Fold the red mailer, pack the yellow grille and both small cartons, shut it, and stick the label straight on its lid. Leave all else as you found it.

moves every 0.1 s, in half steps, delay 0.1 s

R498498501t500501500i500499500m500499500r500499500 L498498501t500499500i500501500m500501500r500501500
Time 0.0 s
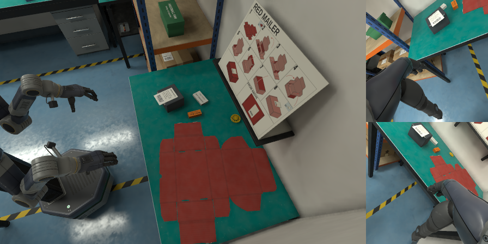C560 R407705315500600500580500560096t515488623i521606624m504606625r487607622l472604602e339711286 L373699390500600500420500439096t515512623i521394624m504394625r487393622l472396602e296701365

R519494524498502501500t500509501i500491501m500491500r500491500l500493504 L510498528t500491501i500509501m500509500r500509500l500507504
R552490562496502501500t500511501i500487501m500488500r500488500l500491505 L530496573499502502500t500489501i500513501m500512500r500512500l500509505
R576488587495502504500t500515501i500486501m500488500r500488500l501491504 L545496602497502505500t500485501i500514501m500512500r500512500l501509504
R582486596495504504500t500513500i500488500m500488500r500488500l501490504 L549496609499502504500t500487500i500512500m500512500r500512500l501510504
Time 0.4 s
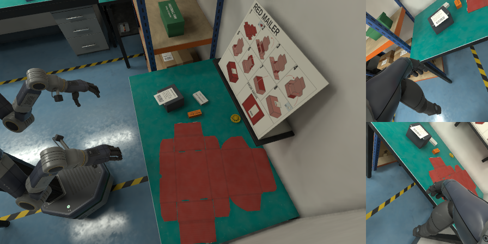C560 R417704326498600497580503559079t515500624i521592626m504595625r488595622l472596607e352705283 L379699402498600499420498440079t515500624i521408626m504405625r488405622l472404607e304698369

R582484596496504501500t500512500i500490500m500488500r500488500l500492502e607448510 L548496607499502504500t500488500i500510500m500512500r500512500l500508503
R579482592496504501500t500506500i500498500m500498500r500493500l500493502e600444524 L546494606499500504500t500494500i500503500m500502500r500507500l500507502
R579482590496504501500t501521498i500490499m500494499r500496500l500495500e594442540 L544494606501500502500t501478498i500511499m500506499r500505500l500505500
R579484592496504501500t500504500i500498500m500498500e585440553 L546494606501502502500t500495500i500503500m500502500r500502500
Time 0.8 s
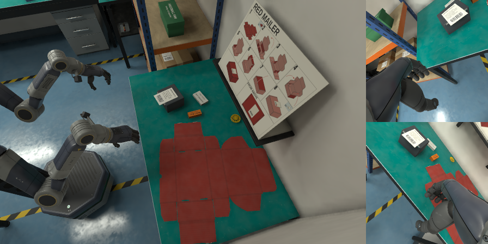C560 R436701345495600494582508557056t515514624i521583626m504586625r488584622l472586609e375693288 L390698426494600498420494441055t515486624i521417626m504414625r488416622l473414610e318689379

R580484594496504501500t501516498i500490499m500493499e577438562 L546494606499502504500t501483497i500510499m500508499
R582484594496504499500t499491500i500503500m500499500r500499500e570434572 L548494607t499510500i500496500m500501500
R581484592496504499500e560430581 L548496607501502502500
R581484590496506501500t499489501e552422589 L546494606501502504500t499512501
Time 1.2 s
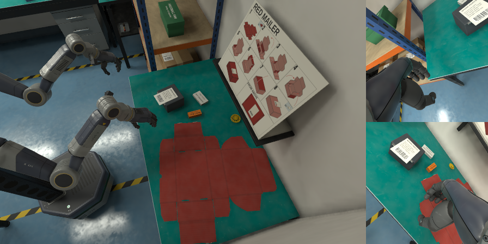C560 R454698366493599490583511554050t515516624i521580625m504582625r488583622l473585609e390678303 L401697449490599498419490442050t515484624i521420625m504418625r488417622l472415609e328677394

R558486567 L541494597
R523492529 L536494584501500502500
L532494570499502502500
L521494546
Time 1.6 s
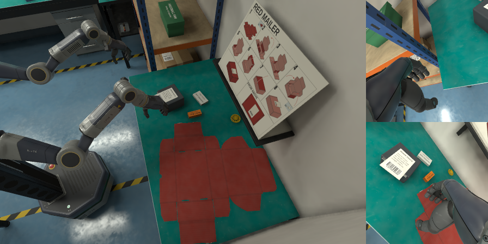C560 R462696374492599489584512553056t514511624i521582625m504582625r488583622l473585609e395671312 L410696468486599497419487443055t515488624i521418625m504418625r488417622l472415609e332661413

R498498499
L500500500
hold
hold
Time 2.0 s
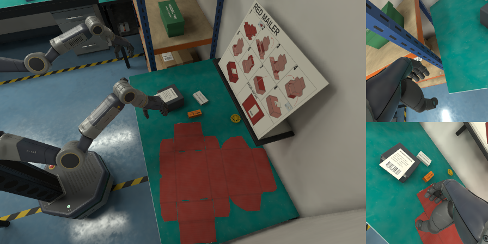C560 R462696374493599489584512553056t514511624i521582625m504582625r488583622l473585609e395671312 L411696471487599497419487443055t515488624i521418625m504418625r488417622l472415609e332657416

hold
hold
R496496499 L491498498
hold
hold
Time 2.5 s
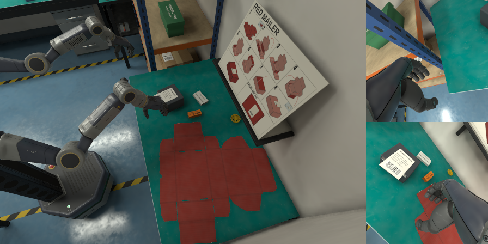C560 R462696374493599489584512553056t514511624i521582625m504582625r488583622l473585609e395671312 L411696471487599497419488443055t515488624i521418625m504418625r488417622l472415609e332658416

hold
hold
hold
R496498501e495510520
Re489522534
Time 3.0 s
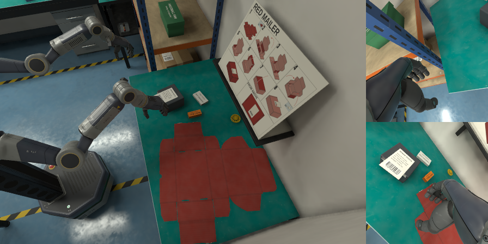C560 R462696374493599490584512553056t514511624i521582625m504582625r488583622l473585609e394672313 L411696471487599497419488443055t515488624i521418625m504418625r488417622l472415609e332658416

Re485526542
Re485522542
Re485518542
Re485514542
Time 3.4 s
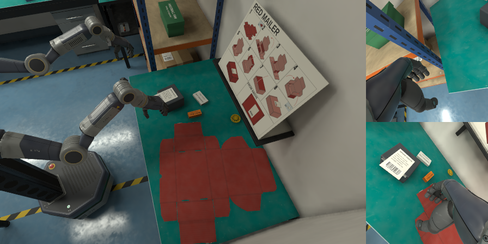C560 R462696374493599490584512553056t514511624i521582625m504582625r488583622l473585609e391677321 L411696471487599497419488443055t515488624i521418625m504418625r488417622l472415609e332658416

Re485512542
Re485508542
hold
Re496500516
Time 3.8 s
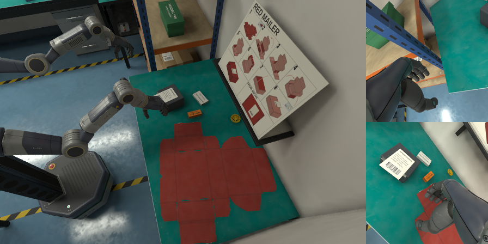C560 R461696374492599489584512553056t514511624i521582625m504582625r488583622l473585609e387680328 L411696471487599497419488443055t515488624i521418625m504418625r488417622l472415609e332658416

hold
hold
hold
hold
B502497497
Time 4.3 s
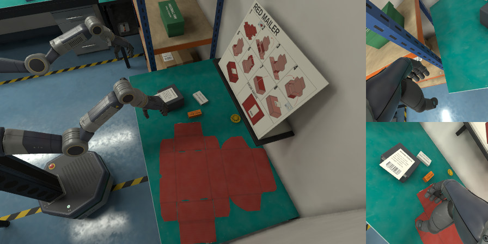C560 R461696374493599489584512553056t514511624i521582625m504582625r488583622l473585609e387680329 L411696471487599497419488443055t515488624i521418625m504418625r488417622l472415609e332658416

B507489490
B514478480
B521468471
B526460463
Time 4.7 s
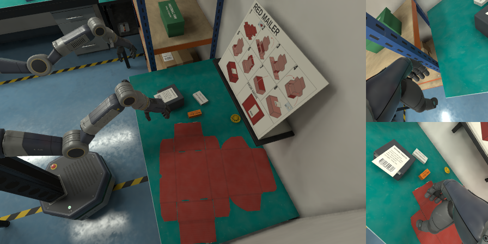C560 R468695365493599489586512549056t514511624i521582625m504582625r488583622l473585609e396680320 L422696463488599497416488447055t515488624i521418625m504418625r488417622l472415609e345658410

B529453457
B531449452
B533446450
B533445449
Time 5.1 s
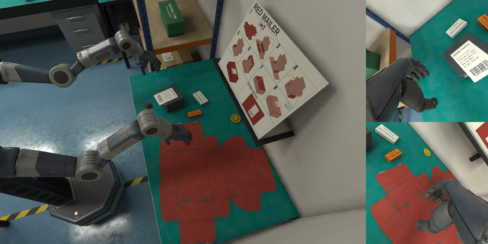C560 R494696329491599491592512537056t514511624i521582625m504582625r488583622l473585609e415680294 L461696433487599499410488458055t515488624i521418625m504418625r488417622l472415609e378658389

B533446451
B531450454
B528455458
B523462465
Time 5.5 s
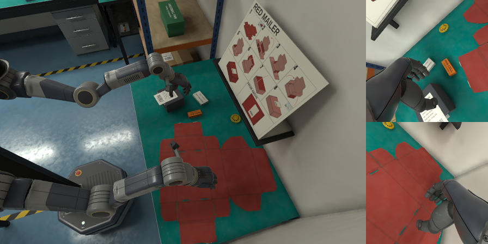C560 R515697287489599492596512523056t514511624i521582625m504582625r488583622l473585609e431680265 L498696394486599502405487472055t515488624i521418625m504418625r488417622l472415609e408658364

B518471473
B512481482
B506491491
hold
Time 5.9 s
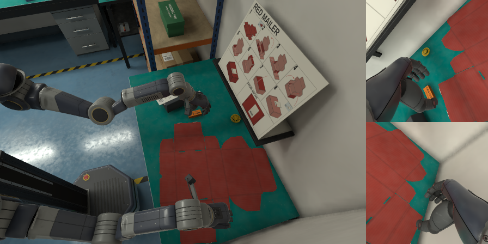C560 R523696264489599493598512516056t514511624i521582625m504582625r488583622l473585609e436680252 L513696372487599503403487479055t515488624i521418625m504418625r488417622l472415609e419659353

hold
hold
hold
hold
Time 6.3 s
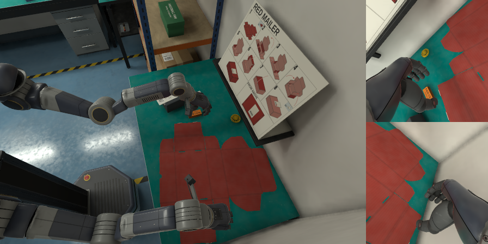C560 R522696265489599493598512516056t514511624i521582625m504582625r488583622l473585609e436680252 L513696374487599502403488479055t515488624i521418625m504418625r488417622l472415609e419658353

hold
hold
hold
hold
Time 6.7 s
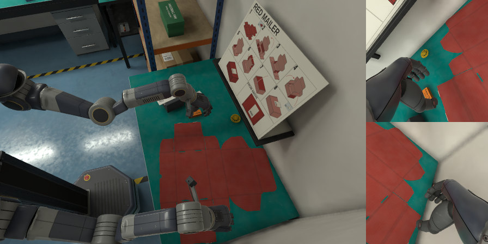C560 R523696265489599493598512516056t514511624i521582625m504582625r488583622l473585609e436680252 L513696373487599502403488479055t515488624i521418625m504418625r488417622l472415609e419658353

hold
R497506500e501504502 L496506501e502502506
R497520500e501518502 L496520501e502516506
R498534501e501532502 L496534501e501530504
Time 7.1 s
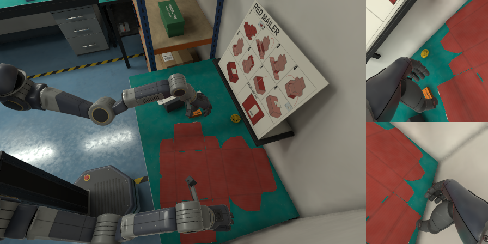C560 R522697265489599493598512516056t514511624i521582625m504582625r488583622l473585609e436682252 L513697373487599502403488479055t515488624i521418625m504418625r488417622l472415609e419660353

R498540501e503538500 L497540502e501536504
R497534502e503536500 L497536500e502534506
R497518502e504522502 L496520501e502520506
L496504501
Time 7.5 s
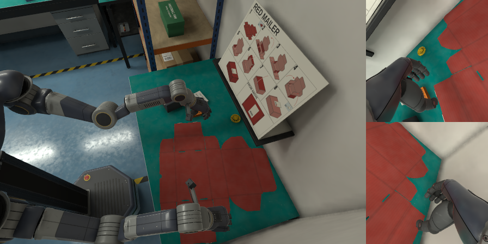C560 R523706265489599493598512516056t514511624i521582625m504582625r488583622l473585609e436690252 L513706373487599502403487479055t515488624i521418625m504418625r488417622l472415609e419668353

hold
hold
R497500500
hold
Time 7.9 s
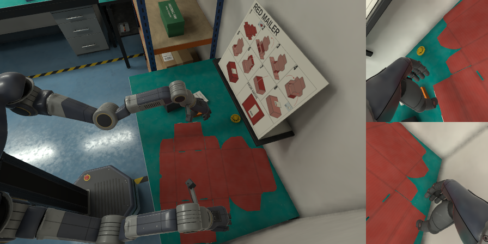C560 R522705265489599493598512516056t514511624i521582625m504582625r488583622l473585609e436690252 L513706373487599502403488479055t515488624i521418625m504418625r488417622l472415609e419668353

E508500
E530500
E562500
E595500
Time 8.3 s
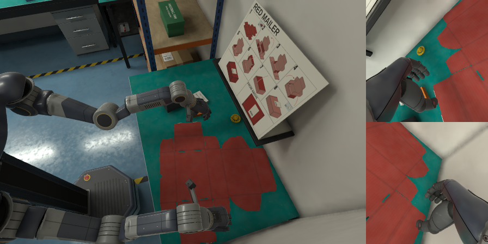C560 R523706265489599493598512516056t514511624i521582625m504582625r488583622l473585609e436690252 L513706373487599502403488479055t515488624i521418625m504418625r488417622l472415609e419668353

E620500
E632500
E629500
E612500
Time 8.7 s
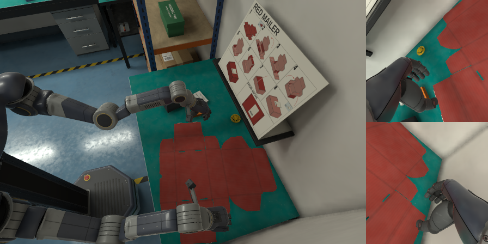C560 R523706265489599493598512516056t514511624i521582625m504582625r488583622l473585609e436690252 L513706373487599502403488479055t515488624i521418625m504418625r488417622l472415609e419668353

E581500
hold
hold
hold
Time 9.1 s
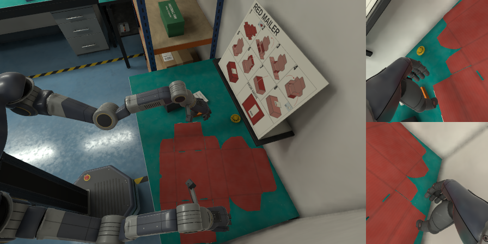C560 R523706265489599493598512516056t514511624i521582625m504582625r488583622l473585609e436690252 L513706373487599502403488479055t515488624i521418625m504418625r488417622l472415609e419668353

hold
hold
hold
hold
R501524496 L499524496
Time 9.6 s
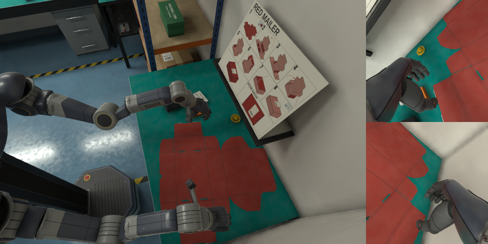C560 R523706265489599493598512516056t514511624i521582625m504582625r488583622l473585609e436690252 L513706373487599502403488479055t515488624i521418625m504418625r488417622l472415609e419668353

R506552491 L504552493
R509564488 L504564491
R509558490 L506556491
R503534495 L502534494501498498500
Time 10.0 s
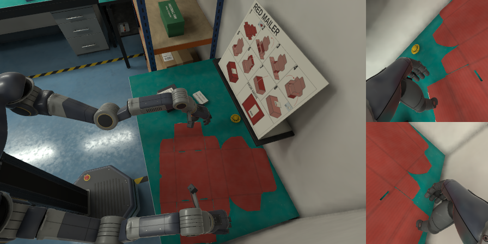C560 R525718262489599493598512516056t514511624i521582625m504582625r488583622l473585609e434693251 L515718371486599502403487479055t515488624i521418625m504418625r488417622l472415609e419670355

hold
hold
hold
R498538501 L496538501
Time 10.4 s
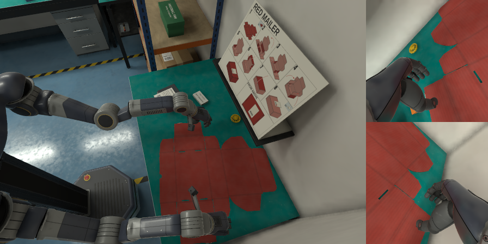C560 R525719262489599493598512516056t514511624i521582625m504582625r488583622l473585609e434694251 L515719371487599503403488478055t515488624i521418625m504418625r488417622l472415609e418671354

R498572501 L496574501
R498568501 L496568501
R498536501 L496536501
R496514501 L495514503
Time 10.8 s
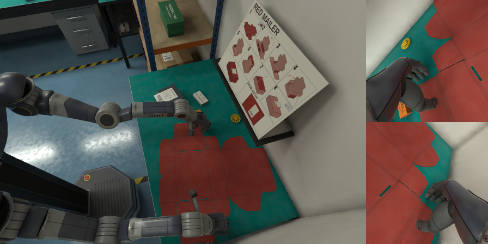C560 R525732262489599493598512516056t514511624i521582625m504582625r488583622l473585609e431698252 L515732371487599502403488478055t515488624i521418625m504418625r488417622l472415609e418673357

hold
R498498501
hold
L492498498
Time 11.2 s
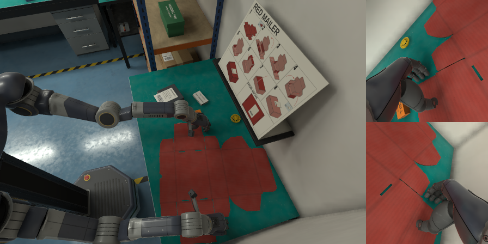C560 R525733262489599493598512516056t514511624i521582625m504582625r488583622l473585609e430698252 L515733371487599503403488478055t515488624i521418625m504418625r488417622l472415609e418673358

R488496507 L482496497
R476494512 L468494496
R464496505 L457494491
R456496495 L451496489
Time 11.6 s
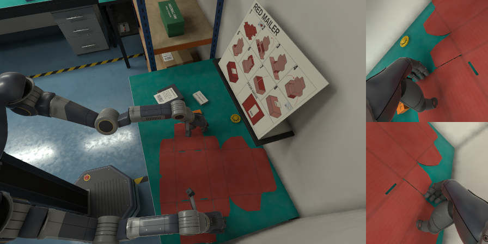C560 R521732264489599493598512516056t514511624i521582625m504582625r488583622l473585609e427702252 L510732370488599503403488478056t515488624i521417625m504418625r488417622l472415609e414683351

R452498487 L452498487
R454498488 L453498490e473534468
R455498490499498502500 L451498491
R455498492 L448500494499498502500
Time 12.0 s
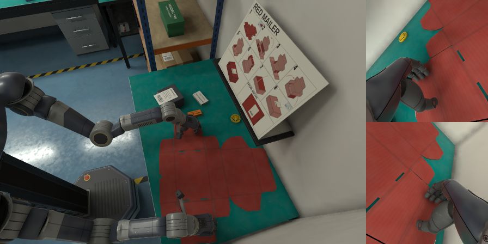C560 R511732261489599493598512517056t514511624i521582625m504582625r488583622l473585609e420708251 L500732367488599503403489478056t515488624i521417625m504418625r488417622l472415609e406692343

R455498497500498500500 L445500498499496502500
R456498503500496500500 L441498505500496500500
R458500518499492502500 L432498515500492500500
R463500532500488500500 L423500525499488502500
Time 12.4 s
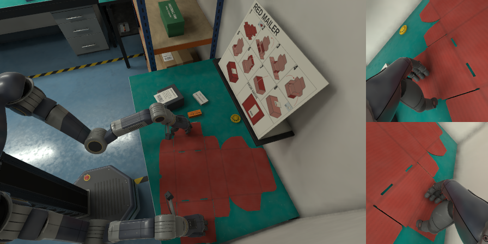C560 R502732262489599493597512520056t514511624i521582625m504582625r488583622l473585609e414713251 L487732368488599502404489474056t515488624i521418625m504418625r488417622l472415609e397701339

R463498538500486500500 L418500528499488502500
R463498538500486500500 L418500528499488502500
R463498538500486500500 L418500528500486500500e456534495
R463498538500488500500 L418500528500486500500
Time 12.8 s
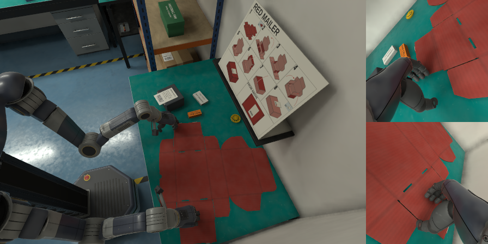C560 R494732270491599491595512530056t514511624i521582625m504582625r488583622l473585609e409716252 L470732374488599501407489465056t515488624i521418625m504418625r488417622l472415609e387710339

R463498540499488502500 L419500526499488502500
R463500538499488502500 L424500523499488502500
R477500523500492500500 L453500514
hold
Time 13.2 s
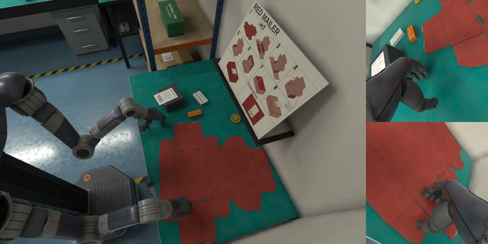C560 R487732277491599490592512537056t514511624i521582625m504582625r488583622l473585609e406718254 L455732379487599500410489458056t515488624i521418625m504418625r488417622l472415609e377716340

L498500499
hold
R498498499
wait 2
L500500500
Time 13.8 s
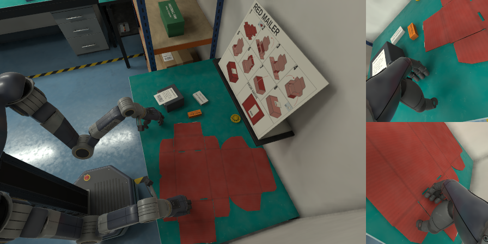C560 R488732277491599490592512537056t514511624i521582625m504582625r488583622l473585609e406718254 L455732379487599500410488458056t515488624i521418625m504418625r488417622l472415609e377716340

hold
L499498502
hold
hold
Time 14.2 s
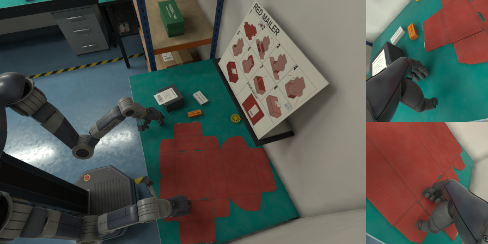C560 R488732277491599490592512537056t514511624i521582625m504582625r488583622l473585609e406718254 L455732379487599500410488458056t515488624i521418625m504418625r488417622l472415609e378716340

R541492484500506500500 L550494492500504500500
R585484467500514500500 L601490485500510500500
R604482457500518500500 L622486483500514500500
R602482459500518500500 L622486485501514498500
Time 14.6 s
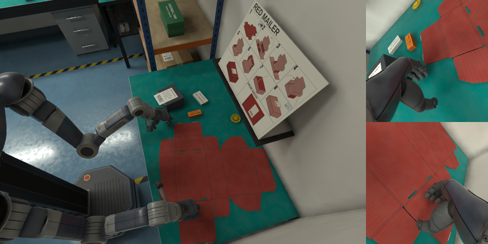C560 R502730271489599491595513530056t514511624i521582625m504582625r488583622l473585609e417711253 L473731376486599500408487464056t515488624i521418625m504418625r488417622l472415609e391708340

R598478460501518498500 L620484484501512498500e581426513
R591480462499516498500 L616484485501512498500e579420521
R565500472499512498500 L605484484501512498500e568422530
R537522485501508498500 L594488488501510496500e560424539
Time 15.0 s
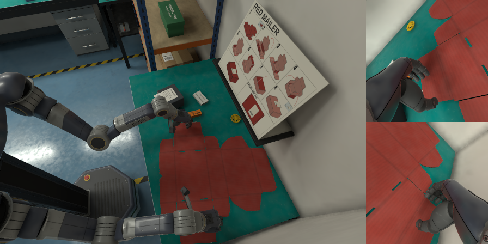C560 R521728263488599492597513519056t514511624i521582625m504582625r488583622l473585609e430699252 L498728373485599502405487473056t515488624i521418625m504418625r488417622l472415609e408691344

R520528493 L581494490499508496500
R509524498499502498500 L562508492499506498500
R500520500 L549522494501506498500
R496514501 L530528496
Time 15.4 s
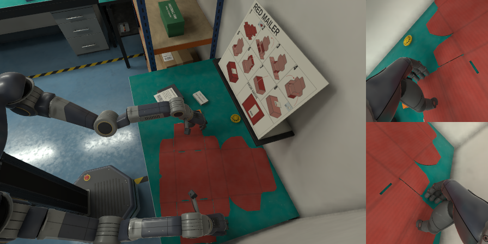C560 R525733262489599493598512517055t514511624i521581625m504582625r488583622l473585609e430698252 L513730371486599503403487478056t515488624i521418625m504418625r488417622l472415609e417676354

L509530498
L499524498499500498500
Ri500502501
L494510500
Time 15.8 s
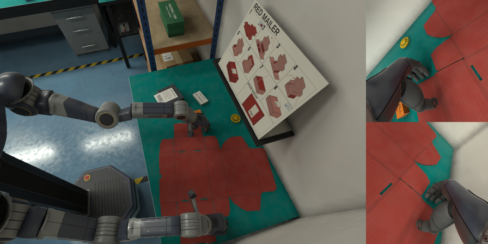C560 R525733262490599493598511517055t514511624i521582625m504582625r488583622l473585609e430699252 L515733371488599503403489478055t515488624i521419625m504418625r488417622l472415609e418673357

hold
Li500497501
R491508504 L486506498
R482504512 L474502495i500496501
R468502510i501502500 L463502492
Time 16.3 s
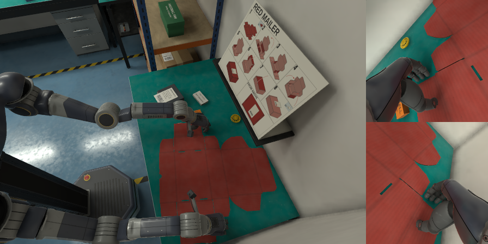C560 R524733263490599493598511516056t515511624i520583626m504582625r488583622l473585609e429700252 L514733370488599502403489478057t515489624i521415626m504418625r488417622l472415609e416678354

R456502501 L451502489
R449502491i501499500 L446504486i500502500
R445502488i501496500 L446502486
R447504488m500498500e469526486 L447502488i500503499
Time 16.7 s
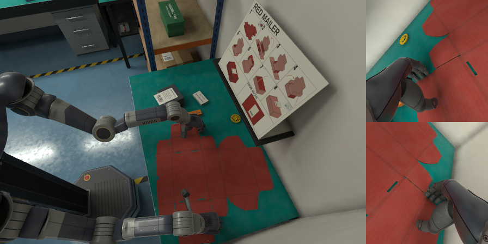C560 R516733262490599493598511516059t515511624i521586626m504584625r488583622l473585609e422706251 L505733368489599502403489478058t515489624i521415626m504417625r488417622l472415609e409690346

R449504489i500495500 L447502490i500503499
R450504493501498504500i500494500 L443502495499498502500
R451504497499496504500 L440502501499496502500i500502500
R452504508499494504500i500493500 L433502511499492502500m500502501e462534480
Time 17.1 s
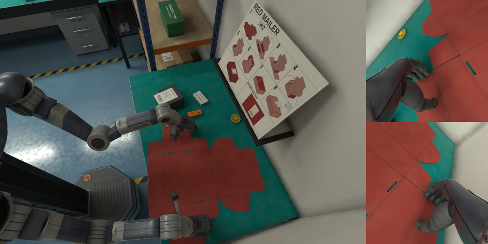C560 R507733260490599493598511517058t515511624i522585625m504583625r488583622l473585609e416712250 L494733367488599502403489477056t515489624i521418625m504417625r488417622l472415609e401699341

R455504523499490504500 L422502521499490502500
R457504536499486502500i499494499 L416502529499488502500i500501501
R458504541499486502500 L415504531499486504500
R458504541499486504500i500498500 L416504529499486504500i500499500
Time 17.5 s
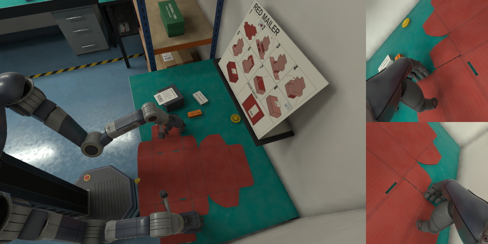C560 R498733265491599492596511525054t515511624i521579625m504582625r488583622l473585609e410715251 L478733371488599501405489470056t515489624i521419626m505417626r488417622l472415609e390707338

R460502541499486502500 L414504529499486502500m499502500
R460502543499486502500i501501501 L414504529499486502500
R458502543499486502500 L414504529499486504500
R467504533501488502500i501501500 L436502522499490504500
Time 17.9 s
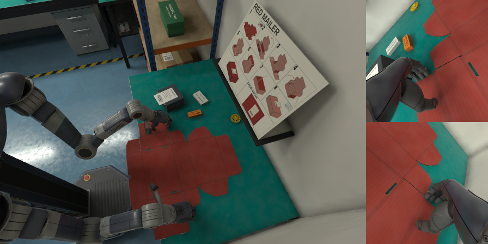C560 R490733274492599491593511534055t515511624i520580625m504582625r488583622l473585609e406718253 L461733377488599500409489461056t515489624i521418625m504418625r488417622l472415609e379715340

Ri501501500 L468502512
Ri501502500
hold
hold
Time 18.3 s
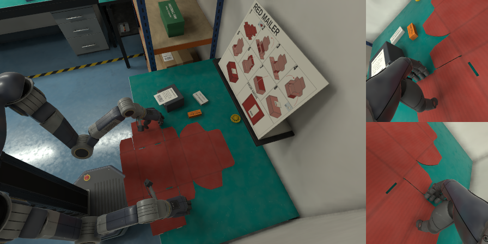C560 R488733277492599491592511537055t515511624i521580625m504582625r488583622l473585609e405718253 L455733379487599500410488458056t515489624i521418625m504418625r488417622l472415609e377716340

R497488503i501503501 L495488497
R501464504 L490466491
R511448505503496495500 L480446474501506498500m500500499e508490484
R520452503513488483500 L466442456501518498500
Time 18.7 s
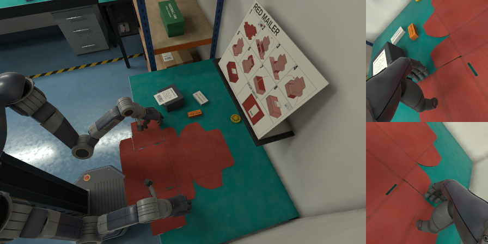C560 R488728277492599491592511538056t515511624i522583626m504582625r488583622l473585609e408716253 L454728377487599500410488459055t515489624i521418625m504419626r488417622l472415609e378715338

R530470504524478471500i499499499 L460458440501536496500m500499500
R542492507533472461500 L462482434504556493500
R547508508536468456500 L466498433504568491500
R548514506537468454500 L468504434504572491500
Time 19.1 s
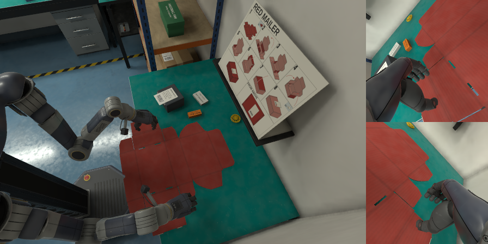C560 R497724279515598511583482553056t515511624i521582625m504582625r488583622l473585609e404719251 L446721364492600506401493489056t515489624i521418625m504418625r488417622l472415609e369719340

R550514505537468454500 L468504434503572490500
R550514505537468454500 L468504434503572490500
R538510504528478464500 L470504434503572490500
R516502500515492481500 L470504434504572491500e479506509
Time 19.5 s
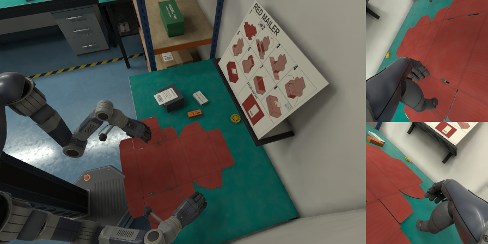C560 R509726282539582542557443559056t515511624i521582625m504582625r488583622l473585609e404719250 L440722350504599510409499542056t515489624i521418625m504418625r488417622l472415609e361723345

R501498502503498495500 L467504436504572491500
L465504435502572492500
L470508440502566492500
L474518448502558492500
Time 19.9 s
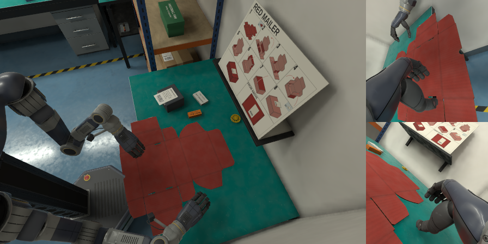C560 R510726282542579545553439558056t515511624i521582625m504582625r488583622l473585609e404718250 L434723335516598508444502583056t515489624i521418625m504418625r488417622l472415609e358724347

L481534464502542494500
L490552483501520498500
L495550497
L498534501
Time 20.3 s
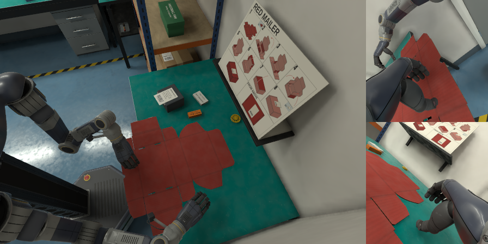C560 R510726282541579545553439559056t515511624i521582625m504582625r488583622l473585609e404718250 L431732329520598505467502594056t515489624i521418625m504418625r488417622l472415609e352725352

L498524501
L498522499
L500516500
L499506502
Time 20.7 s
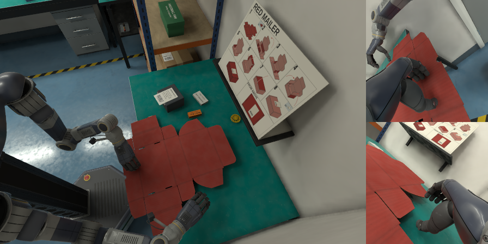C560 R510726282541579545553439559056t515511624i521582625m504582625r488583622l473585609e404718250 L431737329520598505467502594056t514489624i521418625m504418625r488417622l472415609e349725354

hold
L498502501500500500500m501499500
hold
R491506518500482500500
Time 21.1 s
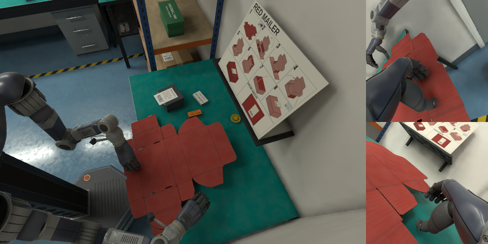C560 R510726282541579545553439559056t515511624i521582625m504582625r488583622l473585609e404718250 L431737329521598504467503594056t515489624i521418625m504418625r488417622l472415609e349725354

R480516544500454500500 L498500501
R475514557500440500500 Lt501500500
R476504554500442500500 Lt501500501
R482498537500460500500
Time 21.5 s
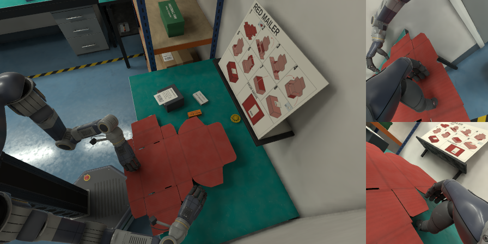C560 R506729291524579556531439573055t514512624i521582625m504582625r488583622l473585609e415712248 L431737329521598504467503594056t515489624i521418625m505418625r488417622l472415609e349725354

R491498518500482500500t501499500 Lm499499501
Lm499500500
Rr500501500
Lt500501500
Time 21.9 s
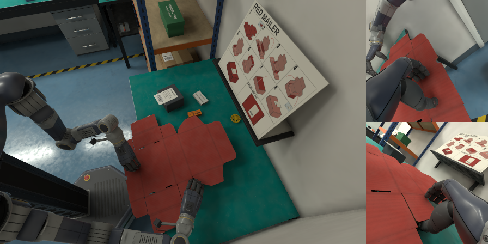C560 R504729295517579559521439576056t514511624i521582625m504582625r488582622l473585609e418710248 L431737329521598505467503594055t515488625i521418625m504417625r488417622l472415609e349725354

Lt500502500i500499500m500499500r500499500l500499500
L498494499t500512499i500490500m500490500r500490500l500491499
Rt501500500 L496484499t501523498i500482500m500482500r500484500l500485496
L498472499t501530495i500479499m500479500r500482500l500484493
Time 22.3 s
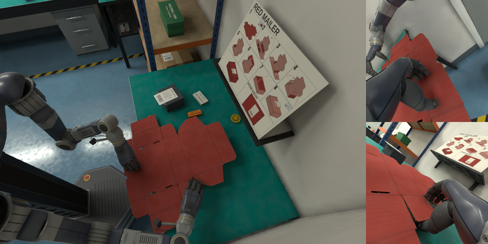C560 R504729295517579559521439576056t515511624i521582625m504582625r488583622l473585609e418710248 L430736328520598505467503594076t515499625i521408626m504408625r488408622l472405607e350725353

L499462502500498500500r500488500l500492496
L518450503499494502500t499505499m500491500r500492500l499494497
Rt501500500 L543436503497490505500t499496502m500497500l499496498e584478439
L572448502495478511500t499494502e598466433
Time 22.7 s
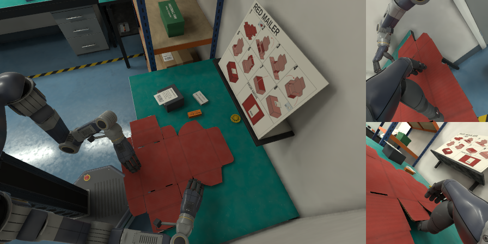C560 R504729295517579559521439576056t515511624i521582625m504582625r488583622l473585609e418710249 L435725329519598504463503593096t515516622i521395624m504393626r487394622l472397603e361723345

Rt501500500 L598476499492464516500m500501500r500499500e595458444
L606498497491460520500
L600506495491462518500
R496498501 L573522497494470513500
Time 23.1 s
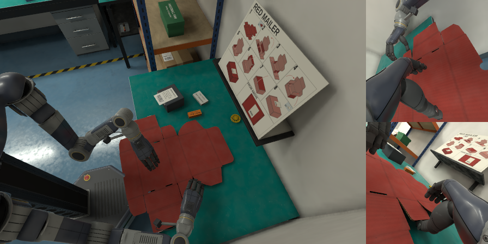C560 R504729295517579559522439576055t516512624i521582625m504582625r488583622l473585609e418710248 L456723328503600501439501579096t515513623i521395624m504393625r487393622l472396602e379714336

L535542499498484506500
Rt500499500 L510546501499494502500
L500540500
Rt499499500 L498532501
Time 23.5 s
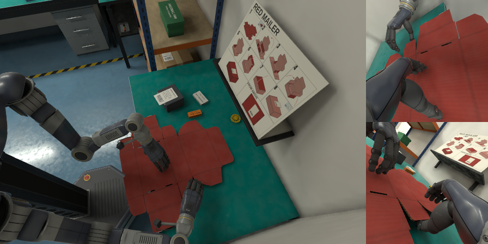C560 R504729295517579559521439576056t516511624i521582625m504582625r488583622l473585609e418710248 L461732328499600500433499574096t515513623i521395624m504394625r487393622l472396602e380714336

L498530501
L498522501
hold
hold
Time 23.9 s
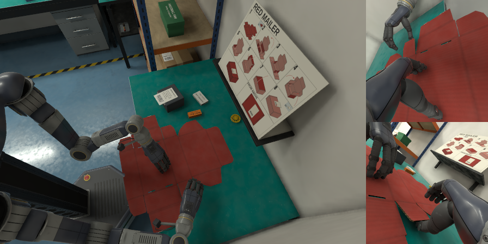C560 R504729295517579559521439576057t514510624i521582625m504582625r488583622l473585609e418710249 L462734327502600499433502574096t515513623i521395624m504394624r487393622l472396602e378715337

L498516501503500505500t500499501
Lm500499501
Rt500501500
hold
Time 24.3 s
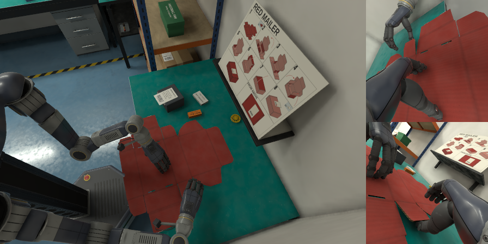C560 R504729295517579559521439576056t515511624i521582625m504582625r488583622l473585609e418710249 L462734327503600498433503574096t515513623i521395624m504395625r487393622l472396602e378715337

R496486515494488500500
R488464538485468502500 Lt500498501
R479452556479454503500t501502500 Lm499498502
R475456562475450502500 Lm499497502
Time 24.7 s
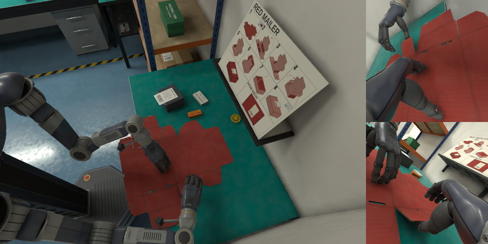C560 R501723301505584553506446584057t514510624i521582625m504582625r488583622l473585609e426703249 L462734327503600498433503574096t515513623i521395624m505395625r487393622l472396602e378715337

R472468565473454501500 Lt500497501
R469482570474462497500
R471504571476476496500t501503500 L496518501
R474522568478490496500
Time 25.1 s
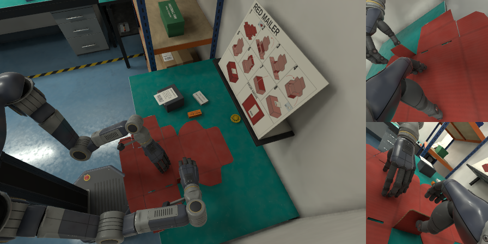C560 R495720315493593535480464591057t515510624i521582625m504582625r488583622l473585609e435693257 L462734327503600498433503574096t515512623i521395624m505394626r487393622l472396602e377715337

R478538560482498497500 Lm499497500
R482552551485500496500 Lm499496500
R489544532488500497500
R496520514
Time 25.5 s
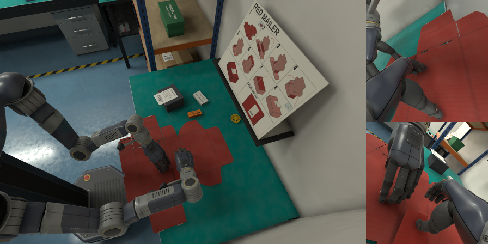C560 R491729326495597523478476595055t515512624i521582625m504582625r488583622l473585609e433695262 L462734328503600498433503574096t515512623i521395624m504394626r487393622l472396602e377715337

R499504502 Lm498497500
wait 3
Lm499496500
R501502498t500500501
R502502499
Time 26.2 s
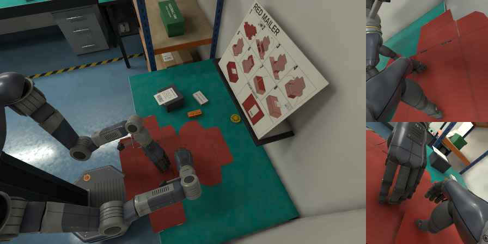C560 R491729326495597523478476595054t516513624i521582625m504582625r488583622l473585609e433695263 L462734327503600498433503574096t515512623i521395624m504394625r487393622l472396602e377715337

Rt499499500
Rt499498500
Lt501499500
Rt498499500i500499500r500499500l500498500
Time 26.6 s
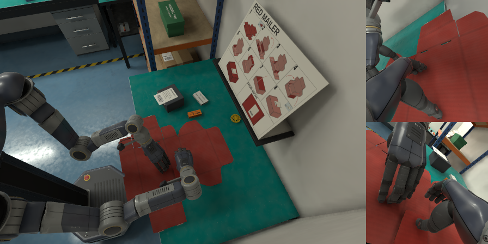C560 R491729326495597523479476595054t516513625i521582625m504582625r488583622l473585609e434694263 L462734328503600498433503574096t515512623i521395624m504394625r487393622l472396602e377715337

R501498496t499504499i500495500m500495500r500495500l500494500
R505490489498498501500l500494500
R507484483495496503500t500504500i500495500m500495500r500495500l500494500
R507482483495496503500t500504500i500495500m500495500r500495500l500494500
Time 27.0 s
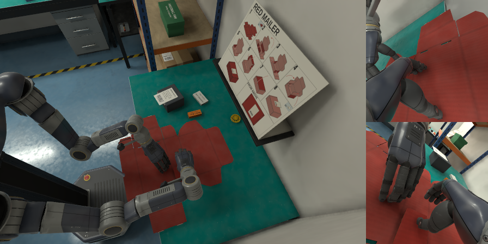C560 R492728324493598521477478595045t515517624i521577625m504577625r488578622l472578609e435692262 L462734328503600498433503574096t515512623i521395624m504394625r487393622l472396602e377715337

R507484483495498503500m500495500r500495500l500494500 Lt500498501
R509486482495498503500t500504500i500496500m500495500r500495500l500494500 Lt500497501m498496501
R509488480493498502500i500496500m500495500r500495500l500494500
R510490478491498502500t499503500i500496500m500495500r500495500l500495500
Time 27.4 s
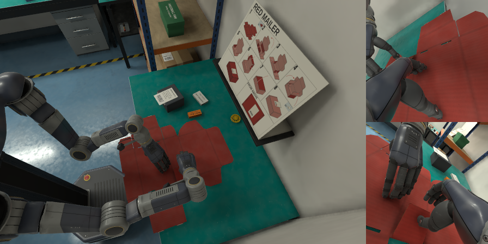C560 R494724320491598517476481595035t516521624i521572625m504571625r488572622l472570609e438688262 L462734327503600498433503574096t515512623i521395624m504394625r487393622l472396602e377715337

R510492476491500502500t499504500i500496500m500495500r500495500l500495500 Lt501497501m498496500
R511490474492500500500t500504500i500496500m500495500r500495500l500495500
R509494475492500500500t500504500i500496500m500495500r500495500l500495500 Lt501496501
R509498475491500502500t500504500i500496500m500495500r500495500l500495500
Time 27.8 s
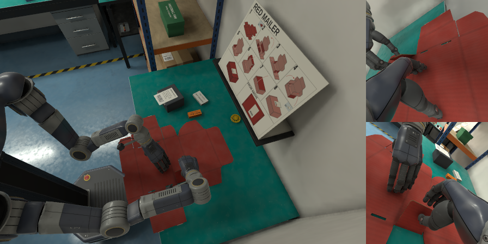C560 R496723314491599511476487596025t515525624i521567625m504565625r488565622l472564609e440685261 L461734328503600498433503574096t515512623i521395624m504394625r487393622l472396602e377715337

R508500477489498501500t500504500i500496500m500495500r500495500l500495500
R508500477489498501500t500504500i500496500m500495500r500495500l500495500
R508502479491498502500t500505500i500496500m500495500r500495500l500495500 Lt501496500
R507502481492498500500t500505500i500496500m500495500r500495500l500495500
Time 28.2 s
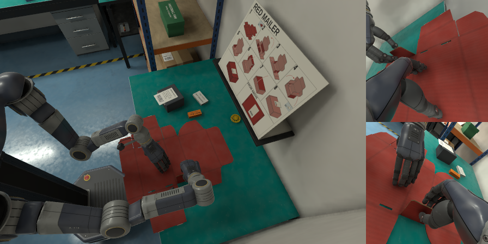C560 R498723309489599503475494597015t515530624i521562625m504559625r488559622l472558609e442680261 L461734328503600498433503575096t515512623i521395624m504393625r487393622l472396602e377715337

R504500485492498500500t500505500i500496500m500495500r500495500l501495500
R503500488494498500500t500505500i500496500m500495500r500495500
R501500490496496501500t500505500i500496500m500495500r500495500
R501502490494494500500t500505500i500496500
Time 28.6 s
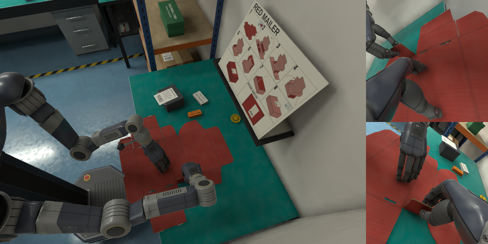C560 R499723306489599498473499596004t515536625i521557625m504553626r488553622l473553609e443677262 L461734328502600499433503575096t515510622i521395624m504393625r487393622l472396602e378715337

R500500492t500501500i500496500m500499500r500499500
Rt500500499i500495500
Rt500504499i500499500m500498499r500498499l500497500 Lm498497500
Rt501511497i500498498m500497498
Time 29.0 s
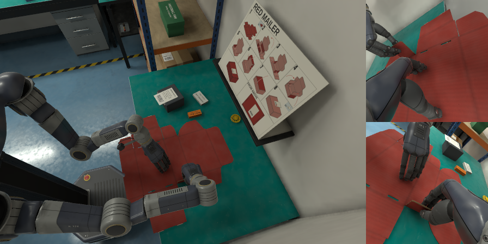C560 R499723305489599496471501596002t515535625i521552625m504552626r487552622l473552609e443676262 L461734328502600498433503575096t516510622i521395624m504393625r487393622l472396602e378715337

Rt502517495i500496498m500495498
Rt503519493i500494497m501494497r501497499l500499500
R500500500m501493497r501496498
hold
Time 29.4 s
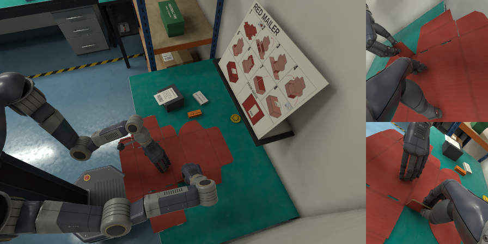C560 R499723305489599496471501596000t515539624i521552624m504552626r488553622l473550609e443676262 L461734328502600499433503575096t515510622i521395624m504393625r487393622l472396602e378715337

Rt502517494
hold
Lm499497501
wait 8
Lt500498501
Lm498497500
R495498497502500492500e492524475
R487494494505500483500
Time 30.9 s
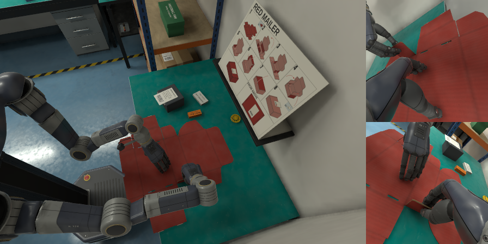C560 R499723305491600497471501596000t515539624i521552624m504552626r488553622l473550609e443678260 L462734327502600498433503575096t516510623i521395624m504394625r487393622l472396602e378715337

R479490492508502477500
R477490492510502476500
R470490490513500468500
R464490486513500460500
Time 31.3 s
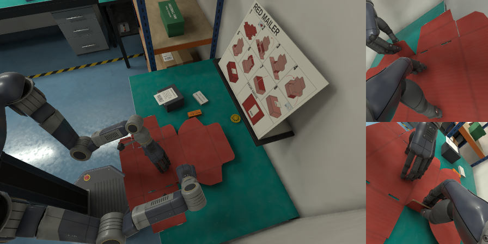C560 R494721303516599505471500596000t514539624i521552624m504552626r487553622l473550609e434694250 L462734327502600498433503575096t516511623i521395624m504394625r487393622l472396602e378715337

R458494485516500457500
R457498484516500455500
R455504484516500455500t505517494m500492496
R455508484516500455500 Lm499496500
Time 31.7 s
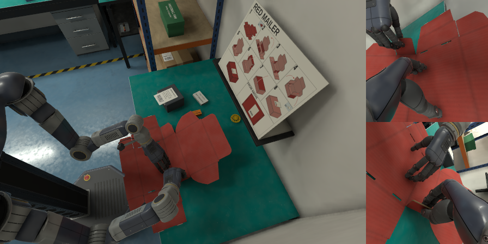C560 R488719301545588515471498596000t514538624i521551624m504552626r487553622l473550609e415711244 L462734327502600498433503575096t515510623i521395624m504394625r487393622l472396602e378715337

R457514484516500457500
R460518487516500457500 Lt500498500
R462524486514500454500
R464528486514500454500
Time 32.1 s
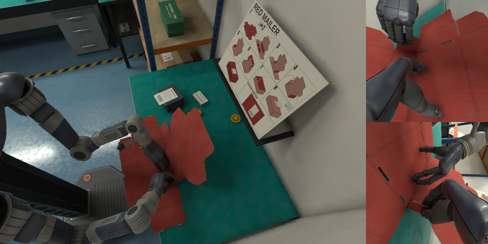C560 R480721299572565525470497595000t514538624i521551624m503552626r488552622l473550609e390723248 L462734328502600499433502574096t515510623i521395624m504393625r487393622l472396602e378715337

R466532487516500455500
R470534488516500457500 Lt500497501
R480524491509502473500
R493512494
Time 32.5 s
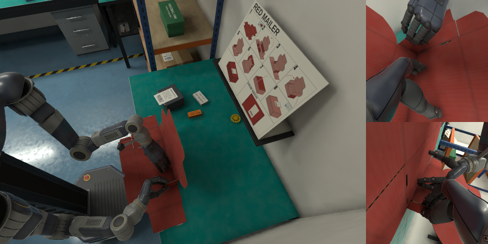C560 R475725297588538530469497595000t514538625i521551624m503552626r488552622l473550609e368726258 L461734328502600499433502574096t515510623i521395624m504393625r487393622l472396602e378715337

R510496501495500517500 Lm499497501
R521484506488500538500 Lt500498500
R531478508483500547500
R535480509483500549500
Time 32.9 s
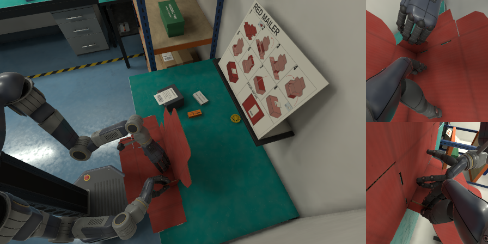C560 R479722298578557526470498595000t514538625i521551624m503552626r488552622l473550609e383725251 L461734328502600499433503574096t515510623i521395624m504393625r487393622l472396602e378715337

R536484512485500550500 Lt500497501
R536486512485502548500
R538490512483502547500t506518493i499497499r500497499 Lt501497501
R538494512484500545500
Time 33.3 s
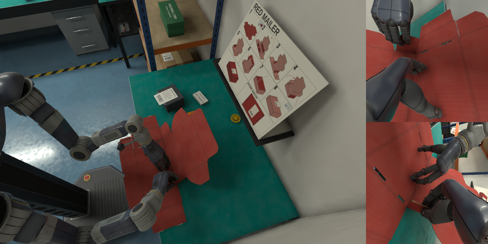C560 R485720300552583517471499596000t514538625i521551624m504552626r487552622l473550609e410715244 L462734327502600498433503574096t515510623i521395624m504394625r487393622l472396602e378715337

R525498509490500530500
R510500503
hold
Lt500498501
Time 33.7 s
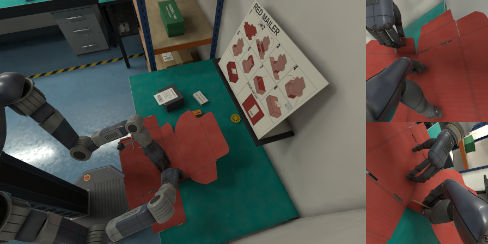C560 R488719301541590513470499596000t515538624i520552624m503552626r487553622l473550609e418709244 L462734328502600498433503574096t515510623i521395624m504394625r487393622l472396602e378715337

Lm498497500
R500502500 Lt500498500
hold
hold
Lt501497501
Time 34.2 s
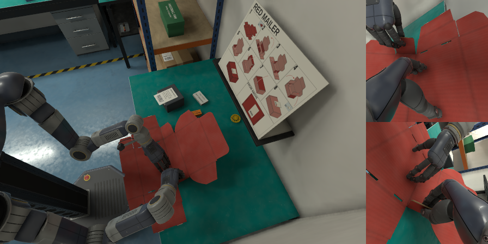C560 R488719301541590514470499596000t515538624i520552624m503552626r487553622l473550609e418709244 L462734327502600499433503575096t515510622i521395624m504393625r487393622l472396602e378715337

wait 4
Rt503510497i500497499m501495497r501497499 Lm499497500
Rt500502500i500499500m500499500r500499500 Lt501498500
Rt500499500i500501500m500501500r500501500l500501500
Rt500498500i500503500m500503500r500503500l500503500
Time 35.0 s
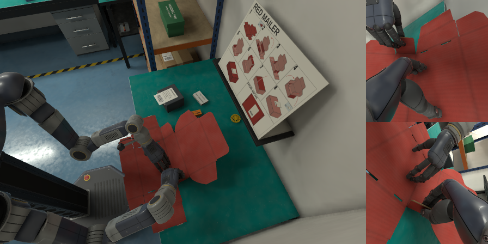C560 R488719301541590514471499596000t514537625i520552624m504553626r487553622l473550609e418709244 L462734327502600499433502575096t515510623i521395624m504394625r487393622l472396602e378715337

Rt501497499i500504500m500504500r500505500l500504500
Rt501495499i500507500m500509499r500509500l500509500 Lm499497501
Rt501487500i500516501m500514499r500514500l500518500
Rt500480500i500523501m500517499r501515499l500524500
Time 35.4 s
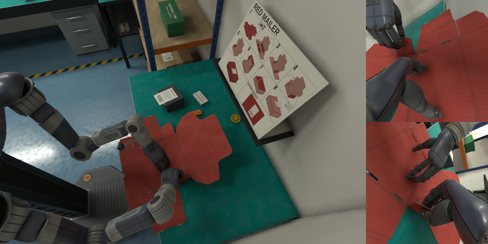C560 R488720301541590514471499596016t515530624i520560624m504562625r487563622l472560609e418709244 L462734328502600499433503575096t515510622i521395624m504393625r487393622l472396602e378715337

Ri501518501m500516500r500517499l500517501
Ri501510500m500512500l500512500
Rr500507500l500506500
hold
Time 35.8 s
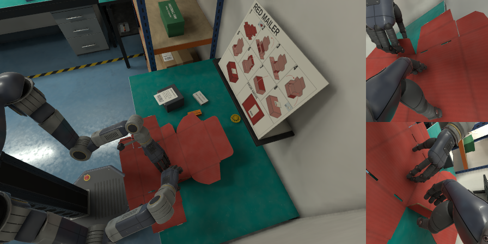C560 R488720301541590514471499596048t515515624i521578625m504578625r487579621l472579610e418709244 L462734328502600499433503575096t515510622i521395624m504393625r487393622l472396602e378715337

Ri500501500
hold
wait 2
R492488498502500501500
R475458491503502503500
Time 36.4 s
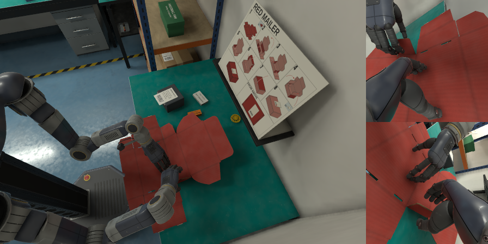C560 R488719301541590514471498596051t515514624i521579625m504580625r488580621l472581610e418709244 L462734328502600498433503575096t515510622i521395624m504394625r487393622l472396602e378715337

R454440480514504510500
R431450463534508519500e459524483
R413472452549510527500
R401490451555512533500
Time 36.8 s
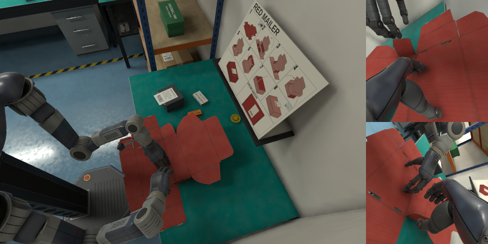C560 R473708295531590532478474594051t515514624i521579625m504580625r488580621l472582610e409714242 L462734328502600498433503574096t515510622i521395624m504394625r487393622l472396602e378715337

R393506457553510533500
R389522465548510529500
R387534472543508526500
R386542476539508525500
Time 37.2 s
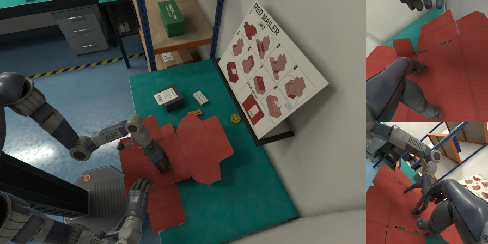C560 R449711288517577561494439579051t515514624i521579625m504580625r488580621l472582610e382725251 L462734327502600498433503574096t515510622i521395624m504394625r487393622l472396602e378715337

R392548480536506522500
R404558487530506518500
R426574497523504514500
R460592512512502509500
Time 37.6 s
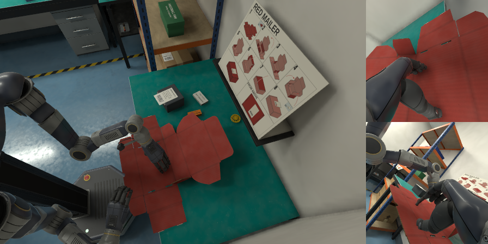C560 R429723286512563577506422563051t515514624i521579625m504580625r488580621l472582610e361724267 L462734328502600498433503574096t515510622i521395624m504393625r487393622l472396602e378715337

R493590527
R526560544 Lm499498500
R538528545
R524510527500500500500
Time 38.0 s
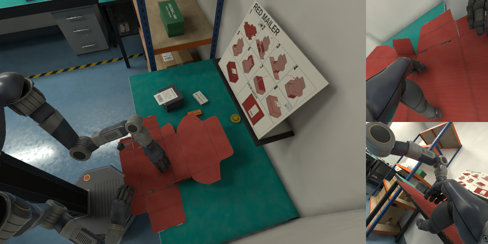C560 R432737294510562578508421561051t515514624i521579625m504580625r488580621l472582610e359724267 L462734328502600499433503574096t515510622i521395624m504393625r487393622l472396602e378715337

hold
hold
hold
hold
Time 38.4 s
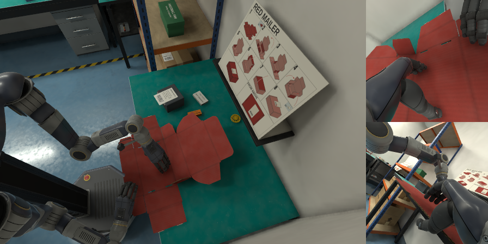C560 R432737295510562578508421561051t515514624i521579625m504580625r488580621l472582610e360724266 L462734327502600499433502574096t515510622i521395624m504393625r487393622l472396602e378715337

hold
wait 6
R501496502498500501500t500492500i500509500m500508500r500509500l500509499 Lm499498501
R501492504496500501500t500485500i500515500m500515500r500515500l500514497
R500484506487502501500t500487500
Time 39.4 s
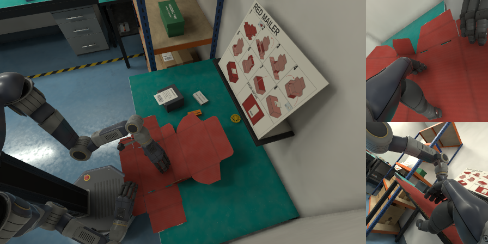C560 R432736295510563577508422563065t515507624i521588625m504587625r488588622l472590609e359724266 L462734327502600499433503574096t515510622i521395624m504393625r487393622l472396602e378715337

R502474509479506503500
R501468511476508504500
R503468513476510504500
R509470515474510505500
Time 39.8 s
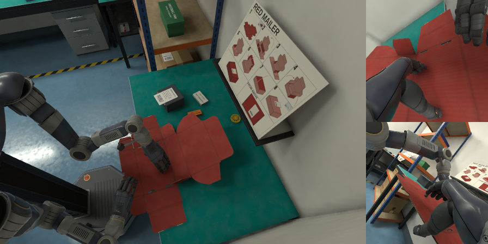C560 R433730297512575565514434574082t516497624i521594625m504595625r488595621l472595607e357724267 L462734327502600499433503574096t515510622i521395624m504393625r487393622l472396602e378715337

R515472514474510505500
R521474516474512505500
R523474516476514506500t497505501
R524476519476514506500t495506501 Lm502500501
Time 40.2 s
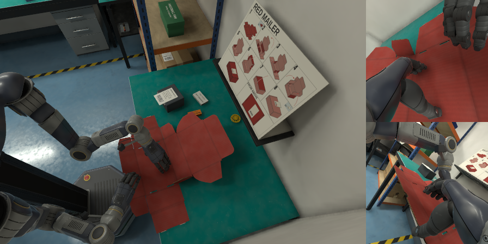C560 R436726299513587547525451584085t519494624i521594625m504595625r488595621l472595607e359724264 L462734327502600499433502574096t516508623i521395624m501392625r487393622l472396602e378715337

R528482520473514507500t494508501
R532488519473516507500t493511501 Lm503501501
R536492520473516509500t493513501
R538500520470514511500t492513501 Lm504502501
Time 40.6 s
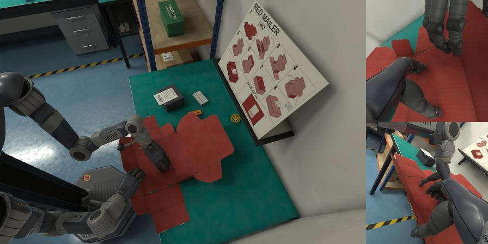C560 R442722302511596527538471588084t518495624i521594625m504595625r488595621l472595607e369726258 L462734327502600499433502574096t515508623i521395624m501392625r487393622l472396602e378715337

R536512520467512514500t492512501
R532522519462510517500t493511501 Lm505503501
R530530518459510520500e602482475 Lt501500500
R522532512459510520500t496508501
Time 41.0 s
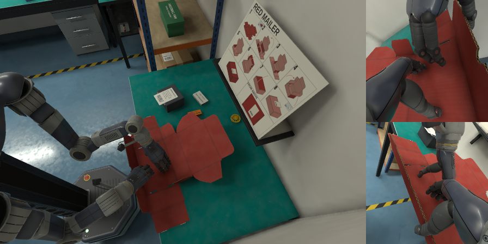C560 R448726305500600500548500588077t512503624i521594625m504595625r488595621l472595607e388724252 L462734327502600499433502574096t516508623i521395624m504392625r487393622l472396602e378715337

R511536505464508519500t498505501 Lm503504501
R503534503476504514500t499503501
R502530501487502509500t500501500 Lm502504501
R501520498t501500500 Lm501505501
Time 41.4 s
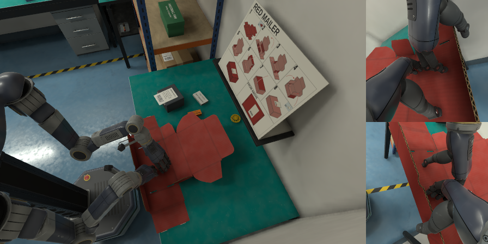C560 R450731305490598482551520584075t511504625i521594625m504594625r488595621l472595607e398721251 L462734327502600499433502574096t515508623i521395624m505392625r487393622l472396602e378715337

Rt502500500
Rt502499500m500500501
R501518498495500505500t502499500 Lm500505502
Rt502499500
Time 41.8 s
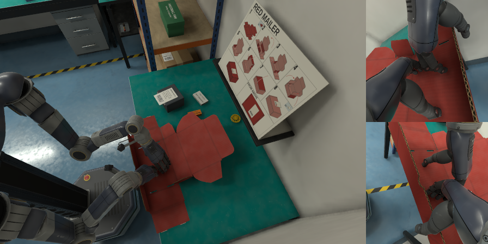C560 R450731305491598483551520584077t514502625i521593625m504594625r488595621l472595607e397721251 L462734327502600499433502574096t515508622i521395624m505393625r487393622l472396602e378715337

Ri499502500m500501501 Lt502500501m500505502
Rt501500500
Lt503500500m500505501
Ri499503500m501502501 Lt503500500m500505501
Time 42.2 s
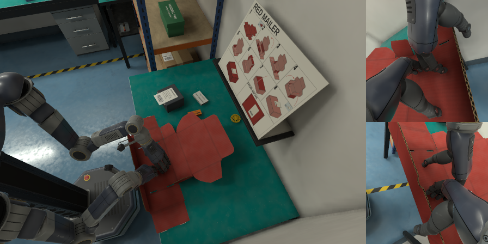C560 R450731305491598483551519584079t516499624i521593625m504593625r488595621l472595607e397721251 L462734327502600499433502574096t515508623i521395624m505393625r487393622l472396602e378715337

Rt500501501 Lm499505501
hold
Ri499504500m501503501 Lm499506502
Lt504500500
Ri499501500m500500501r500495500l500496502
Rt500507501i499497500m500498500r500494500l500495502
hold
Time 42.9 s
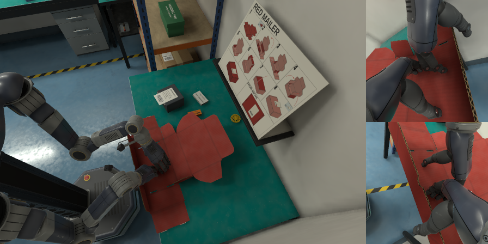C560 R450731305491598483551519584080t516499625i521593626m504594625r488591621l472592608e397721251 L462734327502600499434502575096t515509623i521395624m504393625r487393622l472396602e378715337

R499518498m500498500 Lt504499500
hold
Rt499505500i500497500
Rt499506500i500496500m500497500r500499500
Rl500499500
Rt500501500i500497500m500498500r500498500
Rt500498500i500498500r500499500 Lm499507501
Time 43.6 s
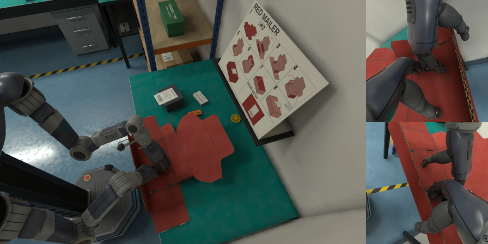C560 R450731305491598483551519584071t516505625i521592625m504590625r488587621l472589609e397721251 L462734327502600499434503575096t516509622i521395624m504393625r487393622l472396602e378715337

R499516496t500497500m500501500
Rt499497500i500499501
hold
hold
Rt499499500m500501500 Lm499507502
hold
hold
Ri499500500
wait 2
Lm499508502
hold
Lt502497502i500501500r500501500l500501500
L492488514t500483503i500509501m500511500r500509500l501507504
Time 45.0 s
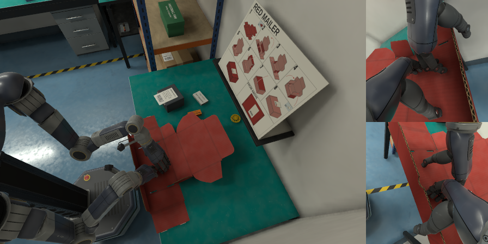C560 R450731305490598483551519584077t515500625i521593625m504592625r488587621l472589609e397721251 L462734327502600499434502575096t516509622i521396625m504393625r487393622l472396603e378715337

L488440530t499481502i500512501m500513500r500512500l501508504e525482490
L492408545497494495500t498487500m501511499r500511500e533478492
L498414564491488487500t499493499i500509499m500512500r500511500l500509504e528486503
L506442586483480477500t500499499i500510499m500511500r500511500l500510502e510500517
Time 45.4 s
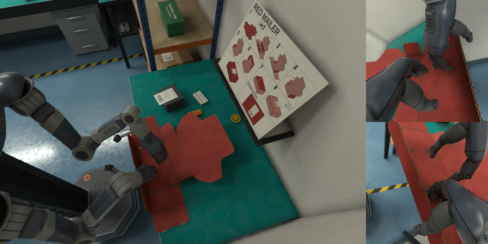C560 R450731305490598483551519584078t515499625i521592625m504592625r488587621l472589609e397721251 L460719336506600497430506572066t515491624i521409626m504410625r488407622l473407608e383712337

L516470605476474465500t500498500i500504500m500505500r500510500l500505502e489514524
L520488619473470460500t500501500r500505500l500505500e478520527
L523494624472466457500t501483499i500508500m500504500r500502500e479520525
L526496623472466457500t500499500i500504500m500503500e484516521
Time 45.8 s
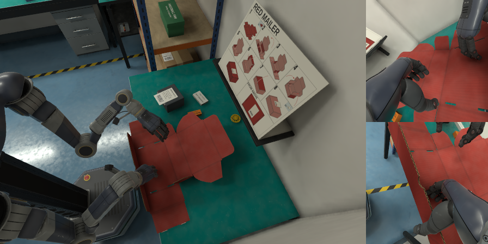C560 R450731305490598483551519584077t515499625i521592625m504592625r488587621l472589609e397721251 L466714360536592482423540551056t515487624i521416626m504416625r488416622l473416609e380715342

L525498618472466457500t500489500i500505500m500504500e491510518
L530518597476472465500t499507500i500498500m500499500e494504513
L539550564486482476500m500499500e500500508
L537570532493490488500t500507500m500499500
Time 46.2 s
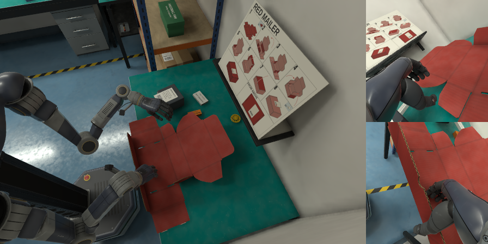C560 R450731305490598483551519584077t515499625i521592625m504592625r488587621l472589609e397721251 L474718381561576477429566527052t515485624i521418625m504418625r488417622l473416609e380716345

L525572509
L515554490
L513524474
L513504466
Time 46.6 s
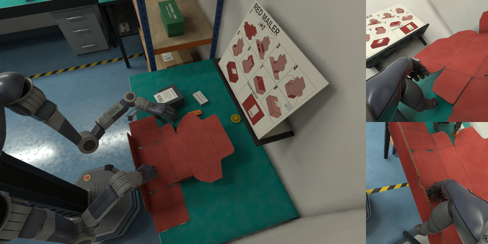C560 R450731305490598483551519584077t515499625i521592625m504592625r488587621l472589609e397721251 L478729380563574477430567525055t515487624i521418625m504418625r488417622l473416609e378717345

L511500466
L504488470504508499500t501502500
L493468473509518498500
L483456469511530497500t506498501
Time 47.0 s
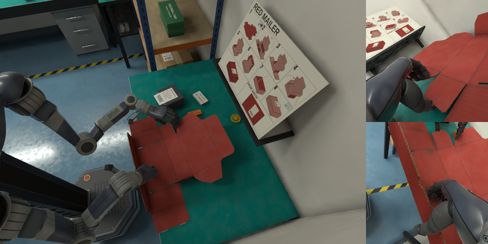C560 R450731306490598483551519584077t515499625i520592625m504591625r488587621l472589609e397721251 L478726375562575477432566531059t510492624i521418625m504418625r488417622l473416609e378717345

L477456463515540498500t507497501e530488512
L481470470515534498500t507496501
L491488485t506497501
L497498497t504497500
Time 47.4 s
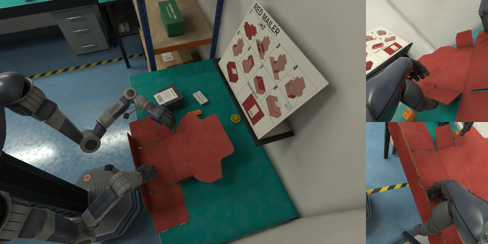C560 R450731306490598483551519584078t515499625i521592625m504592625r488587621l472589609e397721251 L475719370558576471442564551056t516489625i521418625m504418625r488417622l473416609e382715347

Lt502498500
hold
Lt500499500
L495492480510518503500
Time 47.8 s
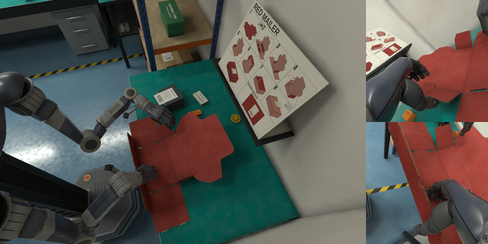C560 R450731306490598483551519584078t515499625i521592625m504592625r488587621l472589609e397721251 L475719370558576471442564550055t518488625i521418625m504418625r488417622l473416609e382715347

L490480452525546507500t499500500
L491478431535556509500
L499488419536550512500t499500500
L513506419532534513500
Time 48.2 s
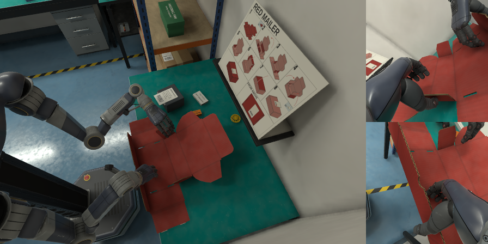C560 R450731306490598483551519584078t515499625i521592625m504592625r488587621l472589609e397721251 L473716356542586471462545580056t515489625i521418625m504418625r488417622l473416609e390711350

L528524425525514515500
L537542437518502517500e514486479
L544554452512498518500e517482484
L532544471507498512500e514486493
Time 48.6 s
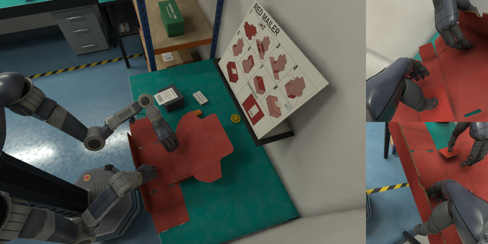C560 R450731305490598483551519584078t515499625i521592625m504592625r488587621l472589609e397721251 L480725343529594483462528588056t515489625i521418625m504418625r488417622l473416609e394707347

L513520489503498505500
L489480510497500495500
L466438528489502487500t500499499
L451416543483502485500
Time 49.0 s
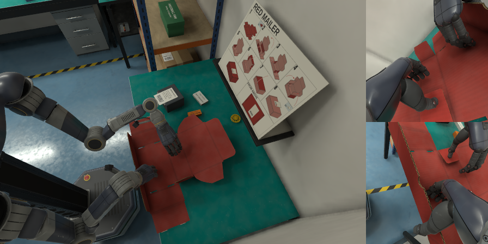C560 R450731305490598483551519584078t515499625i521592625m504592625r488587621l472589609e397721251 L478721344531593481463530588055t515488624i521418625m504418625r488417622l473416609e393707347

L447416552478504488500
L460440541484504492500t500501500
L482472520
L497494505498502499500
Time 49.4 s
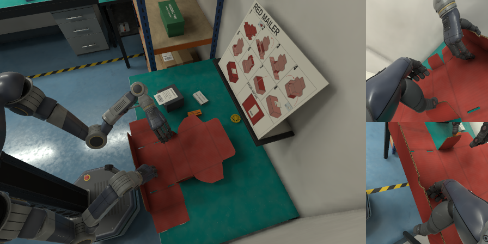C560 R450731306490598483551519584078t515499625i521592625m504592625r488587621l472589609e397721251 L471709352536588471467541585056t515488624i521418625m504418625r488417622l473416609e394707349

hold
hold
hold
hold
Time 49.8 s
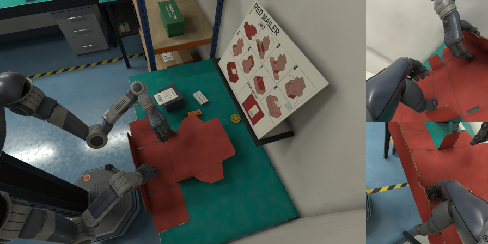C560 R450731305490598483551519584078t515499625i521592625m504592625r488587621l472589609e397721251 L471708352536588470468542585056t515489624i521418625m504418625r488417622l473416609e394707349

L491498502499498502500
L453488514494490507500e484512492
L412478527489482511500e463530499
L394474534488478513500e444544524
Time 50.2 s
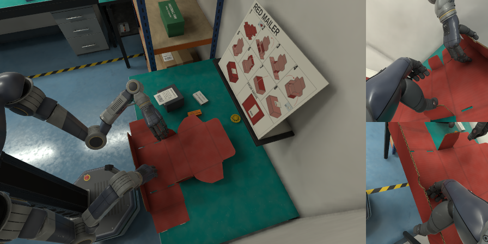C560 R450731305490598483551519584078t515499625i521592625m504592625r488587621l472589609e397721251 L461706355535589469460544581056t515489624i521418625m504418625r488417622l473416609e390711349

L389476535488478515500e432548544
L390482525486478513500e420548543
L396492512487478509500e405546531
L408508488490476506500e382542510
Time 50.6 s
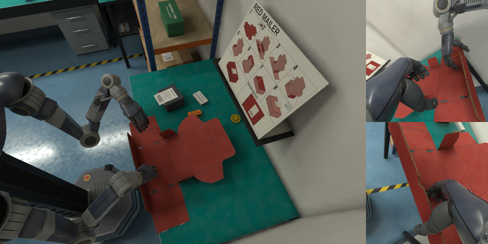C560 R450731306490598483551519584078t515499625i521592625m504592625r488587621l472589609e397721251 L438702360533589467443546568056t515489624i521418625m504418625r488417622l473416609e373721357

L419522468491476502500
L436536460494478498500
L458548462495480497500
L486558476496486499500
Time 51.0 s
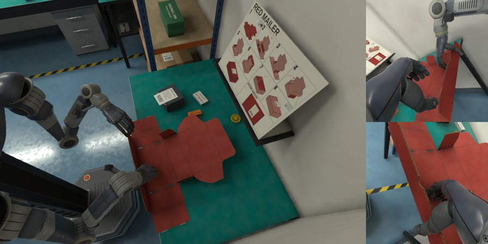C560 R450731305490598483551519584078t515499625i521593625m504592625r488587621l472589609e397721251 L424709353539587469433550555056t515489624i521418625m504418625r488417622l473416609e337725358

L515564491498494499500
L544552507500502500500
L565526519501510502500
L577504514503518503500
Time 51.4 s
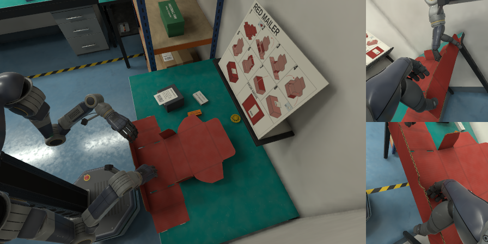C560 R450731305491598483551519584078t515499625i520593625m504592625r488587621l472589609e397721251 L432719354538587468433549555056t515489624i521418625m504418625r488417622l473416609e338725358

L578496494505528503500
L569496466505540503500
L553498442507550504500t498499501
L532500428507548504500
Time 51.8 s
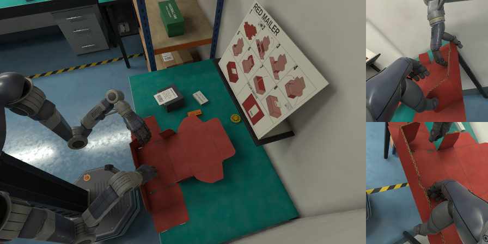C560 R450731306490598483551519584077t515499625i521592625m504591625r488587621l472589609e397721251 L446719347525589463450545574057t516490624i521418625m504418625r488417622l473416609e367723355

L513500421507536504500
L490502421505522503500t499498500
L470502426504512501500
L467502446t500497500
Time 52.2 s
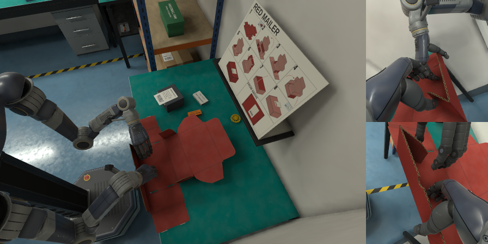C560 R450731306490598483551519584077t515499625i521592625m504592625r488587621l472589609e397721251 L444720331516591463465540585057t513490625i521418625m504418625r488417622l473416609e369722353

L482500475t501497500
hold
Lt502498500
hold
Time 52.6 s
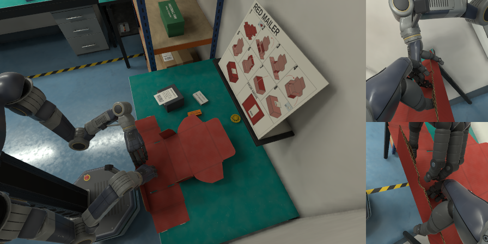C560 R450731305490598483551519584078t515499625i521592625m504592625r488587621l472589609e397721251 L442720328516591463465541585055t514488625i521418625m504418625r488417622l473416609e366723353

Lt502499499
L500500500
L502502499t502500499
Lt502500500
hold
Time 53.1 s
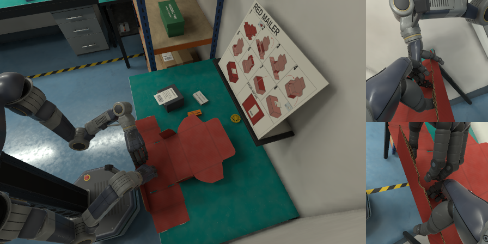C560 R450731305490598483551519584078t515499625i521592625m504592625r488587621l472589609e397721251 L443720328516591462465541584055t515488624i521418625m504418625r488417622l473416609e366723353

Lt501500501
hold
L502498507t501505500i500496500m500496500r500497500l500496500
L523490537498496499500t501515500i500488500m500488500r500489500l500491499
L544478569496492499500t501517500
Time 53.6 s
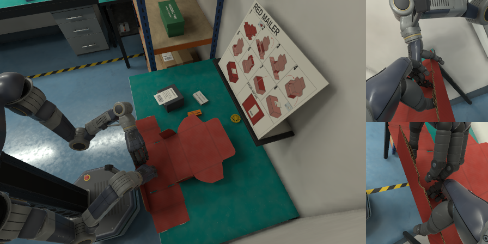C560 R450731305491598483551519584078t515499625i521593625m504592625r488587621l472589609e397721251 L443719329516591462465541584059t515490624i521415626m504415625r488415622l473413609e369722353

L534456583495490497500t500511500e561476506
L509440575496488499500t499501500l500497499
L486456531511474513500
L470480488529458530500l500498499
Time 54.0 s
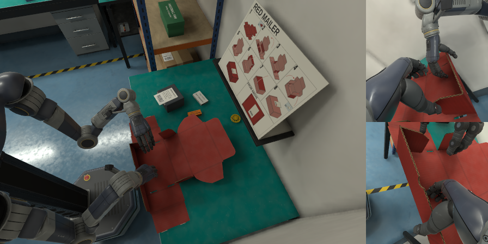C560 R450731306490598483551519584077t515499625i521592625m504591625r488587621l472589609e397721251 L449710345519590462457543580082t515503625i521406625m504406625r488406622l472406607e378718354

L462492463537452539500
L465494462536452536500t500499500
L476498473526464526500
L487500486514478516500
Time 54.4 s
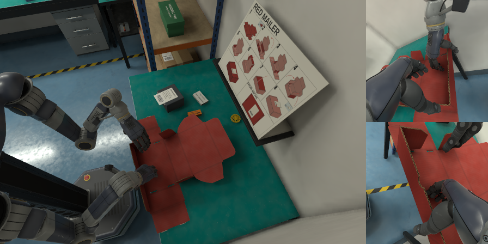C560 R450731305490598483551519584078t515499625i521593625m504592625r488587621l472589609e397721251 L441708339503600491425508566080t515501625i521406625m504406625r488406622l473407608e377719350

L492500492510486511500
L492500492508490508500
L490500489508490508500
L492498490508488510500e510498517
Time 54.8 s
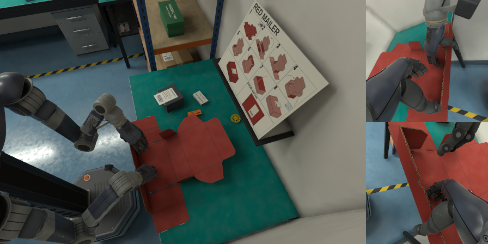C560 R450731305490598483551519584078t515499625i521592625m504592625r488587621l472589609e397721251 L438709338495600498418497558080t515501625i521406625m504406625r488406622l473407608e378718349

L494496490510488511500e518500550
L492500492510488509500e519496575
L490522489511486511500e506500562
L493548486512482516500e490504524
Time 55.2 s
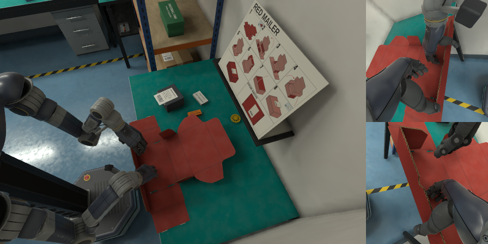C560 R450731306490598483551519584078t515499625i521592625m504592625r488587621l472589609e397721251 L437709336488599505414487549080t515501625i521406625m504406625r488406622l473407608e381717361

L502568484511486513500
L513582489505494505500
L517578498
L517560505
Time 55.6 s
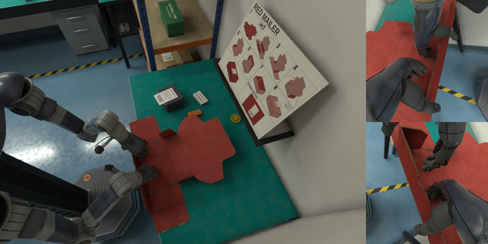C560 R450731305490598483551519584078t515499625i521593625m504592625r488587621l472589609e397721251 L438724333479597509411477540080t515501625i521406625m504406625r488406622l473407608e373721362

L513542506
L507532504
L504520501
Ri500501500m500502500r500508500l500507498 L501518502
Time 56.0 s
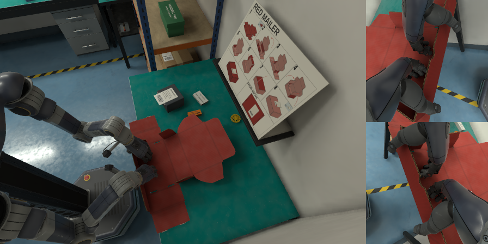C560 R450731305490598483551519584077t515500625i521593625m504592625r488587621l472589609e397721251 L440731334481598509411479541081t516503624i521408626m504407625r488406622l473407608e370722362

Rt500499499i501501500m500503500l500504499 Lt499497500
Ri501502500r500506500l500503499 Lt499496500i500497499m500498500
Rm500504500r500502500l500502499 Li500496499m500497500
R497498495t500495500i501506500m500508500r500504500l500505498 Lt499496501i500495500
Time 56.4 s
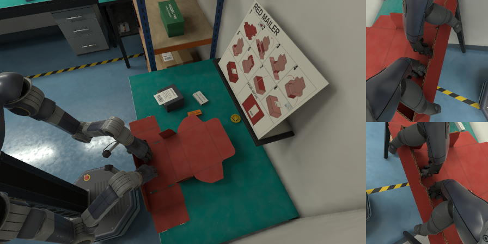C560 R450731305490598483551519584078t515500624i521593625m504593625r488595622l472594607e397721251 L440731334482598508411480541079t516502624i521409625m504408625r488406622l473407608e370722362

R493468494t500496500i500507500m500509500 L499516504m500496501
R493432496i500504500m500505500 Li500494500
R491406496500498500500i499500500m500499500 Li500493499
R492406483509494496500i500498500 Li500492499m499496501
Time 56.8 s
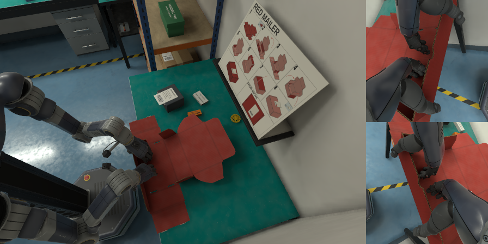C560 R448721304489598481551522583090t515496624i521600625m504601625r488598622l472599605e407717252 L440731334482598508411481541078t515501624i521409626m504407625r488406622l473407608e370722362

R494420467523488492500e518488480
R497442448540482488500e474508456 Lt499498500i500491498
R499460434552474483500e434526460
R500472428559470478500e414534481 Lt498498500i499492498
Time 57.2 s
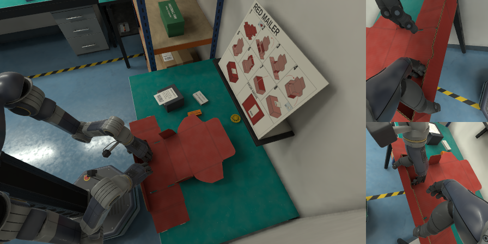C560 R447705295500600508539492592088t515496624i521598625m504599625r488599622l472599605e402718245 L440731334483598508411481541080t515500624i521403625m504407625r488406622l473406608e369722362

R501476426564470476500e422528498
R502500428555476479500 Li499499500m499494501
R505538435537484487500
R503550457518492494500 Lt500499501i500502501m499493501
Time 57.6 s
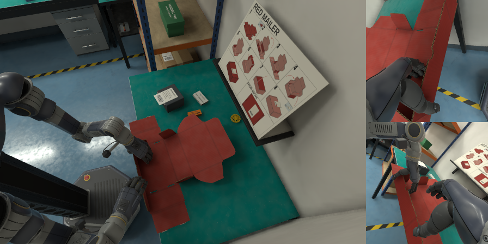C560 R448703282510589545520454587088t515496624i521598625m504599625r488599622l472599605e388723247 L441731334483598508411481541081t514500624i520401624m504407625r488406622l473406608e369722362

R501528482
Li500503501
Li501504501m499492501
Lt501497500m500499500r500505500l500503501
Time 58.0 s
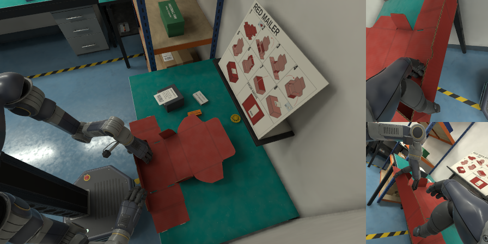C560 R448708278511586549518450585088t515496624i521598625m504599625r488599622l472599605e386724248 L441731334483598508411481541082t514501625i521401625m504407625r488406622l473406607e369722362

Lt501492500i500507501m500502500
Lt501487501i500510502m500504500
R499500504 Lt500491501i500508502m500503500
R499500504 Lt500495500i500509501m500504500r500503500l499500500
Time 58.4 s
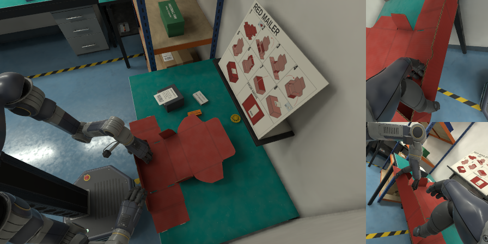C560 R448708278510587549518450585088t515496624i521598625m504599625r488599622l472599605e386724248 L441731334483598508411482541072t516493625i521403625m504410625r488410622l473412609e369722362

R499500502 L493516504t499500500i500507501m500502500
Lt499503499i500506500m500501500r500503500
Lt499504500m500499500
R501504502t500505500i500495500m500495500r500496500l500497502 Lt499504500i500505501
R510528511t500513500i500487500m500488500r500488500l500490504 Li500505501
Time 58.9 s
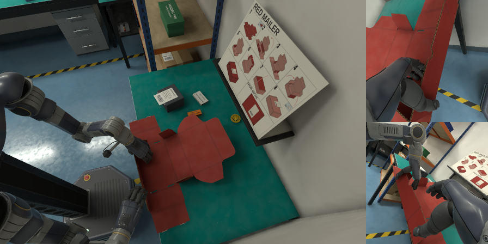C560 R448708278510587549518450585088t515496624i521598625m504599625r488598622l472599605e386724248 L441732334484598507410482541072t515495625i521403625m504412625r488414622l473414610e369722362

R522552520500498500500t500513500i500488500m500488500r500488500 Lt500501500
R536554522t500507500i500495500m500493500r500494500 Lt500501500i500505501
R546538520498498499500t501512500i500494500m500497500r500494500l500494501
R554518529496490499500t500503500i500496500m500497500r500497500l500497500
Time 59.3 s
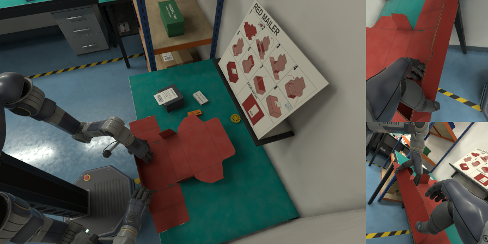C560 R454718282509587549517450585063t515508624i521586625m504587625r488587622l472589609e386724248 L441731334484598507410482541075t516498625i521402625m504412625r488414622l473414610e369722362

R557504542496480499500t500510500i500494500m500497500r500497500l500497500
R545500557496468499500t501522496i500488499m500492499r500494500l500495500
R525500569494460500500t499498500i500501500m500498500r500499500l500499500
R501498575492456498500i500504500
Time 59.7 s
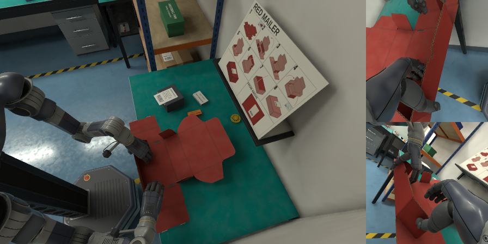C560 R465720292500588547500453588040t516523623i521576625m504581625r488581622l472583610e402718244 L441731333484598507410482541076t516498625i521403625m504412625r488414622l473413610e369722362

R481498573492456498500t498485501 Lm500499500
R462502566492464498500t499492500
R448502557494476498500t499496500
R436502539496488499500t500499500
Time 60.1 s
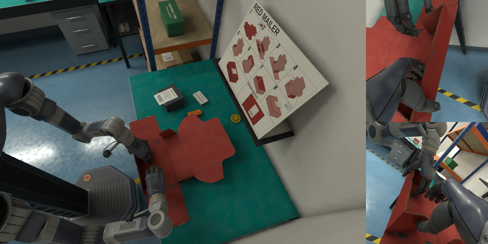C560 R460720306488591540474459587060t514507624i521582625m504582625r488583622l472584609e409715247 L441731334484598507411482541076t516498625i521403625m504411625r488414622l473413610e369722362

R432500523t500501500 Li500504501
R456500511t501503500
R484500504t502504500
Rt503505500
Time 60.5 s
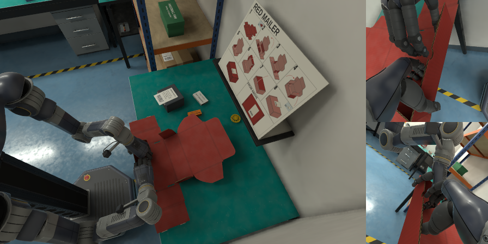C560 R449720311487592538471460587061t512506624i521582625m504582625r488583622l472584609e403719249 L441731334484598508410482541077t517499625i521402625m504411625r488414622l473413610e369722362

R506500500t504506500
R539494494502504501500
R573484482504508501500t504504500e552472485
R578462465506510502500t502503501e555464479
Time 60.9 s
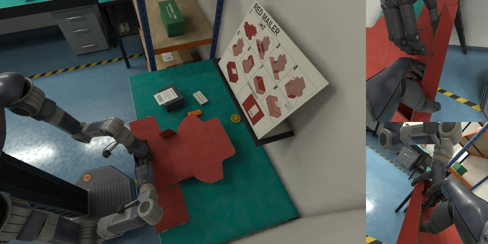C560 R454719310487591539472459587055t515512624i521582625m504582625r488583622l472584609e409716247 L441731334484598507410482541077t517499625i521402625m504411625r488414622l473413610e369722362

R558446451506510502500t500500501e543468478
R524450434506512502500t499499500e513486473
R496464420502514501500e486500457
R486482428498514506500e478500451
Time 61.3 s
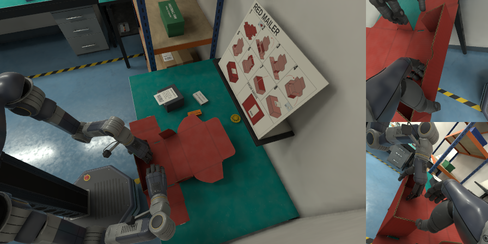C560 R464709297490589544480455587055t516512625i521582625m504582625r488583622l472584609e412712240 L441731334484598507410482541077t516499625i521402625m504411625r488414622l473413610e369722362

R494496451494514513500t499499500e488494460
R521510497489512526500e519480482
R550522538484510537500
R566532565480510544500
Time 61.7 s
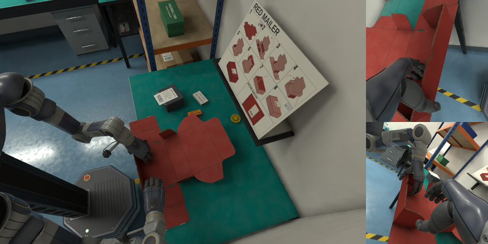C560 R466709291481590540495458591056t515511624i521582625m504582625r488583622l472584609e416708236 L441731333484598508410482541077t516499625i521402625m504411625r488414622l473413610e369722362

R571536575478510546500
R565532569481508542500
R555528560485508535500
R546524552488508530500
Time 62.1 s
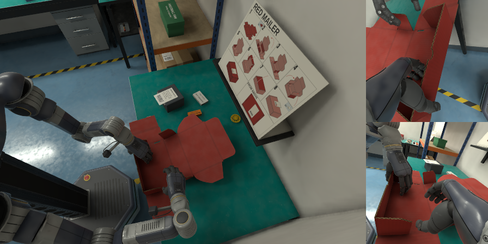C560 R479716304454584530513473595056t515511624i521582625m504582625r488583622l472584609e432695246 L441731334484598507410482541077t516499625i521403625m504411625r488414622l473413610e369722362

R527514532492504516500
hold
R499500502
hold
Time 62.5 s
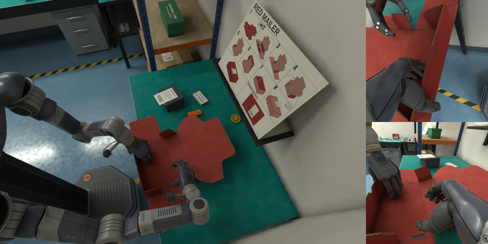C560 R484719309446580527517479596056t515511624i521582625m504582625r488583622l472584609e437689251 L441731334484598507410482541077t516498625i521402625m504411625r488414622l473413610e369722362

hold
Rt509490500i500502500m500497500r500493500l502501500
Rt517480499r500490500
Rt516476497l501502500
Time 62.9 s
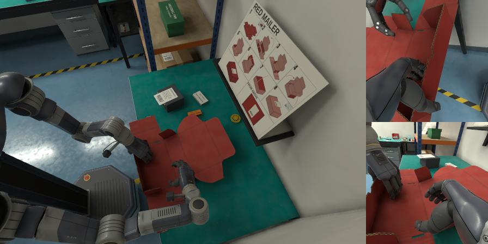C560 R484719310446580527517479596065t523502625i521584625m504580625r488577622l474585609e437689251 L441731334484598507410482541077t516498625i521402625m504411625r488414622l473413610e369722362

Rt516475492r500496500l500502500
Rt516478488l500503500
Rt515482487l500503499
Rt513490490l499505499
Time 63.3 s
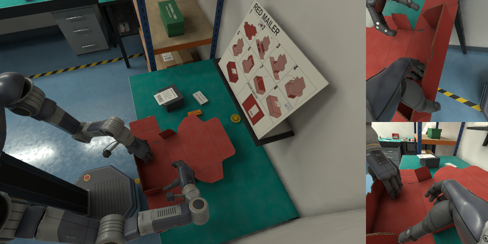C560 R484719310446580527517479596096t546470611i521584625m504579625r488573622l473588609e437689251 L441731334484598507410482541077t516498625i521402625m504411625r488414622l473413610e369722362

Rt511496494
Rt509499496
Rt510500496
Rt512501495
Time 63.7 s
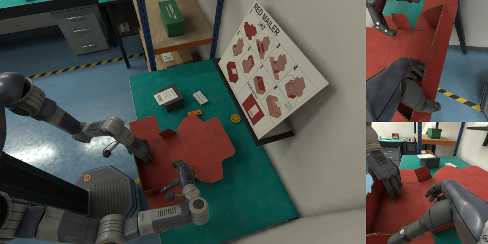C560 R484719309446580527517479596096t557469606i521584625m504579625r488573622l473591609e437689251 L441731334484598507410482541077t516498625i521402625m504411625r488414622l473413610e369722362

Rt511501495
Rt513502493
Rt514502492
Rt512502493
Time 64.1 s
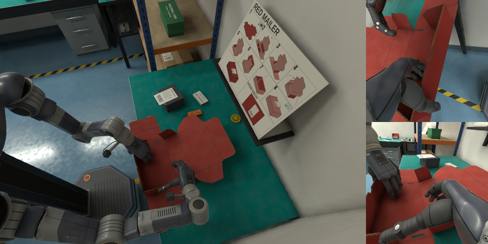C560 R484719309446580527517479596096t574471598i521584625m504579625r488573622l473591609e437689251 L441731334484598507410482541077t516498625i521402625m504411625r488414622l473413610e369722362

R498498501t511502492
Rt514503488
Rt514503488
Rt511504490
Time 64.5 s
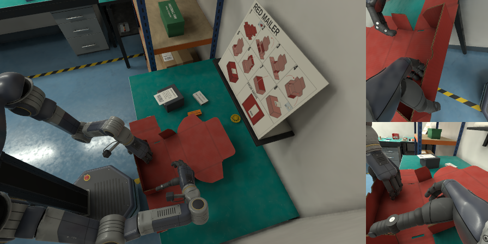C560 R484719310446580527517479596090t591477587i521584625m504579625r488573622l473591609e437689251 L441731334484598507410482541077t516498625i521402625m504411625r488414622l473413610e369722362

Rt511503488
R506508502t510501485
R519522505t509502486
R524534510502500499500t510503481
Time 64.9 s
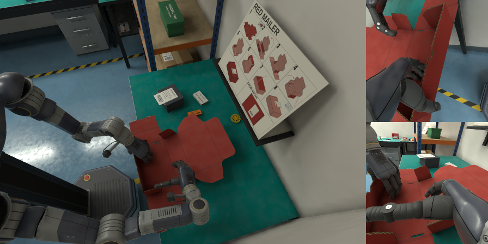C560 R486721310446580527518479596084t605483572i521584625m504579625r488573622l473591609e438687253 L441731334484598507410482541077t516498625i521402625m504411625r488414622l473413610e369722362

R518542509t511508480
R511536505t509508482
R503516503498500499500t506507486
Rt505506487
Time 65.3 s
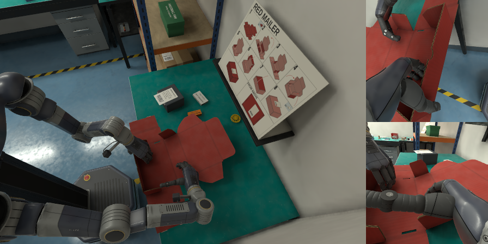C560 R489728311446580528517478596075t617492550i521584625m504579625r488573622l473591609e441681259 L441731334484598507410482541077t516498625i521402625m504411625r488414622l473413610e369722362

Rt504505489
R498500499t503506488
Rt502504488
R496502499
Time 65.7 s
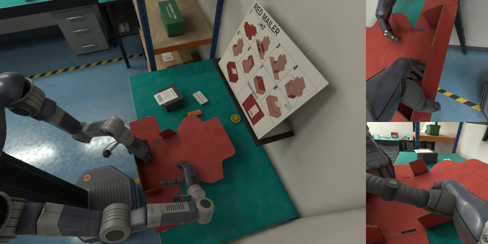C560 R489728311446580527517479596066t622500534i521584625m504579625r488573622l472591608e441681259 L441731334484598507410482541077t516498625i521402625m504411625r488414622l473413610e369722362

R486512496502498499500
R477522492506496493500t500500499
R466516487514488479500l499501500
R458504481523482467500
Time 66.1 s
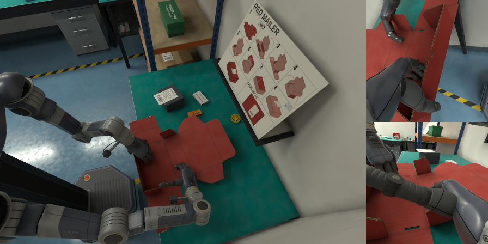C560 R485731309452582530511472595066t622501531i521584625m504579625r488573622l472592608e436690253 L441731334484598507410482541077t516498625i521402625m504411625r488414622l473413610e369722362

R454502480526478465500l500501500e452560456
R453508481523478469500
R455514484517480474500
R457518484514480479500
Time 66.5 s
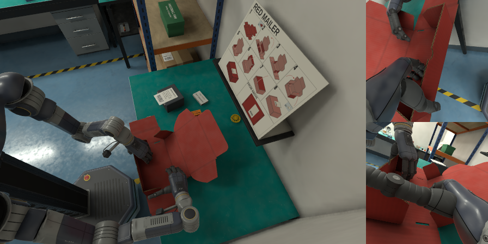C560 R477731305468587537488457590066t622501531i521584625m504579625r488573622l472591608e427701246 L441731334484598507410482541077t516498625i521402625m504411625r488414622l473413610e369722362

R457524484511482482500
R458528485508486486500
R460534485507492487500
R466536489507496489500
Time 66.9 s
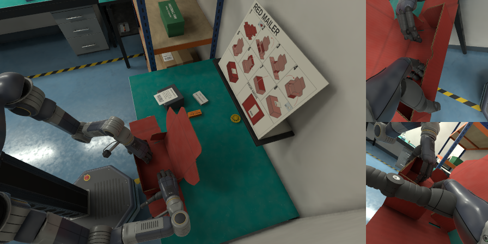C560 R469734302478588541472454584066t622501531i521584625m504579625r488573622l472591608e419708243 L441731334484598507410482541077t516498625i521402625m504411625r488414622l473413610e369722362

R481536495506498487500
R498532501506498487500
R501524502503500495500
R501520502
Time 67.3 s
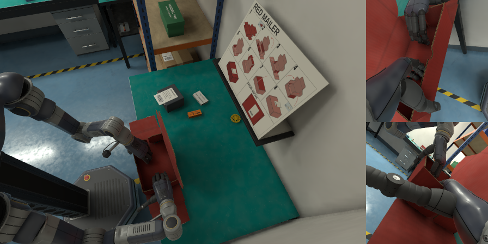C560 R468738301489588546466453582066t622501531i521584625m505581625r488573622l472591608e413712242 L441731334484598508410482541077t516498625i521402625m504411625r488414622l473413610e369722362

Rm499497501
Rm498495501
Rm498494502 L495510503t499500500l499497499
Rm498492501 L491486502t499502500i500504501m500498500r500497500l499495498
Rm498491501 L489454501t499504500i500502501m500494500r500491500l500494498
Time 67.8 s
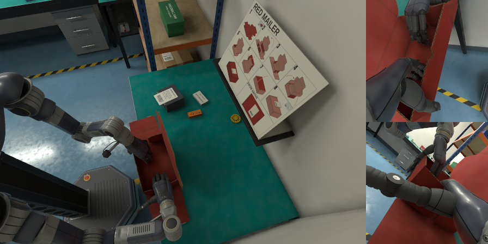C560 R468738301488588546466453581066t622501531i521584625m503580626r488573622l472591608e413712242 L440731334482598508411480540076t515499625i521404625m504410625r488413622l473412610e370722362

Rm499491499 L490418499t500506499i500498500m500492500r500488500l500493497
Rm500491498 L486402505501500498500m500493500l500492497
Rm502491497 L475414522493502486500l499492497
Rm503491497 L461436546484506473500t500501500i500499500
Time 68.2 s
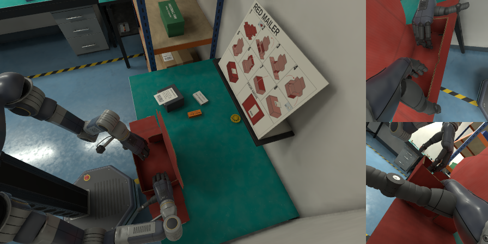C560 R468738302488588547466452581065t622501531i521584625m502579626r488573622l472591608e413712242 L437714335483598508411482541087t515504624i521402625m504402625r488402622l473406607e379718362

Rm504492497 L444466572478508459500
Rm504492497 L433486590472508449500
Rm503494498 L432500594471508447500
Rm500496500 L439508591473508447500
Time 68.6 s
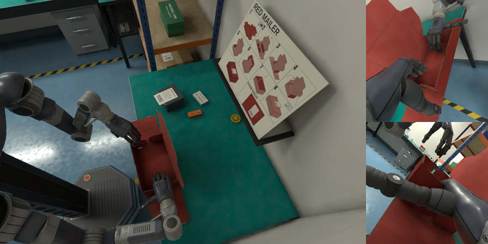C560 R468738302489588546467453582064t622501531i521584625m507577623r488573622l472591608e413712242 L426707350516598490413519546088t515505624i521402625m504402625r488402622l472402606e351726361

R498520499497498505500m497499503 L447522591472510449500
Rm495499503 L454536597470510449500
Rm494499503 L458548603468510448500
Rm494500503 L461558608468512450500
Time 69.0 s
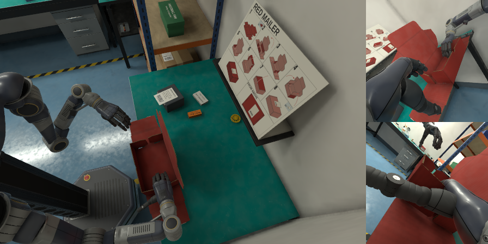C560 R468738301488588546466453581065t622501531i521584625m504578625r488573622l472591608e414712242 L416712370550580468432560543088t515505624i521402625m504402625r488402622l472402606e335724349

R498520506m496500503 L471548586475510460500
Rm499500502 L489524543487506480500
Rm504500500 L500508508497502497500
Rm506500499
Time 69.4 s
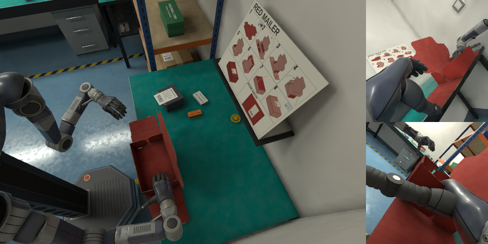C560 R468737301488588546466453581066t622501531i521584625m500579627r488573622l472591608e414712242 L412718383565560454451580536088t515505624i521402625m504402625r488402622l472402606e340725351

Rm506499498
Rm506497497
Rm504495497
Rm501495498
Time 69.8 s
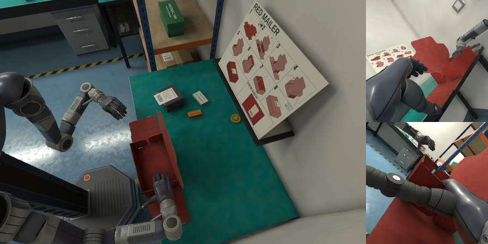C560 R468738302489588546466454582066t622501531i521584625m508580624r488573622l472591608e413712242 L412719383564561454450579536088t515505624i521402625m504402625r488402622l472402606e340725351

Rm496495501
Rm494496503 L502508499t500495500i500504500m500504500r500503500l500504502
Rm494494503 L515544500t500487500i500512500m500512500r500511500l500511503
Rm495494503 L528582497m500512500l500511503
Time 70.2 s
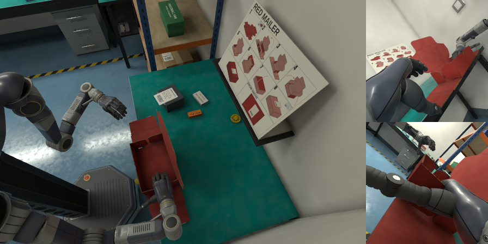C560 R468738301488588545466453582065t622501531i521584625m504578625r488573622l472591608e414712242 L412720383564561454450579536083t515502624i521404626m504404625r488403622l472404607e340725351

Rm495495502 L537584491t500490500i500511500m500511500r500511500l500508501
Rm498497502 L544564489500498500500t500489500i500505500m500503500
Rm501498501 L554530485500494500500t500498500i500502500m500503500r500502500
Rm505499499 L555496481502494501500t500490500i500505500m500504500r500502500
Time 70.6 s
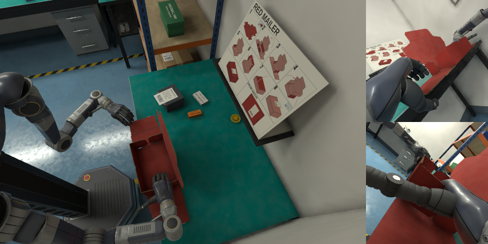C560 R468737301487588546466452581065t622501531i521584625m500578627r488573622l472591608e414712242 L421736381565561454450579535056t515487624i521417626m504416625r488416622l472415609e339725352

Rm506500498 L537456485505496505500t501478497i500513499m500508499
Rm506499497 L517422492508498510500t500502500i500501500m500501500
Rm505499497 L510408484510500517500t499510500i500496500
Rm502498498 L515410473515504523500t499517500
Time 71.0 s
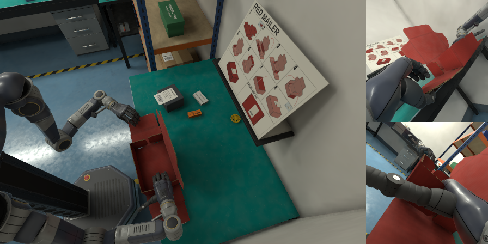C560 R468738302489588546466453582066t622501531i521584625m507580624r488573622l472591608e413712242 L428725378562567459445575537043t516479624i521423625m504420625r488417622l472415609e340725353

Rm498498501 L521418460517506523500t499510500
Rm494497503 L524424448515510521500t500506500
Rm494493503 L527434437515512521500t500502500
Rm495492503 L529444431515512521500t500499500
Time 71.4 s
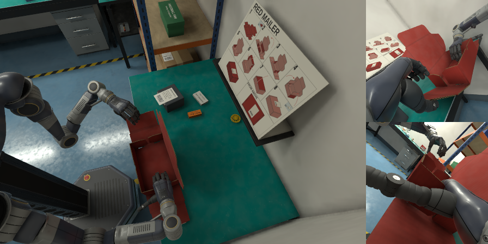C560 R468738302489588545466454582066t622501531i521584625m504580625r488573622l472591608e413712242 L432708369547580464436559549062t514495624i521418625m504418625r488417622l472415609e350726361

Rm496492502 L530454425514512518500t501497500
Rm498493501 L531464421512512516500t501495500
Rm501494500 L533474416513512514500t502494501
Rm504495498 L533486414513514514500t502494501
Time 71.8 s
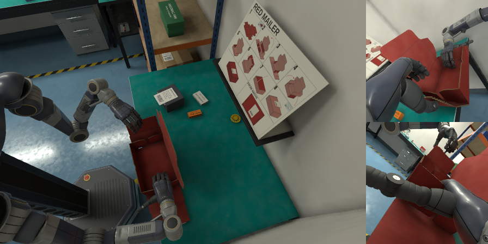C560 R468737302487588546466452581065t622501531i521584625m500578627r488573622l472591608e414711242 L438699353533590470434544561060t514493624i521418625m504418625r488417622l472415609e364723366

Rm506495497 L531504415514514516500t502494500
Rm506497497 L530522417516516517500t501495500
Rm506496496 L526542424517514515500
Rm503497498 L521552437515512512500
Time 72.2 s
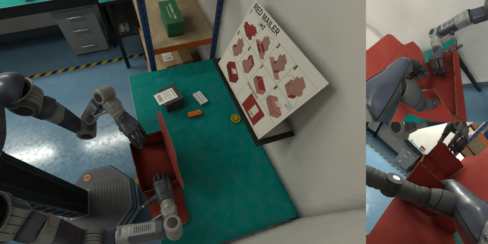C560 R468738302489588546466453582065t622501531i521584625m507578624r488573622l472591608e413712242 L444702335518596479437528573057t515490624i521418625m504418625r488417622l472415609e375720366

Rm499499500 L512536462509508506500t501495500
Rm494501503 L502510492
Rm494499503 L487480534490500491500
Rm494497503 L473460570481500485500
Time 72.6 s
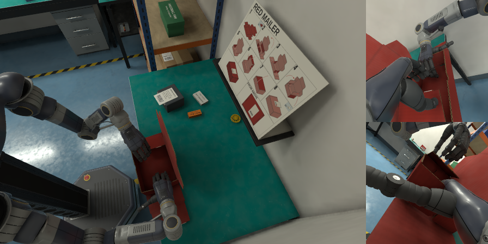C560 R468738301489588545466454582065t622501531i521584625m505579624r488573622l472591608e413712242 L445707329514598483440522577054t515487624i521418625m504418625r488417622l472415609e375720366

Rm495496503 L465462586477500484500
L464474590477502484500t500501500
Rm500497502 L463494594479504484500
Rm504498501 L462514596483504487500t500502500
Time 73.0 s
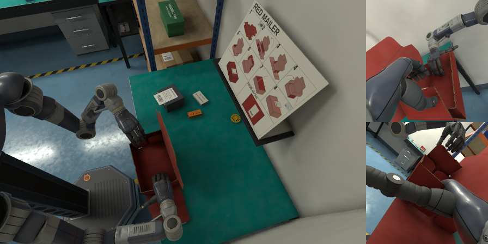C560 R468737301488588546466453581065t622501531i521584625m500579626r488573622l472591608e414711242 L439700347525591468444541572053t516486624i521418625m504418625r488417622l472415609e367722368

Rm506498500 L464534590483504487500
Rm506498498 L465548584483506487500t500502500
Rm506497497 L466558580483506487500
Rm504497497 L469560570482506489500
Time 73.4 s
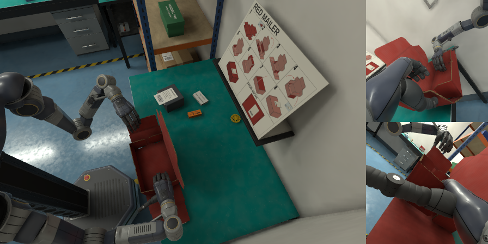C560 R468738302489588546466453581066t622501531i521584625m506580625r488573622l472591608e413712242 L431707365532583455452556568054t515488624i521418625m504418625r488417622l472415609e359724367

Rm501497498 L481540542489504493500
Rm496497499
Rm494498501
Rm494498503
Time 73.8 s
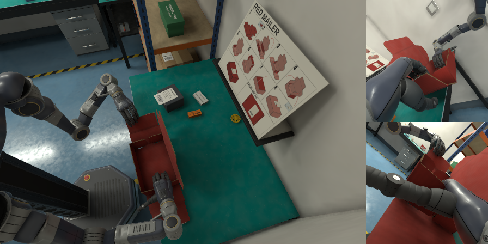C560 R468738302489589545466454582065t622501531i521584625m506578623r488573622l472591608e413712242 L428714373535578449456562565055t515488624i521418625m504418625r488417622l472415609e358725367

Rm494496503
Rm496496503
Rm499497503
Rm503498502
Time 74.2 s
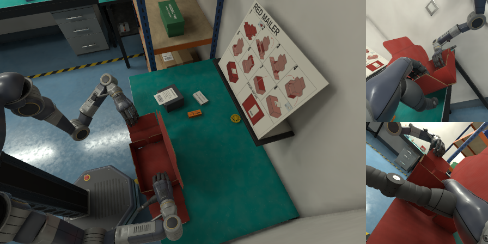C560 R468737301488588546466453581065t622501531i521584625m500578626r488573622l472591608e414711242 L428714372535579449456562565055t515488624i521418625m504418625r488417622l472415609e358724367

Rm506499501
Rm506499499
Rm506499498
Rm505498497
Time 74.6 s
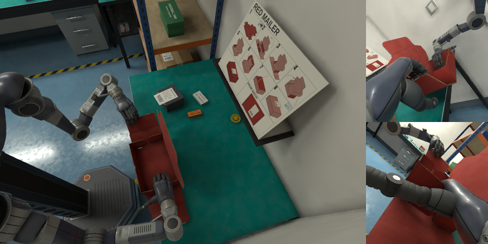C560 R468738302489588546467453581066t622501531i521584625m505580626r488573622l472591608e413712242 L428714372535579449456562565055t515488624i521418625m504418625r488417622l472415609e358725367

Rm502498497
Rm498497498
Rm494498500
Rm494499503 L508490517505498495500t500503500i500497500m500496500r500497500l501499501
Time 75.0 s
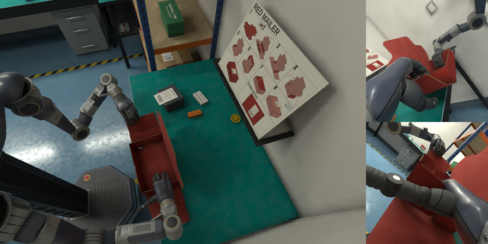C560 R468738302489589545466454582065t622501531i521584625m507578623r488573622l472591608e414712242 L428714372535579449456562565055t515488624i521418625m504418625r488417622l472415609e358725367

Rm494497503 L525470554516498486500
Rm496496503 L537464580525498478500l500498500e547480558
Rm498497503 L544480586530496471500e533480554
Rm501499503 L544512569530496471500t500501500
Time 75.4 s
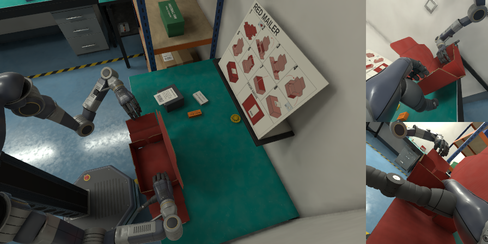C560 R468737301488588546466453582065t622501531i521584625m500578625r488573622l472591608e414711242 L434708385546580460462558572061t515491624i521415625m504415625r488415622l473413609e366721377

Rm505500502 L542548538527498474500l500499500
Rm506501501 L538556506518496480500
Rm506502499 L529532475502494484500
Rm506501498 L522498454495496488500
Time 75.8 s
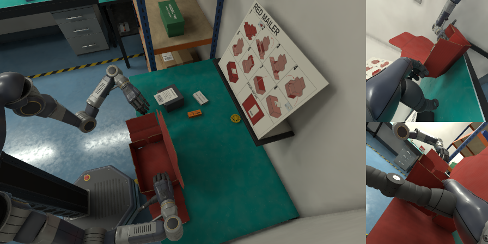C560 R469737302488588546467452581066t622501531i521584625m505580627r488573622l472591608e414711242 L444717392560575474470552580061t515491624i521415625m504414625r488415622l472412609e364722375

Rm503499497 L521468444501498496500
Rm499498497 L523456436508500502500
Rm495497499 L527458430508500502500
Rm496499501 L527468429506500502500
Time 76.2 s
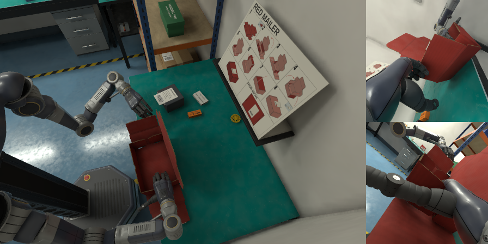C560 R468738302489589545466454582066t622501531i521584625m507579623r488573622l472591608e414711242 L449711380562574476470551581061t515491624i521415625m504415625r488415622l472412609e364723372

Rm498500502 L526482424506500502500
Rm499501503 L526494424504500501500
Rm499500503 L528504425502500501500i500499500
Rm498499503 L527520430502500501500
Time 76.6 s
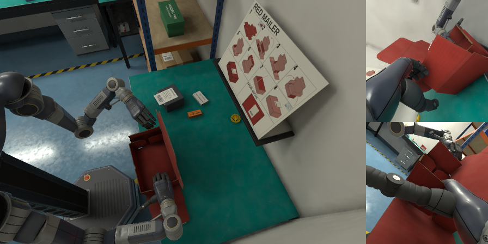C560 R468738301488588545466454582065t622501531i521584625m504579625r488573622l472591608e414711242 L455707363561576479469548582061t515491624i521416625m504414625r488415622l472412609e364723368

Rm498499503 L521542444
L515560458
Rm500500502 L509574475i501498500
Rm500501501 L505566489
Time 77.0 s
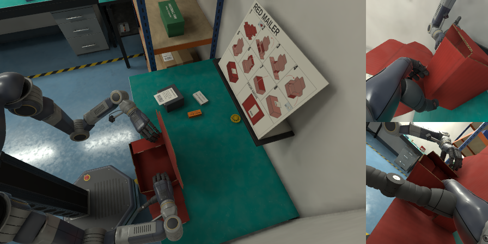C560 R468737301487588546466453581065t622501531i521584625m503578626r488573622l472591608e414711242 L459717352561576479469547583062t515492624i520415625m504414625r488415622l472412609e358725365

Rm501501500 L501536496
Rm501502499 L500512500
Rm501502499 Li501502500
Rm501502499 Li501503500
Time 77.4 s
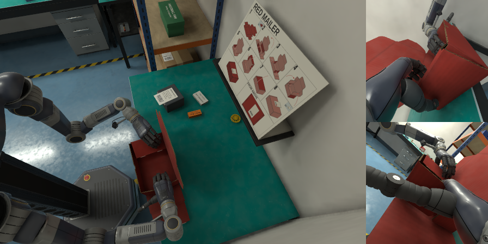C560 R468738301488588546466453582066t622501531i521584625m504579625r488573622l472591608e414711242 L459724351561576479469547583063t515492624i521412625m504414625r488415622l472412609e356725364

hold
Rm499499500 L499500502502500501500t500496500i500501500m500504500r500504500l500504500
L500504500505500503500t500488500m500512500r500512500l500512500
Rm499498501 L499510498510502509500t500488500m500512500
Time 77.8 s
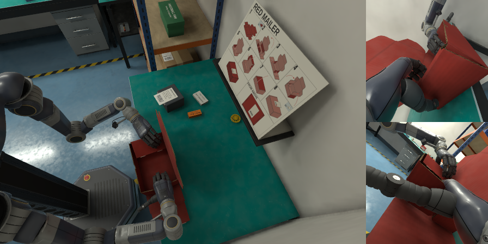C560 R468738302489589545466454582066t622501531i521584625m505581624r488573622l472591608e414711242 L459724351561577480469547583060t515490624i521413625m504417625r488417622l472415610e357725364

Rm499497501 L499514498515504514500t500498500i500502500m500501500l500505500
Rm499496502 L499516498517504515500t501496499i500505500m500500499r500497499l500497500
Rm499495502 L499518498516504517500t502494499i500507500m500502499r500497499l500497500
Rm500494502 L498520499518504519500m500505499r500499500l500500499
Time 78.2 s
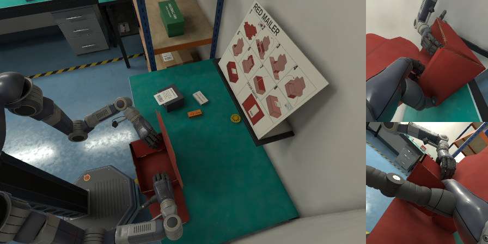C560 R468738302488588545466453582066t622501531i521584625m504580626r488573622l472591608e414711242 L459727351553584487467534588051t515484624i521415625m504420625r488424622l472421610e361724366

Rm500493501 L499518498522504520500m500505500r500502500l500502500
Rm500493500 L499516498522502520500t501494500i500504500m500505500r500503500l500503500
Rm500492498 L498514499522500518500t501493500i500505500m500505500r500503500l500503500
Rm501492497 L498512499522500518500t501492499i500505500l500503500
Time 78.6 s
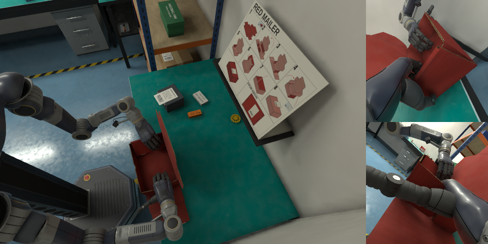C560 R468737302488588546466452581066t622501531i521584625m504579626r488573622l472591608e414711242 L458730352540592500465516593042t515479624i521421625m504424625r488425621l472423609e367722367

Rm501493496 L498512499520500518500t501491499i500506500m501505500r500503500l500503500
L500510500518500517500t501490498i500506499m501506499r500503500l500503500
L501506498512500509500t501490498i500506499m500506499r500504500l500504500
Rm500496500 Lt501490498i500506500m500506499r500504500l500504500
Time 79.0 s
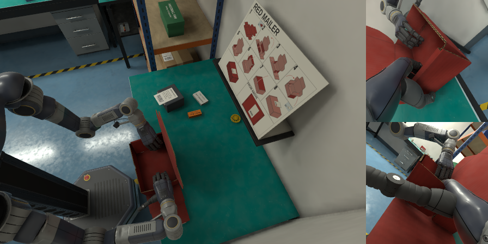C560 R468738302488588546466453582065t622501531i521584625m504577623r488573622l472591608e414711242 L457733352528595513465497593030t515473623i521427625m504429625r488429621l472427609e372721368

Rm499498502 Lt501489498i500505500m500505499
Rm499498503 Lt502487497i500505499m500505499r500502500l500502500
Lt502485496i500505499m500505499r500502500l500502500
Rm499498503 Lt502483496i500506499m500505499r500502500l500502500
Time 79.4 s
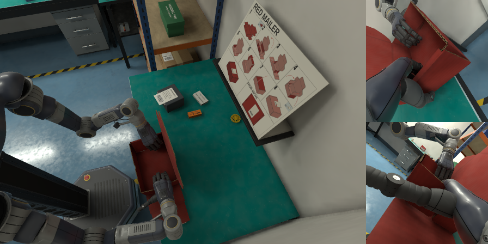C560 R468738302488588546466453582065t622501531i521584625m504578625r488573622l472591608e414711242 L457733353528595514464496593025t515472623i521431624m504433624r488433621l472431609e372721368

Rm499499503 Lt502482495m500505499r500502500
Rm499500503 L501500496t502481495i500506499m500505499r500502500l500502500
Rm500502502 L501500496498502499500t503480494i500506499m500506499r500502500l500502500
Rm500503502 L501500496t503478493i500506498r500502500l500502500
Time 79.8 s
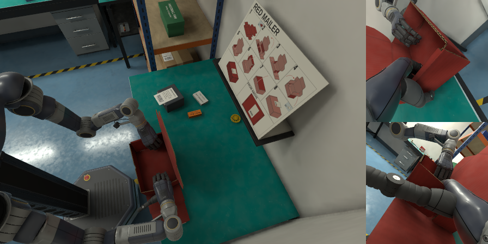C560 R468737301487588547467452581065t622501531i521584625m504578626r488573622l472591608e414711242 L457733353528595515464496593020t515470623i521434624m504435624r488435621l472433609e372721369

Rm500504501 L501500498t503477492i500507498m500506498r500502500l501503500
Rm500505500 L501498498t503476492i500507498m500506498r500502500
L499498498t503477492i500507499m501507498r500502500
Rm501502499 L499498498t503477491i499508498m501507498r500502500l500502500
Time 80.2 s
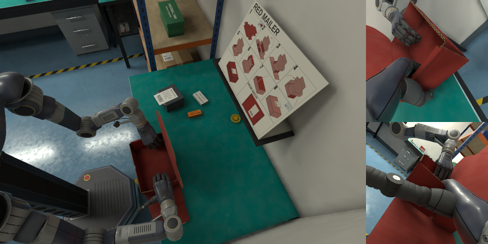C560 R468738302488588546466453582067t622501531i521584625m504582626r488573622l472591608e414711242 L457733354528595514465496593014t515466623i521437624m504438624r488437621l473436609e372721369

Rm500498499 L501498498t503476490i499510497m501509497r500502500
Rm500497499 L500498500t504475490i499511497m500510497r500504499l500502500
Rm500497500 L498498501500500500500t504474489i500512496m500510496r500505498
Rm500494500 L497498503t504473488i500513496m500511495l500502500
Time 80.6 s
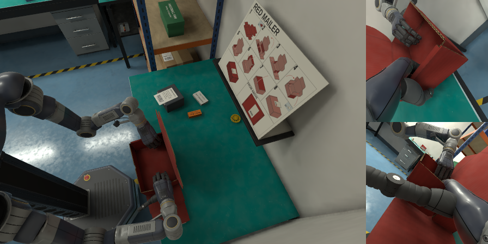C560 R468738302489589545466454582067t622501531i521584625m504582625r488573622l472591608e413712242 L457733354528595514465496594012t515464623i521437624m504437625r487439622l473438609e372721369

Rm500492500 Lt504472487i500514495m501513495
Rm500489500
Rm500487499 Lt504470486i499515495
Rm500485498
Rm500484496 Lt505468485i499517494m500514494r501505498l500501500
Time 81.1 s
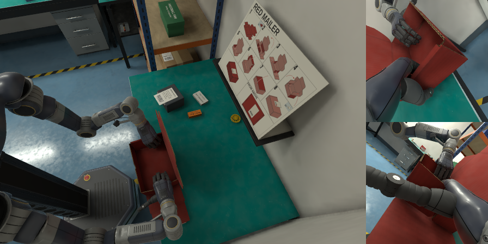C560 R468738302488588546466453582066t622501531i521584625m504581626r488573622l472591608e414712242 L457733354528595514465496594012t515464623i521437624m505438625r487439621l473440609e372721369

Rm500484495
Lt505467483i500518493m500515493
Rm501485496
Rm502488497 L499498502t505466482i499519493m500516493r500506498
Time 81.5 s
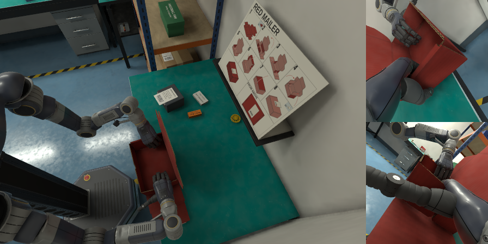C560 R468738302488588546466453581064t622501531i521584625m503577624r488573622l472591608e414711242 L456733354528595514465496594011t515463623i521437625m504438625r488438621l472440609e372721369

Rm502490499
Rm502492500 L499496502t506464480i499520492
Rm501495502 L501494498i500517493m501514494l500502500
Rm501497503 L501492498
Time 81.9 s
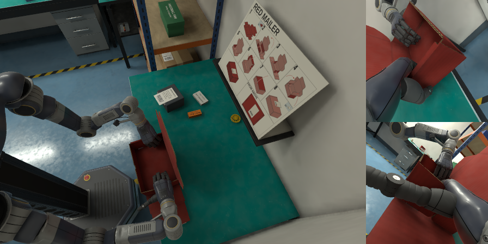C560 R468737302488588546466453581064t622501531i521584625m505577624r488573622l472591608e413712242 L456733355527595514465496594003t515460622i520442623m503442624r487441621l473441609e372721369

Rm500498503
Rm499500503
Rm499501502
Rm498502501
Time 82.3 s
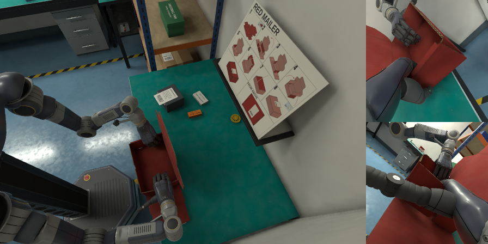C560 R468737301488587547467452581065t622501531i521584625m504578626r488573622l472591608e413711242 L456732355528595514465496594003t515460622i520442624m502442625r487442621l472442609e372721369

Rm499502501
Rm499503500 L501496498499500498500t505468483i500514494m502512494
L498498499502500484500t503474488i500510496m502511495
Rm500502500 L498498499505498466500t503479491i500508497m502509495r500502500
Rm501500500 L496498501507498458500t502482493i500506498m501509496r500501500l500501499
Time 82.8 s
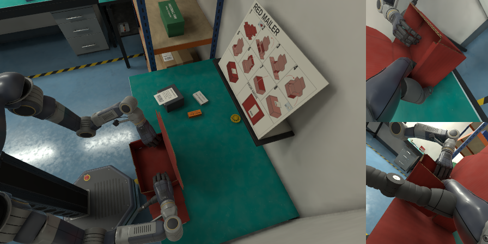C560 R468738301488588546466453581066t622501531i521584625m503581625r488573622l472591608e413712242 L456732355535593515465498594003t515461623i520442624m503442625r487442621l472442609e366723367

Rm502498500 L496500501507498458500t501484494i500505499m501508496
Rm503496501 L498506501506500469500t501486495i500504499r501503499
Rm502494501 L499512504503500480500t499486495i500503499m501507497l500501500
Rm501493501 L499518504t498486495i500502499m500506497r500502499
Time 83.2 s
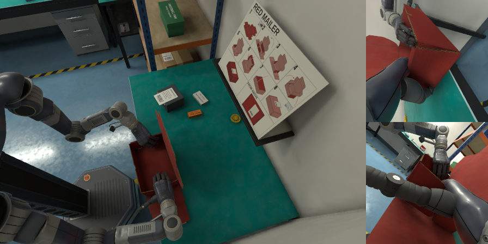C560 R468738302489588546466454582066t622501531i521584625m505581625r488573622l472591608e413711242 L457732355556581519465503594005t518462624i520442624m504443625r488442621l472442609e355725364

Rm500491500 L497528503t496486495i500501500m500505498
Rm500490499 L499538504t496487495
Rm499489498 L499544504t500485494i500504499m500503499r500501500
Rm500488497 L499544504l501501500
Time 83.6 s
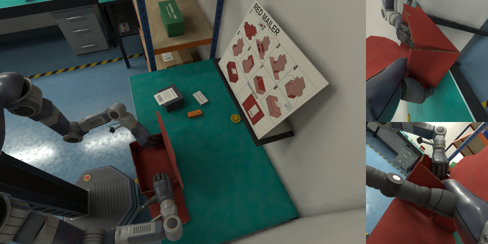C560 R468738302488588546467453582066t622501531i521584625m504580626r488573622l472591608e414711243 L457732355556580519464504593005t517463624i520442624m504443625r487442621l472441609e354725364

L499544504
Rm501488496 Lt500486495i500503499
hold
Rm502490497
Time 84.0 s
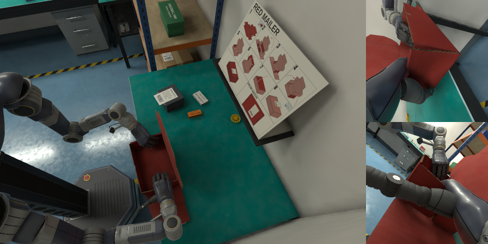C560 R468738302488588546466453581065t622501531i521584625m504578624r488573622l472591608e414711243 L457732355556581519463504593005t516462623i521443624m504442625r487441621l472441609e355725364

hold
Rm502494500 L499538504t500492497i500502499m500502499r500501500l500501500
Rm501496502 L499530504t500499500i500501500m500501500r500501500l500501500
Rm501498503 L499522504t500501500i500499500m500499500r500499500l500499500
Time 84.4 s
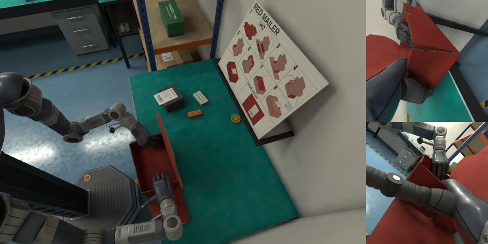C560 R468738302488588546466453581065t622501531i521584625m505577624r488573622l472591608e414711243 L457732355556581519463504593005t516463623i521443624m504442625r487441621l472441610e355725364

Rm500498503 L499512504t500502500i500497500m500497500r500497500l500497500
Rm499499503 L499506504502506494500t500503500i500496500m500496500r500495500l500496500
Rm498499502 L499500504502512499500t500503500i500496500m500496500r500495500l500495500
Rm497499501 L499498504500518506500t500503500i500499500r500497500
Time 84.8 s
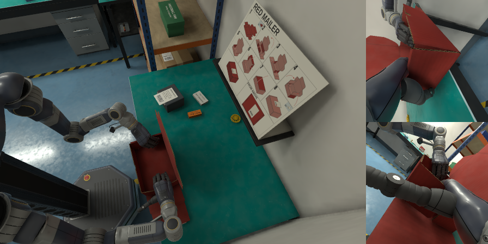C560 R468737301488588547467452581065t622501531i521584625m505579626r488573622l472591608e414712242 L457732355556581518466503594012t516466624i521439624m504439625r487438621l472438610e356725364

L501496504499522510500t500503500i500499501m500497500r500498500l500494500
Rm497500500 L501492504498522514500t499503500i500498501l500496500
Rm498500499 L499492502498522516500t499503501i500497501r500499500
Rm500500499 L501492502498524516500
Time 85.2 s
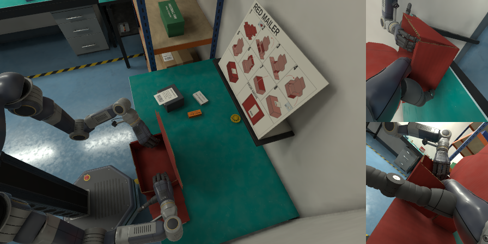C560 R468738301488588546466452581066t622501531i521584625m502579626r488573622l472591608e414711242 L457731355551586510480501598018t516470624i521437625m504435625r487435621l472432610e365723368

Rm502499499 L501492502500524516500
Rm504499500 L501492502501518513500
Rm505498501 L500496500500508506500
Rm505497502 L498498499499502502500
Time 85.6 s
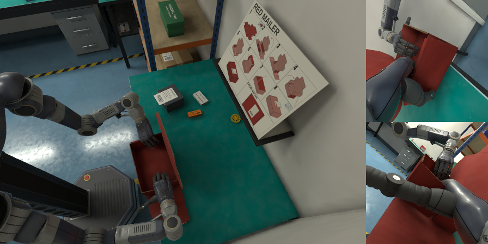C560 R468738302489588546466453582066t622501531i521584625m504580624r488573622l472591608e413712242 L457729355543590502495500600021t515471625i521435625m504435625r487434621l472432610e373720372

Rm503495502
Rm500493502 L500500500
Rm497492501
Rm495490500
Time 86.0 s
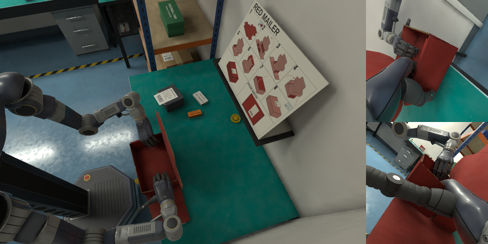C560 R468738302488588547467452581066t622501531i521584625m507580626r488573622l472591608e413712242 L457729355543590502496500600021t515471625i521435625m504435625r487434621l472432610e373720372

Rm495490499 Lt500493500i500505500m500504500r500505500l500506500
Rm495489497
Lt500494500i500505500m500505500r500505500l500506500
Rm500491497 Lt500494500i500501500m500505500r500505500l500506500
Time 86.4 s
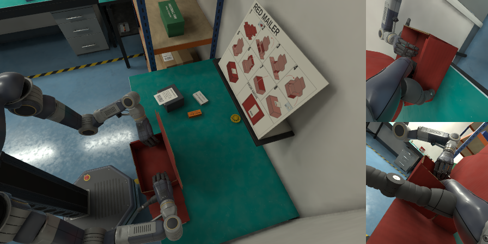C560 R468738302487588547466452581065t622501531i521584625m500578625r488573622l472591608e414711242 L457729355543590502496500600012t515466625i521439626m504439625r487439622l472437610e373720372

Rm504493498 Lt500494500r500505500l500506500
Rm506495499 Lt500499499m500505500r500505500l500506500
Rm506497500 Lm500505500r500505500l500506499
Rm506498502 Lt500496499i500502500m501500500r500503500l500501499
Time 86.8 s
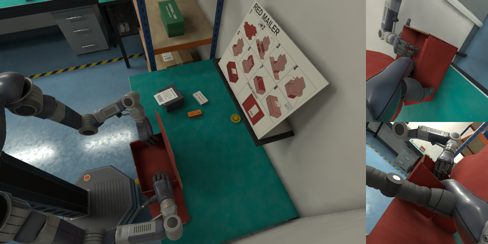C560 R468738302488588546466453581065t622501531i521584625m503577624r488573622l472591608e413712242 L457729355543590502495500600008t515464625i521438626m504443626r487445622l472444610e373720372

Rm505499503 Lt501478493i500510497m501503498
Rm503498503 Lt504463484i499518493m501507496
Rm500498503 Lt506455474i499523489m500511494
Rm496498503 Li499524489m500512494
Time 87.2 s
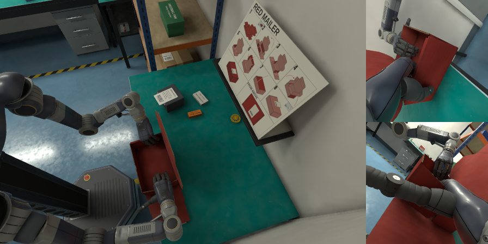C560 R468738302489588547467452581065t622501531i521584625m508579625r488573622l472591608e413712242 L457729355543590502495500600003t516460625i520440626m504444625r487447622l472445609e373720372

Rm494499502 Ll500501500
Rm494499501 Lm502512493r501507497
Rm494499500 Lt505459475
hold
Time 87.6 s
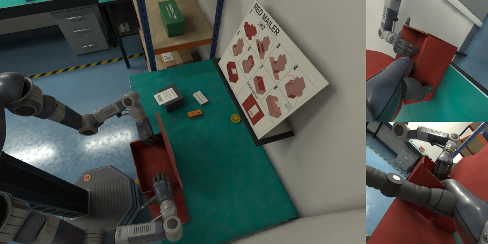C560 R468738301487587547467452581066t622501531i521584625m502580626r488573622l472591608e413712242 L457729355543590502495500600002t516460624i519440625m504444625r487448621l472445609e373720372

R497508503m499498499 Lr501503499
R498486501m504496498
R498458501m506496498
R499426502m505499499
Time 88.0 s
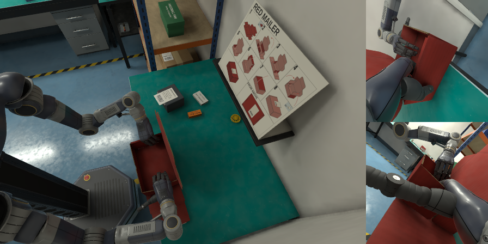C560 R468736302487588545467453582065t622501531i521584625m502577625r488573622l472591608e414711242 L457729355543590502495500600002t516459624i519440625m505444625r487447622l472445609e373720372

R497412495m501502501
R495410486e521480485
R489424470499508502500
R476448450499524502500 Lr501505498
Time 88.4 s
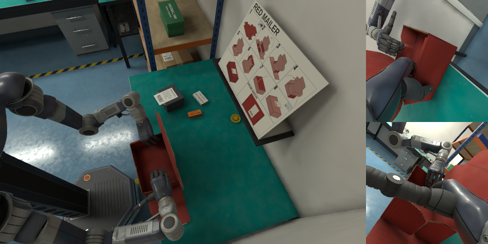C560 R467717300487589545467454583065t622501531i521584625m505579625r488573622l472591608e416709239 L457729355543590502496500600002t516459624i519440626m505443625r487447622l472445609e373720372

R458474441501544504500 L498500508500502500500
R442490445500560506500 L496500522500506500500
R450496462501552504500 L496498532500508500500
R473498485499526502500 L495498536500510500500
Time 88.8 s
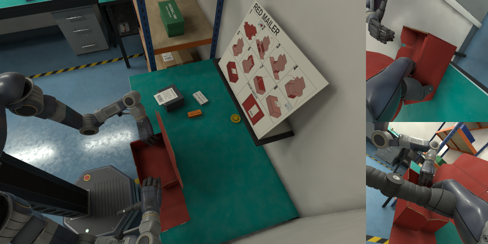C560 R459712288501588547500453588065t622501531i521584625m505579625r488573622l472591608e396720240 L457729358542591501499500600002t516459624i519439626m505443625r488448622l472445609e374719373

L497498528498508499500
L499500512t503460476i500525488m500513493r500504498
hold
L496498499
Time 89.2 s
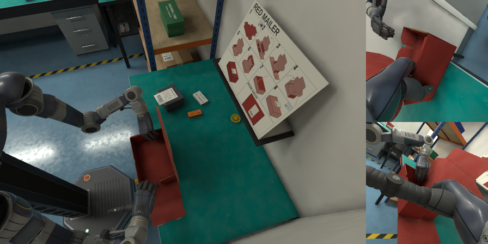C560 R457712287503588546506453588065t622501531i521584625m505579625r488573622l472591608e394720241 L457729362543590498503500600003t517459624i521439626m504444625r487448621l472445609e375718375

hold
hold
B500501500
B500509500
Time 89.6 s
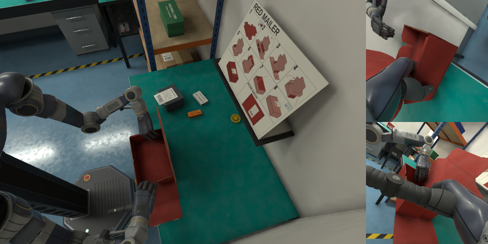C560 R457712287503588547505453588065t622501531i521584625m505579625r488573622l472591608e394720241 L456729362543590498503500600002t517459624i523439626m503444625r487448621l472445609e375718375

B499524500
B498539500
B498549500
B498552500
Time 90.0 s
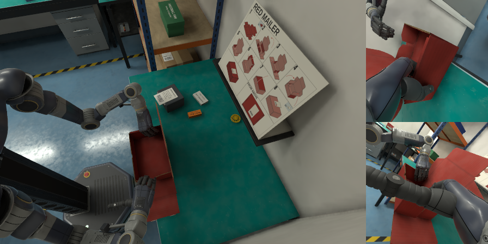C560 R454712298503588547505453588065t622501531i521584625m505579625r488573622l472591608e390720255 L453729373543590499503500600002t517459624i523440626m503444625r487447622l472445609e371718389

B498548500
B498537500
Lt501460477i497524489 B499521500
L500498492502500501500
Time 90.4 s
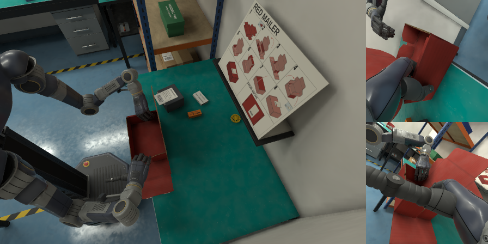C560 R448712318503589546505454589065t622501531i521584625m505579625r488573622l472591608e385720271 L447729393543590498503501600002t517459624i523440626m503444625r487447622l472445609e366718405

hold
L502498494
R498498501
hold
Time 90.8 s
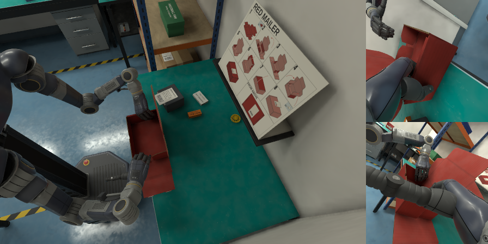C560 R448712316503588547505453588065t622501531i521584625m505579625r488573622l472591608e385720270 L448729391542591499503500600002t516459624i520439626m503444625r487447622l472445609e366718404

hold
Li499525489r502505497
hold
Lr501506497
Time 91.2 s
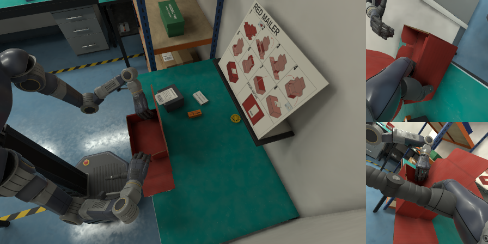C560 R448712317503589546505453588065t622501531i521584625m505579625r488573622l472591608e385720270 L447729392542591499503500600002t516459624i522439626m503444625r488448621l472445609e366718404

hold
Lt499476490i498515495m501507497r500503499
Lt500498500i500501500m500501500r501500500
Lt500501500i500499500m500499500r500499500l500498500
Lt500502499i501497499m500497499r500497500l500497500
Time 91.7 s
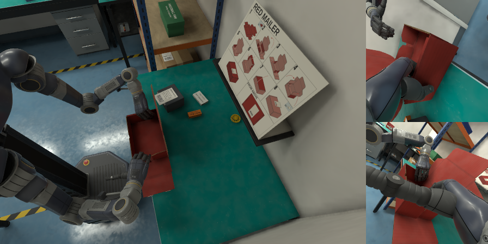C560 R448712317503588547505453588065t622501531i521584625m505579625r488573622l472591608e385720270 L447729392542591499503500600005t517461625i522438626m503443625r488447622l472445609e366718404

Lt500503499i500497499m500496499r500496500l500496500
Lt499509499i500494500m500493500r501491500l500493500
Lt499518500i499485500m500486501r501488500l500487501
Lt499517500i499487500m501487501r500484500l500483501
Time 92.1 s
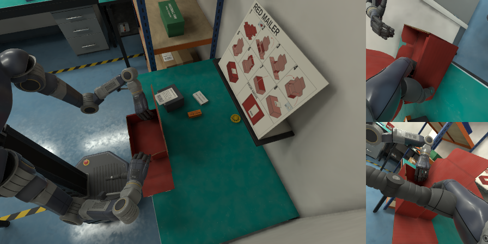C560 R448712317503588547505453588065t622501531i521584625m505579625r488573622l472591608e385720270 L447729392542591499503500600017t516467624i522433626m503437625r488440621l472439609e366718404

Lt499511500i499494500r499489500l500488500
Lt499504500i500502500r499492500l500493499
Li500503500
hold
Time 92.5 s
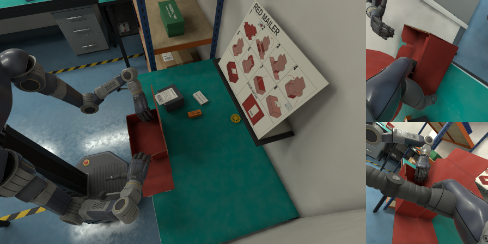C560 R448712317503588547505453588065t622501531i521584625m505579625r488573622l472591608e385720270 L447729392542591499503500600041t515481624i521425626m504426626r487426621l472424609e366718404

L498494499
L496482499
L490462497
L483438495
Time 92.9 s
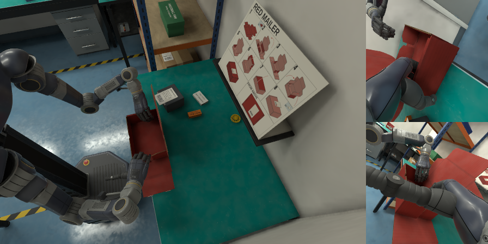C560 R448712317503588547505453588065t622501531i521584625m505579625r488573622l472591608e385720270 L447726392542591499503500600041t515481624i521425626m504426626r487425621l472423609e367718405

L479428484498494506500
L485436463497480518500
L495452439494468530500
L505468419491456541500
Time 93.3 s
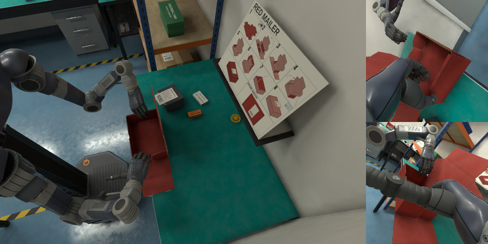C560 R448712317503589546505453588065t622501531i521584625m505579625r488573622l472591608e385720270 L443713386534594501493501600041t515481624i521425626m504426626r487425621l472423609e374714404

L510490414490452545500
L511514426490456539500
L509544449493468527500
L507576475496482514500
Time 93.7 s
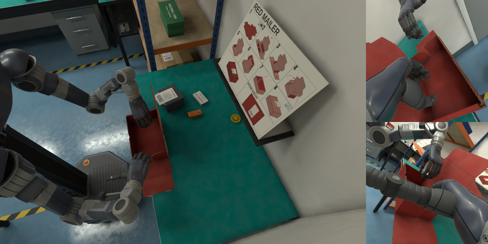C560 R448712317503588547505453588065t622501531i521584625m505579625r488573622l472591608e385720270 L445713369505600501461501592041t515481624i521425626m504426626r487425621l472423609e379713398

L504592491498492506500
L504584499
L501564502
L499542502
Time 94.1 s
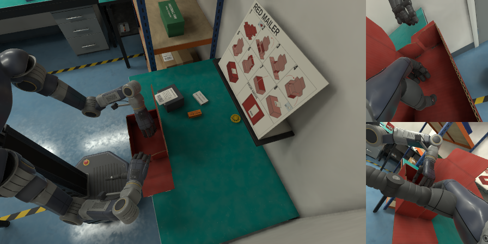C560 R448712317503588546505453588065t622501531i521584625m505579625r488573622l472591608e385720270 L446731367499600500456499590041t515481624i521425626m504426626r487425621l472423609e371717397

L498522501
L497518503t500499500
hold
Lt500499500i499499500
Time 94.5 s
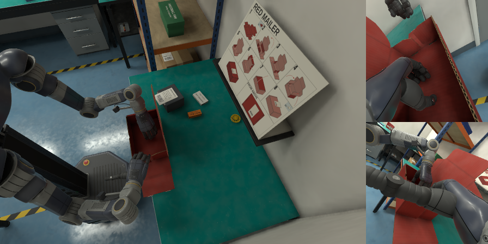C560 R448712317503588547505453588065t622501531i521584625m505579625r488573622l472591608e385720270 L446733367501600500456500590040t515482624i521426625m504426625r487425621l472423609e371717397

Lm500499500
R497498481507504498500t492491530i500498500m499504500r500510500l500497501
R492496438522514495500t472486560 Lt500498500
R486498403535522495500t444488575m500503500
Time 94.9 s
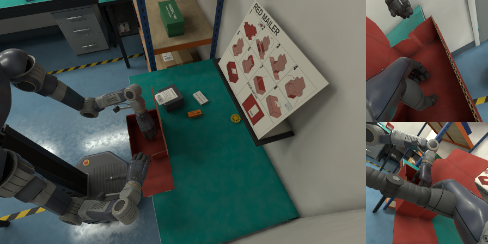C560 R447712314505586550507450586071t619496549i521583625m504581625r488578622l472589609e382721271 L446733367500600500456500590041t515481624i521426625m504426625r487425621l472423609e371717397

R486508395539522494500t418501562l500498500
R488522397537522493500t420513535l500498500
R487538401535522495500l500499500
R489538425526516495500t477511502l501502499 Lt499498501
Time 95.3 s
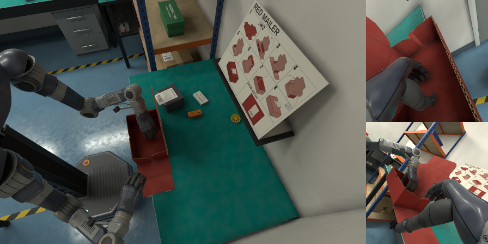C560 R445716289521566572518425564070t521497625i521582625m504582625r488583622l472582611e373724275 L446733367500600500456500590040t515481624i521426625m504426625r487425621l472423609e371717397

R495520464513508497500t494511500l501504498 Li500499501
Rl500503498
R499500502t500509501i500495500m500497500l499503498 Lt499498500
Rt500501500i500500501m499500500l499506498
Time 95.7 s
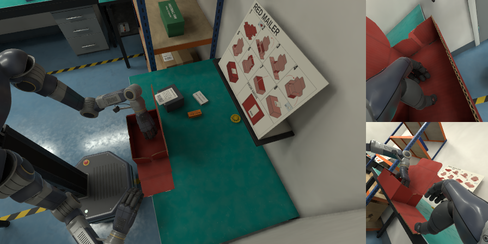C560 R444718284525561575519421558060t515507625i521582625m504582625r488583622l474582611e373724275 L446733367500600501456500590040t515481625i521426625m504425625r487425621l472423609e371717397

R505520505t500504500i500498500m500499500l499503498 L498518501
R515562514t500516498i500494499m500497499l499503498
R522586525t499500499i500501499m500501500l499502498
R527576532t499498500i500504500l499503499 Lt499497499
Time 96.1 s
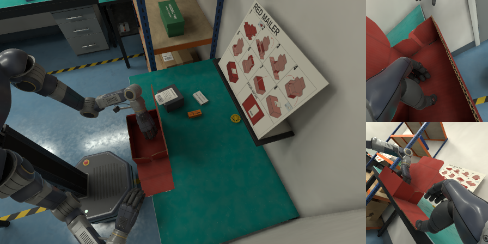C560 R447729287525561575519421558045t515518624i521577625m504580625r488583622l473583611e372724276 L446733367500600500456500590041t515481625i521426625m504425625r487425621l472423609e371717397

R529548539500504500500l500501499
R533516548498506499500t500498500l500501499 Li499498500
R528480545496506501500
R514440526491504502500
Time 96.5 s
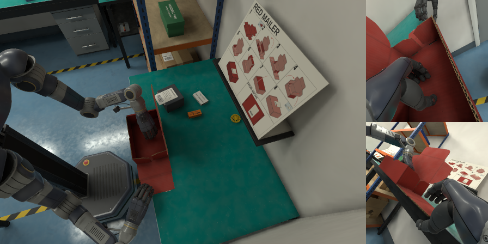C560 R453735295526562574521421558055t515512624i521582625m504582625r488583622l473584610e372724278 L446733367500600500456500590041t515481624i521426625m504425625r487425621l472423609e371717397

R504414518486500505500 Lt499496500m500501500
R498408524480498507500
R494412538475494510500e518494478
R491420551473492509500 Lt499496500
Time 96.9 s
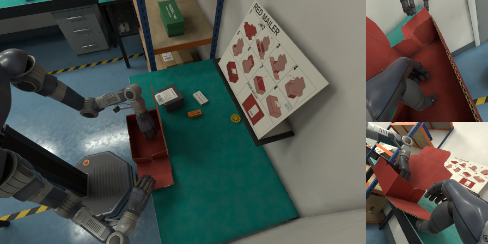C560 R453718300523572566524430568056t515511624i521582625m504582625r488583622l473585609e375724276 L446733367500600500456500590040t515481624i521426625m504425625r487425621l472423609e371717397

R486430560475490508500 Li500498501
R482438570478488507500
R480448575478488507500
R479458581478488505500t501502500 Li500497501
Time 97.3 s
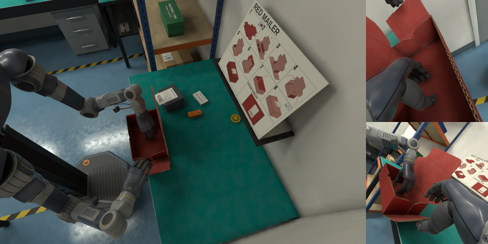C560 R450704313514584552521446582057t514510624i521582625m504582625r488583622l473585609e383721271 L446733367500600500456500590040t515481624i521426625m504426625r487425621l472423609e371717397

R476468585480486505500
R475478587482486504500
R475492588481488503500 Lt498496500
R473510588479486503500e544482507
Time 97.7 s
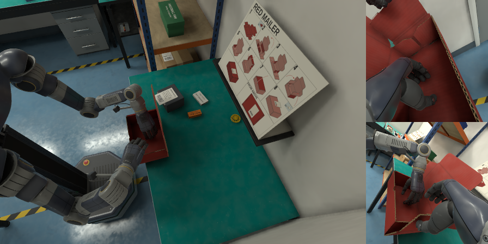C560 R445698331506592539514460591057t515510624i521582625m504582625r488583622l473585609e394717271 L446733367500600500456500590040t515481624i521426626m504426625r487425621l472423609e371717397

R474530582477484502500t502503501
R477548571477486502500 Lt498496500
R484548554483490502500
R491526527
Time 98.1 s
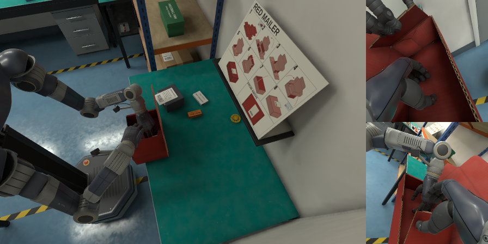C560 R440705347501597522505478597058t514509625i521582625m504582625r488583622l473585609e401714274 L446733367500600500456500590039t515481625i521426626m504426625r487425621l472423609e371717397

R503498490504500499500t502504500 Li499497500
R513470450517500498500
R521460421525500498500t501502499
R524466409529498499500t500500499
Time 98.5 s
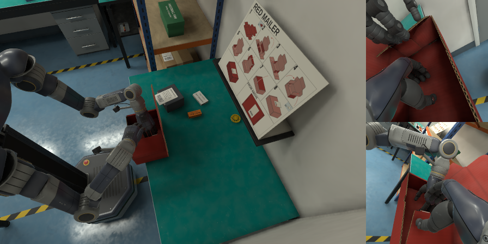C560 R441703342501596528503472596053t516514625i521582625m504582625r488583622l473585609e398715272 L446733367500600500456500590039t515480625i521425625m504426625r487425621l472423609e371717397

R525482405527498501500 Lt498497499
R526502403523496500500t499499500
R525522405521494499500t499499500 Lt498497499
R524538409522494502500t499498500
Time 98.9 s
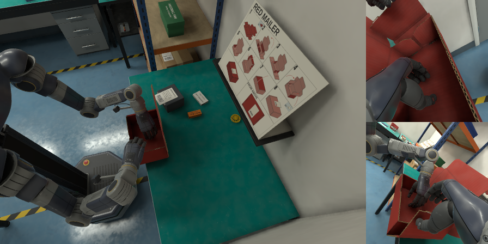C560 R446700322501589546501454589054t516513624i521582625m504582625r488583622l473585609e392717268 L446733367500600500456500590039t515481624i521426625m504426625r487425621l472423609e371717397

R522552415522494502500 Lt499497500i500498501
R521562421520494501500e484500483 Lm500499501
R516554440516496500500e489496479
R508528469
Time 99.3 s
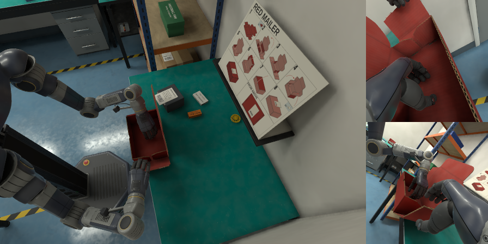C560 R450712305498580560498440580055t515512624i521582625m504582625r488583622l473585609e388718265 L446733367500600500456500590040t515481624i521426625m504426625r487425621l472423609e371717397

Li500497500m500499500
hold
hold
hold
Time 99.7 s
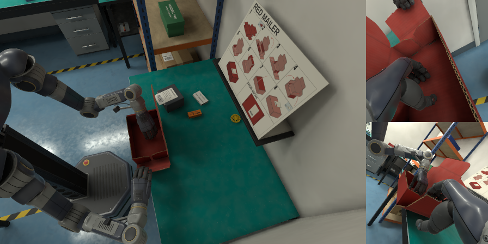C560 R451713303498579562497438579055t515512624i521582625m504582625r488583622l473585609e388717265 L446733367500600500456500590040t515481624i521426625m504426625r487425621l472423609e371717397

R536478481498500485500t500497500i500503500m500503500r500503500l500503500e524478465
R573460459496502470500e549458447 Lm500499500
R587472453494504461500t500497500e551456457 Lt498497500
R582498464493504457500
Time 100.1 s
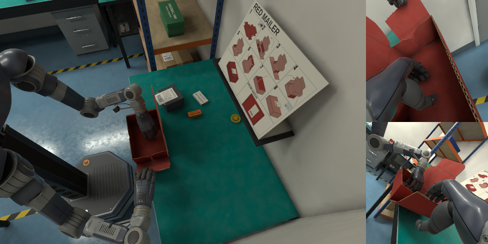C560 R461708297510580560489441580060t515510624i521585625m504585625r488585622l473588609e396711257 L446733367500600500456500590040t515481624i521426625m504426625r487425621l472423609e371717397

R566534486492504461500 Li500497501
R545558508496504468500
R519544532505504481500
R498512547511504490500
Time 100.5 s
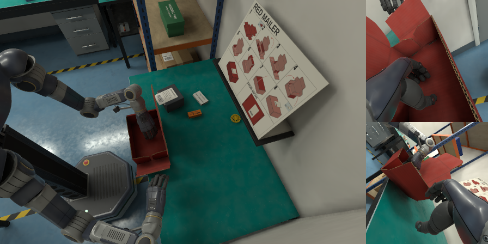C560 R475716295532576557477448582061t515509624i521585625m504585625r488585622l473588609e397711259 L446733367500600500456500590040t515481624i521426625m504425625r487425621l472423609e371717397

R485478558505504495500 Lm500501500
R481458563495502497500
R480456569490500497500
R479464573492500498500
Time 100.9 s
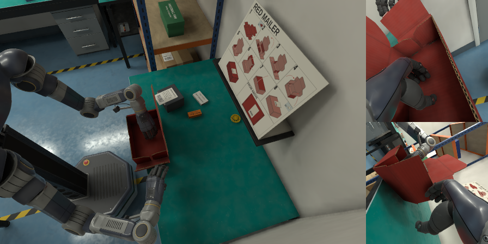C560 R472711307536574557477448582061t515509624i521585625m504585625r488585622l473588609e395714263 L446733367500600500456500590040t515481625i521426625m504426625r487425621l472423609e371717397

R478476577494500498500
R477488579496500499500
R475500578498500499500
R476510574498500499500
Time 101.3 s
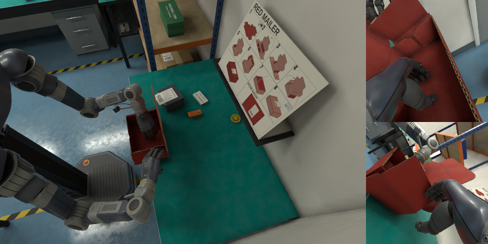C560 R468707324537576553476452585061t515509624i521584625m504585625r488585622l473588609e393717268 L446733367500600500456500590040t515481625i521426625m504426625r487425621l472423609e371717397

R481532565i500501500
R484554552
R489570534i500502500
R495574519 Li499497501
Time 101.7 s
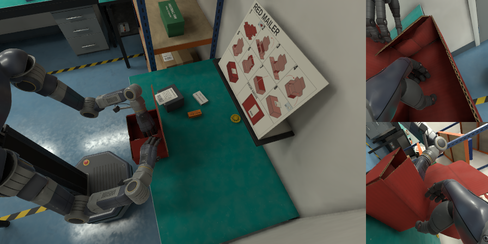C560 R464715337537576553476453585061t515508624i521584625m504585625r488586622l473588609e387720274 L446733367500600500456500590040t515481625i521426625m504426625r487425621l472423609e371717397

R498548508 Lt498498499
R499518502
hold
hold
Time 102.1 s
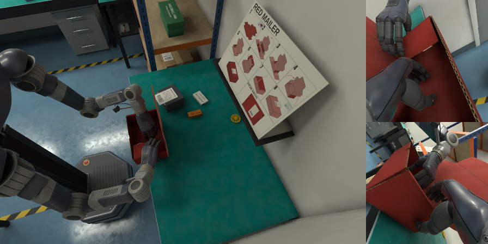C560 R463723338537576553476453585062t515508624i521587625m504585625r488586622l473588609e385721275 L446733367501600499456501590039t514480624i521426626m504426625r487425621l472423609e371717397

R500506500492498500500t500505500m500496500r500496500l500495500
R498510499485498500500t500513500m500488500r500488500l500488500
R498514501481498501500m500488500r500488500l500488500 Li500496500
R498516501479496503500t500499500m500495500l500494500 Lt500499500
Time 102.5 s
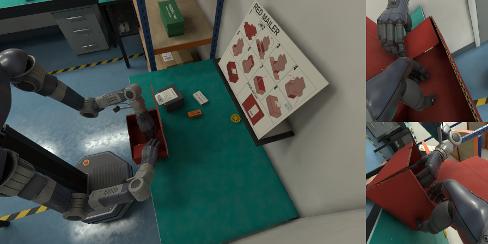C560 R463725338536580548475458588054t515514624i521587625m504580626r488578622l473579609e387721274 L446733367501600499456501590039t514480624i521426626m504426625r487425621l472423609e371717397

R498518501474496504500t502505499i500496500m501500499r500502500l500503500
R498520501472496505500t502507499i500494500m501500499l500504500 Lt500499501i500496501
R498516499472496503500t501507500r500502500l500501500 Lt500500501
R498516501472498503500i500495500m500496500r500499500 Li500496501
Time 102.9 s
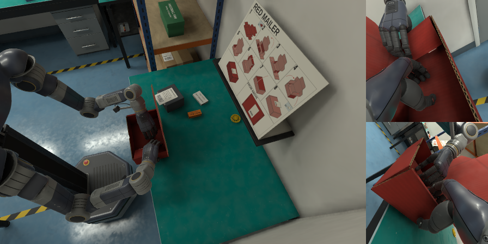C560 R463728337533588533474475593048t515518624i521583625m504579625r488577622l473579609e392718273 L446733367501600500456501590038t514479624i521426625m504426625r487425621l472423609e371717397

R498514501471498501500t501505500i500495500m500494500r500497500l500497500
R498512499471498501500t501506499i500495500m500494500r500497500l500497500 Lt500501501
R500510500473500501500t500508499i500495500m500495500r500497500l500497500e531484492
R500510500475500502500t500509499i500495500m500495500r500497500l500497500
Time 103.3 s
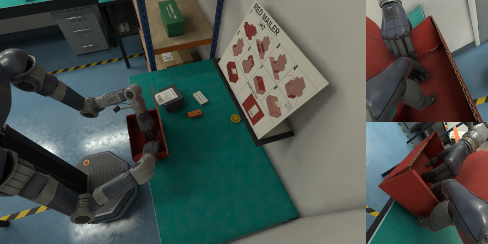C560 R462731337532594514473495596039t515522624i521578625m504574625r488574622l472576609e398715272 L446733367500600500456500590038t515479624i521426625m504426625r487425621l472423609e371717397

R500506500485500502500t501510498i500495499m500495499r500497500l500497500 Lt500502500
Rt501510498i500494499m500494499r500496500l500496500
Rt502511498i500494499m500494499 Lt500502500
Rt502512497 Lt501502500
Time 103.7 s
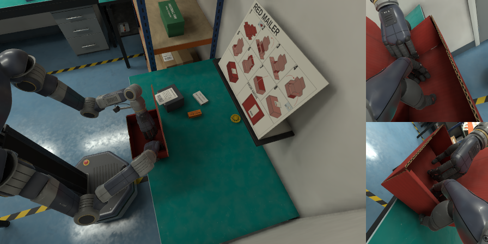C560 R463732336531595505473504596030t514526623i521572625m504570625r488570622l472572609e401714271 L447733367500600500456500590039t515480624i521426625m504426625r487425621l472423609e371718397

R497500503t502514497i500496500m500495499r500498500l500498500 Lt501502501
Rt502516497i500495500m500495499r500498500l500498500
Rt502517496i500494499m500494499r500498500l500498500 Lt501502501
Rt503519495i500493498m501493498r500498500l500497500 Li499495500
R499500502t503520494i500492498m501492498r500497500 Lt501503500
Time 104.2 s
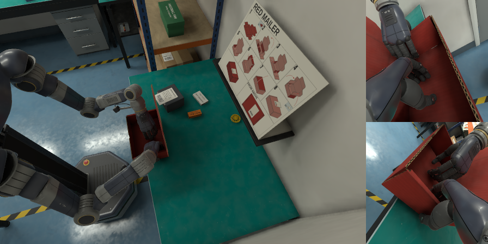C560 R463732336531595505473504596026t514527624i521570625m503568625r488567622l472569609e400714271 L447733367500600500456500590039t515480625i521426625m504426625r487425621l472423609e371717397

Rt503522493i500492498
R498500501t503522493m500492498 Li500496501
R498500499t503523492i500491498m500492497r500496499l500499500
R499500498t503524492m500491497
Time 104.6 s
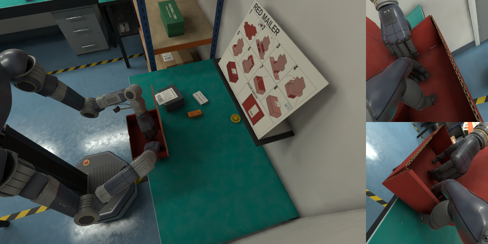C560 R463732335531595505473504596024t515529624i521569625m504567625r488565622l472567609e400714271 L447733367500600500456500590040t515480624i521425625m504426625r487425621l472423609e371718397

R501500498i500490498
R501500496t503525491i500489497r500496499
R501500496t504526490i499487497m501489496l500499500 Lt500503501
R499500496t504526490i499487497m501488496r501495498l500498500
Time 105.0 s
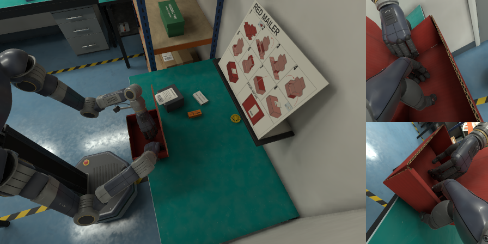C560 R463732334531595505472503596019t515532623i521567624m504566625r487564622l472566609e400714271 L447733367501600500456500590039t515480624i521425625m504426625r487425621l472423609e371718397

R499498496t504526490i499487497r501495498 Lt500504501
Rt504526489i500488496m500489496l500498500 Li500497501
Rt504525489i500488496m500490496l500498500
Rt504525489m500490497r500497499l500497500
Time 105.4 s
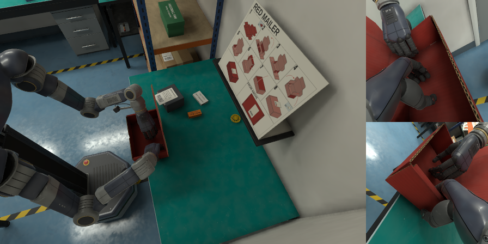C560 R464733333530595505473504596006t515539622i521560623m504560624r488560620l472564609e400714271 L447733367500600500456500590040t515481625i521426626m504426625r487425621l472423609e371718397

Rt504525488i500491497r500499500
Rt505527487i500490497m500491497l501498500
Rt505529486i499489496m501490496r500499500l501498500
Rt505530485i499488496m501489496r500498500l500498500 Li500495500
R495498505505500489500t505528486i499489496l500498500
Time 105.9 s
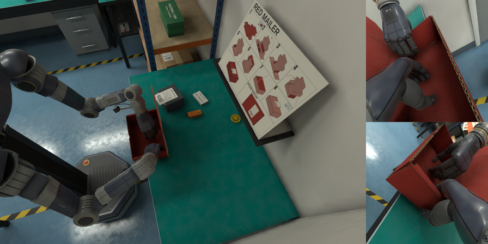C560 R463732333530595505473503596004t514540622i521558623m505558624r488559620l473560609e400714271 L447733367501600500456500590040t515481625i521426626m504426625r487425621l472423609e371718397

R495496503513500473500t504523490i500492497m500491496
R493496502520498464500t504519492i500494498m500492496 Lt500503500
R495494503520500462500t503517494i500496499
R498498501516500469500t503515494i500497499m500493497
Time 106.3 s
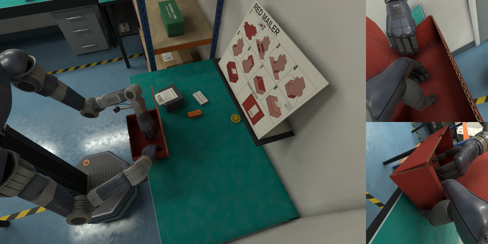C560 R463732333551585516473498596004t516538623i521558624m504558625r488559621l472559609e386721273 L447733367500600500456500590040t515481624i521426625m504426625r487425621l472423609e371718397

R498504501509500480500t501515494i500498499m500494497l500498499
R499514502t500514495i500499500 Li500496501
R499524502502500494500m500495498l500499500
R498532501t499513495
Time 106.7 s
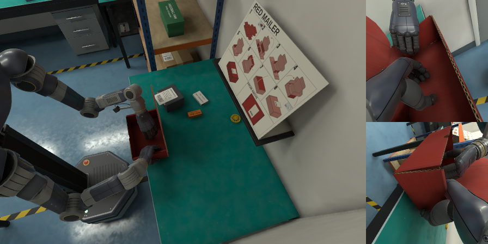C560 R464732333557580518474497596005t516538623i521558624m504558625r488559621l472559609e381722274 L447733367501600500456500590039t515480624i521425625m504426625r487425621l472423609e371717397

R498538501t501514495i499497499m500497499r499500500 Lt500504501
R499538502
Lt500505501i501498501
Rr501500500 Lt501506501
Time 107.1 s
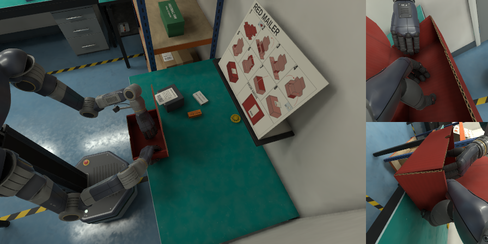C560 R463733333556581517475498597005t514537623i520558624m504558625r487559621l472559610e381722274 L446733367501600500456501590039t515480624i521425626m504426625r487425621l472423609e371717397

Rt503514495
Rt503513496
R502530501t501506498i500499499m500499499r499500500 Li501498500
R502520501t500499500i500501500m500501500l500501500 Lt501506501
R502510501t500498500i500502500m500502500r499502500l500502500
R502500501t500497500i500503500m500503500r500504500l500504500 Lt500507501i500499500
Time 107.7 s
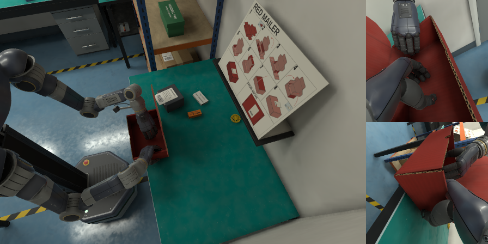C560 R463733333556581517474498597008t514536623i520558624m504559625r487559621l472559610e382722274 L447733367501600500456500590039t515480624i521425626m504426625r487425621l472423609e371718397

R502488501t500497500i500504500m500504500r500505500l500505500
R499474502500498492500t501489500i500511501m500511500r500510500l501510500
R496456501t501483501i500518502m500516501r500515501l500515500
R490444499497498495500t501485501i501514502m500514501l500513500
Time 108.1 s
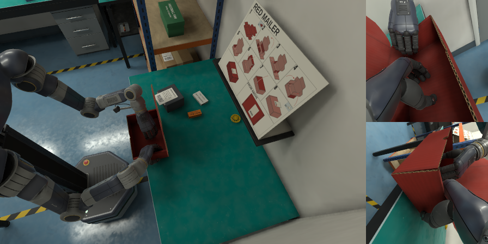C560 R463729333558580517473499596023t514528624i520567624m504567625r487568621l472568610e383722274 L447733367500600501456500590040t515481625i521426625m504426625r487425621l472423609e371718397

R486432490501500496500r501508500l500511499
R483424479507500498500t500496500m500503500 Li500498501
R492430452516500500500i500501500l500503500
R507442425527498499500
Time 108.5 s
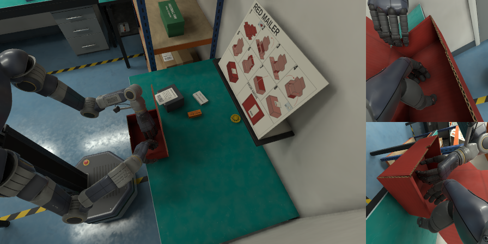C560 R460714330559578520472496596046t515516624i521577626m504578626r488578621l472581609e387720271 L447733367500600500456500590040t515481625i521426625m504426625r487425621l472423609e371717397

R523454413536494497500
R536464412536490495500e504488470
R552476429532480488500
R569488452526468480500 Lt499505500
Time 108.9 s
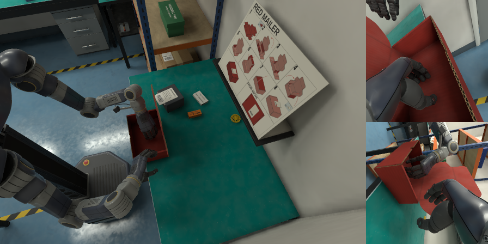C560 R466704312560568542466473590047t515516624i521578626m504578626r488579621l472581609e388717265 L447733367501600500456500590040t515481625i521426626m504426625r487425621l472423609e371717397

R578498479517462474500
R579506498512460470500 Li500497500
R576510510508460471500
R568508524504468476500
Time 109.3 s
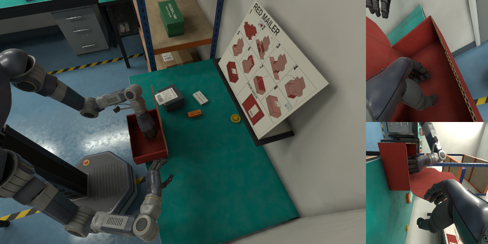C560 R483703309555549567437472572047t515516624i521578626m504578626r488579621l472581609e406706260 L447733367501600500456500590040t515481624i521426625m504426625r487425621l472423609e371717397

R557506536503478482500
R532504527501488490500
R510502511
Li500497501
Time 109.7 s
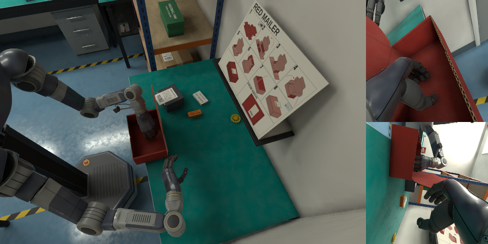C560 R493704314549542576424479561047t515516624i521578626m504578626r488579621l472581609e416698263 L447733367500600500456500590040t515481624i521426625m504426625r487425621l472423609e371717397

Lt499504501
hold
R499500502500500500500 Li500496501
R498500506
R494500515
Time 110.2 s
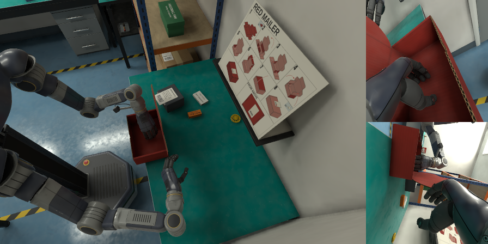C560 R493704314549542576424479561047t515516624i521578626m504578626r488579621l472581609e416698263 L447733367501600500456500590040t515481625i521426626m504426625r487425621l472423609e371717397

R485500519
R467500514499504504500
R452502508494508513500e459536489 Li500496500
R444504508487510526500m500506500
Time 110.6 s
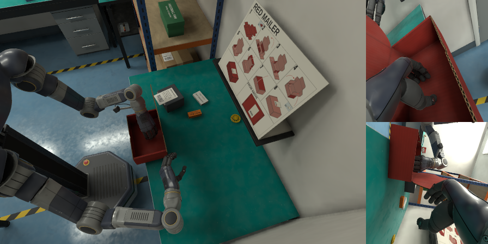C560 R488704316550543575426477563045t515516624i521578626m504573625r488579621l472581609e410703262 L447733367501600500456500590040t515482625i521427625m504426625r487425621l472423609e371717397

R436504514482514539500m500508501 Lt499503500
R428504522479522548500m500509501 Lt500502500i501495501
R426506530480528551500m500507501
R428504537485534548500m500505500
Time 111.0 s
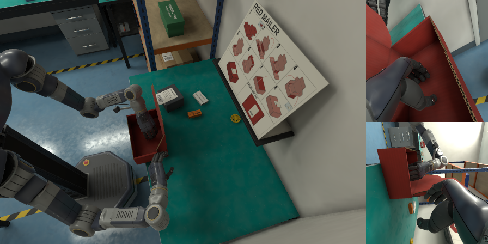C560 R474705318542566562443466575048t515516624i521578626m504579625r488579621l472581609e401711262 L447733367501600500456500590040t515481624i521425625m504426625r487425621l472423609e371718397

R435502543491542543500
R444500549496552538500
R453500554499562529500m500502500 Li500497500
R462500556500568515500
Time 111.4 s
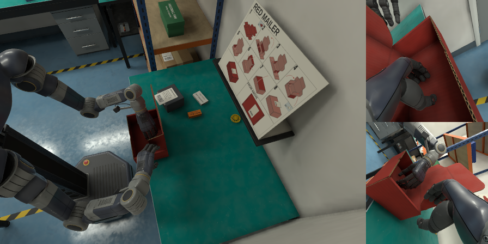C560 R461707326538581544485458590048t514516624i521578626m504580625r488579621l472581609e386720270 L447733367501600500456500590040t515481624i521425625m504426625r487425621l472423609e371718397

R474500557501568504500m501501500
R486500554500564500500 Li500498501
R493500550498560499500m501500500
R500500548498558499500
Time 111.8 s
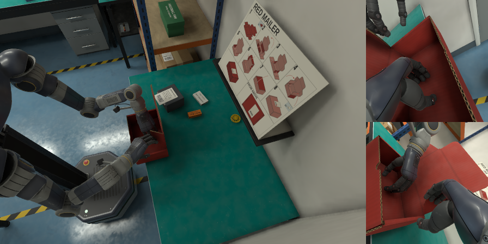C560 R457707337551583522531458585048t514516624i521578626m504580625r488579621l472581609e372725281 L447733367501600500456500590040t515481624i521425625m504426625r487425621l472423609e371717397

R504502547498556499500m500500501 Li501498501
R506500539501544498500m500500501
R505498522501522496500 Li501499501
R501502498500496500500
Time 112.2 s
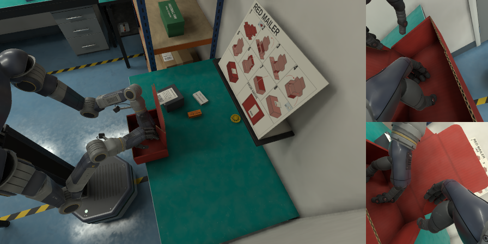C560 R458707345556583503559458569047t514516624i521578626m504578626r488579621l472581609e374725283 L447733367501600500456501590040t515481624i521425626m504426625r487425621l472423609e371717397

R497504472498470501500
R497502456498452499500m499501500 Li500499500
R499500448501446498500
R504498445501442498500
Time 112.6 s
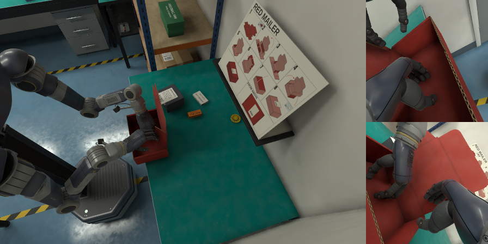C560 R457707339554583515541458581048t514516624i521578626m504579626r488579621l472581609e371725281 L447733367501600499456501590040t515481624i521425626m504426625r487425621l472423609e371718397

R510498439497438495500e550486451
R524498426495436488500m500501499e567476433 Li501499500
R531496415495440488500e575466427
R521488421491458502500m500499500 Lt500502501
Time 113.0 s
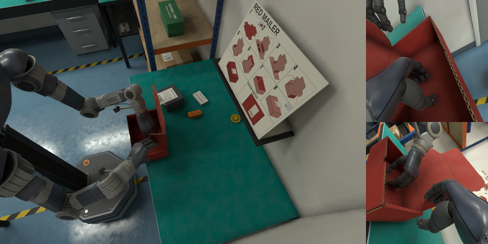C560 R460707325547580536499459591048t514516624i521578626m504579625r488579621l472581609e383720269 L447733367501600500456501590040t515481624i521425625m504426625r487425621l472423609e371717397

R503482435483480518500m500499500
R482478450476506537500
R469474459468526551500
R464474464464532557500e551452457
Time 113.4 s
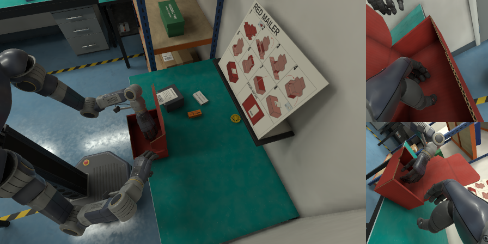C560 R459703311528592529497471596047t515516624i521578626m504578625r488579621l472581609e395712259 L447733367501600501456500590040t515481625i521425625m504426625r487425621l472423609e371717397

R467476469468532551500e543444445 Li500500501
R480486480482520530500e523462461
R491496496495506511500
R498500501 Lt499502500i500500499
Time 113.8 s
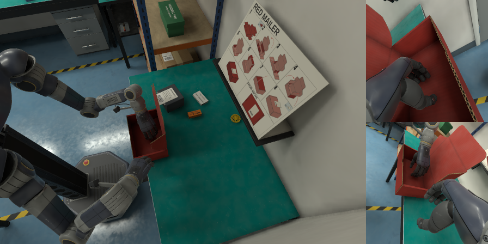C560 R452700305502600508520491598047t515516624i521578626m504578625r488579621l472581609e401704251 L447733367501600500456500590040t515481625i521426626m504426625r487425621l472423609e371717397

R499500504500500500500 Li500500499
Rt500504500i500496499m500496500r500496500l500496500 L493512502t499506500i500496500m500496500r500496500l501496500
Rt501509499i500494499m500498500 L493490502t500507500i500495500
R499498502t500503500i500497500m500497500 L493460502t500508500m500495500
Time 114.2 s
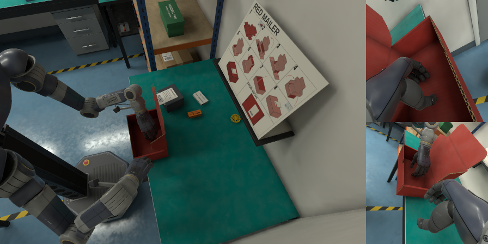C560 R452700305502600508520491598044t515517624i521576625m504576625r488577621l472579609e401704251 L447733367500600501456499590043t514482624i521424625m504424625r487423621l472421609e371717397

Rt501510499i500495500m500497500 L494414500t501502500m500498500
R491498510499498496500t500498500i500501500m500499500 L489390503t500498500i500501500
R473502547494484484500i500501500e500496492 L483396516
R457506586489472472500e506496500 L478414538t500498500
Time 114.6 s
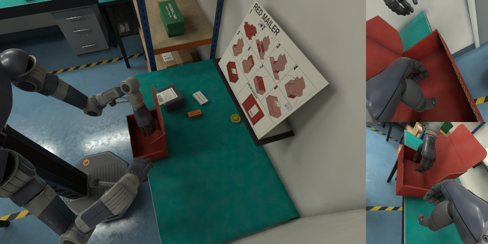C560 R452700307504600508518492598035t515523624i521573625m504574625r488575621l472577609e401704251 L445716368500600501456500590050t515486624i521421625m504421625r487421621l473420609e380712398

R452508603487470470500e518500519 L470444568499500498500e514484535
R459508607491472473500e527500532 L463468592498500493500e486496560
R474510607495480480500 L463484600499502481500e458508574
R489514605497488487500 L466490599498504467500e434518569
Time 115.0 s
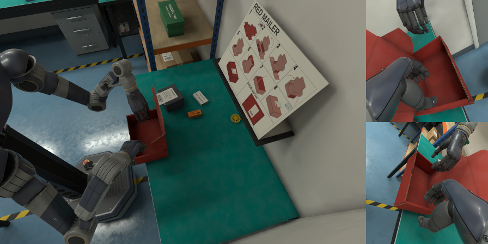C560 R444702329524597502496499600039t515520624i521574625m504575625r488575621l472577609e407703257 L439704383505600500456502590048t515485624i521422625m504421625r487421621l473420609e377711409

R503522598498494493500 L470492591497504448500e413534539
R514532588e526504557 L478494585497504433500
R522554564 L485496581497506427500
R527578538 L495498581499510427500
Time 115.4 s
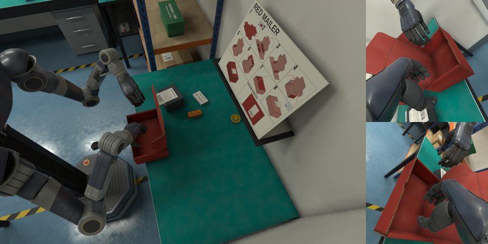C560 R446708349528596502492501600039t515520624i521574625m504575625r488575621l472577609e412704267 L435703403545589496464522591048t515485624i521422625m504421625r487421621l473420609e358720411

R528596518 L519502577503520433500
R525598509 L546508570508530440500
R516578502 L569512562511538449500
R508556500 L581514554515542458500
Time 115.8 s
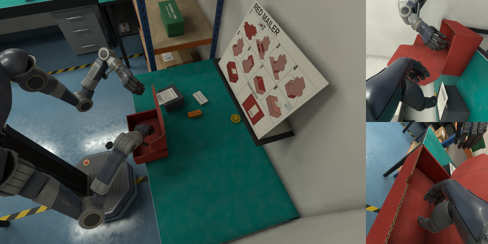C560 R451727353527596502492500600039t515520624i521574625m504575625r488575621l472577609e404711269 L443702419580558486494532595048t515485624i521422625m504421625r487421621l473420609e357719414

R502538499 L581510532513536468500
R499528498 L573506507510524478500
R497518495 L547504496507512487500
Ri501502501
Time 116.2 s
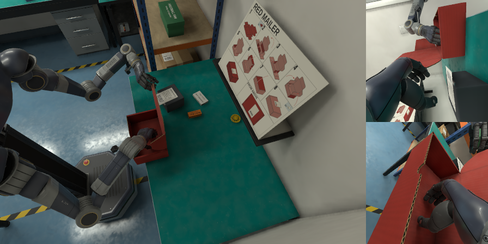C560 R452733354528596504492499600039t515520624i520572624m504575625r488575621l472577609e401713269 L460703424586542470522522595048t515485624i521422625m504421625r487421621l473420609e369710422

R501516496i501502501
Ri502503501
Rt500499501 L501500498
Ri502503502 L503500490
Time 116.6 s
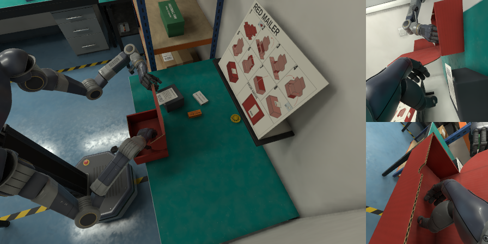C560 R452733354528596504492498600039t515520624i520573624m504575625r488575621l472577609e401713269 L460704424586541470523521595048t515485624i521422625m504421625r487421621l473420609e369710422

Ri502504502 L502500478
L485500471498498508500
L464500466495496517500
Ri502506501 L452502456493494533500
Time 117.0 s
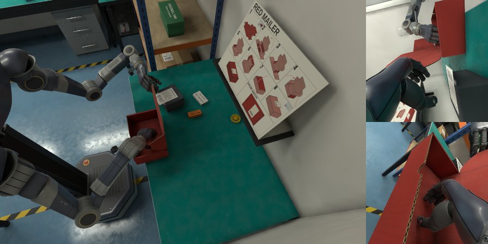C560 R452733354528596504492498600039t515519625i521571625m504575625r488575621l472577609e401713269 L458704420585544471521523595046t515485624i521422625m504427624r487421621l473420609e366713419

L448504447490490547500m500492502
Ri502508501 L451504433488482555500m500490502
L456504424485476556500m500491502
Ri502508502 L465502420482462551500m500494501
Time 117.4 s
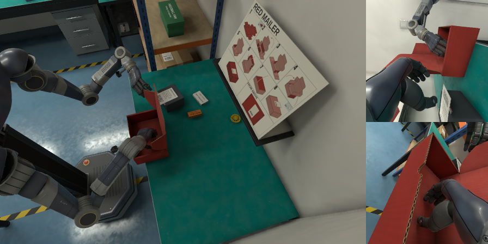C560 R452733354528596504492498600038t515520625i521573625m504575625r488575621l472577609e401713269 L447705409568568473501535593048t515485624i521422625m504422626r487421621l473420609e361718413

L474502419481448542500
L485502422485436527500m500497500
L498502427490428514500
L508500438495430505500m500498499
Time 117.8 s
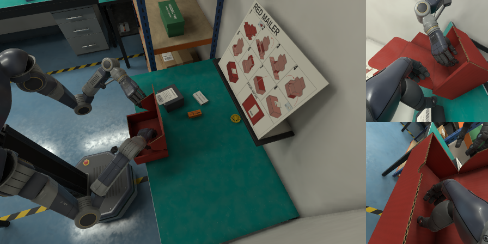C560 R452733354528596504492498600040t515519625i521573626m504575625r488575621l472577609e401713269 L442707393556582489455541579049t515485624i521422625m504419626r487421621l473420609e348724399

Ri502508501 L515500450498438501500m500499499
L519500458500442500500m500500499
L524502463500444500500
L528502466501444498500
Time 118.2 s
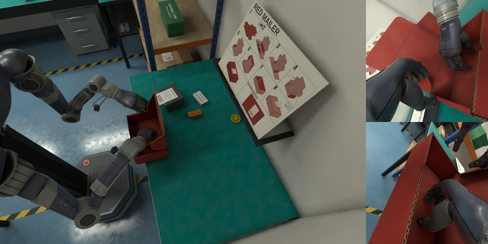C560 R452733354528596504492498600040t515519625i521574626m504575625r488575621l472577609e401713269 L444706383554583514423542549049t515485624i521422625m504420625r487421621l473420609e342725394

L527502470501450498500m500500501
L517500484501472498500
L504500501502498501500
Ri502508500 L486502521501526502500
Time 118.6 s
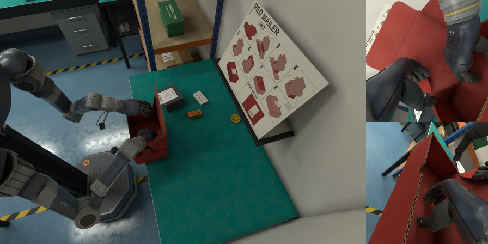C560 R452733353528596505492498600040t515519625i521574626m504575625r488575621l472577609e401713269 L448706379549582528413543526048t515485624i521422625m504421625r487421621l473420609e346725394

L474502537499546502500
L471498546500554500500
L475498549503556497500
Rt500500499 L478498552503558495500
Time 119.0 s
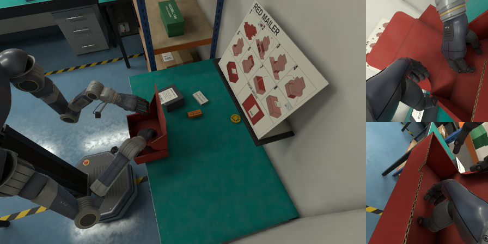C560 R452733353528596504492498600040t515519625i521575625m504575625r488575621l472577609e401713269 L444707386555583512426541553048t515485624i521422625m504421626r487421621l473420609e341725394

L480496569508562494500m500500499
Ri502507502 L480492586515564490500
Ri501506501 L473472580521548491500m500501500
Rt500504500i500501501m500499500 L463452561526528496500
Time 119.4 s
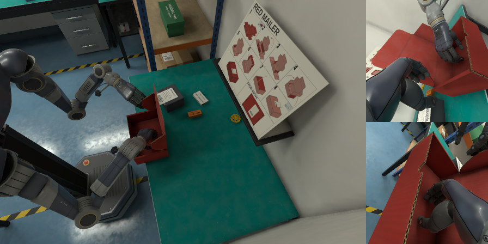C560 R452733354528596504492498600040t515519624i521574625m504575625r488575621l472577609e401713269 L439705400561579493459539583048t515485624i521422625m504421625r487421621l473420609e351723403

Rt501509499i500498500m500498499 L453430529531506502500e537478557
Rt501512498i500497500m500497499 L450412501535488501500
Rt501508499m500498500 L459406477536486489500
Rt500500501 L471406459534494474500
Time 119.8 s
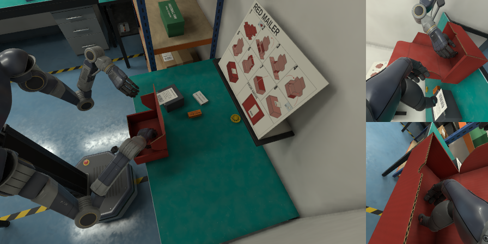C560 R452733354528596504492498600028t516529623i520572624m504572624r488575621l472577609e401713269 L430689405562577511461519590048t515485624i521422625m504422625r487421621l473420609e359718414

Rt499489502i501503502m500502501 L493412448531504463500
L512418445528508458500
Rt499488501i502504502 L540428451522508462500
Rt500492501 L566438462516506471500
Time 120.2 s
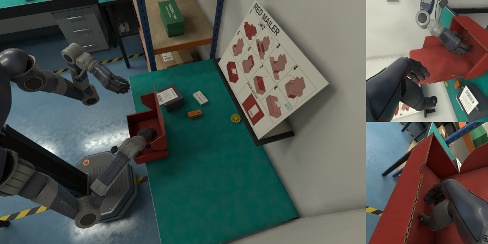C560 R452733354528596504492498600036t515522624i520572625m504574625r488575621l472577609e401713269 L430669395581553524467508594048t515485624i521422625m504422625r487421621l473420609e368713417

Ri502504501 L587446469510504478500
Rt501500500i502504501 L598452474507504481500
Rt501501500i502505501 L601458477507502483500
Rt501502500 L603464478507502483500
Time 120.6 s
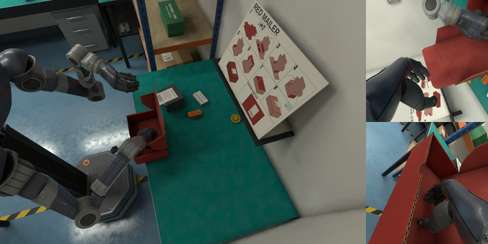C560 R452733354528596504492498600041t515517624i521573625m504574625r488575621l472577609e401713269 L450657388589538525471506595048t515485624i521422625m504422625r487421621l473420609e380706417

Ri502505502 L603492478505502489500
L598522482502500494500
L565526490
Ri502505501
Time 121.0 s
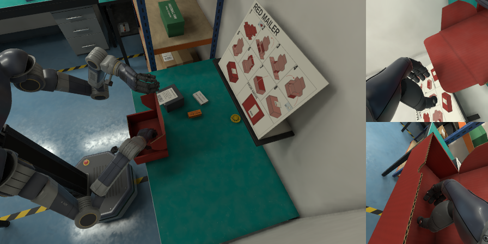C560 R452733354528596504492498600039t515519625i521573626m504574625r488575621l472577609e401713269 L471656384591531526471505596048t515485624i521422625m504422625r487421621l473420609e384704414

Ri502506501 L503504503
hold
L499502502
Ri502506501 L502512501500502500500
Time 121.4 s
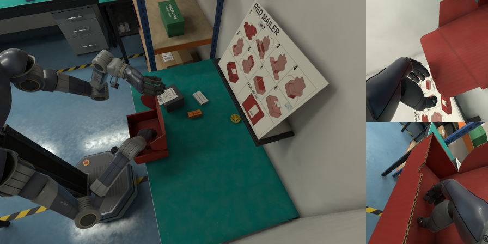C560 R452733354528596504492498600039t515519625i521573626m504574625r488575621l472577609e401713269 L472657384592531526471505596048t515485624i521422625m504422625r487421621l473420609e384704414

L502520501
Ri502506501 L494520498
L485514496501500498500
Ri502507501 L477508494501500496500
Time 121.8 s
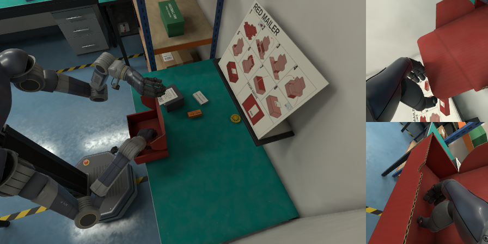C560 R452733354528596504492498600039t515519625i521574625m504574625r488575621l472577609e401713269 L471660383592530525472506596048t515485624i521422625m504422625r487421621l473420609e381707414

L475510493501500496500
L475512493503500497500
L475516493503500495500
L477520494503500495500i502500501
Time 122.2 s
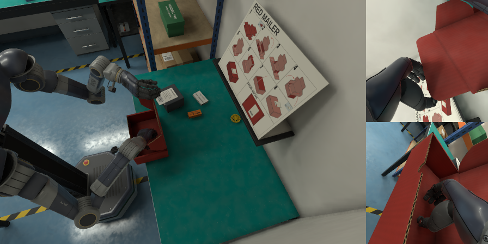C560 R452733354528596504492498600040t515519625i521574625m504574625r488575621l472577609e401713269 L466661382593526525473506596048t515485624i519422625m504422625r487421621l473420609e376711412

L479524494503500495500
L481528493505500495500
L481532493507498496500i504502500
L485536496508498494500i505503500
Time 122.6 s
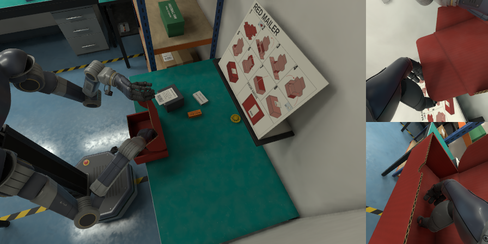C560 R452733353528596504492498600040t515519625i521574625m504574625r488575621l472577609e401713269 L460662380595520525473508596049t515485624i517420626m504422625r487421621l473420609e369716409

L488540497510500494500i506503500
L496536499509498498500i507503500
Lt501500500i506503500
Li504503500
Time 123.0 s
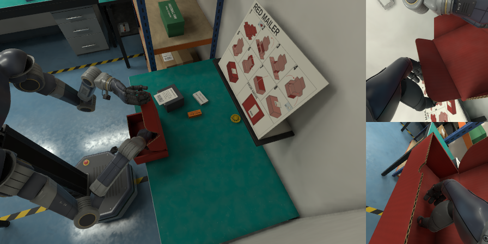C560 R452733353528596504492498600040t515519625i521574625m504574625r488575621l472577609e401713269 L457666379595516526473508596048t515485624i522422625m504422625r487421621l473420609e362720406

Rt499500500 L505508503504500499500
L503508503
Li501501500
hold
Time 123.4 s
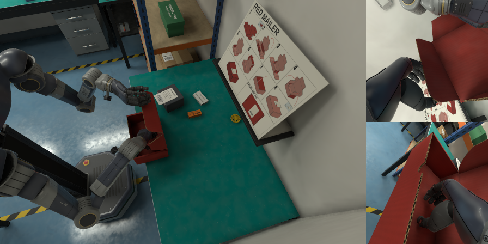C560 R452733353528596504492498600040t515519624i521574625m504574625r488575621l472577609e401713269 L457666379595515526473507596047t515485624i523423625m504422625r487421621l473420609e362720406

L503510503
L494532500507498489500i500500501
L485558496510498476500
Ri502507501 L486562496512498470500i499500500
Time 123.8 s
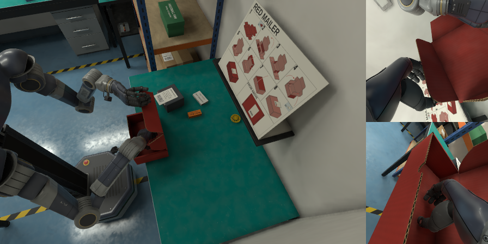C560 R452733354528596504492498600040t515519624i521574625m504574625r488575621l472577609e401713269 L456670378596509526473506596048t515485624i523422626m504422625r487421621l473420609e350724401

L498552499510498470500
L506548502510498470500
L507540506509496475500
L505524505i500499500
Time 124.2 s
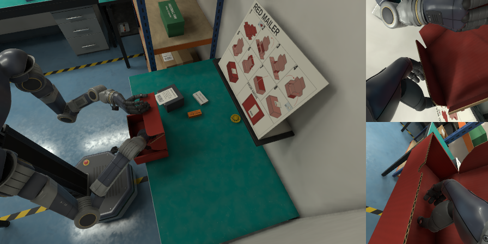C560 R452733354528596504492498600040t515519624i521574625m504574625r488575621l472577609e401713269 L455679378595486527473506596048t515485624i521423625m504422625r487421621l473420609e334726391

L501504502502500501500
L496480499498502514500
L494462498496502524500
L492448500493500527500
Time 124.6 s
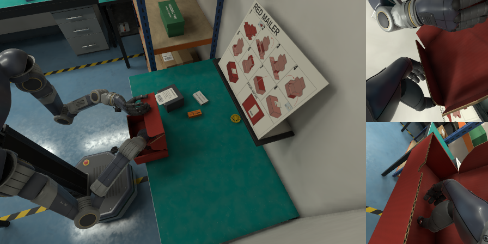C560 R452733354528596504492498600040t515519624i521574625m504574625r488575621l472577609e401713269 L454677378596489527473505596048t515485624i521422625m504422625r487421621l473420609e339725394

L488436499492500529500
L486436498491500527500
L491462502493500517500
Rt501500500
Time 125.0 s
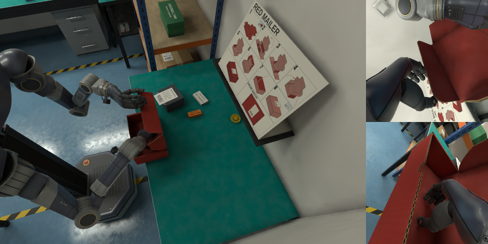C560 R452733354528596504492498600040t515519624i521574625m504574625r488575621l472577609e401713269 L452665377596509527473505596048t515485624i521422626m504422625r487421621l473420609e357721405

L498500499
hold
Rt501496500i502511501m500504500r500504500l500504500 L489504501495496505500
Rt501495500i502512501 L457516505477488523500
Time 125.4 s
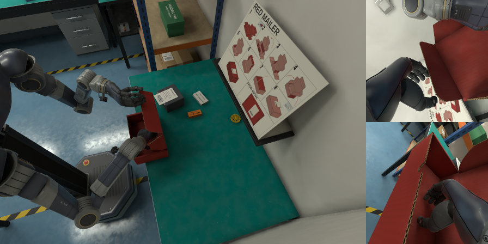C560 R452733354528596504492498600040t515519624i521574625m504574625r488575621l472577609e401713269 L452665378596511527472505596048t515485624i521422626m504422625r487421621l473420609e357721405

R496510499i502513501 L428528508462480542500
R496486499t500496500i502513501 L418532512456476548500
R492454500t500499500i502513501m500501500 L421534516454476548500
R482412497t499501500i499500500e543468493 L429536527454476548500
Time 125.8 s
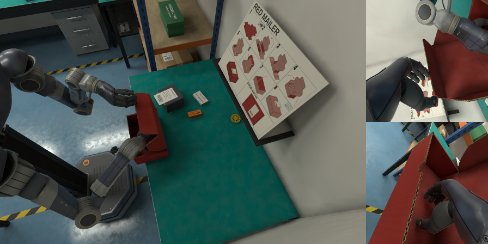C560 R452729353527596503492500600053t515514624i523587626m504578625r488579621l472581609e403711269 L435673380580551532452522585048t515485624i521421626m504422625r487421621l473420609e360721403

R470390488500498500500i498493499e550460490 L438538538456476550500
R474394474501492496500i498491499e543460486 L453542552456476550500
R488416453502482492500 L466544566456474548500
R503454418504464486500 L479546579456476548500
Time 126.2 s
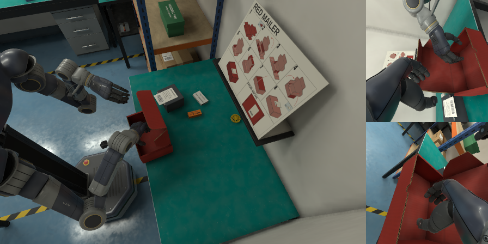C560 R447709349530595504488499599049t515515624i521580625m504578625r488579621l472581609e411704265 L424682389554581523432526569048t515485624i521422626m504422625r487421621l473420609e364719406

R516492399505454481500 L486548585456476548500e500490531
R528532416505460483500 L491550591456476548500e490490545
R532550450503474490500 L493544583462480544500e483488549
R520536480501488496500 L496524548477488523500e488492530
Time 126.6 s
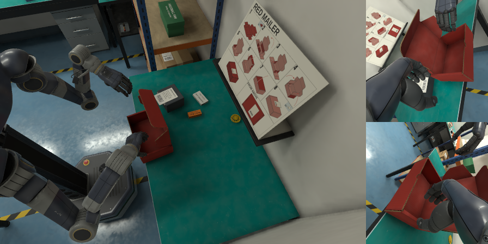C560 R452710332538591517460499592048t515515624i521578625m504578625r488579621l472581609e402707257 L420694407519598499414517547048t515485624i521422626m504422625r487421621l473420609e362717415

L496508515
R499502498498500499500
L497498497502500501500
R498500499
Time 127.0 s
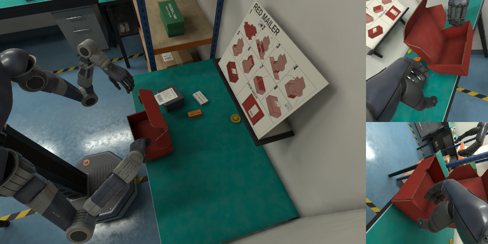C560 R454713331538591518457500590048t515515624i521578625m504578625r488579621l472581609e402707257 L419696410513599494411514543048t515485624i521422626m504422625r487421621l473420609e361717416

hold
R503506503500498500500t500505500i500495500m500495500r500495500l500496500
R516522508500490500500
R527540513500482500500i500495500m500495500l500496500
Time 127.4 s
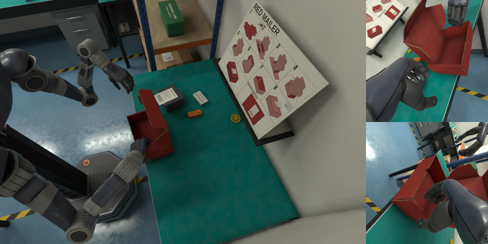C560 R455714331538591518456500590043t515518625i521576625m504576625r488576621l472579609e403707257 L419696410512599494411514543048t515485624i521422626m504422625r487421621l473420609e361717416

R528548512500484500500t500504500i500495500m500495500r500496500l500496500
R518546509500488500500t500504500i500495500m500495500r500496500l500496500
R507544504t500504500i500495500m500495500r500496500l500496500
R500538500t500505500i500495500m500495500r500496500l500495500 L498498499
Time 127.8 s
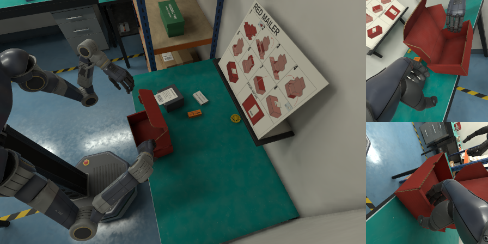C560 R460724334535591522446500584032t515522625i521570625m504570625r488571621l472574609e404707260 L420696410512599494411514543048t515485624i521422626m504422625r487421621l473420609e361717416

R499522498t500505500i500495500m500495500r500496500l500495500
R498506499t500505500i500495500m500495500r500496500l500495500
Rt500505500i500495500m500495500r500496500l501494500
Rt500505500i500495500m500495500r500496500l501494500
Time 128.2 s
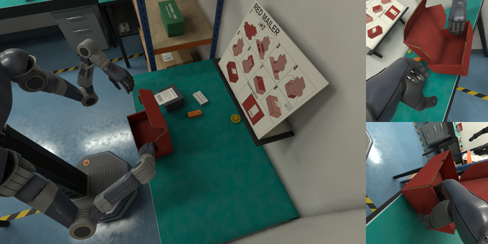C560 R460728334535591522447500585020t515528625i521564625m504563625r488566621l472568609e402708260 L420696410512599494411514543048t515485624i521422626m504422625r487421621l473420609e361717416

Rt500505500i500495500m500495500r500496500l500494500
Rt500505500i500495500m500495500r500496500l500494500
Rt500505500i500495500m500495500r500496500l500494500
Rt500505500i500494500m500495500r500496500l500494500
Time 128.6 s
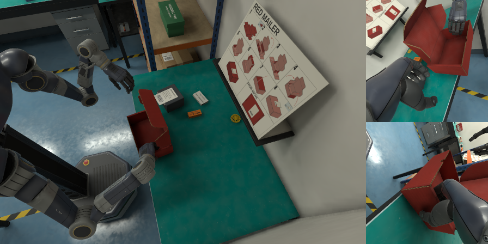C560 R460728334535591522447500585009t515534625i521558626m504557625r488561621l472560610e402708260 L420696410512599494411514543048t515485624i521422626m504422625r487421621l473420609e361717416

Rt500500499i500499500m500494500r500496500l500494500
Rt501513496i500493497m500497498r500492500l500494500
Rt503529487i499485493m501494496r500492500
Rt506542477i499478489m501491494
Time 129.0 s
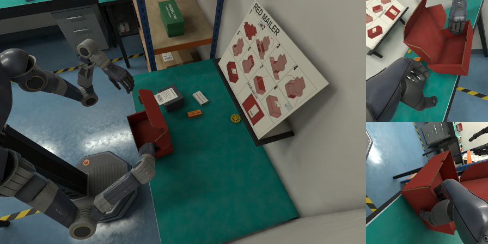C560 R460728334535591522447500585005t515535625i521556626m504554625r488554622l472553610e402708260 L420696410512599494411514543048t515485624i521422626m504422625r487421621l473420609e361717416

Rt506542476i498476488m501489494r501495498
Rm501488494r501493497
Rt505540477 B500498500
Rr500494497 B502488500
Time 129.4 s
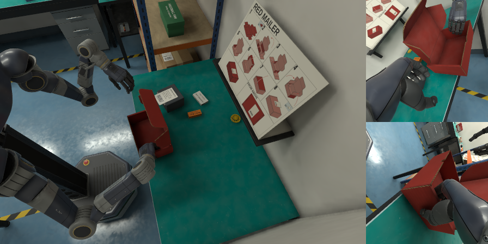C560 R460728334535591522446500584003t516537624i521556626m504554625r488552622l472552610e402708260 L420696410512599494411514543048t515485624i521422626m504422625r487421621l473420609e361717416

B504472500
B505460500
B505458500
B504466499
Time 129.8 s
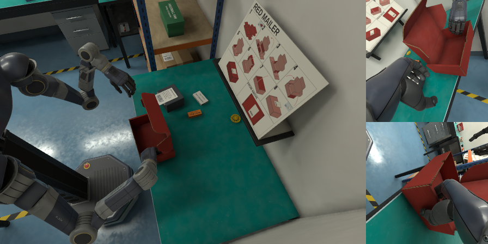C560 R465728322535591522446500584003t516537624i522556626m504554625r487551621l472551610e408708246 L424696399512599494411514543048t515485624i521422626m504422625r487421621l473420609e367717402

B502481500
B504495500
B512499500
B523495500
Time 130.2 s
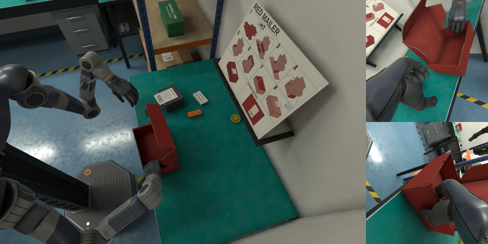C560 R468728315536591522447500585003t516537624i522556626m504554625r487551621l472551610e412708242 L428695392513599494411514544048t515485624i521422626m504422625r487421621l473420609e371717398

B534490500
B543486499
B549484499
Rt503540477r502493497 B552483499
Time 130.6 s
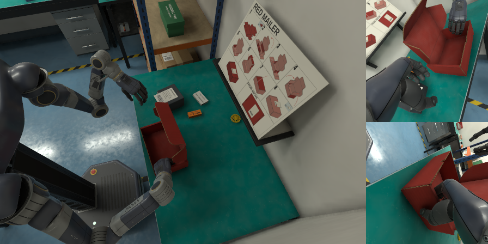C560 R485728314535591522447500585003t516537624i522556626m504554625r487552621l472551610e430708241 L445696391512599494411514544048t515485624i521422626m504422625r487421621l473420609e389717397

B553483499
B552484499
B549485500
B544487500
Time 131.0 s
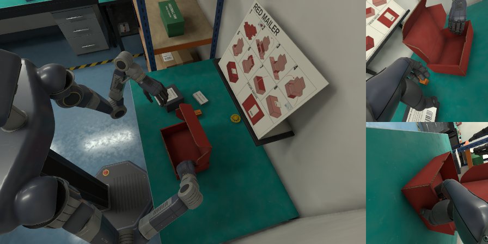C560 R509728313535591522447500585003t516537624i522556626m504554625r488551621l472551610e453708239 L469696390512599494411514544048t515485624i521422626m504422625r487421621l473420609e413717395

B536489499
B526492499
B515495500
hold
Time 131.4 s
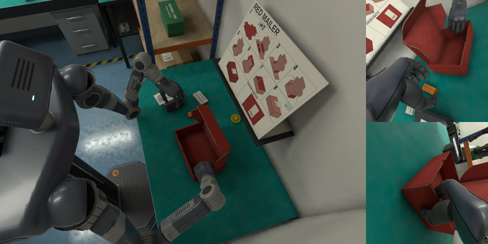C560 R524728312535591522447500585003t516537624i522556626m505554625r488552622l472551610e466709239 L484696389512599494411514544048t515485624i521422626m504422625r487421621l473420609e426717395

hold
hold
hold
hold
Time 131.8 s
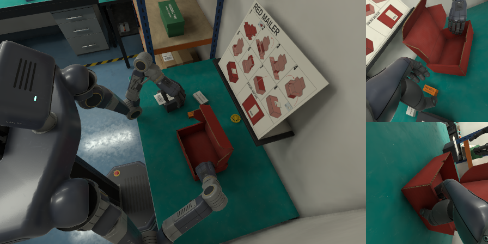C560 R524728312536591522447500585003t516537624i522556626m505554625r488551621l472551610e466708239 L483695389513599494411514544048t515485624i521422626m504422625r487421621l473420609e426717395

hold
hold
R498500500
Rt502539478i498475487
hold
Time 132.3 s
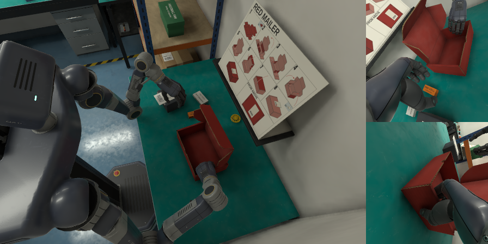C560 R524728312535591522447500585003t516537624i521556626m504554625r488551621l472551610e466708239 L484696389512599494411514544048t515485624i521422626m504422625r487421621l473420609e426717395

hold
R500498500e494514523
Re489526543
Re488526546
Re489522545
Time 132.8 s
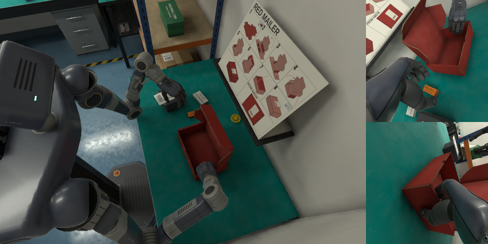C560 R524728312535591522447500585003t516537624i520556625m504554625r488551621l472551610e464713246 L484696389512599494411514544048t515485624i521422626m504422625r487421621l473420609e426717395

Re489518543
Re489516543
Re491514541
Re492512539
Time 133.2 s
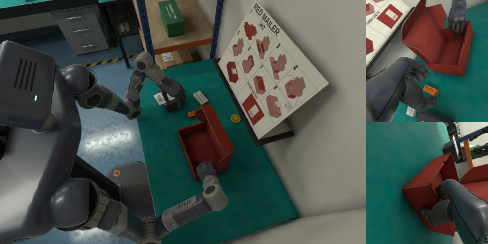C560 R524728312535591522447500585003t516537624i520556625m504554625r488551621l472551610e462716255 L484696389512599494411514544048t515485624i521422626m504422625r487421621l473420609e426717395

Re492508537
hold
hold
hold
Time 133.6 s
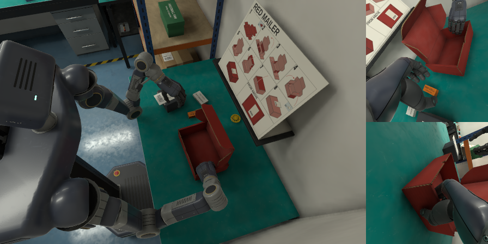C560 R524728312535591522447500585003t516537624i520556625m504554625r488551621l472551610e461717260 L484696389512599494411514544048t515485624i521422626m504422625r487421621l473420609e426717395

R498498500t500523490i500486494m500493496r500496498 L529520530499474504500t500507500i500493500m500492500r500493500l500492500e487502509
R498496500t500502500i500499500m500499500r500499500 L563540562500448508500t500516500i500484500m500484500r500484500l500488499e486502507
R496486499t500499500i500501500m500501500r500501500l500502500 L576550575500438508500m500485500l500489499e496502499
R492470498t500498500i500502500m500503500r500503500l500503500 L576550575500438508500
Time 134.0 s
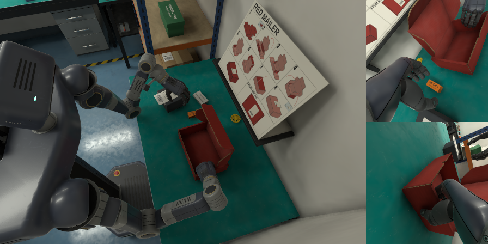C560 R524728312535591522447500585005t516536624i520557626m504555626r488552622l472551610e461717260 L493701397509599496403510521069t515495625i521411626m504411626r487410622l473409608e424717395

R480442491t500497499i500503499m500504499r500504500l500505500 L574550575500438508500l500496499
R467418483t500494499i500507499m500508499r500508500l500510500 L574548575502438507500
R465406466t499486500i500516499m500515500r500517500l500519500e528480478 L576548575502438507500
R471408453501504502500t499481500i500519500m500519500r500519500l500522500e535470453 L573550570502440507500
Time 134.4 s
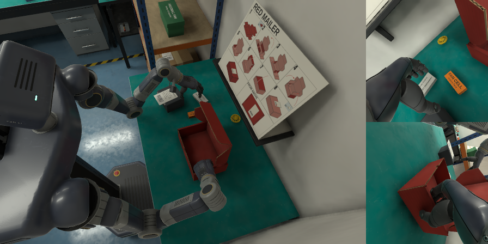C560 R519714310536591522447500585016t516531624i520563625m504561625r488558622l472560610e465715258 L509712414504600499403503476080t515501624i521406626m504406625r487405621l473405607e429715396

R487430447503522511500t499486500i501513500l500513500e524472438 L555558551501454504500
R503454447505542522500t500493500m500508500r500510500l500509499e511476435 L533562531501472502500
R512470452507556529500e499478432 L515542514502486500500
R518480455509564531500e491484440 L503514505
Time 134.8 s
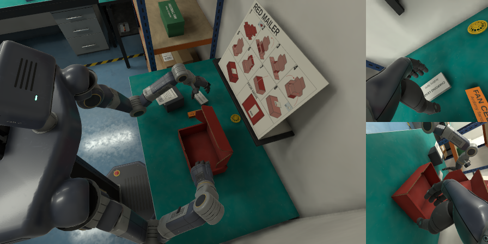C560 R518701298530594517467493594048t515515624i521579625m504578625r488577622l472579609e468709244 L520725424500600499414499449080t515501624i521406626m504405625r487405621l473404606e432714395

R519484457509568531500e490494466
R519482457509570531500e493498486
R519482459508570533500
R518484461509564531500
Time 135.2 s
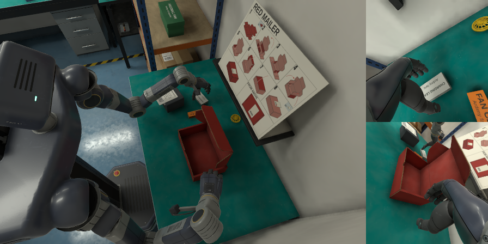C560 R521697289515598512520485597049t515515624i521579625m504579625r488579622l472581609e466708238 L520725424500600500415500448080t515501624i521406626m504405625r487405621l473404606e432714395

R510490476506540518500 L498500500
R502496490
hold
hold
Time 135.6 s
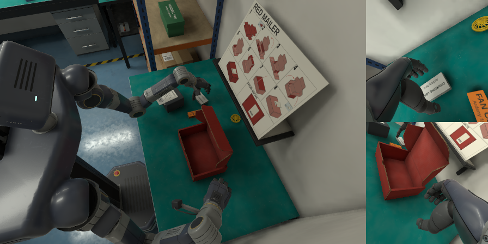C560 R523696284506599513544486588049t515515624i521579625m504579625r488579622l472581609e466708238 L520725424500600500415500448080t515501624i521406626m504405625r487405621l473404606e432714395

hold
hold
L498498500
L498496500
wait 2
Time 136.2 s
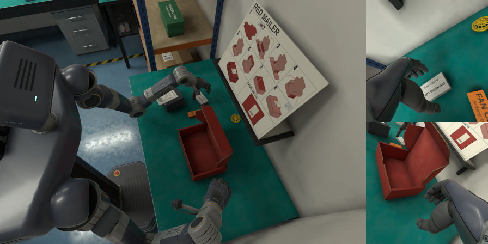C560 R523696285506599513544486589049t515515624i521579625m504579625r488579622l472581609e466708238 L520725424500600500415500448080t515501624i521406626m504405625r487405621l473404606e432714395

hold
L499516504500496500500t500495500i500504500m500505500r500505500l500501501
L500532506500492500500
L499540504t500495500i500504500m500505500r500505500l500503501
L500536502500498500500t500495500i500504500m500505500r500505500l500505502
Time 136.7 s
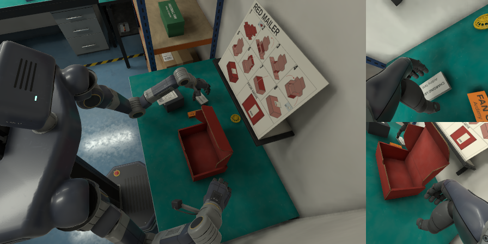C560 R523696285506599513544486589049t515515624i521579625m504579625r488579622l472581609e466708238 L520730425500600500416500445072t515497624i521409626m504410625r487409621l473406607e431715394

L498522500i500504500m500505500r500505500l500506501
Lt500496500i500504500m500505500r500505500l499505501
Lt500496500i500504500m500505500r500505500l499504500
Lt500496500i500505500m500505500r500505500l500504500
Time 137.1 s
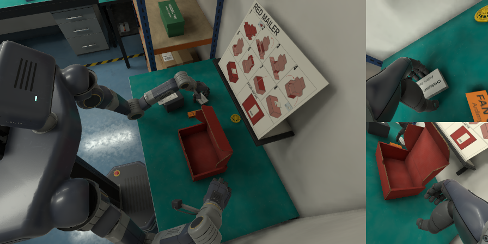C560 R523696285506599513544486589049t515515624i521579625m504579625r488579622l472581609e466708238 L520734425500600500417500445062t515492624i521414626m504416625r487415621l473414609e430716393

Lt500496500i500505500m500505500r500505500l500504500
Lt500496500i500505500m500505500r500505500l500504500
Lt500496500i500505500m500505500r500505500l500504500
Lt500496500i500505500m500505500r500505500l500504500
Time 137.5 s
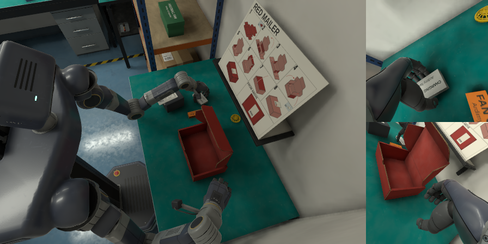C560 R523696285506599513544486589049t515515624i521579625m504579625r488579622l472581609e466708238 L520734425500600500417500445051t515487624i521420626m504422626r487422621l473419609e430716393

Lt500496500i500505500m500505500r500505500l500504500
Lt500501500i500505500m500500499r500505500l500504500
Lt500499500i500501500m500501500r501500500l500505500
Lt500493499i500502499m500502499r500501500l500505500
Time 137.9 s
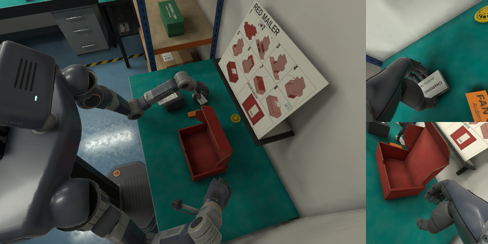C560 R523696285506599513544486589049t515515624i521579625m504579625r488579622l472581609e466708238 L520734425500600500417500445048t515488625i521425626m504425625r487426622l473424609e430716393

L498494500t500489499i500502499
L498460500t500491499r500501500
L494426499500502500500i500504500m500503500
L477414486500512500500
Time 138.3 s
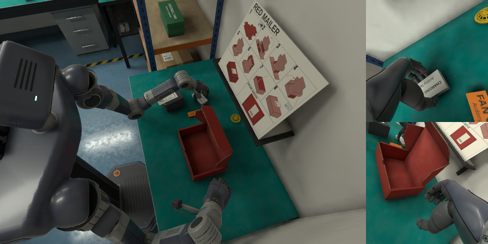C560 R523696285506599513544486589049t515515624i521579625m504579625r488579622l472581609e466708238 L520728425500600500416500445046t516486624i521424625m504425625r487425622l473428609e432714395

L455422468500522500500
L431440449500536500500
L411458436500546500500
L407468427500550502500
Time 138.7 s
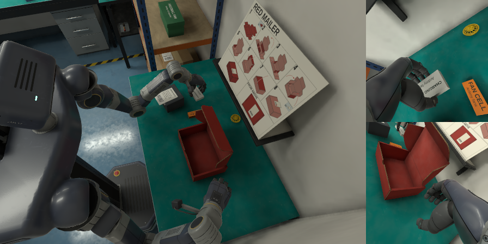C560 R523696285506599513544486589049t515515624i521579625m504579625r488579622l472581609e466708238 L509713417501600500407501463046t516486624i521425626m504425626r488425622l473428609e428716395

L415472422498548501500
L429476416498546501500
L441480408500542502500
L456486398500538502500e490506489
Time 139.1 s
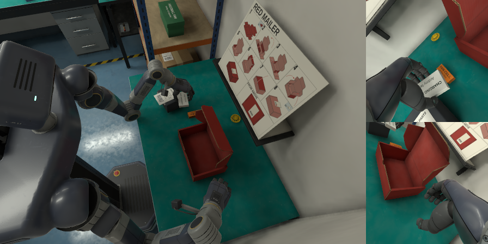C560 R523696285506599513544486589049t515515624i521579625m504579625r488579622l472581609e466708238 L492707400501600500400501497046t516486624i521425626m504425626r488425622l473428609e423719391

L469490389498536501500
L482492384498534501500
L497496382500532502500
L514498388500530500500
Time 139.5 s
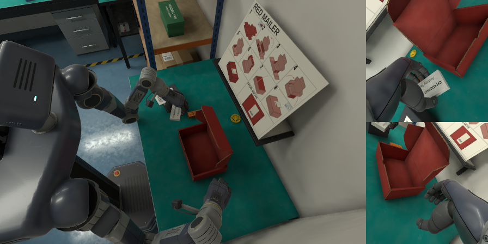C560 R523696284506599513544486589049t515515624i521579625m504579625r488579622l472581609e466708238 L487705376500600500403500523046t516486624i521425626m504425626r488425622l473428609e425719388

L531500394498532500500
L550502403498536500500
L567504410498538500500
L577508417498538500500
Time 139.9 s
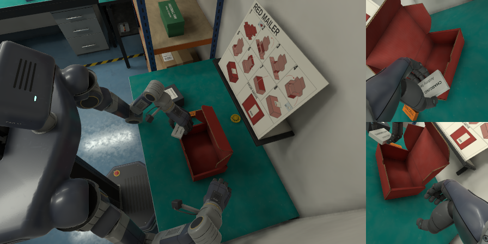C560 R523696284506599513544486589049t515515624i521579625m504579625r488579622l472581609e466708238 L495706353500600501412499547046t516486624i521425626m504425626r488425622l473428609e435715386

L581516426498536500500t498492499m500503499
L571544450499526498500
L554572477499516498500
R496498501 L538592497
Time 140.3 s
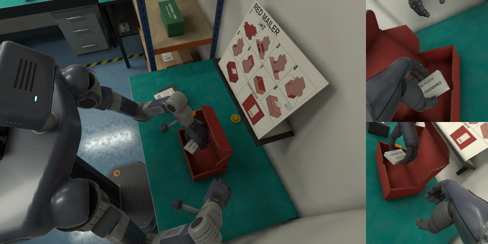C560 R524696284506599513544486589049t515515624i521579625m504579625r488579622l472581609e466708238 L511713339499600501425499566046t515486624i521425626m504425625r488425622l473428609e442712384

L527596509
L514580510
L505554505t501492499
L501526504
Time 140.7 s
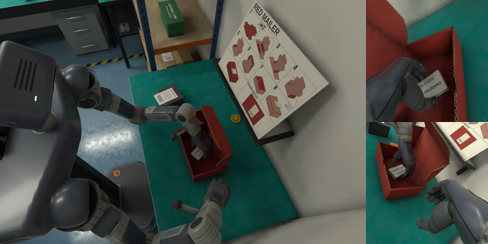C560 R523696284506599513544486589049t515515624i521579625m504579625r488579622l472581609e466708238 L516731339499600500426500567046t515486624i521425626m504425625r488425622l473428609e436716383

hold
hold
L498498501
Lt500494500i500503500
Lt500498500i500501500m500501500r500501500
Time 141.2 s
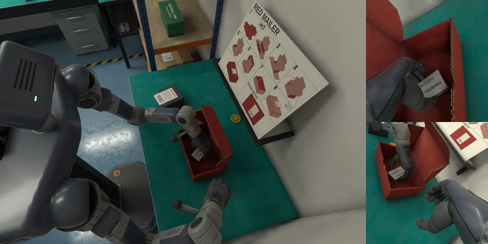C560 R523696284506599513544486589049t515515624i521579625m504579625r488579622l472581609e466708238 L517733340500600500426500567046t515486624i521425626m504425625r488425622l473428609e435716383

Lt500501500i500499500m500499500r500499500l500499500
Lt500502500i500498500m500497500r500497500l500497500
Lt500503500i500496500m500496500r500496500l500496500
Lt500504500i500495500m500496500r500495500l500495500
Lt500504500i500493500m500493500r500492500l500490500
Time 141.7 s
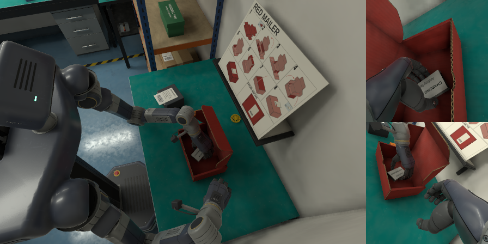C560 R523696284506599513544486589049t515515624i521579625m504579625r488579622l472581609e466708238 L517733340500600500426500567053t515490624i521421626m504421626r488421622l473424609e435716383

Lt500502500
hold
Lt500499500l500496500
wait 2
L498470501t500508500i500492500m500492500r500492500l501495499
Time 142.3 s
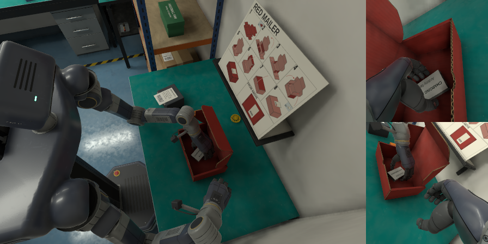C560 R523696284506599513544486589049t515515624i521579625m504579625r488579622l472581609e466708238 L517733340500600500426500567060t515491624i521416626m504416625r488415622l472413610e435716383

L494436499t500512500i500488500m500488500r500488500l500492497
L481408495l500491497
L464396489e540472512
L442404483l499495498
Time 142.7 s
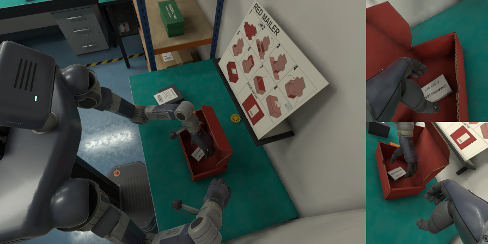C560 R523696284506599513544486589049t515515624i521579625m504579625r488579622l472581609e466708238 L514718339500600500426500567082t515502624i521404626m504404626r487404622l473406607e442712385

L428426483
L419456502503502497500
L418482530506504493500
L426496570509506488500
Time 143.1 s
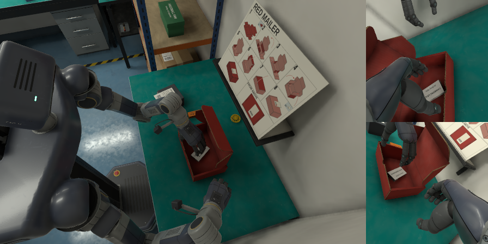C560 R523696284506599513544486589049t515515624i521579625m504579625r488579622l472581609e466708238 L499704338503600501426501568084t515503624i521404626m504404625r488403622l472402606e439713385

L440502598512508485500
L455504612512508485500
L469506614512508485500
L485506616513506483500
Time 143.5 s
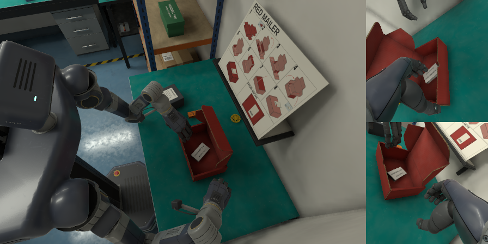C560 R523696284506599513544486589049t515515624i521579625m504579625r488579622l472581609e466708238 L487705362516598510431504572084t515503624i521404626m504404625r488403622l472402606e425719389

L501508616513506483500
L521508611512508485500
L538508603512508485500
L558508587513506483500
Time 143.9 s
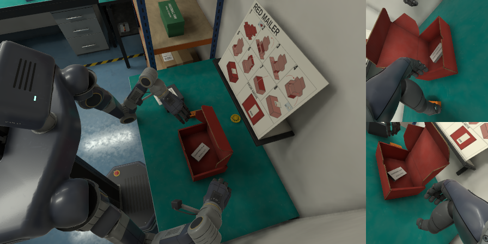C560 R523696284506599513544486589049t515515624i521579625m504579625r488579622l472581609e466708238 L491706383528595516435506576084t515503624i521404626m504404625r488403622l472402606e419720392

L575510571513506483500
L591512556513506483500
L603514541513506483500
L606518521512506485500
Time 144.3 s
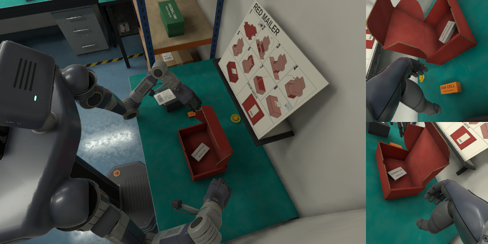C560 R523696284506599513544486589049t515515624i521579625m504579625r488579622l472581609e466708238 L509708398540589522440507579084t515503624i521404626m504404625r488403622l472402606e424716397

L605522502510504486500
L603530483507504487500
L604536467507504489500
L601540454507504489500
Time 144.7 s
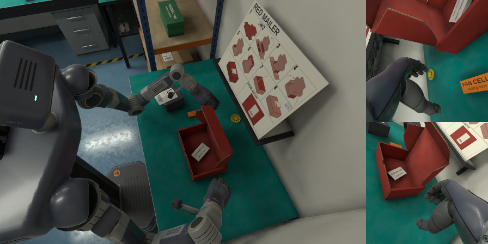C560 R523696284506599513544486589049t515515624i521579625m504579625r488579622l472581609e466708238 L532714399548584526443507582084t515503624i521404626m504404625r488403622l472402606e433712398

L600542447506502491500
L598540455506502491500
L593536468504502493500
L587532491
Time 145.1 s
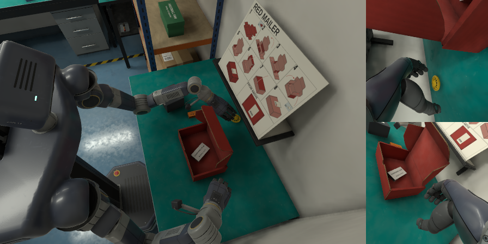C560 R523696284506599513544486589049t515515624i521579625m504579625r488579622l472581609e466708238 L554723390553580529445506583084t515503624i521404626m504404625r488403622l472402606e444707395

L579524508
L547512508
hold
hold
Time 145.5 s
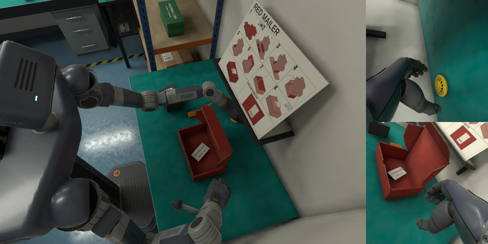C560 R524696284506599513544486589049t515515624i521579625m504579625r488579622l472581609e466708238 L568727391554579529445507583084t515503624i521404626m504404625r488403622l472402606e452700394

hold
hold
hold
L498502500
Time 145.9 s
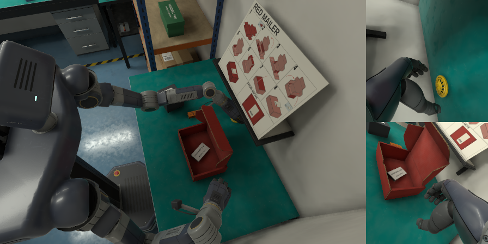C560 R523696284506599513544486589049t515515624i521579625m504579625r488579622l472581609e466708238 L568727391554579529445507583084t515503624i521404626m504404625r488403622l472402606e452700394

hold
L498500500
hold
hold
L499512504500502498500t500495500i500503500m500504500r500503500l500503502
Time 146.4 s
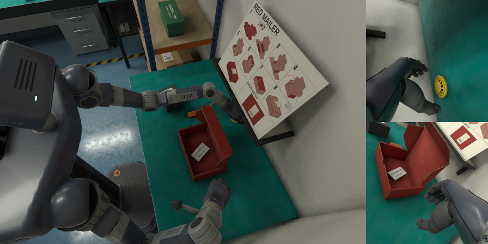C560 R523696284506599513544486589049t515515624i521579625m504579625r488579622l472581609e466708238 L568728391554579529445507583084t515503624i521404626m504404625r488403622l472402606e452700394

L500524506t500487500i500511500m500512500r500511500l501510503
L499532506t500487500r500511500
L498528501t500488500i500510500m500512500r500511500l500510502
L498518500t500496500i500509500m500505500r500510500l500507501
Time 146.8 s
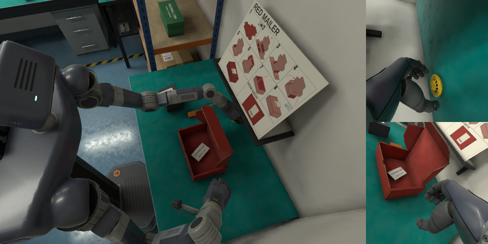C560 R523696284506599513544486589049t515515624i521579625m504579625r488579622l472581609e466708238 L568733392555579529446507584061t515491624i521414626m504415626r488414622l473412609e452701393

Lt501496500i500504500m500505500r500505500l500506500
Li500504499m500504499r500504500l500504500
Lt502496500
Lt502495500m500502500
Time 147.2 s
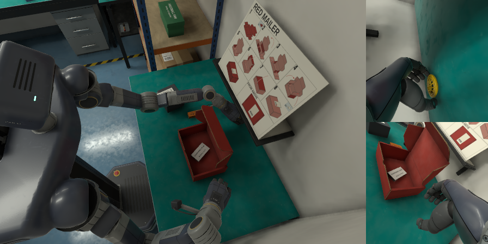C560 R523696284506599513544486589049t515515624i521579625m504579625r488579622l472581609e466708238 L568734392555578529446507584051t513488624i521421625m504422625r488422622l473420609e452701393

hold
Lt502492500i500504500m500502500
Lr500505500l500505500
Lt503493500i500505500m500502500r500506500l500506500
L498504500500500502500m500502500
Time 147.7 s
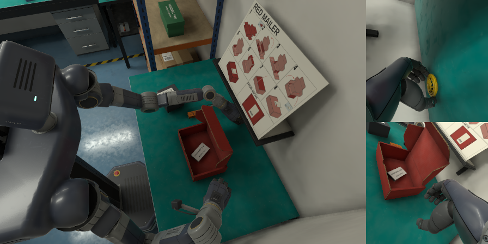C560 R523696284506599513544486589049t515515624i521579625m504579625r488579622l472581609e466708238 L568734392555578529446507584047t513485624i521421625m504424625r488426622l473424609e452701393

Lr500503500l500503500
hold
Lt502495500
Lt502496500i500504500
L494504500t502497500i500503500
L478504505t502498500
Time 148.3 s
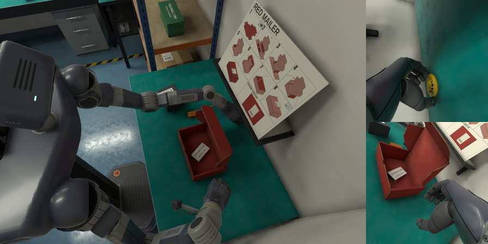C560 R523696284506599513544486589049t515515624i521579625m504579625r488579622l472581609e466708238 L568734392555578529446507584047t513485624i521421625m504426625r488429622l473427609e452701393

L459504508
L450502510m500499500
L450502510t502499500i501503500e460526510
L452502510
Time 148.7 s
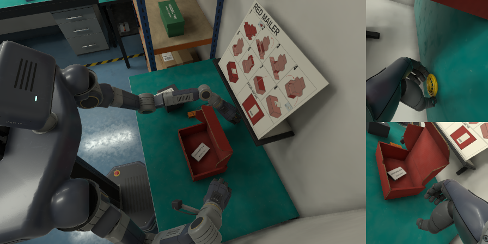C560 R523696284506599513544486589049t515515624i521579625m504579625r488579622l472581609e466708238 L561734393555578529446507584047t513485624i521421625m504425625r488429622l473427609e444707395

L450502510
L450502510i500503500
L450502510
L452502510
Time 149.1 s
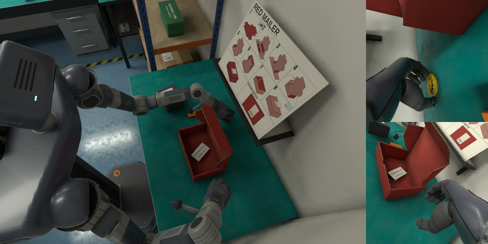C560 R523696284506599513544486589049t515515624i521579625m504579625r488579622l472581609e466708238 L551734395555578529446507584048t513485624i521421626m504425625r488429622l473427609e436712395

L456502511
L469502507
hold
hold
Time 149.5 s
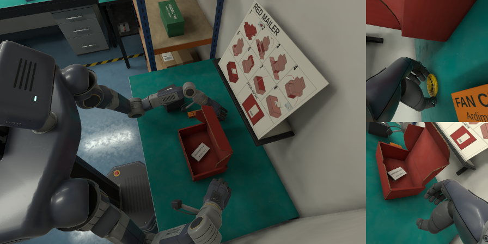C560 R523696284506599513544486589049t515515624i521579625m504579625r488579622l472581609e466708238 L544734397555578529446507584048t513485624i521421626m504425625r488429622l473427609e431715394

hold
Lt501499500i500501500
Lt500499500i500499500
Lt500502500i500498500m500498500r500498500l500498500
Lt500503500i500497500m500497500r500497500l500497500
Lt500505500i500496500m500495500r500495500l500495500
Lt501509500i500491500m500490500r500488500l500488500
Lt502518499i501482499m500483500r500479500l500480497
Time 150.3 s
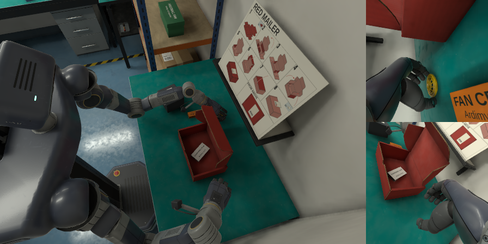C560 R523696284506599513544486589049t515515624i521579625m504579625r488579622l472581609e466708238 L544734397555579529446507584054t512488624i520417625m504421625r488424622l473422610e431715394

Lt504520499i501480498m500484500r500482500l500482496
Lt505518498i501491499r500487499
Lt506511499i500501501r500495499
Lt505506499
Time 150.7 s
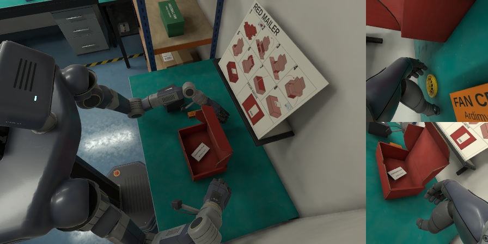C560 R523696284506599513544486589049t515515624i521579625m504579625r488579622l472581609e466708238 L544734397554579529446507584092t513509623i521399624m504403625r488404622l472402606e431715394

Lt505501500
Lt504499500
Lt504497501
L498490501498498501500t504495501
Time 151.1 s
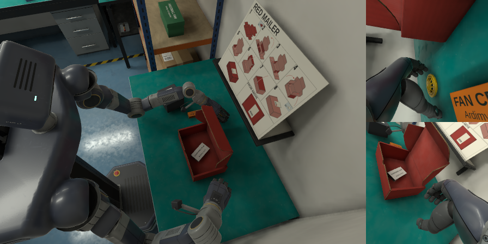C560 R523696284506599513544486589049t515515624i521579625m504579625r488579622l472581609e466708238 L544734397554579529446506584093t515511623i521403626m504403625r487402621l472402606e431715394

L500472500493494504500t504494501
L502464500484480512500t502494501
L504472501471464524500t498497501
L504484501461452531500t497498500
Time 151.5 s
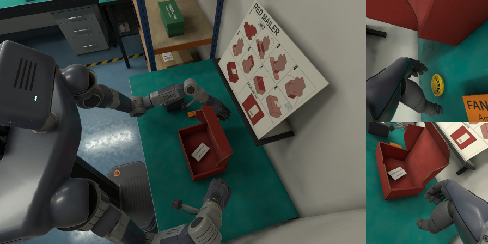C560 R523696284506599513544486589049t515515624i521579625m504579625r488579622l472581609e466708238 L544729397542587526433510574086t518504624i521403626m504403625r487402621l472402606e436712395

L505490503458446537500t497499500
L505492503458446537500
L505492503458446537500
L501492502466458528500
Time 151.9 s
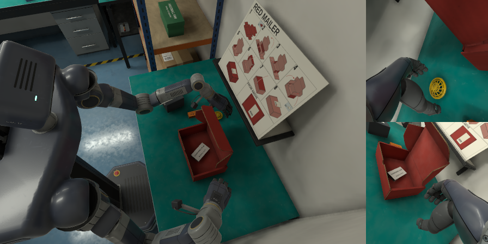C560 R523696284506599513544486589049t515515624i521579625m504579625r488579622l472581609e466708238 L544728397508599506408505538086t515503624i521403626m504403625r487402621l472402606e445705395

L500494502484480514500
L498498500
hold
L498500500500500498500
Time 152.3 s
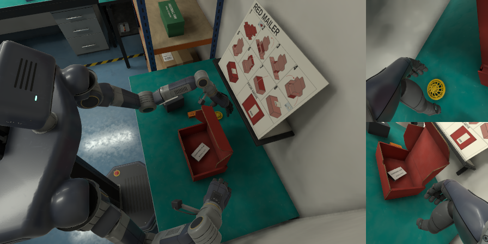C560 R523696284506599513544486589049t515515624i521579625m504579625r488579622l472581609e466708238 L544728397501600499405502530086t515504624i521403626m504403625r487402621l472402606e448703396

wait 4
L498498501
hold
hold
hold
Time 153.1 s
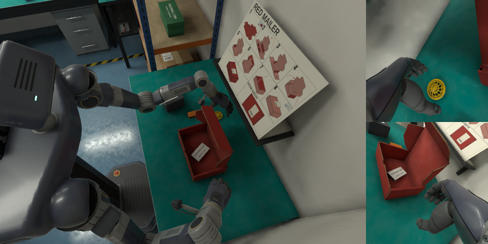C560 R523696284506599513544486589049t515515624i521579625m504579625r488579622l472581609e466708238 L544728397502600499405502530086t515504624i521403626m504403625r487402621l472402606e447704396

L494510499t500494500i500503499m500505500r500505500l500504502
L493524496
L495532497t500494500i500504500m500505500r500505500l500504502
L497530497t500495500i500506500m500505500r500505500l500504502
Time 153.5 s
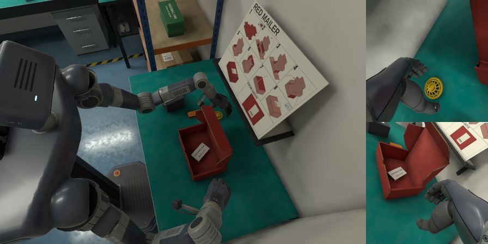C560 R523696284506599513544486589049t515515624i521579625m504579625r488579622l472581609e466708238 L543732396502600499404502530076t515498624i521406625m504408625r488407621l472406607e446705395

L498520500t500494500i500506500m500505500r500505500l500504502
Lt500495500i500505500m500505500r500505500l500505501
Lt500494500i500506500m500505500r500505500l500505501
Li500506500m500505500r500505500l500505500
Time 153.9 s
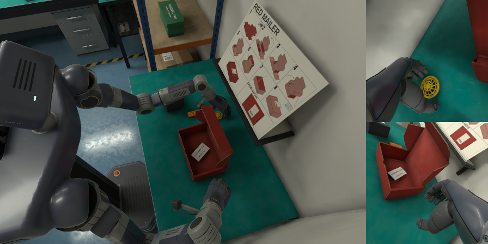C560 R523696284506599513544486589049t515515624i521579625m504579625r488579622l472581609e466708238 L543734396502600499405502530067t515496624i521413625m504414625r488414621l473413609e446706394

Lt500494500i500505500m500505500r500505500l500505500
Lt499494500i500505500m500505500r500505500
Lt499493500i500505500m500505500r500505500l500504500
Li500505500m500505500r500505500l500504500
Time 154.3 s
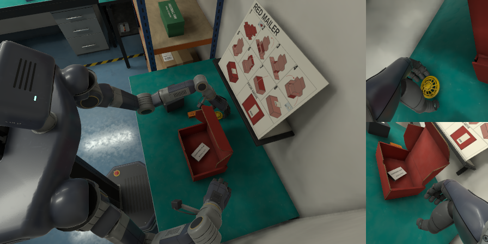C560 R523696284506599513544486589049t515515624i521579625m504579625r488579622l472581609e466708238 L543734396502600499405502530058t515493624i521420625m504420625r488420621l473418609e446706394

Lt500493500i500505500m500505500r500505500l500504500
Lt500493500i500505500m500505500r500505500l500504500
Li500505500m500505500r500505500l500504500
Lt500498500i500499500m500505500r500505500l500504500
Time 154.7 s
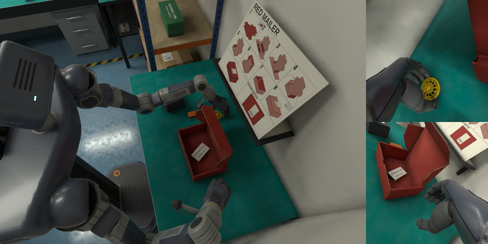C560 R523696284506599513544486589049t515515624i521579625m504579625r488579622l472581609e466708238 L543734396502600499405502530050t515491624i521425625m504426625r488426621l473424609e446706394

Lt500496501i500501500m500500499r500505500l500505500
Lt500492500i500503499m500500499
L498496501t501488500i500505500m500501500
L498464501m500502500
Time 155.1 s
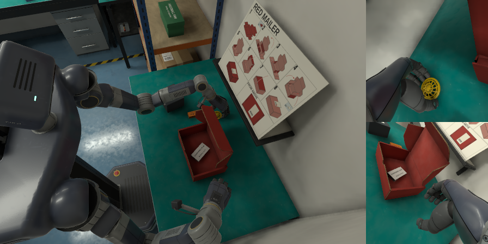C560 R523696284506599513544486589049t515515624i521579625m504579625r488579622l472581609e466708238 L543734396502600499405502530049t515490624i521426625m504426625r488431621l473428609e446706394

L494426500m500503500r500501500l500501500
L470414496500498500500t500491499i500507499m500505499
L440424493500494500500l500501500
L409446491500492500500
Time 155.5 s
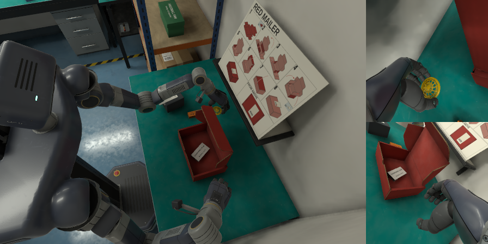C560 R523696284506599513544486589049t515515624i521579625m504579625r488579622l472581609e466708238 L537718396502600500404502528048t515489624i521425626m504426625r488432621l473429609e445705396

L387464489500490500500
L379472489500490502500
L377472487500490502500
L380472484500490502500
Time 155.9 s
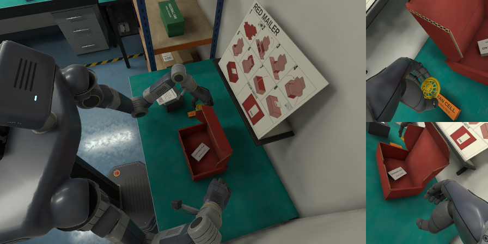C560 R523696284506599513544486589049t515515624i521579625m504579625r488579622l472581609e466708238 L512711393503600500402503521048t515489624i521426626m504426625r488432621l473429609e433715393

L388474477500490502500e454526486
L410478458500490502500
L432484435500490502500
L459488409500488502500
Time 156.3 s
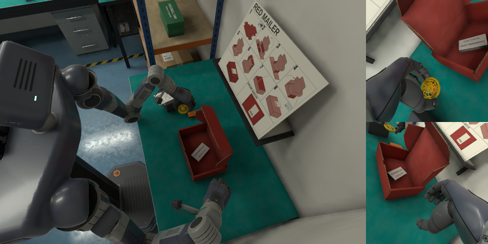C560 R523696285506599513544486589049t515515624i521579625m504579625r488579622l472581609e466708238 L493706384503600500401503513048t515489624i521426626m504426625r488432621l473429609e424720388

L485492391500488502500
L509494387500490502500
L527498387498492501500
L546502392498492501500
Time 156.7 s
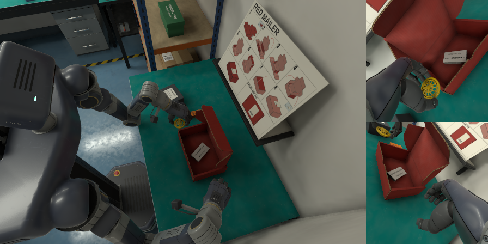C560 R523696284506599513544486589049t515515624i521579625m504579625r488579622l472581609e466708238 L494705360502600500400502505048t515489624i521426626m504426625r488432621l473429609e430719383

L559504398500492500500
L567504402500494500500
L571504403498494500500
L573506403499492498500
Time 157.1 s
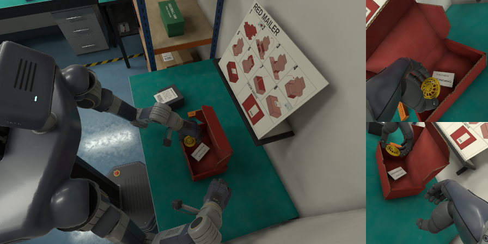C560 R523696284506599513544486589049t515515624i521579625m504579625r488579622l472581609e466708238 L508706338501600500400501499048t515489624i521426626m504426625r488432621l473429609e444712376

L569512408499494498500
L554540433499496498500e523482475
L539570462
L521594489498498500500
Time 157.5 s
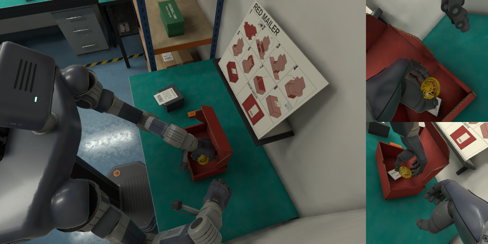C560 R523696284506599513544486589049t515515624i521579625m504579625r488579622l472581609e466708238 L521715323502600501400502496048t515489624i521426626m504426625r488432621l473429609e450708370

L510600502
L504582507
L501554504
L500526502500500498500
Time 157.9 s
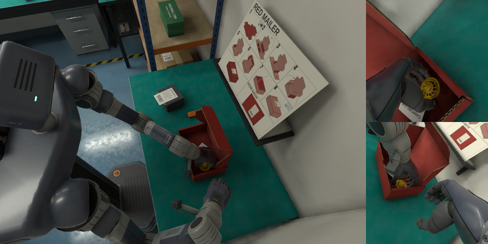C560 R523696284506599513544486589049t515515624i521579625m504579625r488579622l472581609e466708238 L522732323502600500400502495048t515489624i521426626m504426625r488432621l473429609e443713371

hold
L498500501
hold
Lt500492500i499504499m501502499
Lt500497500i500501500m500501500
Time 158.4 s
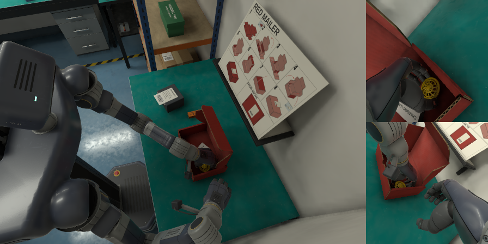C560 R523696284506599513544486589049t515515624i521579625m504579625r488579622l472581609e466708238 L522733323502600500400502495048t515489624i521426626m504426625r488432621l473429609e442714371

Lt500501500i500499500m500499500r500499500l500499500
Lt500502500i500498500m500498500r500497500l500497500
Lt500503500i500497500m500497500r500496500l500496500
Lt500504500i500496500m500496500r500495500l500495500
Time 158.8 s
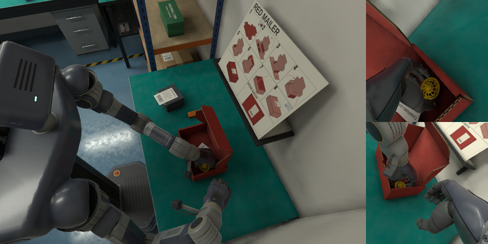C560 R523696284506599513544486589049t515515624i521579625m504579625r488579622l472581609e466708238 L522733323502600500400502495053t515492624i521423626m504424626r488429621l473427609e442714371

Lt500506500i500489500m500489500r500486500l500484500
Lt500502500i500491500r500485500
Lt500499500l500490499
hold
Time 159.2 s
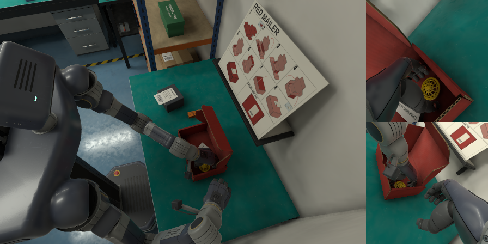C560 R523696284506599513544486589049t515515624i521579625m504579625r488579622l472581609e466708238 L522733323502600500400502495067t515495624i521413626m504414626r488414622l472411609e442714371

hold
hold
L498472501t500496500m500501500r500501500l500502500
L498440501t500490500i500503500m500502500
L492412500t500496500i500500499m500501500
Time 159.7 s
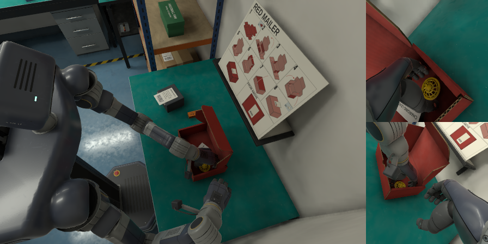C560 R523696284506599513544486589049t515515624i521579625m504579625r488579622l472581609e466708238 L522727323502600500400502495061t515490624i521414626m504414625r488414621l473414610e445712370

L483396496t500501500i500501500m500501500l500500499
L465404491t500504500l500500499e539468492
L446424486l500500499
L427452487500502500500l499495498
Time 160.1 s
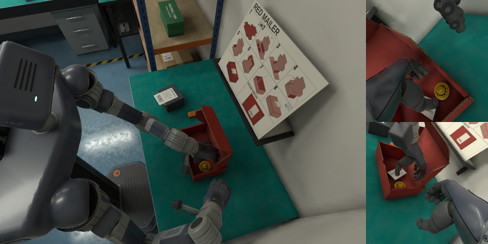C560 R523696284506599513544486589049t515515624i521579625m504579625r488579622l472581609e466708238 L517709321502600500400502495061t515490624i521414626m504415626r488414621l474418611e452706368

L414476496500506500500
L419492533500512502500
L434498570500518502500
L446502596500524502500
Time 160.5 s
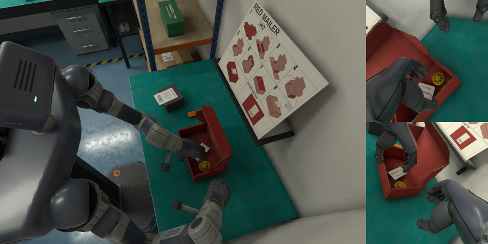C560 R523696284506599513544486589049t515515624i521579625m504579625r488579622l472581609e466708238 L501704324503600500400503502061t515491624i521415626m504415626r488414621l474416611e445712372

L454502608501526502500l500501500
L455500610502526500500l499496499
L456500608502528500500
L464502608502528500500
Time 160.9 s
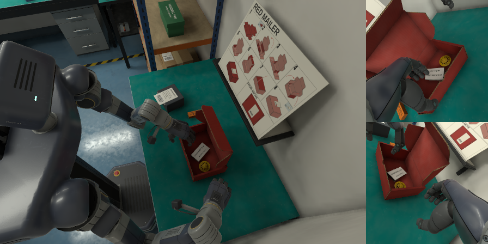C560 R523696284506599513544486589049t515515624i521579625m504579625r488579622l472581609e466708238 L491704347502600500402502521061t515491624i521415626m504415626r488414621l474417611e431719381

L474504609500530502500l500500499
L490504611500532502500l500500499
L505504611502534500500l499497499
L518508606502540500500
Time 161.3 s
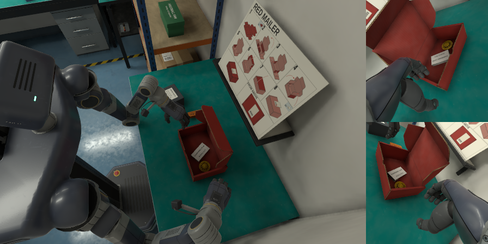C560 R523696284506599513544486589049t515515624i521579625m504579625r488579622l472581609e466708238 L487705371501600499410502543061t515491624i521415626m504415626r488414621l474418611e426719388

L531512597502544500500e515472564
L545520582502552500500l500500499e514462582
L555530566502558500500l499497499e517450587
L566538548500564500500l500500499e531440574
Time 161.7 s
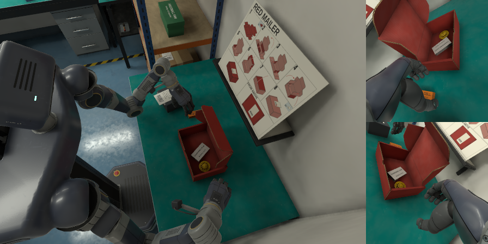C560 R523696284506599513544486589049t515515624i521579625m504579625r488579622l472581609e466708238 L496709391500600500431501572061t515491624i521415626m504415626r488414621l474418611e429711404

L570546534500566500500l499494498e549438550
L557558521500552500500e544458522
L534564511500532498500
L514542503502516499500
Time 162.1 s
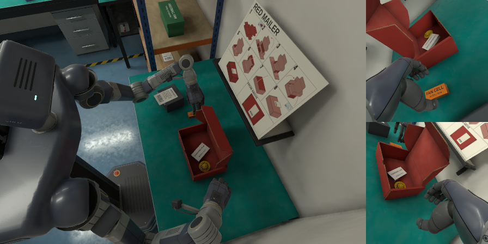C560 R523696285506599513544486589049t515515624i521579625m504579625r488579622l472581609e466708238 L509720398499600499466501594061t515491624i521415626m504415626r488414621l474416611e437702410

L502514500
L498500500l500501500
Ll499497499
L498502500t500496500i500503500m500504500r500504500
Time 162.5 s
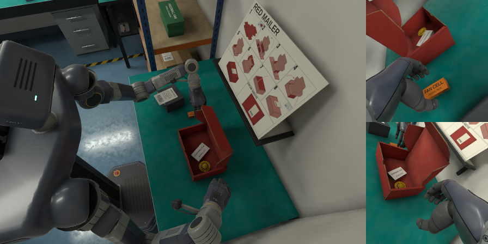C560 R523696284506599513544486589049t515515624i521579625m504579625r488579622l472581609e466708238 L510724398500600500470500596061t515491624i521415626m504415626r488414621l474418611e438702410

L498518500t500495500i500504500m500505500r500505500l498496498
L496534499500502500500t500495500i500504500m500505500r500505500l499497498
L496540501t500496500i500504500m500505500r500505500l499497498
L496538501t500496500i500505500m500505500r500505500l499497498
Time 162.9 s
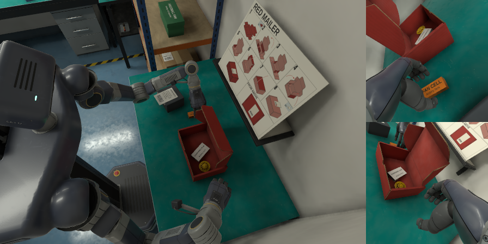C560 R523696284506599513544486589049t515515624i521579625m504579625r488579622l472581609e466708238 L510729398500600500471500596052t515486624i521419626m504420626r488419621l474418611e436704409

L498524500t500496500i500505500m500505500r500505500l499496498
Lt500496500i500505500m500505500r500505500l499492498
Lt500496500i500506500m500506500r500505500
Lt500496500i500506500m500506500r500505500
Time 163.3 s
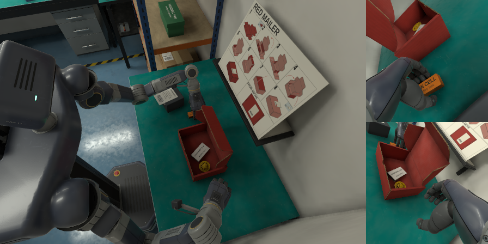C560 R523696284506599513544486589049t515515624i521579625m504579625r488579622l472581609e466708238 L510733398500600500471500596041t515482624i521425626m504426626r488425622l473414610e435705408

Lt500496500i500506500m500506500r500505500
Lt500496500i500506500m500506500r500505500
Lt500496500i500507500m500506500r500505500
Lt500496500i500507500m500506500r500505500
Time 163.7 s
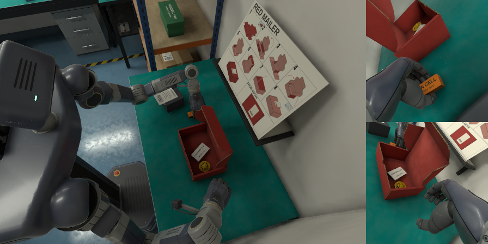C560 R523696284506599513544486589049t515515624i521579625m504579625r488579622l472581609e466708238 L510733398500600500471500596029t515477624i521432626m504433626r488432621l473410609e435705408

Lt500501500i500507500m500501500r500505500
Lt500496499i500502499m500501499r500507500
Lt500491498i500503498m500502498
Lr500501500
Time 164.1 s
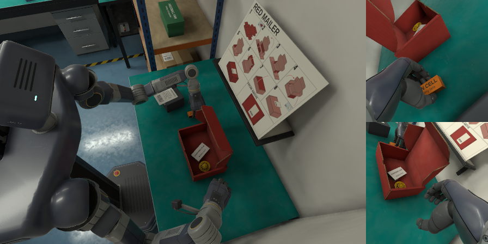C560 R523696284506599513544486589049t515515624i521579625m504579625r488579622l472581609e466708238 L510733398500600500471500596027t515478625i521436626m504436626r488438622l473410609e435705408

L494494499t500490498i500504499m500502499r500501499
L475474492t500491498
L452450486t500492499
L433430479500490500500r500501500e458514512
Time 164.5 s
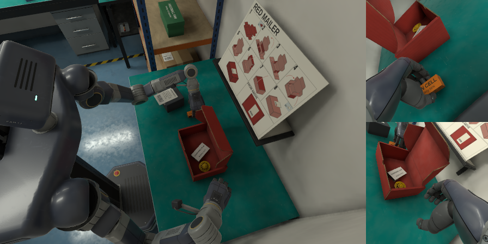C560 R523696285506599513544486589049t515515624i521579625m504579625r488579622l472581609e466708238 L506730397500600500471500596026t516477624i521435626m504436625r488437622l473410609e433706408

L426422475500478500500e443508529
L438414469500460500500e445498537
L457412460498444501500e458488535
L474434431498448501500e482496512
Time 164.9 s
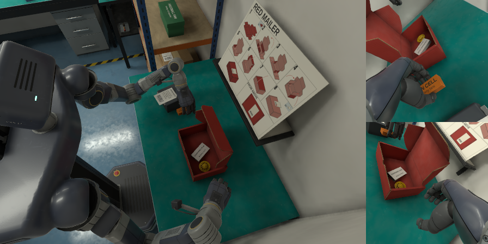C560 R523696285506599513544486589049t515515624i521579625m504579625r488579622l472581609e466708238 L493712391501600501450500587026t516477625i521436626m504436625r488437622l472410609e422706415

L486464403498462500500e507508487
L498486386500468500500e525512474
L511494387500468502500
L538502400498464501500
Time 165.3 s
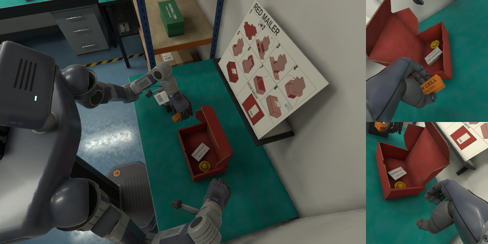C560 R523696284506599513544486589049t515515624i521579625m504579625r488579622l472581609e466708238 L491705370500600501427500568026t516477625i521436626m504436625r488437622l472410609e426708410

L564514419498462500500
L566542445499468498500
L554570468500478498500
L532592490500488500500
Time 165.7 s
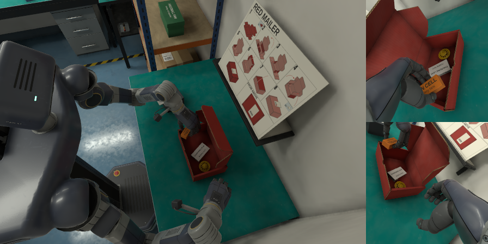C560 R524696284506599513544486589049t515515624i521579625m504579625r488579622l472581609e466708238 L503712354500600500413500549026t516477625i521436626m504436625r488437622l472410609e433709403

L514600502
L505582505
L501554504
L500528502
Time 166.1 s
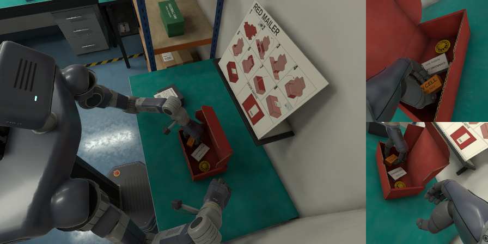C560 R523696284506599513544486589049t515515624i521579625m504579625r488579622l472581609e466708238 L507730354500600500411500546026t516477625i521436626m504436625r488437622l472410609e424716398

Lt499492498m500502500r500502499
L498500501
hold
Lt499494499i499503499
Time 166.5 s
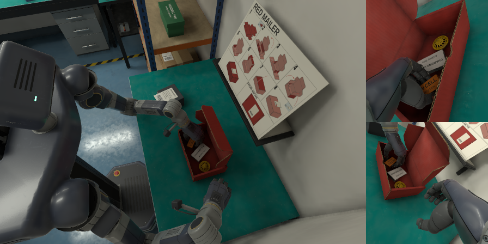C560 R523696284506599513544486589049t515515624i521579625m504579625r488579622l472581609e466708238 L507732354500600500411500546026t516477624i521436626m504436625r488437622l472410609e423717397

Lt500498500i500501500m500501500r500501500
Lt500501500i500499500m500499500r500499500l500499500
Lt500502500i501498500m500497500r500497500l500498499
Lt500503500i500496500m500496500r500496500l500497499
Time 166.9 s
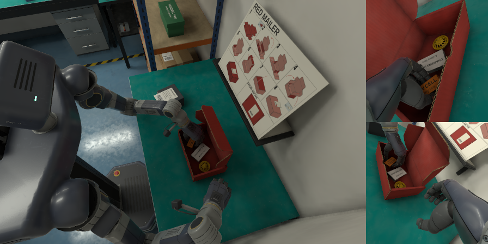C560 R523696284506599513544486589049t515515624i521579625m504579625r488579622l472581609e466708238 L507732354500600500411500546028t516479625i521435626m504435626r488437622l472410609e423717397

Lt500504500i500495500m500495500r500495500
Li500492500m500492500r500494500l500495498
Lt499500500r500492500l500498499
Ll500501500
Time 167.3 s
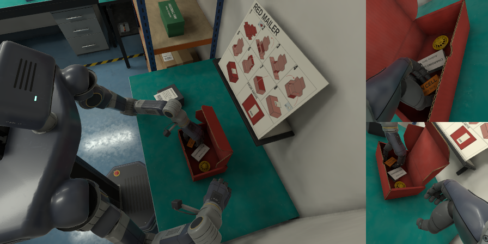C560 R523696284506599513544486589049t515515624i521579625m504579625r488579622l472581609e466708238 L507732354500600500411500546039t516482625i521428626m504428626r488430622l473407608e423717397

Ll500503501
Ll499500500
Li499500500l499503500
Ll500506500
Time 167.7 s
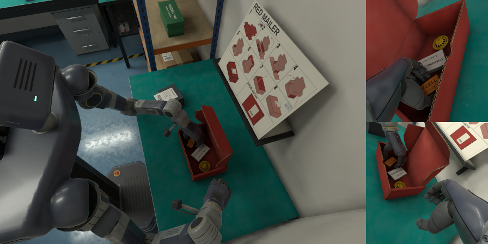C560 R523696284506599513544486589049t515515624i521579625m504579625r488579622l472581609e466708238 L507732354500600500411500546040t515481625i521425626m504426626r488425622l473413610e423717397

Ll500508500
Ll499503499
Rt500496500i500504500m500504500r500505500l500505500 L498494501t500504500i500496500m500496500r500496500l500498499
Rt500492500i500509500m500509500r500509500l501507501 L498470501t500512500i500488500m500486500r500488500l500489499
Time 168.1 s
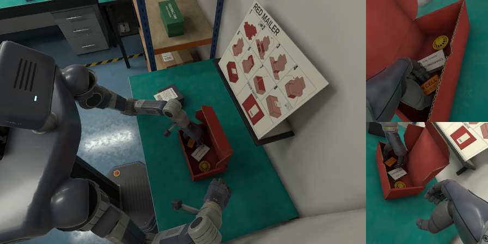C560 R523696284506599513544486589050t515514624i521580625m504579625r488580622l472582609e466708238 L507732354500600500411500546042t515481625i521425626m504425626r488424622l472419610e423716398

L496440499t500512500i500488500r500488500l500492499
L490410498
Ri500501500l500502499 L479394501500498500500m500498500
L458404510499494498500
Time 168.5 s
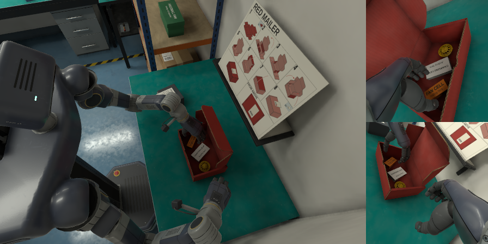C560 R523696284506599513544486589065t515507624i521587625m504587625r487587622l473587610e466708238 L504712354501600500411500545065t515493625i521413626m504412626r487413622l473414610e432711402

L438426523497488495500
L417452541496484491500
L405468556495484488500
L415474573494496490500
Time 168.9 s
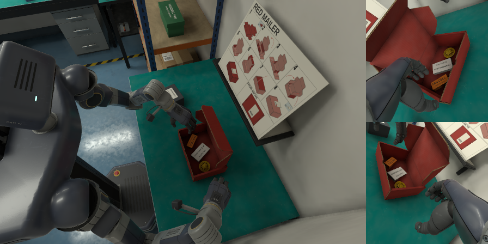C560 R523696284506599513544486589066t515507624i521587625m504587625r487588622l474586610e466708238 L487702364508600497407509535066t515493625i521413626m504413626r488413622l473414610e424714403

L438472587494508490500e430516507
L470472593496518491500e453498523
R505498505 L502472587496524491500e480484536
R532490527502496499500 L543474567496522493500
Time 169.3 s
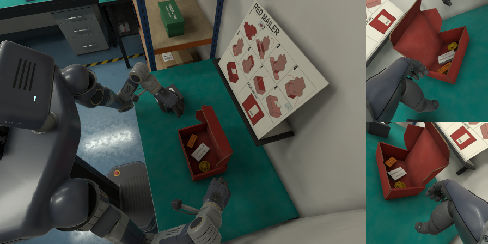C560 R524696285506599513544486589066t515507624i521587625m504587625r487588622l474586610e467708238 L482696380514599493412516546066t515493625i521413626m504413626r488413622l473414610e414714407

R561480551507490498500 L578476543496516493500
R575476563509488496500 L602478522497510495500
R574476565507488496500 L613480511499506496500
R567474567507492496500 L617478503499506496500
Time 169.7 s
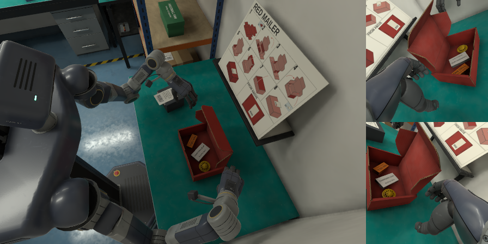C560 R539691297507598518537481591066t515507624i521587625m504587625r487588622l474586610e479700242 L503691387517598489418520553066t515493625i521413626m504413626r488413622l473414610e426705415

R558474573507494496500 L613478496497504495500
R535480573 L597480475499502496500
R513488571 L578484454
R489494565e512492524 L550490434e543478486
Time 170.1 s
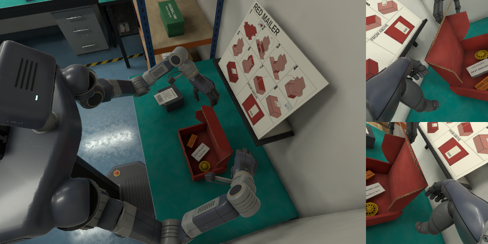C560 R548687313507597521534478591066t515507624i521587625m504587625r487588622l474586610e487693250 L525687382518598487420522555066t515493625i521413626m504413626r488413622l473414610e441695415

R477496556 L524498430
R481496534 L508500454
hold
hold
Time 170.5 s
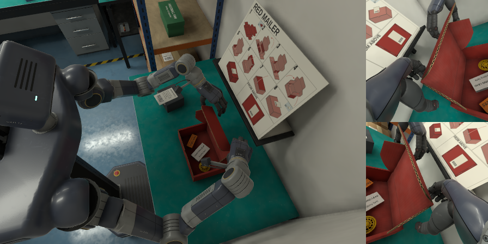C560 R545687321508597521534477591066t515507624i521587625m504587625r487588622l474586610e487693252 L528687372518598487419522555066t515493625i521413626m504413626r488413622l473414610e445694413

L498500500
hold
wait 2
R499498498
hold
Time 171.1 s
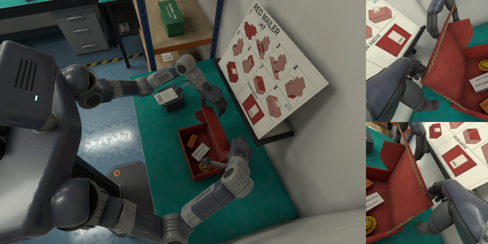C560 R545687321508597521534477591066t515507624i521587625m504587625r487588622l474586610e487693252 L528687372519597487419522555066t515493625i521413626m504413626r488413622l473414610e445694412

hold
hold
R485498511 L494498482
R472500522 L490498466
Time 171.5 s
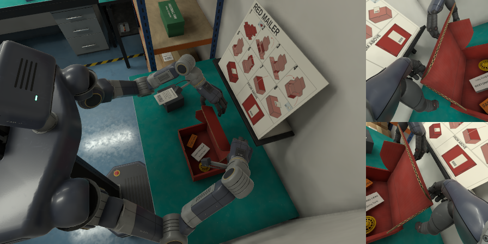C560 R544687322508597521534477591066t515507624i521587625m504587625r487588622l474586610e487694252 L528687371519597487419522555066t515493625i521413626m504413626r488413622l473414610e445694412

R465502522500500498500 L483502463500500498500
R462504513501500494500 L476504467501500494500
R454510501503500488500 L464510472503500488500
R449518489506500485500 L452518479504500485500t502499500
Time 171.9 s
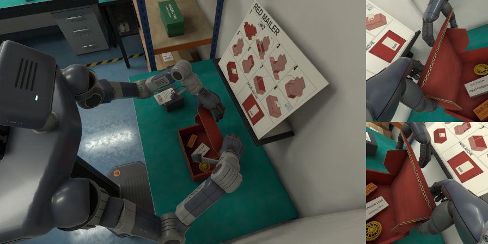C560 R537688324512597522533475591067t514505624i521587625m504587625r487588622l474586610e483699252 L524688365523597488420526555067t513495624i521413626m504413626r488413622l473414610e442699410

R446526486506500483500t502501501 L447526480506500483500
R448532487504500483500t502502501 L451532481509500482500t503498500
R454538486504500483500t502502501 L455538484507500481500
R458542487505500481500 L458542485506500483500t503498500
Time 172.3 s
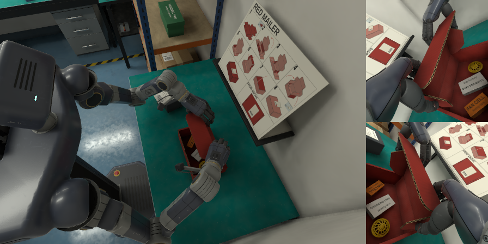C560 R527694321525593527529466590067t514505624i521588625m504587625r487588622l474586610e468711251 L514694361537593492425534556067t515494624i520411626m504413626r488413622l473414610e428711405

R462548488505500481500t502502500 L462548488508500484500i501502500
R470548488503498480500t502502500 L469548492509502482500
R484534492500488484500t502502500 L482534497508512486500i501503500e446526468
R497518495497478489500i500498501 L493518502510522494500e483500508
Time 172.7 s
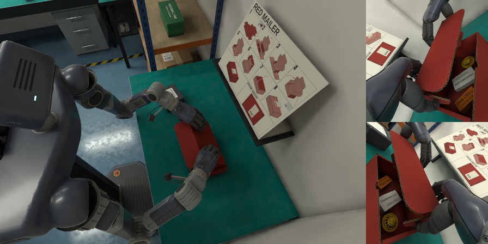C560 R521703319537588531520460589066t516506625i521588625m504587625r487588622l474586610e451720253 L508703360548588495432541561067t516494624i521411625m504413626r488413622l473414610e413721394

R509508496493470494500 L504508509510530501500i501503500
R513500497491468496500t500501500i501498501 L510502511510534502500t500499501
R507496498494478499500t499500500 L506498508506522501500t499500501i501503500
R500498500498492500500 Lt498500500
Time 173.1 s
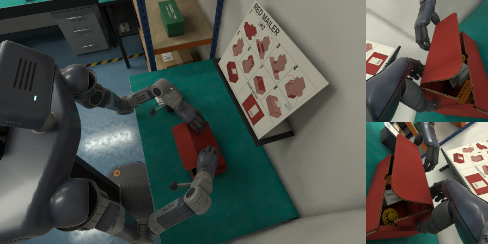C560 R523704319533588534500464593065t516507625i521588626m504587625r487588622l474586610e458717250 L510704361546588491446536576065t516493625i521412625m504413626r488413622l473414610e417716401

R496498499t499499500i500498500
hold
Ri500498499 Lt500501500
R500496498t499495499i500504499m500505500r500505500l499507498
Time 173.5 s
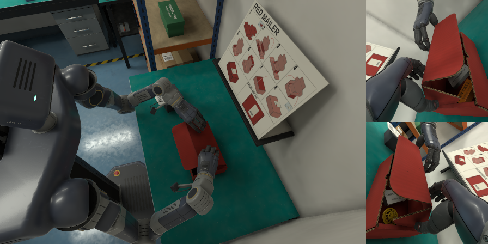C560 R523704319533588534500464593066t516506625i521587626m504587625r487588622l473586610e458717250 L509704361546588491446536576065t515493624i522413625m504413626r488413622l473414610e417716401

R509478490497504503500t499495500i500505500 Li500503500
R513458483496512507500i500505500l499506498e540474479
R503442482489530518500t500498500
R491436485484548529500 Li500502500
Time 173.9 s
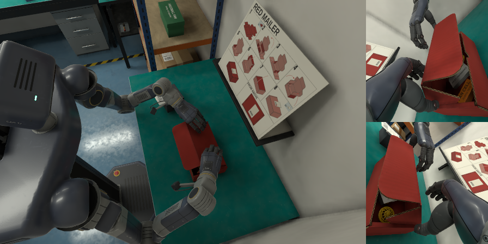C560 R525696315530592527513468594076t515501624i521592625m504592625r487592622l472593608e466712247 L509704361546588491446536576066t515494625i521413625m504413626r488413622l473414610e417717401

R483444496481558532500
R478460507481560534500
R475476518481558534500
R473490526483558535500e564438531
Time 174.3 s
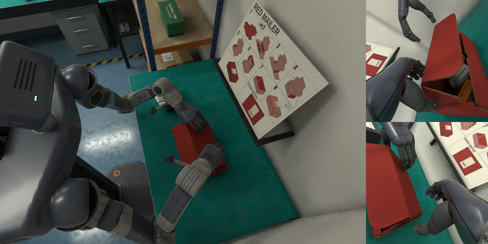C560 R520688315512599504557490582076t515501624i521592625m504592625r487592622l472594608e481700250 L509704361546588491446536576066t515494625i521413625m504413626r488413622l473414610e417717401

R470498529482558537500e564426523
R472502530481558534500e561418520
R474510528484550529500e545428518 Li500502501
R478522527488540522500e528452511 L500496502502502500500
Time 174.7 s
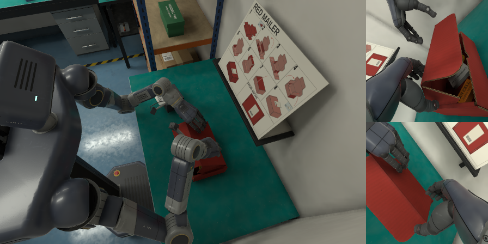C560 R513689321486599491584517551076t515501624i521592625m504592625r487592622l472594608e493684254 L509704361546588491446536576066t515494625i521413625m504413626r488413622l473414610e417716401

R482534520495522513500e513476499 L518488511505504503500
R487538511e500494484 L542478523509508506500
R495526505e497498489 L570486526515514514500
L589500517520520518500i500499500
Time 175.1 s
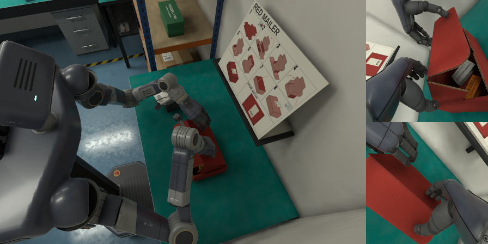C560 R511695325479597490588523542076t515501624i521593625m504592625r487592622l472594608e495681253 L518701366540591495449527581065t515494625i521415626m504413626r488413622l473414610e428707410

L589516490522522518500
L578528462520520518500
L569540441519516515500
L563546434515514512500
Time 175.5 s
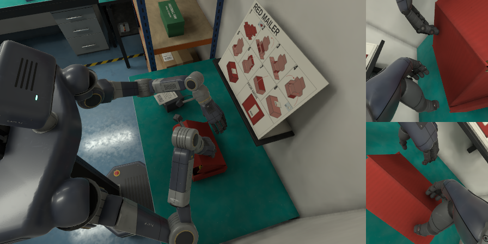C560 R511696325479597490587523543077t515501624i521593625m504593625r487592622l472594608e494681252 L536707360527596504459508591066t515494625i521413626m504413626r488413622l473414610e450692409

L541554438512512509500
Rm500499501 L515558450509508504500
R496500499 L491546469
L480526482
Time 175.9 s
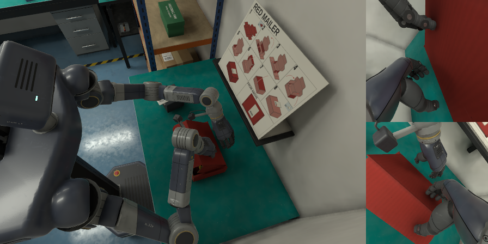C560 R511695325479597490587523543077t515501624i521593625m504593626r487592622l472594608e494681252 L541718349522597509465500594066t515494625i521413626m504413626r488413622l473414610e456690401

L484510492
Ri499499500
Ri499499501
Rm500499500 Li501499499
R498502500i500499501
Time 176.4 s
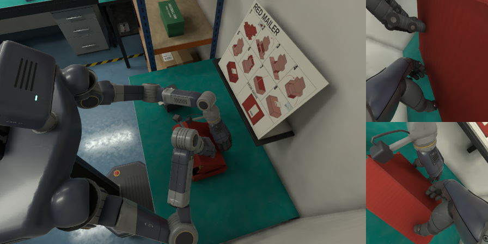C560 R511696325479597490587523543076t515501624i520593626m504592626r487592622l472594608e494682252 L539720348523597509464500593066t515494625i521413626m504413626r488413622l473414610e455692402

R500508500501500494500e500494485
R504518501506502485500e495494470
R506520500509502482500i501499499e488508466
R508516500511500482500e484518475
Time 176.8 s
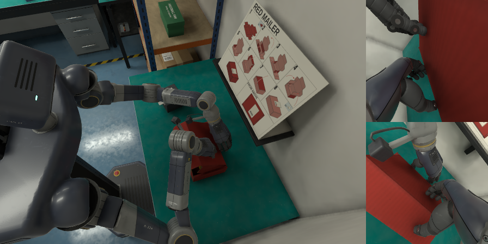C560 R512699325488599494589514543078t515499624i521592626m504592626r487592622l472594608e493681248 L539720349523597509464500593066t515494625i521413625m504413626r488413622l473414610e455692402

R514514503508500486500t500503501
R517516506504500491500i500501500
R517516506501500494500t499505501
R512518503501500494500t499507501
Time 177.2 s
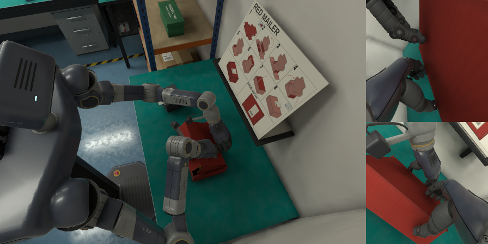C560 R516702326495600497590506543080t515496624i521592625m504592626r487592622l472594608e491684245 L539720348523597509464500593066t515494625i521413625m504413626r488413622l473414610e455692402

R502520500505500489500t499508501
R493524496509500482500t499509501
R487524495512500478500t499510501e459548475
R483524494512500478500t499511501e453550475
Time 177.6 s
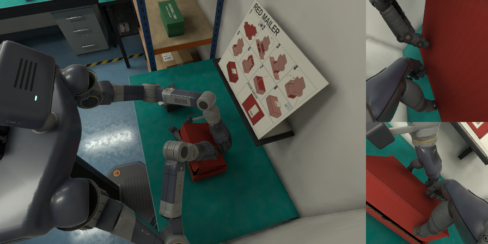C560 R515705326503600501590497543079t515498624i521592625m504592626r487592622l472594608e488688243 L539720349523597509464500593066t515494625i521412625m504413626r488413622l473414610e455692402

R500500500500500500500t500511501
Li501499501
R500500500t500511501
Rt500510500
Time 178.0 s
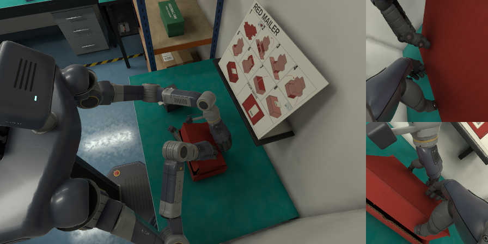C560 R515705326502600500590498544077t515500624i521592625m504592626r487592622l472594608e488688243 L539720348523597509464500593066t515494625i521412626m504413626r488413622l473414610e455692401

Rt500510500
hold
hold
Rt501508501
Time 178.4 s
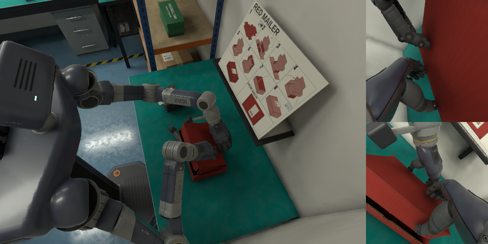C560 R515705326502600500590498544075t514502624i521592625m504592626r487592622l472594608e488688243 L539720348523597509464500593067t515494625i521412626m504413626r488413622l473414610e455692401

Re495508503 Li501500499
Re485532517
Rt501507501e476554531 Li501500499
Re469558540
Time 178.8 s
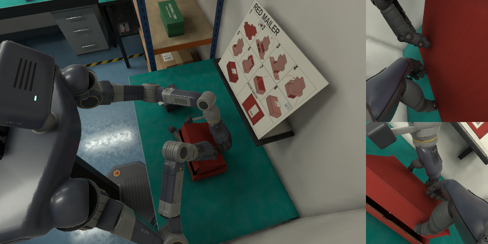C560 R515705326502600501590498544075t515502625i521592625m504592626r487592622l472594608e485694246 L539720348523597509464500593066t515494625i521413625m504413626r488413622l473414610e455692401

Re467554541
Re464550542
Rt501507500e466544543
hold
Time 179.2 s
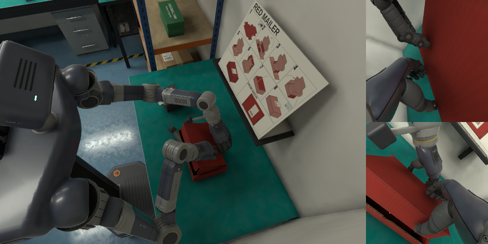C560 R515705326502600501590498544075t515502625i521592625m504592626r487592622l472594608e478705255 L539720348523597509464500593066t515494625i521414625m504413626r488413622l473414610e455692401

Li501498501
hold
Rt501506501
Li501499500
R500500500500500498500
R500506500503500495500
R498512500507500489500
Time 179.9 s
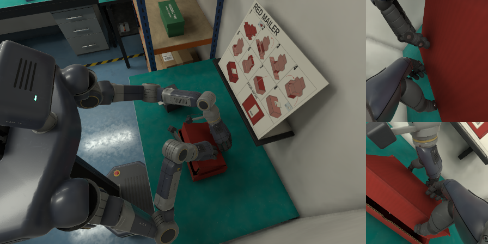C560 R515705326503600501590497543075t515502625i521592625m504592626r487592622l472594608e477706256 L539720348523597509464500593067t515494625i521412626m504413626r488413622l473414610e455692401

R494516499508500486500t501506500
R491518496509500482500 Li501500500
R487520495508500484500 Li501500499
R485518494508500486500
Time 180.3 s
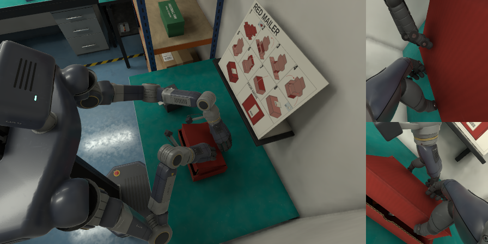C560 R514709326514599507589485543075t516502624i521593625m504592626r487592622l472594608e466713252 L539720348523597509464500593067t515494625i521412626m504413626r488413622l473414610e455692401

R490510498m500499499
hold
hold
R498502500
R496500499t500505501i500497500m500498500
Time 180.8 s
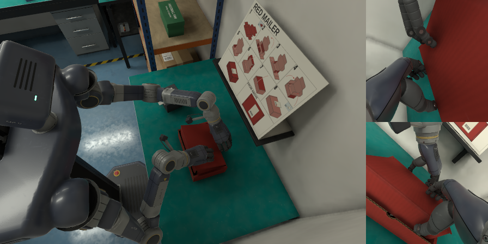C560 R513710325519598509588479543076t516502624i521594625m504593625r487592622l472594608e462716252 L539720348523597509464500593066t515494625i521413625m504413626r488413622l473413610e455692401

R491496496496500507500
R483494494492500514500t500504501 Li501499501
R478496490489500520500m500496501
R476500490488500522500t499502500i499495501m501495501
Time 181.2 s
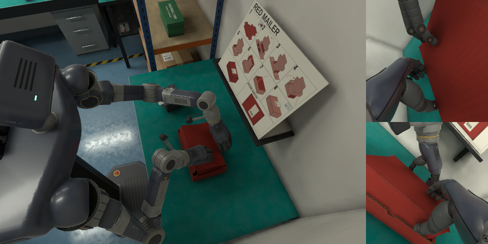C560 R511709324512599506589486543075t516504625i521594625m504595625r487592622l472594608e467713253 L539720348523597509464500593067t515494625i522412625m504413626r488413622l473413610e455692401

R477506492490500522500t499498500 Li499501500
R479512495491500520500t499496499m501494500
R483518496492500516500t500496499i500498500m500495500
R488522497495500511500i501501500
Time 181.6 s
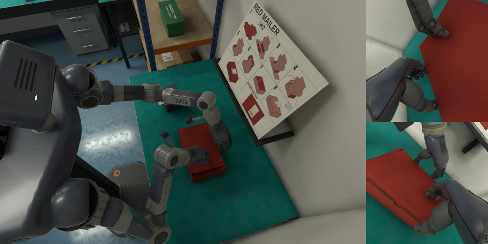C560 R506712322496600498590504543073t515502624i520590626m505591625r487592622l472594608e470711255 L539720348523597509465500594066t515494625i521413626m504413626r488413622l473413610e455692401

R494522499i501502500
R496518499
hold
Ri500502499
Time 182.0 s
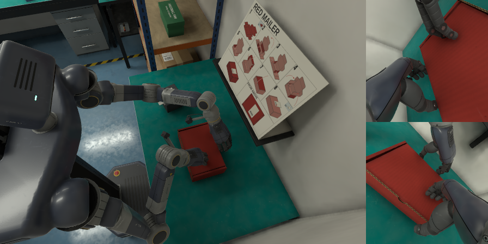C560 R505714322495600498590505543074t515501624i521591626m504591625r487592622l472594608e468712255 L539720348523597509465500594066t515494625i521413626m504413626r488413622l473413610e455692401

R498508500m500499501
Ri500502500m500500501
Ri500502500
Rm500501501
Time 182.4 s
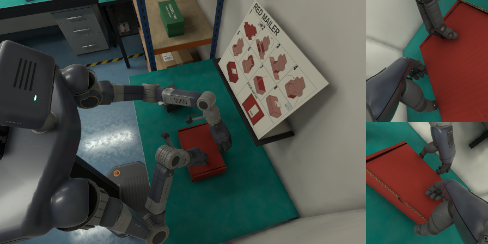C560 R505714322496600498590505543075t515501624i521593625m504590625r487592622l472594608e468712255 L539720348523597509465500593066t515494625i521413626m504413626r488413622l473413610e455692401

R498504500t500505500i500495500m500495501r500496500l500496501 L500494502t500497500i500503500m500504500r500504500l500500499
R499486498499498504500t500513500i500487500m500488500r500489500l500488502 L501472519t500489500i500511500m500512500r500512500l500508499
R499466496500492502500t500513500i500487500r500488500l500488501 L500450541500498500500t500489500i500511500m500512500
R501450490500468500500t500512500i500488500m500488500r500488500l500487500 L487434559497492497500t500489500i500511500m500513500r500512500
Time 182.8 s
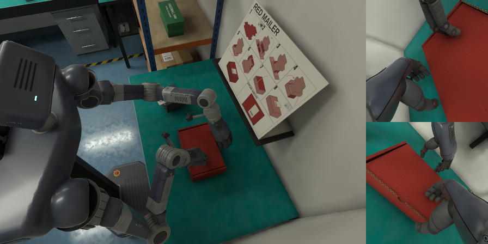C560 R505711322495600497589506546054t515512624i521582625m504581625r487583622l472583610e471711255 L539714353523597509464500593049t515486625i521422626m504422626r488422622l473421610e455690404

R504448483502442499500t500510500i500495500m500495500r500490500l500496500 L468434566495484495500t500490500m500506500r500505500l499507499
R518454478502432499500t500502500i500495500m500495500r500495500l500495500 L453448569491468487500t500497500i500506500m500505500r500505500l499505500
R533464477502430499500t500502500i500496500m500497500r500496500 L444466566486450482500t500496500i500504500l500505500
R549474479504430499500t500501500i500498500m500499500 L440478565483440479500t500498499m500502499
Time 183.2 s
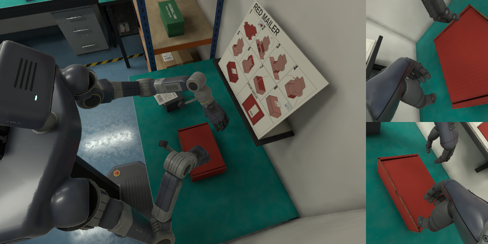C560 R509702317497600496558505581041t515518624i521574625m504574625r488574622l472575609e476705249 L531703368530595508443511582034t515479625i521430626m504430626r488429622l472427609e443696412

R561482481504430499500t501515497i500493499m500497499 L438484563481436479500t501489498i500506499m500503499e400574495
R565486480505428497500t500503500i500498500m500499500 L437484560479434476500t500498500i500501500m500500499e402574473
R566486478505428497500t501512498i500493499m500495499 L436482558481432477500i500499500m500499500
R563486479505430497500t499494502i500502501m500500501 L436482558481432477500
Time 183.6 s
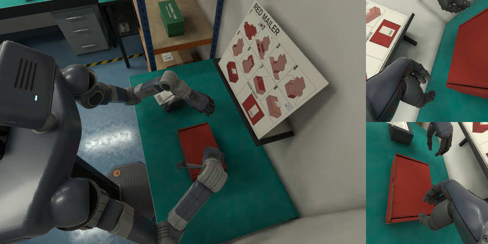C560 R524698313499600498509502600029t516526623i521570625m504571625r488573622l472575609e484696246 L518699381541590512416533542027t515474624i521432625m504431625r488430622l473428609e421713406

R559488480503434497500t499495501 L437484560481434477500
R536492489502458499500t499493501 L436490562481436477500t500501500
R511496497m500501500 L432500563483438479500
L426514563486444482500
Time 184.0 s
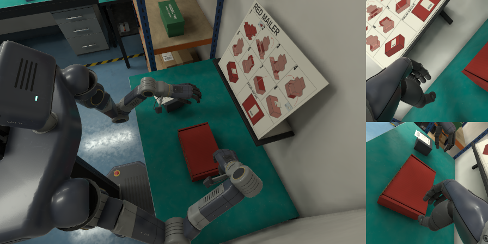C560 R532696311500600501477499597035t515522624i521572626m504572626r488573622l472575609e490687249 L504697396549585521414551493030t515475624i521431625m504430625r488430622l473428609e405724384

L423528565487450484500
L421540564487454484500
L424544561489460487500
L451530539494476492500
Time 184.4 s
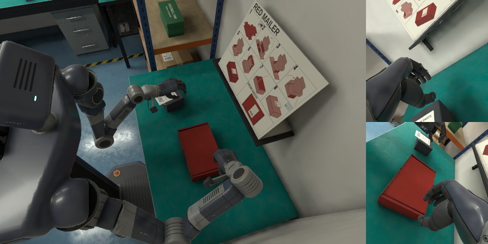C560 R532696310500600501478500597035t515522624i521572626m504572625r488573622l472575609e490687249 L488704410550581530429558460030t515476624i521431625m504430625r488430622l473428609e392722349

hold
hold
hold
hold
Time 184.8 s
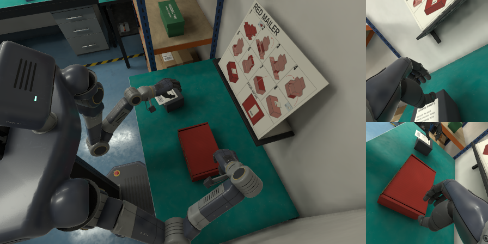C560 R532697311500600500478500597035t515522624i521572626m504572625r488573622l472575609e490687249 L486705412550581531432559457030t515476624i521431625m504430625r488430622l473428609e391721345

hold
B496500500
B485499500
B471499500
B457498500
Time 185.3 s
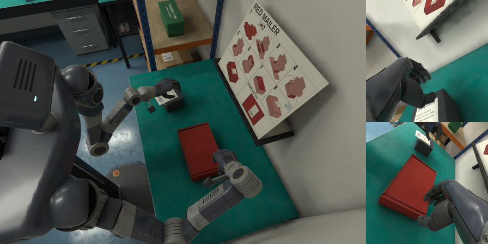C560 R529697310500600500478500597035t515522624i521572626m504572625r488573622l472575609e484687247 L483706411550581531431558457030t515476624i521431625m504430625r488430622l473428609e385721343

B447498500
B442498500
R500500500 B443498500
B449498500
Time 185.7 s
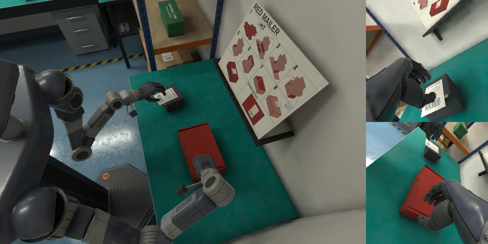C560 R505696303501600501478499597035t515522624i521572626m504572625r488573622l472575609e461687240 L459705404551581531432559457030t515476624i521431625m504430625r488430622l473428609e362721337

B459498500
B472499500
B487500500
hold
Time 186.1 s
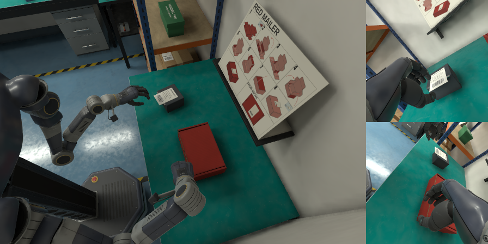C560 R490696298501600501478500597035t515522624i521572626m504572625r488573622l472575609e449687236 L443705399551581531432559457030t515476624i521431625m504430625r488430622l473428609e349721333

hold
hold
hold
hold
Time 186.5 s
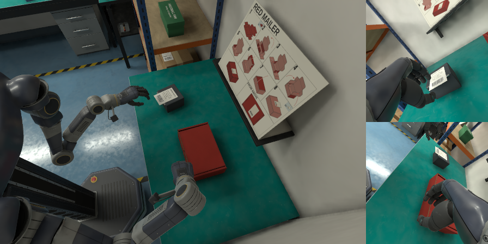C560 R492697299500600500478500597035t515522624i521572626m504572625r488573622l472575609e449687237 L445705400550581531431559457030t515476624i521431625m504430625r488430622l473428609e349721333

hold
hold
hold
hold
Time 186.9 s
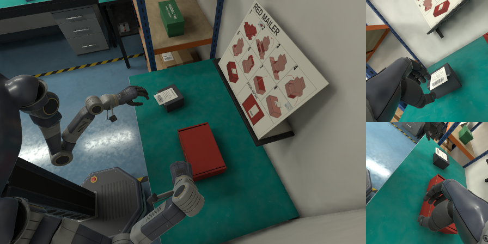C560 R491697298500600501478500597035t515522624i521572626m504572625r488573622l472575609e449687236 L444705400550581531431559457030t515476624i521431625m504430625r488430622l473428609e349721333

L500524502507506487500
L500552506514510477500
L504560517515506475500
L524546529514502477500
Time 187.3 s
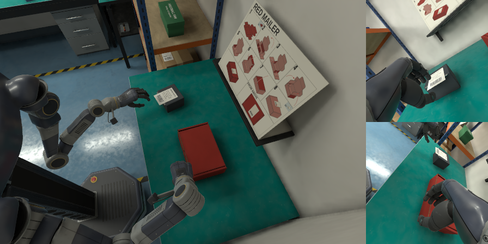C560 R491696298500600501478500597035t515522624i521572626m504572625r488573622l472575609e449687236 L446712400560573533436569465030t515476624i521431625m504430625r488430622l473428609e341718328

L534530527511500482500
L521514516
hold
hold
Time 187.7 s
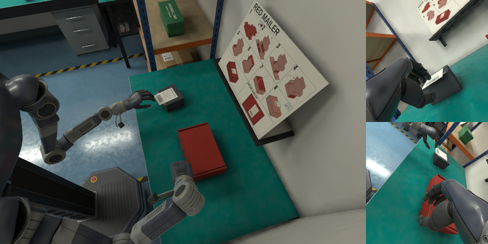C560 R491697299500600500478500597035t515522624i521572626m504572625r488573622l472575609e449687236 L451717405567564537444577469030t515476624i521431625m504430625r488430622l473428609e340720335

hold
hold
L511500507
L522502512500498500500
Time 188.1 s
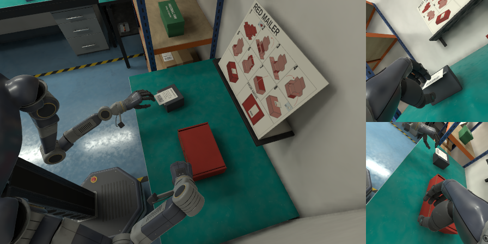C560 R491696298500600500478500597035t515522624i521572626m504572625r488573622l472575609e449687236 L451717405567564537444577469030t515476624i521431625m504430625r488430622l473428609e341720335

L527502515500496500500
L527500515
L527500515500498500500
L524502512500498500500
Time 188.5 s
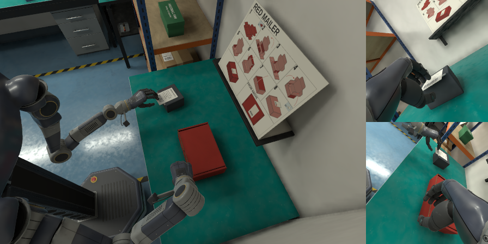C560 R491697298500600500478500597035t515522624i521572626m504572625r488573622l472575609e449687236 L457717408566565538444576468030t515476624i521431625m504430625r488430622l473428609e348722338

L513500507
hold
L498498500
hold
Lt500496500i500505500m500504500r500505500l500504500
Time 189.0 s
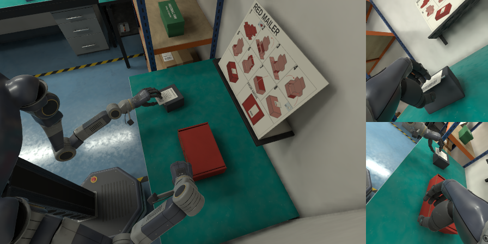C560 R491696298500600500478500597035t515522624i521572626m504572625r488573622l472575609e449687236 L460718410566565539444576467030t515476624i521431625m504430625r488430622l473428609e350723339

Lt500495500r500506500l500505500
Lt500495500i500506500m500504500r500506500l500505500
Lt500495500i500506500m500504500r500506500l500505500
Lt500496500i500506500m500504500r500506500l500505500
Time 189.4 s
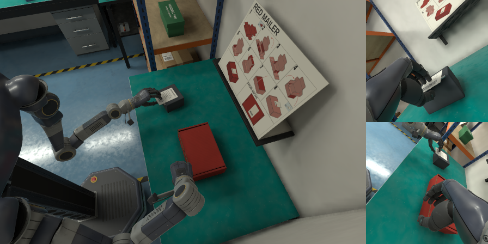C560 R491697299500600500478500597035t515522624i521572626m504572625r488573622l472575609e449687236 L460718410566565539444576467019t515470624i521437626m504435625r488437622l472434609e350723339

Lt500496500i500506500m500505500r500506500l500505500
Lt500496500i500506500m500505500r500506500l500505500
Lt500495500i500506500m500505500r500506500l500505500
Lt500495500i500506500m500505500r500506500l500505500
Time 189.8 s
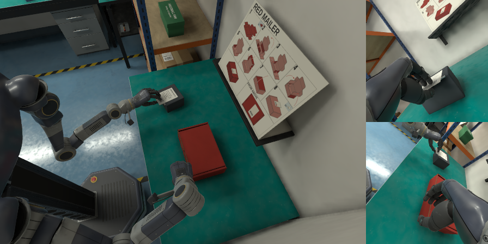C560 R491696299500600500478500597035t515522624i521572626m504572625r488573622l472575609e449687236 L460718410566565539444576467007t515465625i521444626m504441625r487445622l472440609e350723339

Lt500495500i500503500m500505500l500505500
Li500501499m500505500l500505500
Lt500499499m500505500
Lt500493498i500506498m500501499r500505499l500506500
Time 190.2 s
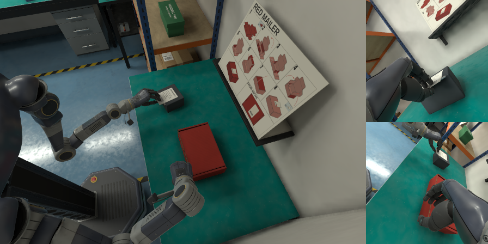C560 R491696298500600501478500597035t515522624i521572626m504572625r488573622l472575609e449687236 L460717410566564539444577468004t515465625i521446626m504446626r487448622l472446609e350723339

Lt500489497i499508498m500501499
hold
Lt501489497r501503499
Lr501504498
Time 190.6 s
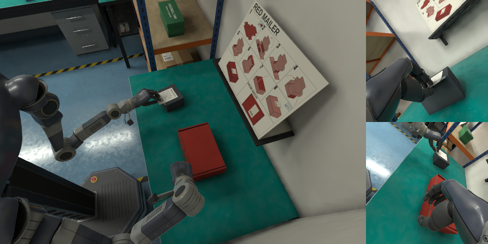C560 R491696298500600501478500597035t515522624i521572626m504572625r488573622l472575609e449687236 L460717409566564539445577468001t515463625i521448626m504446625r487449623l472451609e350723339

Lt501489496i500507497m500501499
Lt501488496i500508497
L498502501t501487496m500502499
L496492501t501486495i499509497
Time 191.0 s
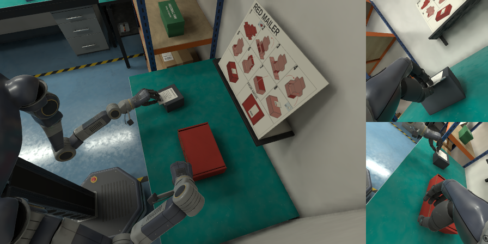C560 R491697298500600501478500597035t515522624i521572626m504572625r488573622l472575609e449687236 L460717410566564539445577468000t515463625i521448626m504447624r487450622l472451609e350723339

L494480499
L492470498t501487495i499511496m501502499r501505498
L491462496
L489450495
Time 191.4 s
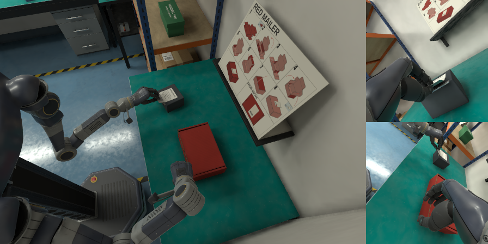C560 R491696299500600500478500597035t515522624i521572626m504572625r488573622l472575609e449687236 L459711409566564539444576468000t515459624i522449626m504447624r487452621l472451609e351723339

L487440495
L482428491e514504508
L476422488m500504498e513504514
L474420475e509506523
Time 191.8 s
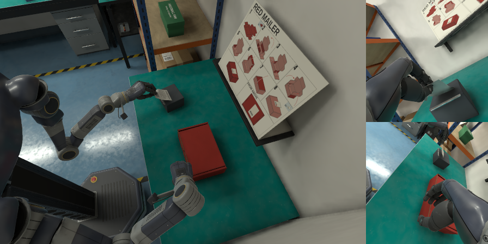C560 R491696299500600500478500597035t515522624i521572626m504572625r488573622l472575609e449687236 L456696407566565539444576467000t515459623i522449626m504446625r488454621l472451609e353724341

L476424459500502498500
L493448440500504498500
L512476422500506500500
L523494411500508500500t502490497
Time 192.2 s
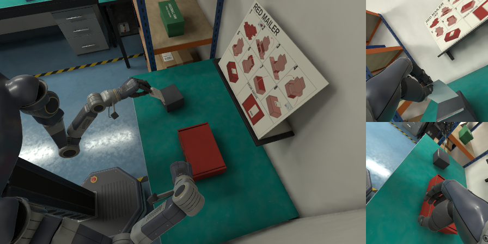C560 R491696299500600500478500597035t515522624i521572626m504572625r488573622l472575609e449687236 L455685395567564537444577469000t515459623i522449626m504446624r488454620l472451609e353724344

L526498408500508500500
L526498408500508500500e499500506
L525498411500508500500
L523500417500508500500e512504518
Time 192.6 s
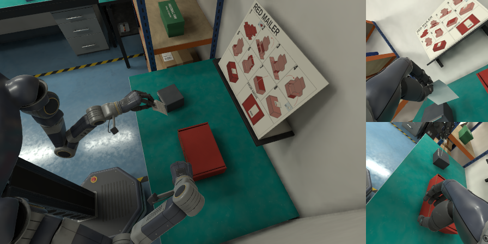C560 R491696298500600500478500597035t515522624i521572626m504572625r488573622l472575609e449687236 L461685374569564533442577472000t515459624i522449626m504446624r488454620l472451609e352724345

L522500421500508500500e513496474
L521498419498506500500e509488434
L523496411500508500500
L526496408500510498500
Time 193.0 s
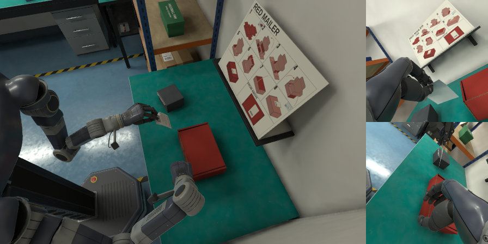C560 R491697298500600500478500597035t515522624i521572626m504572625r488573622l472575609e449687236 L466685356570565530440576475000t515459624i522449626m504446624r488454620l472451609e354722334

L526498408500508498500
L525500409500508500500
L525498409500508500500e507476450
L525498409498508500500i498510496e509478457
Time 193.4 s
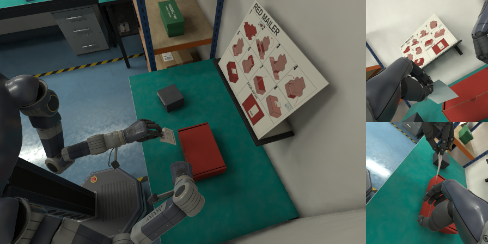C560 R491696298500600500478500597035t515522624i521572626m504572625r488573622l472575609e449687236 L472684336572564526439577479000t515459624i522449626m504446624r488454620l472451609e355716320

L525498409498508500500
L517498434500506500500
L505500472500504498500
hold
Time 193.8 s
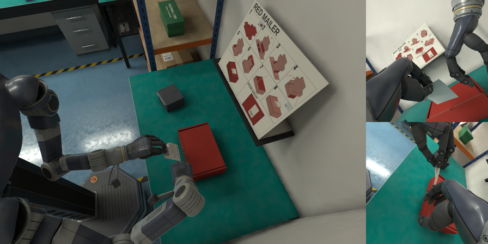C560 R491697298500600501478499597035t515522624i521572626m504572625r488573622l472575609e449687236 L476684321573564523439577481000t515459624i520449626m504447624r488454620l472451609e356712314

hold
hold
hold
hold
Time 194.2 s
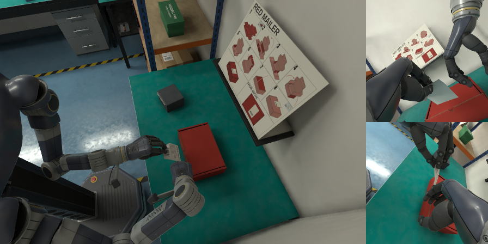C560 R491696298500600501478500597035t515522624i521572626m504572625r488573622l472575609e449687236 L476684322574564522439577481000t515459624i520449626m504447624r488454620l472451609e356713314

hold
L497500503
hold
hold
L498498501
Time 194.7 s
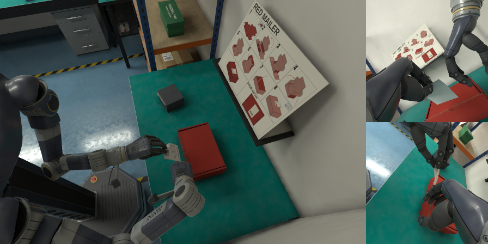C560 R491697298500600501478500597035t515522624i521572626m504572625r488573622l472575609e449687236 L476684322574564522439577481000t515459624i520449626m504447624r488454620l472451609e356713315

B504500500
B513500500
B525501500
L505504503500500502500 B536502501
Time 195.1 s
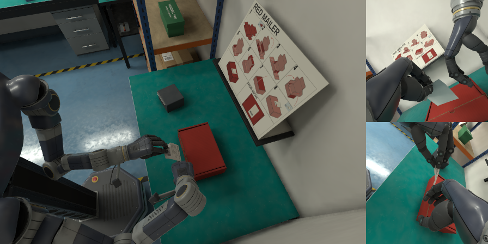C560 R495696299501600501478499597035t515522624i521572626m504572625r488573622l472575609e454687238 L480684323574564522439577481000t515459624i520449626m504447624r488454620l472451609e361713316

B545502501
B550502501
L499498502 B551502500
B548502500
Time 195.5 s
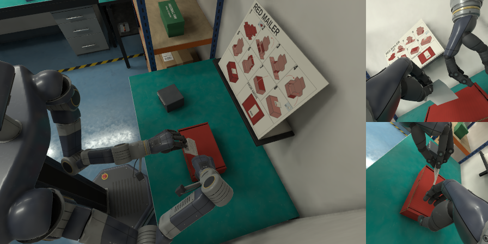C560 R516697306500600500477500597035t515522624i521572626m504572625r488573622l472575609e474687244 L502685330573565522438576481000t515459624i520449626m504447624r488454620l472451609e381712322

Lt503490497i500511495m500503499r500499500 B542501501
B533501501
B521501500
B509500500
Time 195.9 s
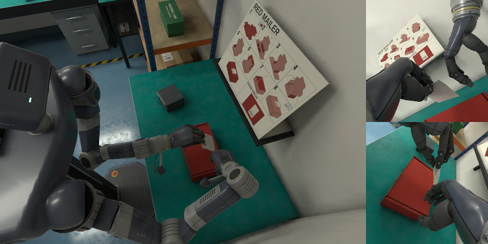C560 R531697311500600500477500597035t515522624i521572626m504572625r488573622l472575609e489687248 L516685334573565522438576481000t516460624i522450625m504446625r488453620l472451609e395713326

hold
hold
hold
hold
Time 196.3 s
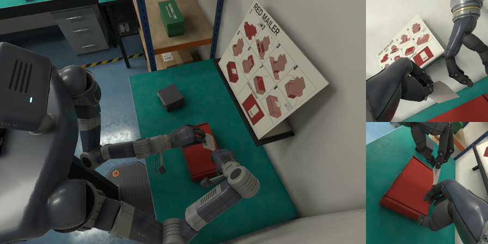C560 R530696310500600501477499597035t515522624i521572626m504572625r488573622l472575609e489687248 L515684334573564523439577481000t516460624i522450625m504446625r488453621l472451609e395713326

hold
hold
hold
hold
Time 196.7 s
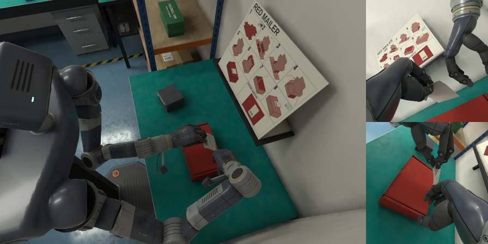C560 R531697311500600500477500597035t515522624i521572626m504572625r488573622l472575609e489687248 L516684334573564523438577481000t516460624i522450625m504446625r488453621l472451609e395712326

hold
L496520499496496499500
L493540494492490498500
L491544494493490496500
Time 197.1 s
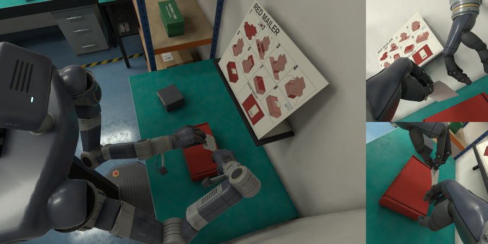C560 R531697311500600501477500597035t515522624i521572626m504572625r488573622l472575609e489687248 L516689333573564523440576477000t516460624i522450625m504446625r488453621l472451609e394714328

L493540496493492496500
L494536498
L494530500498498501500
L488524499
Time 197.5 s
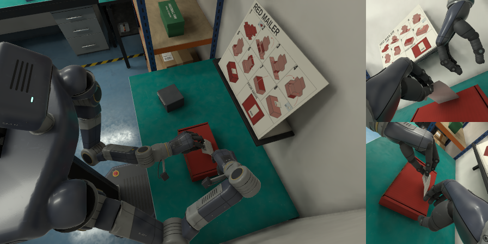C560 R531697311500600501477500597035t515522624i521572626m504572625r488573622l472575609e489687248 L515697333573564524442576472000t516460624i522450625m504446625r488453621l472451609e392716333

R496500509 L481522495
R488504544501500498500 L479522494
R480510586 L478522496
R475514605499500496500 L480524499501500498500
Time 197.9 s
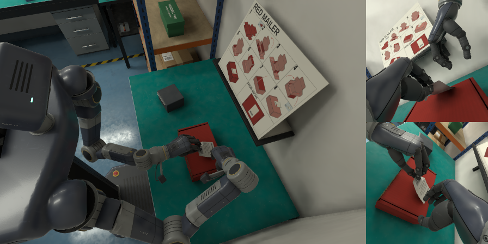C560 R528698323501600501477500597035t515522624i521572626m504572625r488573622l472575609e490688253 L510702331573564524442576472000t516460624i522450625m504446625r488453621l472451609e389719339

R474520601 L484526498
R477540572501500496500 L486526496501500496500
R481558542 L486526496503498495500
R489542518 L490516497i498509496m500504498
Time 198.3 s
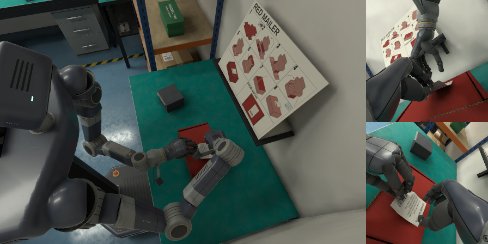C560 R524706336503600500477500597035t515522624i521572626m504572625r488573622l472575609e489692261 L508707331575562525444578473000t516460624i522450625m504446625r488453621l472451609e388722347

R495514505
hold
hold
hold
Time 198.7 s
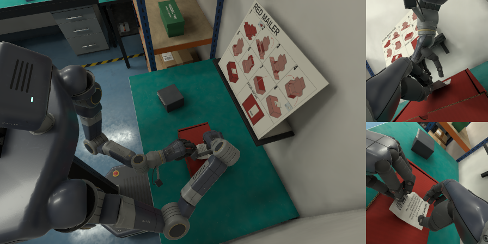C560 R524708337503600501477500597035t515522624i521572626m504572625r488573622l472575609e488693261 L508708331575561526444579473000t515460624i521450625m504447625r488453620l472451609e388722347

hold
hold
R499498502
hold
hold
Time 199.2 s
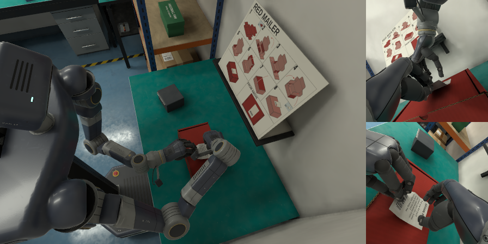C560 R524708337503600501477500597035t515522624i521572626m504572625r488573622l472575609e488693261 L508708331575562525444579473000t515460624i521450625m504447625r488453620l472451609e388722347

hold
R498508501
R498518501e496506493
R498524499 Le505502505
R498524499
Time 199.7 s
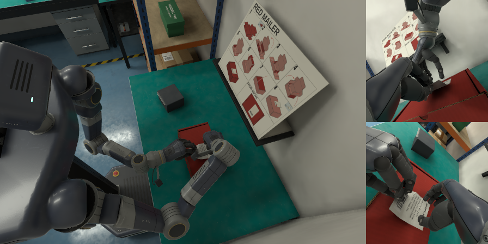C560 R524711337503600501477500597035t515522624i521572626m504572625r488573622l472575609e487694260 L508708331575562525444579473000t515460624i521450625m504447625r488453620l472451609e389722348

R498522501
R496520501
R498514499
hold
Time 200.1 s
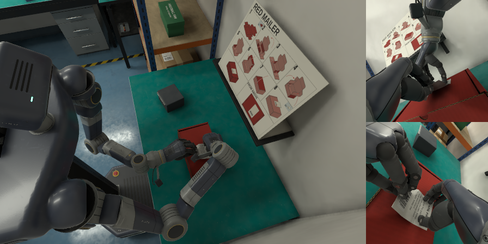C560 R524714337504600502477499597035t514522624i521571625m504572625r488573622l472575609e486695260 L508708331575562526444579473000t515460624i521450625m504447624r488453620l472451609e389722348

Ri500502500
R498512499
Rt501499500
hold
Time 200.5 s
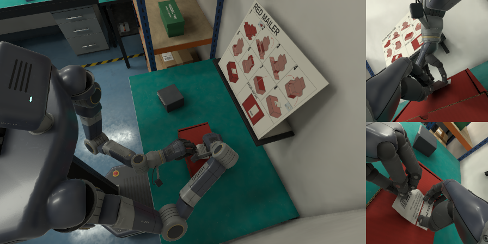C560 R524714337504600501477500597035t514521624i521571625m504572625r488573622l472575609e486695260 L508708331575562526444579473000t515460624i521450625m504447624r488453620l472451609e389722348

Lt502492498i499508497m500503499
Rt501499501 Lt501497499i500503499m500501499
Ri500502500 Lt500501500i500499500m500499500r500499500l500499500
Lt500502500i500498500m500498500r500498500l500497500
Ri500502501 Lt500503500i500496500m500496500r500496500l500496500
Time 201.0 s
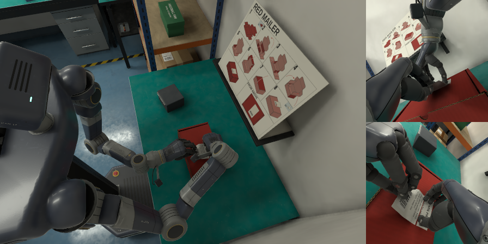C560 R524714337504600501477500597035t515522624i521572625m504572625r488573622l472575609e486695260 L507708331575562525444579473000t515461624i521449625m504446624r488453620l472451609e389722348

Rt502499501i500502501 Lt500504500i500495500m500495500r500495500l500495500
Lt500513499i500485500m500488500r500484501l500482500
Lt501517499i500485500m500488501r500487500
Rt502498500 Lt501516499r500490500
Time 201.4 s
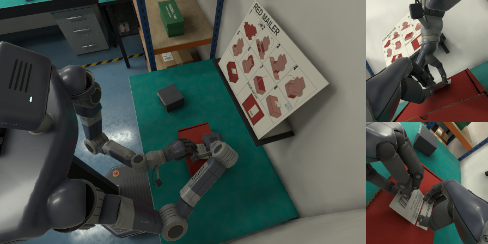C560 R524714337504600501477500597035t515522625i521572626m504572625r488573622l472575609e486695260 L508708331575562526444579473016t515470624i521439625m504437624r488442621l472438609e389722348

Lt501511499i500495500r500491501l501494500
Ri500502500
R498512499500502500500 Lm500499500
Lt500502500l500499500
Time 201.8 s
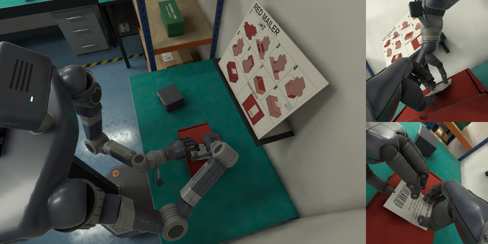C560 R524714337503600501477500597036t515521624i521572625m504572625r488573622l472575609e486695260 L508708331575561526445579473035t515481623i521431625m504431625r488431622l473429609e389722348

Lt500498501
Lt500494501
L498500501t500493501
L490500497
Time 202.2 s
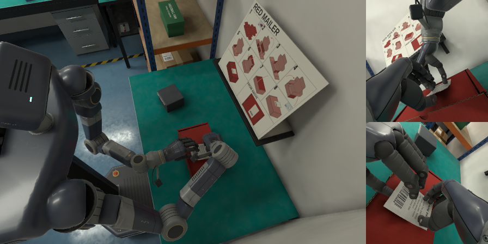C560 R524714337504600501478500597036t515521624i521572625m504572625r488573622l472575609e486695260 L507708330575561525444579473033t515479624i521431625m504431625r488430622l473428609e389722348

L477498494
L465494493
L451486504
L443478520
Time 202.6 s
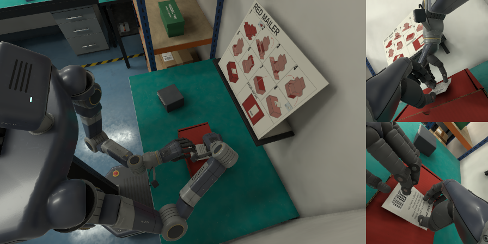C560 R524714337504600501478500597036t515522624i521572625m504572625r488573622l472575609e486695260 L500707330575561525445579473030t515476624i521431625m504431625r488430622l473428609e388724355

L449470536
Ri499502501 L462468544e590506629
R498508499t502498501 L470466552e606490631
R497496497 L470464575499500502500e588470629
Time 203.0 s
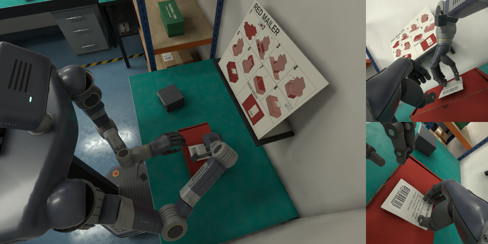C560 R524714337504600501478500597036t515521624i521572625m504572625r488573622l472575609e486695260 L492701337575561525445579473030t515476624i521431625m504431625r488430622l473428609e405724381

R491484496 L468456591
R467476491t500500499 L466454599
R448482484t499501499i501499499 L468456589
R454502486i501498499 L478474552
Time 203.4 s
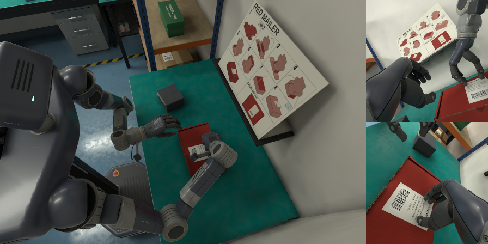C560 R520711336503600501478500598038t516520625i520574626m504572625r488573622l472575609e484697258 L486691356575561524444579473030t515476624i521431625m504431625r488430622l473428609e413714407

R473518491t499501500
R489526495 L500500500
R497524497
R498512499 L498500499
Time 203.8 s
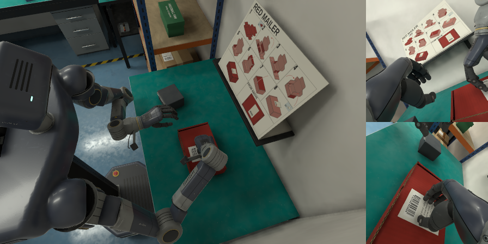C560 R515714334504600501478499598036t516521624i521572625m504572625r488573622l472575609e481701257 L484689360575562525444578473030t515476624i521431625m504431625r488430622l473428609e413712409

R498508499
R500496500
R494482498
R473476491
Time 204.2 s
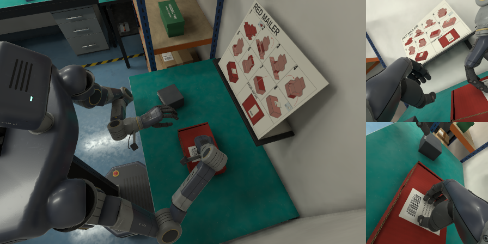C560 R515714334503600501478500598036t515521624i521572625m504572625r488573622l472575609e482700257 L484689360575562525444578473030t515476624i521431625m504431625r488430622l473428609e413712409

R454484486
R462502488
R477518492
R490524497e488510491
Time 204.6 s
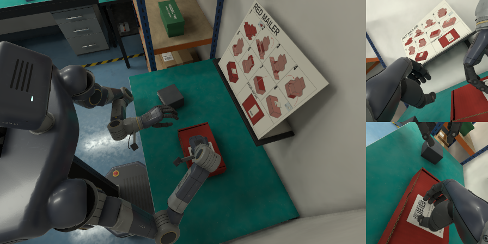C560 R508712332504600501478500598036t515521624i521572625m504572625r488573622l472575609e478704255 L484689360575562525444578473030t515476624i521431625m504431625r488430622l473428609e413712409

R498522499
R498512499
hold
hold
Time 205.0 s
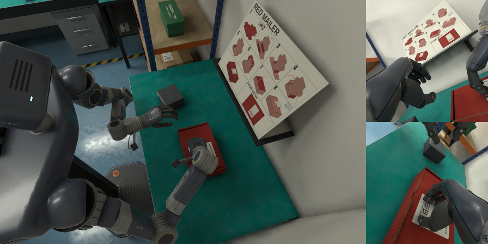C560 R507715332504600501478500598036t515521624i521572625m504572625r488573622l472575609e477704254 L484689360575562525444578473030t515476624i521431625m504431625r488430622l473428609e413712409

hold
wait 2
Rm499501500 L501498498
hold
Ri500501501
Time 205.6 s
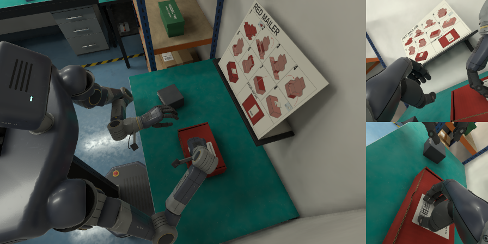C560 R507715332504600501478500598036t515521624i521572625m504572625r488573622l472575609e477704254 L484689360575562525444578473030t515476624i521431625m504431625r488430622l473428609e413713409

hold
Rt500499501i500502501m500502501r500502500l500502500 Lt500501500i500499500m500499500r500499500l500499500
R500498500t500489500i500512500m501510500r500510500l501507500 Lt500509500i500490500m500491500r500491500l500490500
R498478499t500485500i500517500m501511500r500512500l500510500 Lt500515500i500485500m500485500r500487500l500486500
R498448493500504500500i500516500m500509500 Lr500487500
R494422484502514501500t500496500i500504500m500504500l500504500 Ll500494499
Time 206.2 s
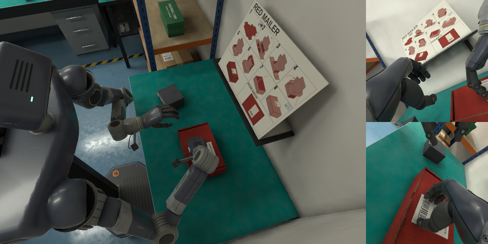C560 R507712332503600501478500598058t515510625i521585626m504582625r487583622l473583609e479702255 L485689360575562525444578473051t515486625i521420625m504419626r488420622l472417610e413713409

R493426465504532499500i500498500l500503500
R492450442506554500500t500502500i500496500 Ll500499500
R493468426506568502500
R494472422508572502500
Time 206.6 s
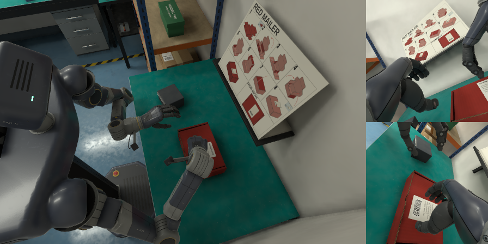C560 R506698323504600503509496600061t515509624i521585626m504585625r487585622l473587609e476704249 L484689360575562525444578473060t515491624i521416625m504416625r488415622l472413609e413713409

R493472424508570502500
R493472426508570502500e471510470
R493478447504552501500e485498469
R498490477501524502500e498494483
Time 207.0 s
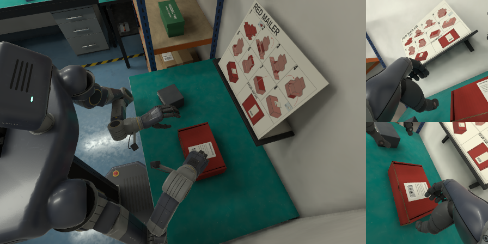C560 R505692306506600507560491580061t515509624i521585626m504585625r487585622l473587609e469707242 L484689360575562525444578473060t515491624i521416625m504415625r488415622l472413609e413712409

hold
hold
hold
hold
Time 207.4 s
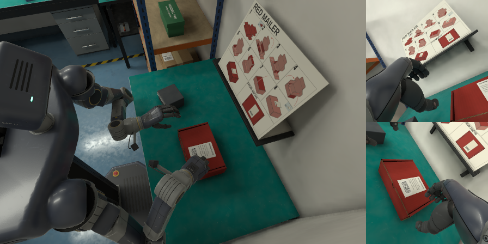C560 R505692305505600507562491578061t515509624i521585626m504585625r487585622l473587609e469707242 L485689360575562525444578473060t515491624i521416625m504415625r488415622l472413609e413712409

hold
L498500499
hold
hold
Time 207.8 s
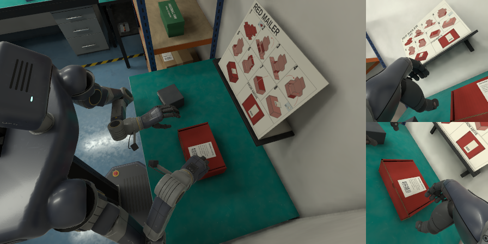C560 R505692305505600507562491578061t515509624i521585626m504585625r487585622l473587609e469707242 L485689360575562525444578473060t515491624i521416625m504415625r488415622l472413609e413712409

hold
hold
hold
hold
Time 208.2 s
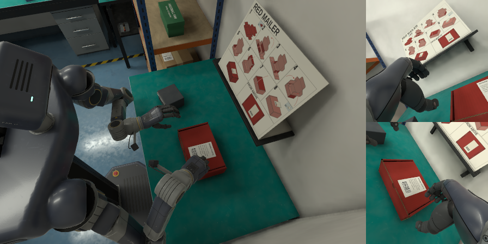C560 R505692305505600507562491578061t515509624i521585626m504585625r487585622l473587609e469707242 L485689360575562525444578473060t515491624i521416625m504415625r488415622l472413609e413712409

done
